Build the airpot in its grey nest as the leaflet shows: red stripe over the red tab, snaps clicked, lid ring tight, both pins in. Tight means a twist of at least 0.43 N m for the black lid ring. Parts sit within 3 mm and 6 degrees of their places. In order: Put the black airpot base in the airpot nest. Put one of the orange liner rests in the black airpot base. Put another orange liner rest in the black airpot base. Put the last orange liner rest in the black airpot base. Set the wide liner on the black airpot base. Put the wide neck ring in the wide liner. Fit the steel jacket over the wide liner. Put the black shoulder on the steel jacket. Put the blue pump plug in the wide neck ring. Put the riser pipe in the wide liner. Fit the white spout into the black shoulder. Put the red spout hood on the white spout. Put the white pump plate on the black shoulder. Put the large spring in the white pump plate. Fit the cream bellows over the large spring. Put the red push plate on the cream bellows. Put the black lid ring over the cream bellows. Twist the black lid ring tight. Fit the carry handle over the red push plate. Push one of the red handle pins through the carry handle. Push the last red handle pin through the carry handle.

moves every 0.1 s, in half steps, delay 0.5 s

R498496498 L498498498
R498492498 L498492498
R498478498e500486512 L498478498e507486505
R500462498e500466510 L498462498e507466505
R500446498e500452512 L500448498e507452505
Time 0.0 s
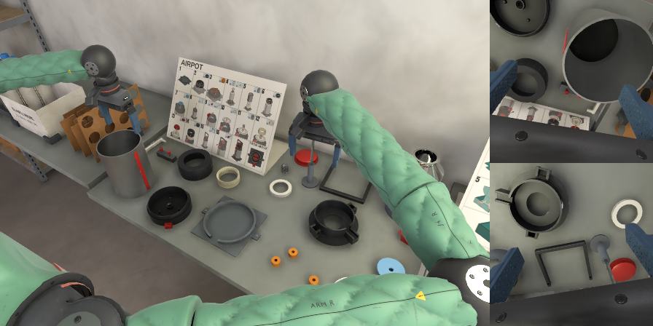C542 R536656427500600500412500548110e570617306 L394648467500600500412500548110e269610473

R497444496e498452512 L497444496e509454505
R498440498e498454514 L498440498e509454505
R498448500e498456512 L498448500e509456505
R498462500e500462512 L500462500e507462505
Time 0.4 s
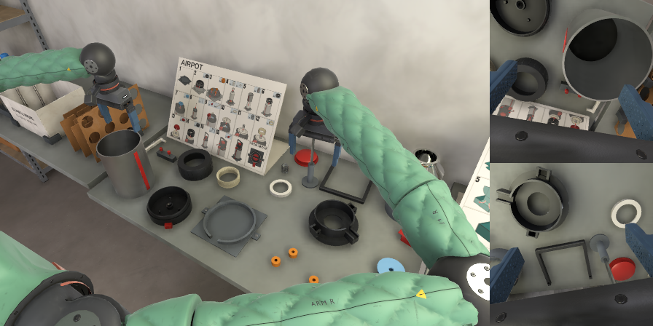C542 R536652427500600500412500548110e570613306 L394644468500600500412500548110e269606473

R498478498e500476510 L500480498e507478505
R498492498
hold
hold
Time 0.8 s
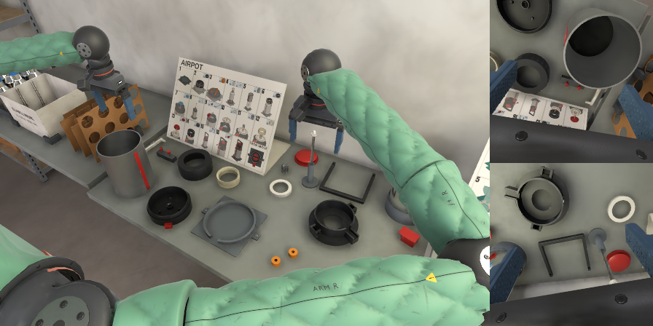C542 R536641427500600500412500548110e570603306 L394633467500600500412500548110e269596473

hold
hold
B497495505
B492484514
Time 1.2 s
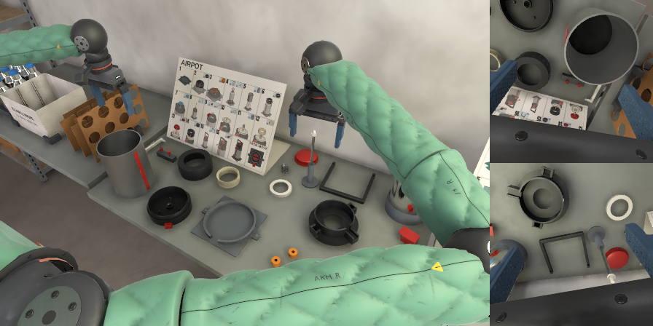C542 R536639427500600500412500548110e570600306 L394631467500600500412500548110e269593473

B485471525
B479460535
B475451543
B473445548
B472444548
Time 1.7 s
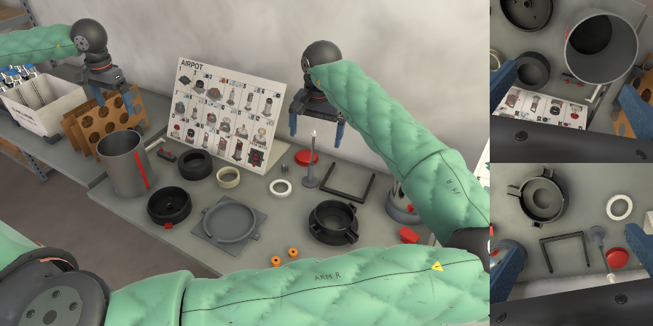C542 R535639428500600499411500546110e572600307 L393631466500600500412500547110e268593469

B473446547
B477454540
R496498503 B481463533
B488476521
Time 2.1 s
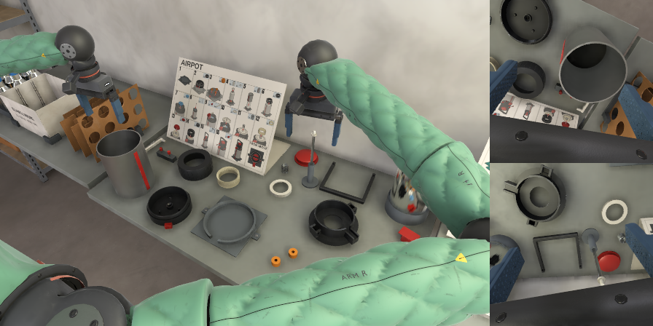C542 R534638428500600500407500538110e583600312 L388631451500600500408500538110e263593439

hold
hold
hold
hold
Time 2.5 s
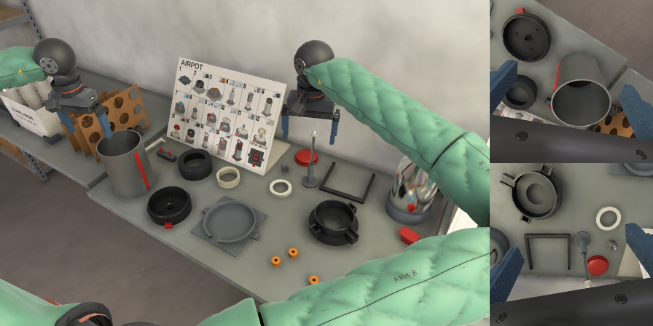C542 R532639428500600500403500526110e593600320 L384631433499600500404500526110e261593407

hold
hold
hold
hold
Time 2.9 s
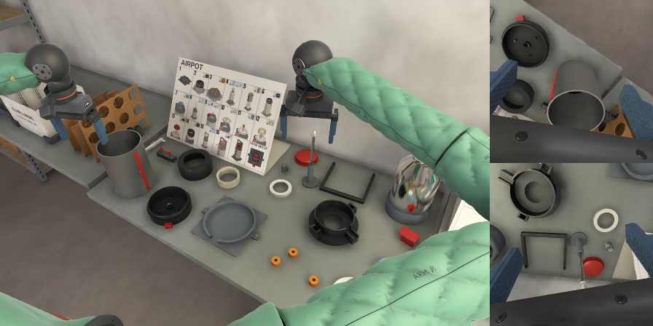C542 R531639429500600500403500523110e595600321 L383631431500600500403500524110e261593403

hold
hold
R499496494 L500500498500500500460
R498496476 L504514499500498500460
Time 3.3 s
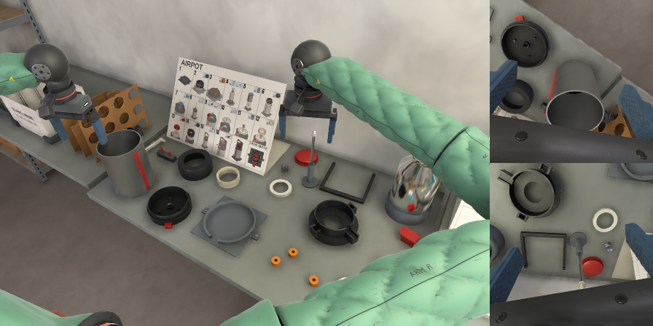C542 R531638428500600500403500524110e595600320 L384631430500600500403500524110e261593403

R499496454500502500500 L509534505500494500460
R500498425500504500500 L517560507500490500500
R498498401500506500500 L524582512500486500460
R499498379500506500500e525506413 L531602515502484500462e533538529
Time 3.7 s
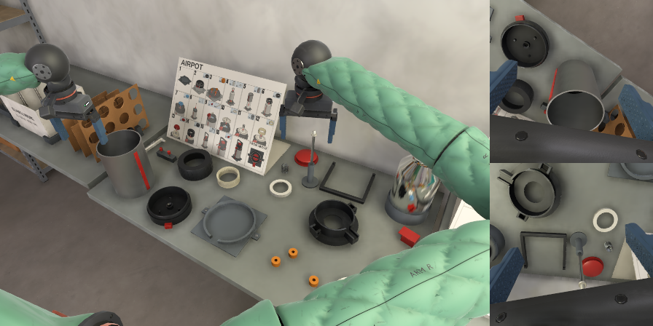C542 R531639429500600500403500523110e595600320 L383631430500600500403500524110e261593404

R498496371500506500500e521506403 L531610519502482500500e531544531
R498494373500506500500e519508404 L531614519500482498500e535548529
R498496383e514510409 L531614519500482498500e538552533
R498496401498504500500 L532614521502482500500e540550532
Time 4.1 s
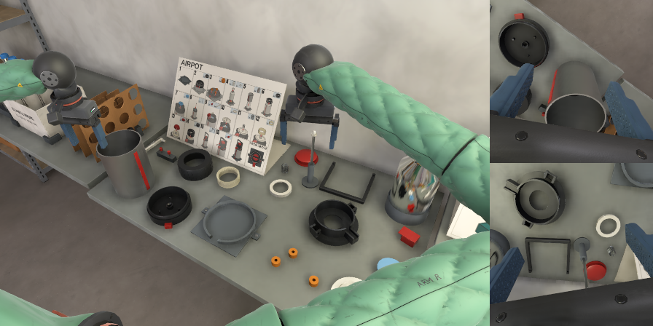C542 R531639418500600500403500525110e599601309 L386640432499600499402500519059e264598407

R498496421498504500500 L532612521502482500500e541552530
R497496444 L529606520502484498500e541552526
R496496464498502500500 L527596516502486498500
R497496482 L518578511502488500500
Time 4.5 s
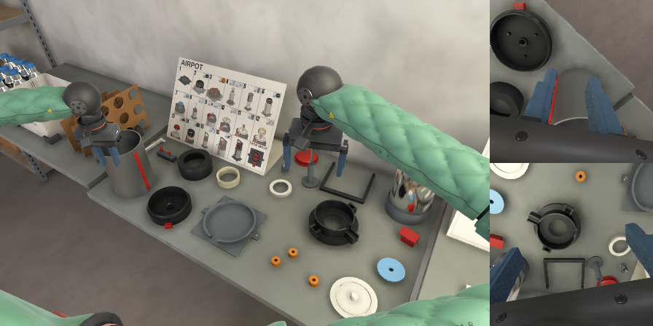C542 R531639392501600501404500529110e603603287 L393663436500600499400500506032e270606412

R497498492 L511564506500492500500
L505544503
L500528500
L498510498
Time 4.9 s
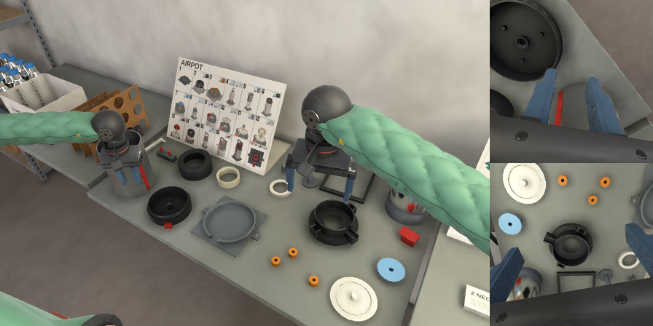C542 R531639378500600500405500531110e603604276 L400686440500600500400500494032e277616417

hold
hold
hold
L498498500
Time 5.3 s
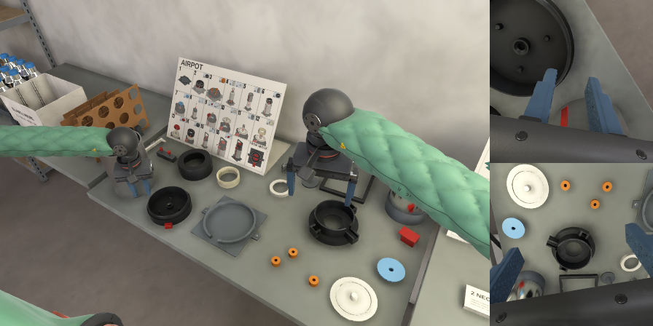C542 R531639377500600500405500532110e603604276 L402699442500600499401500490032e280622418

hold
R495494497
L498496498
R495494497
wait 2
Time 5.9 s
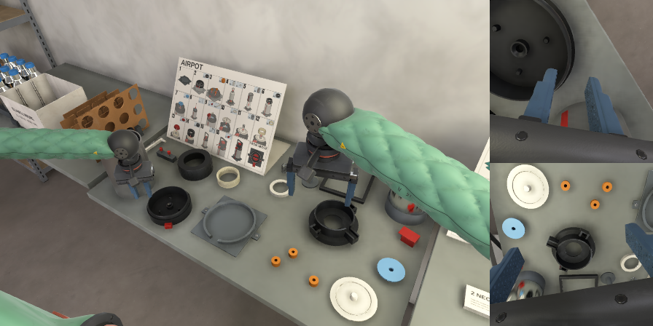C542 R531639376500600500405500532110e603604276 L402700442500600500401500490032e280622418

hold
L498512498
L500528498
L502540498500502500500
L502542500
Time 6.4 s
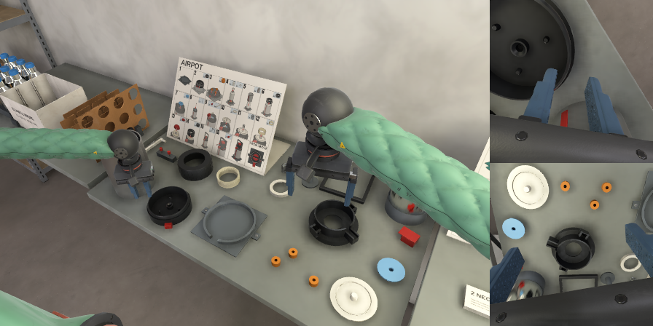C542 R530638376500600500405500532110e603604276 L402700442500600500401500490032e280622418

L500540500e509516505
L498538498
L498530498
L498522498
hold
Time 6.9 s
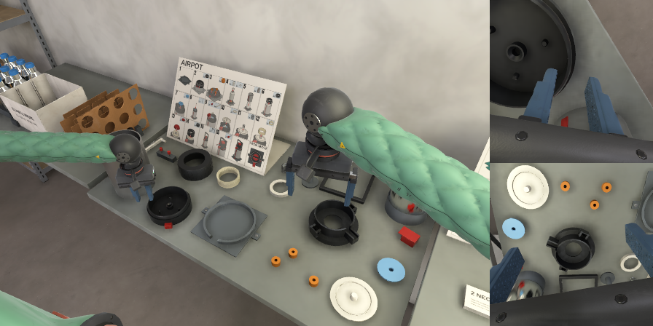C542 R530638376500600500405500532110e603604276 L403707442500600500400500491032e281626418

L498502498
hold
L498498498502500500468
hold
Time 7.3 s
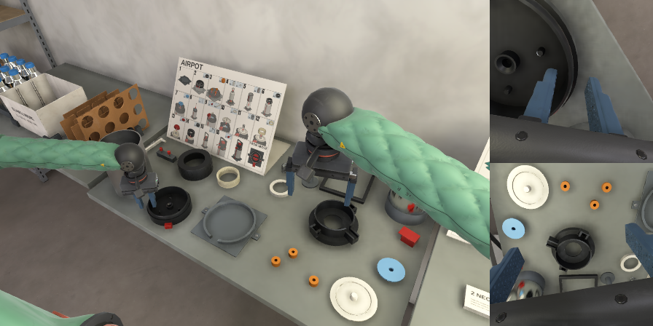C542 R530638376500600500405500532110e603604276 L403714442500600500400500491032e282628419

hold
hold
hold
hold
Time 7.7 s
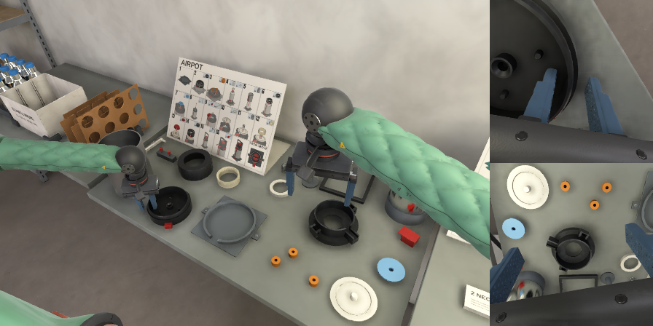C542 R530638376500600500405500532110e603604276 L403715442500600500400500491032e282628419

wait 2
L498480498
L498462498
L502448500500502498500
L506446499
L522454497500508498500
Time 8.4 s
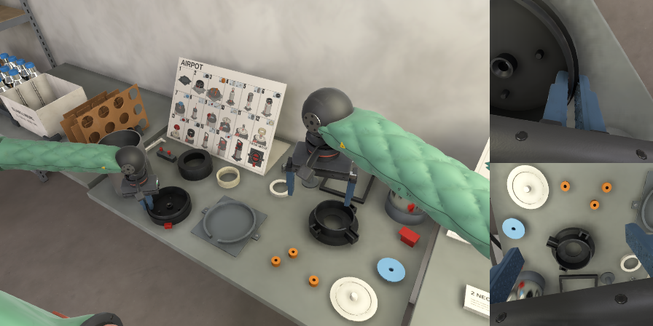C542 R530638376500600500405500532110e603604276 L403715442499600500400499491009e282628419

L543466491500516500500
L575478488500528500500e575496541
L599486486500536500500e599498549
L613492484500540498500e611502549
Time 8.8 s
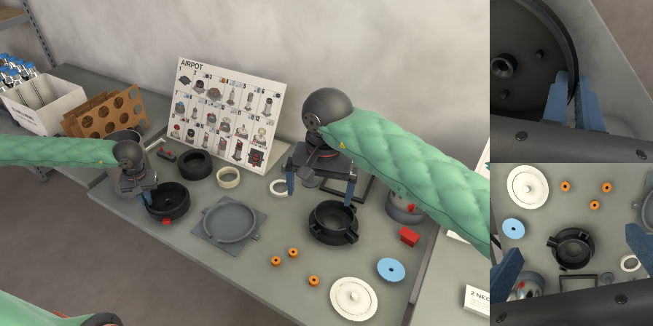C542 R530638376500600500405500532110e603604276 L403706442500600500400500492009e281625419

L619492481502542498500
L620492481502542498500
L619490481502542498500
L605492485500538498500
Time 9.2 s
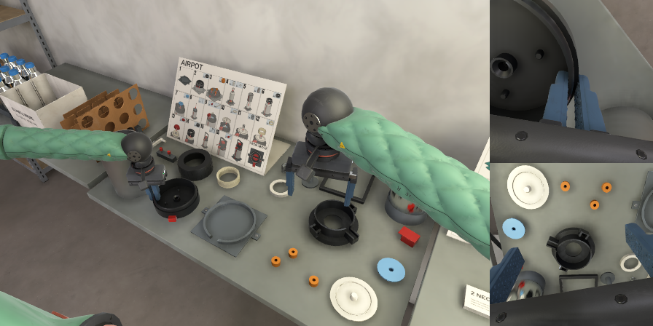C542 R530638376500600500405500532110e603604276 L417702440499600500400499509009e294623425

L585494488500532498500
L563502490500524498500
L541512491502516498500
L519520495
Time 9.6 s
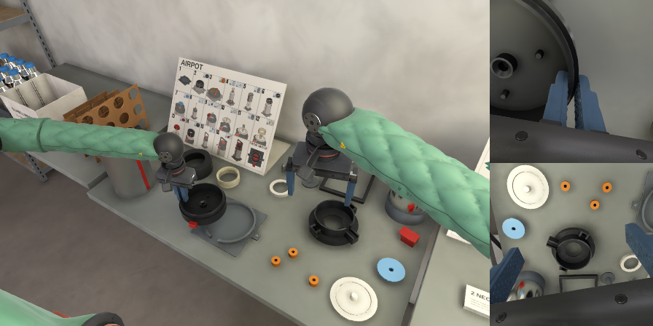C542 R530638376500600500405500532110e603604276 L442701436500600500408500539009e317624434

L506518497
L500510498
hold
L498498498498502500500
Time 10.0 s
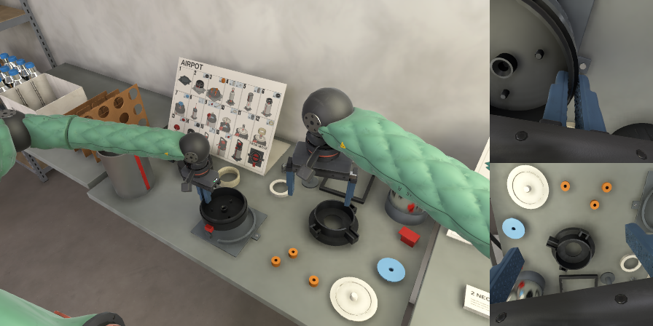C542 R530638376500600500405500532110e603604276 L456702434500600500416500554009e331625436

hold
hold
L500512500
L500526500500498500500
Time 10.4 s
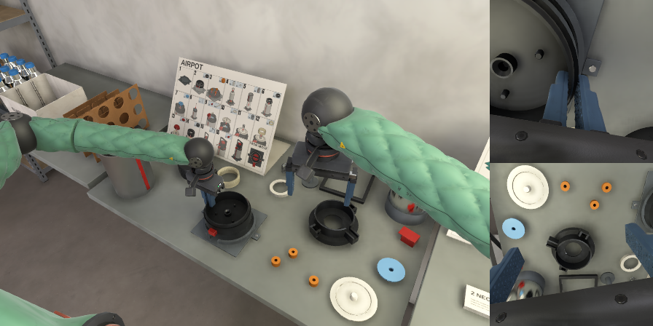C542 R530638376500600500405500532110e603604276 L457705434501600501417500555009e332627436

L500532498
L500526498
L498520498e514510500
L498516498
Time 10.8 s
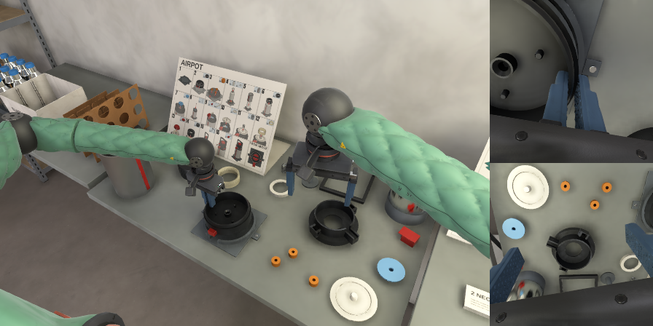C542 R530638376500600500405500532110e603604276 L458706434500600500417500556009e333627436

hold
L498502498
hold
hold
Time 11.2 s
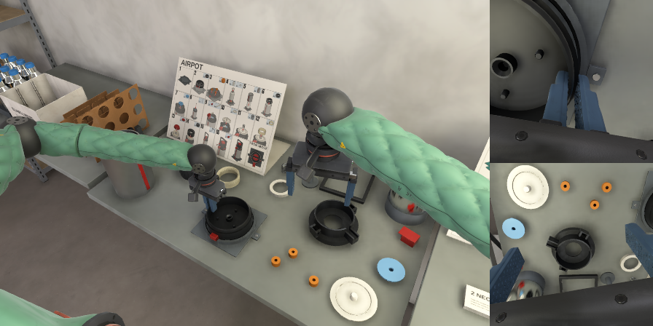C542 R530638376500600500405500532110e603604276 L458712434500600500417500555009e334630436

L498496498
hold
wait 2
L498498498500500500514
hold
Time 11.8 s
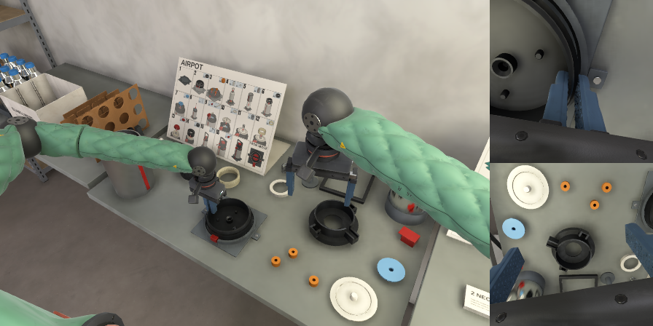C542 R530638376500600500405500532110e603604276 L458713434500600500417500555009e334630436

hold
hold
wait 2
R496502499502502500460 L500490498
R490518502502508500460 L500476498
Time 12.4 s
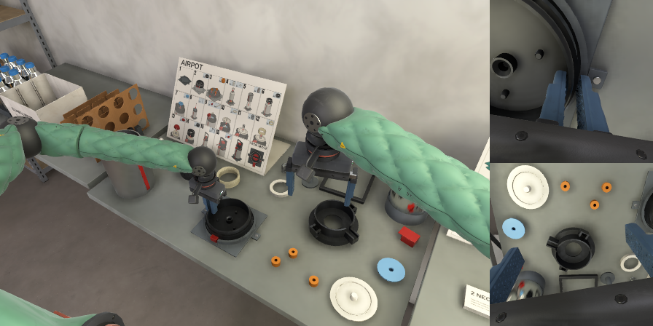C542 R530638376500600500405500532110e603604276 L458713434500600500417500555023e334630436

R483540505500516500460 L498458498
R471566511500524500460 L496446501
R464586514500532500474 L492442503
R460600514500538500500 L483442507500502500500
R458608515500540500500e496524549 L464440514500504500500
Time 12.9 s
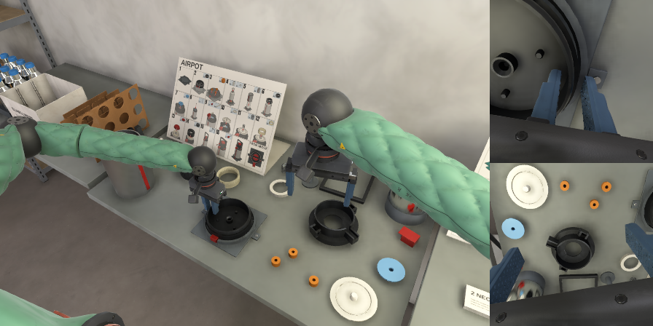C542 R529641377500600500406500535080e603604276 L458711434500600500417500555023e334629436

R456608517502540500500e495522556 L436436528500510500500
R454612515502542500500 L411430540500514500500
R452612516502542500500 L398428547500514498500
R456606515500540500500 L396430547500514500500
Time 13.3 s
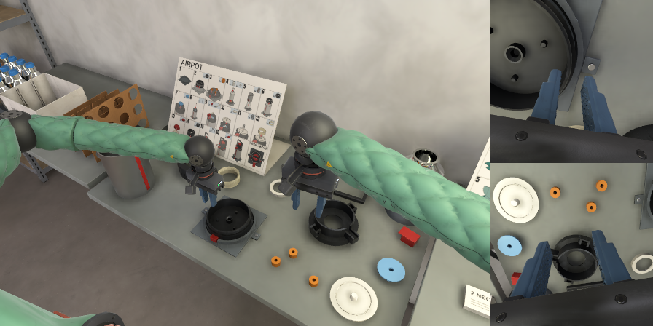C542 R523657379500600500415500553044e603608283 L456701435500600500417500556023e332623436

R460600516500538500500 L392428549500516500500
R468588513502532500500e488536553 L398430547500516500500e418464470
R475576508502522500500e488532542 L398430547500514500500e424464468
R485554504502512500500e494520527 L409438541500512502500
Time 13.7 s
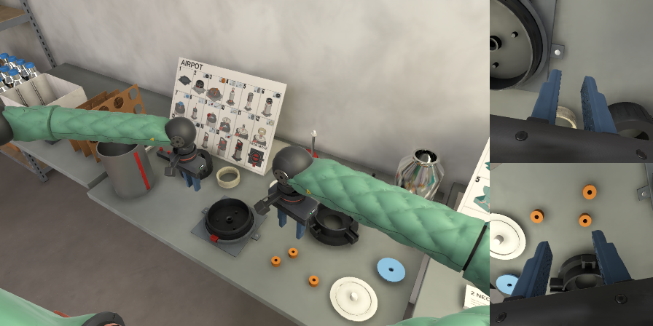C542 R515681383500600500435500576044e602613294 L441688442500600500422500562023e315616434

R494538501500506500500e495516519 L421446537500510502500
R498520500 L441460526498508500500
R498508498 L458470519500506500500
R498500498 L475482510500504500500
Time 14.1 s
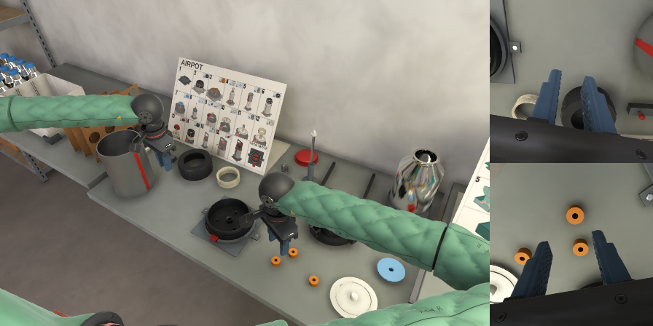C542 R508700386501600500453500588044e600621303 L420674453501600500429500570023e296608427

hold
hold
hold
L498498498
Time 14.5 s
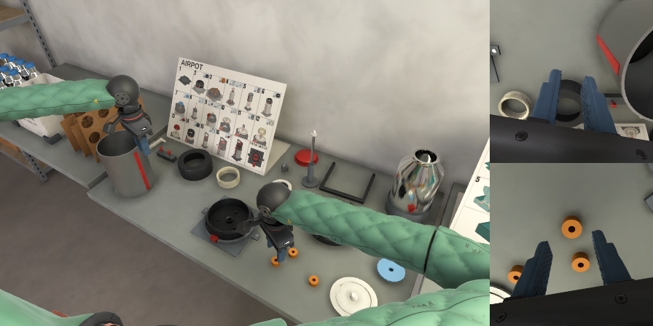C542 R507706386500600500456500590044e599623305 L407665459501600500434500575023e286604422

R498498498
R498512498
R498528498
R498540498
R498540500
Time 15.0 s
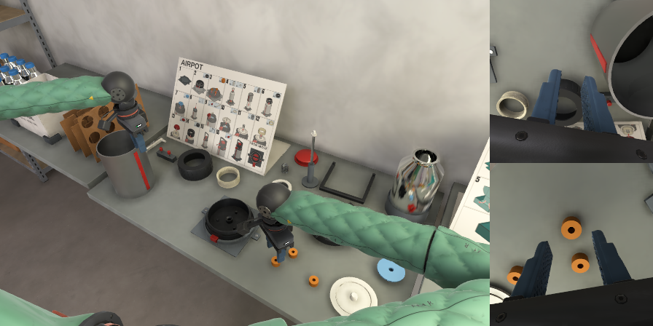C542 R507706386500600500456500590044e599623305 L406664460500600500434500575023e285604421

R500536500
R500526500
R498512498
hold
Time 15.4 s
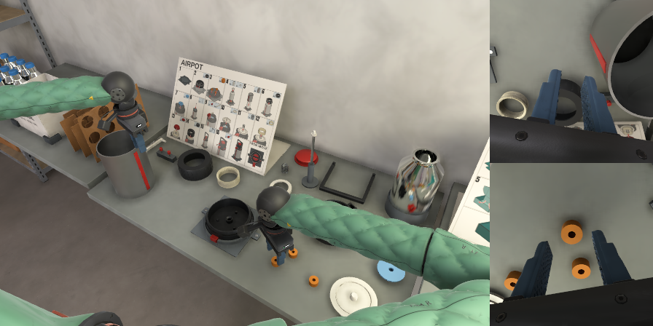C542 R507711386500600500456501590044e599625306 L406664460500600500434500575023e285604421

R498498498
R498498498502500502460
R500498498500500502460
R500496498500500500460
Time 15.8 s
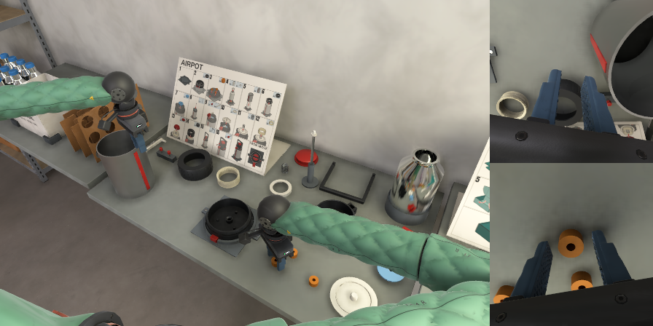C542 R507717387500600500456501590044e598628307 L406664460500600500434500575023e285604421

R498496500500500498466
R498496498
hold
hold
hold
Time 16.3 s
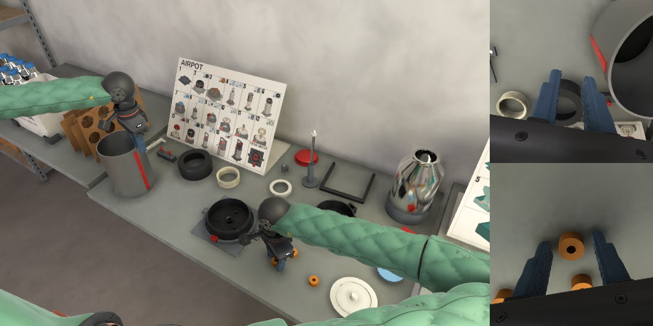C542 R507718386499600500456500590025e599628306 L406664460500600500434500575023e285604421

hold
hold
R498478500
R498460500
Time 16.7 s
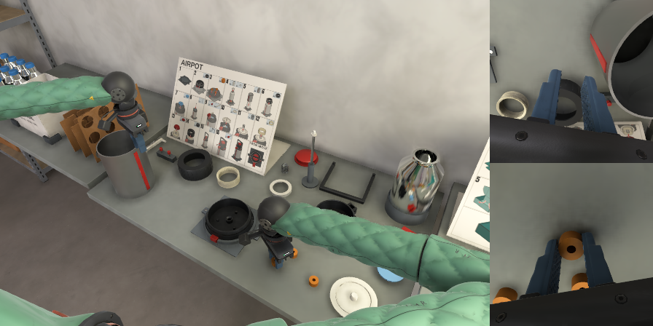C542 R507717386500600500456500590024e598628307 L406664460500600500434500575023e285604421

R494446503
R490446512500496500500
R473452537500488500500e486484555
R455464562500480500500
R439470589500472500500
R429474602500466500500
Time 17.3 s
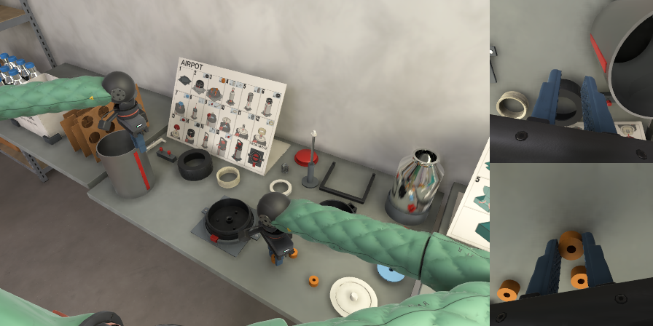C542 R507711387500600500456500590024e599626306 L406664460500600500434500575023e285604421

R424472609500462500500
R424474607502462500500e435496628
R429482600502466500500
R437490591502470500500
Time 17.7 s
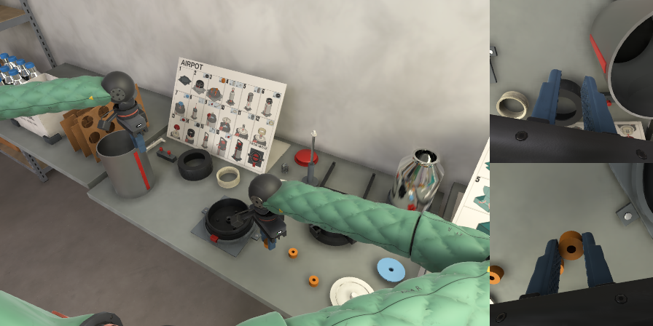C542 R499704399500600500444500583024e595624320 L406664460500600500434500575023e285604421

R452504568502478500500
R467512546502484500500
R481520523
R495522507
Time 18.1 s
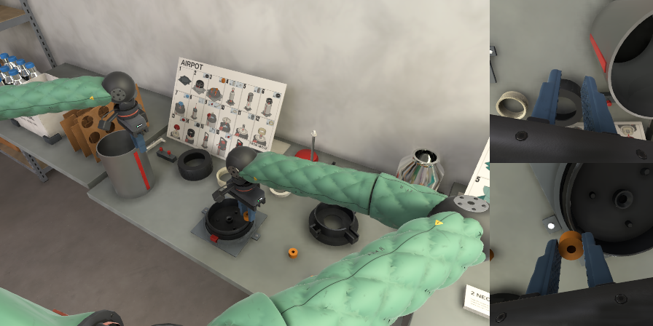C542 R483699423500600500423500564024e583623345 L406664460500600500434500575023e285604421

R500514500
R502504498
hold
hold
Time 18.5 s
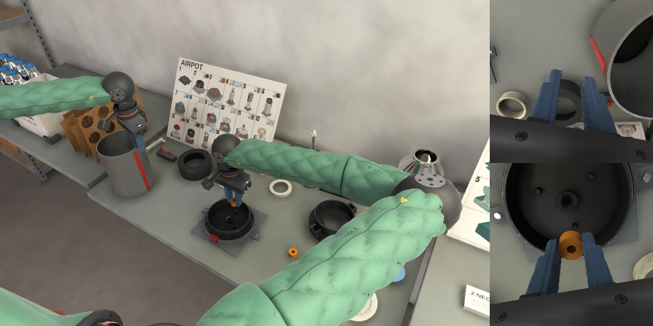C542 R477703432500600500417500556024e575624356 L405664460500600500434501575023e284604421

hold
hold
R504496497
hold
hold
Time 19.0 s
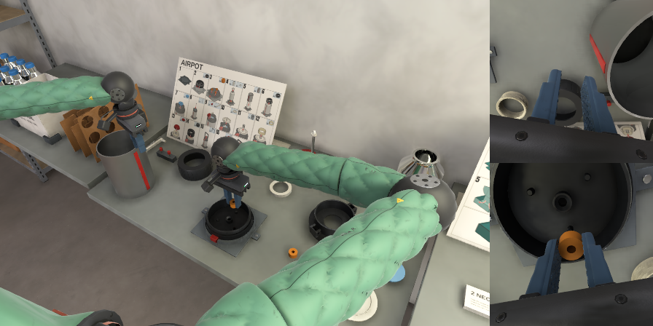C542 R477704432500600500417500556024e575626356 L405664460500600500434501575023e284604421

R500498498500498500500
hold
R500500498
R500516500
R500534500
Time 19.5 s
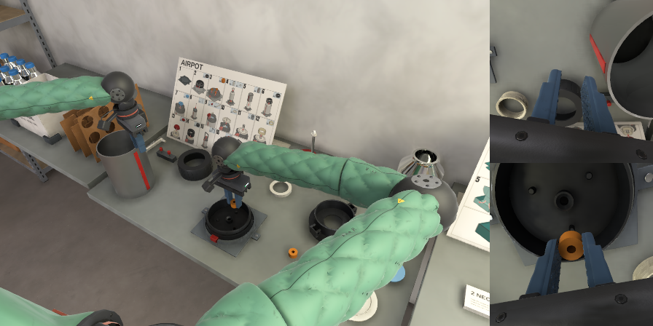C542 R477704432500600500417500556024e575626356 L405664460500600500434500575023e284604421

R500540500
R500536500500502502500
R500528498
R500520498
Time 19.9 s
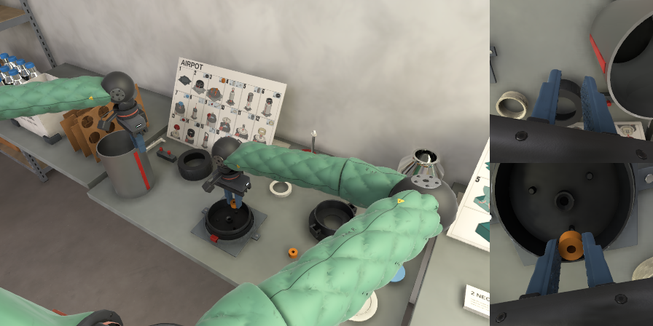C542 R477705432500600500417500556024e575626356 L405664460500600500434500575023e284604421

R500512498
hold
hold
R500500498500500500510
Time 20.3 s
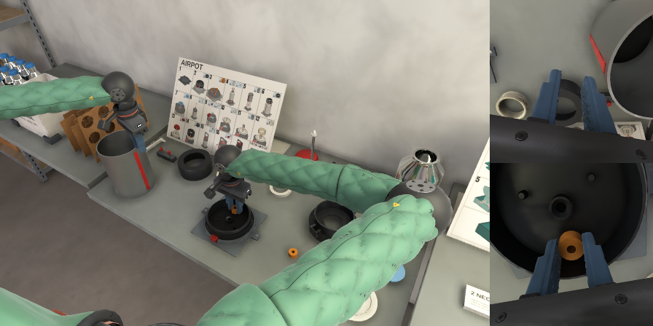C542 R477713433500600500417500556024e574630356 L405664460500600500434501575023e284604421

R500500498500500500508
hold
hold
R500486498
R500468498e495486509
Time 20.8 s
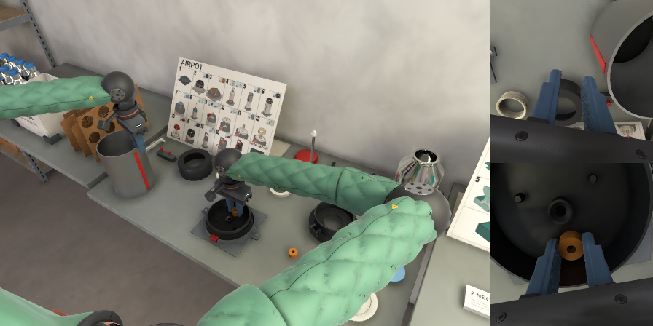C542 R477715433500600500417500556024e574631356 L405664460500600500434500575023e284604421

R502454498e499478506
R502446498
R509446491
R521450478500502500500
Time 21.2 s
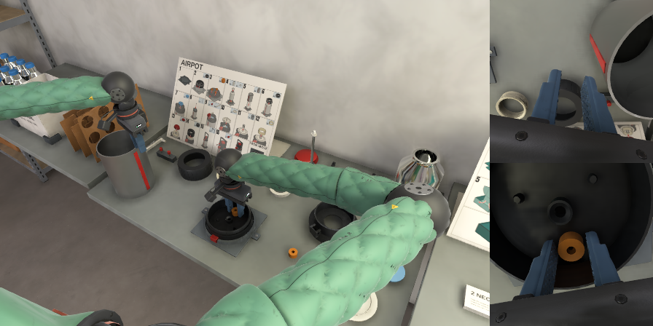C542 R477715433500600500417500556032e574631356 L405664460500600500434501575023e284604421

R542466461500508500500
R566482441500512500500
R583496424500514500512
R593500412500516500500e558496396
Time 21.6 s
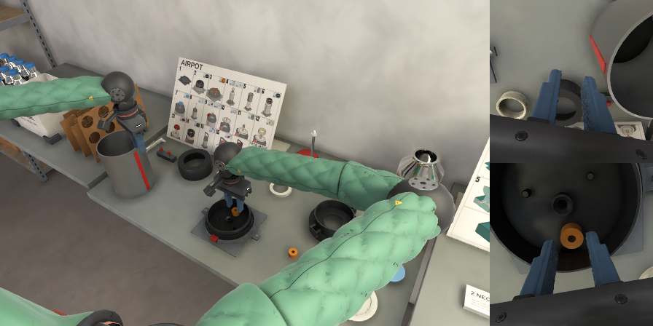C542 R478706433500600500417500556032e576626355 L405664460500600500434501575023e284604421

R595500412500516500500e555488390
R595500412498516500500
R590500417498516500500
R583500422500514498500
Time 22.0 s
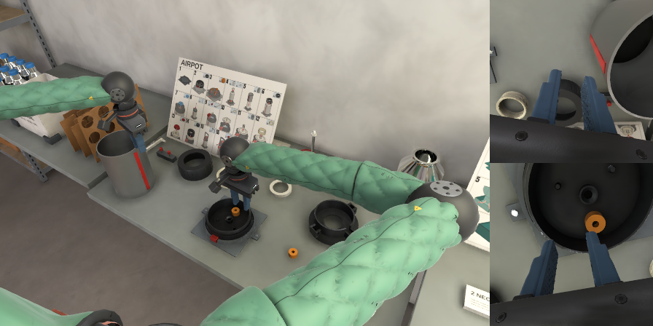C542 R488701423500600500421500561032e586623340 L405664460501600500434501575023e284604421

R567504437500512498500
R546512456498508500500
R526518474498504500500
R512522488
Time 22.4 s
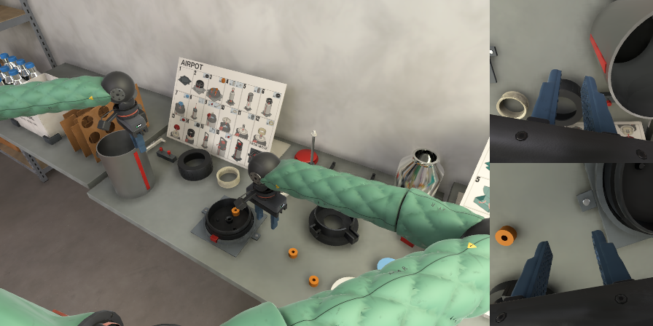C542 R509701403499600500429499571044e597621315 L405664460500600500434500575023e284604421

R501518496
hold
hold
hold
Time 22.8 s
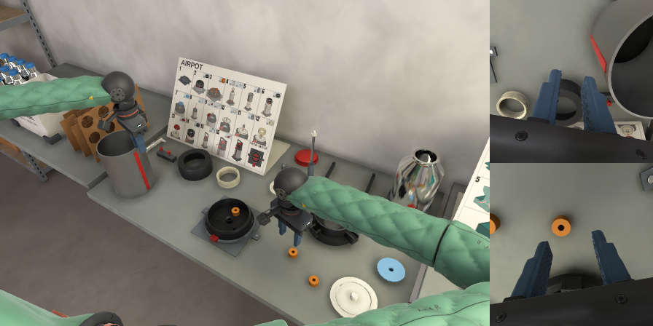C542 R520703394499600500434500575044e601621300 L406664460500600500434500575023e284604421

hold
hold
hold
R494496501
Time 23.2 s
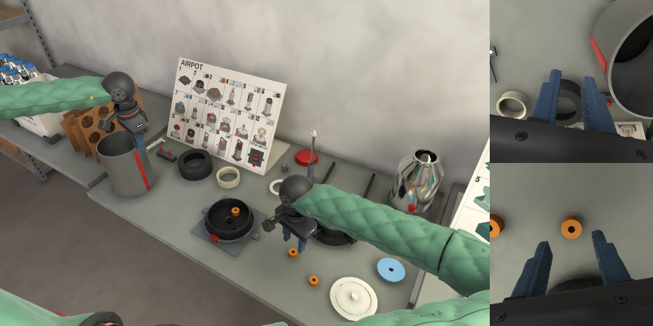C542 R521706393500600500434500575044e601621300 L406664460500600500434500575023e285604421

hold
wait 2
R498514498
R497530496
R497542496500502498500e495512521
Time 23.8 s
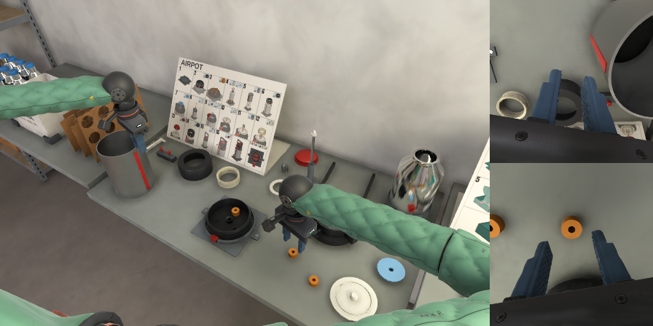C542 R520706393500600500434500575044e601621300 L406664460500600500434500575023e285604421

R498540498
R496532501502500500500
R498522498
R500510498
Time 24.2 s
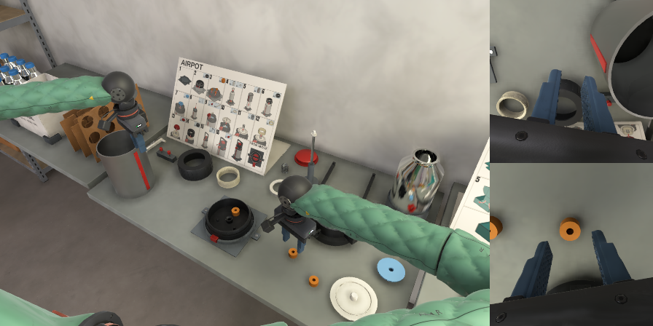C542 R520710393500600500434500575044e600623301 L406664460500600500434500575023e285604421

hold
hold
R498498498500500500460
R498498498500500500460
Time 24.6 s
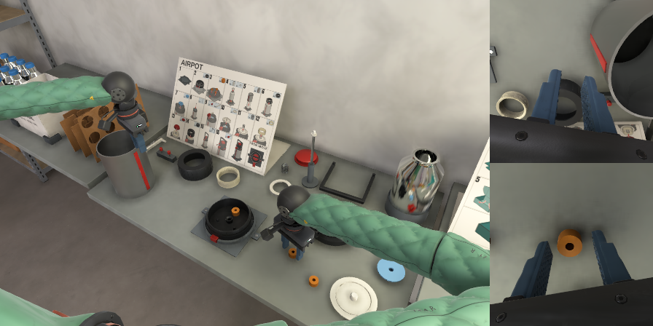C542 R520717393500600500434500575044e600625302 L406664460500600500434500575023e285604421

R498496498500500500460
R498496498500500500476
hold
hold
R498478498
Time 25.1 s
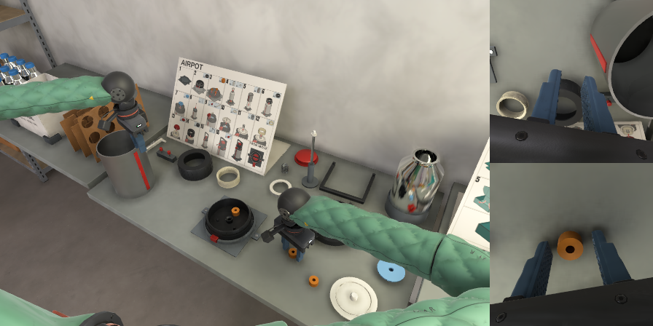C542 R520718393500600500434500575031e600625302 L406664460500600500434500575023e284604421

R498460498
R494446501500502498500
R487446506500504498500
R463450520500510500500
R436462532500516500500e482498576
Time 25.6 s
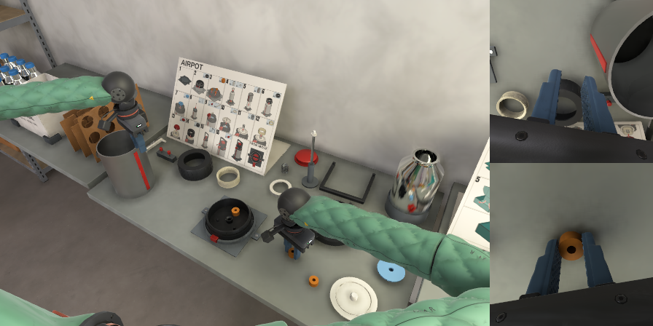C542 R520717393500600500434500575024e600625302 L406664460500600500434500575023e285604421

R409468549500522500500e467506611
R394472557500526500500e457508626
R384476561500530500500
R382480561502530500500
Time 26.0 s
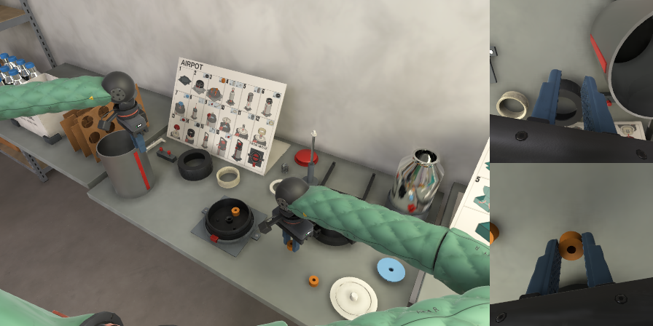C542 R515706396500600500438500579024e600622304 L406664459500600500434500575023e284604421

R380484562502530500500
R384488561502530502500e424518623
R393494555500528502500e425514611
R407498549500524502500
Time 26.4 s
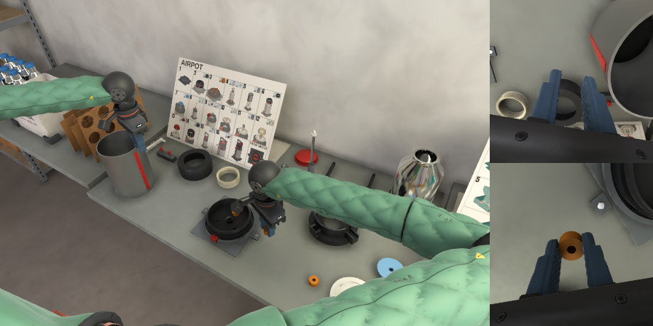C542 R497701406500600500452500588024e592623327 L406664460500600500434500575023e285604421

R429506538502518500500
R451514526502512500500
R478520512
R492522501
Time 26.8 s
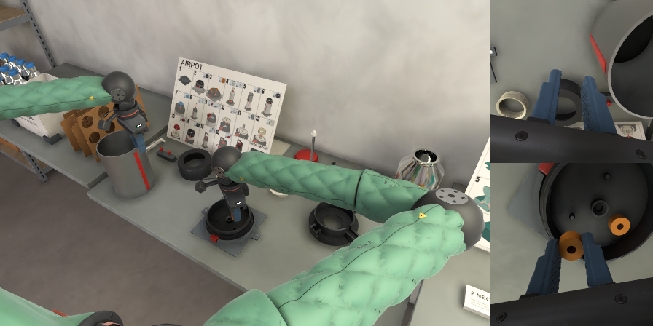C542 R471699420500600500474500596024e578626351 L405664460500600500434500575023e285604421

R500512498
hold
hold
R502498498
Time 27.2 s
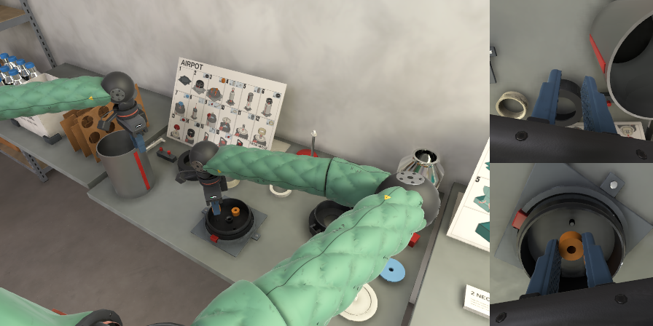C542 R462702425501600500481500598024e570629362 L405664460501600500434501575023e284604421

hold
R504498497
R506498497
hold
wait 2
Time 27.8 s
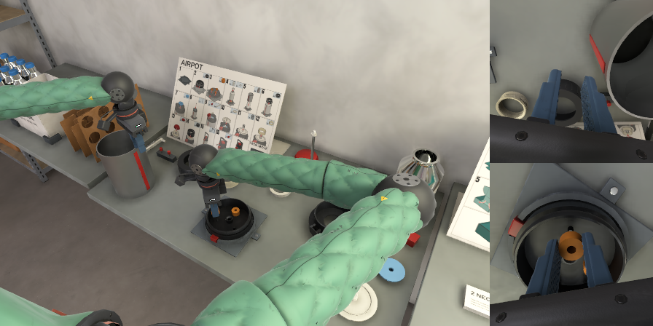C542 R462704425500600501481499598024e570630362 L405664460501600500434501575023e284604421

R500516498
R499534496
R499540496
R499534496500500502500
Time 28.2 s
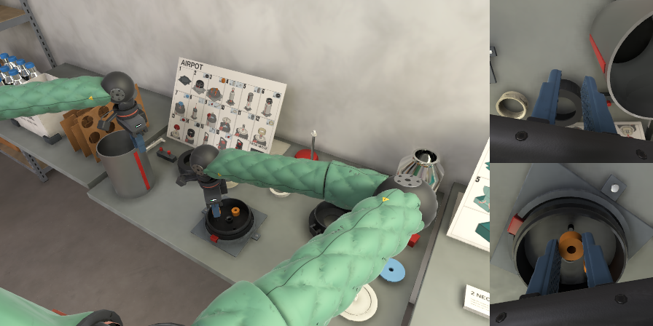C542 R463704425500600501481499598024e570630361 L405664460500600500434501575023e284604421

R500526498
R500520498
R500510498
hold
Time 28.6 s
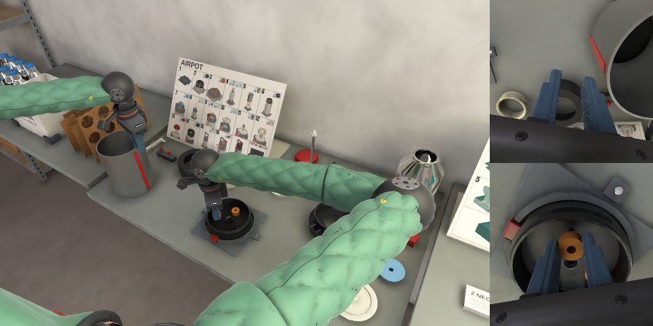C542 R463710425500600500481500598024e569633361 L405664460500600500434501575023e284604421

hold
R500500498500500500510
R500500498500500500508
hold
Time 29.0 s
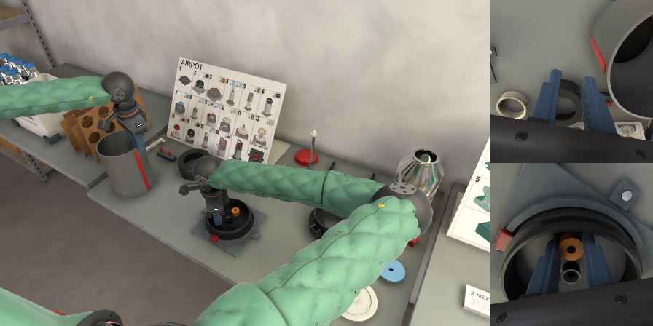C542 R462715425500600501480499598024e569636361 L405664460500600500434501575023e284604421

hold
R502486498
R502468498
R502452498
R502444498
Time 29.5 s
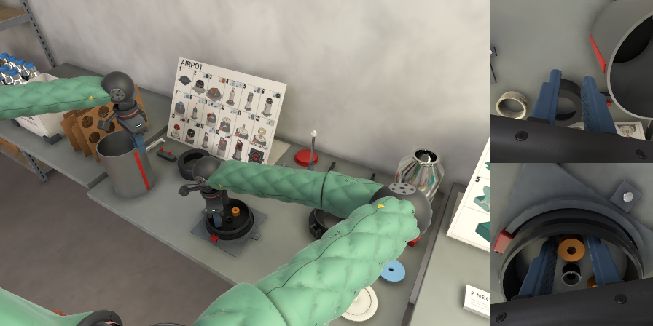C542 R462715425500600500480500598032e569636361 L405664460500600500434501575023e284604421

R511446490500498500500e506472499
R525452480500492500500
R549468462500484500500
R574484442500476500500
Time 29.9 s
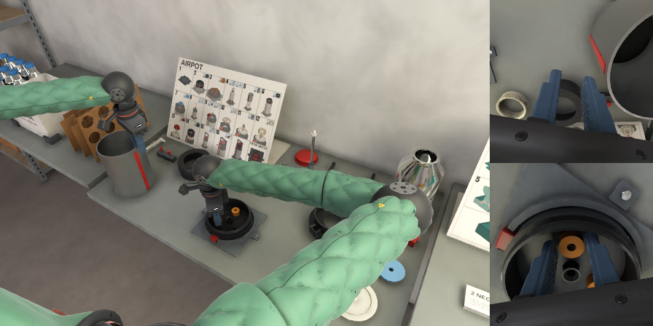C542 R463711425499600500481499598032e570634361 L405664460500600500434501575023e284604421

R594494426500470500512
R604500417500468500500
R608500414498466498500e567482384
R608500416498466498500e562476379
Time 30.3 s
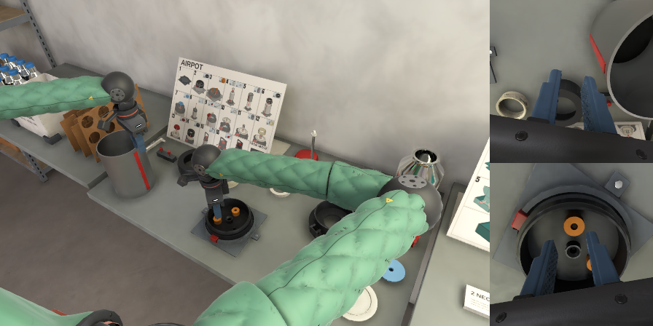C542 R467701421500600501475499597032e575628356 L405664460501600500434501575023e284604421

R605498419500466500500
R606502416500466500500
R604500417500466498500
R604500417498466498500
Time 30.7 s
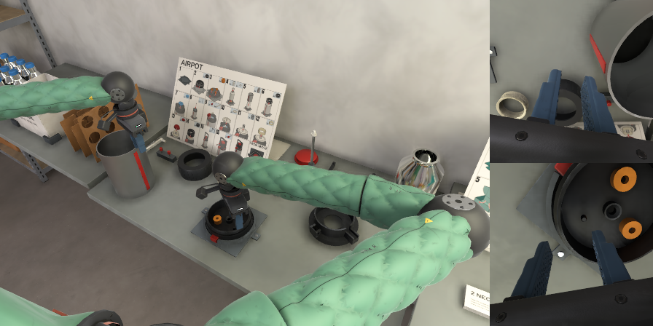C542 R485701407499600501457499590044e589625333 L405664460500600500434500575023e284604421

R601498421498468498500
R590498429500472500500
R570502442500476500500
R554512457500482498500
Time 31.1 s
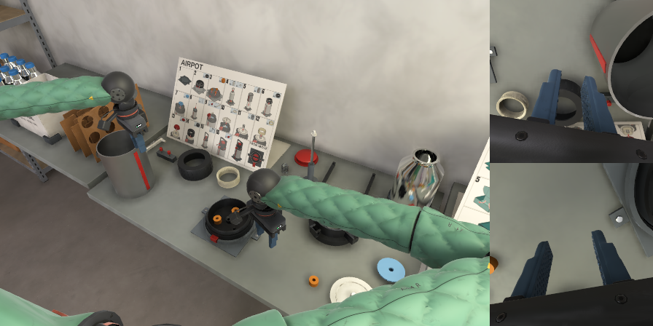C542 R509701389500600501434499575044e600621304 L406664460500600500434500575023e284604421

R530518475500490498500
R512522488
R501518496500498500500
hold
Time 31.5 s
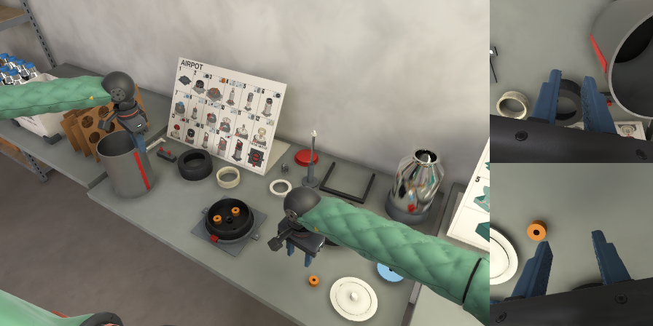C542 R527702375499600501421499562044e603617276 L406664460500600500434500575023e284604421

hold
hold
hold
hold
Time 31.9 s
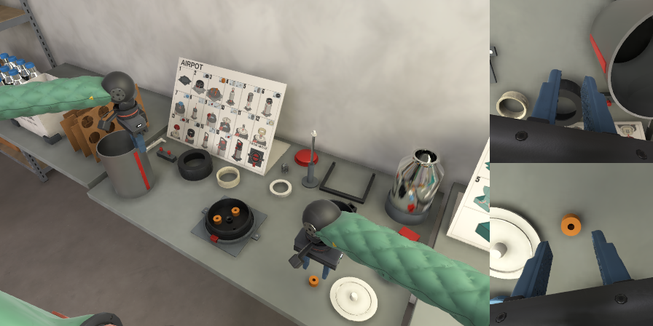C542 R533706370500600500417500556044e603617271 L406664460500600500434500575023e285604421

hold
R496496501
R494496501
hold
hold
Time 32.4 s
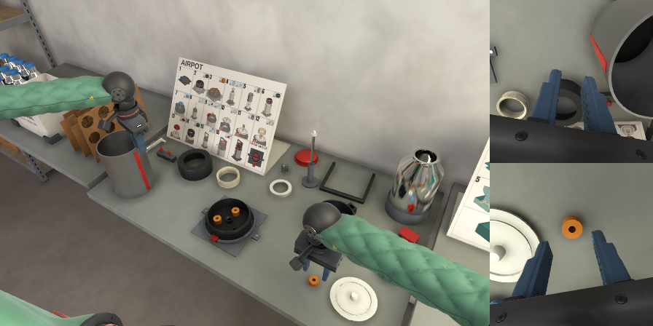C542 R533707370500600500417500556044e603618271 L406664460500600500434500575023e285604421

hold
R498514498
R497530496e499504522
R497540496
R498538498
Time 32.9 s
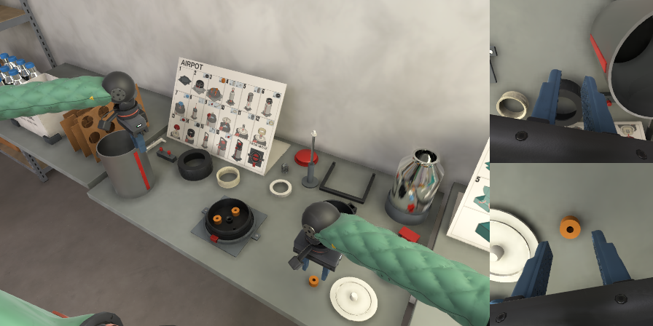C542 R532706371500600500417500556044e603618272 L406664460500600500434500575023e285604421

R499532496
R500522498
R498508498
R498502498
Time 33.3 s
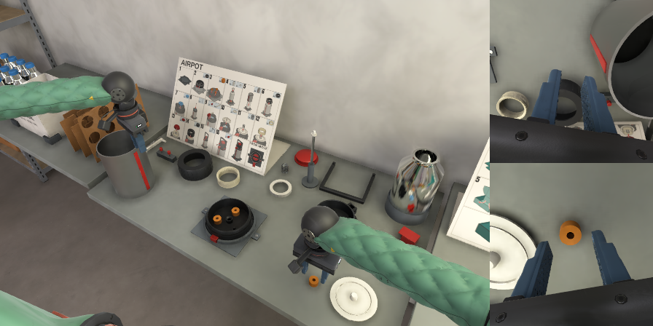C542 R532712371500600500417500556044e603618273 L406664460500600500434500575023e285604421

hold
R498496498498500498460
R498496498498500498460
R498496500500500500460
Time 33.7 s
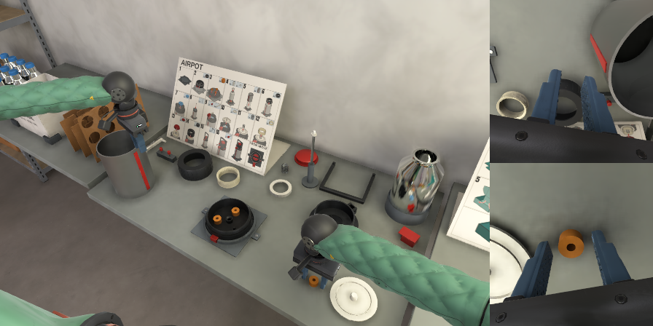C542 R532717370500600500417500556044e603620275 L406664460500600500434500575023e285604421

R498498498502500500467
R498496498500500500500
hold
hold
hold
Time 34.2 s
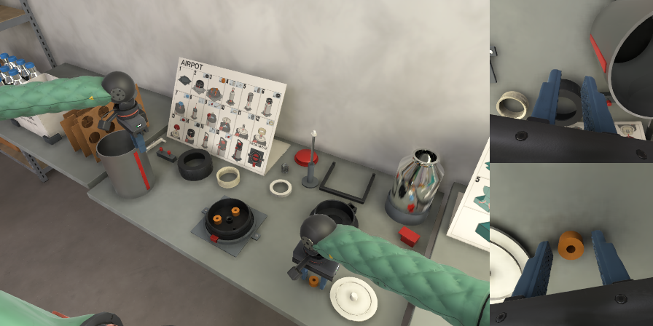C542 R532717370500600500417500556023e603620275 L406664460500600500434500575023e285604421

hold
hold
hold
hold
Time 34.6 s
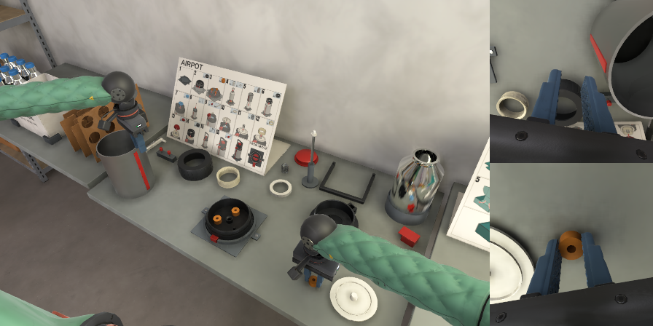C542 R532717370500600499417500556023e603620275 L406664460500600500434500575023e285604421

R500498498
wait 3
R498480498
R498462498
R494448501
R488448504500496500500
R473458521500490500500
R453470538500484500500
R430480556500476500500e492506613
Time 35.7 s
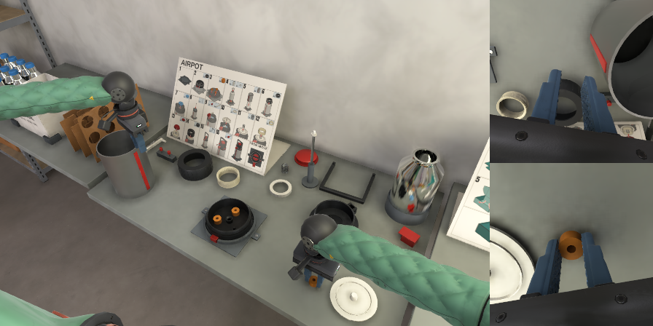C542 R532715370500600500417500556023e603619274 L406664460500600500434500575023e285604421

R414484568500470500500
R405484576500466500500
R401484578500466500500
R399484579502466500500
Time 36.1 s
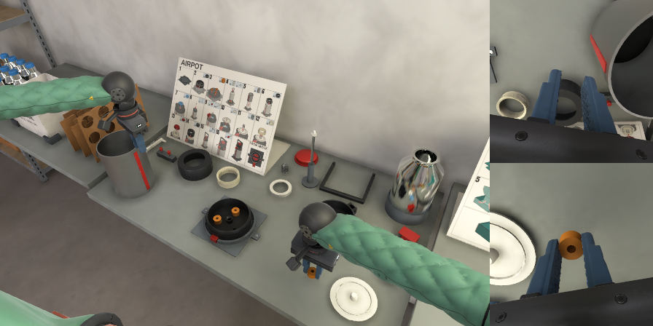C542 R528706373500600500414500552023e603618279 L405664459500600500434500575023e284604421

R401484578502466500500e450508646
R401484577500464500500e445502640
R403484576500466500500
R412486569500468500500
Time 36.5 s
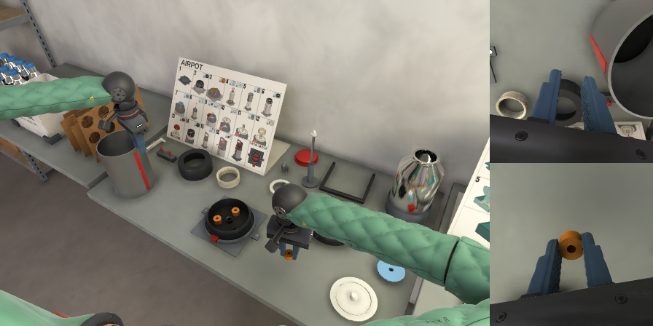C542 R509703390500600499404500529023e599620307 L406664460500600500434500575023e285604421

R426488558502474500500
R448500541502482502500
R464512526502488502500
R483518511
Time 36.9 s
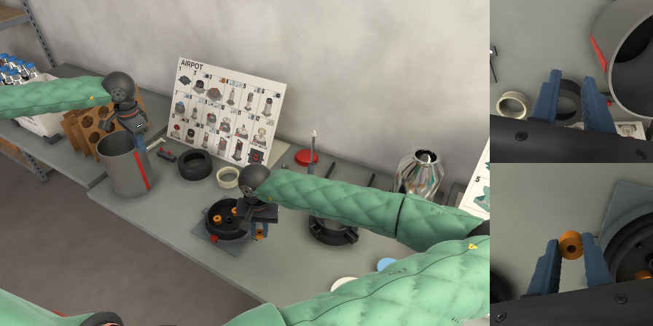C542 R491701404500600499400500508023e589621334 L406664460500600500434500575023e285604421

R494520503500498500500
hold
R500504498
hold
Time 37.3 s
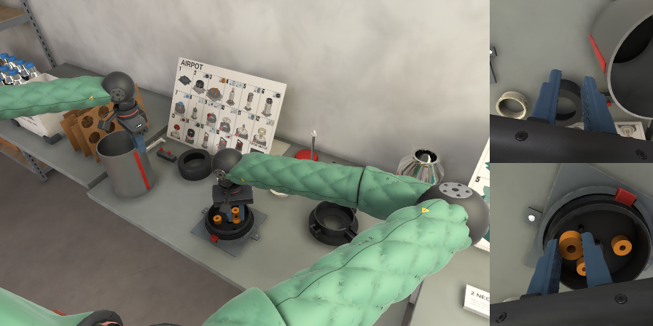C542 R478701415500600499400500492023e581623348 L405664460500600500434501575023e284604421

R500498498
hold
hold
R502498498
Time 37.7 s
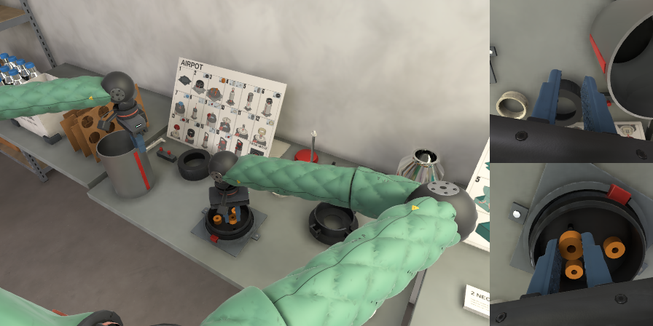C542 R476704416500600500401500490023e580624349 L405664460500600500434500575023e284604421

hold
R502498498
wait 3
R500516498
R500534498
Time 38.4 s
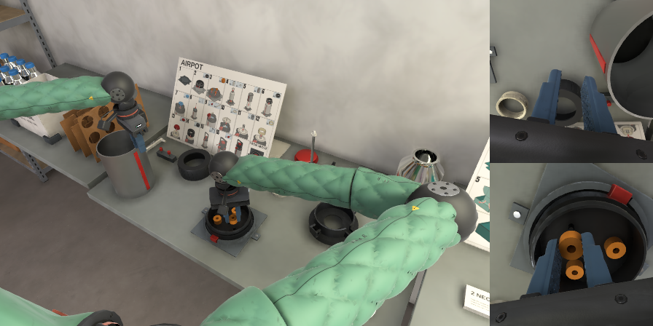C542 R477704416500600500401500490023e580624349 L405664460500600500434500575023e284604421

R499540496e491516509
R500532498e491514509
R500526498
R500520498
R500510498
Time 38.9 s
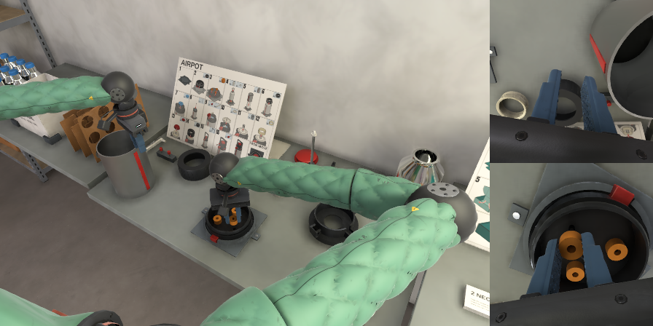C542 R477708416500600499401500490023e580626349 L405664460500600500434500575023e284604421

hold
hold
R500500498500500500510
R500500498500500500509
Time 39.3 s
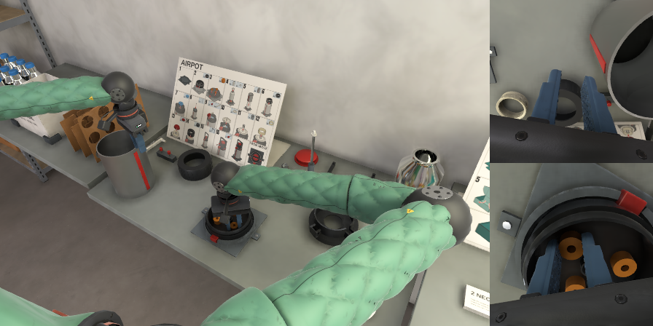C542 R477714416500600499401500490023e579628350 L405664460500600500434500575023e284604421

hold
hold
R500486498
R500468498
R500454498
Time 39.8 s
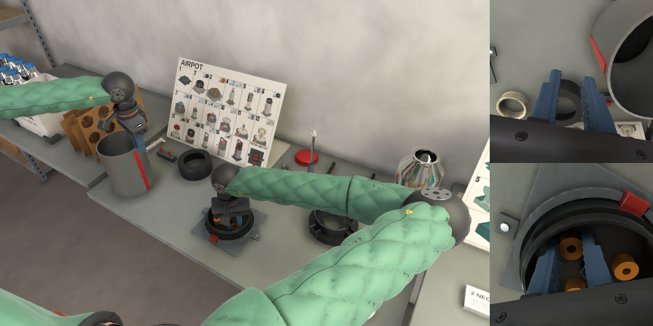C542 R477715416500600500401500490029e579629350 L405664460500600500434500575023e284604421

R502446498
R508444501500504500500
R521442503500510500500
R543448503500522500500
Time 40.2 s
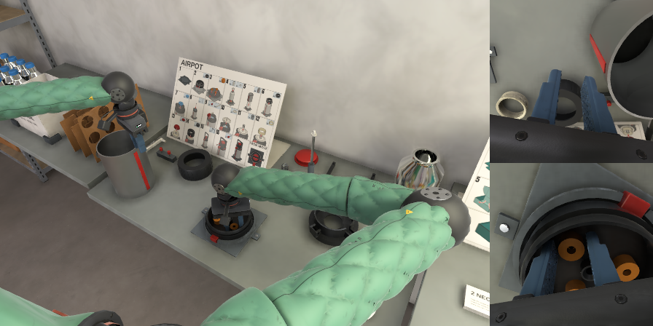C542 R477712416500600500401500490032e579628350 L405664460500600500434500575023e284604421

R574454506500534500500e528476457
R601454510500546500500
R613454510500552500500
R621452511500556500540
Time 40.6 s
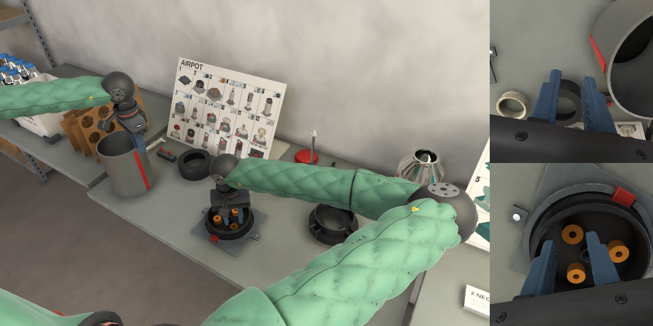C542 R478703416500600500400500492032e581623347 L405664460500600500434501575023e284604421

R621452511500558500540
R624450513500558498540e527482439
R622450513500558498540e523478444
R620450513500558498534e520480448
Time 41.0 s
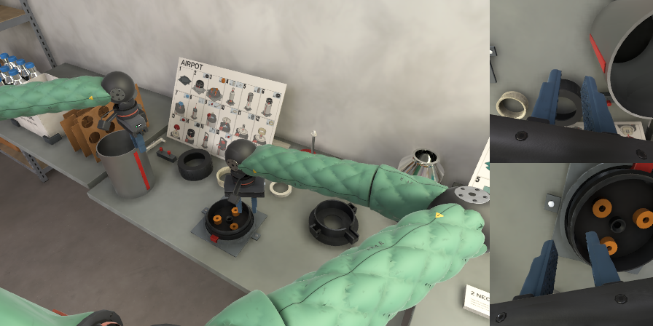C542 R494694418500600500402500518032e589618334 L405664460500600500434500575023e284604421

R619450511500558500500e517486453
R619452511500556500500e512488462
R620452513500556498500
R618450514500556498500
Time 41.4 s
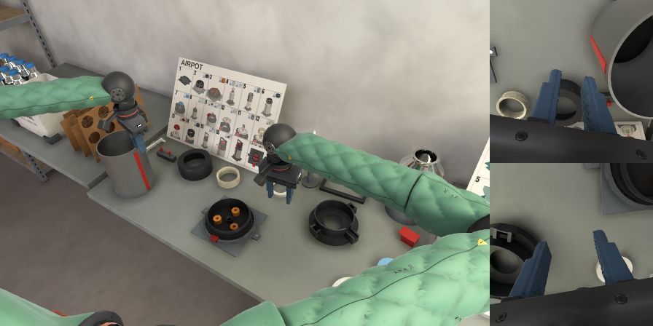C542 R519684421500600500417500555068e596613319 L406664460500600500434500575023e284604421

R619452511500556498500
R619448511502558498500
R620448513502558498500e501488494
R620448513500558498500e499486504
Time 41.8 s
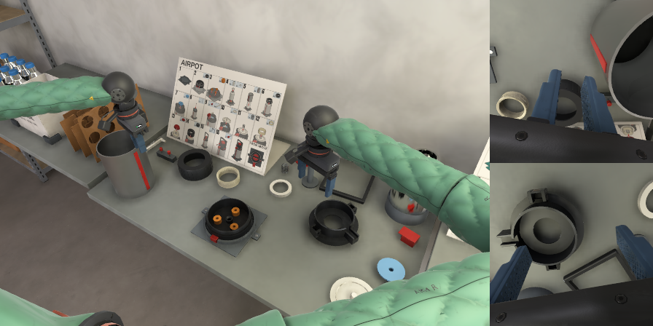C542 R547673424499600499450500587092e599610308 L406664460500600500434500575023e284604421

R617450512500556498500e497484509
R615452512500554498500
R613452512500554498500
R607454511502552500500
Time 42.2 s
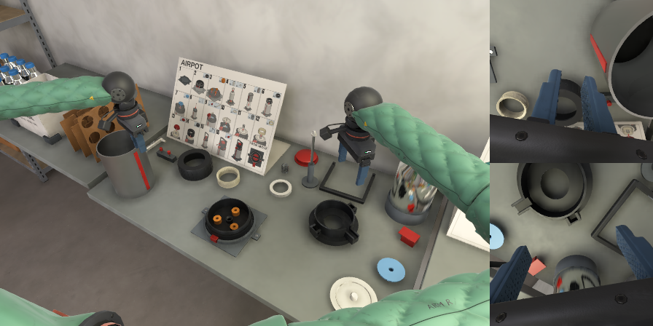C542 R569665426500600500484500599092e601608302 L406664460500600500434500575023e284604421

R593460510502544498500
R574472506502536498500
R550488506500526498500
R529506502500514498500
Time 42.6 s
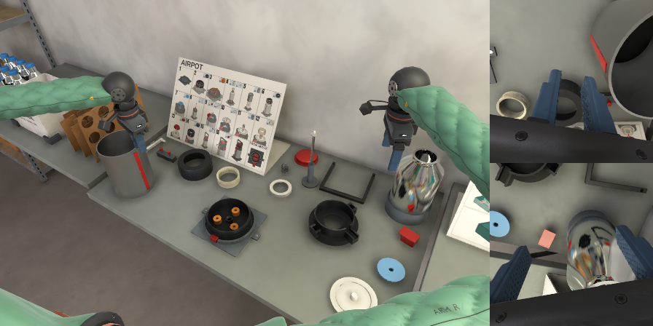C542 R597654429500600499529501596092e601605302 L406664460500600500434500575023e284604421

R508516501
R502516498
R498506498500500500500
hold
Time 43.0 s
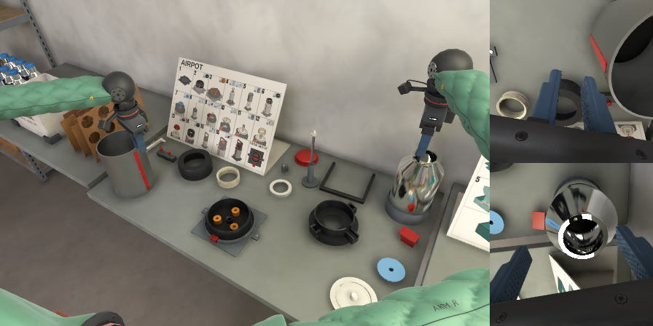C542 R613649431499600500552500585092e600604304 L406664460500600500434500575023e284604421

hold
hold
hold
R494494499
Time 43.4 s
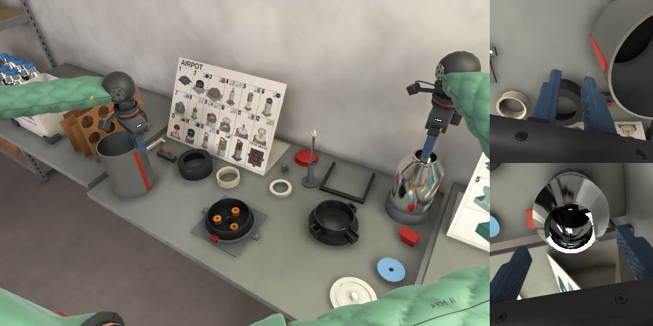C542 R615653431500600500555500583092e600605304 L406664460500600500434500575023e284604421

hold
hold
hold
R498512498
R500530498
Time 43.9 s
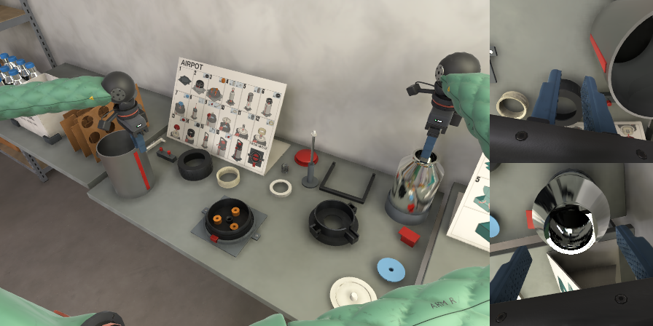C542 R615652431500600500556500583092e600605305 L406664460500600500434500575023e284604421

R499542496
R499540496e496510515
R497534496
R496522499
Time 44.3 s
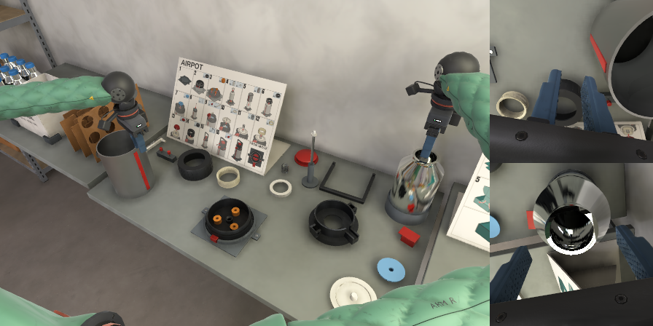C542 R615653431500600500555500583092e600605305 L406664460500600500434500575023e284604421

R496510499
hold
hold
R498496498502502500460
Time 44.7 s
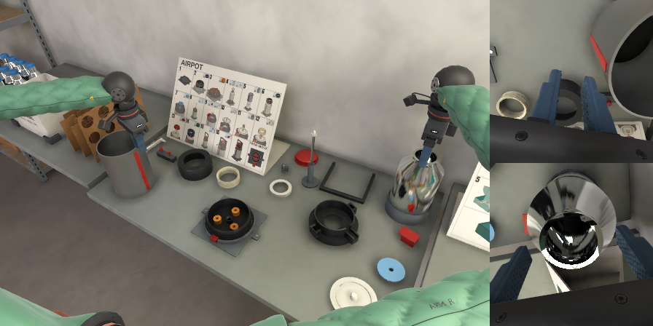C542 R615663431500600500555501583092e600607304 L406664460500600500434500575023e284604421

R498496498502502500460
R498496498500500498460
R498494498500498498460
R498494498500500500490
R498494498500500500490
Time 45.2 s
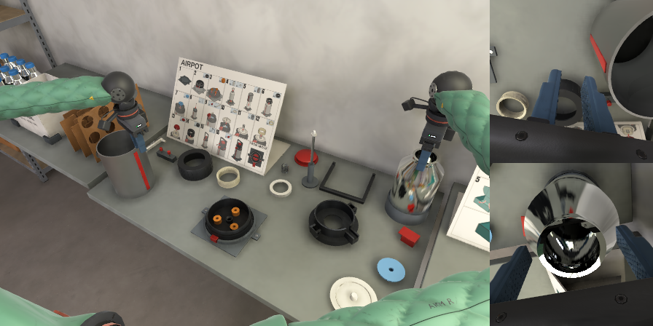C542 R615664431500600500556500583092e600608304 L406664460500600500434500575023e284604421

R498494498500500500490
hold
hold
hold
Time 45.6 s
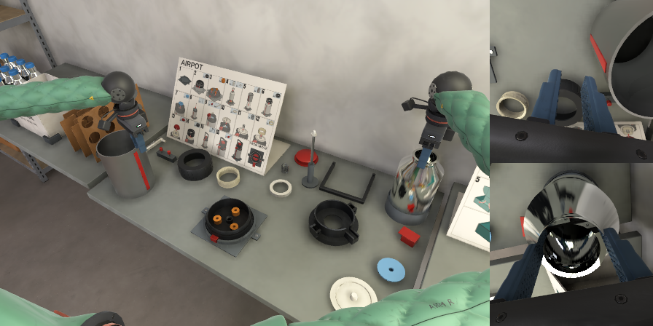C542 R615664431500600500556500583068e600608304 L406664460500600500434500575023e284604421

hold
hold
R498476498
R498456498
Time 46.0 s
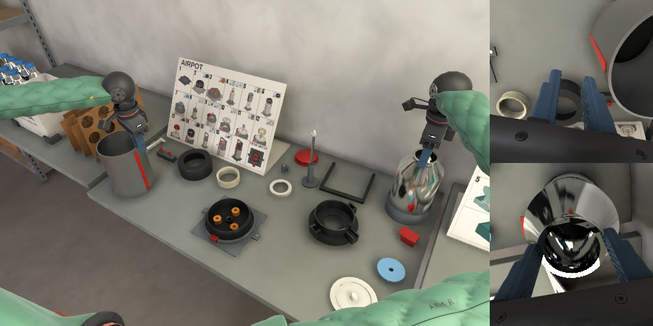C542 R615664431500600500556500583068e600608304 L406664460500600500434500575023e284604421

R496438499
R495434497
R496432499
R492434499500498500500
R482440499500494500500
R467446497500490500500
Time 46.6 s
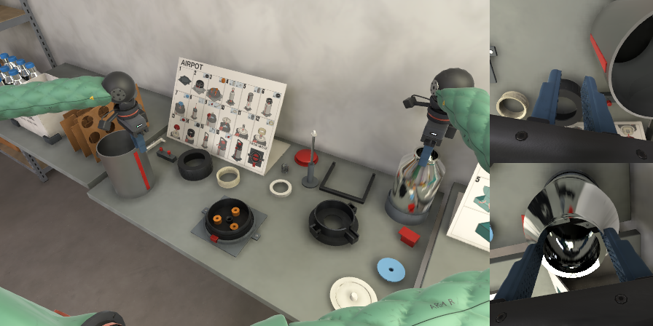C542 R615659431500600500556500583068e600606304 L406664460500600500434500575023e284604421

R437458496502482500500e496484515
R406472495502472500500
R381484493502464500500
R367494491500460500500
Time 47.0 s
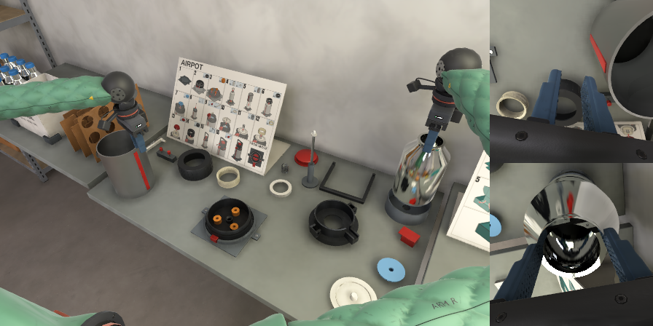C542 R614646431500600499554501584068e600603305 L406664460500600500434500575023e284604421

R361498492498456500500
R359498492500456500500e492500536
R361498494500456500500e490494538
R359498492500456500500
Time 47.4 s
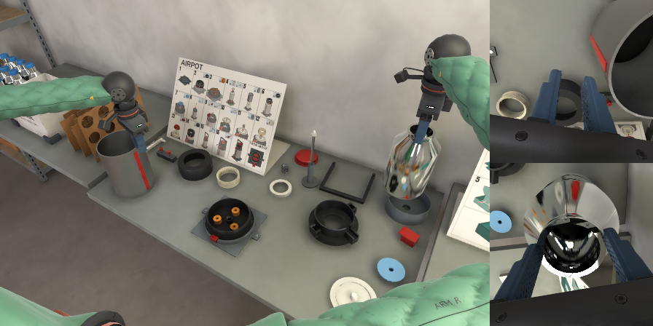C542 R600641430500600501542499591068e600601303 L406664460500600500434500575023e284604421

R361498492500458500500
R361498492500458500500
R357498492500456500500e480494564
R361498492500458500500
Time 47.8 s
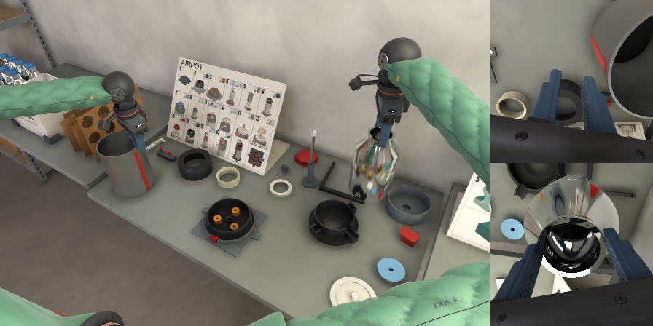C542 R572641429500600501512499599068e599601306 L406664460500600500434500575023e284604421

R359498492500456500500
R361498492500456500500
R363500491500458500500e465494583
R361500492500458500500e458492590
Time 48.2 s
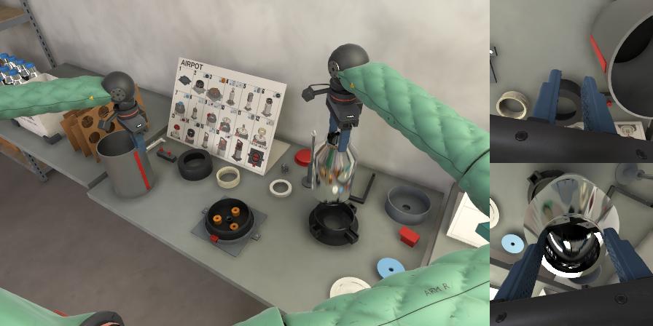C542 R544642428500600500482500598068e597600315 L406664460500600500434500575023e284604421

R361498492500458500500e454496592
R361498492500456500500e447500598
R373498492500460500500e446502592
R388498494500466500500e446502583
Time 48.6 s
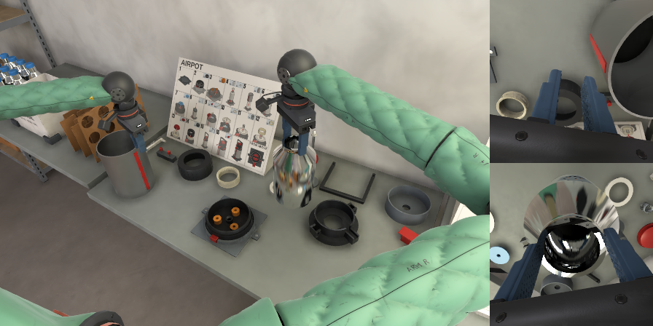C542 R512643426500600501449499586068e592599328 L406664460500600500434500575023e284604421

R416504495500474500500e457502563
R441512495500482500500
R471518495500490500500
R491520495
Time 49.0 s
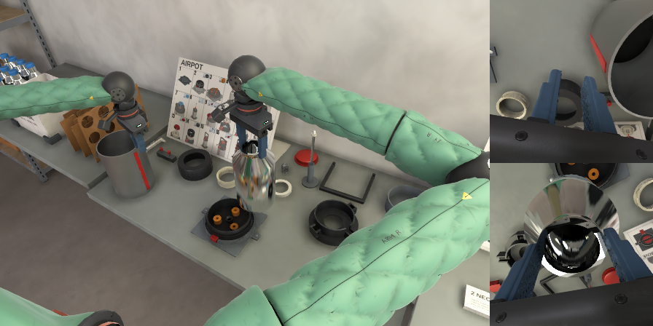C542 R488643425500600500428500570068e583598345 L406664460500600500434500575023e284604421

R502512498
hold
hold
hold
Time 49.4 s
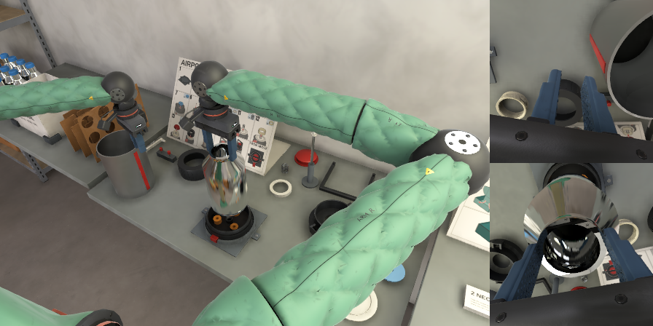C542 R472647425500600500417500556068e577598355 L405664460501600500434501575023e284604421

hold
hold
R502496498
hold
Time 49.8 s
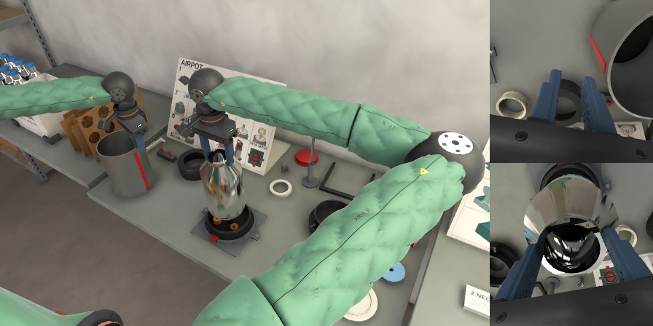C542 R472649425500600500417500556068e577599355 L405664460500600500434500575023e284604421

R502496498
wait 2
R499510496
R499524496
R501532494
R501530496
R501526496
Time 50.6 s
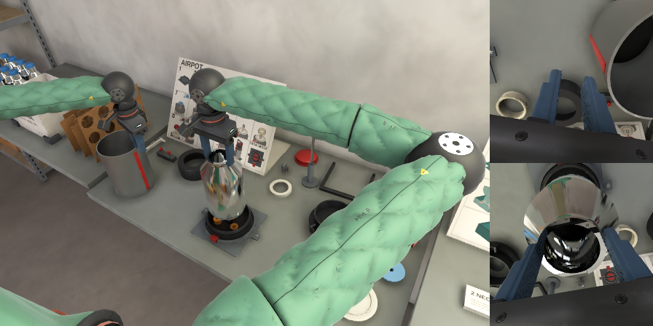C542 R472649425500600500417500556068e577599355 L405664460500600500434500575023e284604421

R499520496
R500514498
R500510498
R500506498
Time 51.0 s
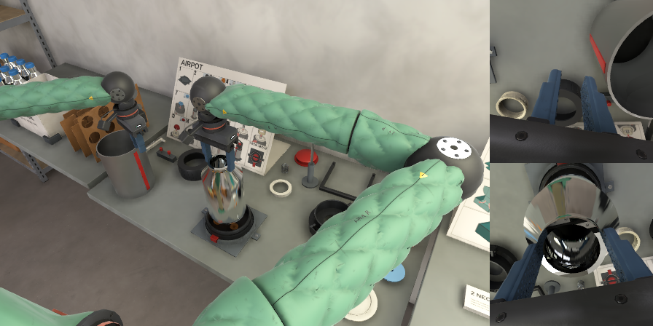C542 R472656424500600500417500556068e577603354 L405664460500600500434501575023e284604421

hold
hold
R500496498
hold
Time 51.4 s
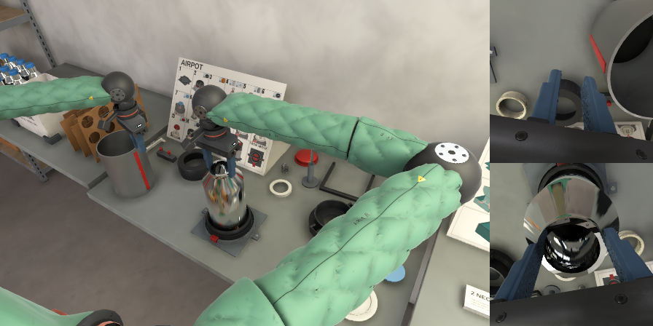C542 R472660424500600500417500556068e577605354 L405664460500600500434500575023e284604421

hold
hold
R500494498
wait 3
R499494496500500500518
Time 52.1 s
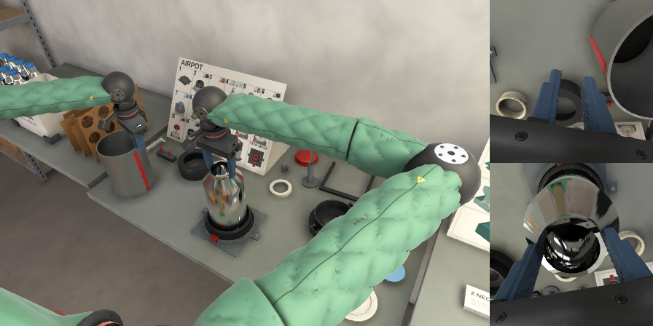C542 R472660424500600500417500556068e577605354 L405664460500600500434500575023e284604421

R499498496
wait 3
R500488498
R500472498
R502458500
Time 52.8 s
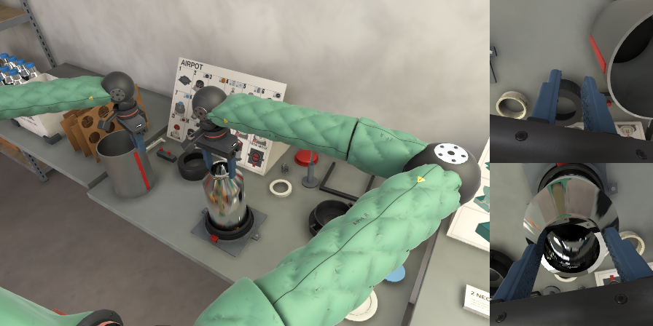C542 R472660424500600500417500556086e577605354 L405664460500600500434500575023e284604421

R504452501500504500500
R513470508500510500500
R525500518500518500500
R542534532500528500500
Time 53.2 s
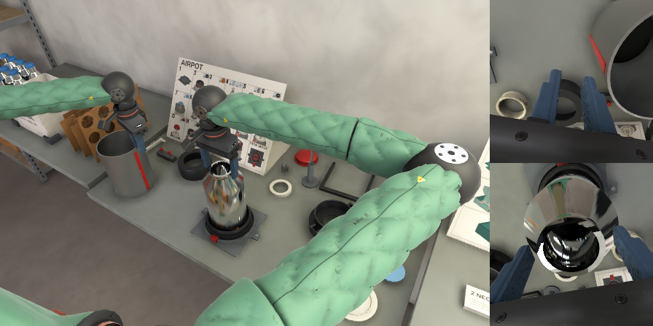C542 R472658424500600500417500556086e577605354 L405664460500600500434501575023e284604421

R558562545500538500512
R567580554500544500500e507540493
R572584557502548500500e503536495
R574586559502550500500
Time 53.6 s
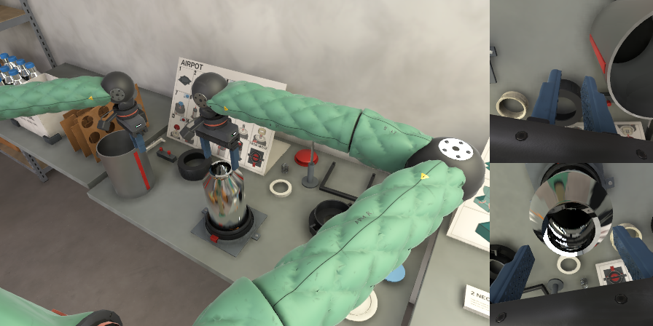C542 R475653426500600500421500561086e578603354 L405664460501600500434501575023e284604421

R574588559502552500500
R574588559500552498500
R574588559500552498500
R572584557502550500500
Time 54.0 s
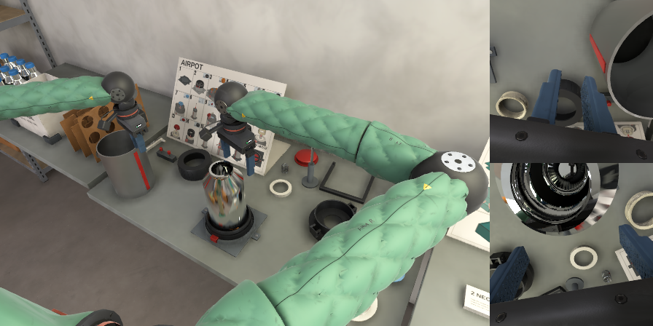C542 R490670439500600500446500584098e580609351 L405664460500600500434500575023e284603421

R567578554504546499500
R558570545502538500500
R542560534502528500500e481532521
R523548519502518500500e483520521
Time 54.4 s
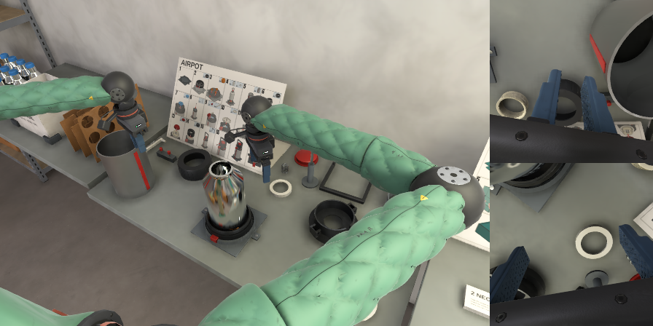C542 R503687450500600499476501597098e580617350 L405664460500600500434500575023e284604421

R507534507e485516519
R500518502e488520512
Re488512514
hold
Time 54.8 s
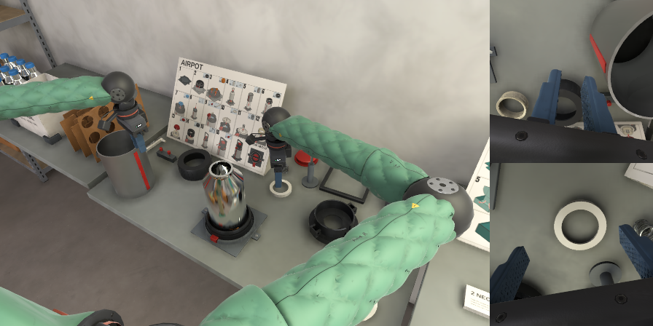C542 R516703460500600499505501600098e579624351 L406664460500600500434500575023e284604421

hold
hold
hold
R499514496
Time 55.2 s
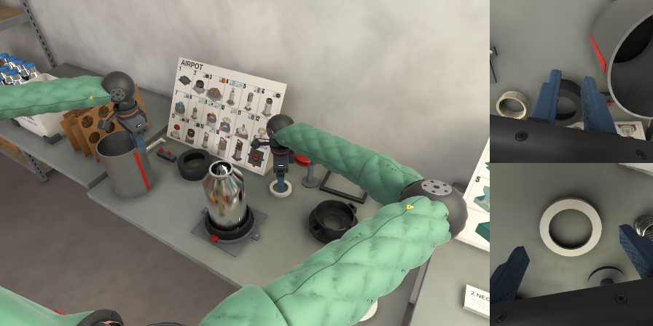C542 R516707461500600500507500600098e578626352 L405664460500600500434500575023e284603421

R499530496
R499542496
R500540498
R500532498
R500522498
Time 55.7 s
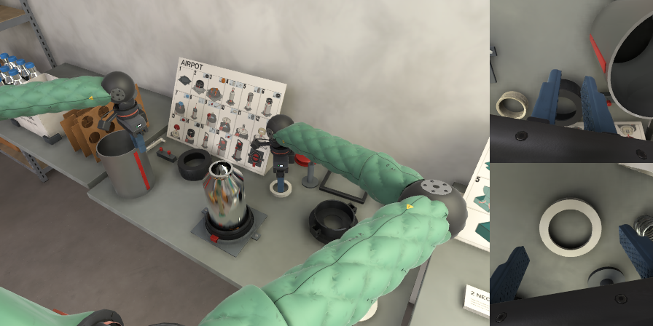C542 R516709460500600500507500600098e578626352 L405664460500600500434500575023e284604421

R500510498
hold
hold
R500496498500500498460
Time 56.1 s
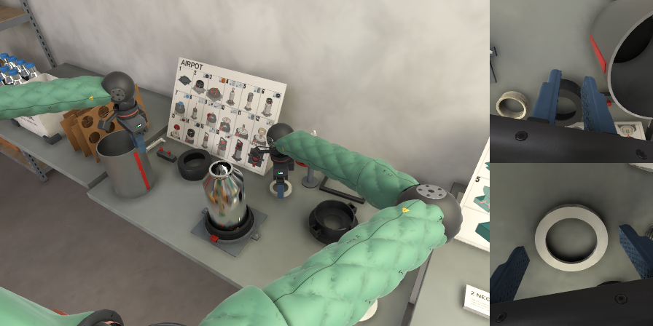C542 R516717460500600500507500600098e577630353 L405664460500600500434500575023e284604421

R500496498500500498460
R498496498500500500460
R500498498500500500460
R500498498500500500490
R500496498500500500490
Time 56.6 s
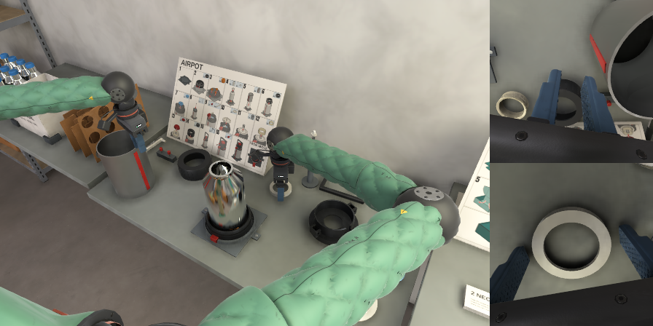C542 R516718460500600500507500600098e577631353 L405664460500600500434500575023e284604421

R500496498500500500490
hold
hold
hold
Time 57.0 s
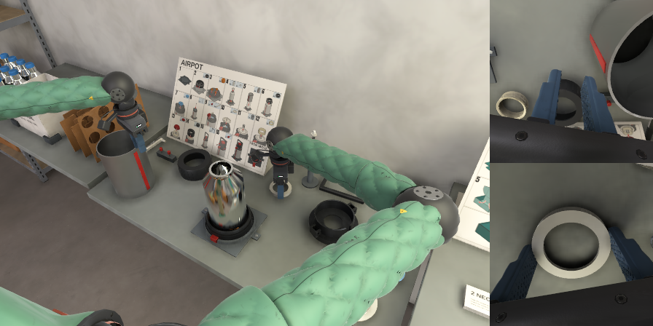C542 R516718460500600500507500600077e576631353 L405664460500600500434500575023e284604421

hold
R498480498
R498460498
R498446498500498500500
R497440494500496500500
R488430490500490500500
R479420483500480500500
R467402473500470500500
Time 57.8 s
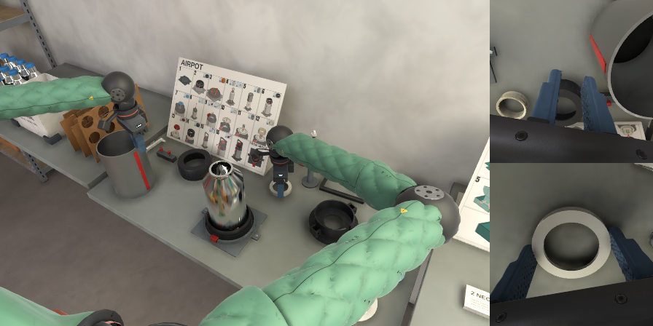C542 R516715460500600500507500600077e577629353 L405664460500600500434500575023e284604421

R458384466500462500500e503452504
R456378463500458500500
R454376463498458500500
R453378461498458500500
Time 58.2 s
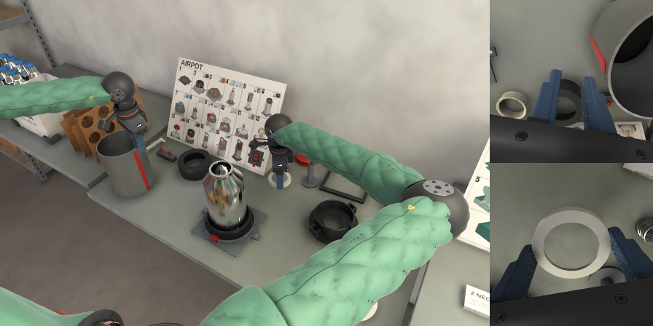C542 R514702458500600500499500600077e579624351 L405664460500600500434500575023e284604421

R451376461498456500500
R448384456498456500500e492456511
R439390449500454500500e486454516
R423416437500452500500e485464519
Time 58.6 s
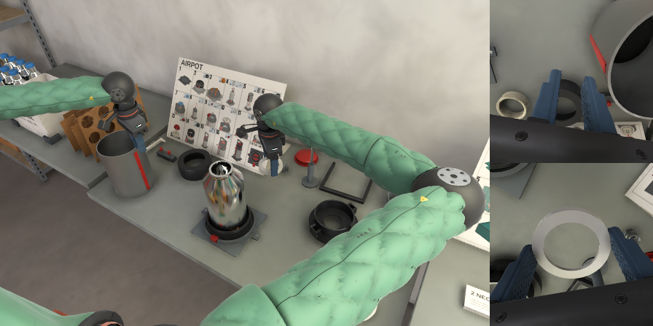C542 R506678452501600501472499596077e581614349 L405664460500600500434500575023e284604421

R414448431498454500500
R412474429498460500500
R421492434498466500500
R439508449500476500500
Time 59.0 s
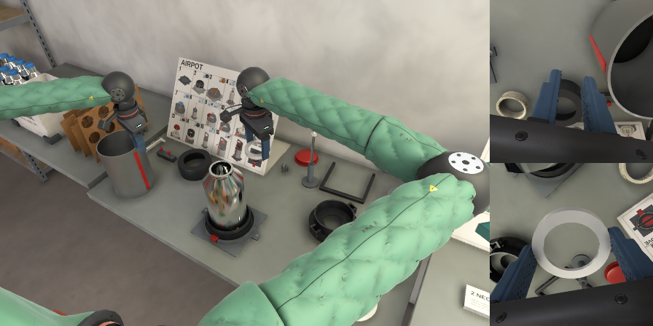C542 R495655443501600501443500582077e581603349 L406664460500600500434500575023e284603421

R458516464500482500500
R478522479
R493522491
R497514496500500502500
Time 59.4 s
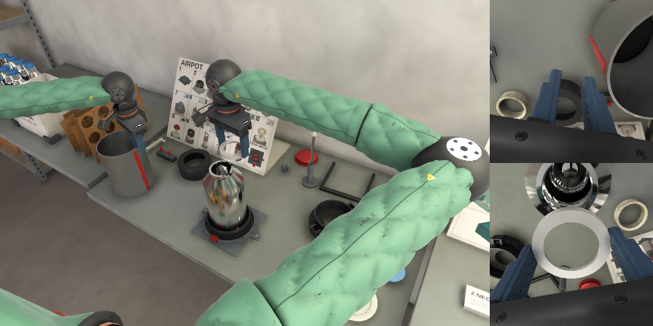C542 R478648429501600501422500562077e578600353 L405664460500600500434501575023e284604421

hold
hold
hold
R501510496
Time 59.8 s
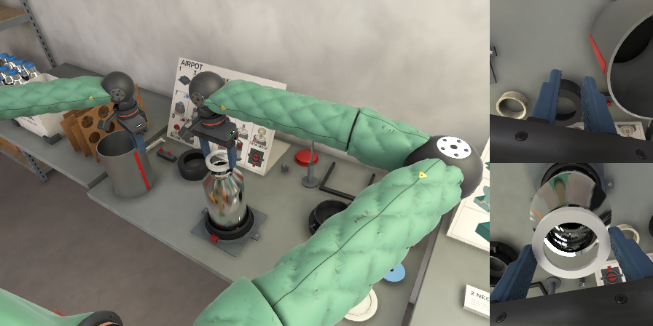C542 R472653425501600500417500556077e577602355 L405664460500600500434501575023e284604421

R501522496
R501528496e497514505
R500522498
R500510498
hold
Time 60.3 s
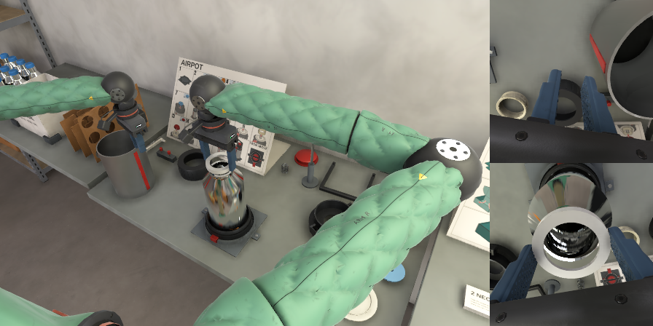C542 R472654425500600501417500556077e577603355 L405664460500600500434500575023e284604421

R502500498500500500500
hold
R500500498500500500515
R500500498
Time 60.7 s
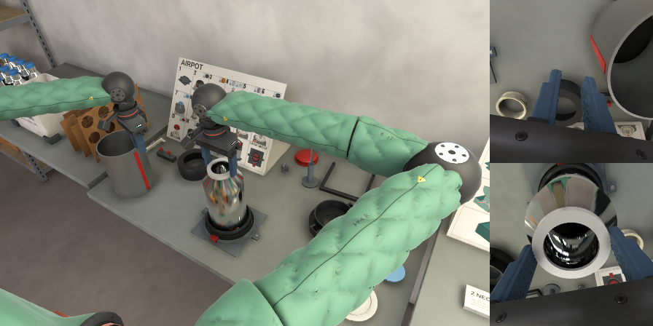C542 R472658424500600500417500556077e577605355 L405664460500600500434501575023e284604421

hold
hold
R500492498 L500496498500498500503
R500478498 L498496498500490500500
R502460498 L495496497500476500500
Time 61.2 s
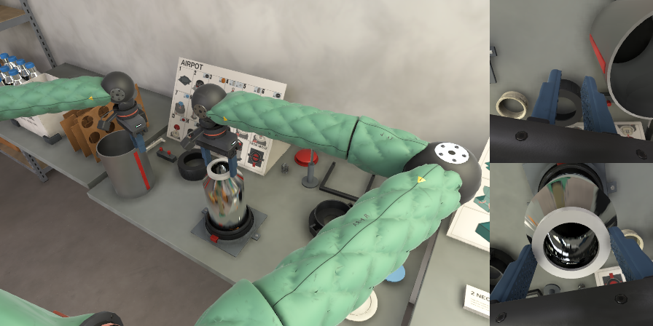C542 R472659424500600500417500556092e577605355 L405664460500600500434501575023e284604421

R505448493 L491494497500458500500
R514448486500498500500 L488494498500444500500
R533462468500496500500 L486494498500434500500
R557480450500492500500 L487494496500430500500e498498498
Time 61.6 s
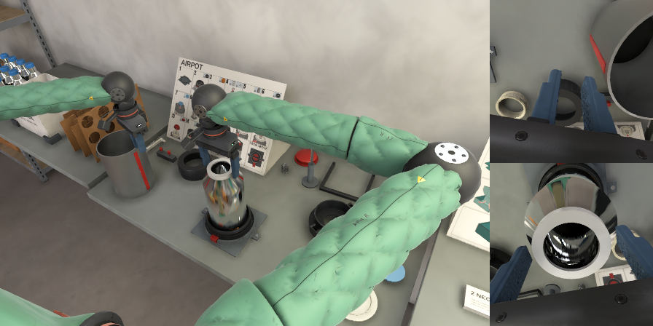C542 R472658424500600500417500556092e577604354 L405664460500600500432501573023e284604421

R584492430498490500500 L487492496500426502500
R599496420498488500500e562506391 L488492498500426502500
R606498412500486500500 L486494498500426500500
R604498413500486500500 L484492499500428500500
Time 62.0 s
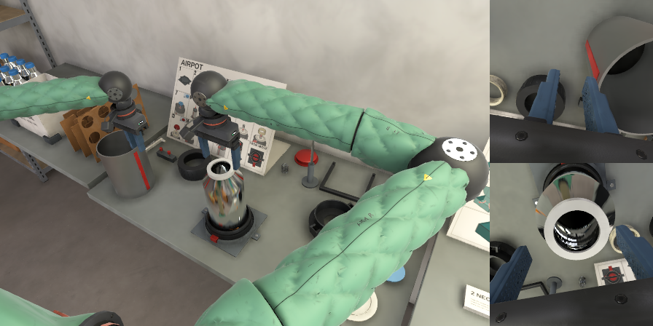C542 R475648422500600501416500555092e580601351 L403664460501600500410501544026e282604420

R604498413500486500500 L484494499500426500500
R600498415498488500500 L486494498500428500500e498496498
R598498416498488498500e532510367 L484496499500426500500
R591498423498488498500 L484492499500428500500
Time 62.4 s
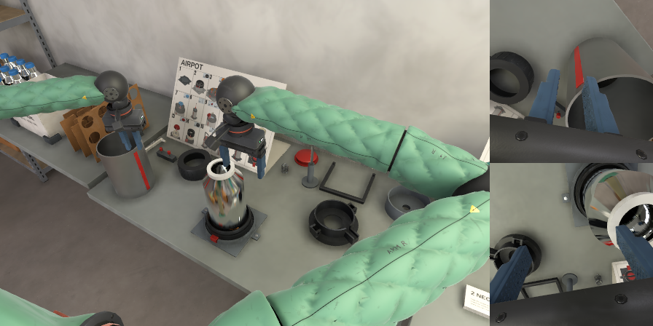C542 R494648406500600501412500547092e592602328 L400663460500600500400500493026e280603418

R577496435500490500500 L482494499500428500500
R562498446500492500500 L482496499500426500500
R541496463500494498500 L482496501500426500500
R526498476 L484496501500426500500
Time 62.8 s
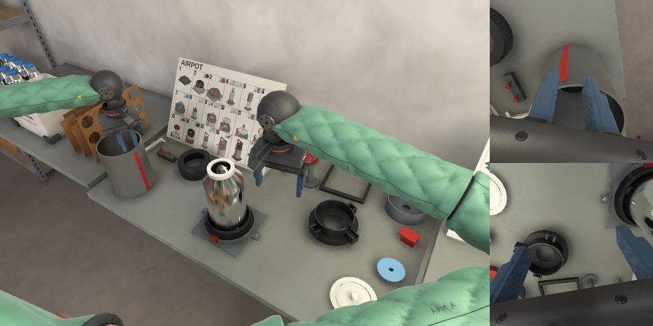C542 R517648387500600500407500538092e601605297 L397662459500600500421500438026e278602417

R510498488 L482494501500428500500e495496497
L484494499500428500500
R500496498 L483492497500428500500
L485494496500432500500
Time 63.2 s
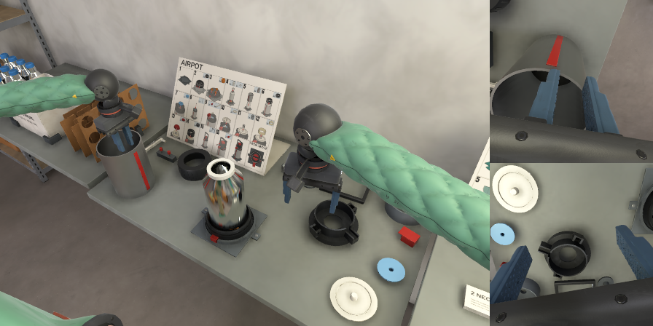C542 R529648377500600501406500533092e603607277 L394661459500600500457500410026e275602415

L486494498500442500500
R498496498500498500500 L488496498500454500500
L492496499500468500500e502494502
L494496499500480500500e505496503
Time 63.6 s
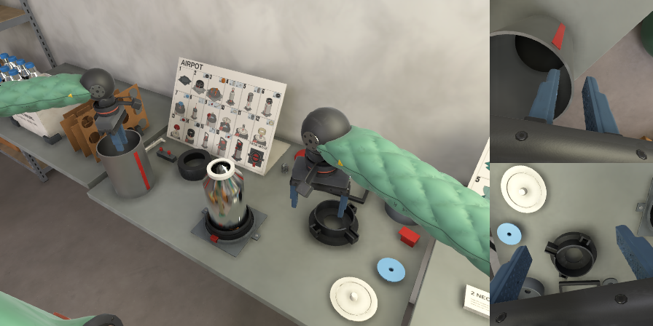C542 R530648376500600500406500533092e604608274 L391661460500600500506500400026e273601414

L496496499500490500500
hold
hold
hold
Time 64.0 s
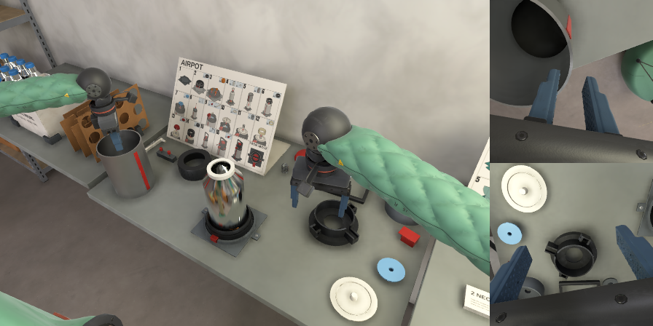C542 R531648376500600500405500532092e604607274 L389660460500600500542500409026e271601413

hold
R496498499
R496496499 L497498496
R496496499
hold
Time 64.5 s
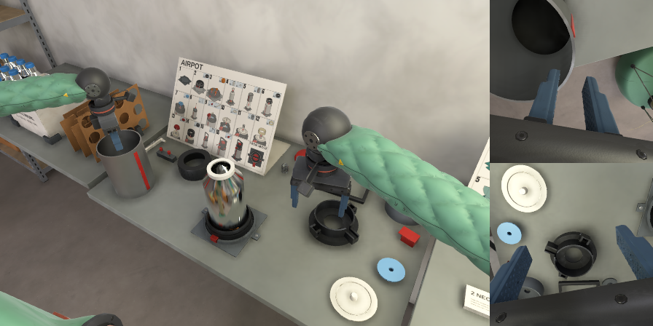C542 R531648376500600500405500532092e604607274 L389660460499600500544500410026e271601413

L498496498
hold
L498500498
L500514500
L500528500
L500536500502500498500
L500540500
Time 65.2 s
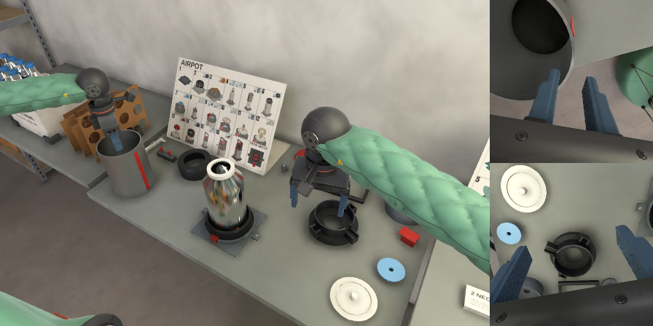C542 R530648376500600500405500532092e604607274 L389660459499600500544500410026e271601412

L498542500
L498538500
L498530498
L500520498
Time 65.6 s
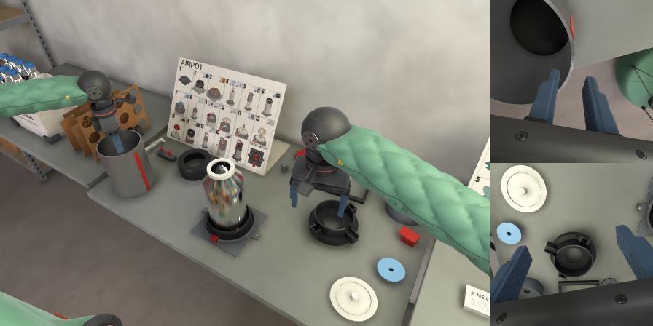C542 R530648376500600500405500532092e604607274 L389664460499600500544500410026e271603413

L498508498
hold
hold
L498498498500500500474
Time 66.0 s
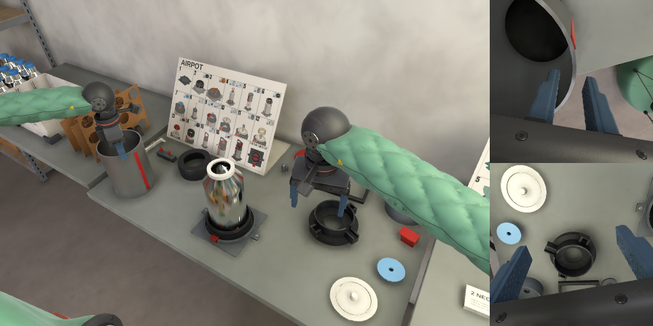C542 R530648376500600500405500532092e604607274 L389672460500600500544500410026e272607413

hold
hold
hold
hold
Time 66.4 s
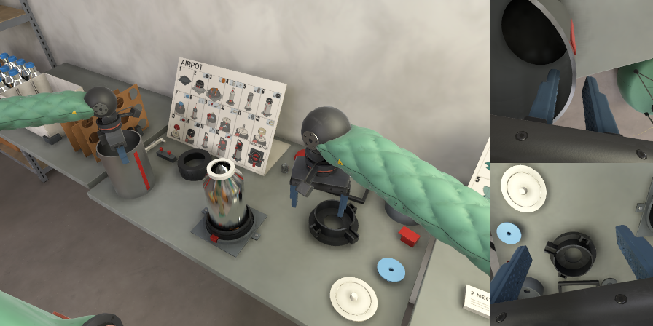C542 R530648376500600500405500532092e604607274 L389675460500600500544500410026e271607413

hold
Re500498512 L498478498e509488505
L498460498
L500444498502502500500
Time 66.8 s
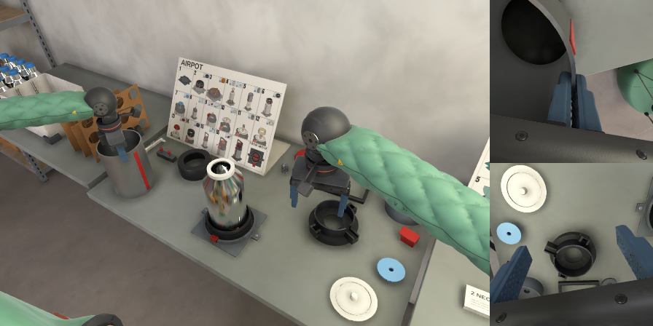C542 R530648376500600500405500532092e604607274 L389675460500600500544500410004e272608413

L505440493502506500500
L520430485502516500500
L537424476500528500500
L555414465500540502500e545462527
L568404455502550502500e556456532
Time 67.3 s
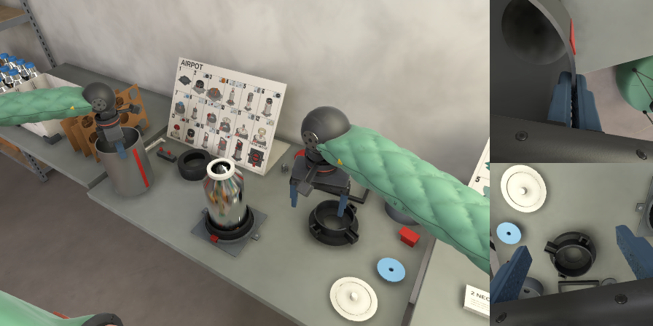C542 R530648376500600500405500532092e604607274 L389669460500600500544500410004e271604413

L573398450502554500500e560454531
L573398448502556500500e562458531
L571398450502556500500e570460531
L575396450502556500500e574456531
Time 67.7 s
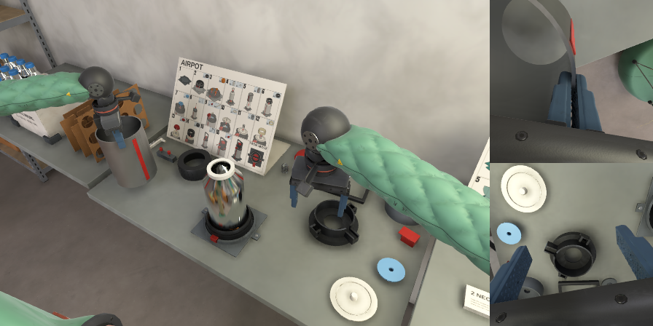C542 R530648376500600500405500532092e604607274 L396654455500600499527499404004e276598416

L573398452500554500500e577454528
L573400452500554500500e579454526
L575400450502556498500e583456523
L576404445502556498500e589458522
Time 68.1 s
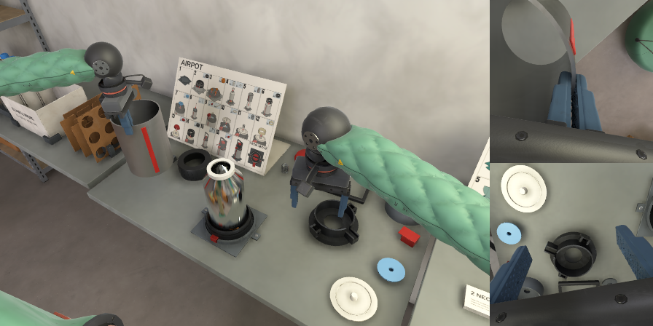C542 R530648376500600500405500532092e604607274 L412634445500600500487500401004e288589421

L586422440502556498500e597466523
L592446439502554500500e605474524
L592472439502550500500e605488524
L580488445502544498500e592498520
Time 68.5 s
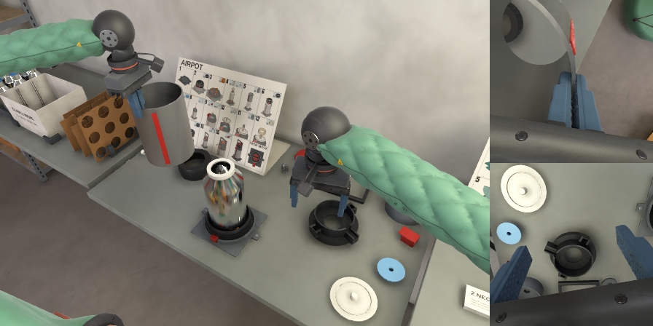C542 R530648376500600500405500532092e603607274 L427614435500600499450499414004e303578426

L560506458500532498500
L538512472500520498500
L518518485500510498500
R496496499 L505520491
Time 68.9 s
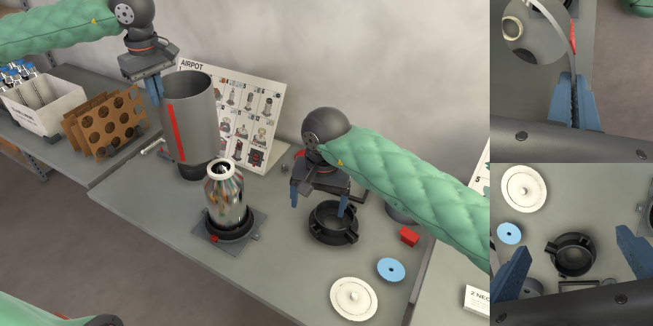C542 R530648376500600500405500532092e603607275 L446602423500600500421499439004e322572430

L497512496
L498502498502500500500
hold
hold
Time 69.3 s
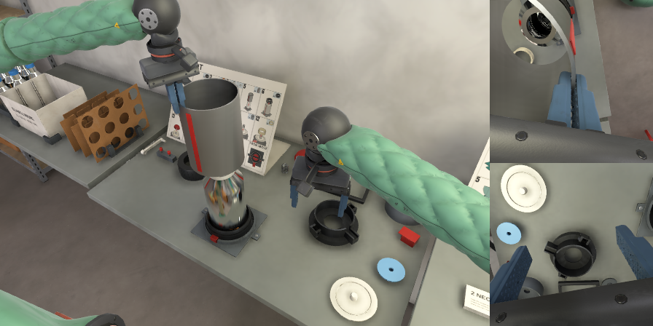C542 R530648376500600500405500532092e603607275 L456605417500600499411499454004e332573432

L498516498502500498500
R494496501500500500460 L498538498501500496500
R484498515500498500460 L496568499
R473500533500496500460 L496584499e502550512
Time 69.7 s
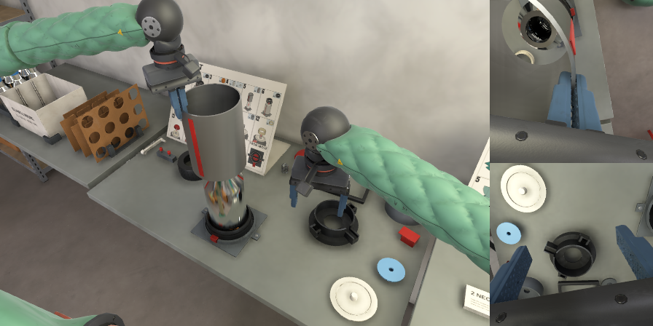C542 R530648376500600500405500532092e603607275 L456607416499600500411499454004e333574432

R456504556500492500460 L498596498e502554512
R441504574500490500460 L500596500e504554512
R427506591500488500460 L498598498e506560511
R422506597500486500460 L495596497e504558510
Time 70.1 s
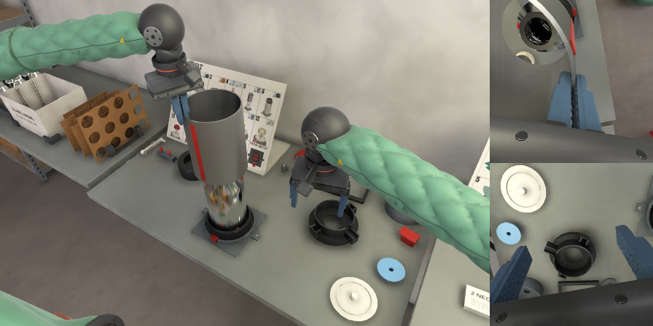C542 R529648378500600500405500531064e603607277 L456617416501600500411501454004e332579433

R422506597502484500472 L497594496e503556508
R421506600502484500500e459498636 L497594496
R421506600502486500500e449496636 L497582496
R424506597502486500500 L497564496
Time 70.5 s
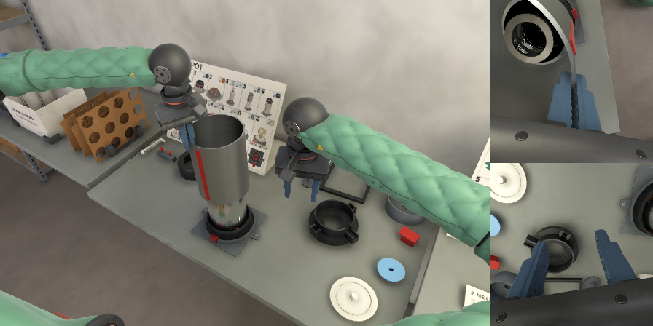C542 R517650395500600499403500524017e601605298 L456638417501600500411500454004e331589435

R429506588502488500500 L497548496
R438504579502488500500 L500530498
R449508563502490500500 L500522498
R464512542 L498518498
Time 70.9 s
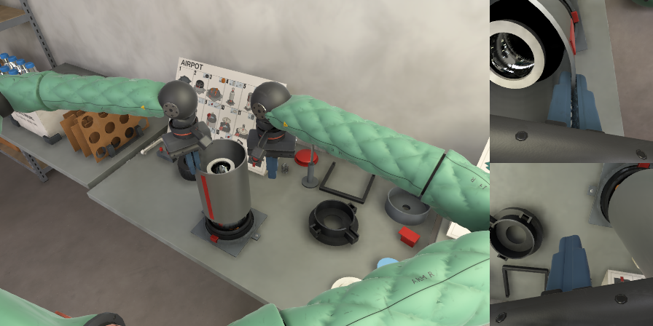C542 R503651413500600499401500515000e593604326 L456655417501600500411501454004e331599436

R481516521500498500500 L498508498
R493516507500498500500
R498510500
hold
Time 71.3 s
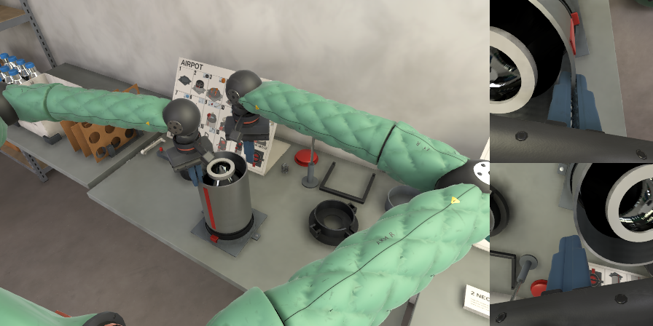C542 R490653430500600500400500506000e583605345 L456664416501600500411501454004e331604437

hold
hold
R498508498 L498500498
R498516498
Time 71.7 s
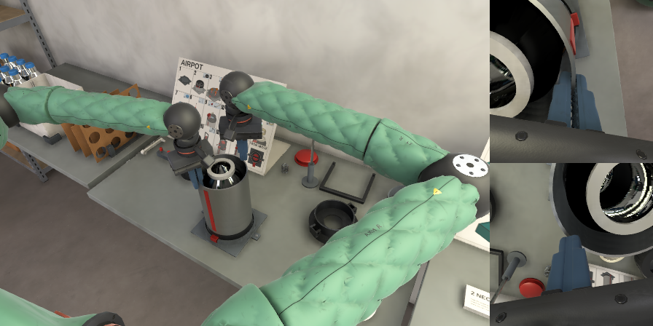C542 R488657433500600500400500505000e581607348 L456665416501600500411501454004e331605437

R498518498 L500504498
R498514498e499508504 L498506498
Re495502507 L498506498
L498506500
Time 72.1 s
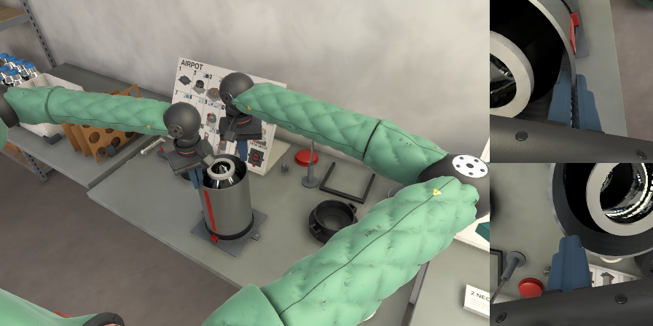C542 R488658433500600500400500505000e581607349 L456665416501600500411501454004e331605437

R496506499500500500500
hold
hold
R498498498 L498500498
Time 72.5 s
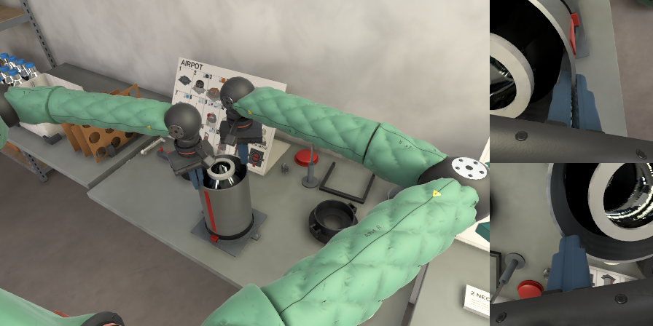C542 R488660433500600500400500505000e581607348 L456666416501600500411501454004e332604437

R498492498 L498498498500498498511
L498496498
hold
hold
R497490496 L497494496500500500500
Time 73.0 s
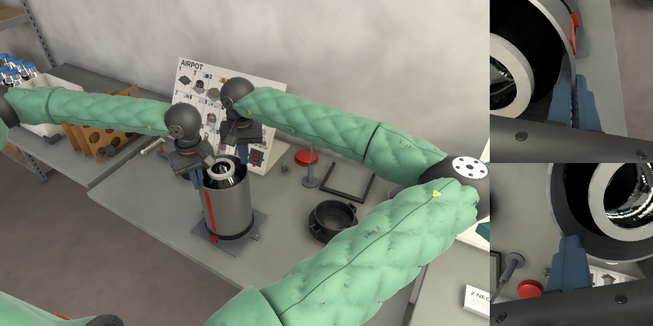C542 R488660433500600500400500505000e581607348 L456666416501600500411500454004e332605437

R498478498 L497480496
R498464498 L498464498
R504460497 L498450498
R513472492 L496446501500502500500
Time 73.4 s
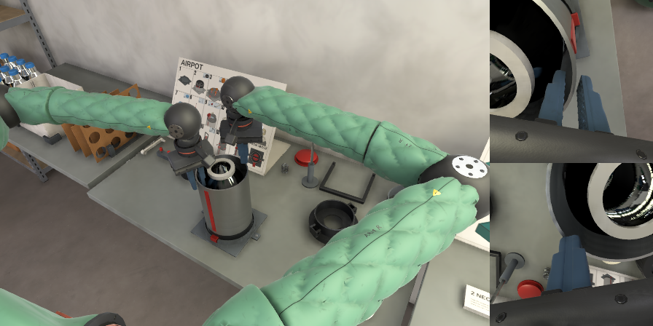C542 R488660433500600500400500505000e582607348 L456666416501600500411501454015e331605437

R534502486500498500500 L489450508500508500500
R553530479 L477458518500516500500
R575554474500496500500 L457472533500530500500e456496493
R586564470500496500528 L440488546500544500500e440506489
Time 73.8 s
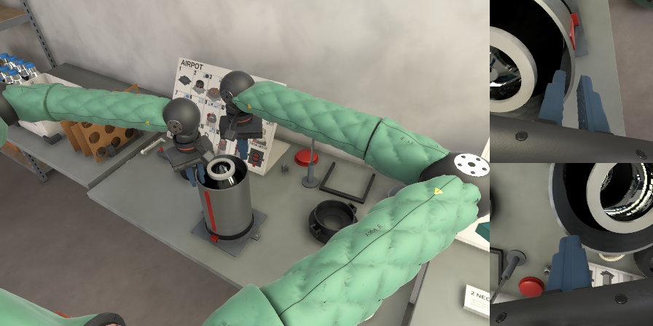C542 R489654433500600500400500505000e582605348 L456660416501600500411501454015e331602437

R594570467500496500500 L425496561500556500500e427514485
R594572467500496500500 L414500568500562500500e418520481
R596572467500496498500 L407500576502566500500
R594570467500496498500 L410502571502566500500
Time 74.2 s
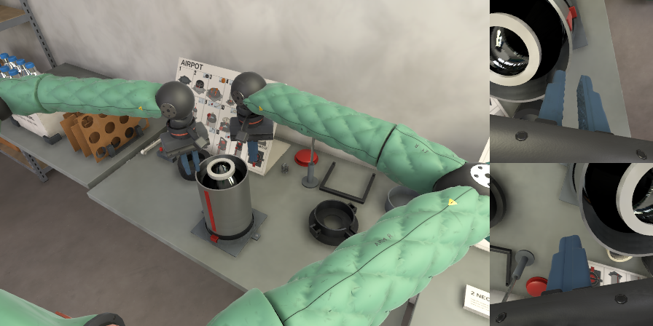C542 R499659429500600500400500503000e587608339 L452651420501600500406500465015e326598436

R592568467500496500500e521518438 L410500573500566502500
R584562470500496500500 L412500573500566502500
R563556478 L416500570502562500500e439512475
R542550485500498498500e503518481 L419500563502558500500e450508476
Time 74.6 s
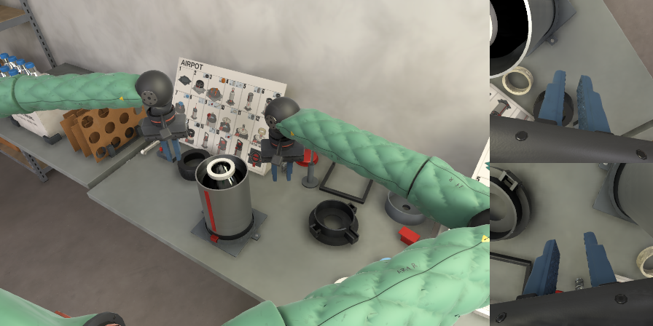C542 R521676422500600500400500500028e595614322 L433652436501600500401501512015e308601431

R517536493 L434498553502548500500e465508483
R505528495 L446502541500540502500e476510488
R500510500 L464496528500528502500
L477498518500518500500
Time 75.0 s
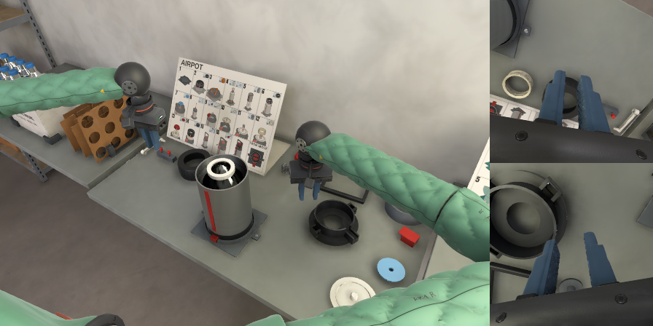C542 R536688417499600500400499498028e599617308 L418652449500600499414501550015e293604425

L487496508
hold
hold
hold
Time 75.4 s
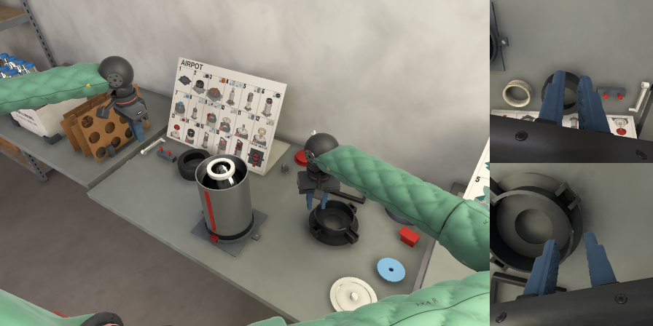C542 R539695416500600500400500497028e599620307 L407653458500600500432500573015e286604422

R498512498e498500511
R498528498
R498538498
R497542496
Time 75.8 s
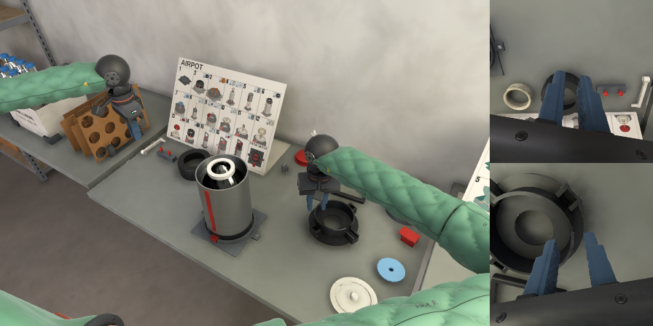C542 R539694416500600500400500497028e599619307 L405652460500600500434501575015e285604421

R500538498
R498538498
R498530498
R498520498
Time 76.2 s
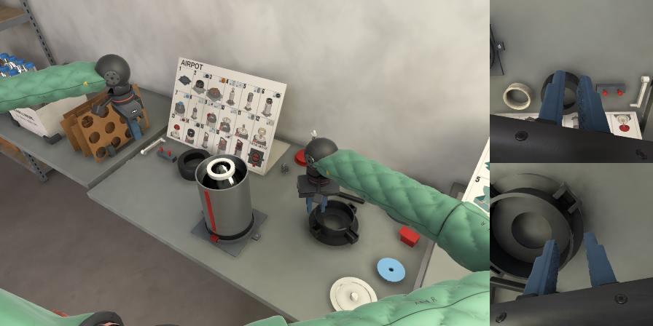C542 R539700416500600499400500497028e599620307 L405652460500600500434500575015e285603421

hold
R498502498
hold
R498496498500500500472
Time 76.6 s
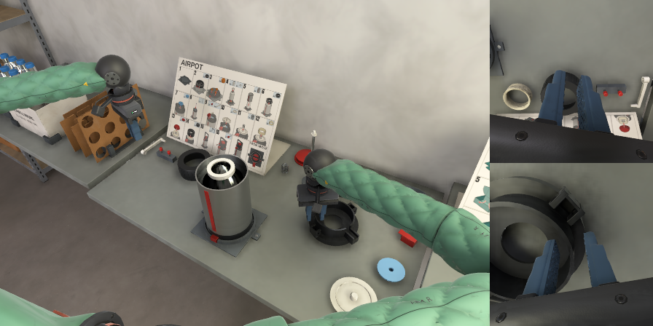C542 R539708416500600500400500497028e599623308 L406652460500600500434500575015e285603421

hold
hold
hold
hold
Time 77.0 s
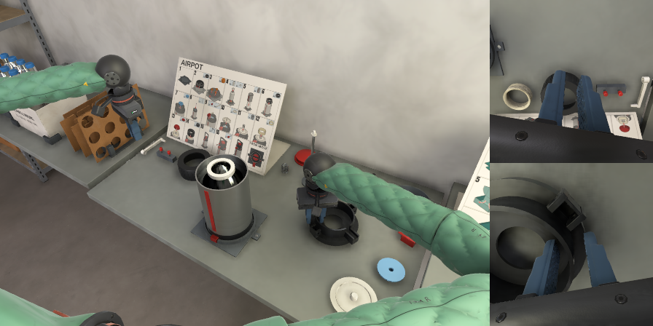C542 R539710416500600500400500497028e599624308 L406652460500600500434500575015e285603421

hold
hold
hold
R498480498
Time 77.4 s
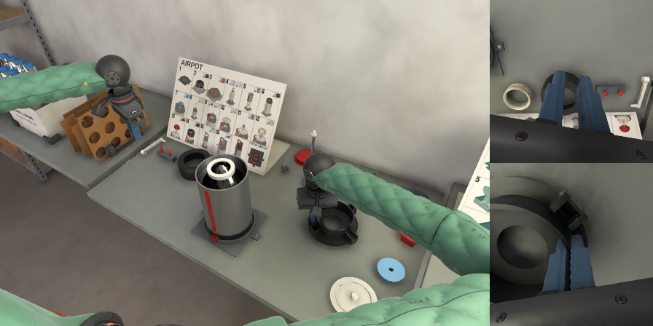C542 R539709416500600500400500497002e599624308 L406652460500600500434500575015e285603421

R498462498
R498446500502500500500
R496442501
R490436502500504500500e497480517
R478430503500510500500
R463416510500520500500
R447402512500528500500
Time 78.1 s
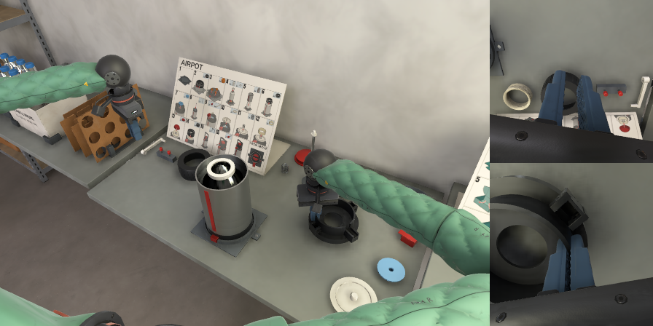C542 R539704416500600500400500497002e599622307 L406652460500600500434500575015e285603421

R440390516500534498500
R436386516498536498500e483468559
R436386516498534500500e481464562
R436388516500534500500e477462562
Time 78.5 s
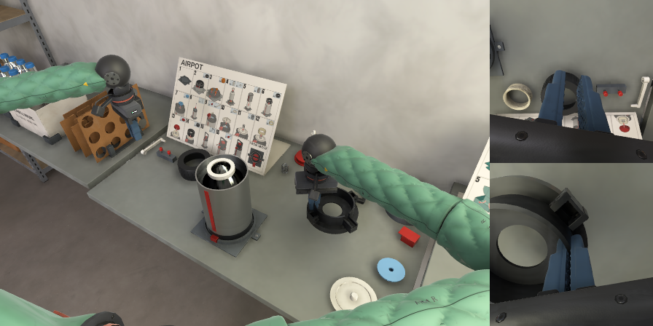C542 R535690417499600501400499504002e599617309 L406652460500600500434500575015e285604421

R436388516500534500500e476462563
R434384517500536500500
R428390518500538500500
R418404521500538500500 L498496498
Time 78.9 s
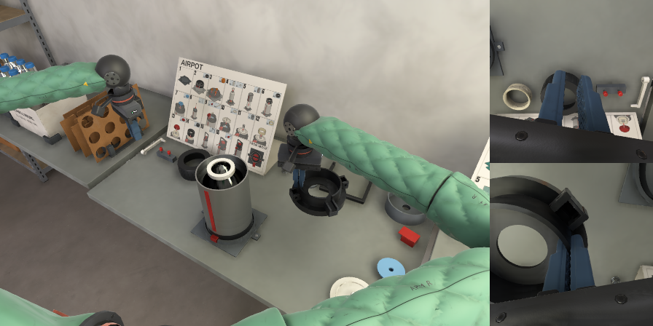C542 R523668421500600500404500529002e596611318 L406652460500600500434500575015e285603421

R401428526500540500500
R387456530500540498500e443470600
R383488531500540498500e435482603
R381508531500538500500e433492600
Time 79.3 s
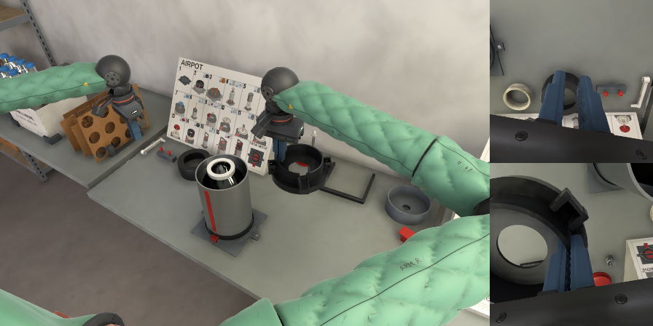C542 R509645425500600500415499553002e592602329 L406652460500600500434501575015e285604421

R389522526500532500500e434504592
R402522524500528500500e440504578
R430524517500520502500
R455526509500514502500
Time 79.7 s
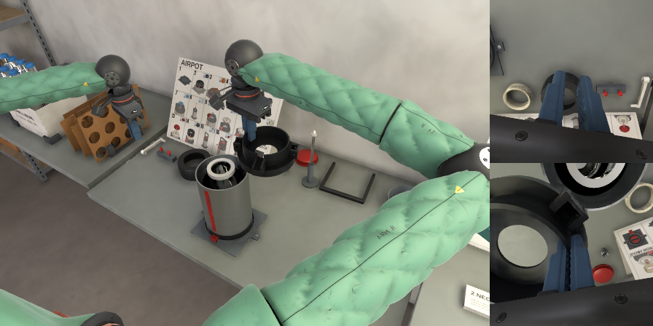C542 R488635431500600500433500575002e581595347 L405652460500600500434501575015e285603421

R478526503
R494524499
R502512498
hold
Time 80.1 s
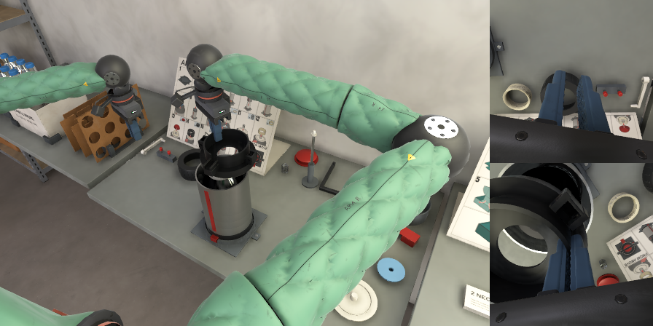C542 R468641437500600499450501587002e570595362 L405652460500600499434501575015e285603421

hold
hold
hold
hold
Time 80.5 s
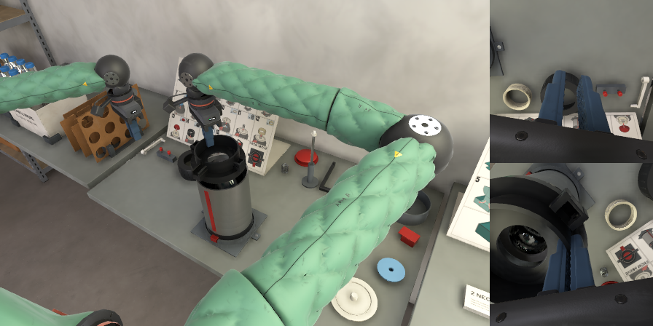C542 R465646437499600500453500588002e568598365 L405652460500600500434501575015e285603421

R503498495
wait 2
R502496498
hold
R502498498
R502512498500498498500
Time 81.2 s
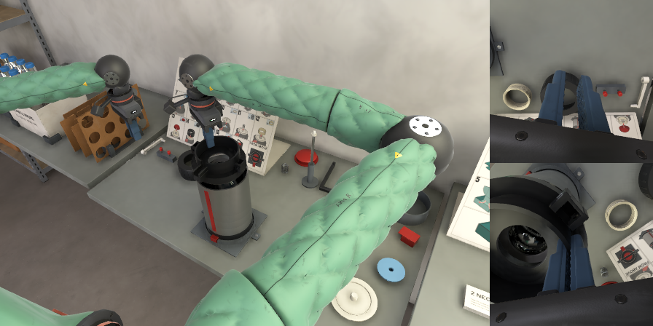C542 R465646437499600500453500588002e569598364 L405652460500600500434501575015e285603421

R501524496500496498500
R501528496500496500500
R501524496
R500512498
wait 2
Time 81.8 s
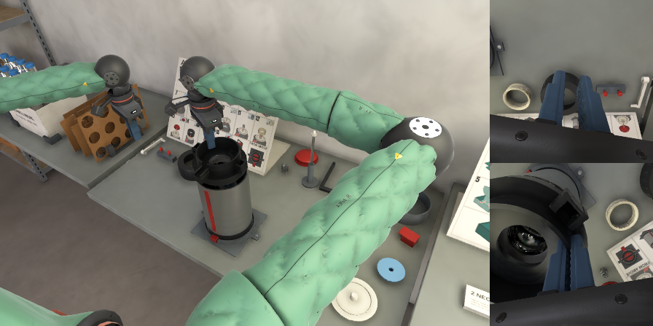C542 R465650437500600500451500587002e568599365 L405652460500600500434501575015e285603421

R502496498
hold
hold
hold
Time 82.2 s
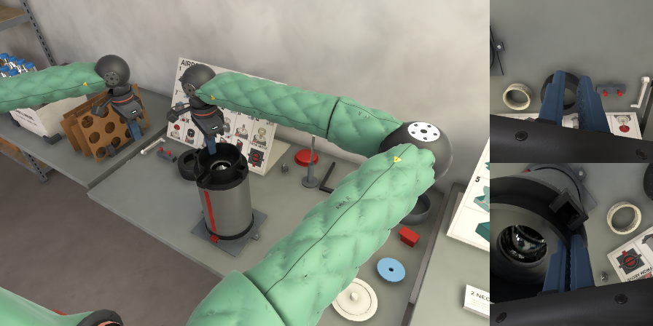C542 R465652437500600500451500587002e569601365 L405652460500600500434501575015e285603421

R500498498500500500515
hold
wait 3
R501484496
R501468496
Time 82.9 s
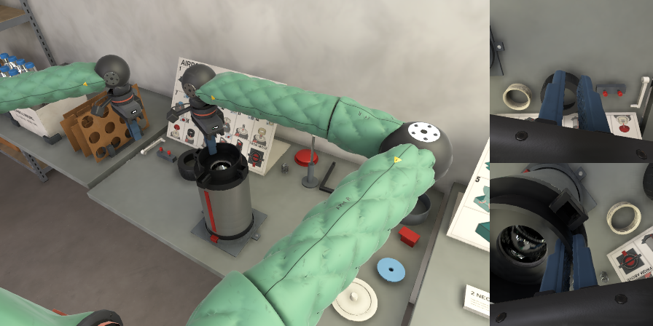C542 R465652437500600500451500587017e569601364 L405652460500600500434501575015e285603421

R501456496
R501452494500500500540
R508462485500500500540
R514476473500500500540
R519490467500500500540
R520492462500500500540
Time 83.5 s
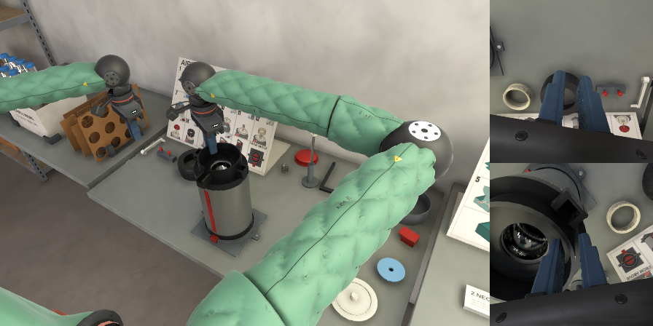C542 R466647437500600500451500587017e569599364 L405652460500600500434501575015e285603421

R518496463500500500540
R518496463500500500528
R515500469
R513506478
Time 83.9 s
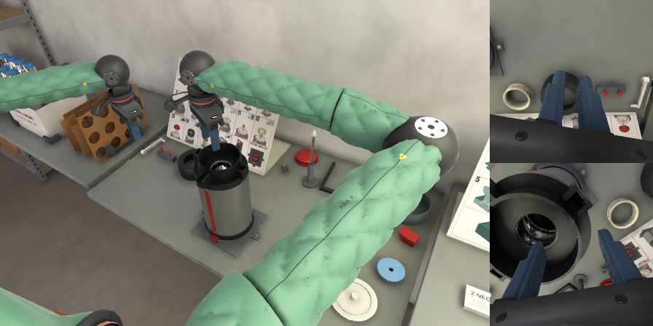C542 R467642434500600500451500587057e571597361 L405652460500600500434501575015e285603421

R506514487
R501518494e500510502
R500518498
R500516498
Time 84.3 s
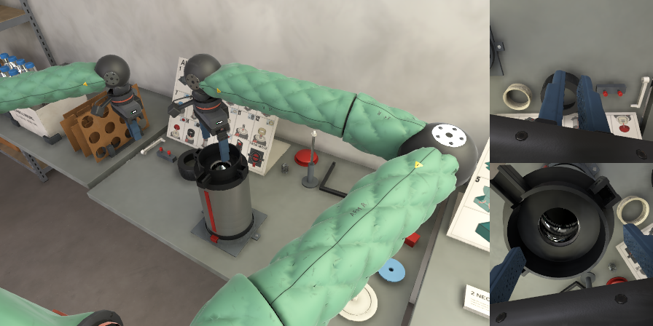C542 R471642426500600500450500587106e576597356 L405652460500600500434501575015e285603421

R499514496
R500520498
R500522498
hold
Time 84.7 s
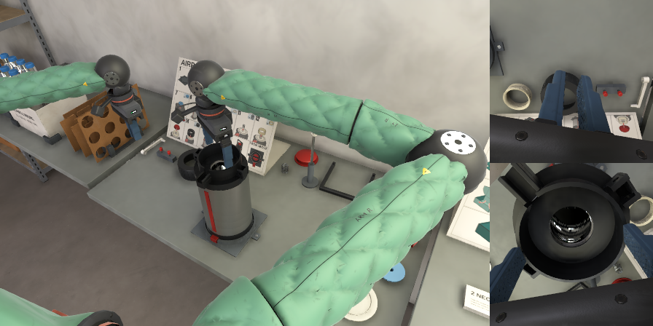C542 R472645424500600500451500587106e577598354 L405652460500600500434501575015e285603421

hold
R499502496
R501482496
R507462495500502500500
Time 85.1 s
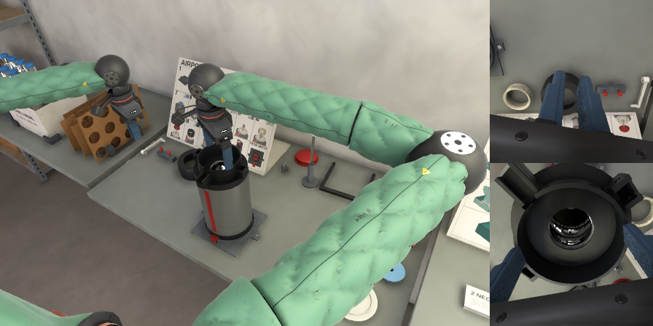C542 R472646424500600500451500587106e577599355 L405652460500600500434501575015e285603421

R515446490502506500500
R539458478502516500500e518484471
R566482467500524500500e534498448
R593514459500534500500e551518423
R604540455500542500484e555530410
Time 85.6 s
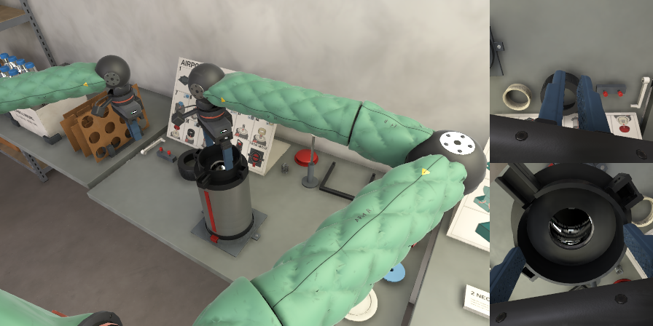C542 R473644425500600500451500587106e577598354 L405653460500600499434501575015e285603421

R612558452500546500500e555538400
R610562452500546500500e549538399
R608564451500546500500e544534396
R608564452500546500500
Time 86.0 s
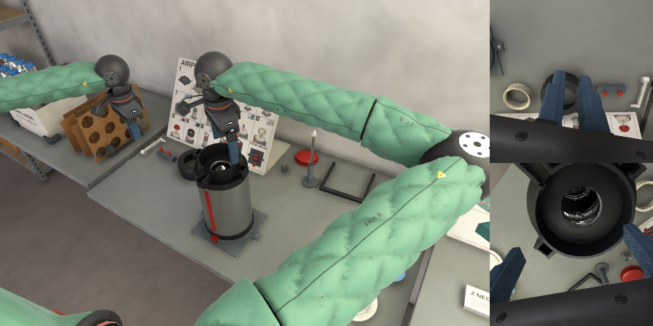C542 R482638420500600500462500593106e584596342 L405652460500600500434501575015e285603421

R606562453500544500500
R608566452500546500500
R608564452500546498500
R608564452500546498500e515518404
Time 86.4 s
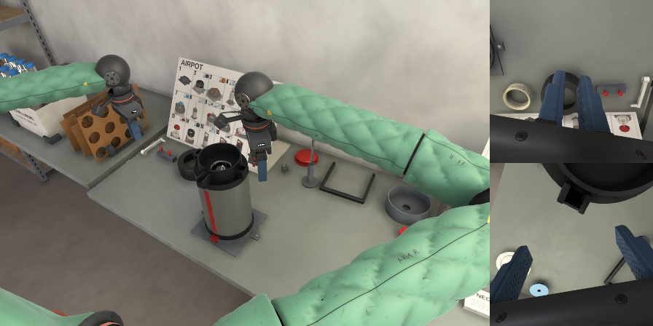C542 R504650411500600500493500600090e596603319 L406652460500600500434501575015e285604421

R606562453500544500500e510512411
R608564452500546500500
R608566451500546500500
R606562453500544498500
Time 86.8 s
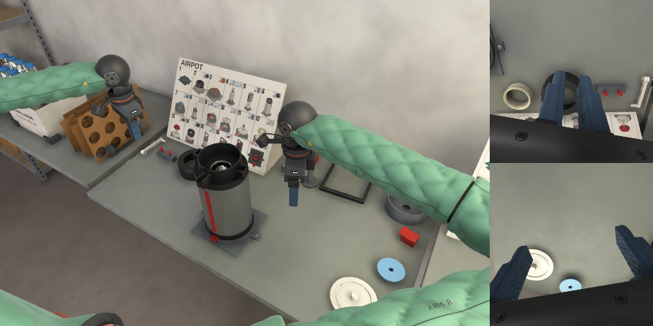C542 R530666400500600500530500595090e602609296 L406652460500600500434500575015e285604421

R608564452500546498500
R604560455500544498500
R600560456500542500500
R591554459502540500500
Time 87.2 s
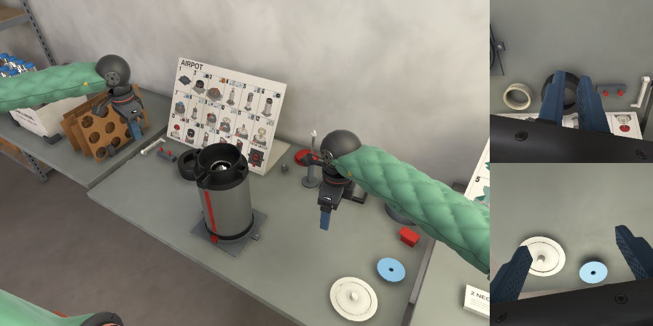C542 R552680390500600500559500581090e604612275 L406652460500600500434500575015e285604421

R572548468502532498500
R547542478500520498500
R522536488500510500500
R507528495
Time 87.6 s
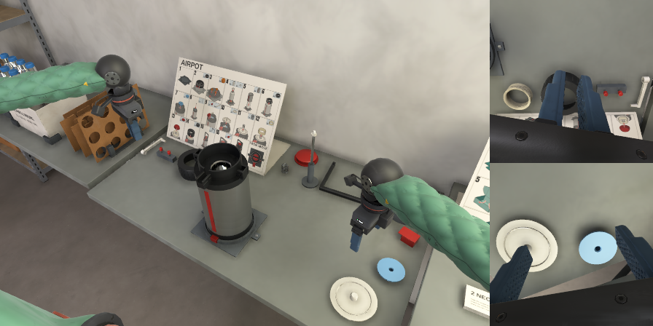C542 R571692382500600499579500562090e603613260 L406652460500600500434500575015e285604421

R500514498
hold
hold
hold
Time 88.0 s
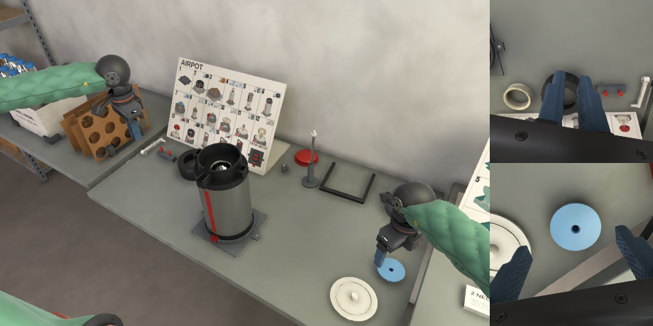C542 R585702376500600500589500545090e602614255 L406652460500600500434500575015e285604421

hold
hold
R494496501
hold
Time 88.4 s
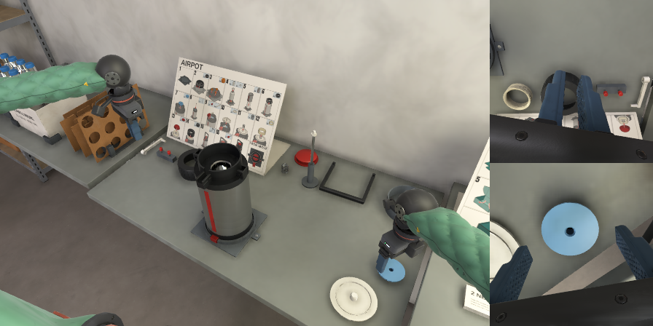C542 R586705376500600500590500544090e602614255 L406652460500600500434500575015e285604421

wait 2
R498508498
R497522496
R497534496
R499534496
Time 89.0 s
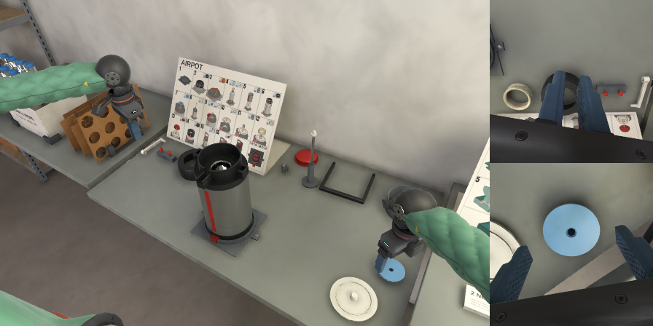C542 R585705376500600500590500544090e602614255 L406652460500600500434500575015e285604421

R499528496
R499518496
R498508498
hold
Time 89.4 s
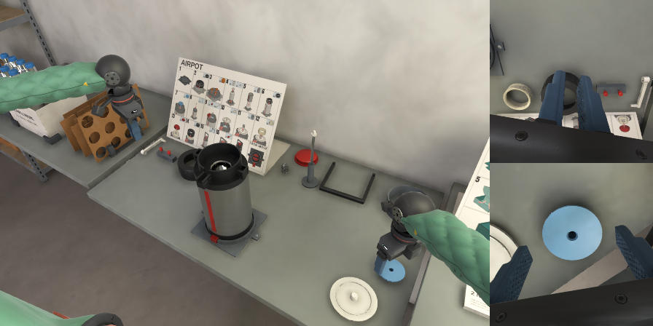C542 R585710376500600500590500544090e602615256 L406652460500600500434500575015e285604421

hold
R498496498500500498460
R498496498500500498460
R498496498500500500460
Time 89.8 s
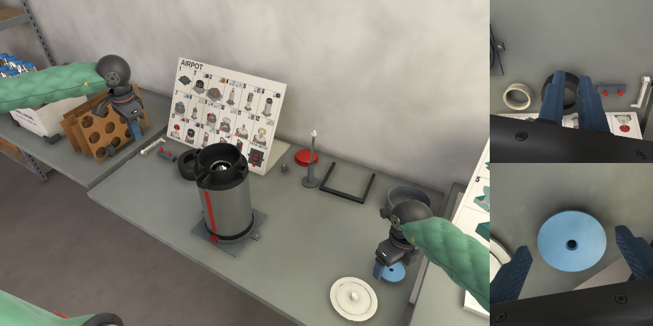C542 R585715376500600500590500544090e602615258 L406652460500600500434500575015e285604421

R500496500500500500460
R500496500500500500460
R498496498500500500490
R498496498500500500490
R498496498500500500490
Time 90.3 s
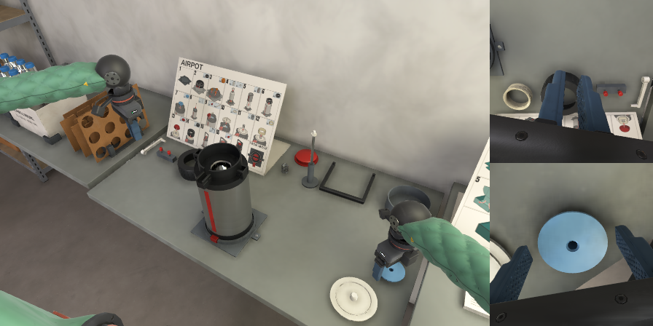C542 R585715375500600500590500544078e602615258 L406652460500600500434500575015e285604421

hold
hold
hold
hold
R498478498
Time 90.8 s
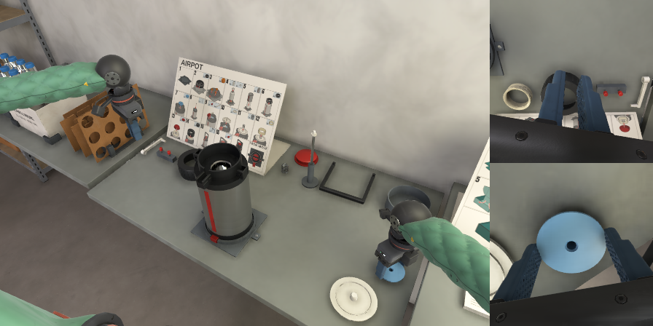C542 R585715376500600500590500544069e602615258 L406652460500600500434500575015e285604421

R498458498
R494444501
R488440504500496500500
R467440511500484500500
R445436521500472500500
R420430533500458500500e506496554
R403424542500450500500e509494567
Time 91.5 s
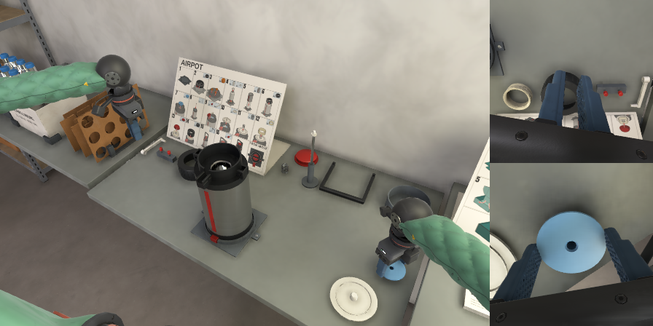C542 R585708376500600500590500544069e602614256 L406652460500600500434500575015e285604421

R395420543500446500500
R395420541500446500500
R397420541500448500500
R395420543500446500500
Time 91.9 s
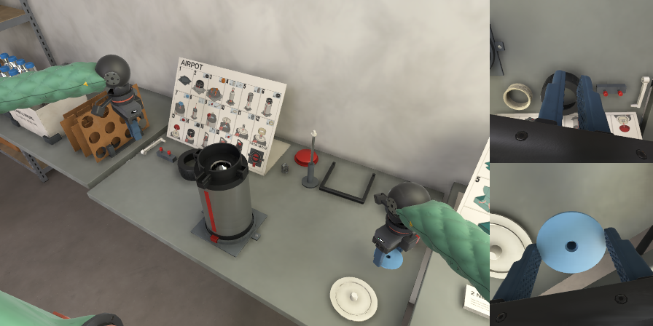C542 R577698379500600500583500556069e603614259 L406652460500600500434500575015e285604421

R395420543500446500500e497486606
R395422543498446500500e493482606
R395422541500446500500e485476612
R393420541500446500500
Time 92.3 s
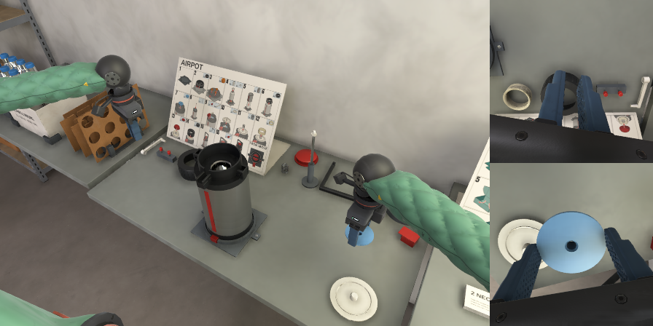C542 R557682388500600500556500583069e604612273 L406652460500600499434501575015e285603421

R395418541500446500500
R397420543500446500500
R397422543500448500500e466472617
R397422541500448502500e459464614
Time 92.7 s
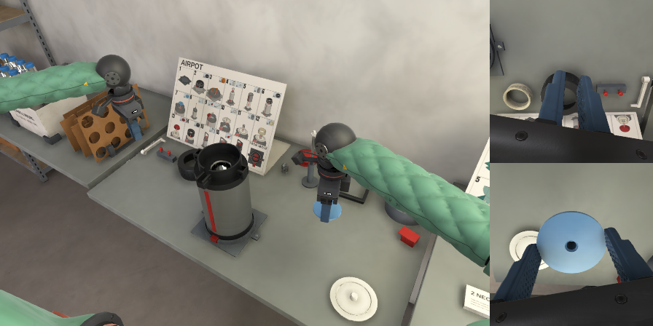C542 R533665398501600500516500599069e602608293 L406652460500600500434500575015e285603421

R395422541500446502500
R395422541500446500500
R399430540500448500500
R405446537500450500500e443474600
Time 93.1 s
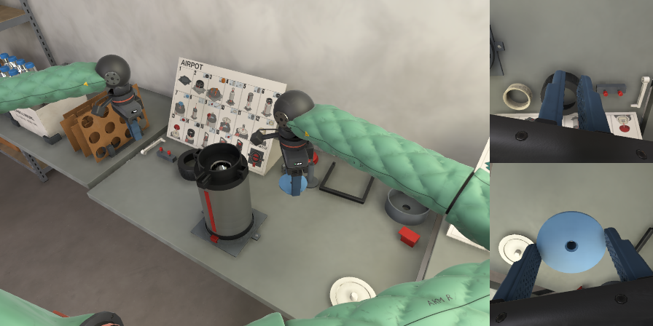C542 R515650406501600500482500598069e597602315 L406652460500600500434500575015e285603421

R412482534500454500500e445488590
R420518531500458500500e450510581
R437542524500466500500e460526565
R458548517500476500500e469528547
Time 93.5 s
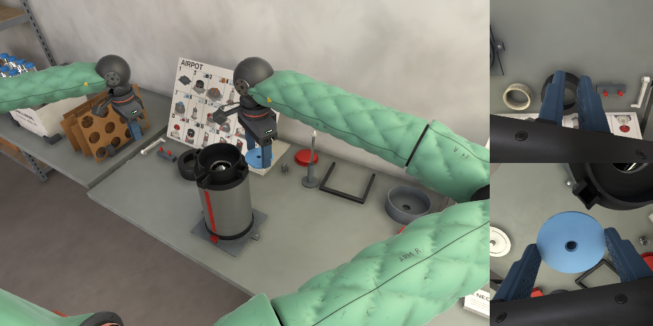C542 R494635415500600500446500584069e587595337 L406652460500600500434500575015e285603421

R479540507502488502500e487526522
R492530499502494502500
R499514496
R502502498500500500500
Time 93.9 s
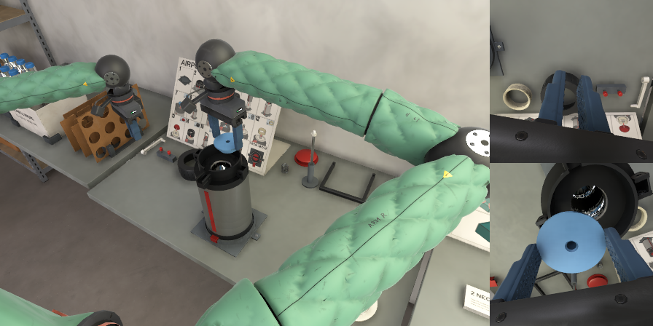C542 R476634423501600500422501562069e578594352 L405652460500600500434501575015e285603421

hold
hold
R500498498
hold
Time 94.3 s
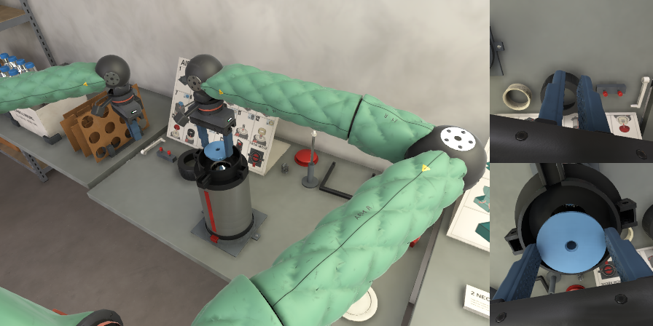C542 R472642424500600501417500555069e576597355 L405652460500600500434501575015e285603421

R501498496
R503498495
hold
hold
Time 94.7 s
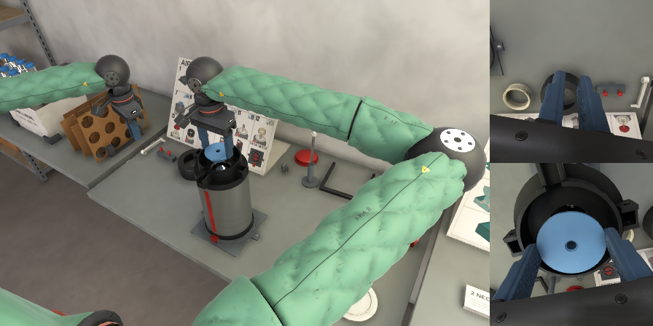C542 R472642425500600500417500556069e576597355 L405652460500600499434501575015e285603421

hold
R499514496
R499530496
R499540496
R500536498
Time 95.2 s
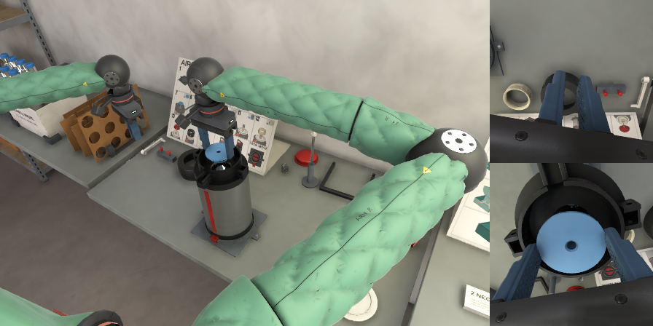C542 R472642424500600500417500556069e577598354 L405652460500600500434501575015e285603421

R500530498
R502524498
R502520498500500500500
R499518496
hold
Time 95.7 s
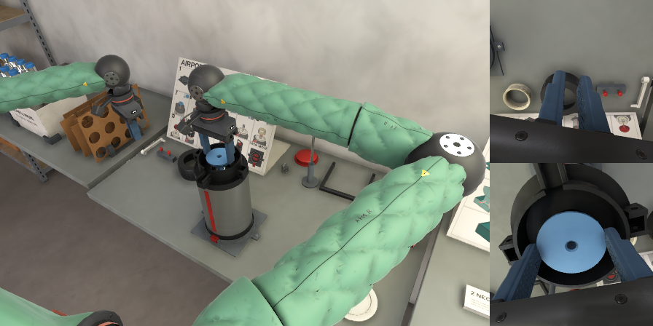C542 R472649424500600500417500556069e577601355 L405652460500600500434501575015e285603421

R500502498
hold
hold
R500498498
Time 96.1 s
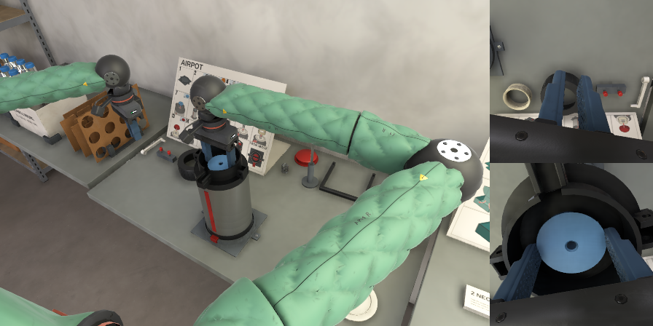C542 R472655424500600500417500556069e577604354 L405652460500600500434501575015e285603421

hold
hold
hold
hold
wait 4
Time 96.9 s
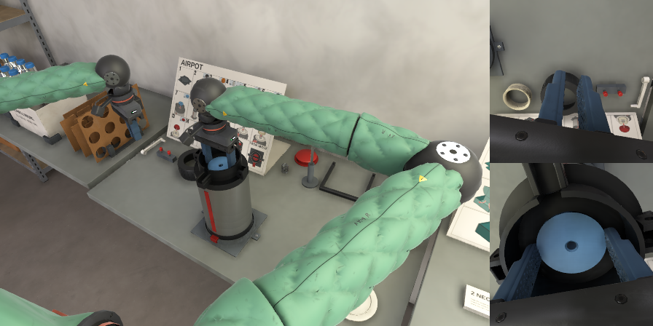C542 R472655424500600500417500556069e577604354 L405652460500600500434501575015e285603421

hold
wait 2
R500496498500500500510
R500496498500500500509
hold
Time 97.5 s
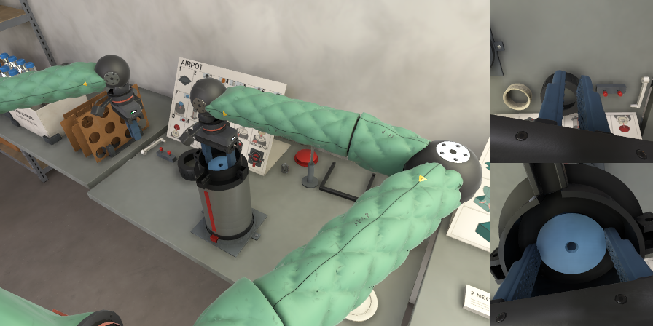C542 R472655424500600500417500556069e577604355 L405652460500600500434501575015e285603421

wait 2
R500482498
R500466498
R500450498
R502444498
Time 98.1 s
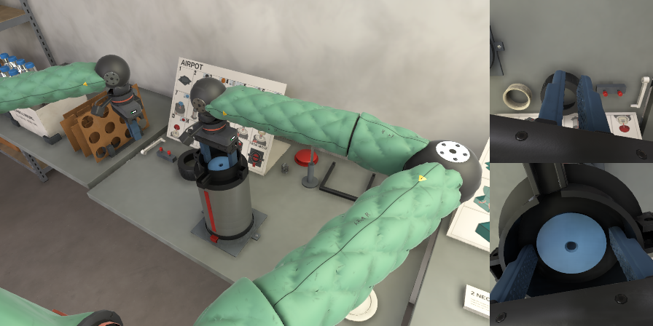C542 R472655424500600500417500556078e577604355 L405652460500600500434501575015e285603421

R506442501
R515446506
R538460520
R560478535e512498484
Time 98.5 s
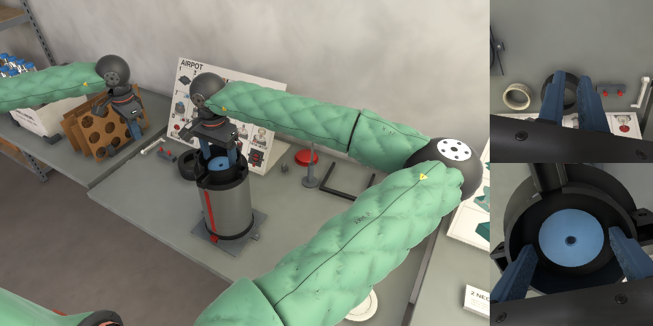C542 R472649424500600500417500556078e577602355 L405652460500600500434501575015e285603421

R587498551e517504477
R603508561500500500460
R614514567500500500460
R614514567502500500460
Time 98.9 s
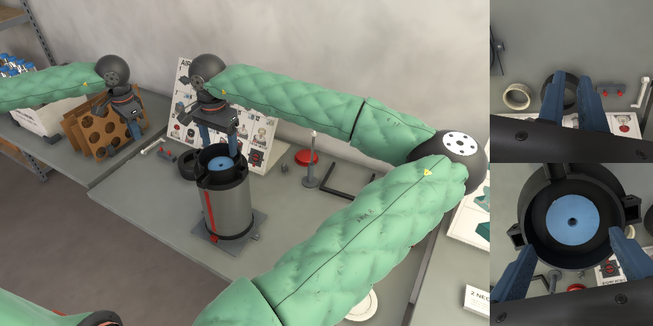C542 R477639427500600500417500556078e578598353 L405652460500600500434501575015e285603421

R616516569
R614516569
R614514567
R612514567e494508511
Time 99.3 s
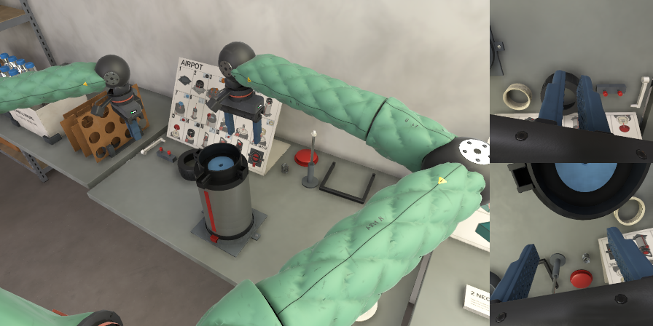C542 R495640438500600499417500556052e582599347 L405652460500600500434501575015e285603421

R605514564e490506516
R594512558
R572516543
R549520531
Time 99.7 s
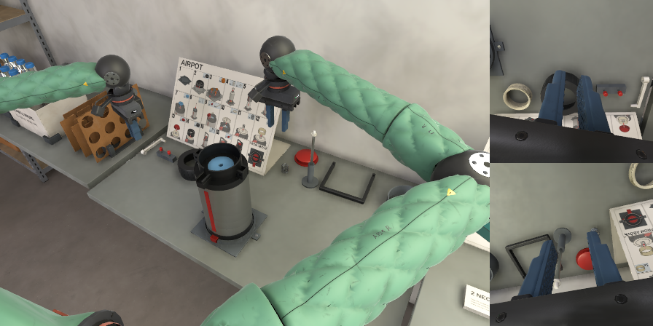C542 R519644453500600500417500556034e584602344 L405652460500600500434500575015e285603421

R525524516
R507522505
R498514498
hold
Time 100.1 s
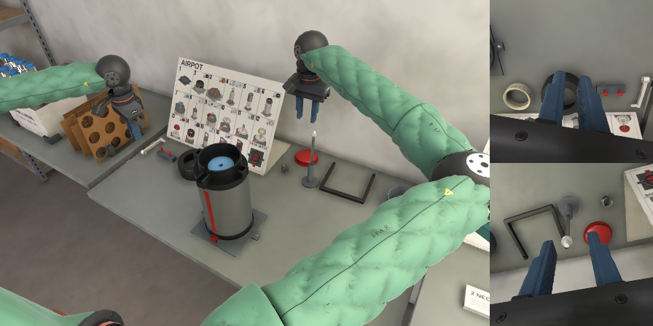C542 R540647465499600500417500556034e583603345 L406652460500600500434500575015e285603421

R498496498500500500500
hold
R498498500
R498512500
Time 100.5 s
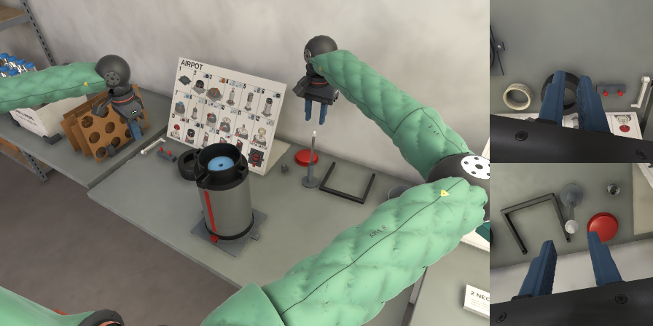C542 R543653467500600500417500556034e583605346 L406652460500600500434500575015e285603421

R500528500
R500538500
R500540500
R498532498
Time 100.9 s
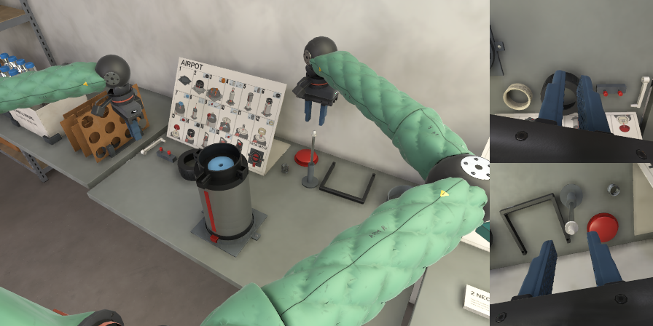C542 R543653467500600500417500556034e583605346 L406652460500600500434500575015e285603421

R498524498
hold
R498502498
R498496498500500500466
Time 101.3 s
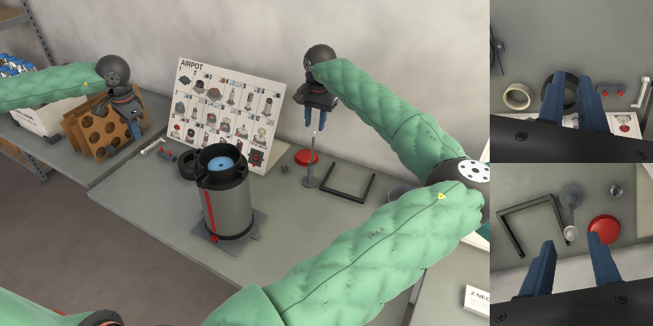C542 R543660467500600500417500556034e583608346 L406652460500600500434501575015e285603421

hold
hold
hold
hold
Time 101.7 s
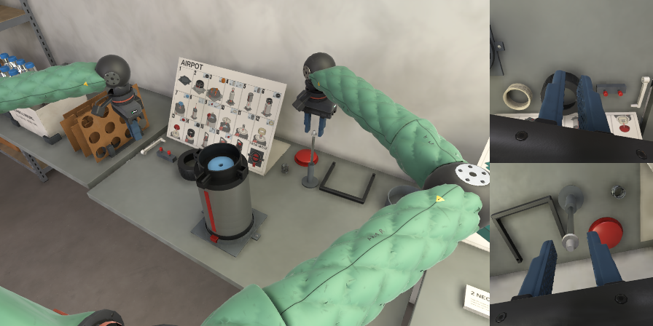C542 R543664467500600500417500556034e583610346 L406652460500600500434500575015e285603421

hold
hold
hold
hold
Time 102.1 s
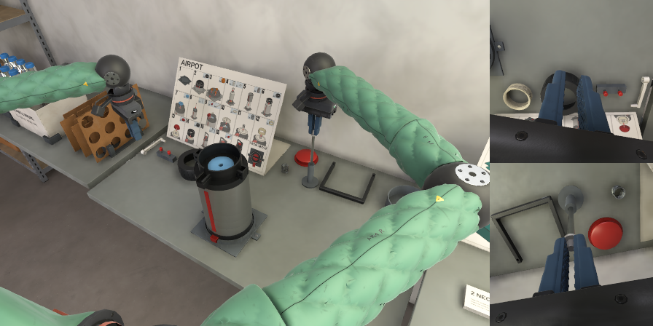C542 R543664467500600500417500556007e583610346 L406652460500600500434501575015e285603421

R496496499
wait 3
R499476496
R499458496
R498444498
R496442499e487478518 Le511506506
R498438498
R498438498
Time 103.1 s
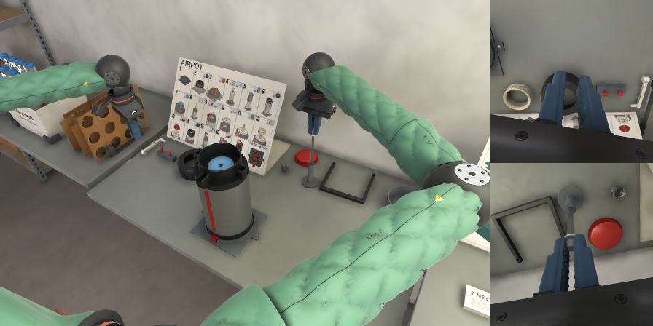C542 R543664467500600500417500556007e583610346 L406652460500600500434500575015e285603421

R498438498
R498440498
R497440496
R493440495
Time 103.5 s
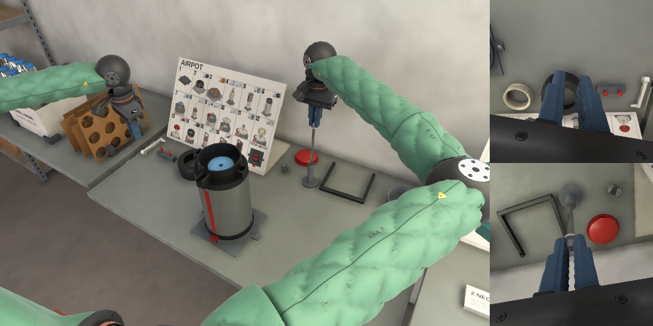C542 R543653467500600500417500556007e583605346 L406652460500600500434500575015e285603421

R486442490
R480440487
R464434477
R446426466
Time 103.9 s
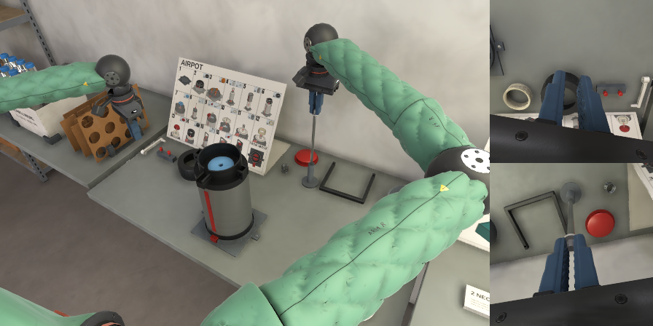C542 R543641467500600500417500556007e582600347 L406652460500600500434501575015e285603421

R426418453e489466510
R415418447
R408418444
R406420444
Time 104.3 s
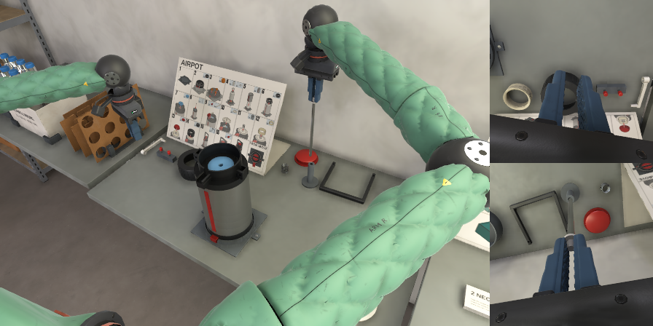C542 R540630466500600500417500556007e581596347 L406652460500600500434501575015e285603421

R408418444
R406418442
R406420442e474462524
R403426440e471450521
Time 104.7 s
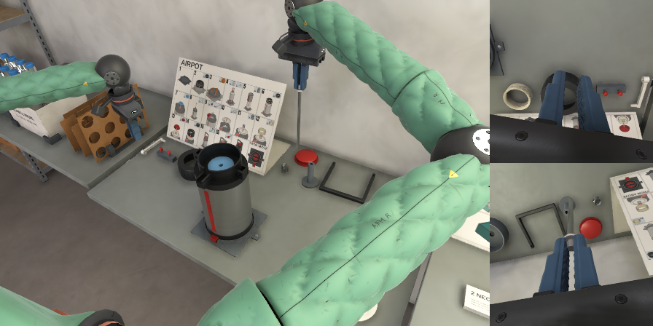C542 R525614456500600500417500556007e581588346 L405652460500600500434500575015e284603421

R397436435e470432513
R397458435e469436511
R399476437e469434507
R408492444e471452511
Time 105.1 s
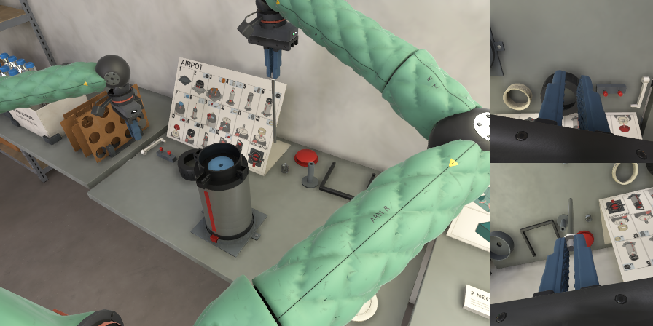C542 R506598445500600500417500556007e578580348 L405652460500600499434501575015e285603421

R432504456e480476513
R453516469
R477522483
R493522491
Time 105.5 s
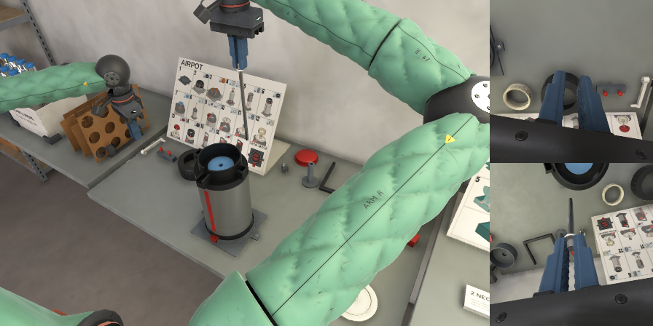C542 R485587433500600500417500556007e572566349 L405652460500600500434501575015e285603421

R501514496
hold
hold
hold
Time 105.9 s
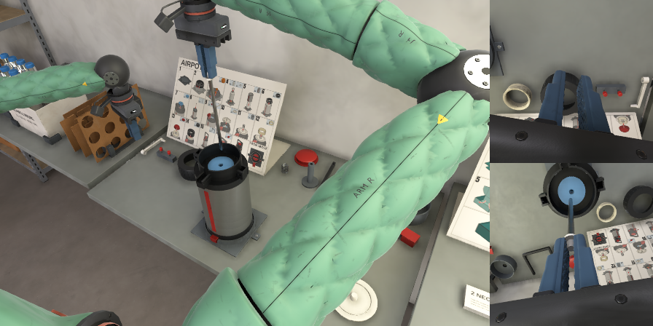C542 R472589425500600500417500556007e570562350 L405652460500600500434501575015e285603421

hold
hold
hold
R502498498
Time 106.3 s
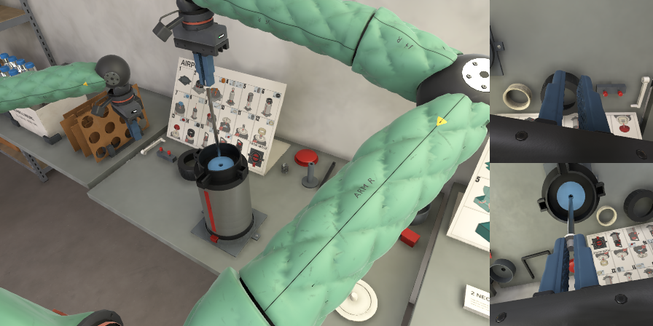C542 R472592425500600500417500556007e570563350 L405652460500600500434501575015e285603421

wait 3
R502514498
R502532498
R502540498
R502534498
R502526498
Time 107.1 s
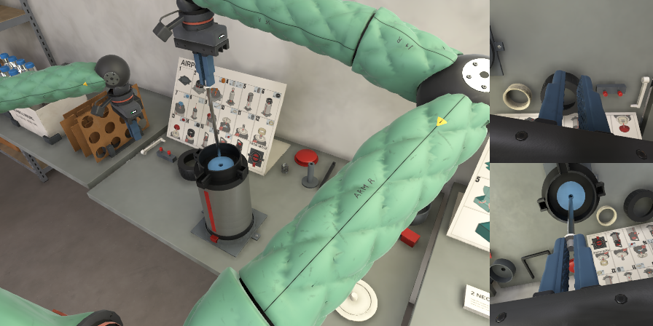C542 R472592425500600500417500556007e570564350 L405652460500600500434501575015e285603421

R499518496
R499510496
hold
hold
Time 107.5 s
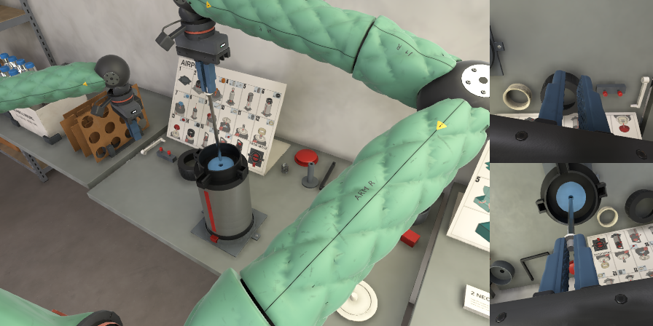C542 R473598425500600500417500556007e572567350 L405652460500600500434501575015e285603421

hold
R500514498e497506507
R500536498
R502566498
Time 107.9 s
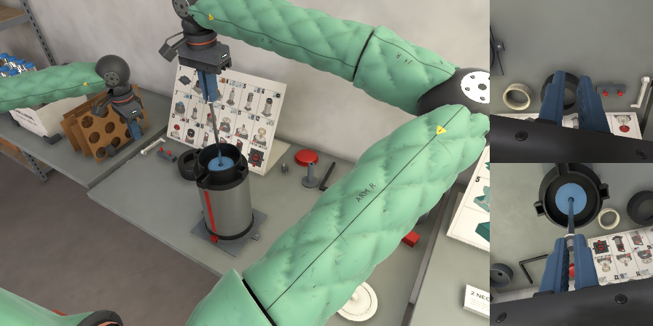C542 R473602425500600500417500556007e572569350 L405652460500600500434501575015e285603421

R502586498
R502598498e506548513
R499602496e508548511
R499604496e504550514
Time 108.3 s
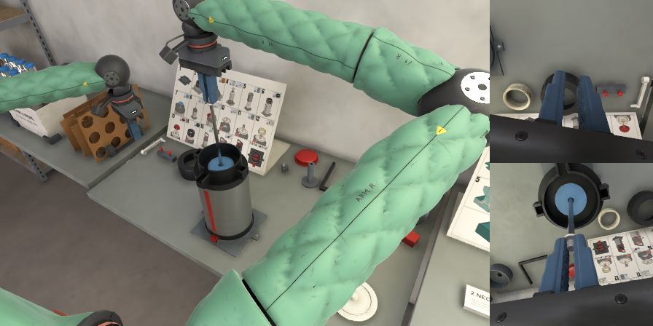C542 R472606425500600500417500556007e573570350 L405652460500600500434501575015e285603421

R499604496
R500590498
R499580496
R500560498
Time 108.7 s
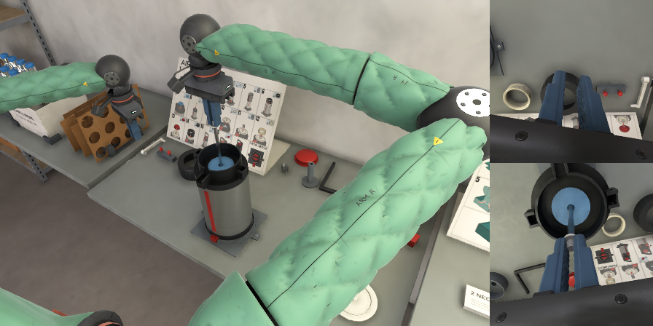C542 R473625425500600500417500556007e575578351 L405652460500600499434501575015e285603421

R500544498502500500500
R500528498e495512509
R501520496e493510509
R499508496
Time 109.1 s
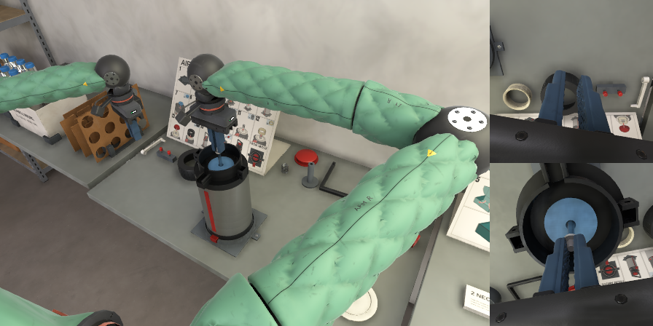C542 R473647425500600500417500556007e576588353 L405652460500600500434501575015e285603421

hold
R500500498
hold
R500498498
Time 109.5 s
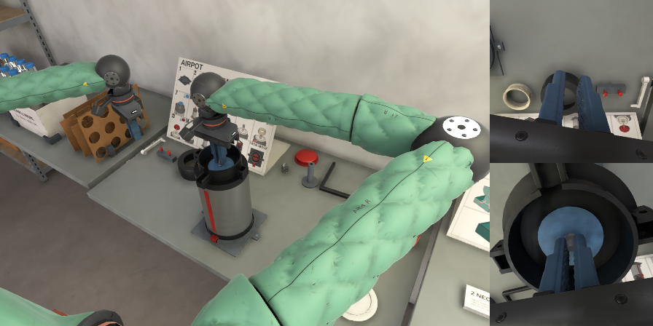C542 R473653425500600500417500556007e577591353 L405652460500600500434501575015e285603421

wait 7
R500498498500500500516
hold
hold
hold
L500496498500500500517
R500486498 L498500502500494500500
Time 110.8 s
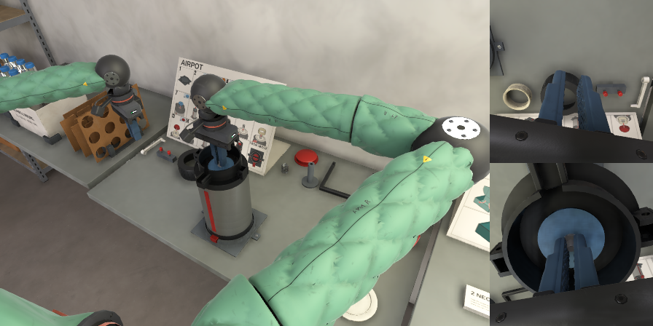C542 R473653425500600500417500556007e577591353 L405652460500600500434501575015e285603421

R500468498 L498506511500484500500
R503452495 L494514523500468500500
R507446493 L491522534500452500500
R525454478500496500500 L489528544500438502500
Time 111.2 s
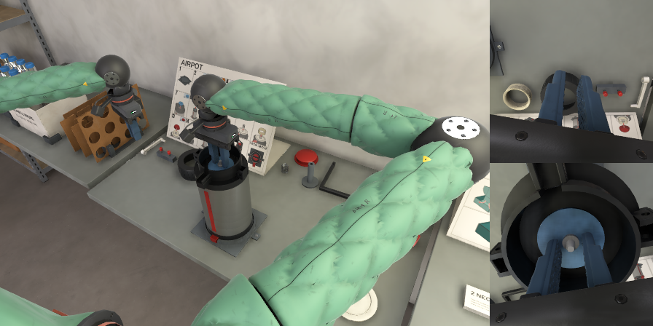C542 R473653425500600500417500556023e577591353 L405652460500600499434501575016e285603421

R546470458500494500500e529496455 L487530549502434502500
R573486438500492500500e549508425 L488530551502432500500
R593492422500488500500e559516401 L487530549500430500500
R602498415500486500500e561524387 L489532548500430500500
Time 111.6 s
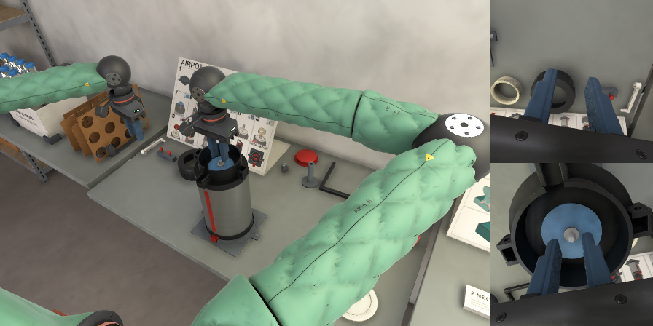C542 R474644424500600500417500555023e577588352 L404657466500600499416501555032e285604421

R605498410500486500500 L488532551500428500500
R604498413498488500500 L486532551502430500500
R602498413498488498500 L486532551502432500500e522512513
R598498416498486498500 L486534551500432500500
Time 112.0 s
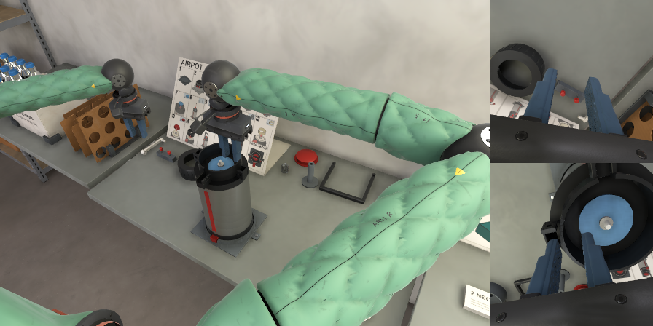C542 R486641413500600501414500550023e587588336 L402662475500600499401500515032e286607422

R596498416500486500500e528528368 L486532553500430500500
R585498426500488500500 L484534553500428500500
R571496438500492500500 L484532553502428500500
R550496456498494498500 L484532553502430500500
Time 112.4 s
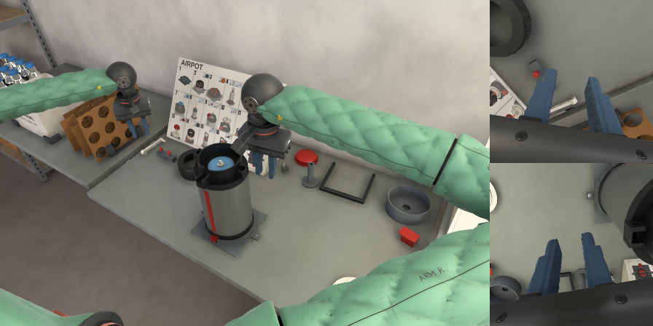C542 R510641393500600501409500541023e598594307 L399671487500600500408500460032e288610423

R532498471498496498500 L484536551500430500500
R516498485 L484536551500430500500
L486532551500432500500
L486530551502430500500
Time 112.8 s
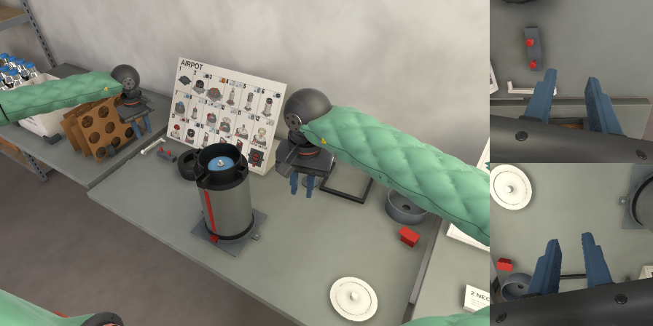C542 R526641380499600501406499534023e603600281 L397677497500600500435500424032e292613425

L486532551502430500500
L484532549502430502500
L486532551500430502500e547520515
L484532551500430500500e547518515
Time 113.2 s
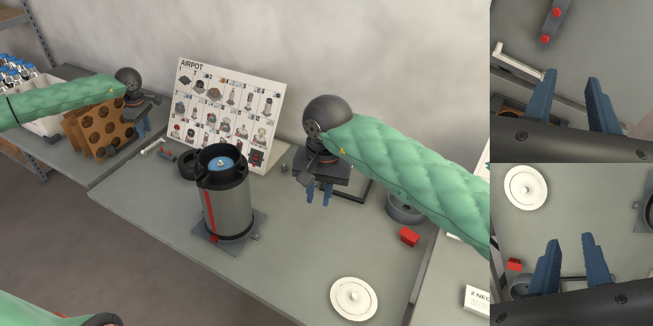C542 R531641376500600500405500533023e603602274 L394684508500600499480499402032e296617427

L484532551502430500500
L485530549502434500500
L487526545502440500500
L490526536500450500500
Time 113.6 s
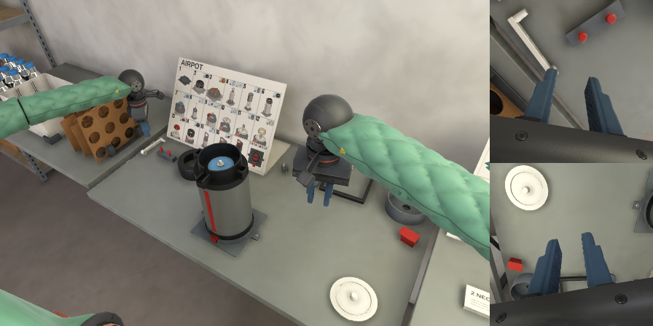C542 R531641376500600500405500533023e603602274 L392692519500600499529500404032e302621429

L492530524500466500500
L494530513502480500500
L497526505
L496516499
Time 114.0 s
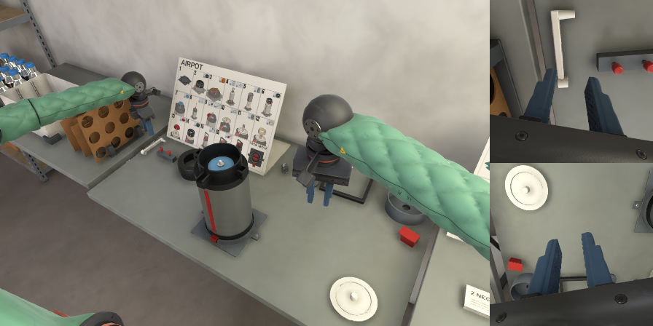C542 R531641376500600500405500533023e603602274 L389698529500600500570500429032e309624431

L498506498500500500500
hold
L500498498
hold
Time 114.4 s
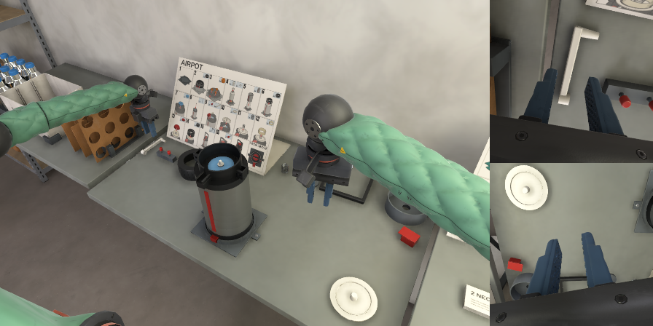C542 R531641376500600500405500533023e603602274 L388705533500600500581500442032e313627432

hold
hold
R496496499
hold
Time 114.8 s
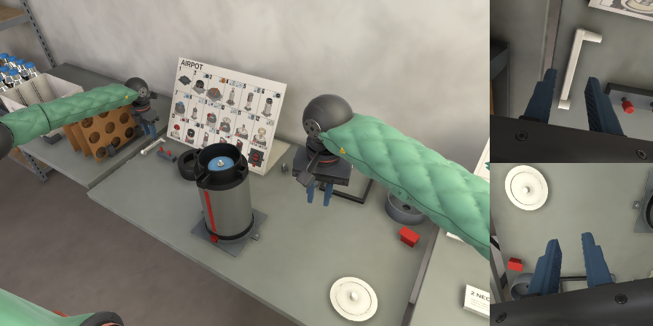C542 R531641376500600500405500533023e603602274 L388706533500600500581500442032e313628432

R496496499
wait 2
L498516498
L498534498
L498546498
L500542500
L500536500
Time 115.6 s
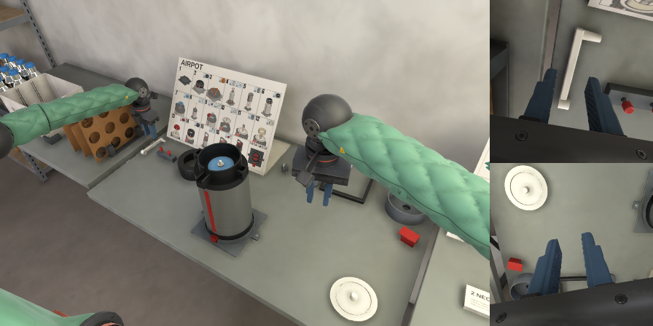C542 R530641376500600500405500533023e603602274 L388706533500600500581500442032e313628432

L500526498
R497496496 L497512496
hold
hold
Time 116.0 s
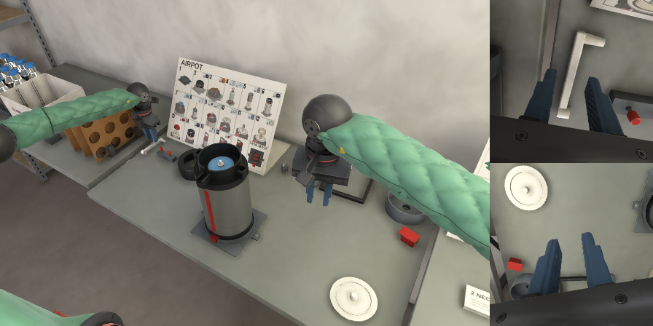C542 R530641376500600500405500533023e603602274 L388713533500600500581500442032e315632432

L498496500500500500468
hold
hold
hold
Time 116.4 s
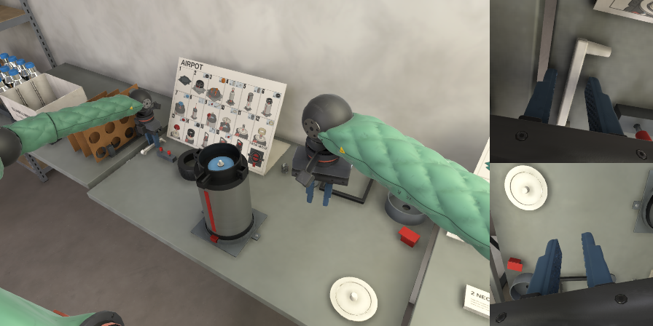C542 R530641376500600500405500533023e603602274 L388718533500600500581500442032e316634432

hold
hold
hold
hold
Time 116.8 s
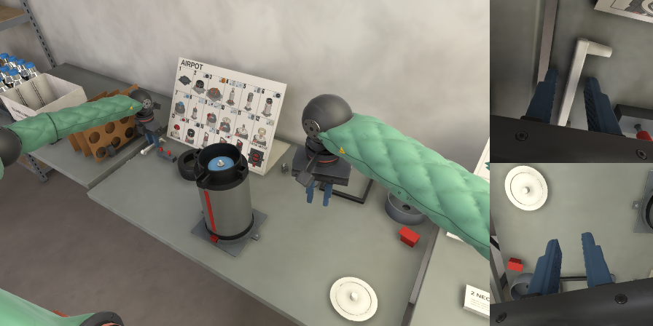C542 R530641376500600500405500533023e603602274 L388718533500600500581500442010e316634432

R483490509500498502517 L498478498
R465484520503498504500 L499458496
R441474538503498508500 L501444494502502500500
R423466549504498512500e489472595 L506444487504506497500
R408458559504496514500e485464608 L516444471511518494500
R403456564504496515500e479468613 L528444449519530491500
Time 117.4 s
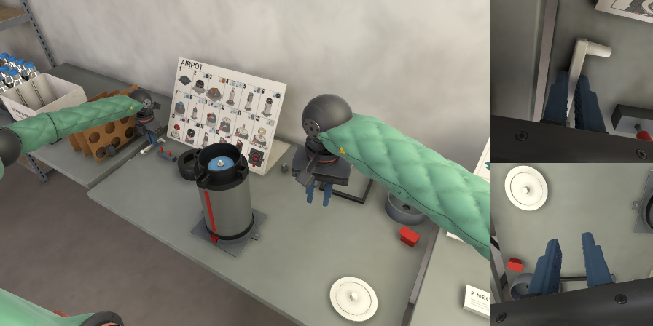C542 R529641377499600500405499532023e603601275 L388717533500600500581500442009e316634432

R399454565504496515500e474468616 L545440424528542487500
R399454565504496515500e471470612 L556434406532550483500
R399454565506496515500e465472611 L563430399533556481500
R399456567507496517500e461478610 L565428397535558480500
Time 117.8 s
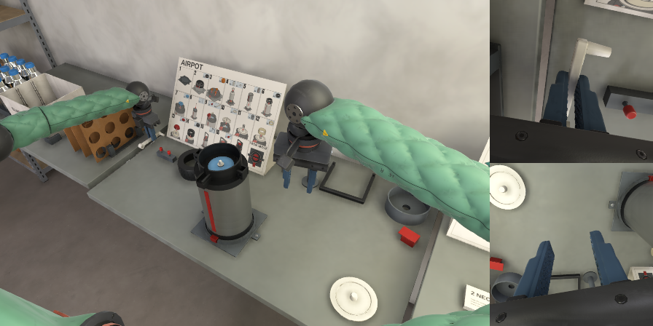C542 R516635387492600502405492530040e602596291 L390706531502600503578501437009e310628431

R397456567505496517500e458482608 L566428394537560480500
R403456564504496515500e455482602 L566430394536558482500
R412460559504496514500e456486592 L566430394536558482500
R425468548504498512500e461488575 L566428392535558480500e464498477
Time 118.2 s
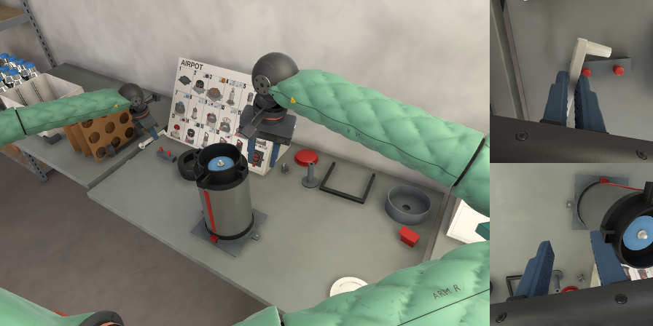C542 R495626400482598505406481527040e597589312 L401694513516596522554510416009e291624424

R443484535504498510500 L568426390537560480500e468502479
R459500523 L568426390535558480500e479502485
R476512512503500504500 L567428388536558482500e484504488
R486518504 L569426386538560482500e487498492
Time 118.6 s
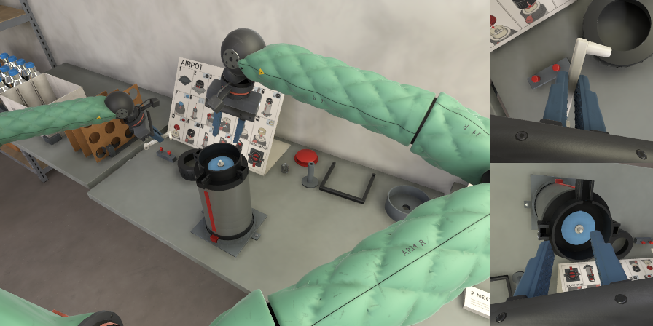C542 R476618414471596507407471524040e588584331 L414680492539585534519529406009e279622417

R498510498 L567426384538560482500
L567426384537560480500
L566428382535558480500
L566426382537558480500e519488515
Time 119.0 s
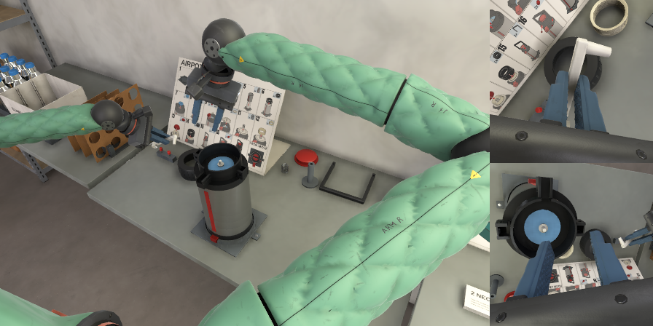C542 R466617420467594508409466523040e583583340 L427666470564570533487552415009e272621413

L562428383538558482500e525484520
L562428383536558482500e534498525
L559432387534556483500e541514528
L556436392534554483500e547524531
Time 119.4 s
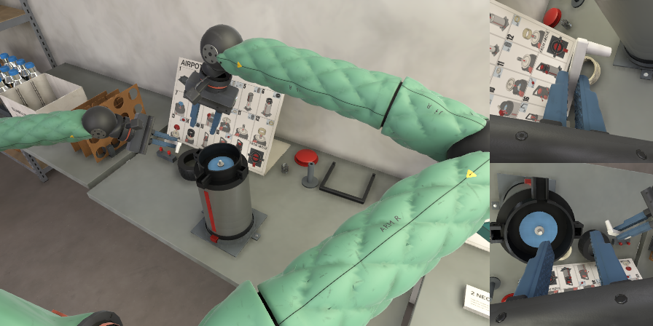C542 R466619420467594508409466523040e584584340 L440651446583553519465574442009e271620412

L546444406530546485500
L536454423522536488500
L526468445515526492500
L516478463509518494500
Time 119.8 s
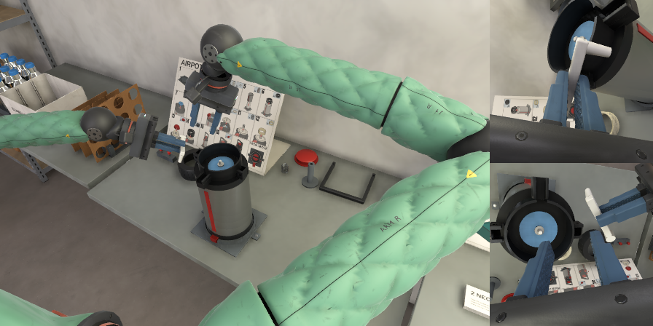C542 R466619420467594508409466523040e584584340 L452637423591541496459589479009e276618416

L507488483505510495500
hold
L497498496
hold
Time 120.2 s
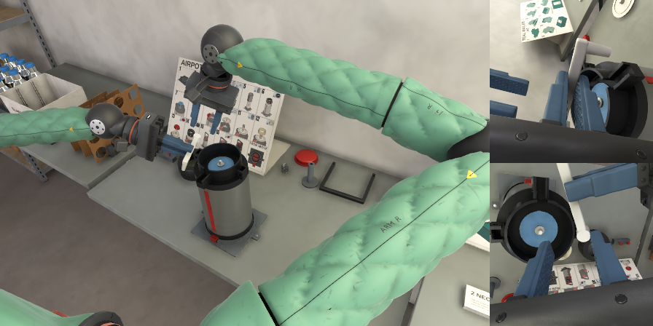C542 R466619420467594508409466523040e584584340 L460628407591535477465594505009e284622421

R498500498
R494512501
R488524502
R486532502
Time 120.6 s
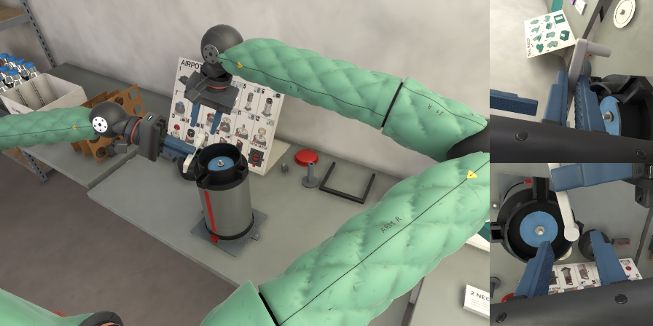C542 R466619420467594508409466523040e584584340 L461627405590534474467594508009e286624421

R486532502502500498500
R488528500
R489520498
hold
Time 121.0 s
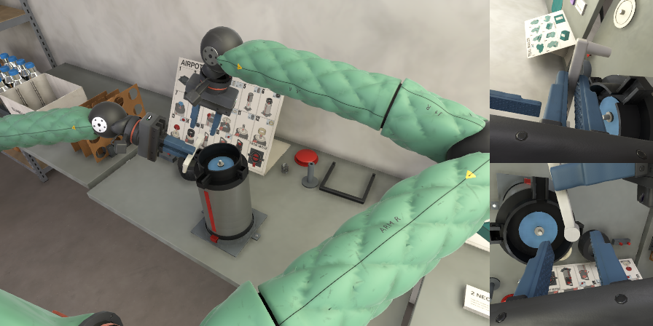C542 R465622421467594508409466523040e583585341 L461627405590534474467594508009e286624421

hold
hold
R498498498500500500460
hold
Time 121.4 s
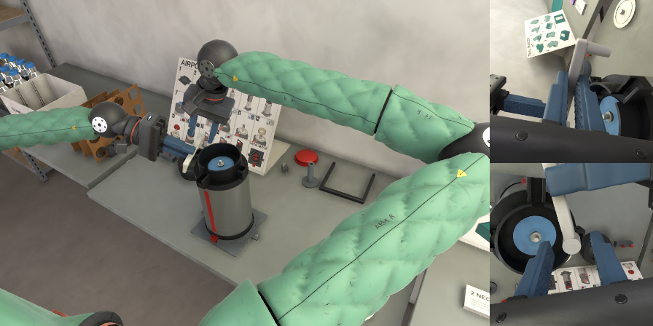C542 R463628421468594509408466522040e583588343 L461627405590534474467594508009e286624421

hold
hold
hold
hold
hold
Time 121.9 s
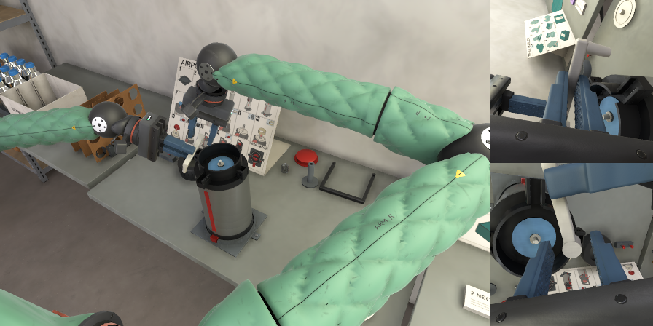C542 R462628421468594509409466522026e582588343 L461627405590534474467594508009e286624421

hold
hold
hold
R500498498
R502498498
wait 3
L498496498500498500525
hold
hold
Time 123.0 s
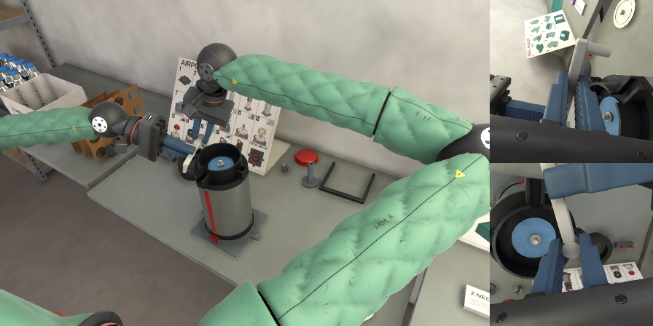C542 R463628421468594509409466523018e583588343 L461627405590534474467594508009e286624421

hold
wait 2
L490494500
L474488504
L459484509500500502500
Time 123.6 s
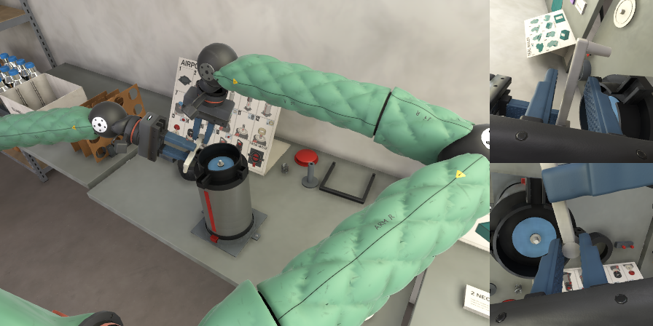C542 R463628421468594509409466522018e583588343 L461627405591534474467594508034e286624421

L451482512502502502500
R500500500497504496500 L447484521505504507500e468498479
R509506503496510490500 L445490535511508517500
R517514505493518483500 L440498554519516531500
R528522508490526475500e478474526 L432506571529522544500
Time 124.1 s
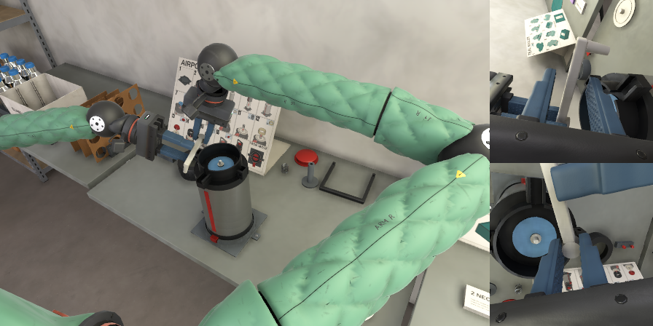C542 R463629421468594509409466522018e583588343 L457626406591534475467594508034e282624419

R534526511487530470500 L426510583533526554500
R534526511487532468500 L419510588535528557500
R530526507489528471500 L415508592538528561500e532430521
R519530503493520481500 L416506594538528561500e538428522
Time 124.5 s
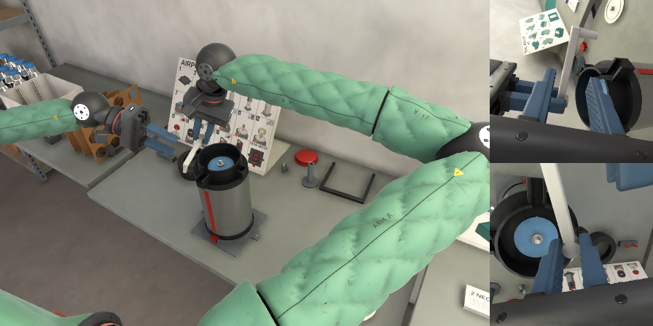C542 R464630422472596508408471527018e581586345 L446624412586543473460590515034e275621415

R512528500496510490500 L419504592535526557500e540432520
R506524497497504496500 L419504592535526557500e542442520
R502514498 L430502580532524552500e537450516
R500504498 L442500566527520542500
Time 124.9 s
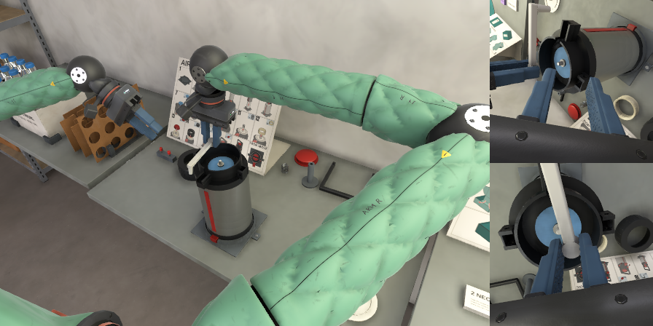C542 R470636424493600503413493548018e576580350 L431626430559576473437565543034e278608418

L455498550521514533500
L469496535516510522500
L483498519508506513500
hold
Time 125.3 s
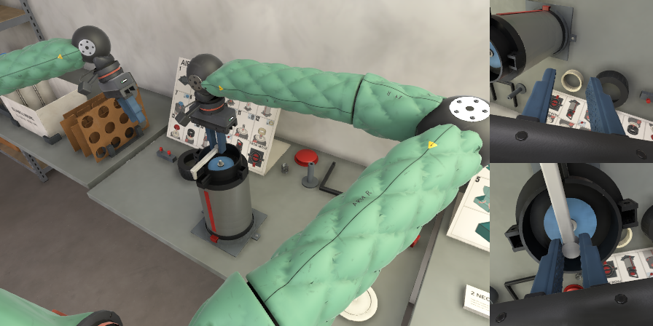C542 R472641425500600500416500554018e575581352 L414628449522597487430525567034e283595420

R500498498 L500498500503500504500
hold
hold
R499510496
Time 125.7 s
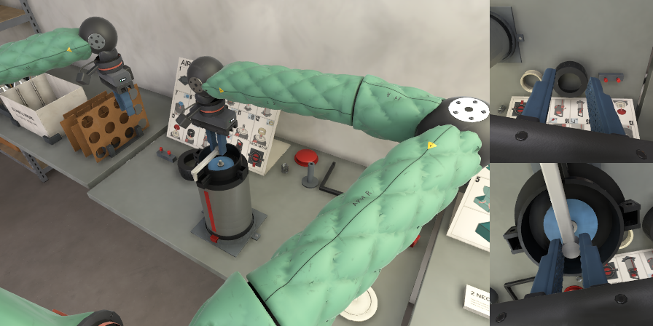C542 R472642425500600500416500554018e575581352 L406628459502600499434502575034e286591421

R501524496
R501530496
R501526496
R499522496
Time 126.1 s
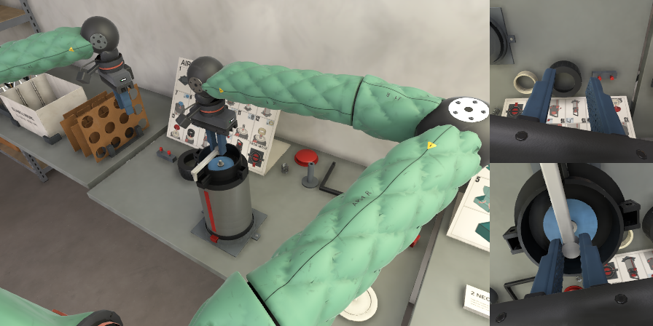C542 R472642425500600500416500554018e575581352 L405628460499600500434500575034e286590421

R499520496e495510509
R499520496
R500516498
R500508498
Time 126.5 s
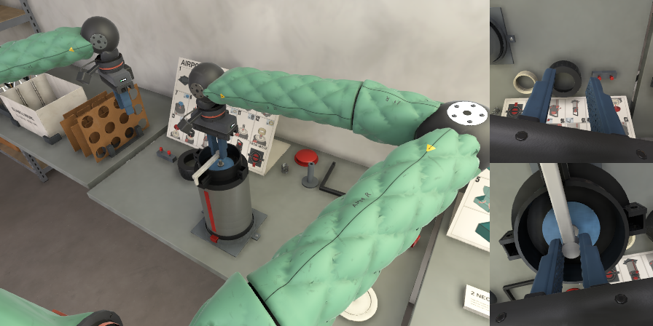C542 R473647424500600500416500554018e576584352 L405628460499600500434500575034e286590421

R500504498
hold
hold
R500498498
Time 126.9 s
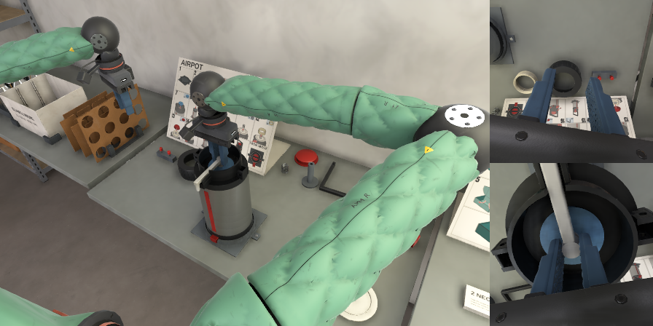C542 R473652424500600500416500554018e576585352 L405628460499600500434500575034e286591421

hold
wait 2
L499496496
hold
hold
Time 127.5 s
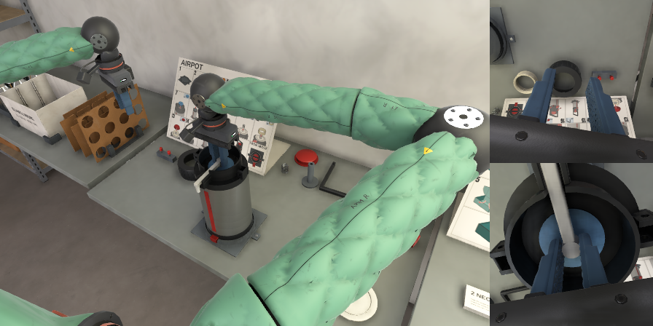C542 R472652424500600500416500554018e576585353 L406628460499600500434500575034e287591421

hold
hold
R500498498500500500513
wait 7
R499488496
R500472498
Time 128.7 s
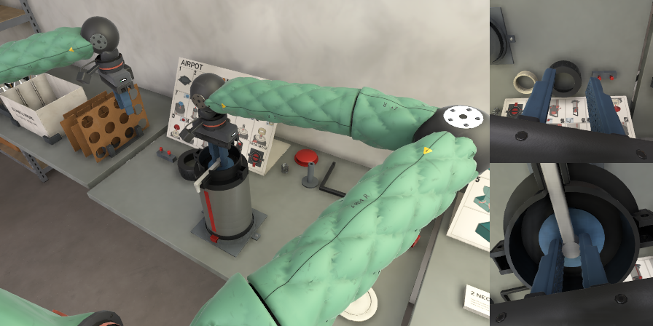C542 R472652424500600500416500554018e576585353 L405628460499600500434500575034e286591421

R502458498500502500500
R506448497
R523452494500508500500
R549464490500518500500
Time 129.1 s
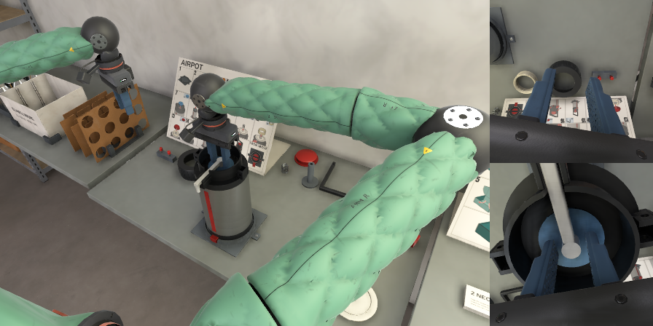C542 R472651424500600500416500554031e576585352 L405628460499600500434500575034e286591421

R581480485500528500500e536502446
R608492481500538500500e551510423
R624500478500542500523e551516415
R634508477500546500500
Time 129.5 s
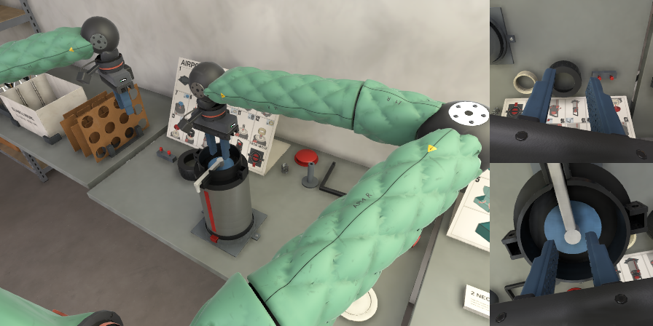C542 R474643424500600500417500556031e577582350 L405628460500600500434500575034e286591421

R630518477500548500500
R630530479500550498500
R622542479500548498500e533536426
R619552481500548498500e527532431
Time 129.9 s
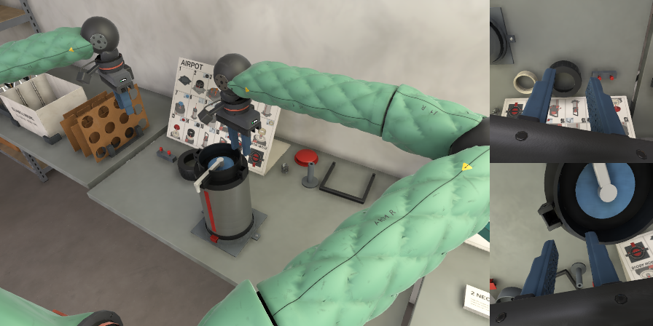C542 R498641420500600500436500577043e587583334 L406628459499600500434500575034e286591421

R614560480500548500500e524534433
R612566480500546500500e518538445
R610566480500546498500e516534447
R609566483502546498500e511532456
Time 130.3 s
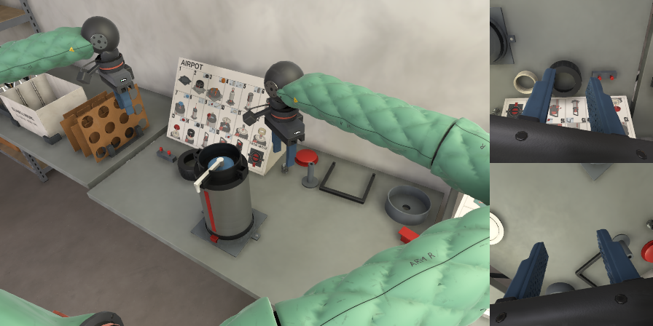C542 R521647417500600500462500593054e596590314 L406628459499600500434500575034e286591421

R611566482502546498500e510530458
R612566480500546500500e508528460
R612566480500546500500
R610566480500546498500
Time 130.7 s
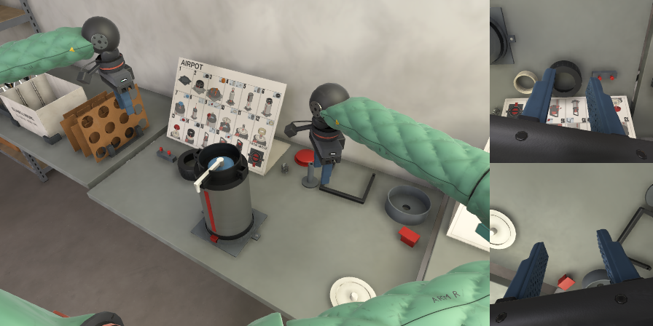C542 R545661413500600500495500600054e601597299 L406628459499600500434499575034e286591421

R610566480500546498500
R609566483502546498500
R609566483502546498500e501516492
R600560482502542500500e500510500
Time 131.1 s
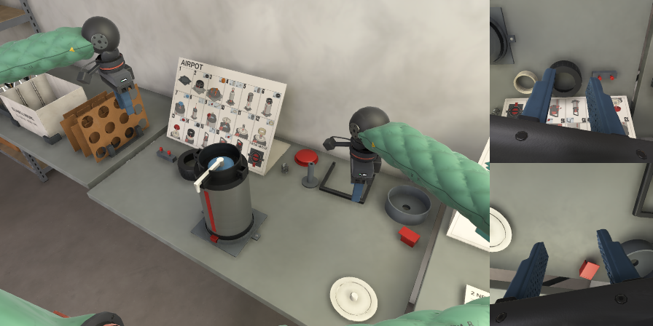C542 R572677408499600500533500595054e603603287 L406628459499600500434499575034e286591421

R587552484500536500500
R563548488500528498500
R536540494500516498500
R516532497
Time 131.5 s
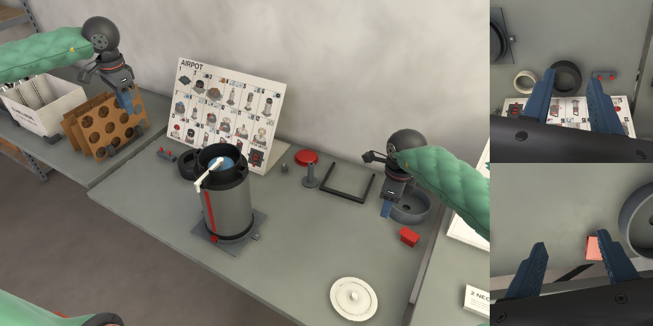C542 R592690405500600500558500581054e603608281 L406628459499600500434499575034e286591421

R502518500502502500500
R498506498
hold
R498496498
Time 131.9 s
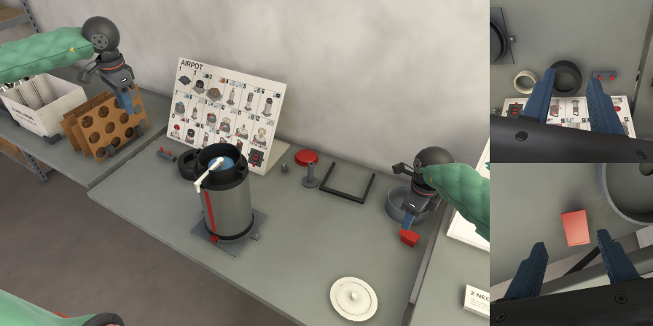C542 R606701403500600499573501568054e603610281 L406628459499600500434499575034e286591421

hold
hold
hold
R496494501
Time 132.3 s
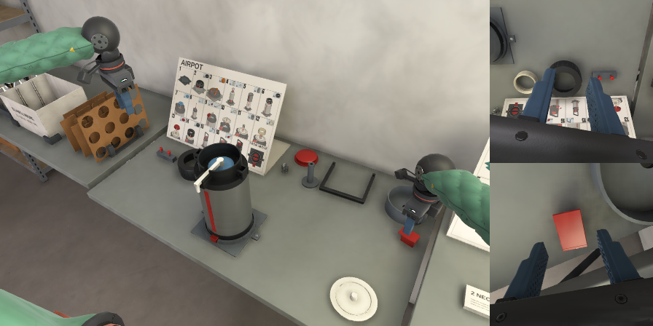C542 R607704403500600500574500567054e603610281 L406628459499600500434499575034e286591421

hold
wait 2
R499516496
R499536496
R499546496
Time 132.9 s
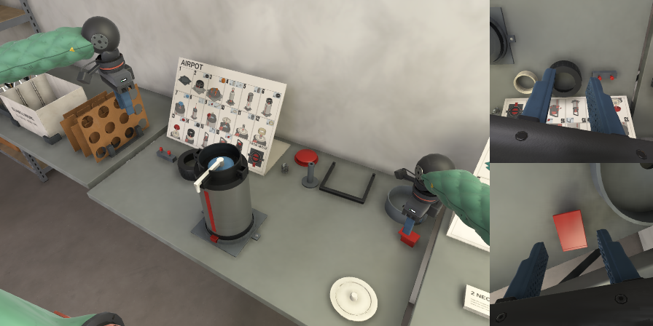C542 R606704403500600500574500567054e603610281 L406628459499600500434500575034e286591421

R497544496500502498500
R497536496
R497526496
R498512498
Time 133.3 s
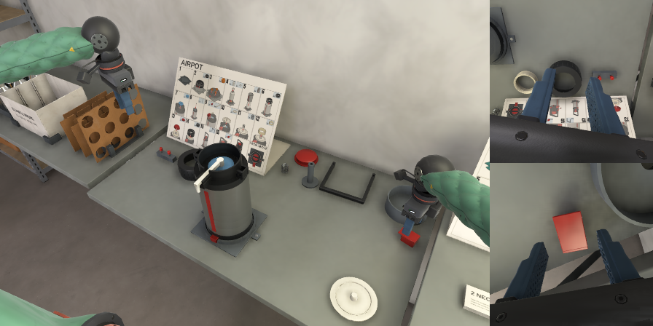C542 R606707403500600500574500567054e603611282 L406628459499600500434499575034e286591421

hold
hold
R500494498500500500460
R500494498500500500460
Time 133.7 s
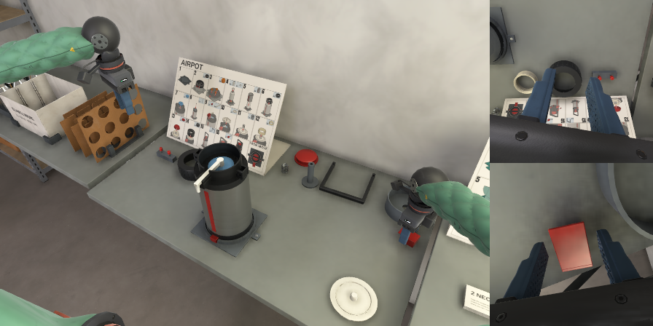C542 R606716402500600500575500566054e603613284 L406628460499600500434500575034e286591421

R498496498500500500460
R498496498500500500460
R498496498500500500490
R498496500500500500490
R498496500500500500490
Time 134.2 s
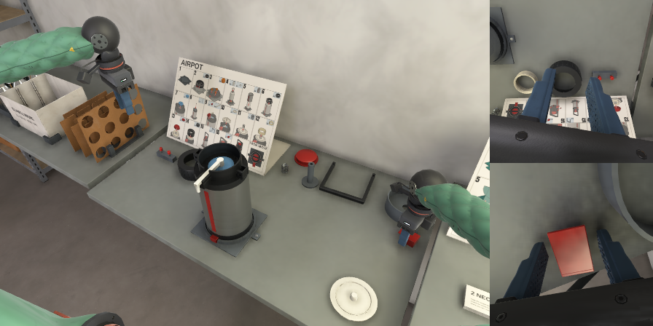C542 R606717402500600500575500566054e603613284 L406628459499600500434500575034e286591421

R498496498
hold
hold
hold
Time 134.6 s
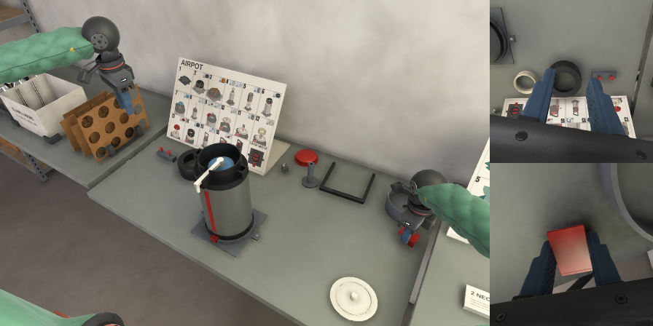C542 R606717402500600500575500566033e603613284 L406628459499600500434500575034e286591421

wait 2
R498478498e500490512
R498458498
R494442501
R486440498500502500500
R463438498500510500500
R437434500500516500500
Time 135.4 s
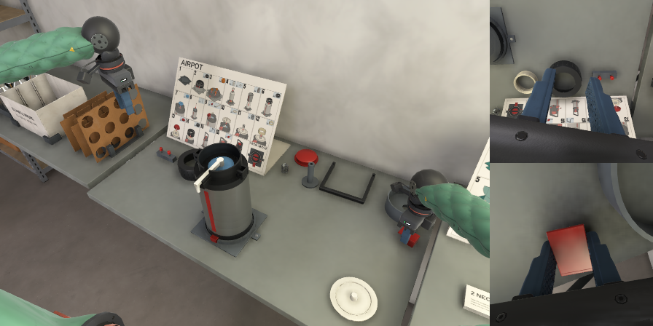C542 R606716402500600500575500567033e603613284 L406628459499600500434500575034e286591421

R409428502500522500500
R393426501498528500500
R387422500498530500500e498482525
R387424500500530500500e498480527
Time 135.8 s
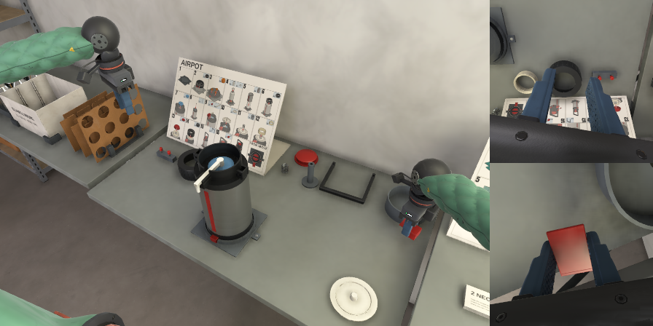C542 R603704402500600500577500564033e603610281 L406628459499600500434500575034e286591421

R387422500500530502500e497480533
R385424500500530502500e496478539
R383420500498530502500
R385422500498530500500
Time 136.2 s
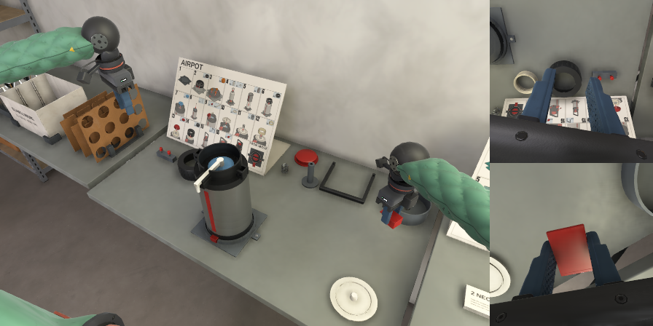C542 R583690403501600500587500549033e603608280 L406628459499600500434500575034e286591421

R385420502500530500500
R383420500500530500500
R385422500500530502500e485464571
R385422500498530502500e483458574
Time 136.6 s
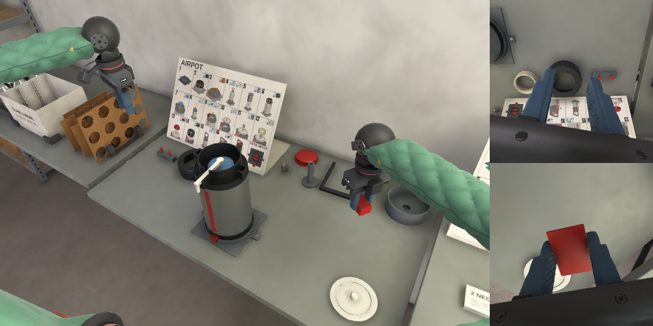C542 R560674403500600500596500529033e603603285 L406628459499600500434500575034e286591421

R385422500498530500500e478452580
R381424501500530500500
R377430501500532500500
R376442499500532502500
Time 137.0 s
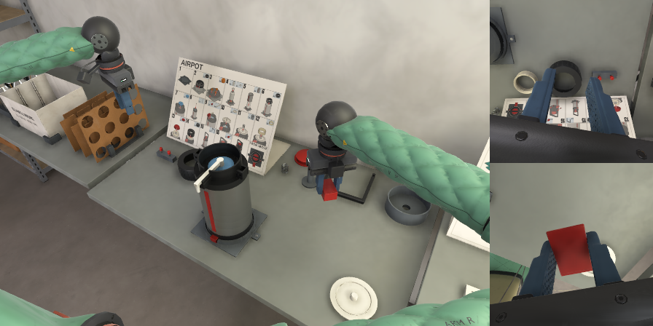C542 R537659404500600500600500508033e601598295 L406628459499600500434500575034e286591421

R370454498500532500500e455452602
R366464499500530500500e448450607
R365480501498530500500e443456610
R363490502500530502500e435462612
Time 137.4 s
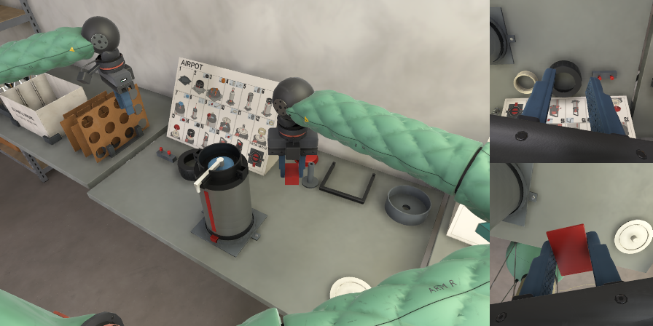C542 R510643404500600500599500483033e597588310 L406628459499600500434500575034e287591421

R374494500500528502500e435468601
R391496499500524502500e439474589
R417506499500518502500
R445514499500512502500
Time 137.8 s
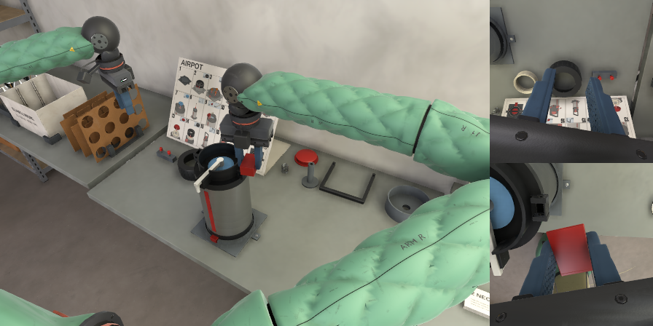C542 R486637405501600499594499465033e587578330 L406628459499600500434499575034e287591421

R471520496500508500500
R489522498
R500514498
hold
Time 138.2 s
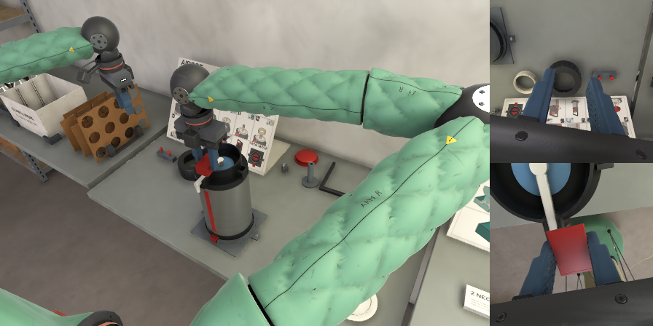C542 R462638405500600499585500448033e575571348 L405628460500600500434500575034e287591421

hold
hold
hold
R501500496
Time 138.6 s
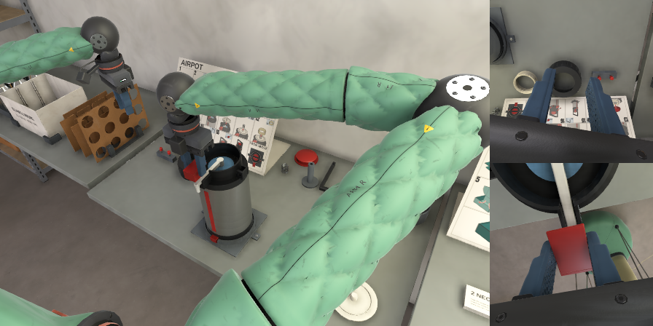C542 R459642405500600499584500446033e572572352 L405628460499600500434500575034e286591421

R503500495
hold
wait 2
R499510496502500500500
R499522496506500499500
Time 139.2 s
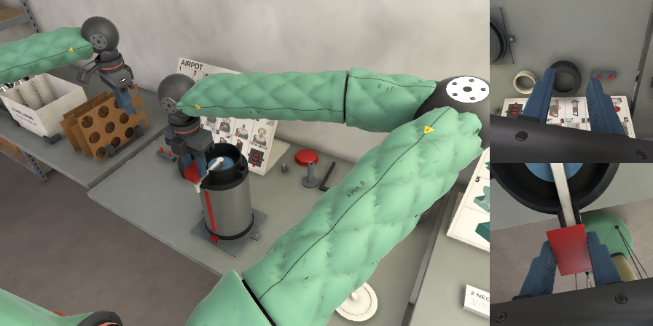C542 R460642405500600499584500446033e573573352 L405628460500600500434500575034e286591421

R499528496
R500524498
R500522498502502500500
R500520498
R499518496
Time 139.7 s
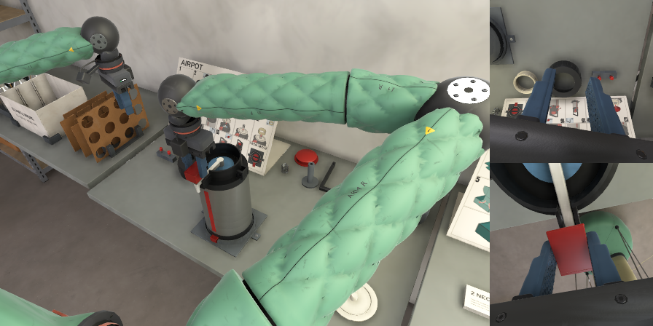C542 R460645405500600501584500446033e573574352 L405628460500600500434500575034e286591421

R501516496e493510509
R502508498
hold
hold
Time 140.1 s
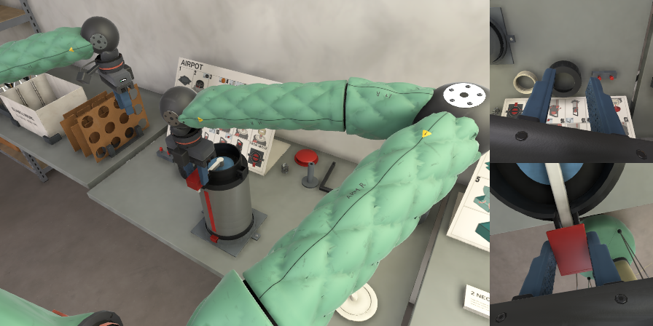C542 R460649405501600502584501445033e573576353 L405628460499600500434500575034e286591421

R499500496
hold
R499502496
R499506496
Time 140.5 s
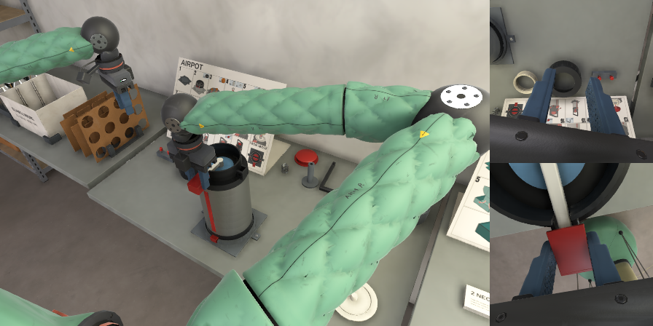C542 R460652405501600502584501445033e573577353 L405628460499600500434500575034e286591421

R499510496
R499512496
R499514496
hold
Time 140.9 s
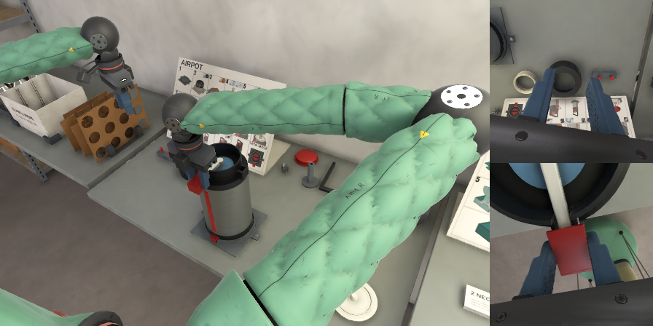C542 R460652405501600502584501445033e573577353 L405628460499600500434500575034e286591421

hold
R502506498
R502498498500500500513
hold
R499498496
hold
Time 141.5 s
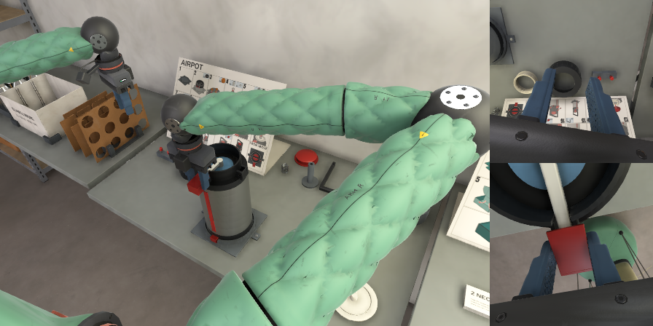C542 R460652405501600502584501445033e573577353 L405628459500600500434500575034e287591421

R499492496
R499476496
R502460498
R504448497500498500500
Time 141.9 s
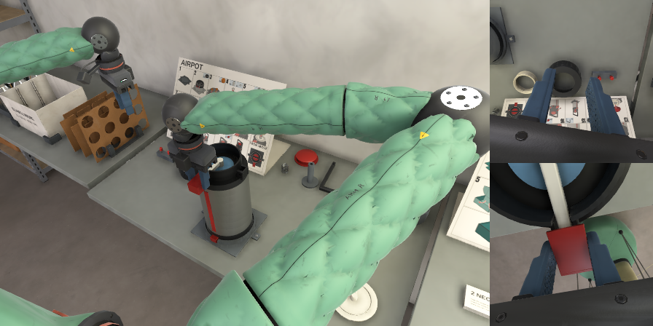C542 R460652405501600502584501445046e573577353 L405628460499600500434500575034e287591421

R509448494500496500500
R524468486500488500500e516494475
R543496477500480500500
R569528465498468500500
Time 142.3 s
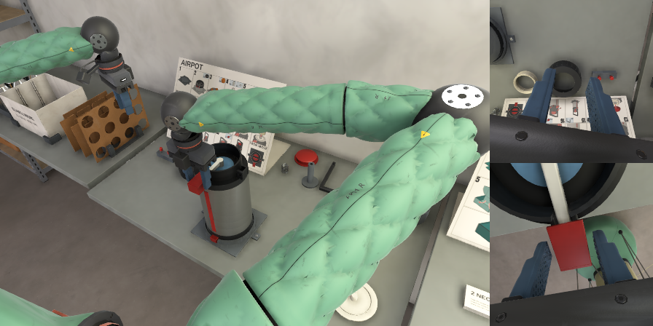C542 R460648405501600502584501445046e573575352 L405628460499600500434500575034e286591421

R590548455498460500496
R603560449500454500500e568566404
R607564447500452498500e564560395
R605564445500452498500e557560390
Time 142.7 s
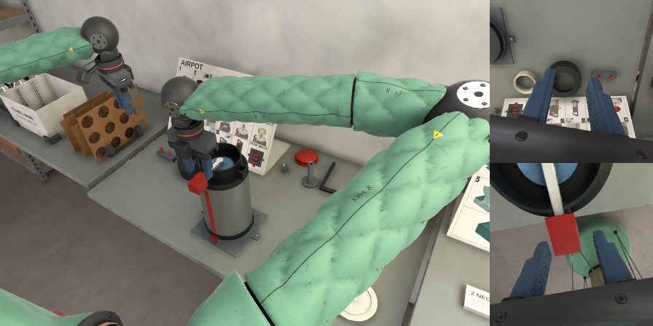C542 R464642402501600502588501452046e577573346 L405628460500600500434500575034e286591421

R605564447500450498500e551562385
R603562447500450500500e542558380
R607566447498450500500e538558372
R605562447498450498500e529552376
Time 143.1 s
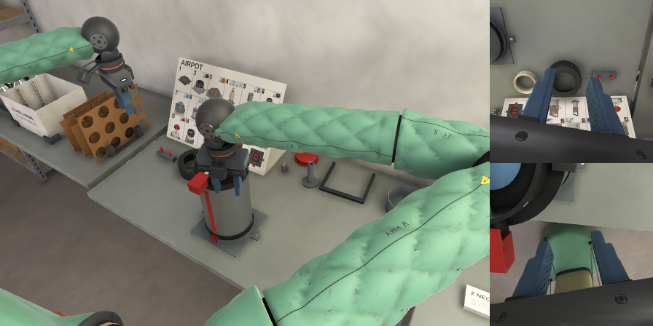C542 R485654393500600502598500482042e591585326 L406628459499600500434500575034e286591421

R605564447500450498500e519546378
R605564449500450498500
R605560449500452498500
R605564447500450498500
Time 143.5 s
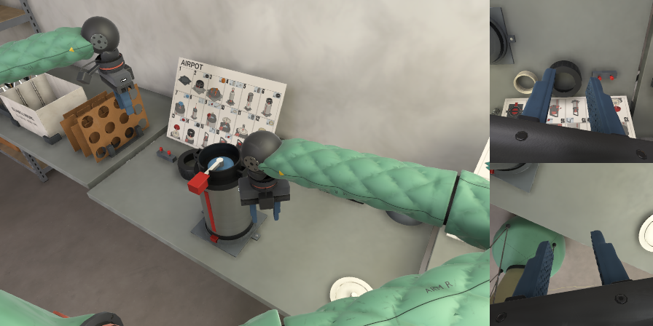C542 R509670381499600501598501522042e601598298 L406628459499600500434500575034e286591421

R605564447500450498500
R598558452500454498500
R588554456500458498500
R571550464500466500500
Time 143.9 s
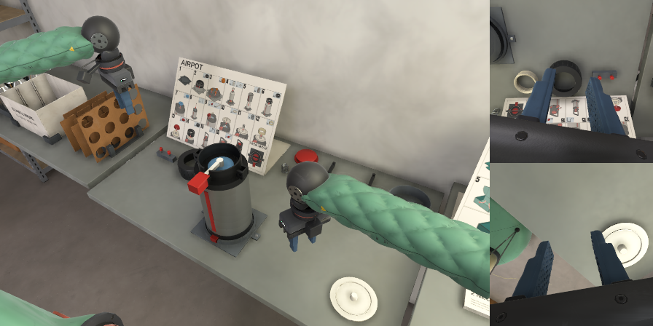C542 R529682371500600501586500551042e603607271 L406628459499600500434499575034e286591421

R549546474500476500500
R524536486500486498500
R507526495
R500512498
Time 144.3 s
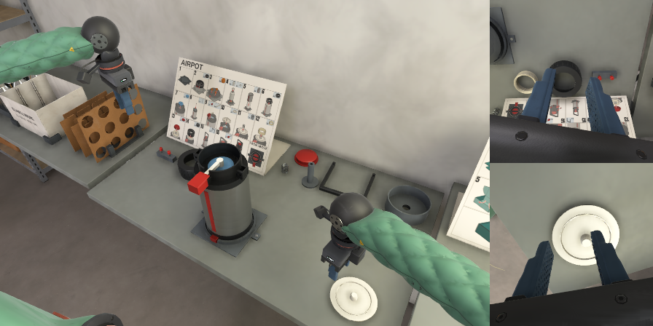C542 R549695361500600500565500576042e601613249 L406628459499600500434499575034e286591421

R498502498
R498496498
hold
hold
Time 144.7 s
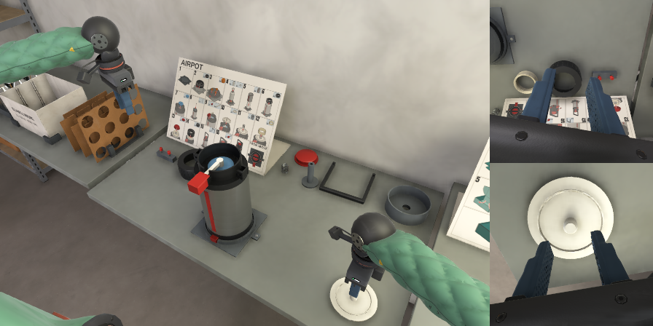C542 R556703358500600500555500583042e600614244 L406628459499600500434500575034e287591421

hold
R498496500
R496496501
R496496501
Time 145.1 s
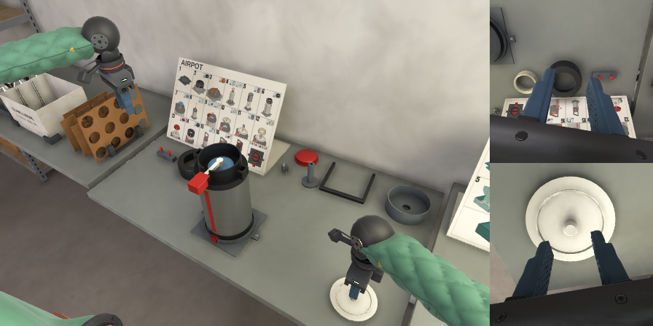C542 R556704358500600500555500583042e600614244 L406628459499600500434500575034e287591421

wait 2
R498514498
R497532496
R497544496
R497544496
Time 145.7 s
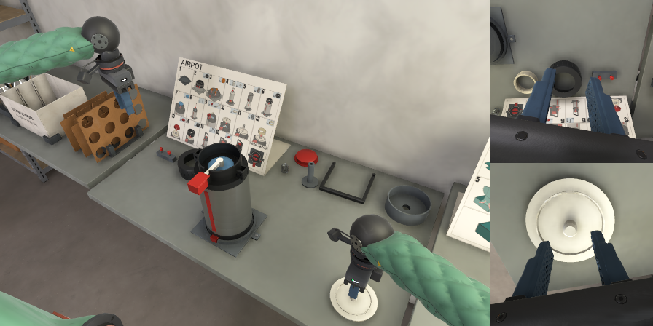C542 R556704358500600500555500583042e600614245 L406628459499600500434500575034e287591421

R498534498
R498524498
R498510498
R498502498
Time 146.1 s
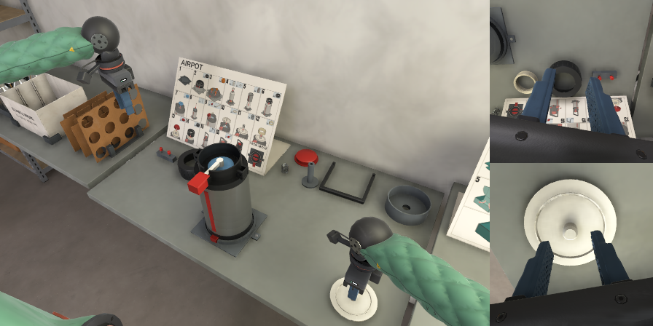C542 R556709358500600500555500583042e601614247 L406628459499600500434499575034e287591421

hold
R500498498500500500460
R500496498500500500460
R498496498500500500460
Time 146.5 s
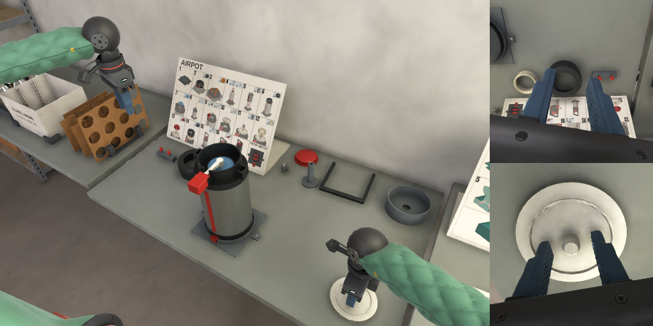C542 R556716358500600500555500583042e601615249 L406628459499600500434500575034e287591421

R498496498500500500475
hold
hold
hold
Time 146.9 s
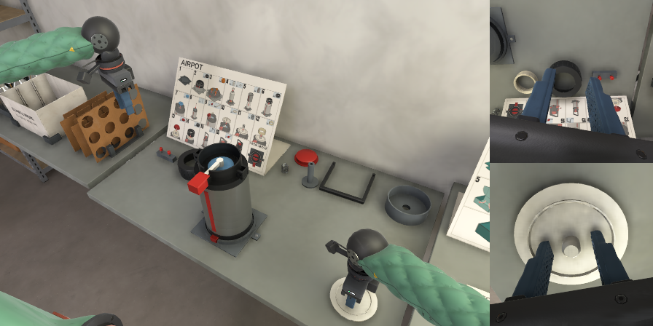C542 R556716358500600500555500583025e601615249 L406628459499600500434500575034e287591421

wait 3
R498478500
R498460500
R496446501
R490440504500496500500
R476434516500488500500
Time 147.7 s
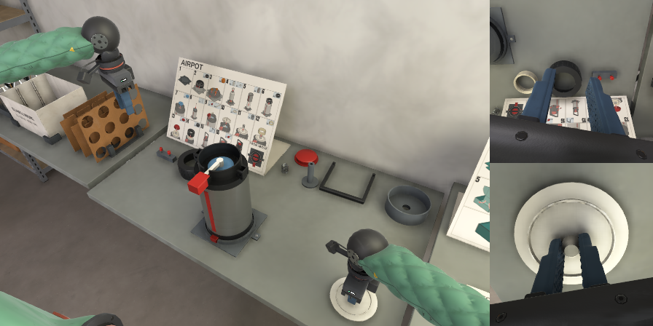C542 R556716357500600500555500583017e601615249 L406628459499600500434500575034e287591421

R460428529500478500500
R440420546500466500500
R428410556500458500500e513478595 Le509506505
R423404561500456500500e513470607
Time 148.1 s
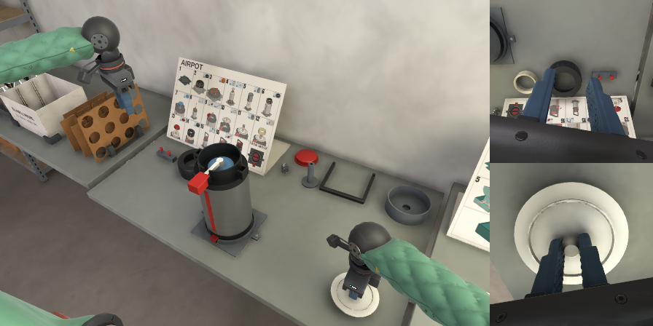C542 R555705358500600500554500584017e601614246 L406628459499600500434499575034e286591421

R419398562500454500500e508458614
R415396562500452500500
R422406557500456500500
R424406557500456500500
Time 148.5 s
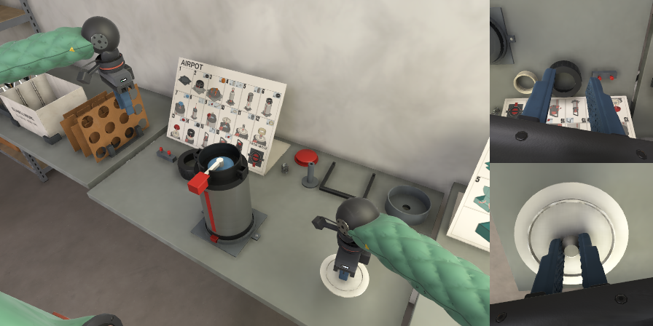C542 R545692366500600500536500593017e602612256 L406628460499600500434500575034e287591421

R422404559500456500500
R422406559500456500500e480442617
R420404559500454500500
R422408557500456500500
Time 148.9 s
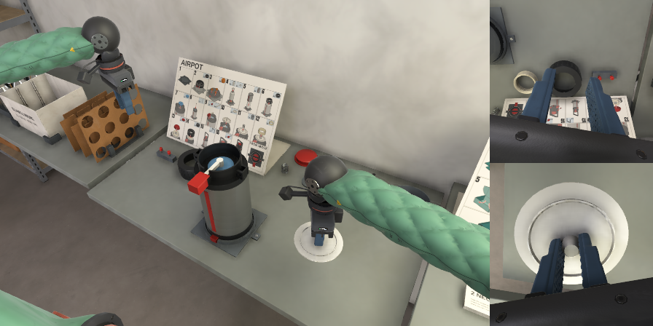C542 R529672379500600500505500600017e603604277 L406628460499600500434500575034e287591421

R420410557500456500500
R417418564500456500500e454444617
R408430569500454502500e444446622
R400452575500454500500e439458627
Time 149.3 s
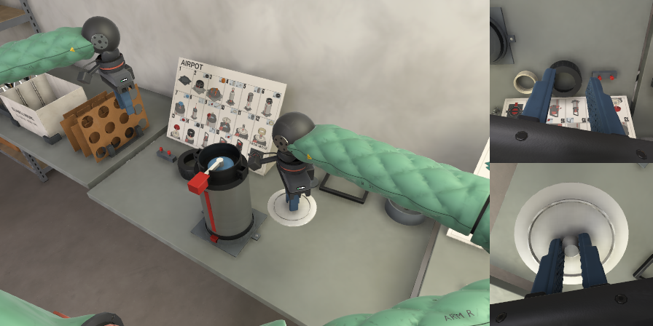C542 R512651393500600500469500595017e600592300 L406628460499600500434500575034e287591421

R397470577500454500500e432472630
R404486572500458500500e432484620
R419494562502466502500e440494597
R438506546502474502500e453502574
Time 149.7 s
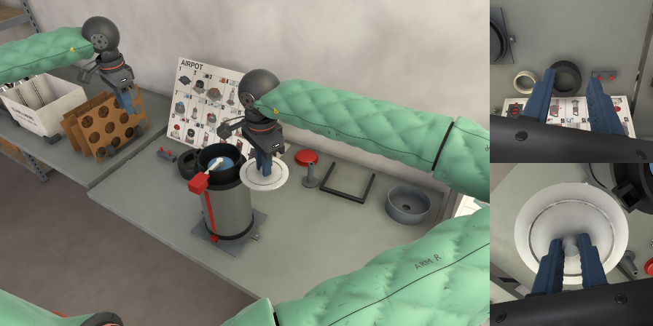C542 R497637405500600500444500583017e592581321 L406628459499600500434499575034e287591421

R458516531502482500500
R480520513
R494520503500498500500
R502514498
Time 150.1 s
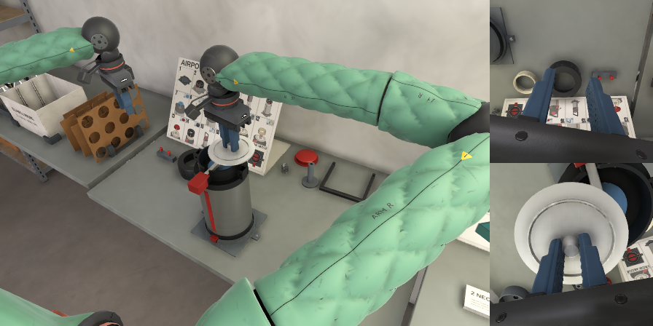C542 R478633420500600499422501563017e579575344 L405628460499600500434500575034e287591421

hold
hold
hold
hold
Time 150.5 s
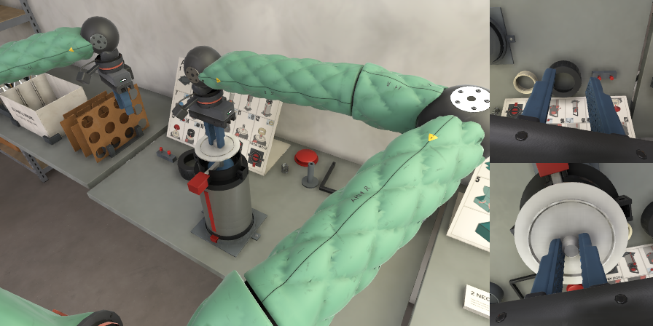C542 R472637425501600500417501556017e574577351 L405628460499600500434500575034e286591421

hold
R501498496
hold
R501498496
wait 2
R499512496
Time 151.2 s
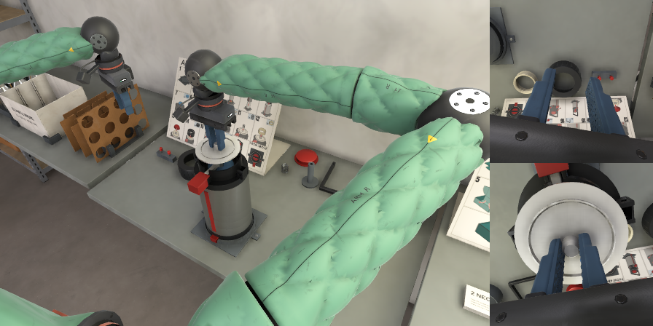C542 R472638425500600500417501556017e575577351 L405628460499600500434500575034e286591421

R499526496
R501530496500500502500
R502524498
R500512498
hold
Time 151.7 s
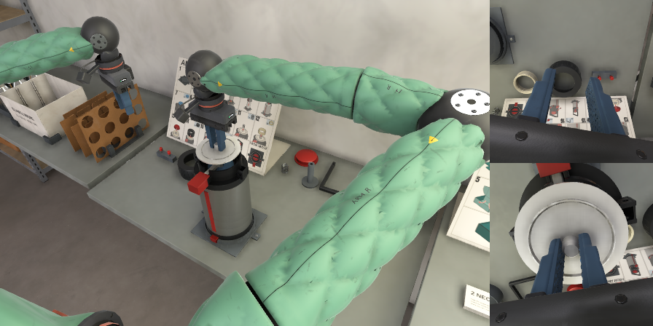C542 R472639424500600500417501556017e575578351 L405628460499600500434500575034e286591421

hold
hold
R500498498
hold
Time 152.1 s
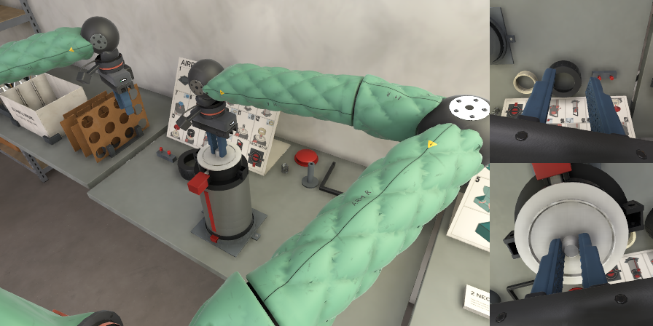C542 R473644424500600500417500556017e575581351 L405628460499600500434500575034e286591421

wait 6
R500498498500500500515
hold
hold
hold
R499492496
R499478496
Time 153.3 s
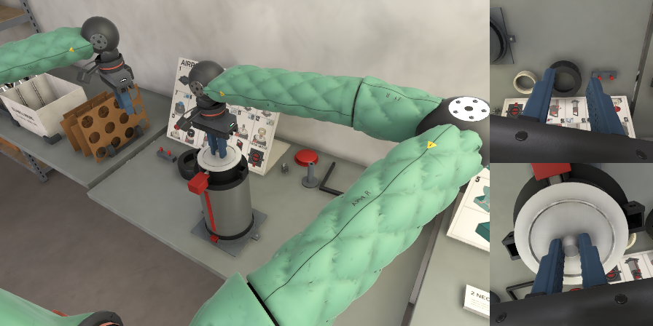C542 R472644424500600500417500556017e575581351 L405628460499600500434500575034e286591421

R500462498
R502450500
R505448503500502500500
R517460518500508500500
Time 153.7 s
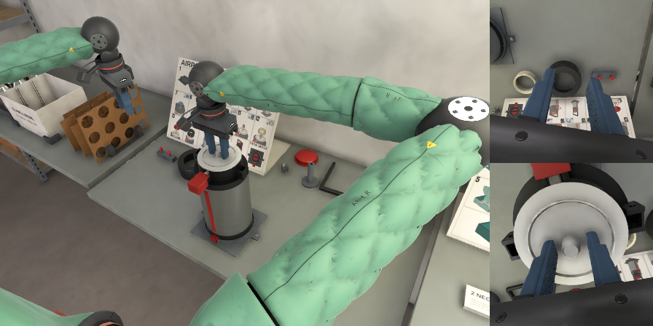C542 R472644424500600500417500556032e575581351 L405628460499600500434500575034e286591421

R530480534500514500500e495496505
R544516550500522500500
R552548559502530500514
R559574566500536500500
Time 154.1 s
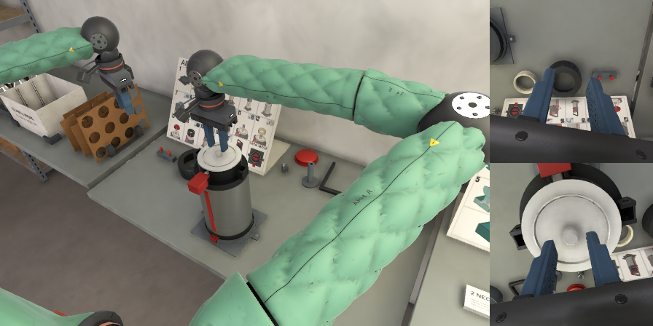C542 R473636425500600500417500556032e575578350 L405628459499600500434500575034e286591421

R562584569500538498500e496542523
R562590571500538498500e492542526
R562590571502538500500e490548528
R560588570502538500500e487548530
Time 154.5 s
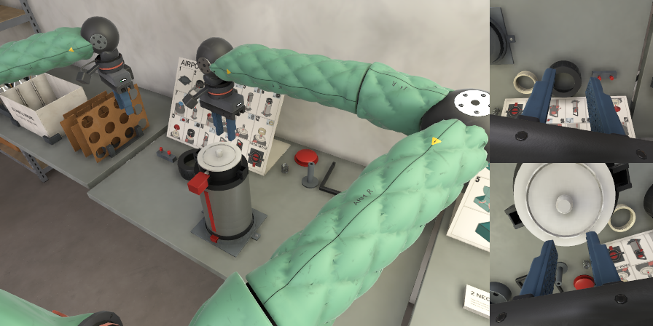C542 R481638434499600500427500568036e576579350 L405628460500600500434500575034e287591421

R560588571502540500500
R560588571502540498500
R562588571502538498500
R562590571502538500500
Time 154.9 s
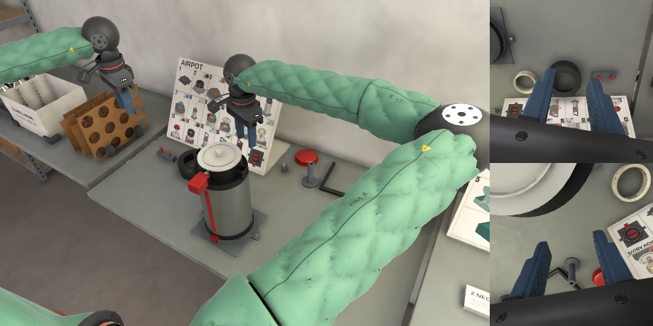C542 R495658451499600499450501587046e576587353 L405628460499600500434500575034e286591421

R560588571504538499500
R559584568502538500500e463552548
R552578561502534500500
R537566545502526500500
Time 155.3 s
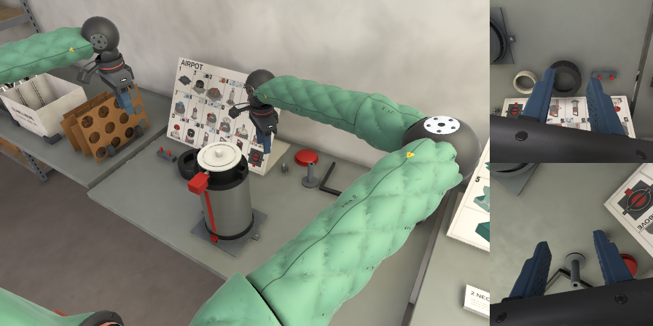C542 R506675464500600499473501596046e573596359 L405628460499600500434500575034e286591421

R525556530502518498500
R513538516
R505526503502502500500
R500512498
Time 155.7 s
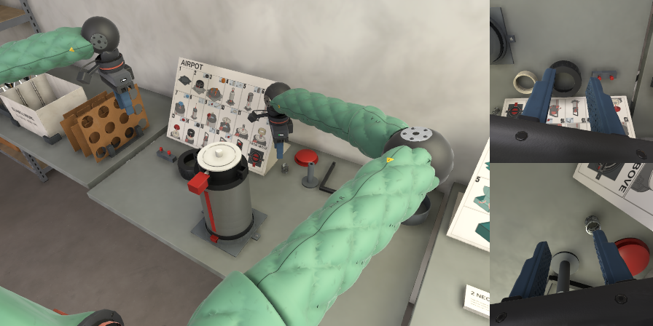C542 R518692478499600499498501600046e568605365 L406628460499600500434500575034e286590421

hold
hold
hold
R500512500
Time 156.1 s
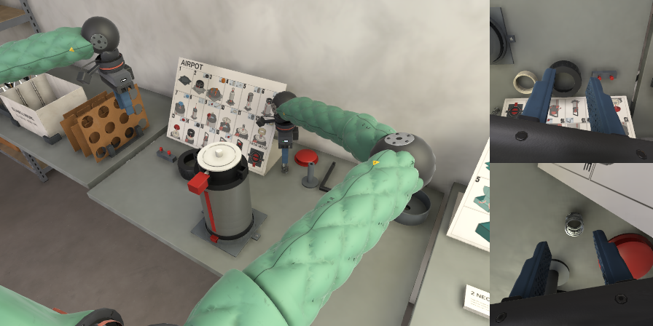C542 R522702482500600499506501600046e566610368 L406628460499600500434500575034e286590421

R500526502
R500538502
R500540502502502500500
R500538500
R500534498
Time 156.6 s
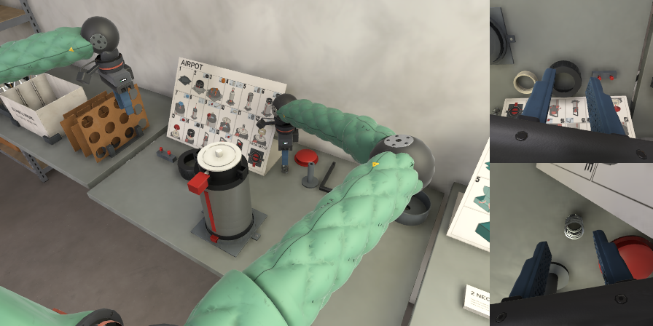C542 R522704483500600500506500600046e566611368 L405628459499600500434500575034e286590421

R500526498
R502520498
hold
R500500498
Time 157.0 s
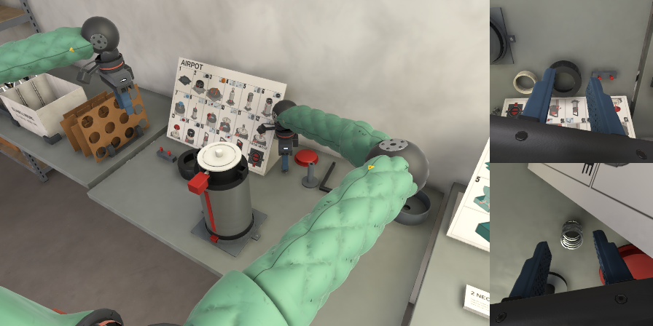C542 R522711483500600500507500600046e564616370 L406628460499600500434500575034e286590421

R500496498500500500460
R500496498500500500460
R500496498500500500462
hold
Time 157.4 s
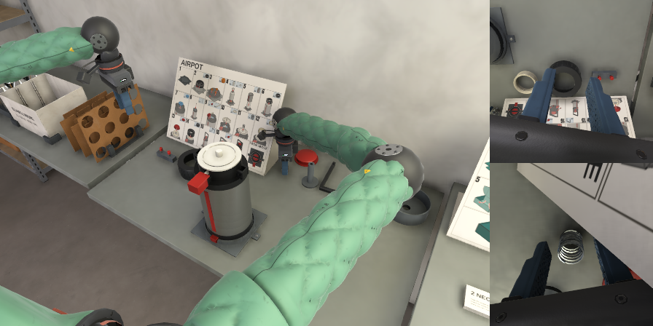C542 R522717483500600500507500600046e564618370 L405628460499600500434500575034e286590421

hold
hold
R499478496
R499460496
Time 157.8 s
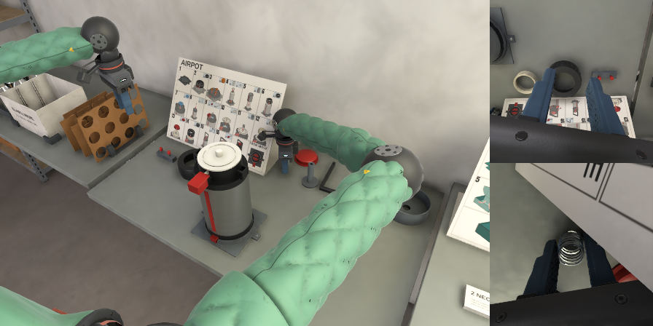C542 R522717483500600500507500600024e563618370 L405628460499600500434500575034e286590421

R499444496500498500500e492480511
R499440492500496500500
R495434479500492500500
R492426463500486500500
R489408445500476500500
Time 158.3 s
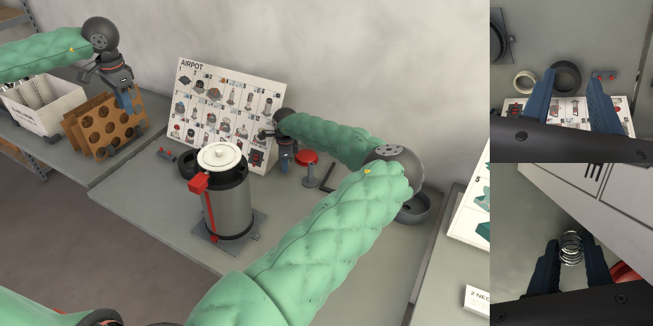C542 R522713483500600500507500600024e564617369 L406628460499600500434500575034e286590421

R485396431498470500500
R484390426498468500500e529452463
R482388424498466500500
R482388426498466500500
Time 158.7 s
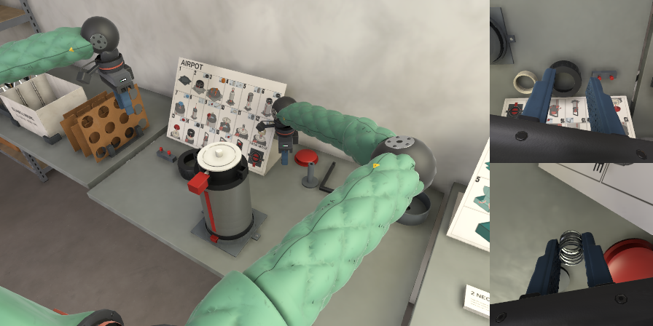C542 R521701480500600501501499600024e568609366 L405628460500600500434500575034e286591421

R482388424498466500500
R480390422498468500500
R474392423498468500500e516460463
R459394423498464500500e510460472
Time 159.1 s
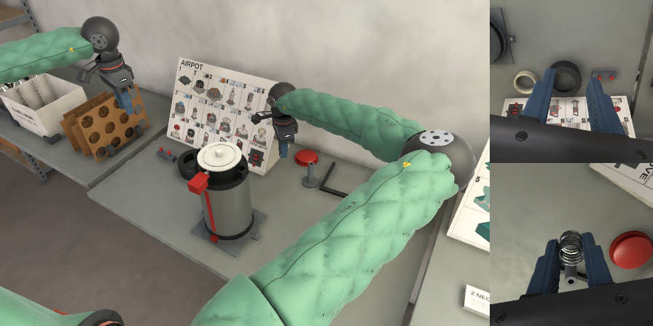C542 R518679466500600501479499598024e576598355 L406628459499600500434500575034e286591421

R442406426498464500500e502466486
R420416430498462500500e494472501
R407432436498464500500e483474519
R394444442498464500500e473476535
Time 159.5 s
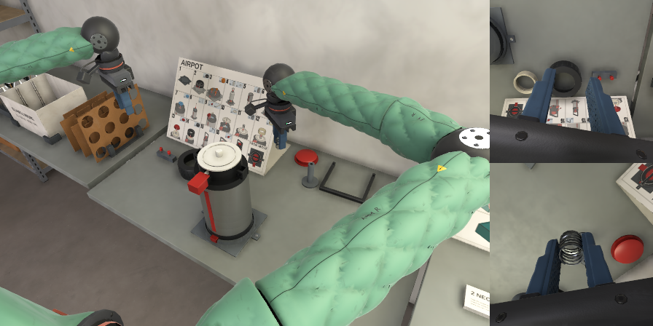C542 R513655448500600501454499589024e583589343 L406628459499600500434500575034e286591421

R388454447498466500500e466474544
R393464454498470502500e463476546
R407468460500474502500e464482544
R432486470500482500500
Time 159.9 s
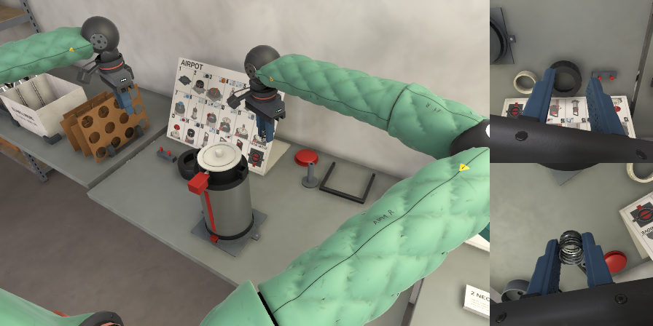C542 R499641436500600501435500576024e583582340 L406628459499600500434500575034e286591421

R454502479500488500500
R478514489
R493518493
R499512496
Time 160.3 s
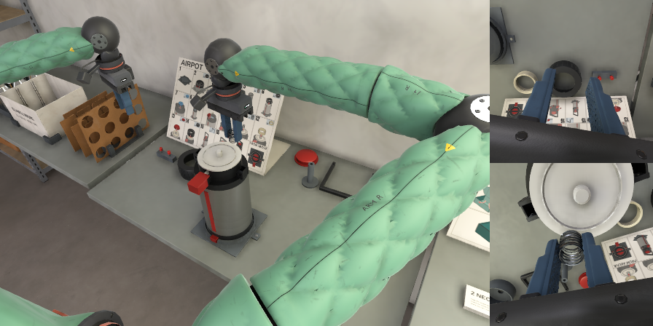C542 R479633427500600500420500561024e577576347 L405628460499600500434500575034e287591421

hold
R500498498500498500500
hold
hold
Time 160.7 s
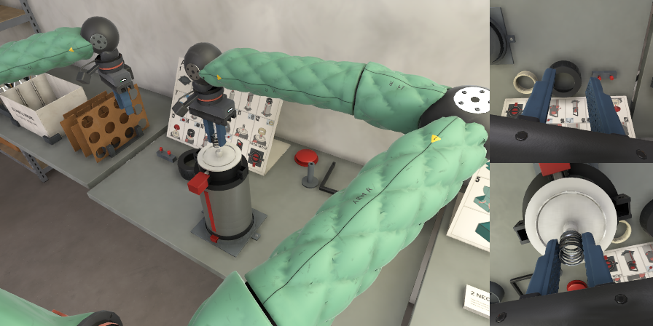C542 R472635424500600500417500556024e575576350 L405628460499600500434500575034e287591421

R500508498
R500518498
R502524498
R502520498
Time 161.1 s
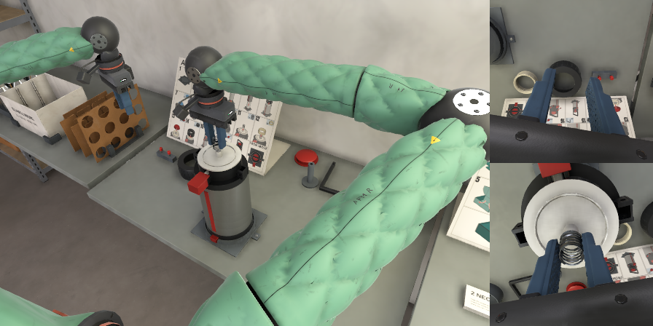C542 R472636424500600500417500555024e575577351 L405628459499600500434500575034e286591421

R500518498
R499516496
hold
hold
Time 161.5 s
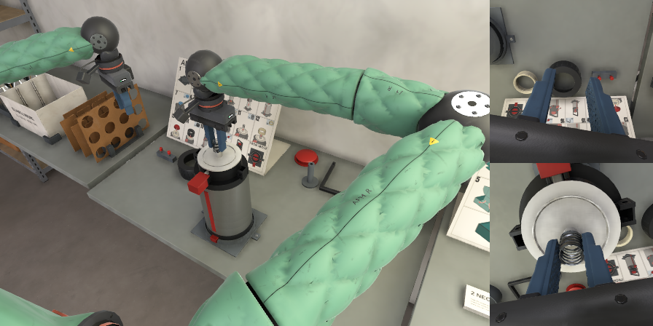C542 R472639424500600500417500555024e575578351 L405628460499600500434500575034e286591421

R500498498
hold
R500498498500500500515
hold
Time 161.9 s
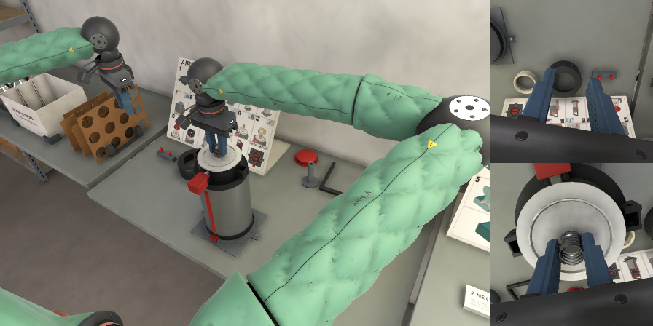C542 R472643424500600500417500555024e575580351 L405628460499600500434500575034e286591421

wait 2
R500494498
R500480498e495492505
R500462498e494486503
R500448498e492484503
R498444502500502500500e491484506
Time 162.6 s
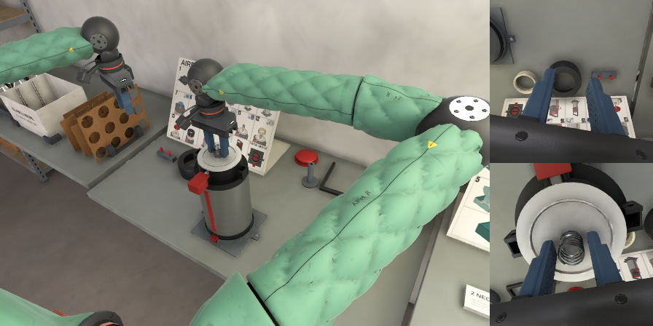C542 R472643424500600500417500556039e575580351 L405628460499600500434500575034e286591421

R499448518500510500500e486482512
R496460539500518500500e476486526
R495476570500530500500e463492544
R493490596500542500540e453498558
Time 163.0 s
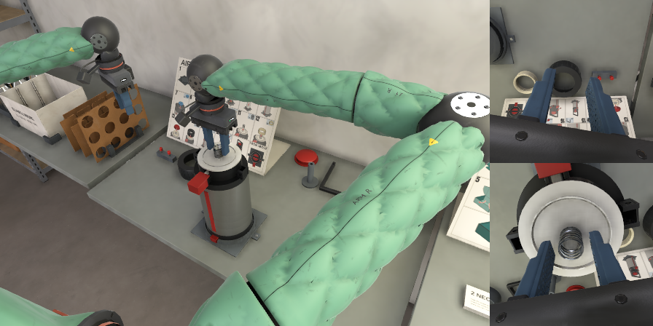C542 R472637424500600500417500555039e575577351 L405628459499600500434500575034e286591421

R490508613500552500540e444502568
R491524619502560500540e437508573
R492554605502564500540e442522568
R495580584502566500529
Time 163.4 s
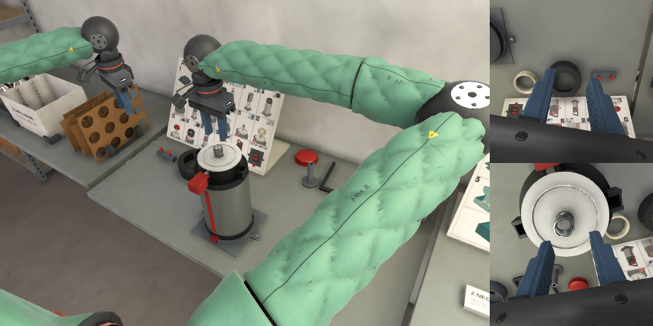C542 R472629430500600500422500563039e571573354 L405628459499600500434500575034e286591421

R497606559502564500500
R498622541502562500500
R500630526502558500500e474558541
R500628524502556500500
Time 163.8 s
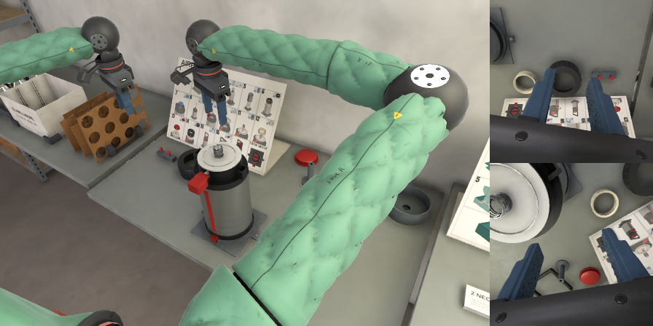C542 R470632454500600500452500587086e560573366 L405628460499600500434500575034e287591421

R500628524502556500500
R500626524502554500500
R500624524502554500500
R499614522500550500500e467566534
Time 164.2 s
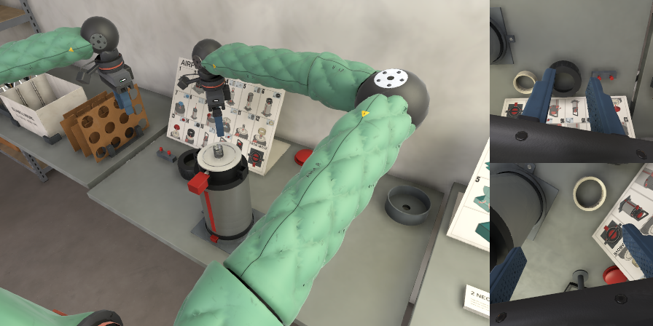C542 R469655466500600499494501600104e555582374 L405628460500600500434500575034e286591421

R501594516500538500500e468554529
R500574510502526500500
R500550502
R502534498502506500500
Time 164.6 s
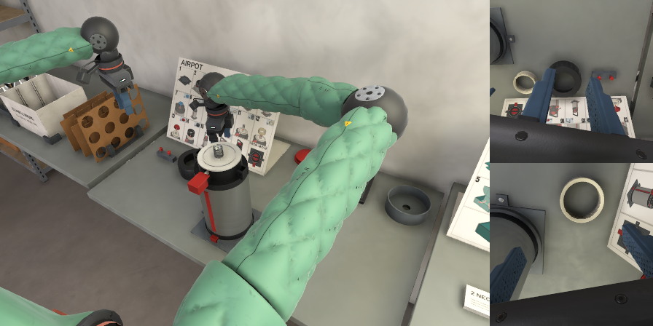C542 R469681471500600500533500594104e551594381 L405628460500600500434500575034e286591421

R502514498
hold
hold
hold
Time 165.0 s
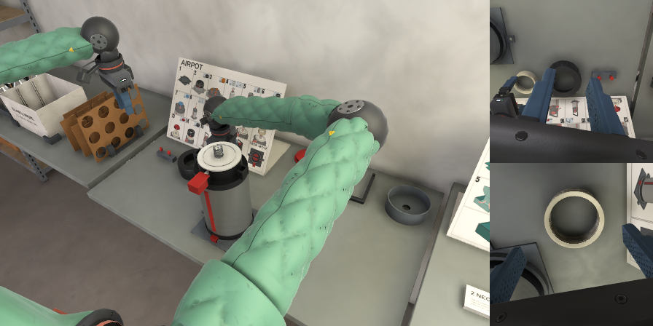C542 R469700475500600500555500583104e547602384 L405628460500600500434500575034e286591421

R502516500500498502500
R504538501
R506552501
R502550500
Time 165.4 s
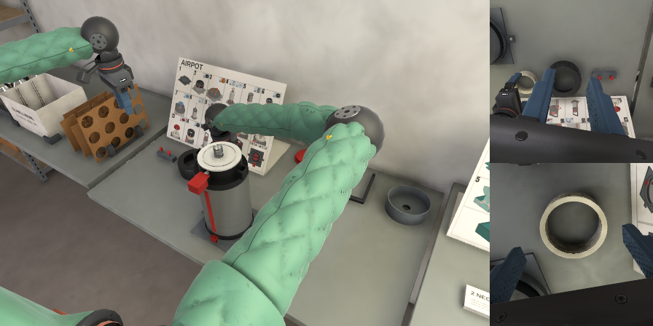C542 R469703475501600500556500583104e547603384 L405628460500600500434500575034e286591421

R502540498
R499530496
R502516498
hold
hold
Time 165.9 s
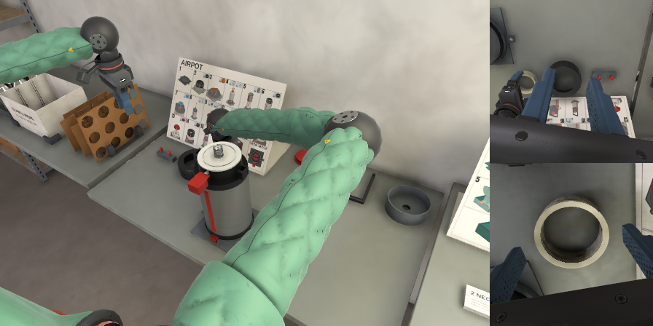C542 R470711476500600500555500583104e546609385 L405628460500600500434500575034e286591421

R502496498500500500460
R500496498500500500460
R500496498500500500460
R502498498500500500460
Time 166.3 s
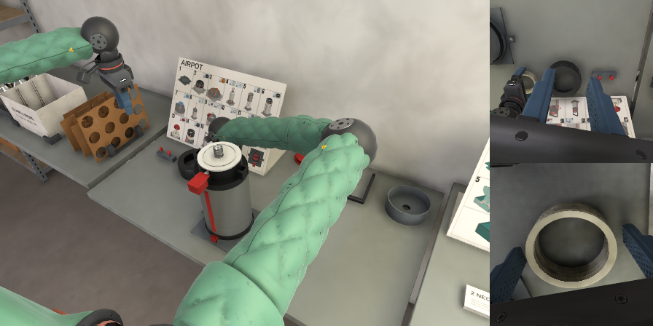C542 R469717476500600500555500583104e545612386 L405628460500600500434500575034e286591421

R502498498500500500460
R502498498500500500490
R502498498500500500490
R502498498500500500490
hold
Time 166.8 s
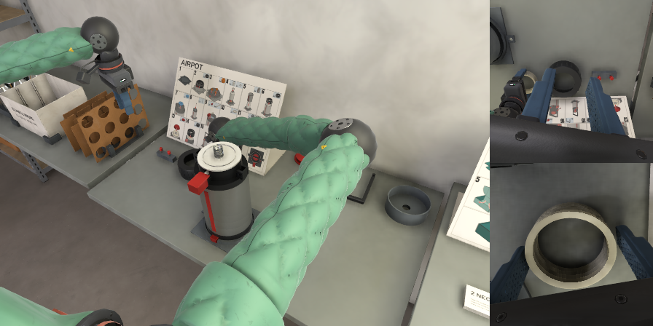C542 R469717476500600500555500583082e545612386 L405628460500600500434500575034e286591421

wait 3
R499478496
R499458496
R502442498
R501438496500496500500e498476500
R502426489500484500500e502470498
R502410486500472500500e507464493
R503390479500462500500e512458488
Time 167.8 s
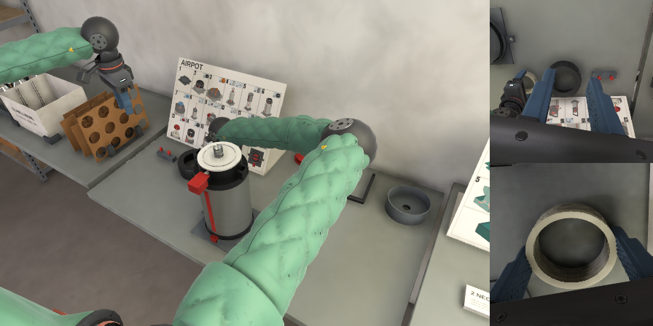C542 R469715475500600500555500583081e546610385 L405628460500600500434500575034e286591421

R502372473500452500500e517448481
R504362471500446500500e517446479
R504362471498446500500e511450482
R502364471498448500500e509452482
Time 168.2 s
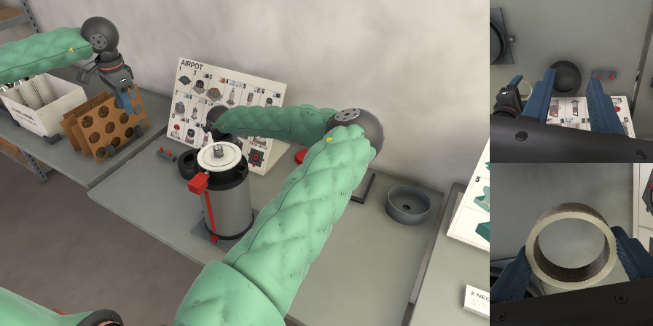C542 R469701474500600500549500587081e549601383 L405628460500600500434500575034e286591421

R502362471498446500500e507452483
R504364471500446500500e505454483
R503366465500446500500e507460481
R504374447498442500500e514462473
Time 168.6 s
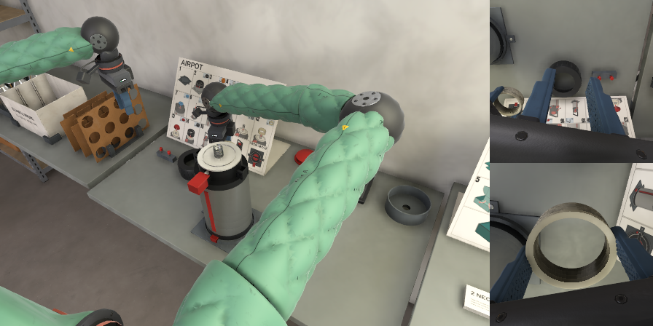C542 R470676469500600501517499599081e554588377 L405628459500600500434500575034e286591421

R506390424498436500500e527470463
R508426395498436500500e539482453
R509456377500440500500
R510482375498446500500
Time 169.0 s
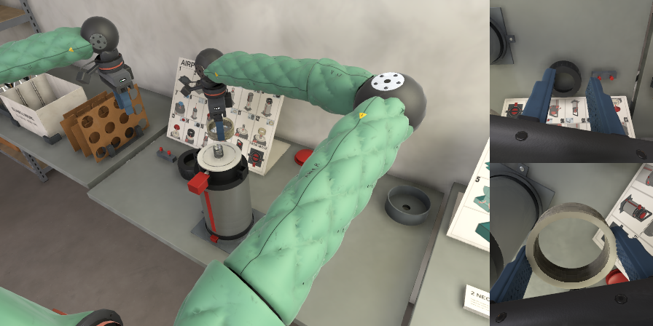C542 R470648464500600501479499598081e557577371 L405628460500600500434500575034e286591421

R509494389498456500500
R505508414498468500500e531516469
R503516441498478500500e518514483
R501524467
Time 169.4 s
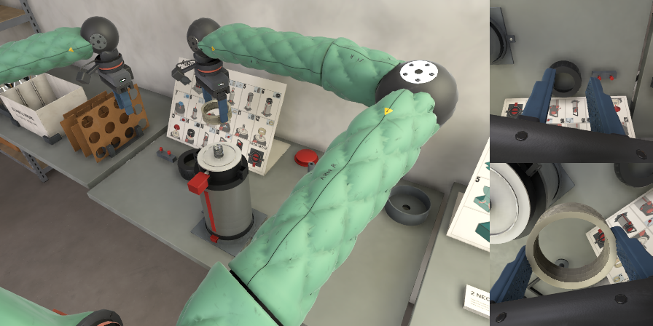C542 R471629447500600500439500579081e566571359 L405628460500600500434500575034e286591421

R500524488
R499516496500500500500
hold
R499498496
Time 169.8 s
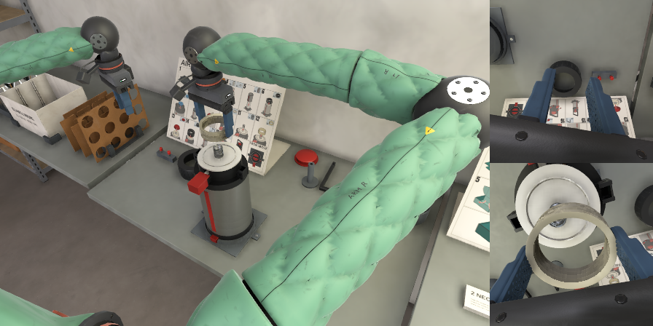C542 R472629426500600500418500557081e574573350 L405628459499600500434500575034e286591421

hold
R500498498
R499508496
R497518496
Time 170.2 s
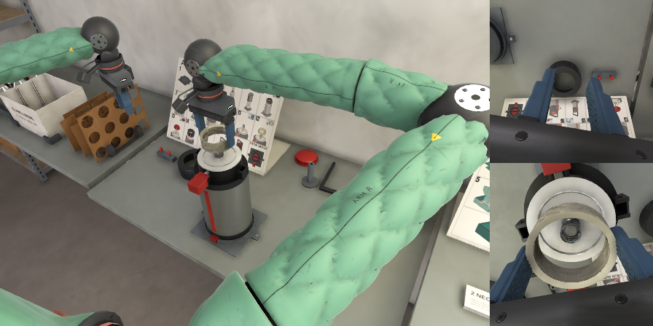C542 R473633424500600500417500556081e575575350 L406628460499600500434500575034e287591421

R499524496
R500524498
R500522498
R500522498
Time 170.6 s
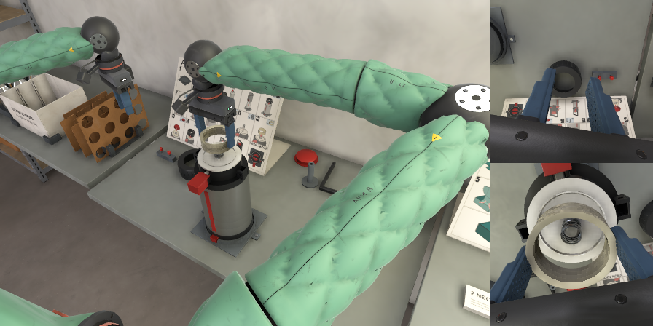C542 R472633424500600500417500556081e575575350 L405628459499600500434500575034e286591421

R500520498
R500518498
R499510496
hold
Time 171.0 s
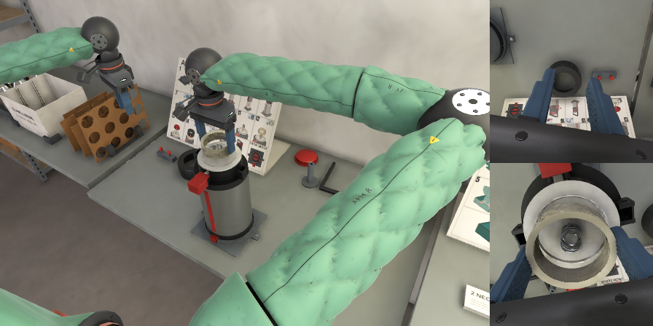C542 R472638424500600500417500556081e575578351 L405628460499600500434500575034e286591421

hold
hold
R500498498500500500517
hold
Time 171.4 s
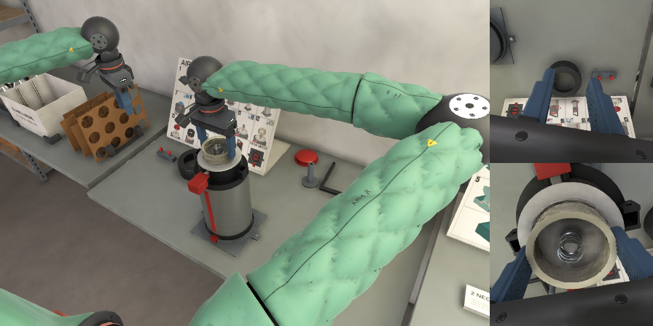C542 R472643424500600500417500556081e575580351 L405628460499600500434500575034e286591421

hold
hold
R500486498e495494505
R500468498
R502452498
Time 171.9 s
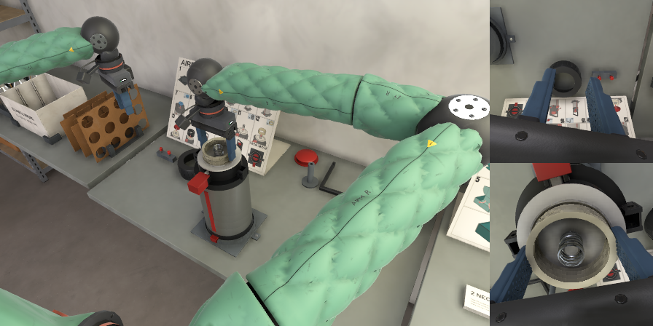C542 R472643424500600500417500556098e575580351 L405628460499600500434500575034e286591421

R502442500
R513448504
R530464511
R559484525e514506484
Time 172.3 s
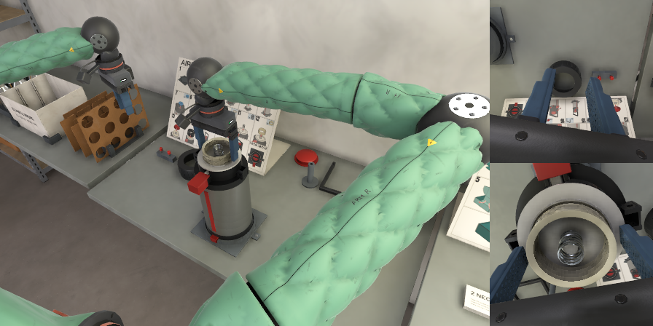C542 R472641424500600500417500556098e575578351 L405628460499600500434500575034e286591421

R587506539e521518478
R609520550500500500505e526532476
R618528554e525538478
R619532558e518534485
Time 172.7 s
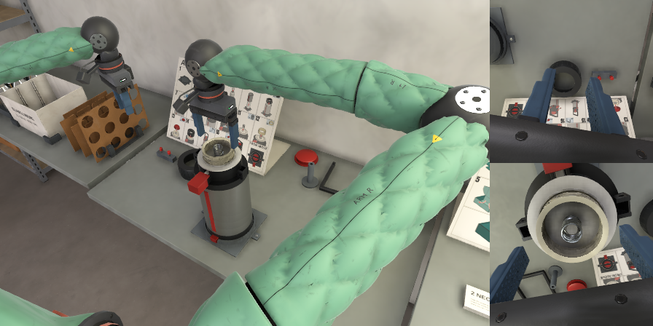C542 R475631425500600500417500556098e576575349 L405628459500600500434500575034e287591421

R613538563
R604546569
R594558572
R583568576
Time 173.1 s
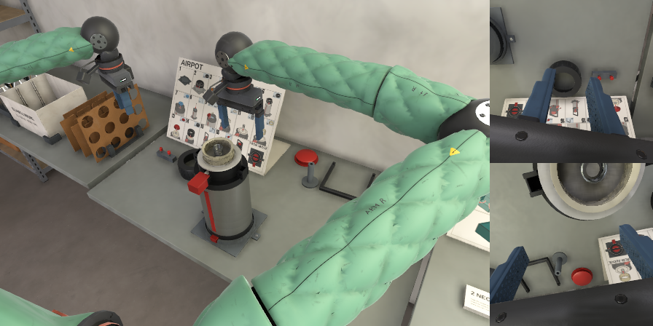C542 R495634435500600499417500555098e581579342 L406628460499600500434500575034e286591421

R569578580e479538546
R556584582e469538560
R542586584e462544567
R536594583e457552572
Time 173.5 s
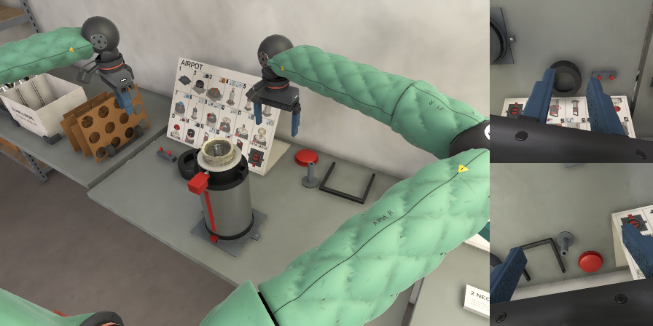C542 R517644449499600499417500555103e584586341 L406628459499600500434500575034e286591421

R532596586e449558577
R532594584e445558576
R532596586e436564581
R530590584e430564580
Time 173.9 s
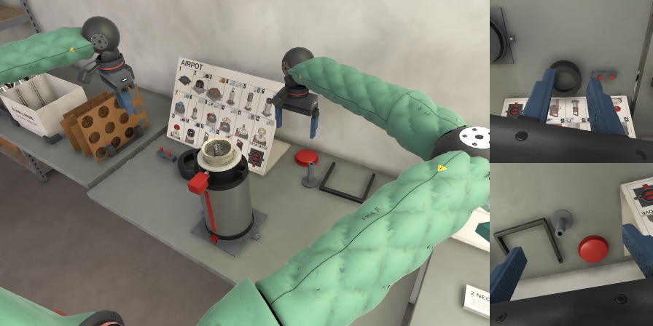C542 R530662466499600499417500556103e580594349 L406628460499600500434499575034e286591421

R527592581e422570581
R523580567e424566573
R516570552e430562560
R509552531504500499500e447550547
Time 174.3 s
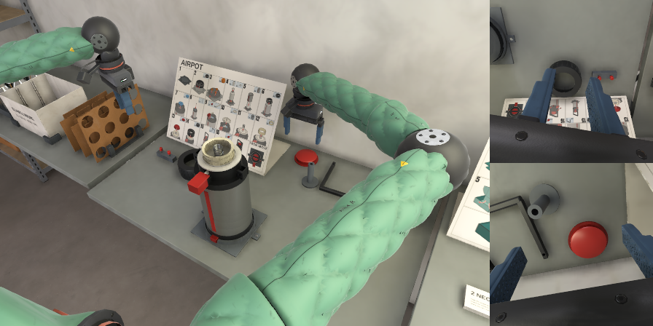C542 R538682483499600499417500556103e571604362 L406628460499600500434500575034e286591421

R502536512e463538532
R496520503
hold
R498498498
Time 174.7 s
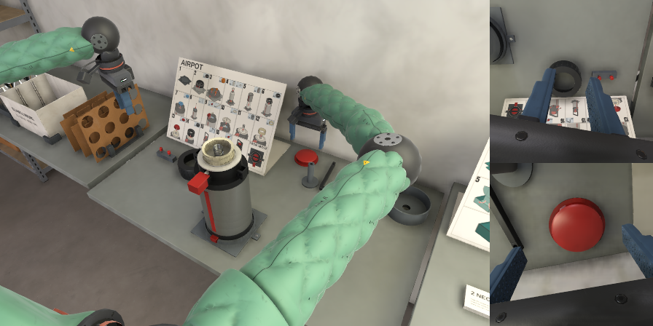C542 R544699498500600499417500556103e559615374 L406628460499600500434500575034e286591421

hold
R500498498
R500508498
R499524496
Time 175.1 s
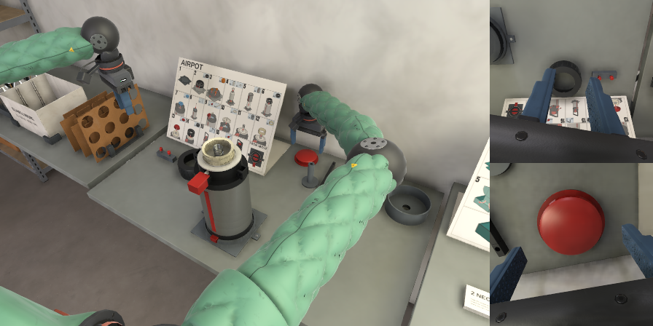C542 R544705500500600500417500555103e557618376 L405628459499600500434500575034e286591421

R499538496
R502542498
R500538498
R499528496
R499518496
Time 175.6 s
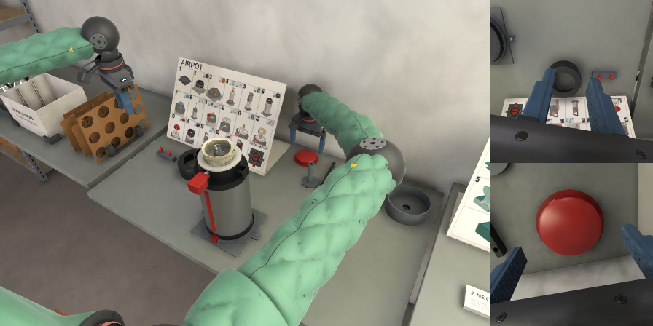C542 R544707500500600500417500556103e557619376 L405628460499600500434500575034e286591421

hold
hold
R498496498500500500460
R498496498500500500460
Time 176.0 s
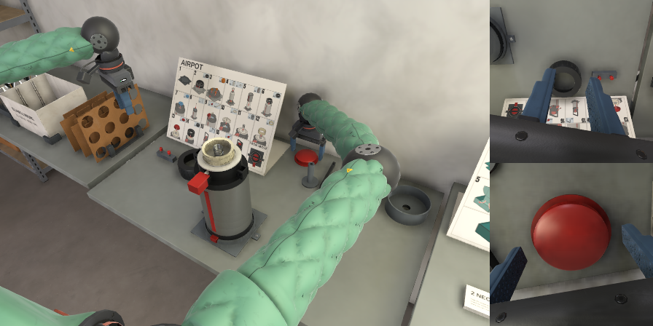C542 R544715500500600500417500556103e556624377 L406628460499600500434500575034e286591421

R500496498500500500460
R500496498500500500460
R500496498500500500490
R500496498500500500490
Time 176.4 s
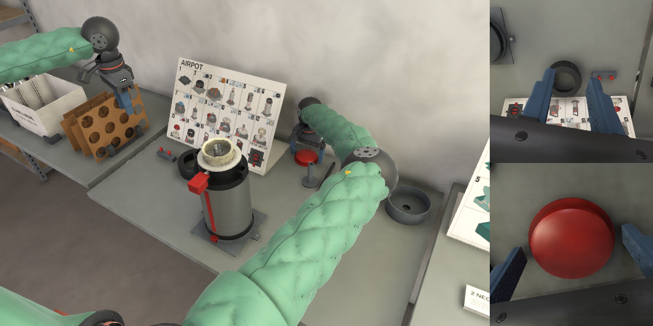C542 R544717499500600500417500556102e555624377 L405628459499600500434500575034e286591421

R500496498500500498490
R499496496
hold
hold
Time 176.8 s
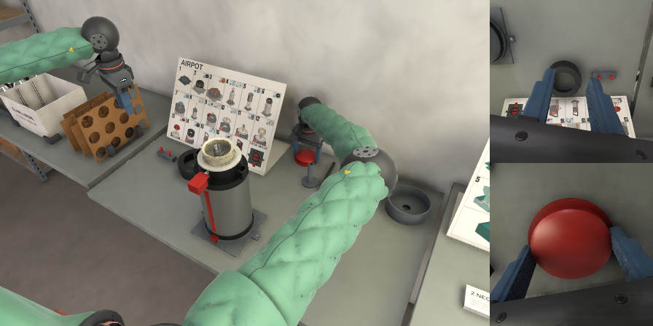C542 R544717500500600500417500556078e555625377 L405628460499600500434500575034e286591421

hold
R500478498
R500458498
R499442496
R496438490
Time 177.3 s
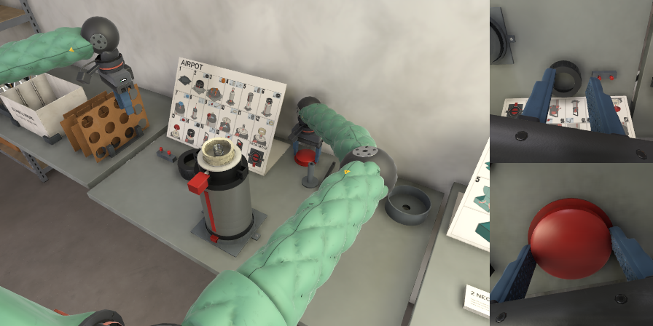C542 R544717499500600500417501556078e555624377 L405628460499600500434500575034e286591421

R493426479
R486416464
R479400447e532452473
R474388435e535444466
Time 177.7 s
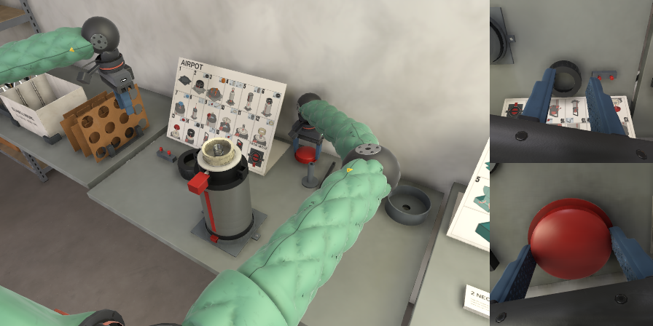C542 R544711499500600500417501555078e557621376 L406628460499600500434500575034e286591421

R473380431e534444462
R471382432e529450465
R471380430
R471380430
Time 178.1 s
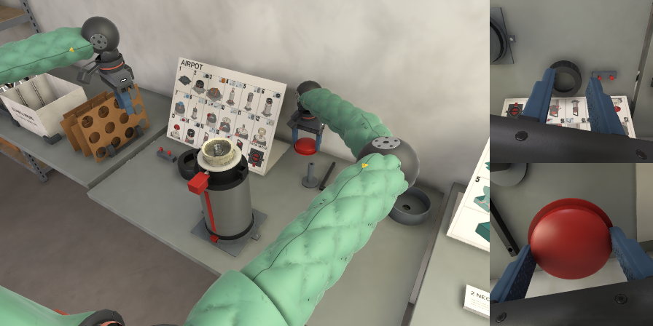C542 R542695493501600500417501556078e564611370 L406628460499600500434500575034e286591421

R471378430
R471378430e517456467
R471380430e513456470
R469382430e510456472
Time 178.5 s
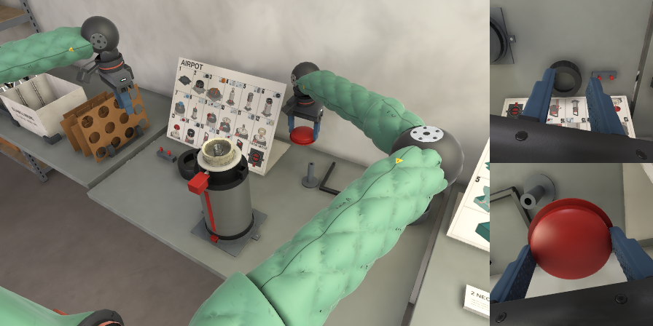C542 R535668477501600500417500555078e574598358 L406628459499600500434500575034e286591421

R458386428e508458472
R445394424e504460477
R427412421e500466486
R411430421e495470495
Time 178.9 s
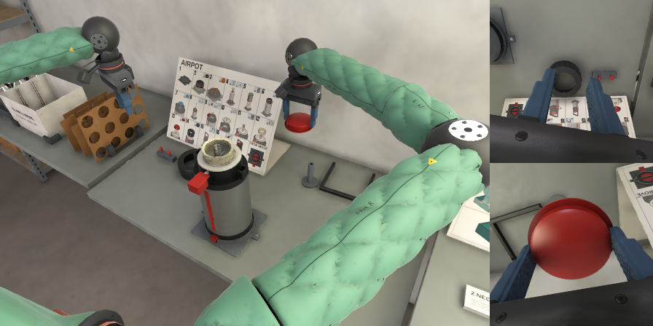C542 R530647465501600500417500556078e580588348 L406628459499600500434500575034e286591421

R395458426
R383476429
R376498433
R377508439e472490541
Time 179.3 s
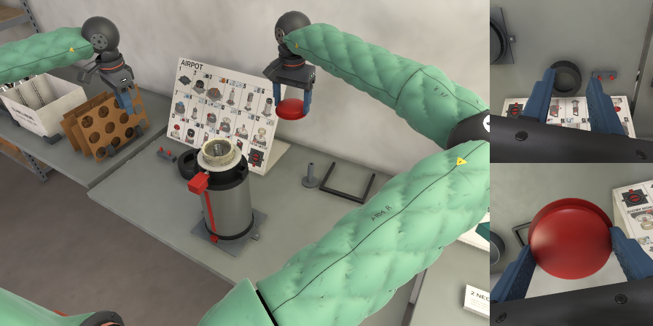C542 R518625448501600500417500556078e582579340 L406628459499600500434500575034e286591421

R384514444e468488543
R395514450e468490543
R416518459e472500541
R441522471e479506534
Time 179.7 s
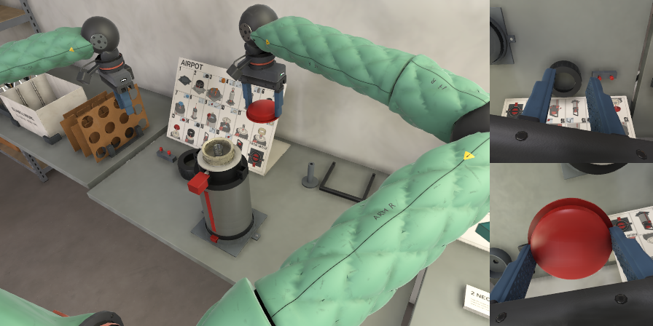C542 R497622436501600500417501556078e580575341 L406628459499600500434500575034e286591421

R469526483
R489524494
R500514498
hold
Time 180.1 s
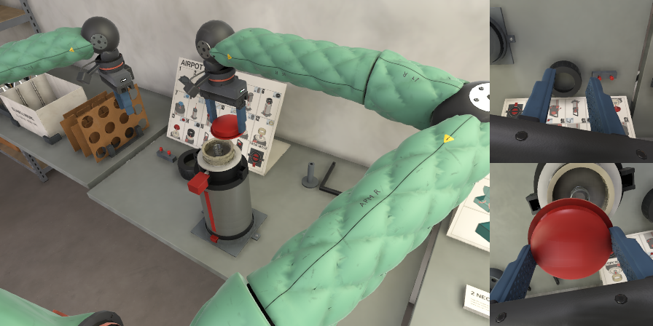C542 R476625426501600500417501556078e575571348 L405628460499600500434500575034e287591421

hold
hold
R497510496
R497524496500500502500
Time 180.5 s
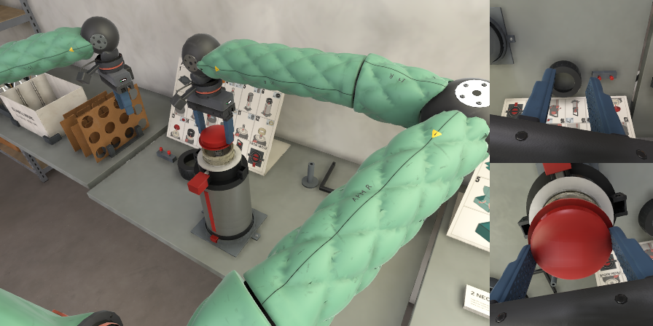C542 R472630424501600499417501556078e574573350 L405628460499600500434500575034e287591421

R499528496
R502518498
R502508498
R499502496
hold
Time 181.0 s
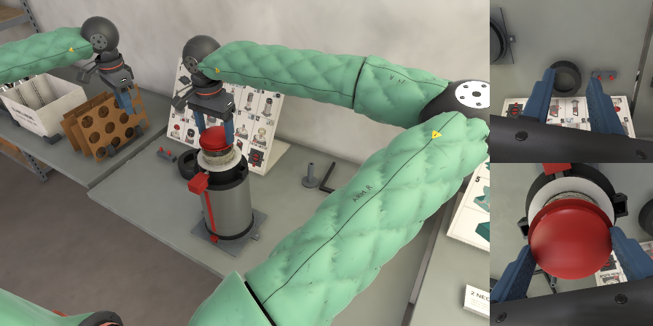C542 R472633424500600500417500556078e574575350 L405628459500600500434500575034e286591421

hold
R500498498500500500516
hold
hold
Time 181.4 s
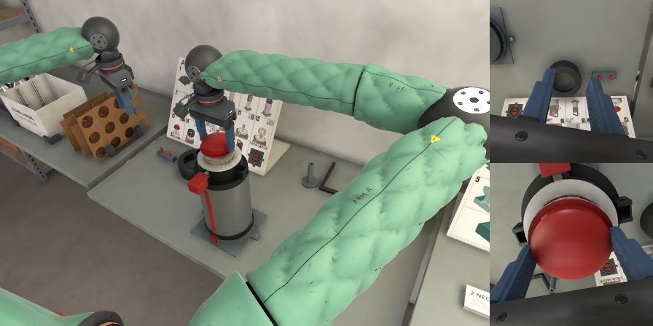C542 R472636424500600500417500556078e575576350 L406628460499600500434500575034e286591421

hold
R500494498 L502500500500498500512
R500478498 L509512507500492500500
R502460498e492484503 L521528517500482500500
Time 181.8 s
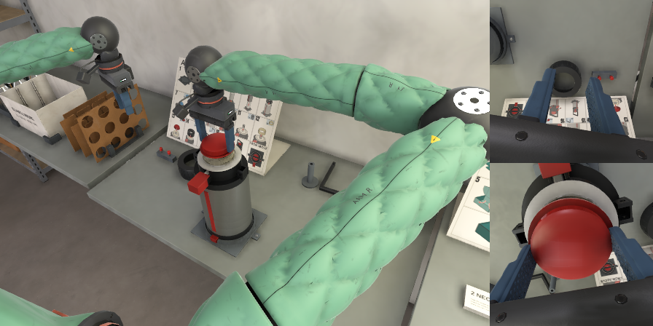C542 R472636424500600500417500556080e575576350 L405628460499600500434500575034e286591421

R505446495 L537552531500468500500
R510446488 L549570541500458500500
R530460471500496500500 L558586549500450500500
R555476453500492500500 L563590553502444500500
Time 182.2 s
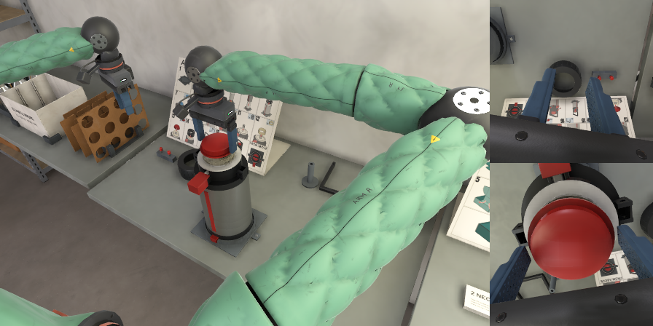C542 R472635424500600500417500556094e575576350 L406628460499600500433500575038e287591421

R582488432500490500500e556522420 L565594554502442500500e580542532
R597492420500488500500e563526399 L567592552502444500500e580542532
R605494410500486500500e565536386 L565594554502444500500e586548531
R603498411500486500500e558542383 L563592555502444498500e587552527
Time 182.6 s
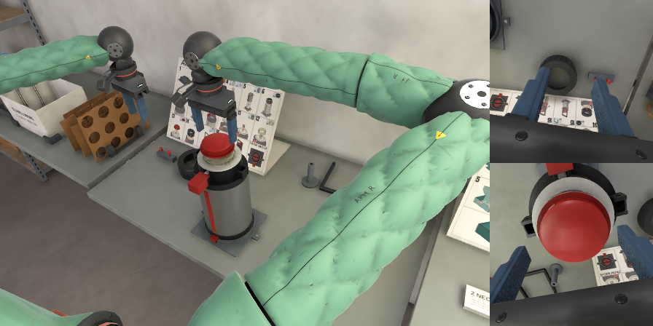C542 R474626423500600500417500555094e576572346 L414640467499600499418500557046e297597427

R604498413500488500500e554546378 L562596557502442498500
R602498415498488498500e546548379 L562594557502444500500
R598496418498486498500e538548381 L557588556502446500500
R591498421498488498500e529548388 L552582548502452500500
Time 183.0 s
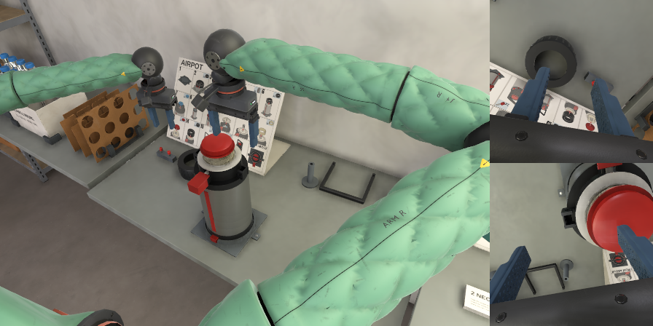C542 R491624409500600500413499549094e589577325 L427660479499600499402499519046e311604433

R576496433500490498500e519542406 L538568536502464498500
R560496446500492500500e512534423 L526556524502476498500
R542496461500494500500 L510542515502486500500
R526496476500496498500 L503530504
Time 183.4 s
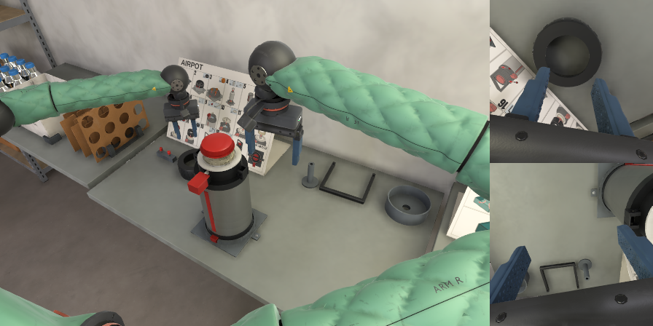C542 R515624389499600500408499539094e599586297 L442683492499600499403499475046e328614437

R510496488 L498512500
hold
R498498498
L498496498
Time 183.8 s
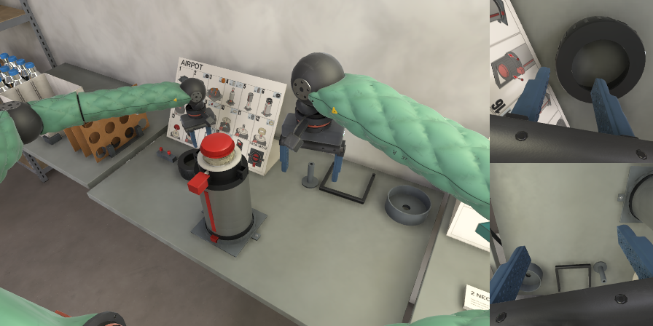C542 R528624378499600501406499534094e602594278 L449694497500600499410500457046e338621437

hold
hold
R496496499
R494496499 L496496501
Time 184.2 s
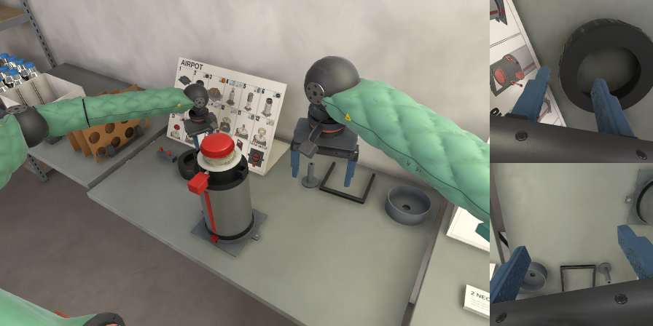C542 R531624376500600500405500532094e603595276 L449698498499600500410499456046e339622437

hold
R496496499 L498496498
hold
hold
L498512498
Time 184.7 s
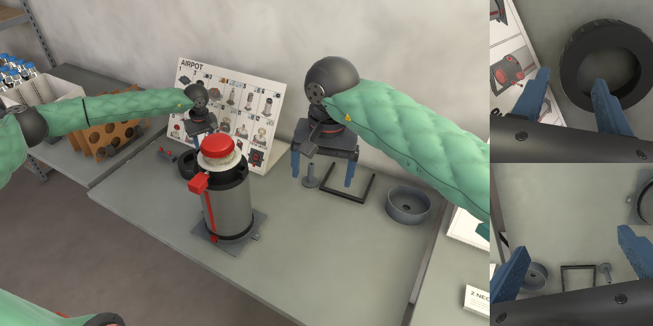C542 R530624376500600500405500532094e603595276 L449697498499600500410499456046e338622437

L500528500500500498500
L500540500
L500538498
L500530498
L500520498
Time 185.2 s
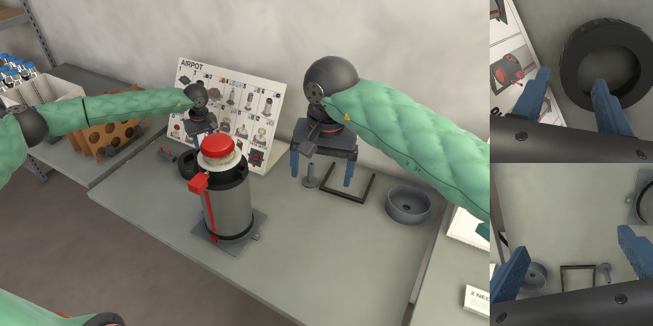C542 R530624376500600500405500532094e603595276 L449698498500600500410500456046e338622437

L498508498
hold
hold
L498498498500500500460
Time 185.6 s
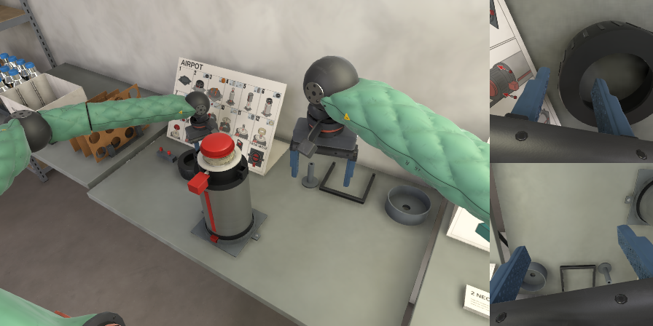C542 R530624376500600500405500532094e603595276 L449707498500600500410500456046e340627437

L498498498500500500460
L500498498500500500460
L500496498
hold
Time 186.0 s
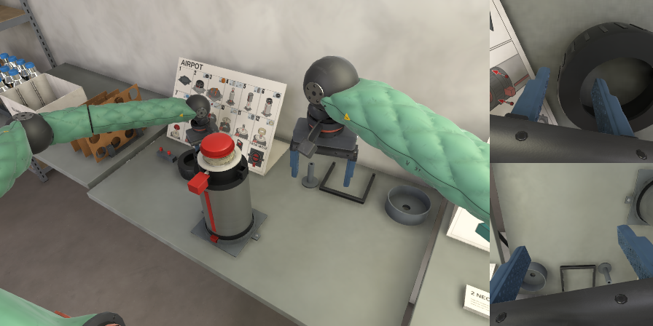C542 R530624376500600500405500532094e603595276 L449708498500600500410500456046e340627437

hold
hold
hold
R481500509502490502466 L498478498
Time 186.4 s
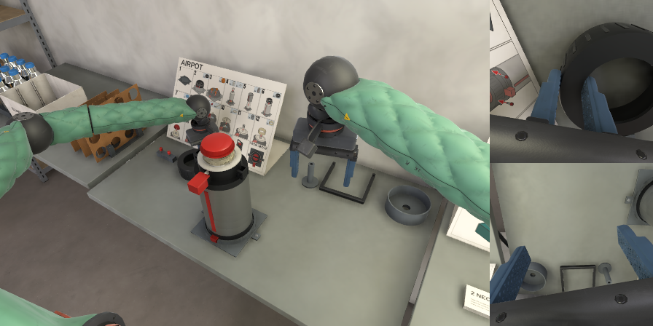C542 R530624376500600500405500532094e603595276 L449708498500600500410500456024e340627437

R463502522506476501500 L498460498
R437506538510460500500 L498446498500498500500
R417510550514448502500 L497444496500496500500
R402514558517438503500e487474587 L499434494500490500500
R395514563521434505500 L500422488500480500500
R394512561521434503500 L503402479500468500500
R402512556519438503500 L504384473500458500500
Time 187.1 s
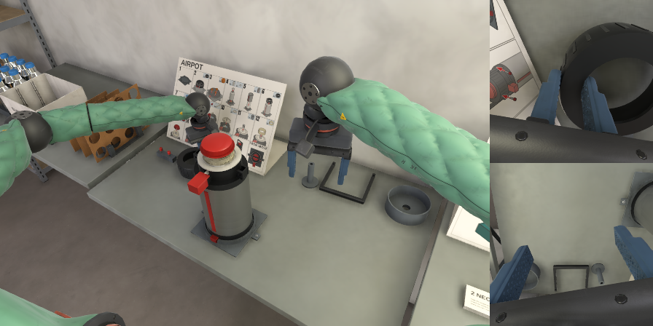C542 R524625381499600504402498517060e602593283 L449702498500600500410500456024e339625437

R416508548515448504500e480496580 L505376471500454500500
R431508539513456504500e480494566 L505370469500452500500
R451504526511470502500e485498547 L505370469498450500500
R470500515506482501500 L505372471498452500500
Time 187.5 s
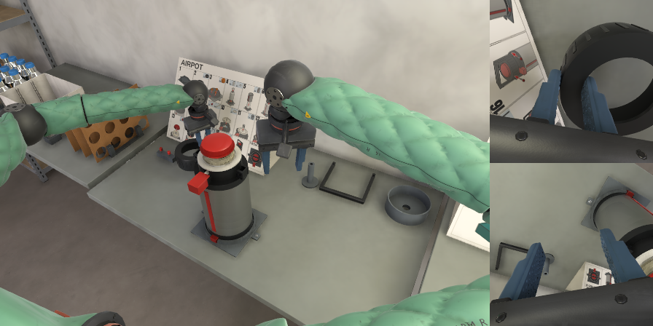C542 R506628392494599514402497478060e599588300 L450690496500600500415500447024e337617438

R485498506504492501500 L505374471498452500500
L505372469500452500500
L507372465500450500500e515436494
L508374460500448500500
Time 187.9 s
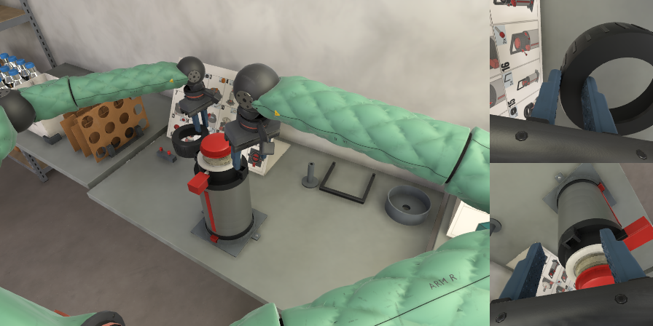C542 R491631402486597519416499446060e596586313 L451664491500600500437501422024e335604437

L511386444500444500500
L516402423498440500500
L523428401498442500500
L527450388498444500500
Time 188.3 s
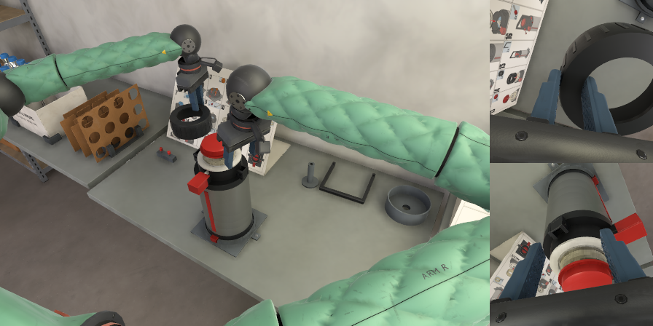C542 R488631403484597521419500441060e595587314 L452639485500600500468500405024e335591436

L528474382500446500500
L527488378500450500500e515476496
L523498389498456500500
L521498403498462498500
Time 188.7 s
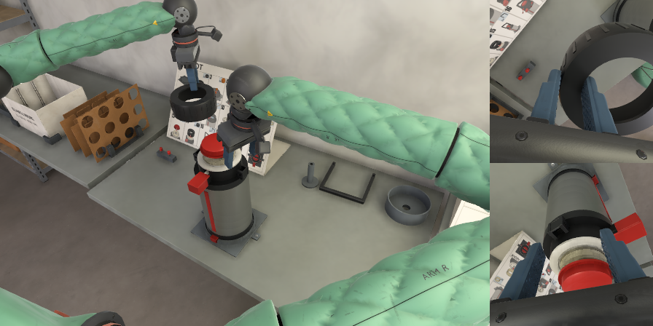C542 R488631403484597521419500441060e595587314 L456617472500600500508500400024e335579434

L516508433498474498500
L509516454498484500500
L502522475498490500500
L498520490
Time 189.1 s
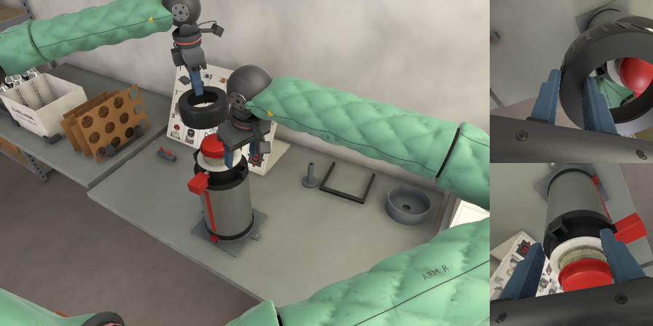C542 R488631403484597521419500441060e595587314 L462613445500600501547501412024e337573432

L497512496
L497504496
hold
hold
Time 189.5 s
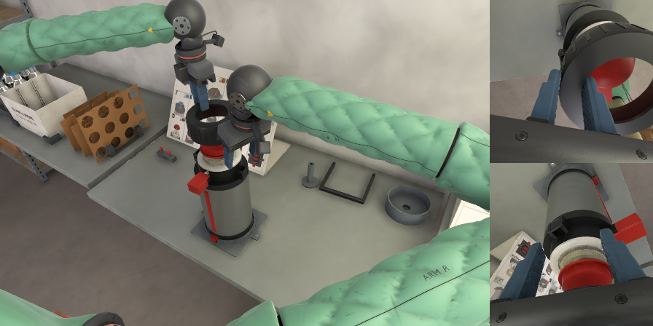C542 R488631403484597521419500441060e595587314 L465615435500600500558500419024e339573432

R493498505500498500500 L498512498
R488502512 L498528498502500500500
R482504517 L496536499
R480504517 L496534499
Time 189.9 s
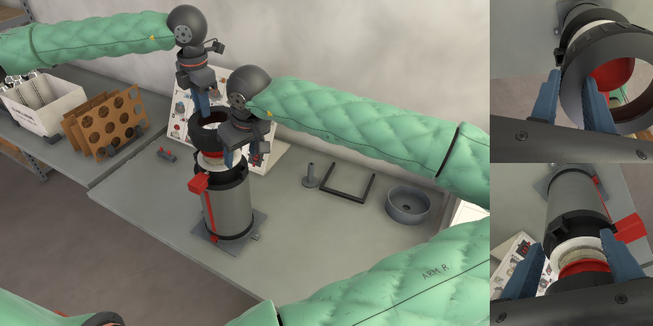C542 R488631403484597521419500441060e595587314 L465618435500600500559500419024e338574433

R482502517 L497532496500500498500
R484502515 L499532496
R488500512 L498526498
R489500508 L498518498
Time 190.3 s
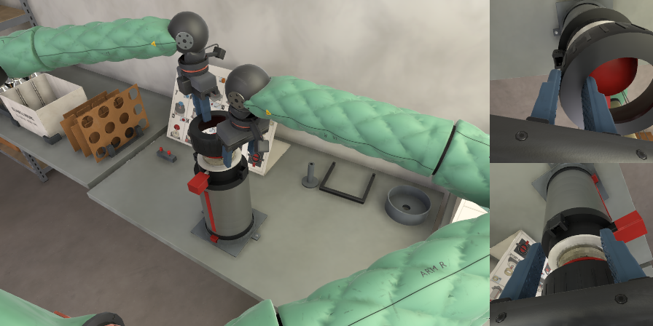C542 R487632405484597521420500441060e594586317 L465623435500600501559501419024e338576433

R491498507 L498508498
R491498506500498498500 L497502496
R491496506
R492496503500500500500 L497498496
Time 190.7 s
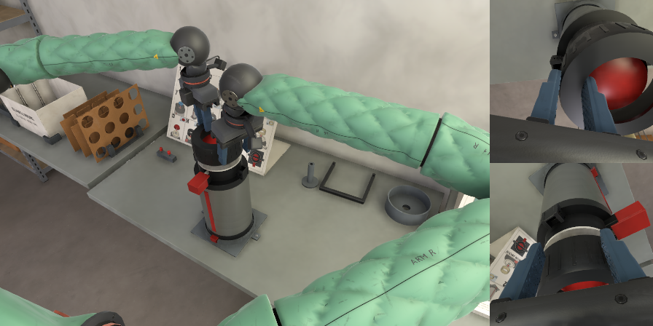C542 R484633409484597521420500441060e593586322 L465630435500600500559500419024e338580434

R494496503
hold
hold
hold
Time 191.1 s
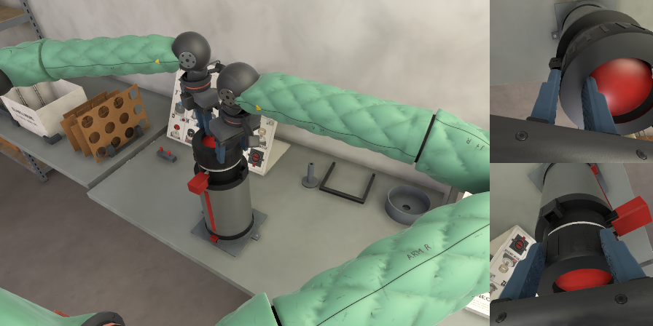C542 R482633411485597520420500440060e591586325 L465632435500600500559500419024e338581434

L501496494
L503496493500500500510
L503498491500500500505
R496496501
L501498494
L499496496498500498500
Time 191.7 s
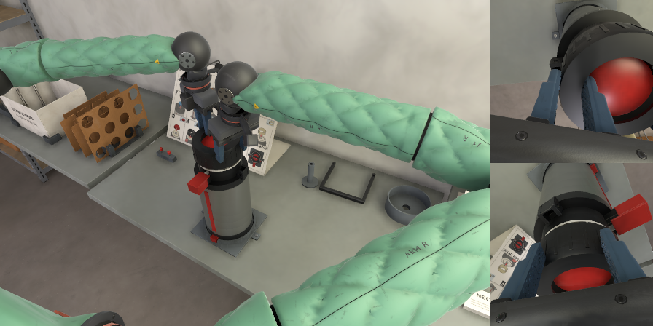C542 R482633411485597520420500440060e591586325 L465632435500600501559500420024e338581434

L499496496491500493500
R496498499 L499496496484500486500
R496500501 L497496496477500481500
R496500501 L498494498472500478500
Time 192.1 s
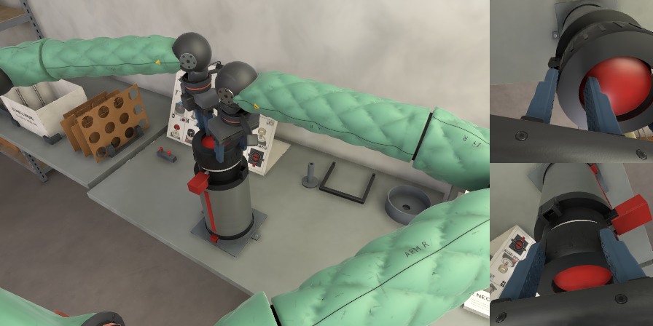C542 R482633411485597520420500440060e591586325 L465632434500600501559501420029e338580434

R496500501 L498496498470500476500
R498502498 L498498498470500476500e472562504
R498502498 L499500496470500476500
R498502498 L500500498472500478500
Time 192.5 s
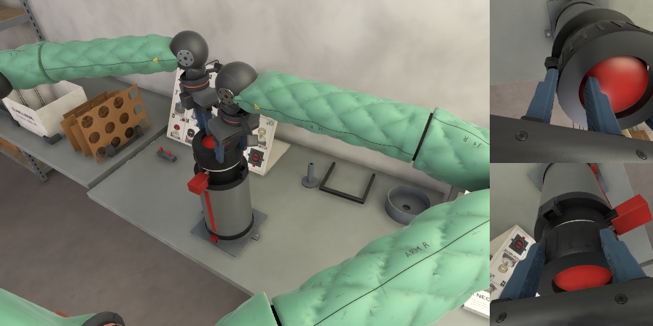C542 R482633411485597520420500440060e591586325 L465632434507599491559489420029e335585435

R496504499 L498500498475500480500
R496504501 L498502498477500481500
R496504501 L496502499479500483500
R498502500 L497502496482500487500
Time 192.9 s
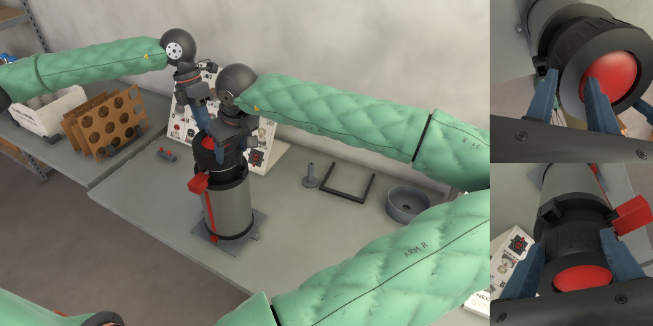C542 R482634411485597520420500440060e591587325 L465632434522593471555463425029e328596436

R498502498 L497502496489500492500
R498502498 L499504496493502495500
R496502499 L499502496
L499500496498500498500
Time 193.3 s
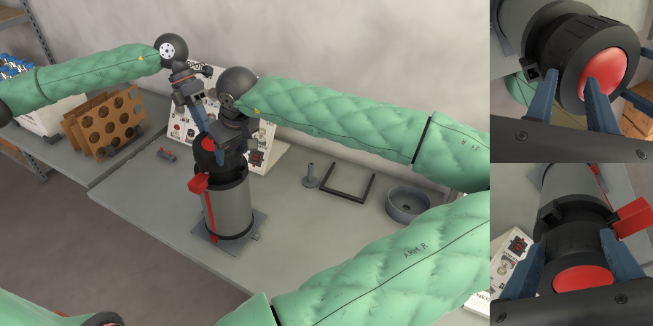C542 R482636411485597520420500440061e592587325 L465633435534583456549445433029e323607436

hold
R496500501
hold
hold
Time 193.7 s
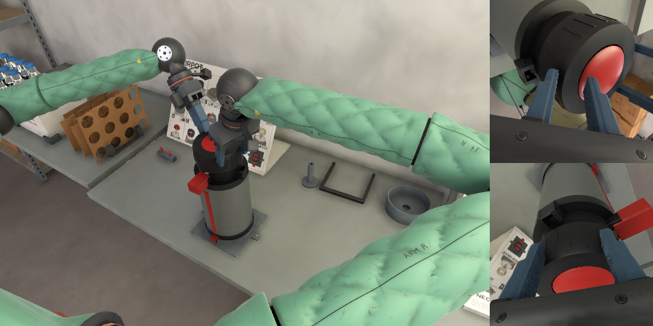C542 R482636411485597520420500440060e592588325 L465633435537579451547439436029e322611435

R496500499 L499500496
R496502499 L499502496
hold
hold
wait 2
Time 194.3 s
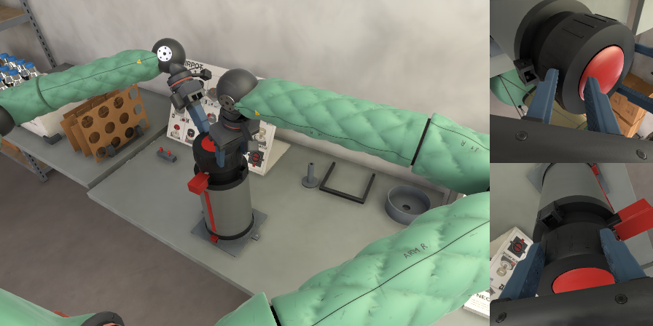C542 R482637411485597520420500440061e592588325 L465633435537579451547439436029e322611435

R506490487e503496491 L494486501
R518480475500504500500 L489476508500500500540
R537476464496516499500 L491474506507500503540
R554480455492530499500 L497482496511500508540
R576482445488546498500 L506490485519500515540
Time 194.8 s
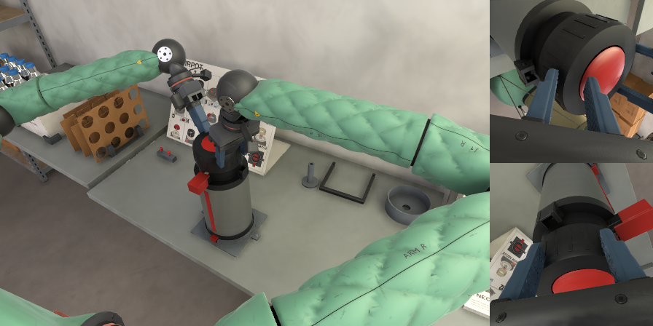C542 R482637411485597520420500440060e592588325 L465634435537579451547439436029e322611435

R595482432483556497500e525508415 L513498478525500520537
R604480427481562497500e525510405 L516500473530500522500
R603478425481564497500e521514405 L514498475528500522500
R600478427481562497500 L512498476528500522500
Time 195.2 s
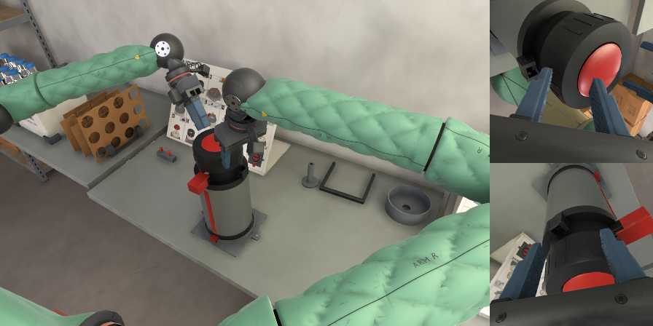C542 R489634405487597519414499449060e595587316 L464630436535582454548442434063e323607436

R591480433483558497500 L512500476528500522500
R576484445485548496500 L514498475529500520500
R560486456487538496500 L515498477527500520500
R542488469491528497500 L513500478525500518500
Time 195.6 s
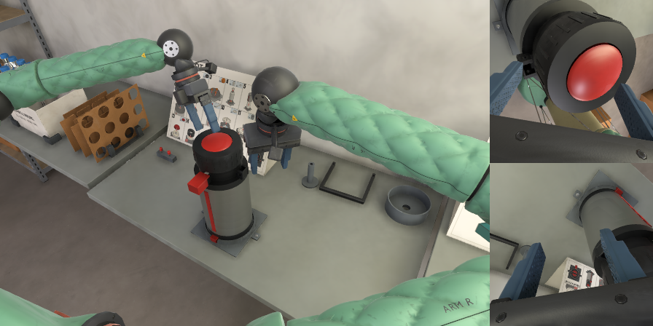C542 R510630390495599511401496489060e600590295 L467630431522593470555463425100e330596436

R527490479495518497500 L509500482521500517500
R510494488498508498500 L504506487514500510500
L501512492507500505500
L496514499
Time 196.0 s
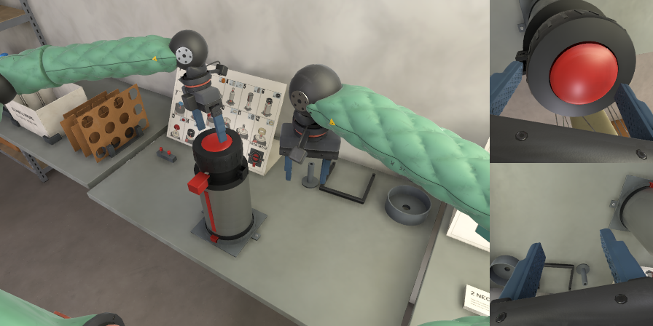C542 R526628379499600502403498524060e603594280 L470631427508599489559486420100e339584435

L496510499
L498508498
L497510496e512508502
Le511510502
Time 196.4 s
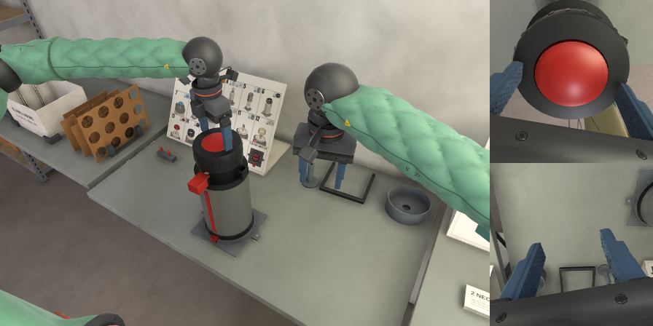C542 R530627376499600500405499532060e603596276 L472632424500600500560500420100e346579435

L498510498
hold
hold
L498508498500526500500
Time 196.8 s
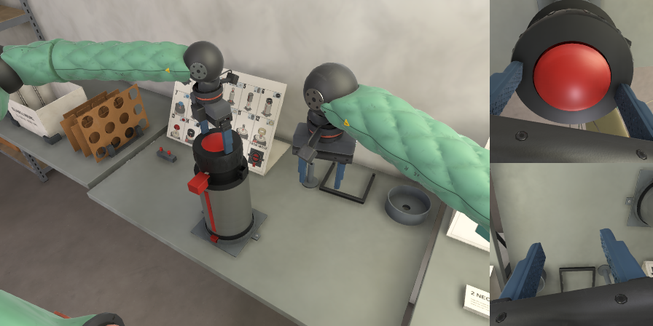C542 R530627376500600500405500532060e603596276 L472633424500600500560500420100e346579435

L498506498500556500500
L497506496500584500500
L497506496500600500500e509530507
L497506496500610498500
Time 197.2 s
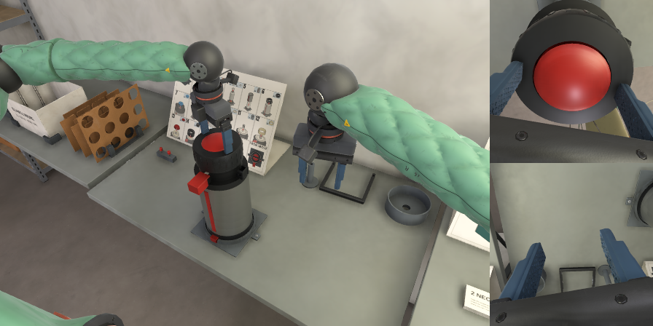C542 R530627376500600500405500532060e603596276 L472633424500600500560500420100e346579435

L497506496500612498500
L495506497500610500500
L497506496500612500500e513532506
L497506496500614500500
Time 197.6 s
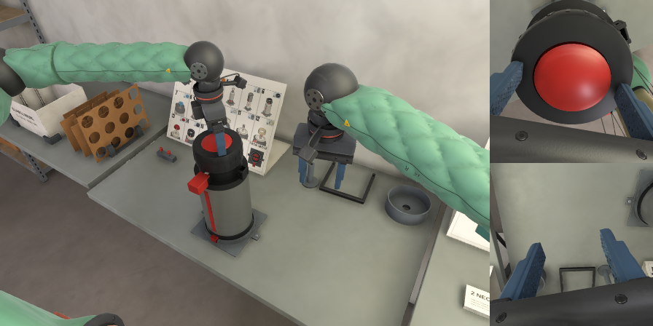C542 R530627376500600500405500532060e603596276 L472633424500600500511500401100e346583435

L495506497500614500500
L495506497500612500500e509530505
L498506498500610500500
L498506498500612500500
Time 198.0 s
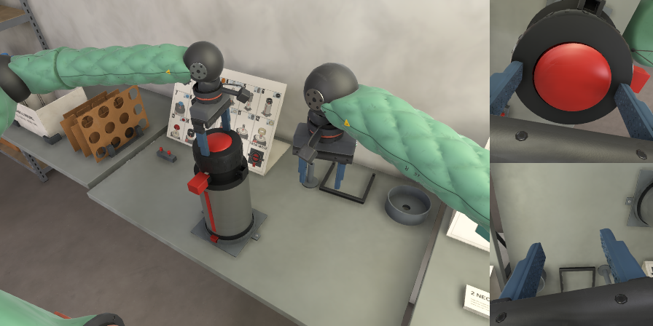C542 R530627376500600500405500532060e603596276 L472634424500600500439500421100e347588436

L495506497500614500500
L495506497500614500500e507524503
L498506498500610500500
L497506496500612500500
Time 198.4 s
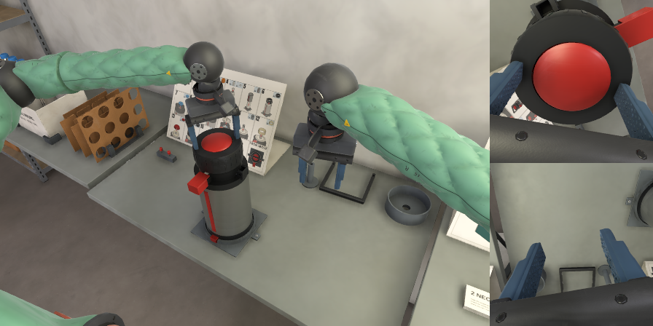C542 R530627376500600500405500532060e603596276 L472634424500600500401500488100e347591437

L495506497500608500500
L495506497500594500500
L497506496500574500500
L497506496500544500500
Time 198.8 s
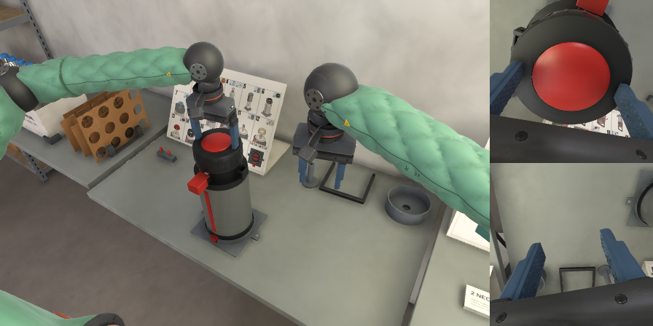C542 R530627376500600500405500532060e603596276 L472634424500600500421500562100e347595437

hold
hold
hold
L495500497
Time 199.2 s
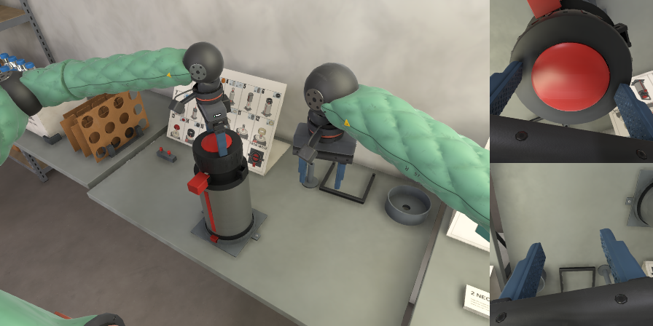C542 R530627376500600500405500532060e603596276 L472634424500600500476500597100e348598438

L495496497
L497492496
L498488498500496500500
L498490498500476500500
L498494498500450500500e506488499
L498496498500422500500
L498496498500404500500
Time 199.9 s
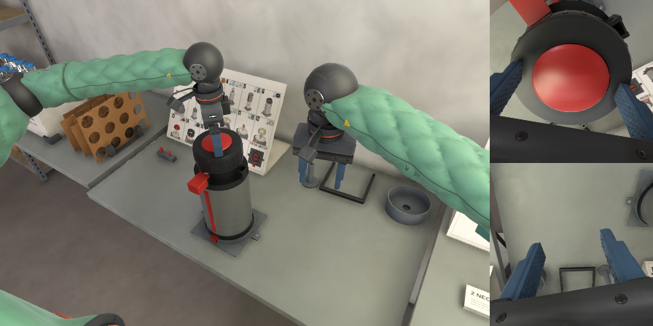C542 R530627376500600500405500532060e603596276 L472634424500600500483500599100e348599438

L498498498498394500500
L498498498500392500500
L498496498500394500500
L497496496500396500500
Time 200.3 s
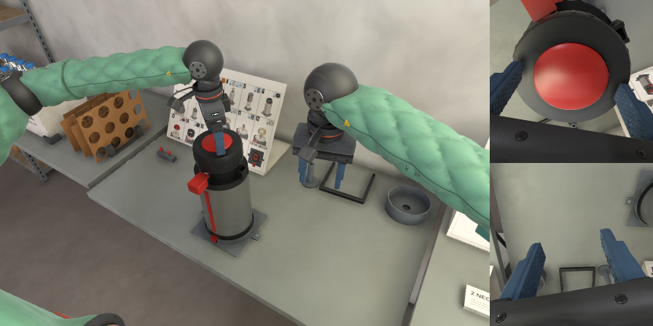C542 R530627376500600500405500532060e603596276 L472633424500600500461500592100e348595438

L496496499500392498500e504482497
L498498498500394500500
L498496498500394500500
L498498498500394500500
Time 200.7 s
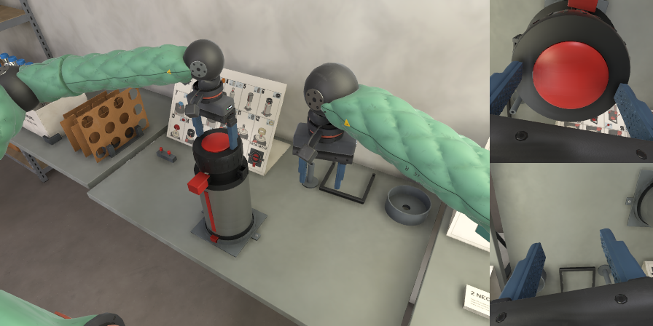C542 R530627376500600500405500532060e603596276 L472633424499600500406500533100e348593437

L498498498500394500500
L498498498500396500500
L498496498500394500500e506482497
L495496497500394500500
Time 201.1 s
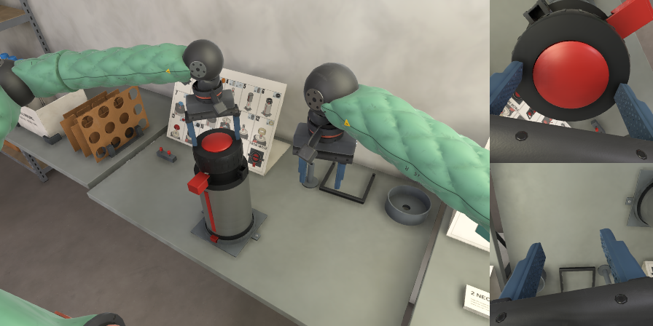C542 R530627376500600500405500532060e603596276 L472633424500600500405499467100e347588437

L495496497502394500500
L498498498502396500500e503478495
L498496500500396500500
L498496498500394498500
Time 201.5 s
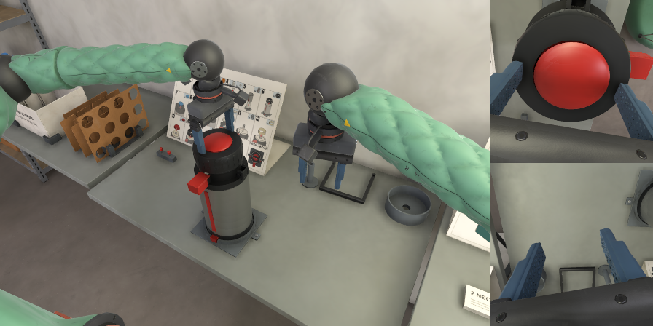C542 R530627376500600500405500532060e603596276 L472633424500600500454499411100e346585436

L498498498500394500500
L498496498500396500500
L498498498500394500500e511476494
L498496498500396500500
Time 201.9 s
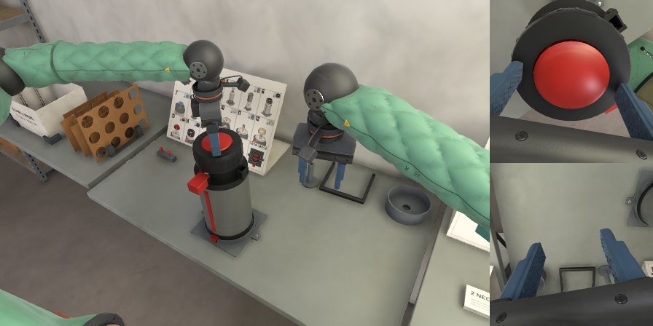C542 R530627376500600500405500532060e603596276 L472633424500600500535500406100e346579435

L497496496500410500500
L498498498500432500500
L498502498500460500500
L498508498
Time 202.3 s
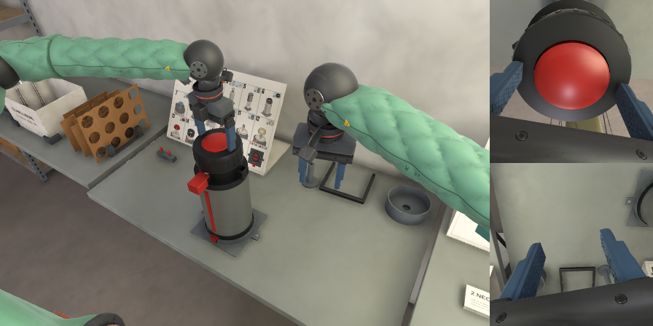C542 R530627376500600500405500532060e603596276 L472633424500600500585500448100e346574433

L498508498
L496506499500504500500
L496504499500526500500
L498506498500552500500
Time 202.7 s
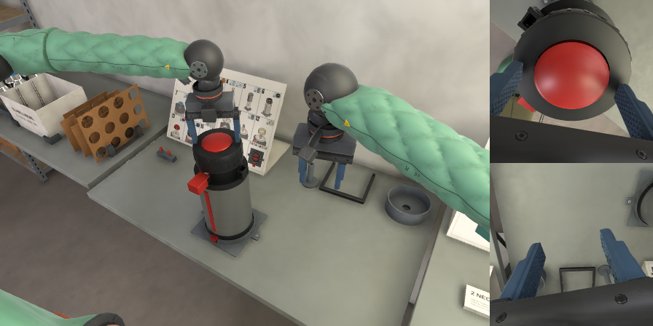C542 R530627376500600500405500532060e603596276 L472633424500600500600500504100e346569432

L498506498500578500500e509528509
L498506498500598500500
L498506498500608500500
L498506498500608500500
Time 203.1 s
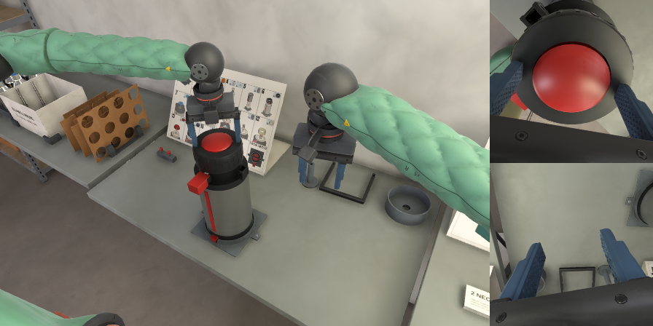C542 R530627376500600500405500532060e603596276 L472634424500600500600500504100e346571432

L496506499500608498500
L495506497500610498500e509538509
L497506496500608500500
L498506498500610500500
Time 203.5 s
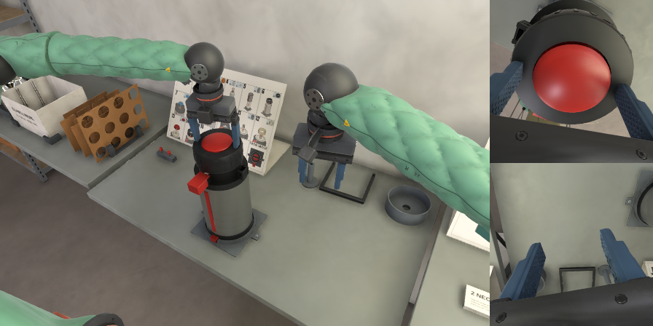C542 R530627376500600500405500532060e603596276 L472634424500600500586500449100e346575434

L498506498500608500500
L496506499500606500500
L496506499500608500500e505528505
L496506499500608498500
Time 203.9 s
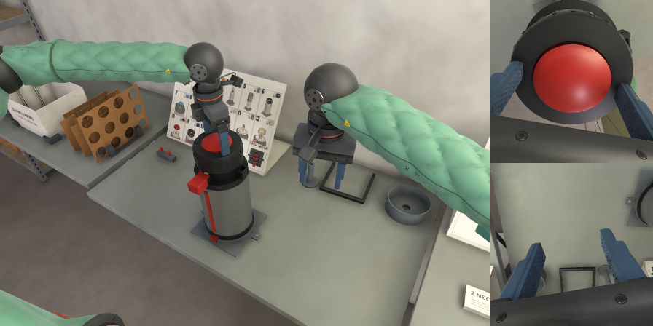C542 R530627376500600500405500532060e603596276 L472634424500600500528500404100e346581435

L496506499500608500500
L496506499500608500500
L498506498500608500500
L498506498500606500500e509526505
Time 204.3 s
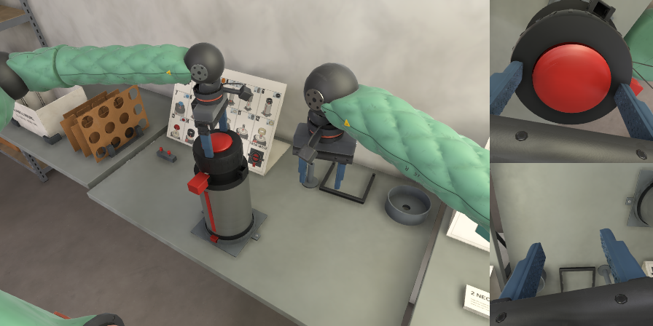C542 R530627376500600500405500532060e603596276 L472634424500600500455500411100e346586436

L498506498500608500500
L495506497500608500500
L495506497500608500500
L496506499500610500500
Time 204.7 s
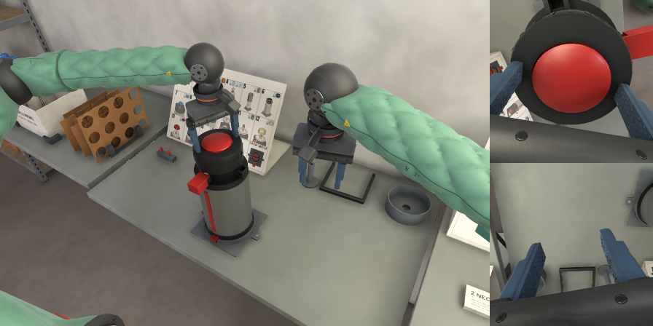C542 R530627376500600500405500532060e603596276 L472634424500600500406500466100e347590437

L498506498500610500500
L498504498500604500500e511520502
L498504498500590500500
L498504498500572500500
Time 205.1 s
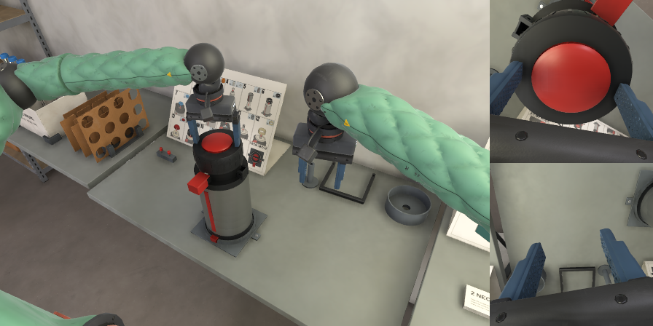C542 R530627376500600500405500532060e603596276 L472635424500600500408500540100e347594437

L497504496500542500500
hold
L497504496500504500500
hold
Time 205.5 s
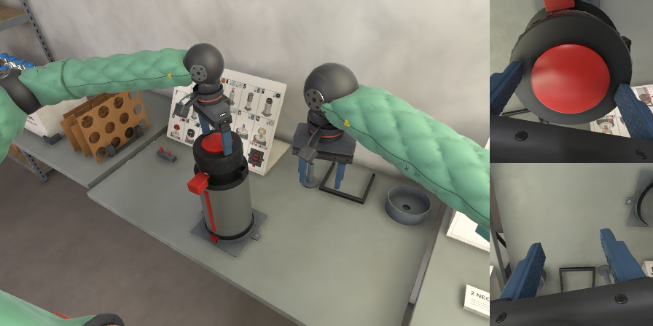C542 R530627376500600500405500532060e603596276 L472635424500600500459500591100e348597438

hold
L497500496
L497494496
L498490498
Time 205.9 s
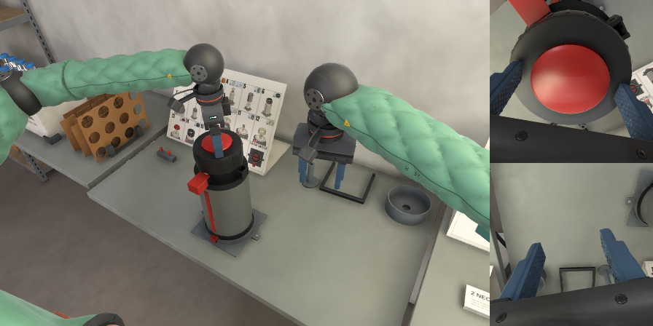C542 R530627376500600500405500532060e603596276 L472635424500600500483500599100e348597438

L498488498500496500500
L496490499500474500500
L495494497500446500500
L498496498500416500500
L498498498500398500500e508490499
L498498498500388498500
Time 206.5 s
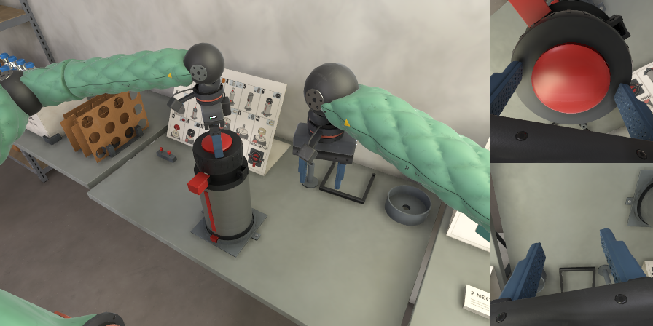C542 R530627376500600500405500532060e603596276 L472634424500600500482500598100e348597438

L498496498500388498500e502482498
L498496498500386500500
L498496498500388500500
L497498496500384500500
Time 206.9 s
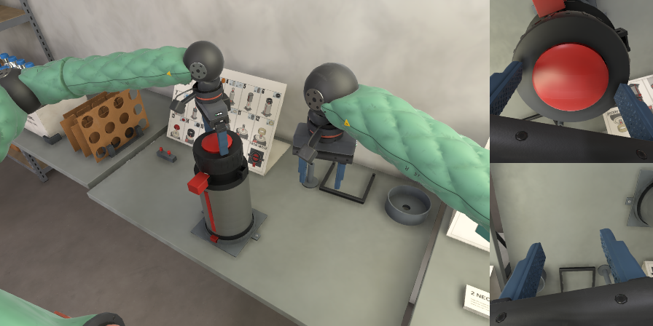C542 R530627376500600500405500532060e603596276 L472633424499600500442500581100e348595437

L496496499500384500500
L498496498500388500500e504482497
L498498498500386498500
L498498498500386500500
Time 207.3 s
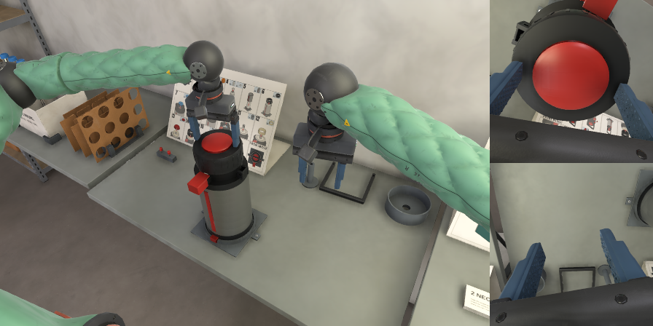C542 R530627376500600500405500532060e603596276 L472633424500600500401500515100e347590437

L496496499500388500500
L498496498500388500500e505476495
L498498498500388500500
L498496498500384500500
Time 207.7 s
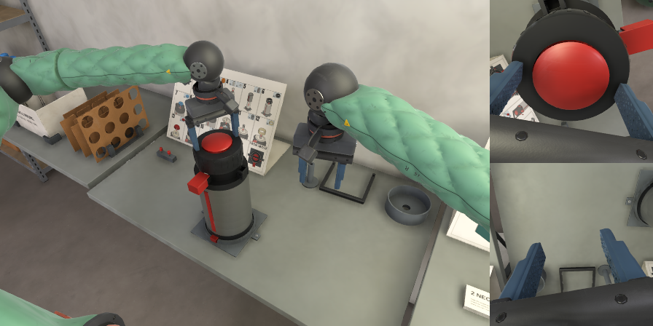C542 R530627376500600500405500532060e603596276 L472633424500600500422500438100e346586436

L498498498500386500500
L498496498500388500500
L498496498500388500500
L498498498500386500500e509472493
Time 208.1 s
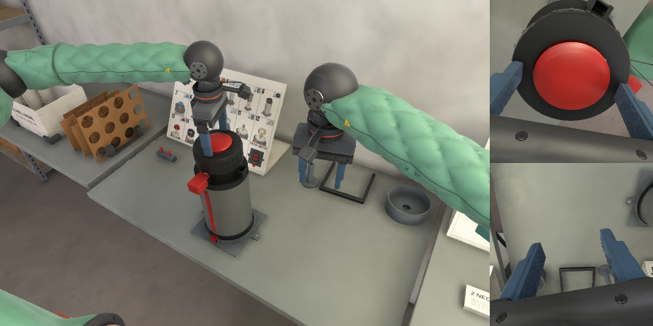C542 R530627376500600500405500532060e603596276 L472633424500600500501500400100e346580435

L498496498500386500500
L497496496500386500500
L495496497500390500500
L496498499500406500500
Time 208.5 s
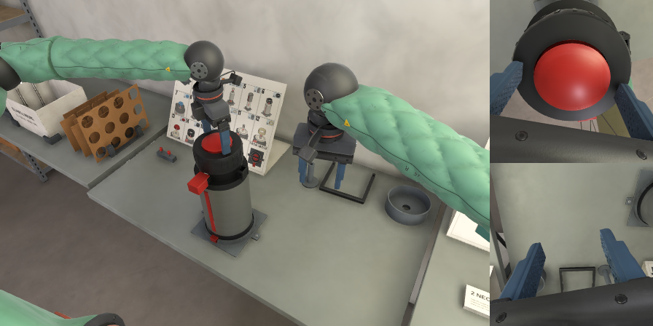C542 R530627376500600500405500532060e603596276 L472633424500600500573500432100e346575434

L498498500500426500500
L498502498500456500500
L498506498
L498508498
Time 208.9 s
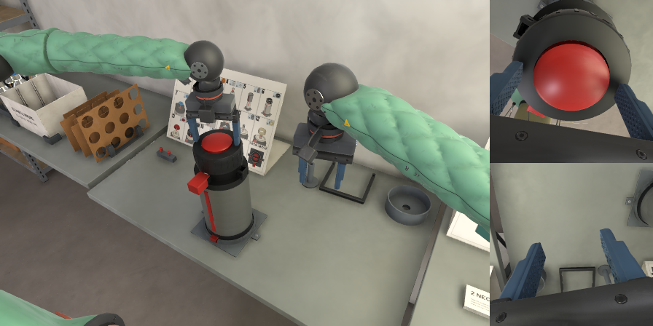C542 R530627376500600500405500532060e603596276 L472633424500600500600500496100e346568431

L498508498
hold
hold
hold
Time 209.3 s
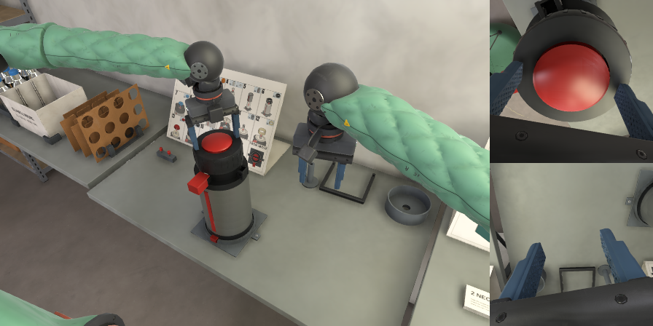C542 R530627376500600500405500532060e603596276 L472634424500600500592500540100e346565431

L497504496500526500500e509512505
L497504496500554500500
L497506496500580500500
L498506498500600500500
L497506496500610500500
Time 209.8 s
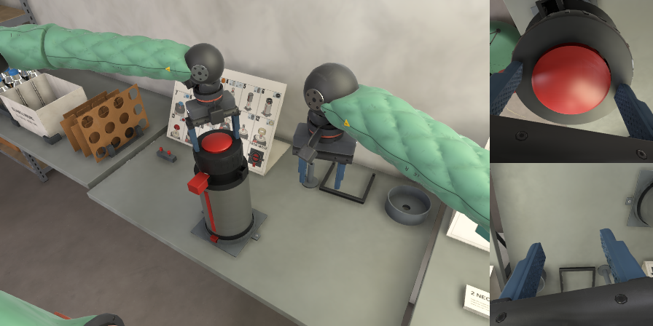C542 R530627376500600500405500532060e603596276 L472635424500600500592500540100e346566431

L497506496500610500500e506542513
L497506496500610500500
L496508499500608500500
L496508499500608500500
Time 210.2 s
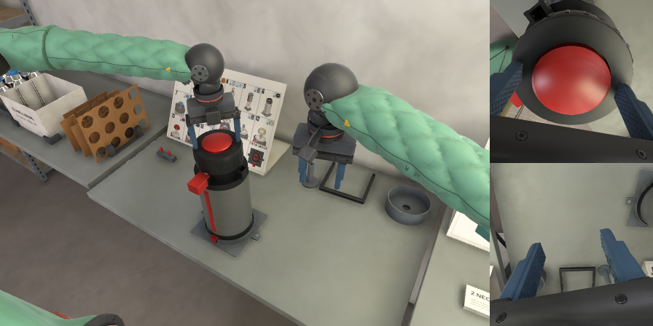C542 R530627376500600500405500532060e603596276 L472635424500600500600500500100e346570432

L496508499500610500500e507536509
L498508498500610500500e509536509
L498508498500612500500e509538509
L498510498500608500500e509538509
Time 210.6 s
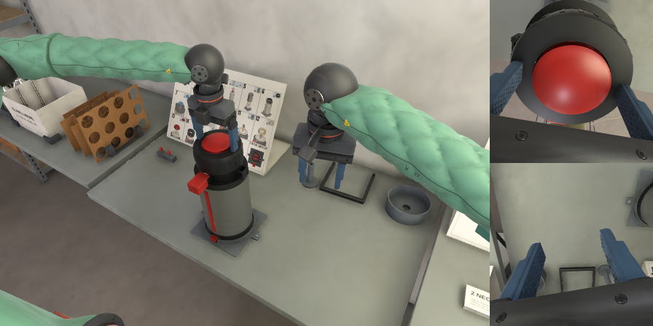C542 R530627376500600500405500532060e603596276 L472635424500600500565500424100e346576434

L496510499500610500500e505534507
L496510499500610498500e509536507
L496510499500608500500e507538507
L496510499500610500500e511536506
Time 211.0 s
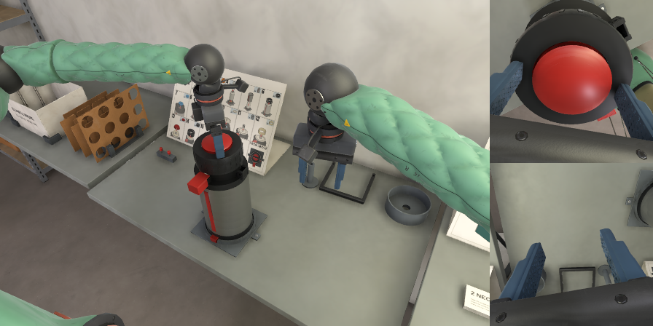C542 R530627376500600500405500532060e603596276 L472635424500600500503500400100e346582435

L497512496500610500500e511534506
L497512496500608500500e507530505
L495512497500610500500
L496512499500600500500
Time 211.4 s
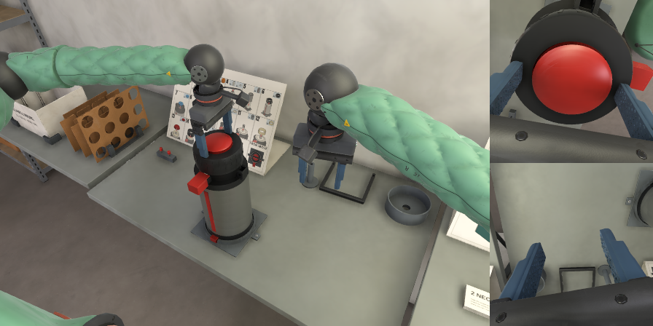C542 R530627376500600500405500532060e603596276 L472635424500600500433500426100e346586436

L496512499500586500500
L495512497500570500500
L495512497500554500500
L498512498500548500500
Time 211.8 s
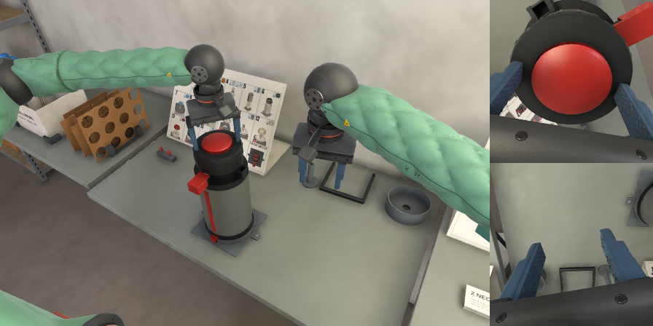C542 R530627376500600500405500532060e603596276 L472635424500600500400500493100e347590437

L497512496500544500500
L495514497500546500500
L495514497500546500500
L496514499500546500500
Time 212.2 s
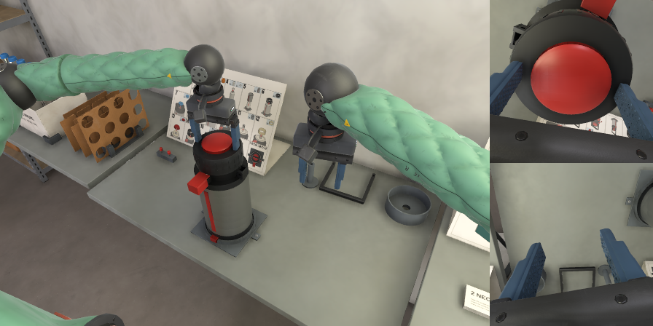C542 R530627376500600500405500532060e603596276 L472635424500600500412500548100e347593437

L496514499500544500500e504512501
L496514499500530500500e504510501
L496514499500516500500
hold
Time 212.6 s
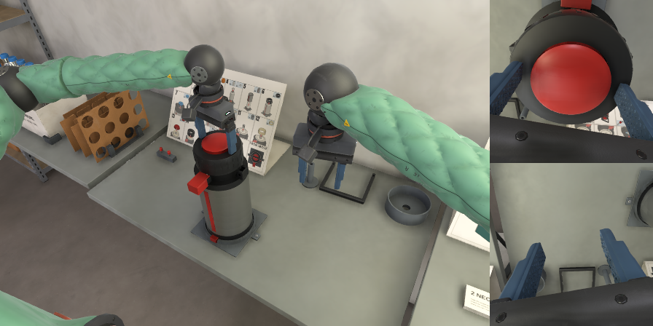C542 R530627376500600500405500532060e603596276 L472635424500600500431500572100e347595437

hold
R508510511504502497474 L496494499
R518526525508502497500 L496476499
R531546542513504494500e502508498 L492456501
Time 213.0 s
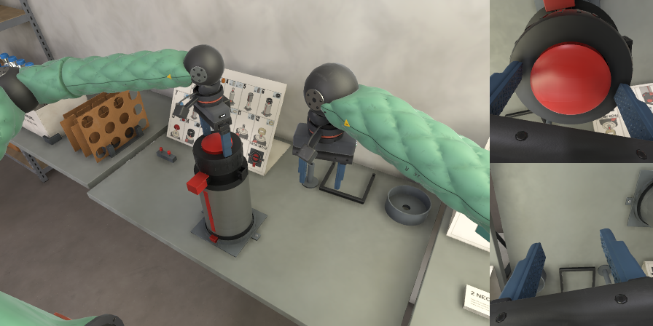C542 R530627376500600500405500532060e603596276 L472635424500600500448500586100e347595437

R543560552517504491500 L483446505500502500500
R550572563523506490500 L456458515500498500500
R556580572525506490500 L430478531500494500500
R557582576524506488500 L404492548500492500500
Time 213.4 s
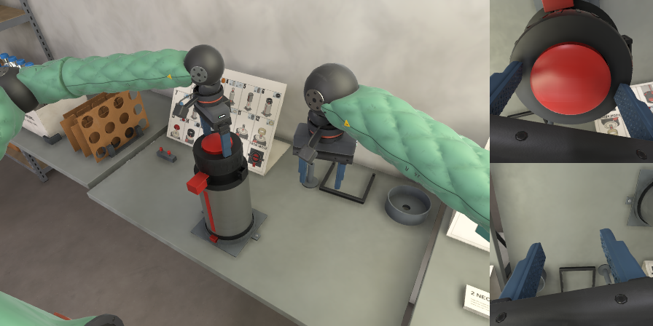C542 R532629378501600502406500533043e603597276 L472635424500600500449500586100e347594437

R559584578524506488500 L388496558500492500500
R559582576526506488500 L380498560500490500500
R563584575526506488500e499516520 L376498562500490500500e393512478
R561584575526506488500e500514528 L378496560500490500500e399508474
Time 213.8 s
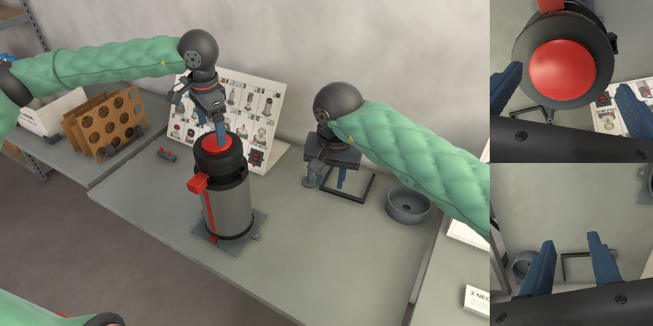C542 R541642389506599514407501536034e603600275 L467627427500600500449500586100e339591437

R561582575526506488500e498514539 L380496560500490500500
R561582575526506488500 L384500559500490500500
R561580575527506490500 L391500556500490502500
R561582575527506490500 L404498548500492502500
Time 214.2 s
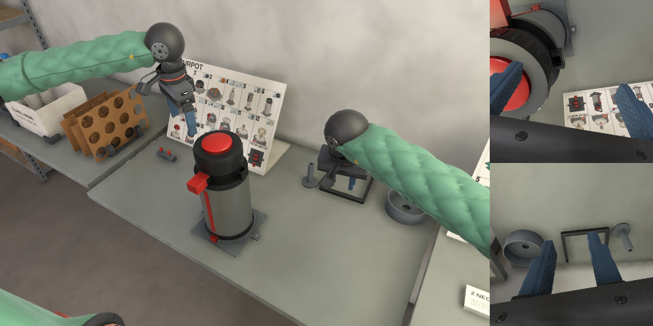C542 R554660405515594529408502540034e603604277 L444626439500600500443500582100e317593433

R560580573526506488500 L425496536500494500500
R556576570524506488500 L449496522500496500500e471500486
R553570565523506490500 L466496514500496500500e485498492
R541560552517504493500 L481496507e500502500
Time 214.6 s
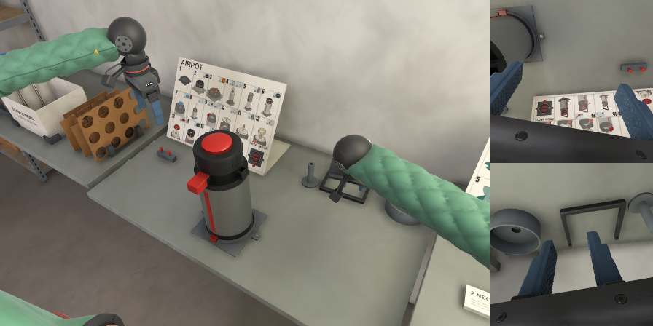C542 R568680423524586546411502545034e603608283 L418626453500600500437500578100e296596426

R528550536511502494500 L492500501
R514534522508500497500
R508522511
R501510504
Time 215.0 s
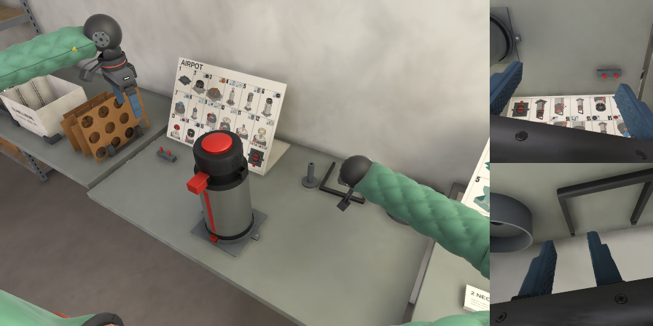C542 R580696438533575558413501549034e602613293 L406626459500600500434500576100e287596422

hold
hold
hold
hold
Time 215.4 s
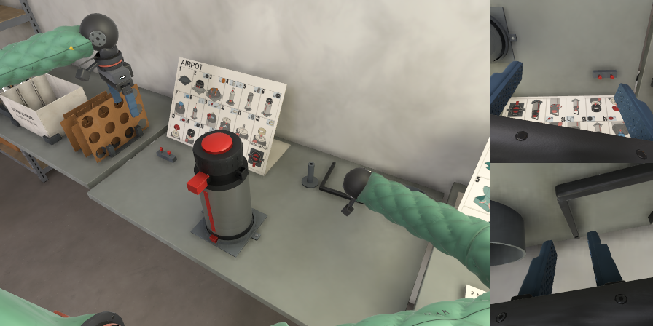C542 R585704443535571561413500549034e601616297 L406626460500600500434500575100e287596422

hold
L500498498
hold
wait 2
R503512506
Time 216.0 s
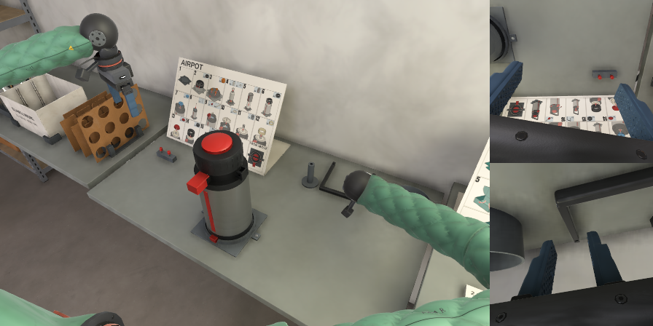C542 R585705443535571561413500549034e601617298 L406626460500600500434500575100e287596422

R508528511
R508540513 L498500498
R508538513e490516540
R506532511e490510540
R503520508
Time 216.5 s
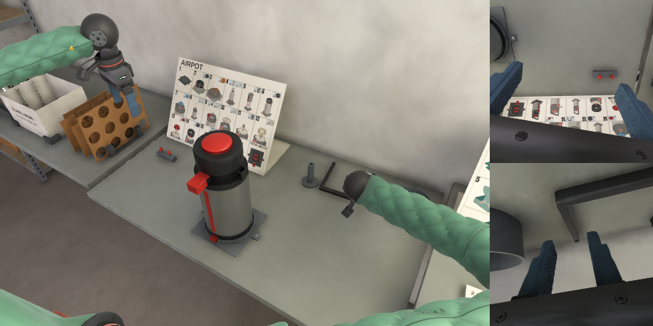C542 R585706443535571561413500549034e601617298 L406626460500600500434500575100e287596422

R500508502
hold
hold
R498496500500502498466
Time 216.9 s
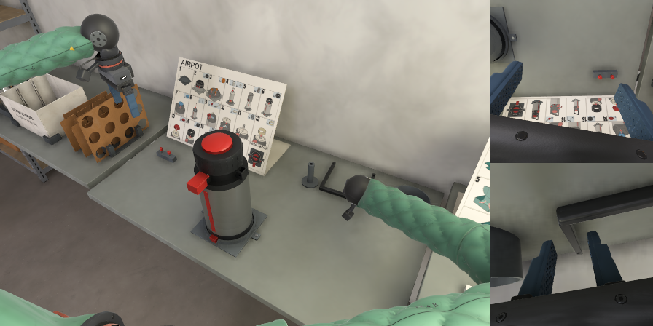C542 R587714446535571561413500549034e600619303 L406627460500600500434500575100e287596422

hold
R498496500500500500500
hold
hold
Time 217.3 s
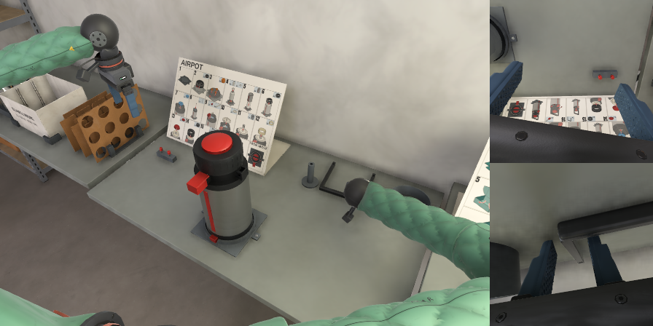C542 R587717447535571561413500549034e600620304 L406626460500600500434500575100e287596422

hold
hold
hold
R498476498
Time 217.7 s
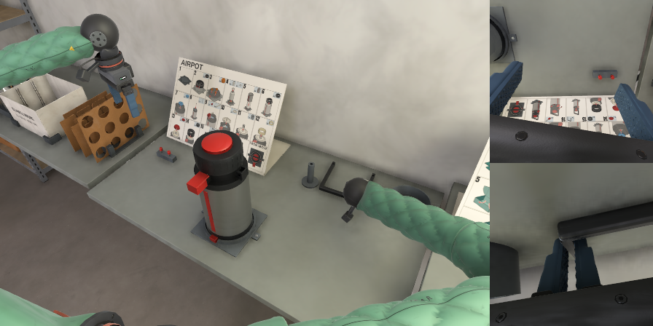C542 R587717447535571561413500550009e600620305 L406627460500600500434500575100e287596422

R498458498
R498442498
R495440497
R491436495498500500500
R483434493494500503500
R463422486487500508500
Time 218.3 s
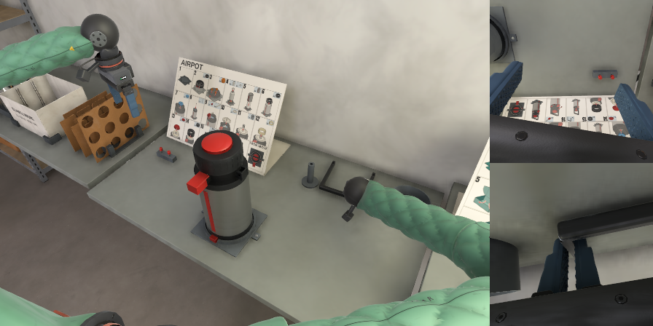C542 R587713447535571561413500550009e600619303 L406627460500600500434500575100e287596422

R444408479480502513500e500462512
R429396473476502516500e495454517
R421390472473502519500
R418390468471502519500
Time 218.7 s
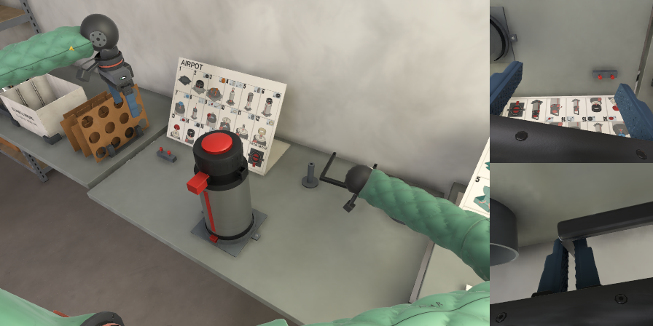C542 R586701447535572560413500550009e601615300 L406626460500600500434500575100e287596422

R418386468471500519500
R420388468471500519500
R418388468471502519500e485454547
R416386469471502519500e484450549
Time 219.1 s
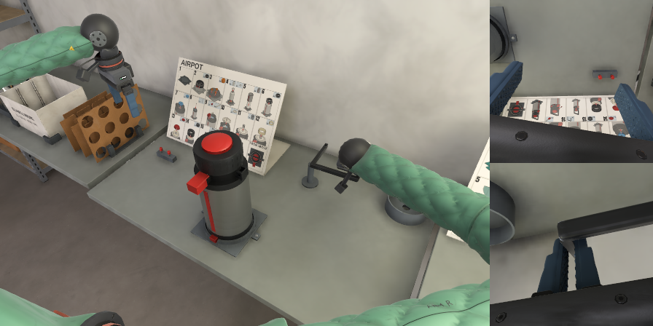C542 R573682442527584548414499551009e601606300 L406627460500600500434500575100e287597422

R416384469471502519500e482452551
R416384469471502519500e479456556
R418384468471502519500e477454556
R416384467471500519500e475454557
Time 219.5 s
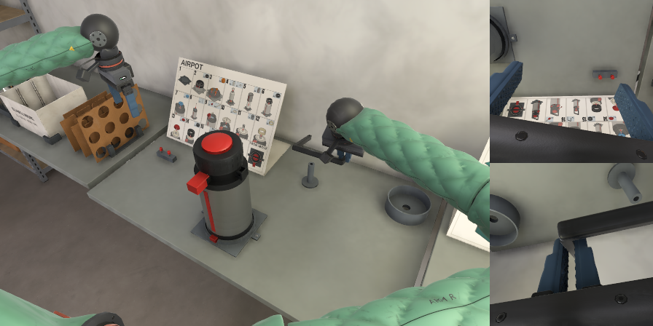C542 R557660436515594530414498551009e600598303 L406626460500600500434500575100e287597422

R418384468471500519500e473454557
R418384468471502519500e469454560
R416386469471502519500e467454560
R405394464469502519500e465458562
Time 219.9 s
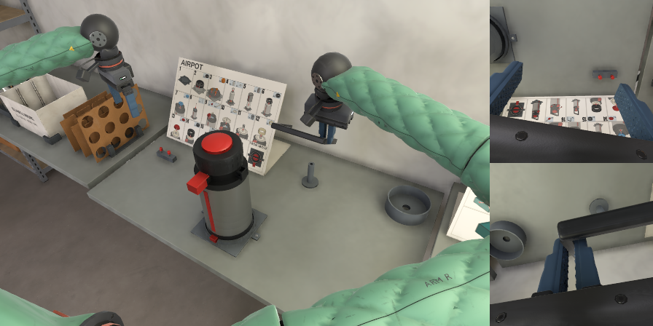C542 R541637430503599510415497553009e597588311 L406627460500600500434500575100e287596422

R394410460469502519500e465466562
R382436456469502519500e464474564
R373460455471502519500e465482562
R380480456473502519500e469494560
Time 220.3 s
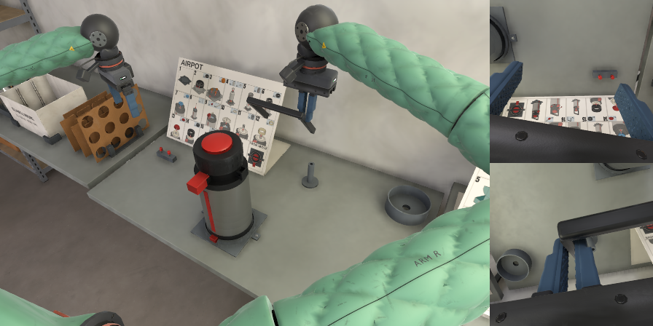C542 R524614423490599490416497554009e592578319 L406626460500600500434500575100e287596422

R393494462476502516500e472500555
R423514472483502511500e481510544
R452530481489500508500e489514530
R478534491e495520521
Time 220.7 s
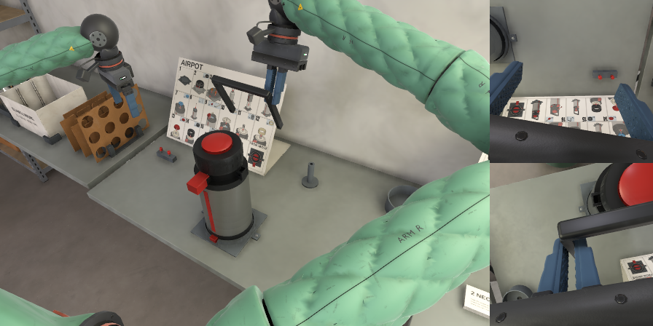C542 R498600414476592468417497555009e586572329 L406627460500600500434500575100e287596422

R493528495
R498516498
hold
hold
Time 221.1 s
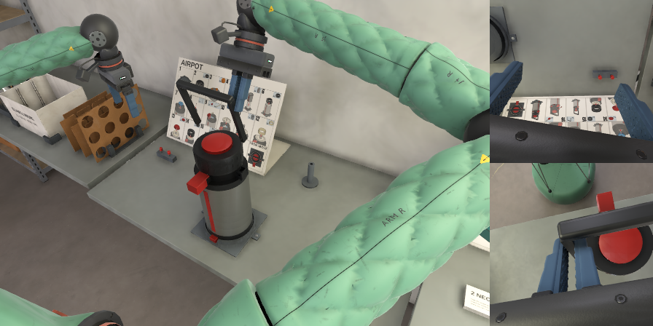C542 R485604409470586458417498556009e583572336 L406627460500600500434500575100e287596422

hold
R500514498
R500534498500502500500
R500550498
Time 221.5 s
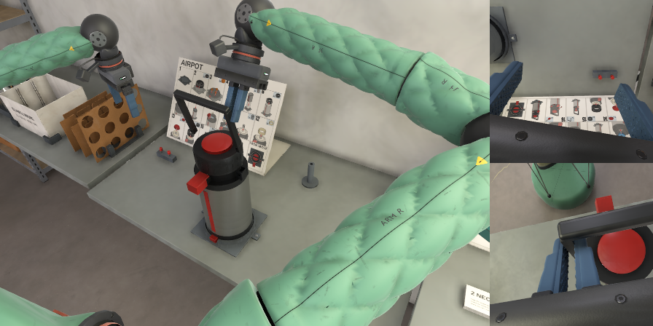C542 R484607409469586458417497556009e583574336 L406626460500600500434500575100e287596422

R500552500e500522512
R500546498
R497530496
R497520496
R498512498
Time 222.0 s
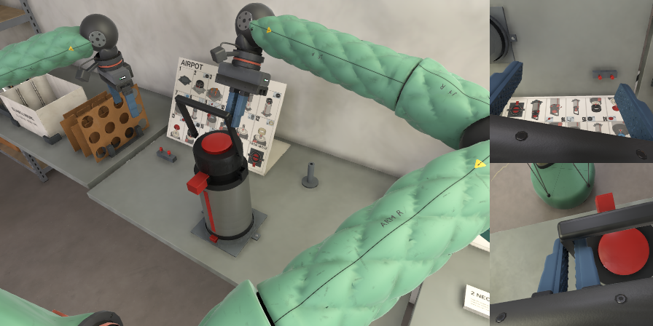C542 R484613409469585458418498557009e584577336 L406627460500600500434500575100e287596422

R500508498
R500506498
R501502496
R503498495
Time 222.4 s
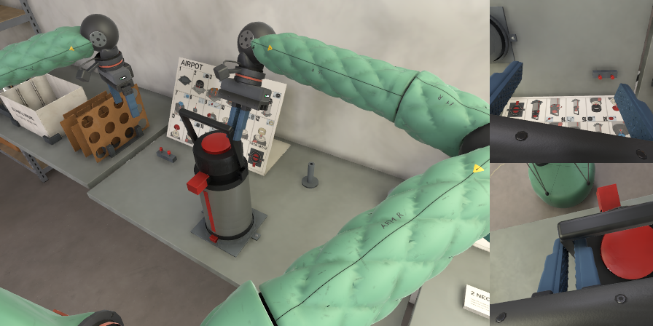C542 R484621409469586459418497557009e585580336 L406627460500600500434500575100e287596422

R501496496500500498500
R496496499497500494500
R493496497
R493498497
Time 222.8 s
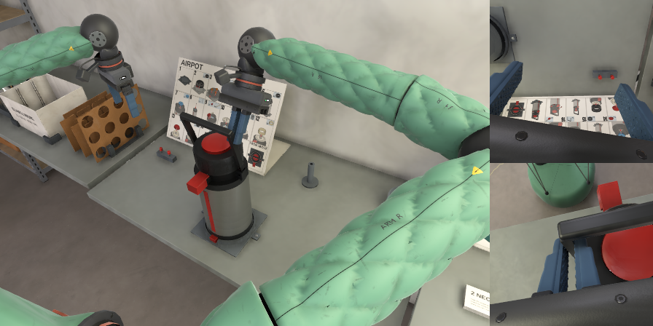C542 R485623409469585458418497557009e585581336 L406627460500600500434500575100e287596422

R498500500494500503500
R503500506489500508500
R508500515484500513500
R511502517480500513500e488520528
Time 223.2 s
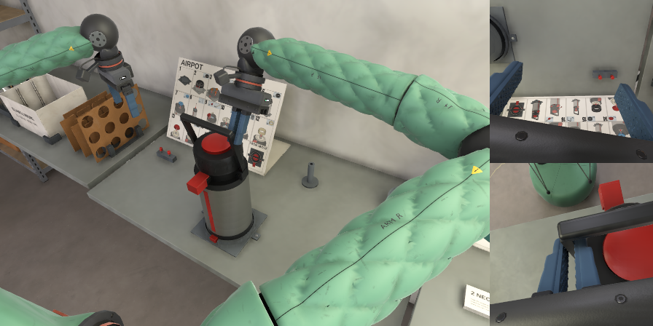C542 R484623409471586458418500557009e584580337 L406627460500600500434500575100e287596422

R508502511485500510500
hold
hold
hold
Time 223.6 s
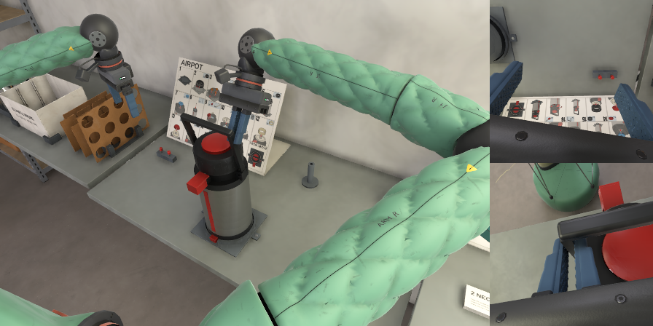C542 R485623411466580450417500556009e584582339 L406626460500600500434500575100e287596422

hold
hold
hold
R500498498
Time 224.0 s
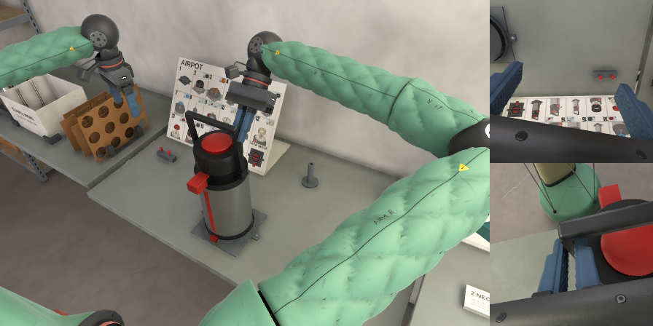C542 R486624412464577447417500556009e583584340 L406626460500600500434500575100e287596422

hold
hold
hold
R503500504492500503500
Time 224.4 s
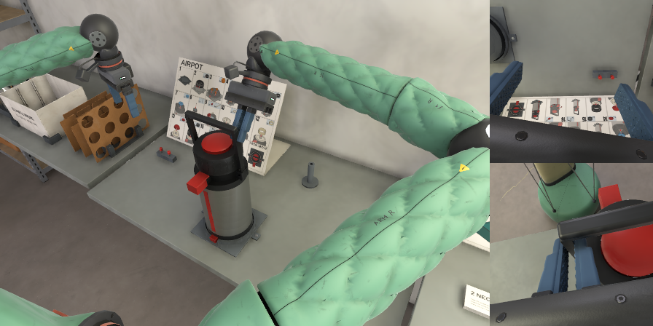C542 R486624412464577447417500556009e583584340 L406627460500600500434500575100e287596422

R506504509487500508500
R506510509489500508500
R503514504493500505500
R500512500
R500510498
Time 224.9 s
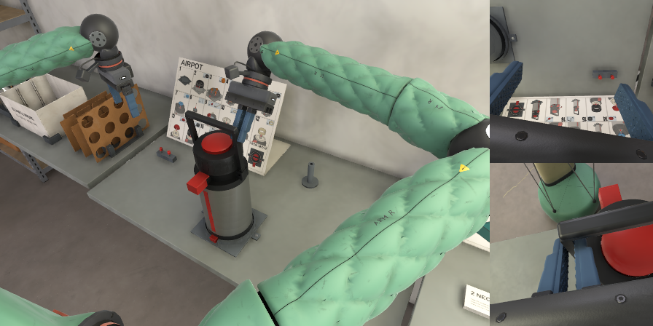C542 R487624412463575446417500556009e583584341 L406626460500600500434500575100e287596422

R500506498
hold
R498500498
hold
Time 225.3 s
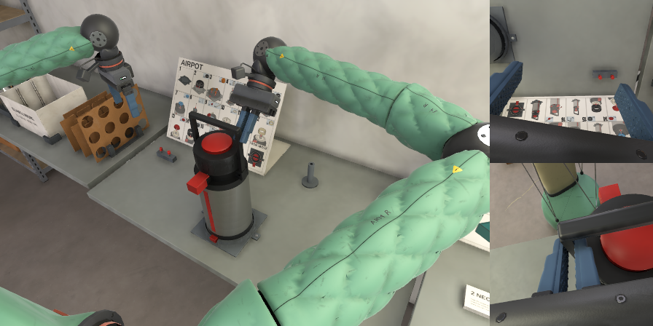C542 R488627414460570441417500556009e583587342 L406627460500600500434500575100e287596422

hold
R500498498
hold
hold
hold
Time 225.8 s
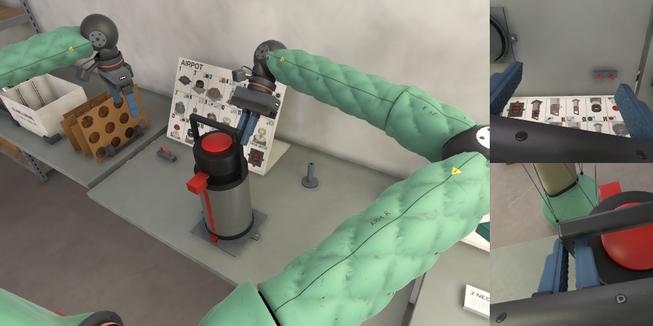C542 R488628414460570441417500556009e583588343 L406627460500600500434500575100e287596422

R500498498500500500500
hold
hold
hold
R497498496502500500517
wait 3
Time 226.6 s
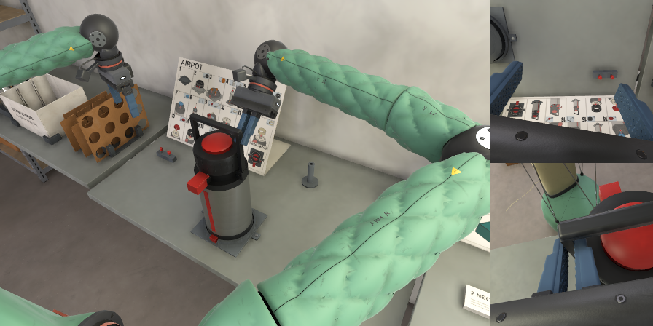C542 R488628414460570441417500556009e583588343 L406627460500600500434500575100e287596422

R500494502 L498500500500498500460
R508482511500500498500 L499514508494492501460
R515470520 L499534522488482504460
R522462525502500498500 L500560540479468505460
R527464518506498497500 L500580553472458504470
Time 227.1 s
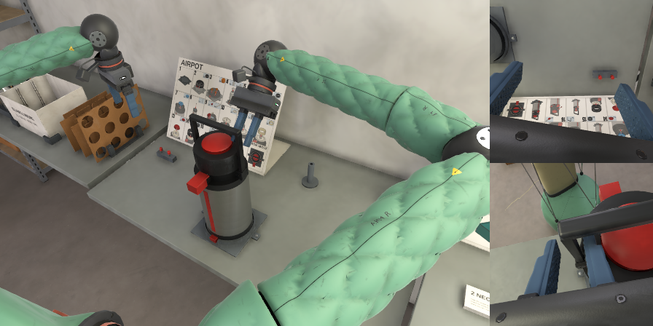C542 R488628414460570441417500556026e583588342 L406627460500600500434500575100e287596422

R537474490513494494500e507486483 L500594561468452505500
R548486460523492490500e525490454 L502598564467450507500
R563494427534488484500e542492418 L502596564467448507500
R576498405541486479500 L504596564467446507500
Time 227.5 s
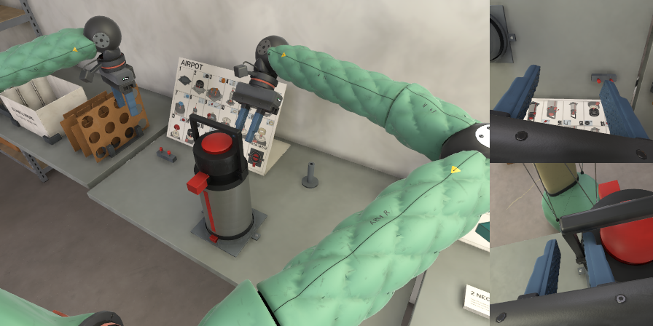C542 R491623418460571442418500557026e582587344 L406633464498600491425505566054e290600424

R584500393545484477500 L505602568465446508500
R585502395547484476500 L507602570464446506500e577564524
R580502404543484479500 L507600572466448505500e583558523
R575500409541484479500 L503600572467446507500e588564520
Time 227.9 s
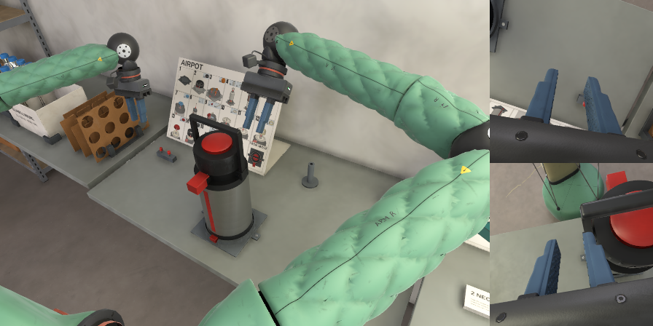C542 R499621414466579448415498553026e588584332 L407651476500595470409512539030e298610428

R563498423533486481500 L505592568469450507500
R549496440526490486500 L505584560472456504500
R534498456518492489500 L504576548478466503500
R520498473513496494500 L503562532486476502500
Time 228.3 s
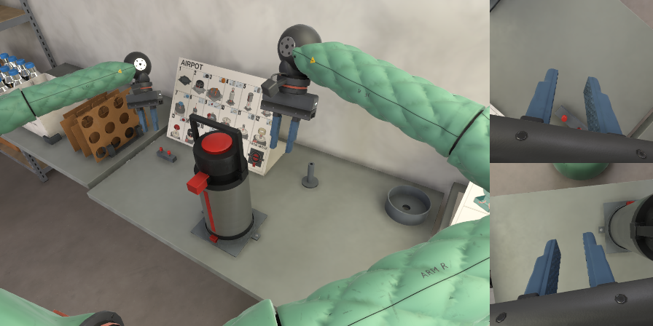C542 R516621393485596475409497542026e599588302 L408672491511585449401512498030e310622432

R506496485506498497500 L501542516494488501500
L500526502
L498512498
hold
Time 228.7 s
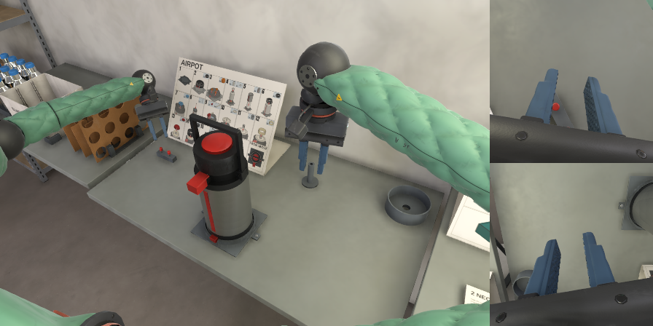C542 R529622379498600496406499534026e603594280 L409691504527573437407503463030e325634434

hold
hold
L500508498
L500520500
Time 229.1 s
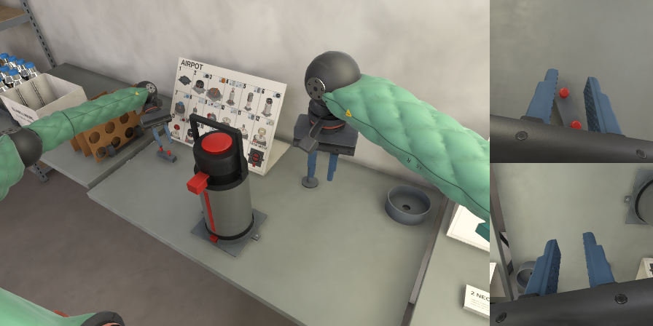C542 R530622376500600500405500532026e603595276 L410700507531570436410500456030e329638434

L500530500
L500530498500498502500
L499526496
L497518496
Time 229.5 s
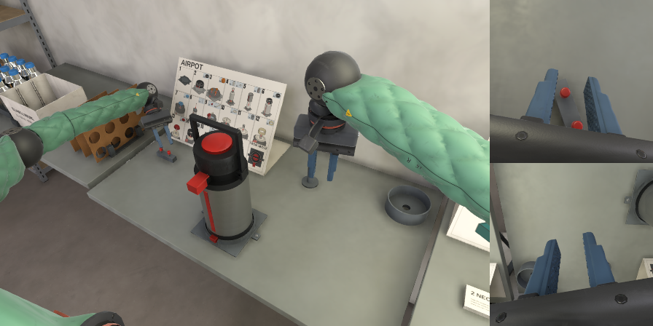C542 R530622376500600500405500532026e603595276 L410700508531570436410500456030e330638434

hold
L498500498
L498496498502500500470
hold
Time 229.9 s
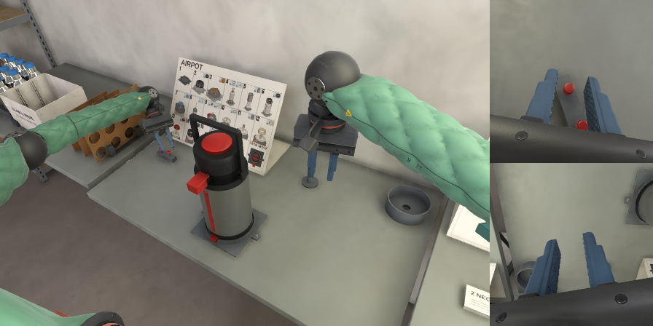C542 R530622376500600500405500532026e603595277 L410707508531571436410499456030e332641434

hold
hold
hold
hold
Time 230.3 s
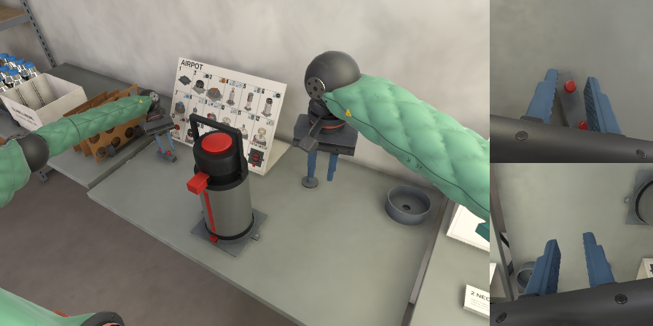C542 R530622376500600500405500532026e603595276 L410708508531571437410500455030e332641434

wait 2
L498478498
L498458498
R498496498 L498444498
L497440496502502500500
L498426498506506499500
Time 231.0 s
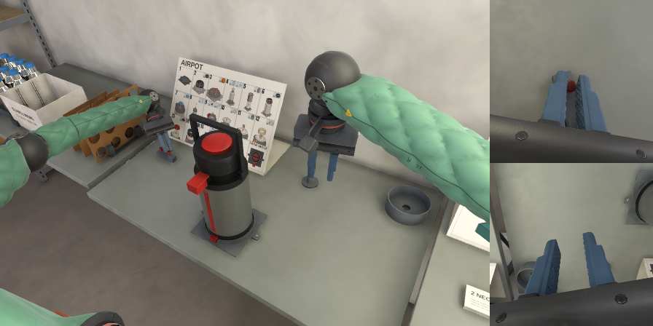C542 R530622376500600500405500532026e603595276 L410708508531571437410500455011e332641434

L496410501510508500500e501452508
L496392501516512501500
L496374501523516502500
L494368501525516502500
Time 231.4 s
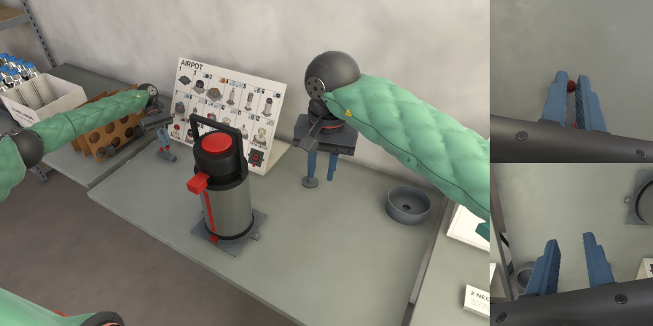C542 R530622376500600500405500532026e603595276 L410697508531572438410500456011e329637434

L494364501523516502500
L494362501525516504500e503422506
L499364496525518504500e507420503
L503366483529520504500e495422497
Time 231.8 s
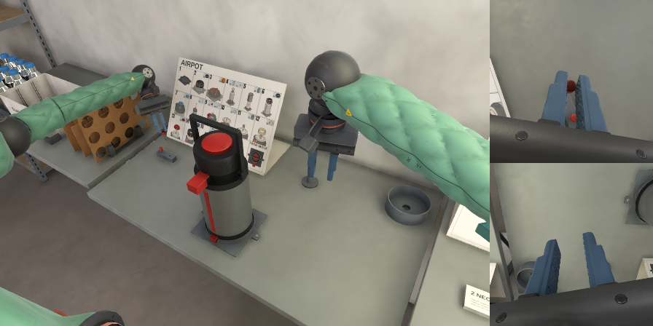C542 R530622376500600500405500532026e603595276 L410678508525579444407504464011e323624435

L510378464529520504500
L518394436531520503500
L529414412533522503500
L534448393531522503500
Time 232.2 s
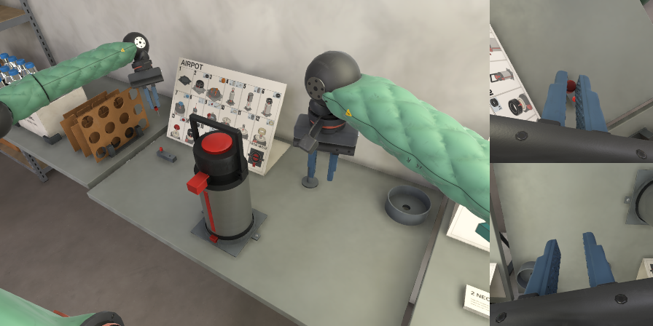C542 R531622376500600500405500532026e603595276 L410647508516589458403507478011e318608435

L540470382527520504500
L541488378525518504500e480486491
L545496375525516502500e489484494
L543498376523516502500e497484496
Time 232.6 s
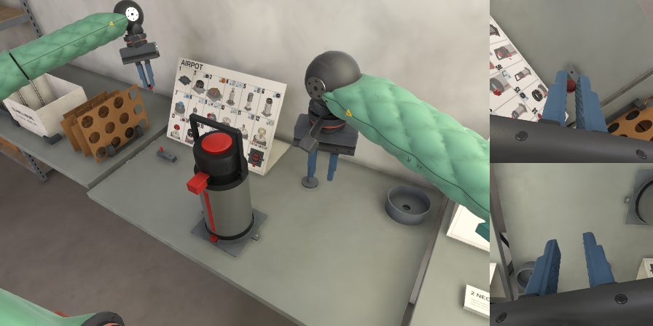C542 R530622376500600500405500532026e603595277 L414629497509596475401508492011e310595431

L541500376521516503500e508486501
L543498374523516502500
L543498376523516502500
L543498376523516502500
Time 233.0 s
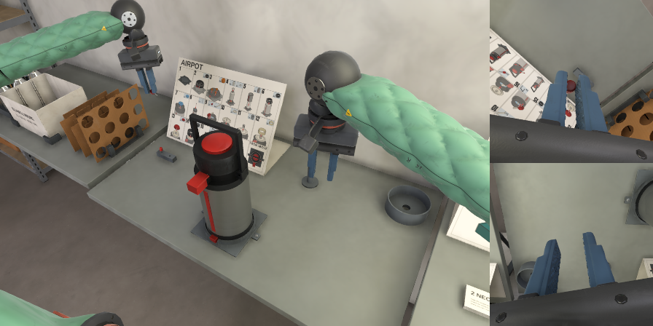C542 R530622376500600500405500532026e603595277 L422625473505600494400505507011e303590428

L543498378523516502500
L545498375525518502500e558466511
L543496378523516502500
L545494373523516502500
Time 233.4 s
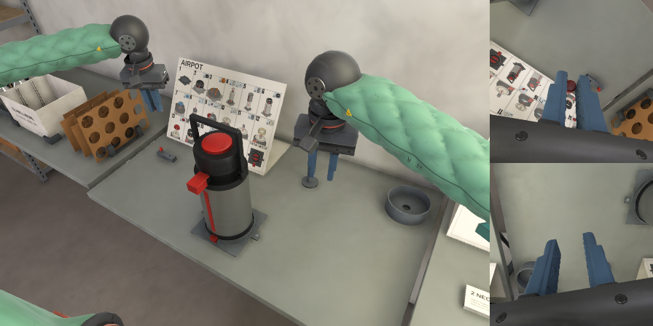C542 R530622376500600500405500532026e603595277 L432625444503599513402500520011e305585428

L545496373523516504500
L545494375525518504500
L545496375525518502500e618450502
L546498381525518502500
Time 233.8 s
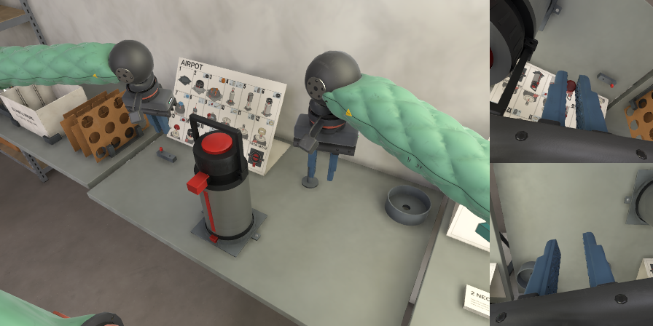C542 R530622376500600500405500532026e603595277 L440625423503596528405495530011e315578430

L547506389525518504500
L552526419527518504500e633454483
L554546457527518504500e617442469
L551568504527518502500e588470478
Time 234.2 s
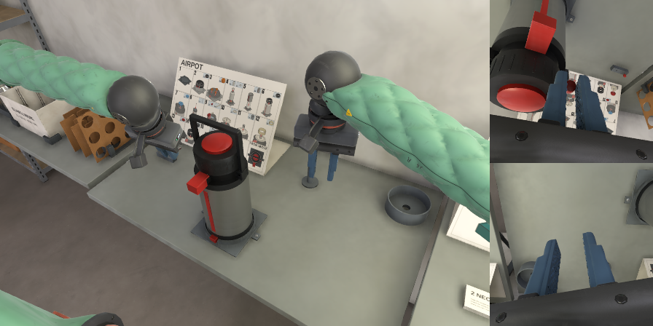C542 R531622376500600500405500532026e603595277 L450625397505590544409486539011e336568431

L549582539527518502500
L544590562523518502500
L541584568521516503500
L539562565516512501500
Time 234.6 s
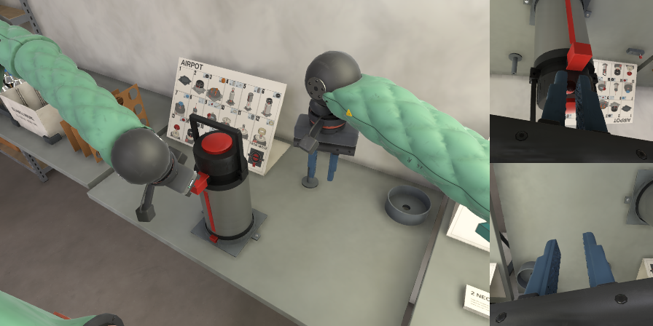C542 R531622376500600500405500532026e603595277 L463632380510579561416474548011e362556426

L535536553510506500500
L526512538504502499500
L517502528
L506498515
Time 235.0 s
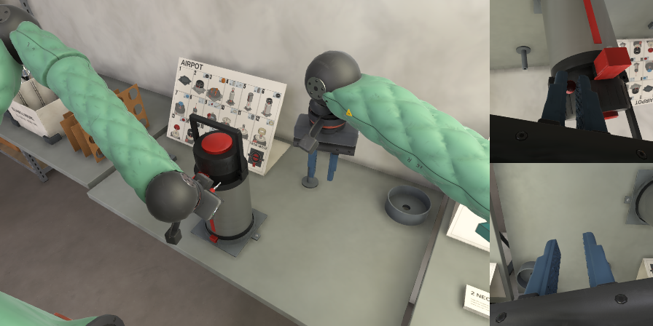C542 R530622376500600500405500532026e603595278 L471648391515569570422465552011e374559426

hold
hold
hold
L501496504
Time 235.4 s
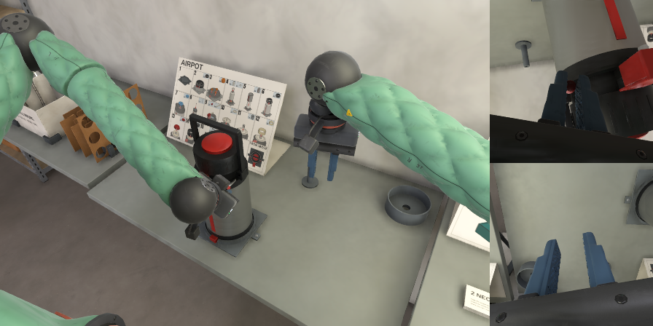C542 R531622376500600500405500532026e603595277 L478653400517566573423463552011e376562427

L505496507502500500500
L506496509
L505498507
hold
hold
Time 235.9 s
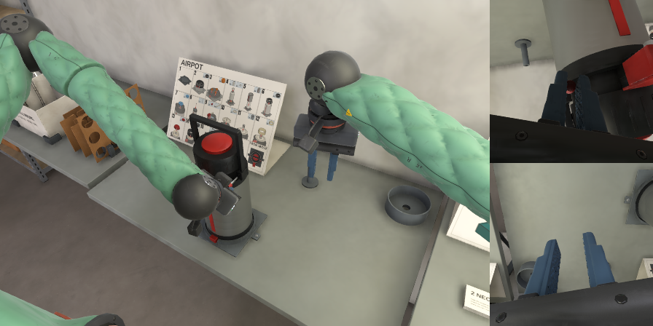C542 R531622376500600500405500532026e603595278 L478653401517566573423463552011e376562427

hold
hold
L501498504
L504498510
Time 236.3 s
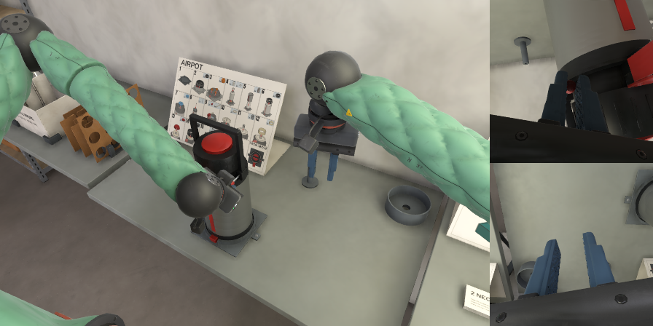C542 R531622376500600500405500532026e603595278 L480653403518566573423462552011e376562427

L506496513
L506496513
L506496509
L503498506500500500510
L500498502500500500506
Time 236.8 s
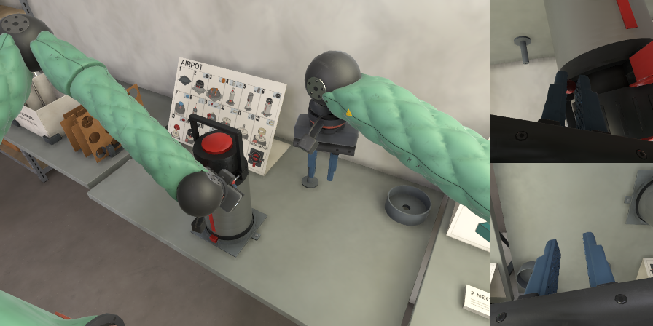C542 R530622376500600500405500532026e603595278 L480653404517566573423462552011e376562427

hold
hold
L497496496
L495496493
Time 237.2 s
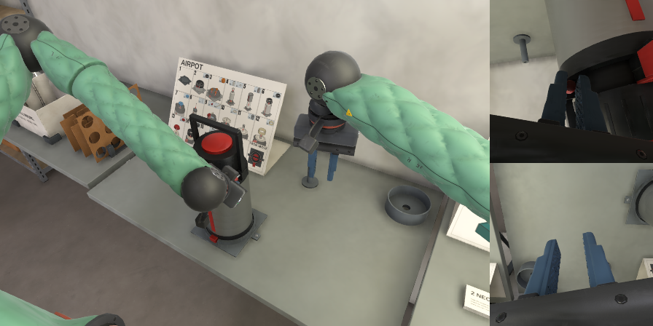C542 R530622376500600500405500532026e603595278 L482653406518566573423462552012e376563427

L490498489
L490498487
L490498489
L493498491
hold
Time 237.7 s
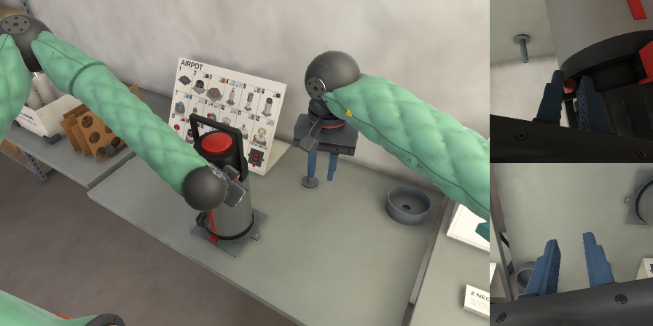C542 R530622376500600500405500532026e603595278 L482653406517566573423462552017e376563427

hold
L498496498500500500483
hold
hold
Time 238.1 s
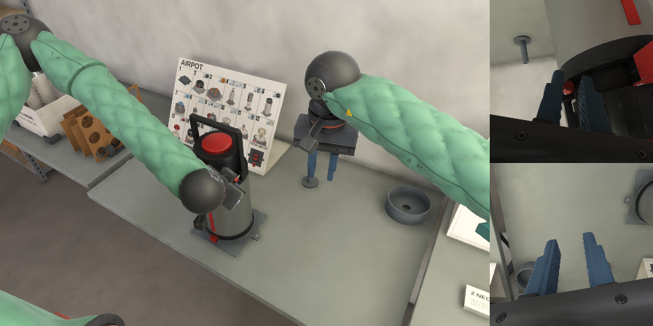C542 R530622376500600500405500532026e603595278 L480653404518566573423462552017e376562427

L498498498
hold
L501498504
L506498509
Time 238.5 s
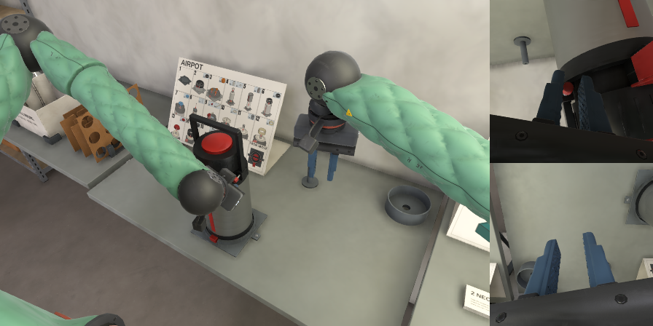C542 R531622376500600500405500532026e603595278 L480653404517566573423462552000e376562427

L506498511
L506496509
L503496508
L501496506
hold
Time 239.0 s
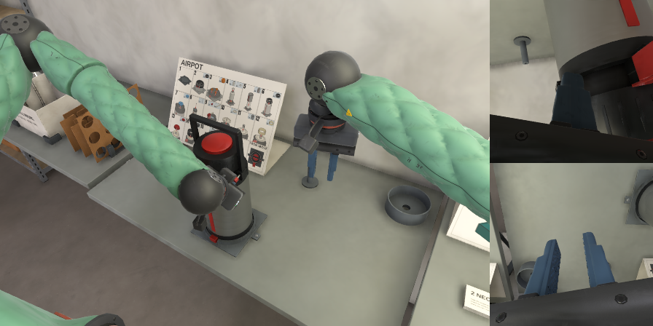C542 R530622376500600500405500532026e603595278 L481653405517566573423462552000e376563427

hold
hold
L491492483
L483486468
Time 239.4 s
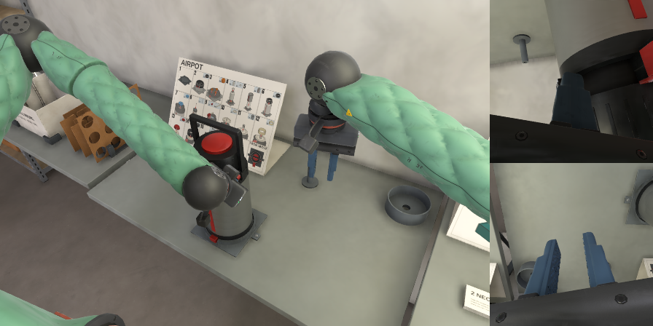C542 R530622376500600500405500532026e603595278 L482653407517566573424462552000e376563427

L480472463497496496500
L481456469495492493500
L487428482490484487500
L491404493487476482530
L485390504482468475500
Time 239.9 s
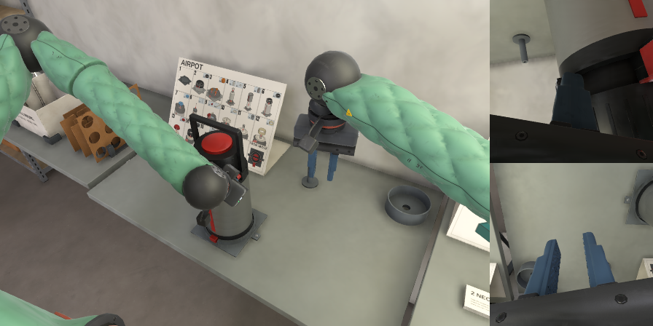C542 R531622376500600500405500532026e603595278 L481652405517566573423462552000e376562427

L468396515479466473500
L443424535479466473500
L419450551477464471500
L401478564478464473500
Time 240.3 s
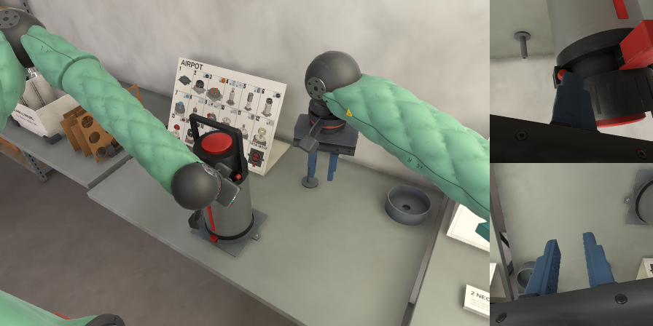C542 R530622376500600500405500532026e603595278 L478642400516568571417470548000e370557426

L390492570479466473500
L388500572482466475500
L390500570482466475500e351558491
L394498570480468475500e357558480
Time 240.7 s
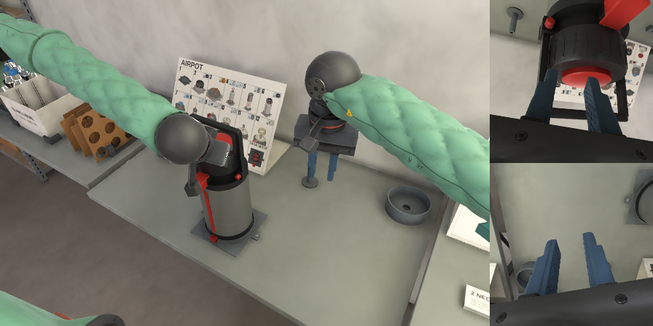C542 R531622376500600500405500532026e603595278 L471624405513575564405493529030e350558428

L392500570480468475500e358558470
L392500570482468475500e366560462
L390498572482466475500e371558456
L390498572480466475500e379558450
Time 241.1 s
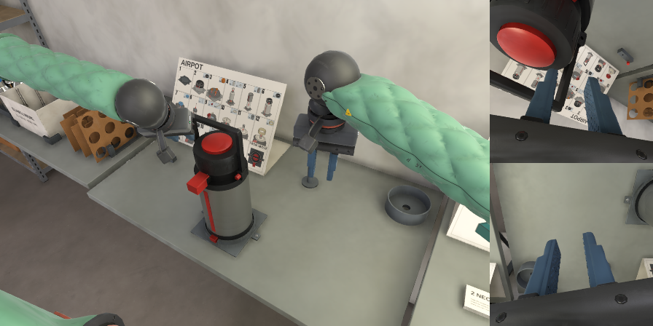C542 R530622376500600500405500532026e603595277 L449622420514582556401514504030e318569428

L390498572479468473500e388552443
L392498572479468473500e400548441
L392498572482468475500e407544440
L392502572480466475500e418546442
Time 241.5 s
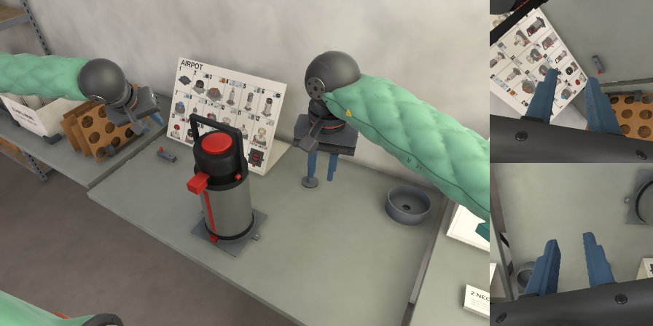C542 R530622376500600500405500532026e603595277 L427623435517586547407530479030e289580420

L396504573479466473500e431544446
L403516580477462471500e444542454
L416534586477460469500e460542466
L441558590474456466500e479542483
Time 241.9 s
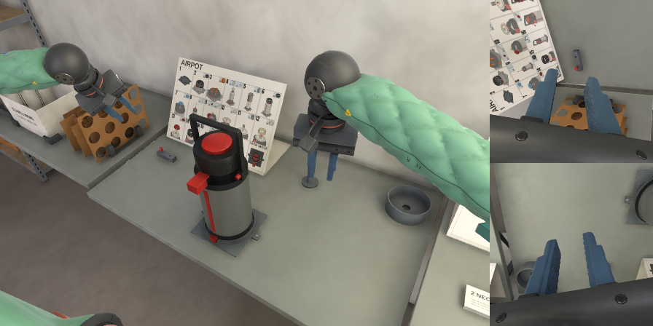C542 R530622376500600500405500532026e603596277 L405623450524589539422541453030e266589407

L465576589474456466500
L496590580477460467500
L520600572479462471500
L537606565479464471500
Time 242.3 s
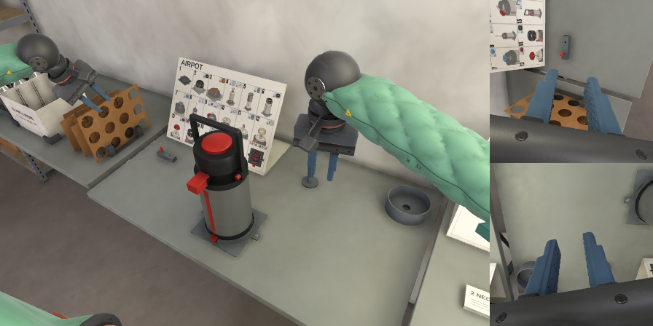C542 R530622376500600500405500532026e603595277 L383627469534589531450545426030e253598396

L544604562479466473500e546546545
Re499492508 L546604560481466473500e548546545
L548606561482466475500e549550543
L546606560482466475500
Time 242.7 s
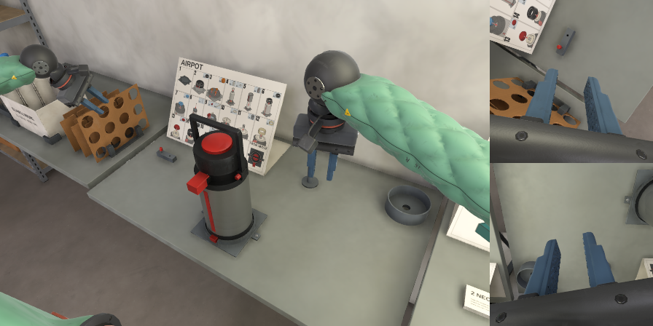C542 R530622376500600500405500532026e603596277 L380642484544585527481539410030e253607397

L548606559482468475500
L545598556484470474500
L543594552484470476500
L533582541487476482500e554548532
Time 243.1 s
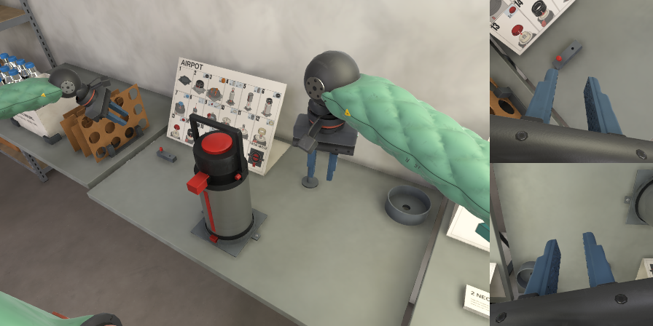C542 R530622376500600500405500532026e603595277 L388664497553580527510525404030e261616404

L525566528492484487500e545538525
L514544514497492492500e531532515
L507528503
L502512498
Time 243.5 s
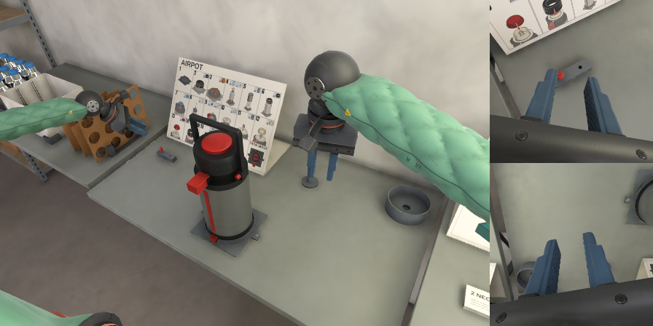C542 R530622376500600500405500532026e603595276 L397685510561574529534508406030e270628411

hold
hold
hold
hold
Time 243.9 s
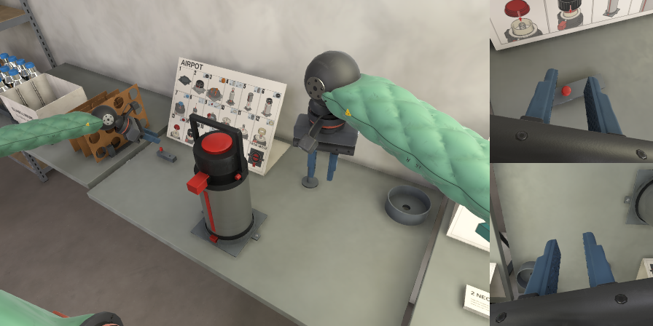C542 R530622376500600500405500532026e603595276 L401698516563571531544500410030e275633413

L500510498
L502522500
L502530500
L502530500
L499526496
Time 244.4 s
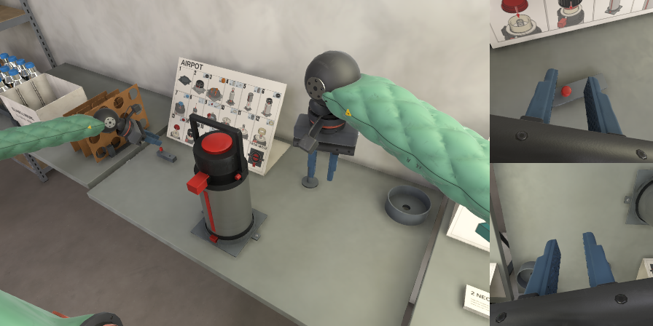C542 R530622376500600500405500532026e603595276 L401700515563571531544500410030e275634413

L497518496
L498506498
hold
hold
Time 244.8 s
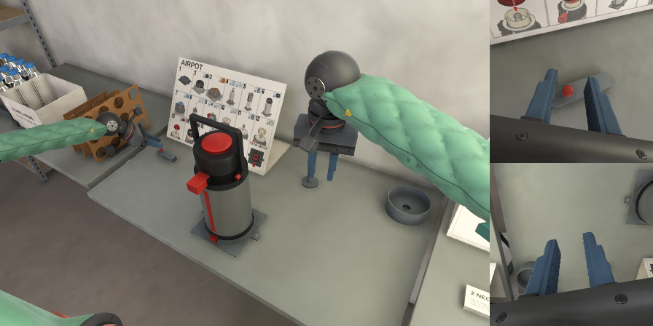C542 R530622376500600500405500532026e603595276 L402706516563571531544500410030e277637414

L498498498500500500470
hold
hold
hold
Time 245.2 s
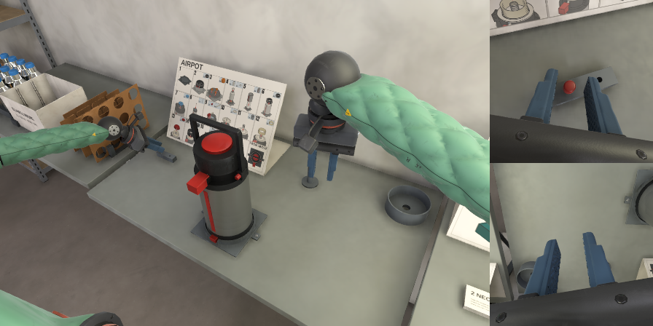C542 R530622376500600500405500532026e603595276 L402708515563571531544500410030e277638414

hold
hold
hold
hold
L498478498
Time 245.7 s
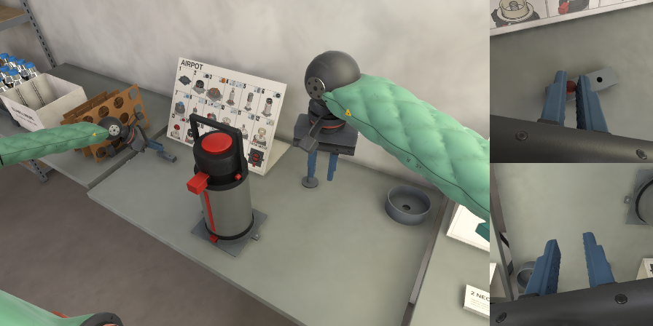C542 R530622376500600500405500532026e603595276 L402708515563571531544500410011e277638414

L498458498
L501444494502502502500
L506442485507506503500
L513448466515514508500
L521454444525526514500e492474499
L532458420536538521500e489472498
L538454405543544526500e489470498
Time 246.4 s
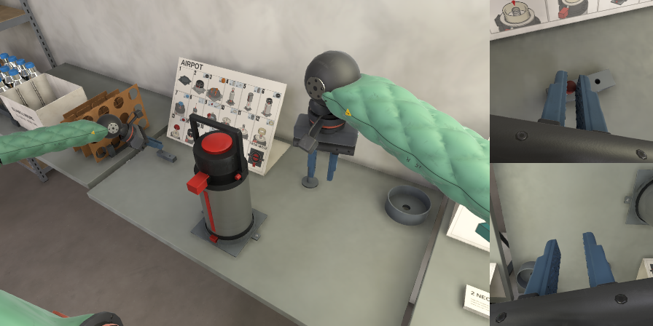C542 R530622376500600500405500532026e603595276 L402703516563571531544500410011e276635414

L542454396545548527500e489470498
L542452396547550527500
L542454396547550527500
L544454394547550529500
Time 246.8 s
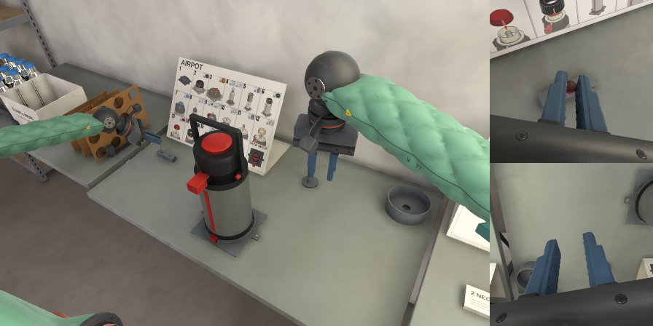C542 R530622376500600500405500532026e603595276 L405694507562571532531515406011e272629412

L542454396545548527500e512472510
L544452394547550527500e514470512
L543454398545548527500e519472515
L543456398545548527500e523472519
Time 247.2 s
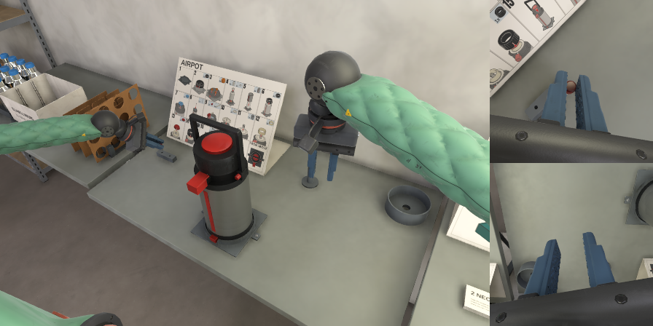C542 R530622376500600500405500532026e603595276 L414684487560572536493549413011e269623411

L542454396547548527500e530466522
L540454396547548527500e532460523
L542450396547548527500
L542454396545548527500
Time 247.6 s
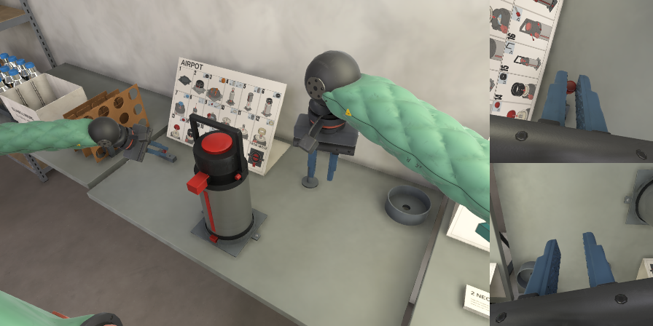C542 R530622376500600500405500532026e603595276 L423675465559571539456569442011e270617412

L543456398545548527500
L541456400545548527500e558442531
L535460415538540522500e557442527
L530466432529532520500
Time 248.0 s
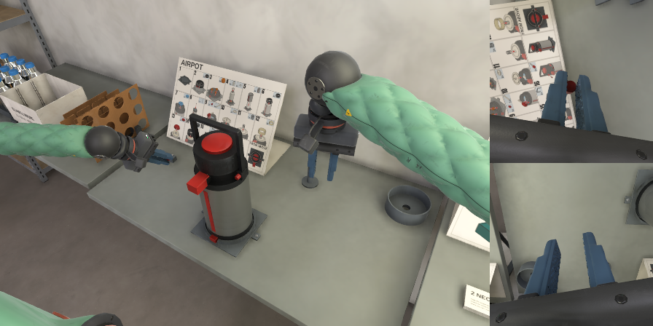C542 R530622376500600500405500532026e603595277 L432666444559568542429569487011e275609416

L529474465520522513500
L529486493513514508500
L523492515507508503500
L515496520
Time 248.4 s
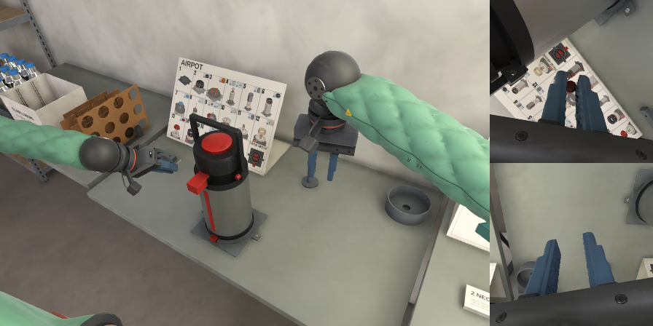C542 R530622376500600500405500532026e603596277 L440657424561566544421551533011e286598421

L506498513
hold
hold
hold
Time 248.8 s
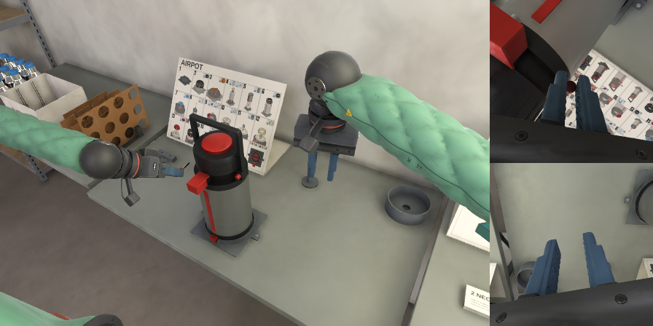C542 R530622376500600500405500532026e603595277 L447653418562565544423539550011e293592425

L504498501
L507498507
L508498511
L506498509
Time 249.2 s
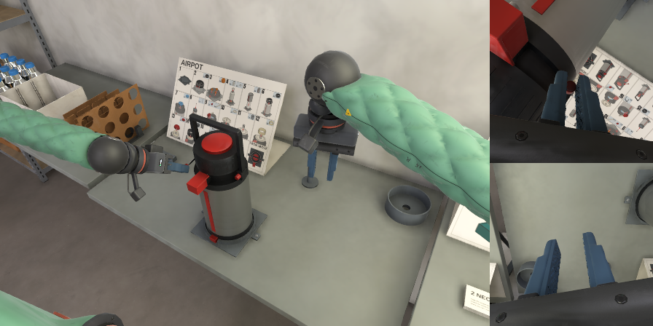C542 R530622376500600500405500532026e603595277 L449653421562565544423539551011e294592425

L503496506
L500496502502498500500
hold
hold
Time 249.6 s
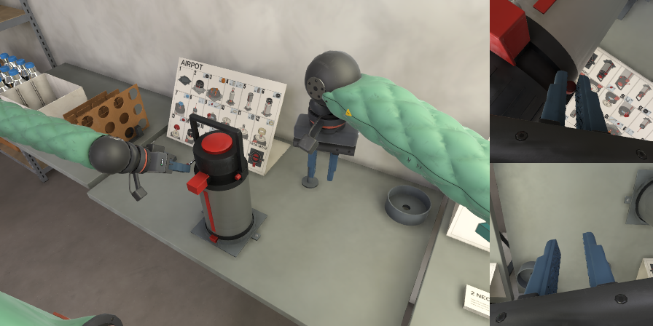C542 R531622376500600500405500532026e603595277 L450653422562565544423539551011e295592425

hold
hold
L496498499
hold
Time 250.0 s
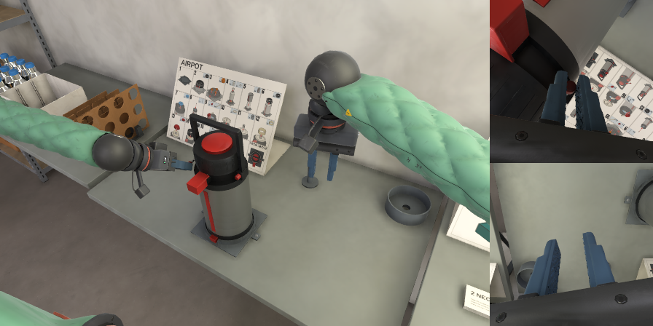C542 R530622376500600500405500532026e603595277 L451653423562565545423538551011e296593426

hold
hold
L501498504
L503498508e511494504
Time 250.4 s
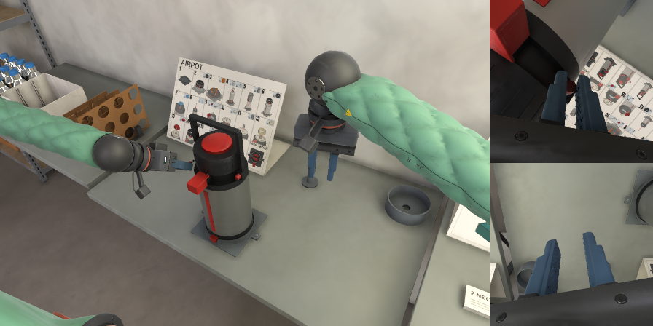C542 R530622376500600500405500532026e603595277 L451653423562565545423538551011e296593426

L506496511e511494504
L506496511
L506498509
L503496506500500500510
L500498502500500500506
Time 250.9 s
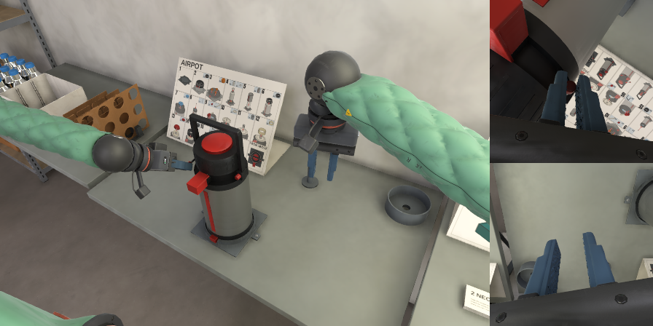C542 R530622376500600500405500532026e603595277 L451653424562565545423538551011e297592426

hold
hold
L497496496
L495496493
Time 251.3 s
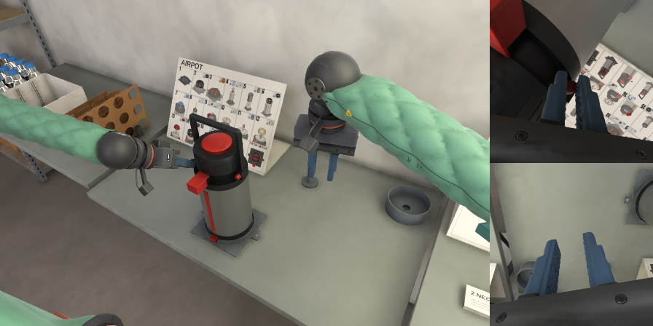C542 R530622376500600500405500532026e603595277 L453653426562565545423538551011e298592426

L490496487
L490498485
L490498487
L493498491
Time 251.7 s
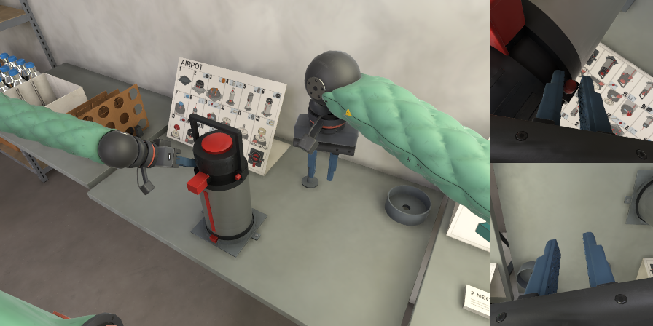C542 R530622376500600500405500532026e603595277 L453653426562565545423538551017e298592426

hold
L497498496
L497498496500500500483
hold
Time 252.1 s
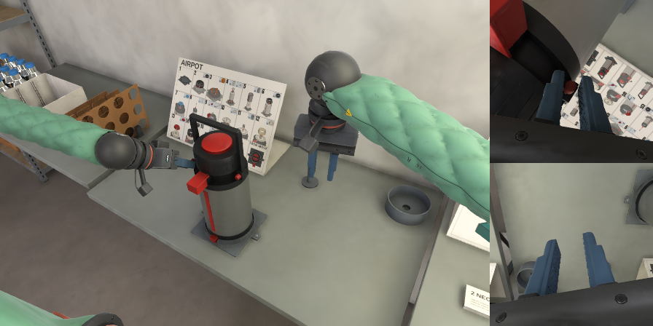C542 R530622376500600500405500532026e603595277 L451653424562565545423538551017e297592426

hold
hold
L498496500
L501496506
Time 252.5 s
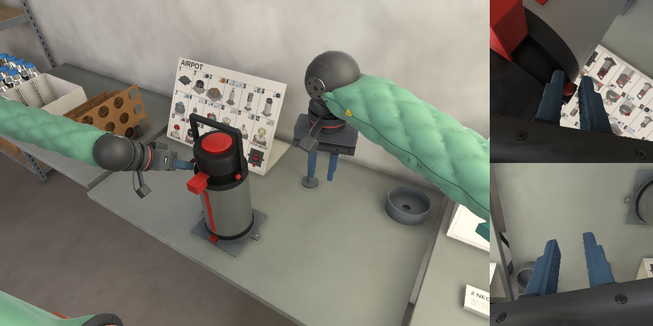C542 R530622376500600500405500532026e603595277 L451653423562565545423538551017e297592426

L506498509
L507498509
L507498509
L503496508
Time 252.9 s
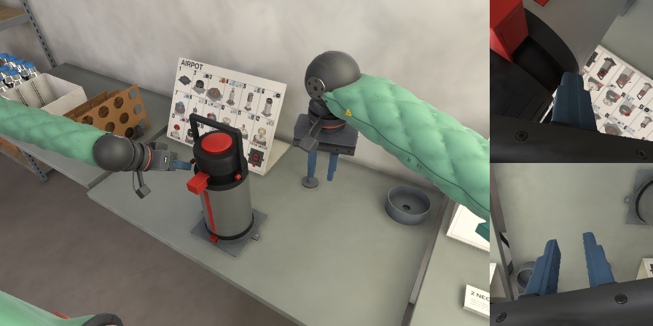C542 R530622376500600500405500532026e603595277 L451653424562565545423538551000e296592426

L503496506
hold
hold
hold
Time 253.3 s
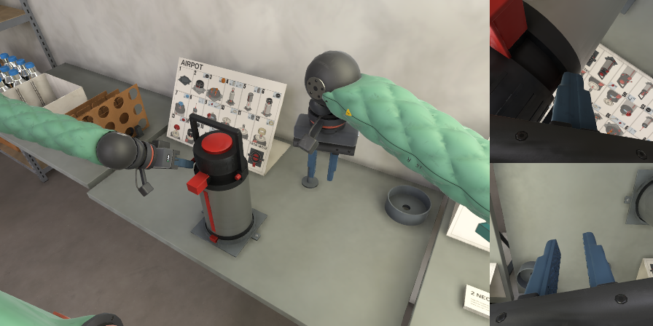C542 R531622376500600500405500532026e603595277 L453653426562565545423538551000e298592426

L485494484
L471488472e482492491
L457482470496502503500
L442480479493502509540
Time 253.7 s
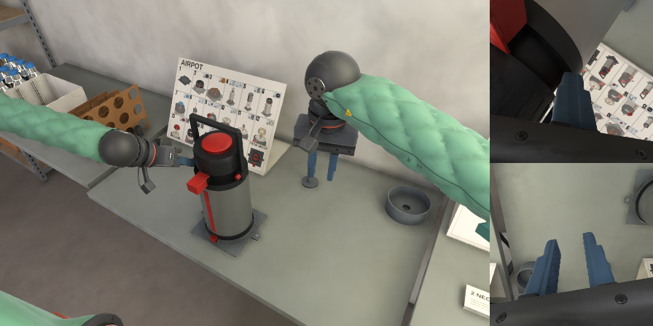C542 R530622376500600500405500532026e603595277 L453653427562565545423538551000e298592427

L419474499489504520540
L397470514484506529540
L384464522481508531540e420432432
L386466520479506532540e427446437
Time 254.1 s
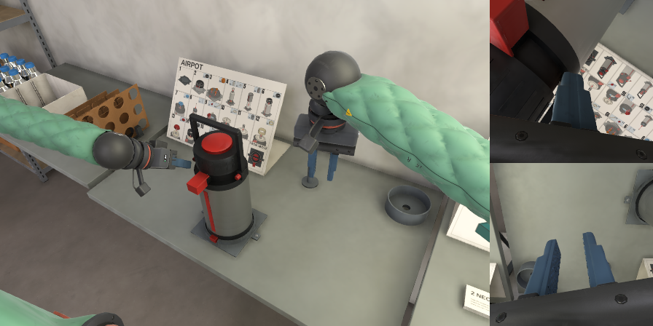C542 R530622376500600500405500532026e603595277 L447651422561566543423538551000e294590424

L397468516482506529527e441462447
L419474513485506523500
L441482509489504518500
L460488506492502511500
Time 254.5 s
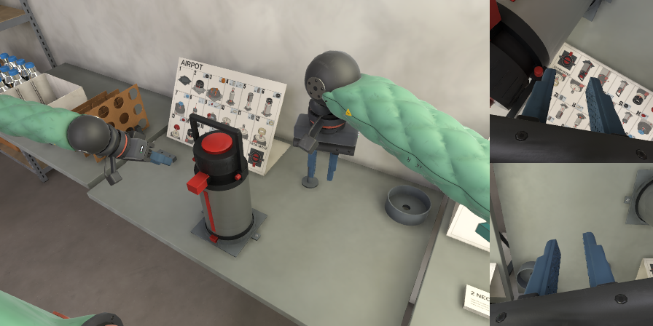C542 R530622376500600500405500532026e603595277 L429646425550579535419529551053e278578413

L480494503
hold
L498496498500500502500
hold
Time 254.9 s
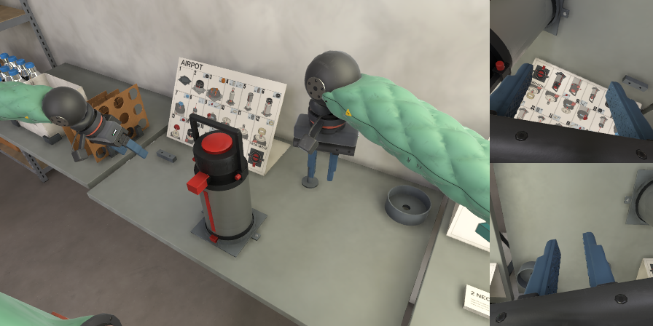C542 R530622376500600500405500532026e603595277 L412641428538589524417521551080e267573403

hold
hold
hold
hold
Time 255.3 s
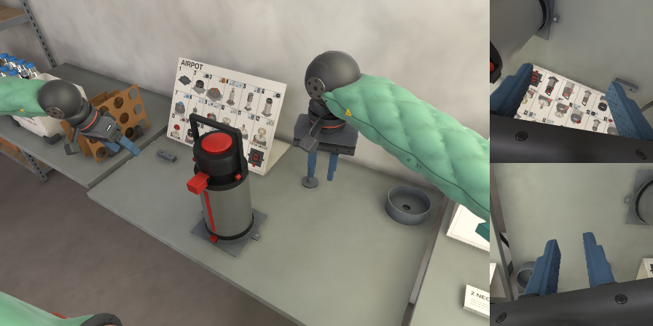C542 R530622376500600500405500532026e603595277 L410641428535591523416520551080e266573402

hold
hold
hold
hold
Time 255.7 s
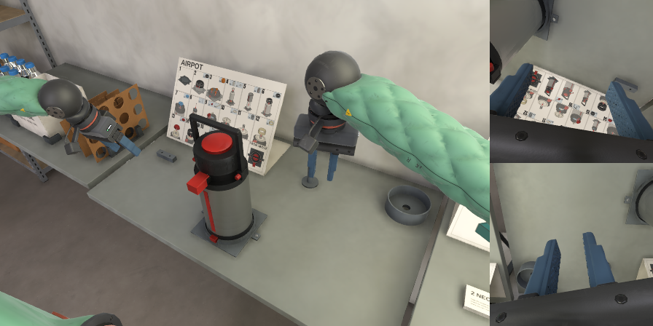C542 R530622376500600500405500532026e603595277 L410640428535591523416520551080e266573402

hold
hold
hold
hold
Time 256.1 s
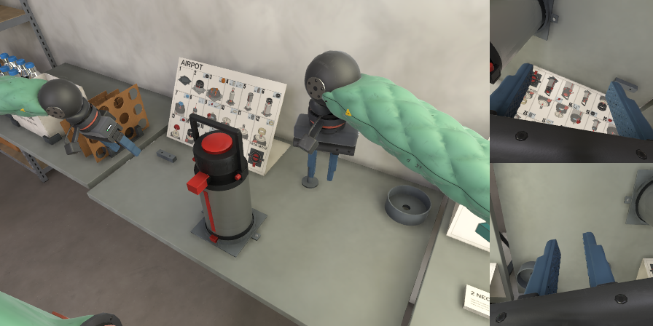C542 R530622376500600500405500532026e603595277 L410640428535591523416520551080e266573403

done
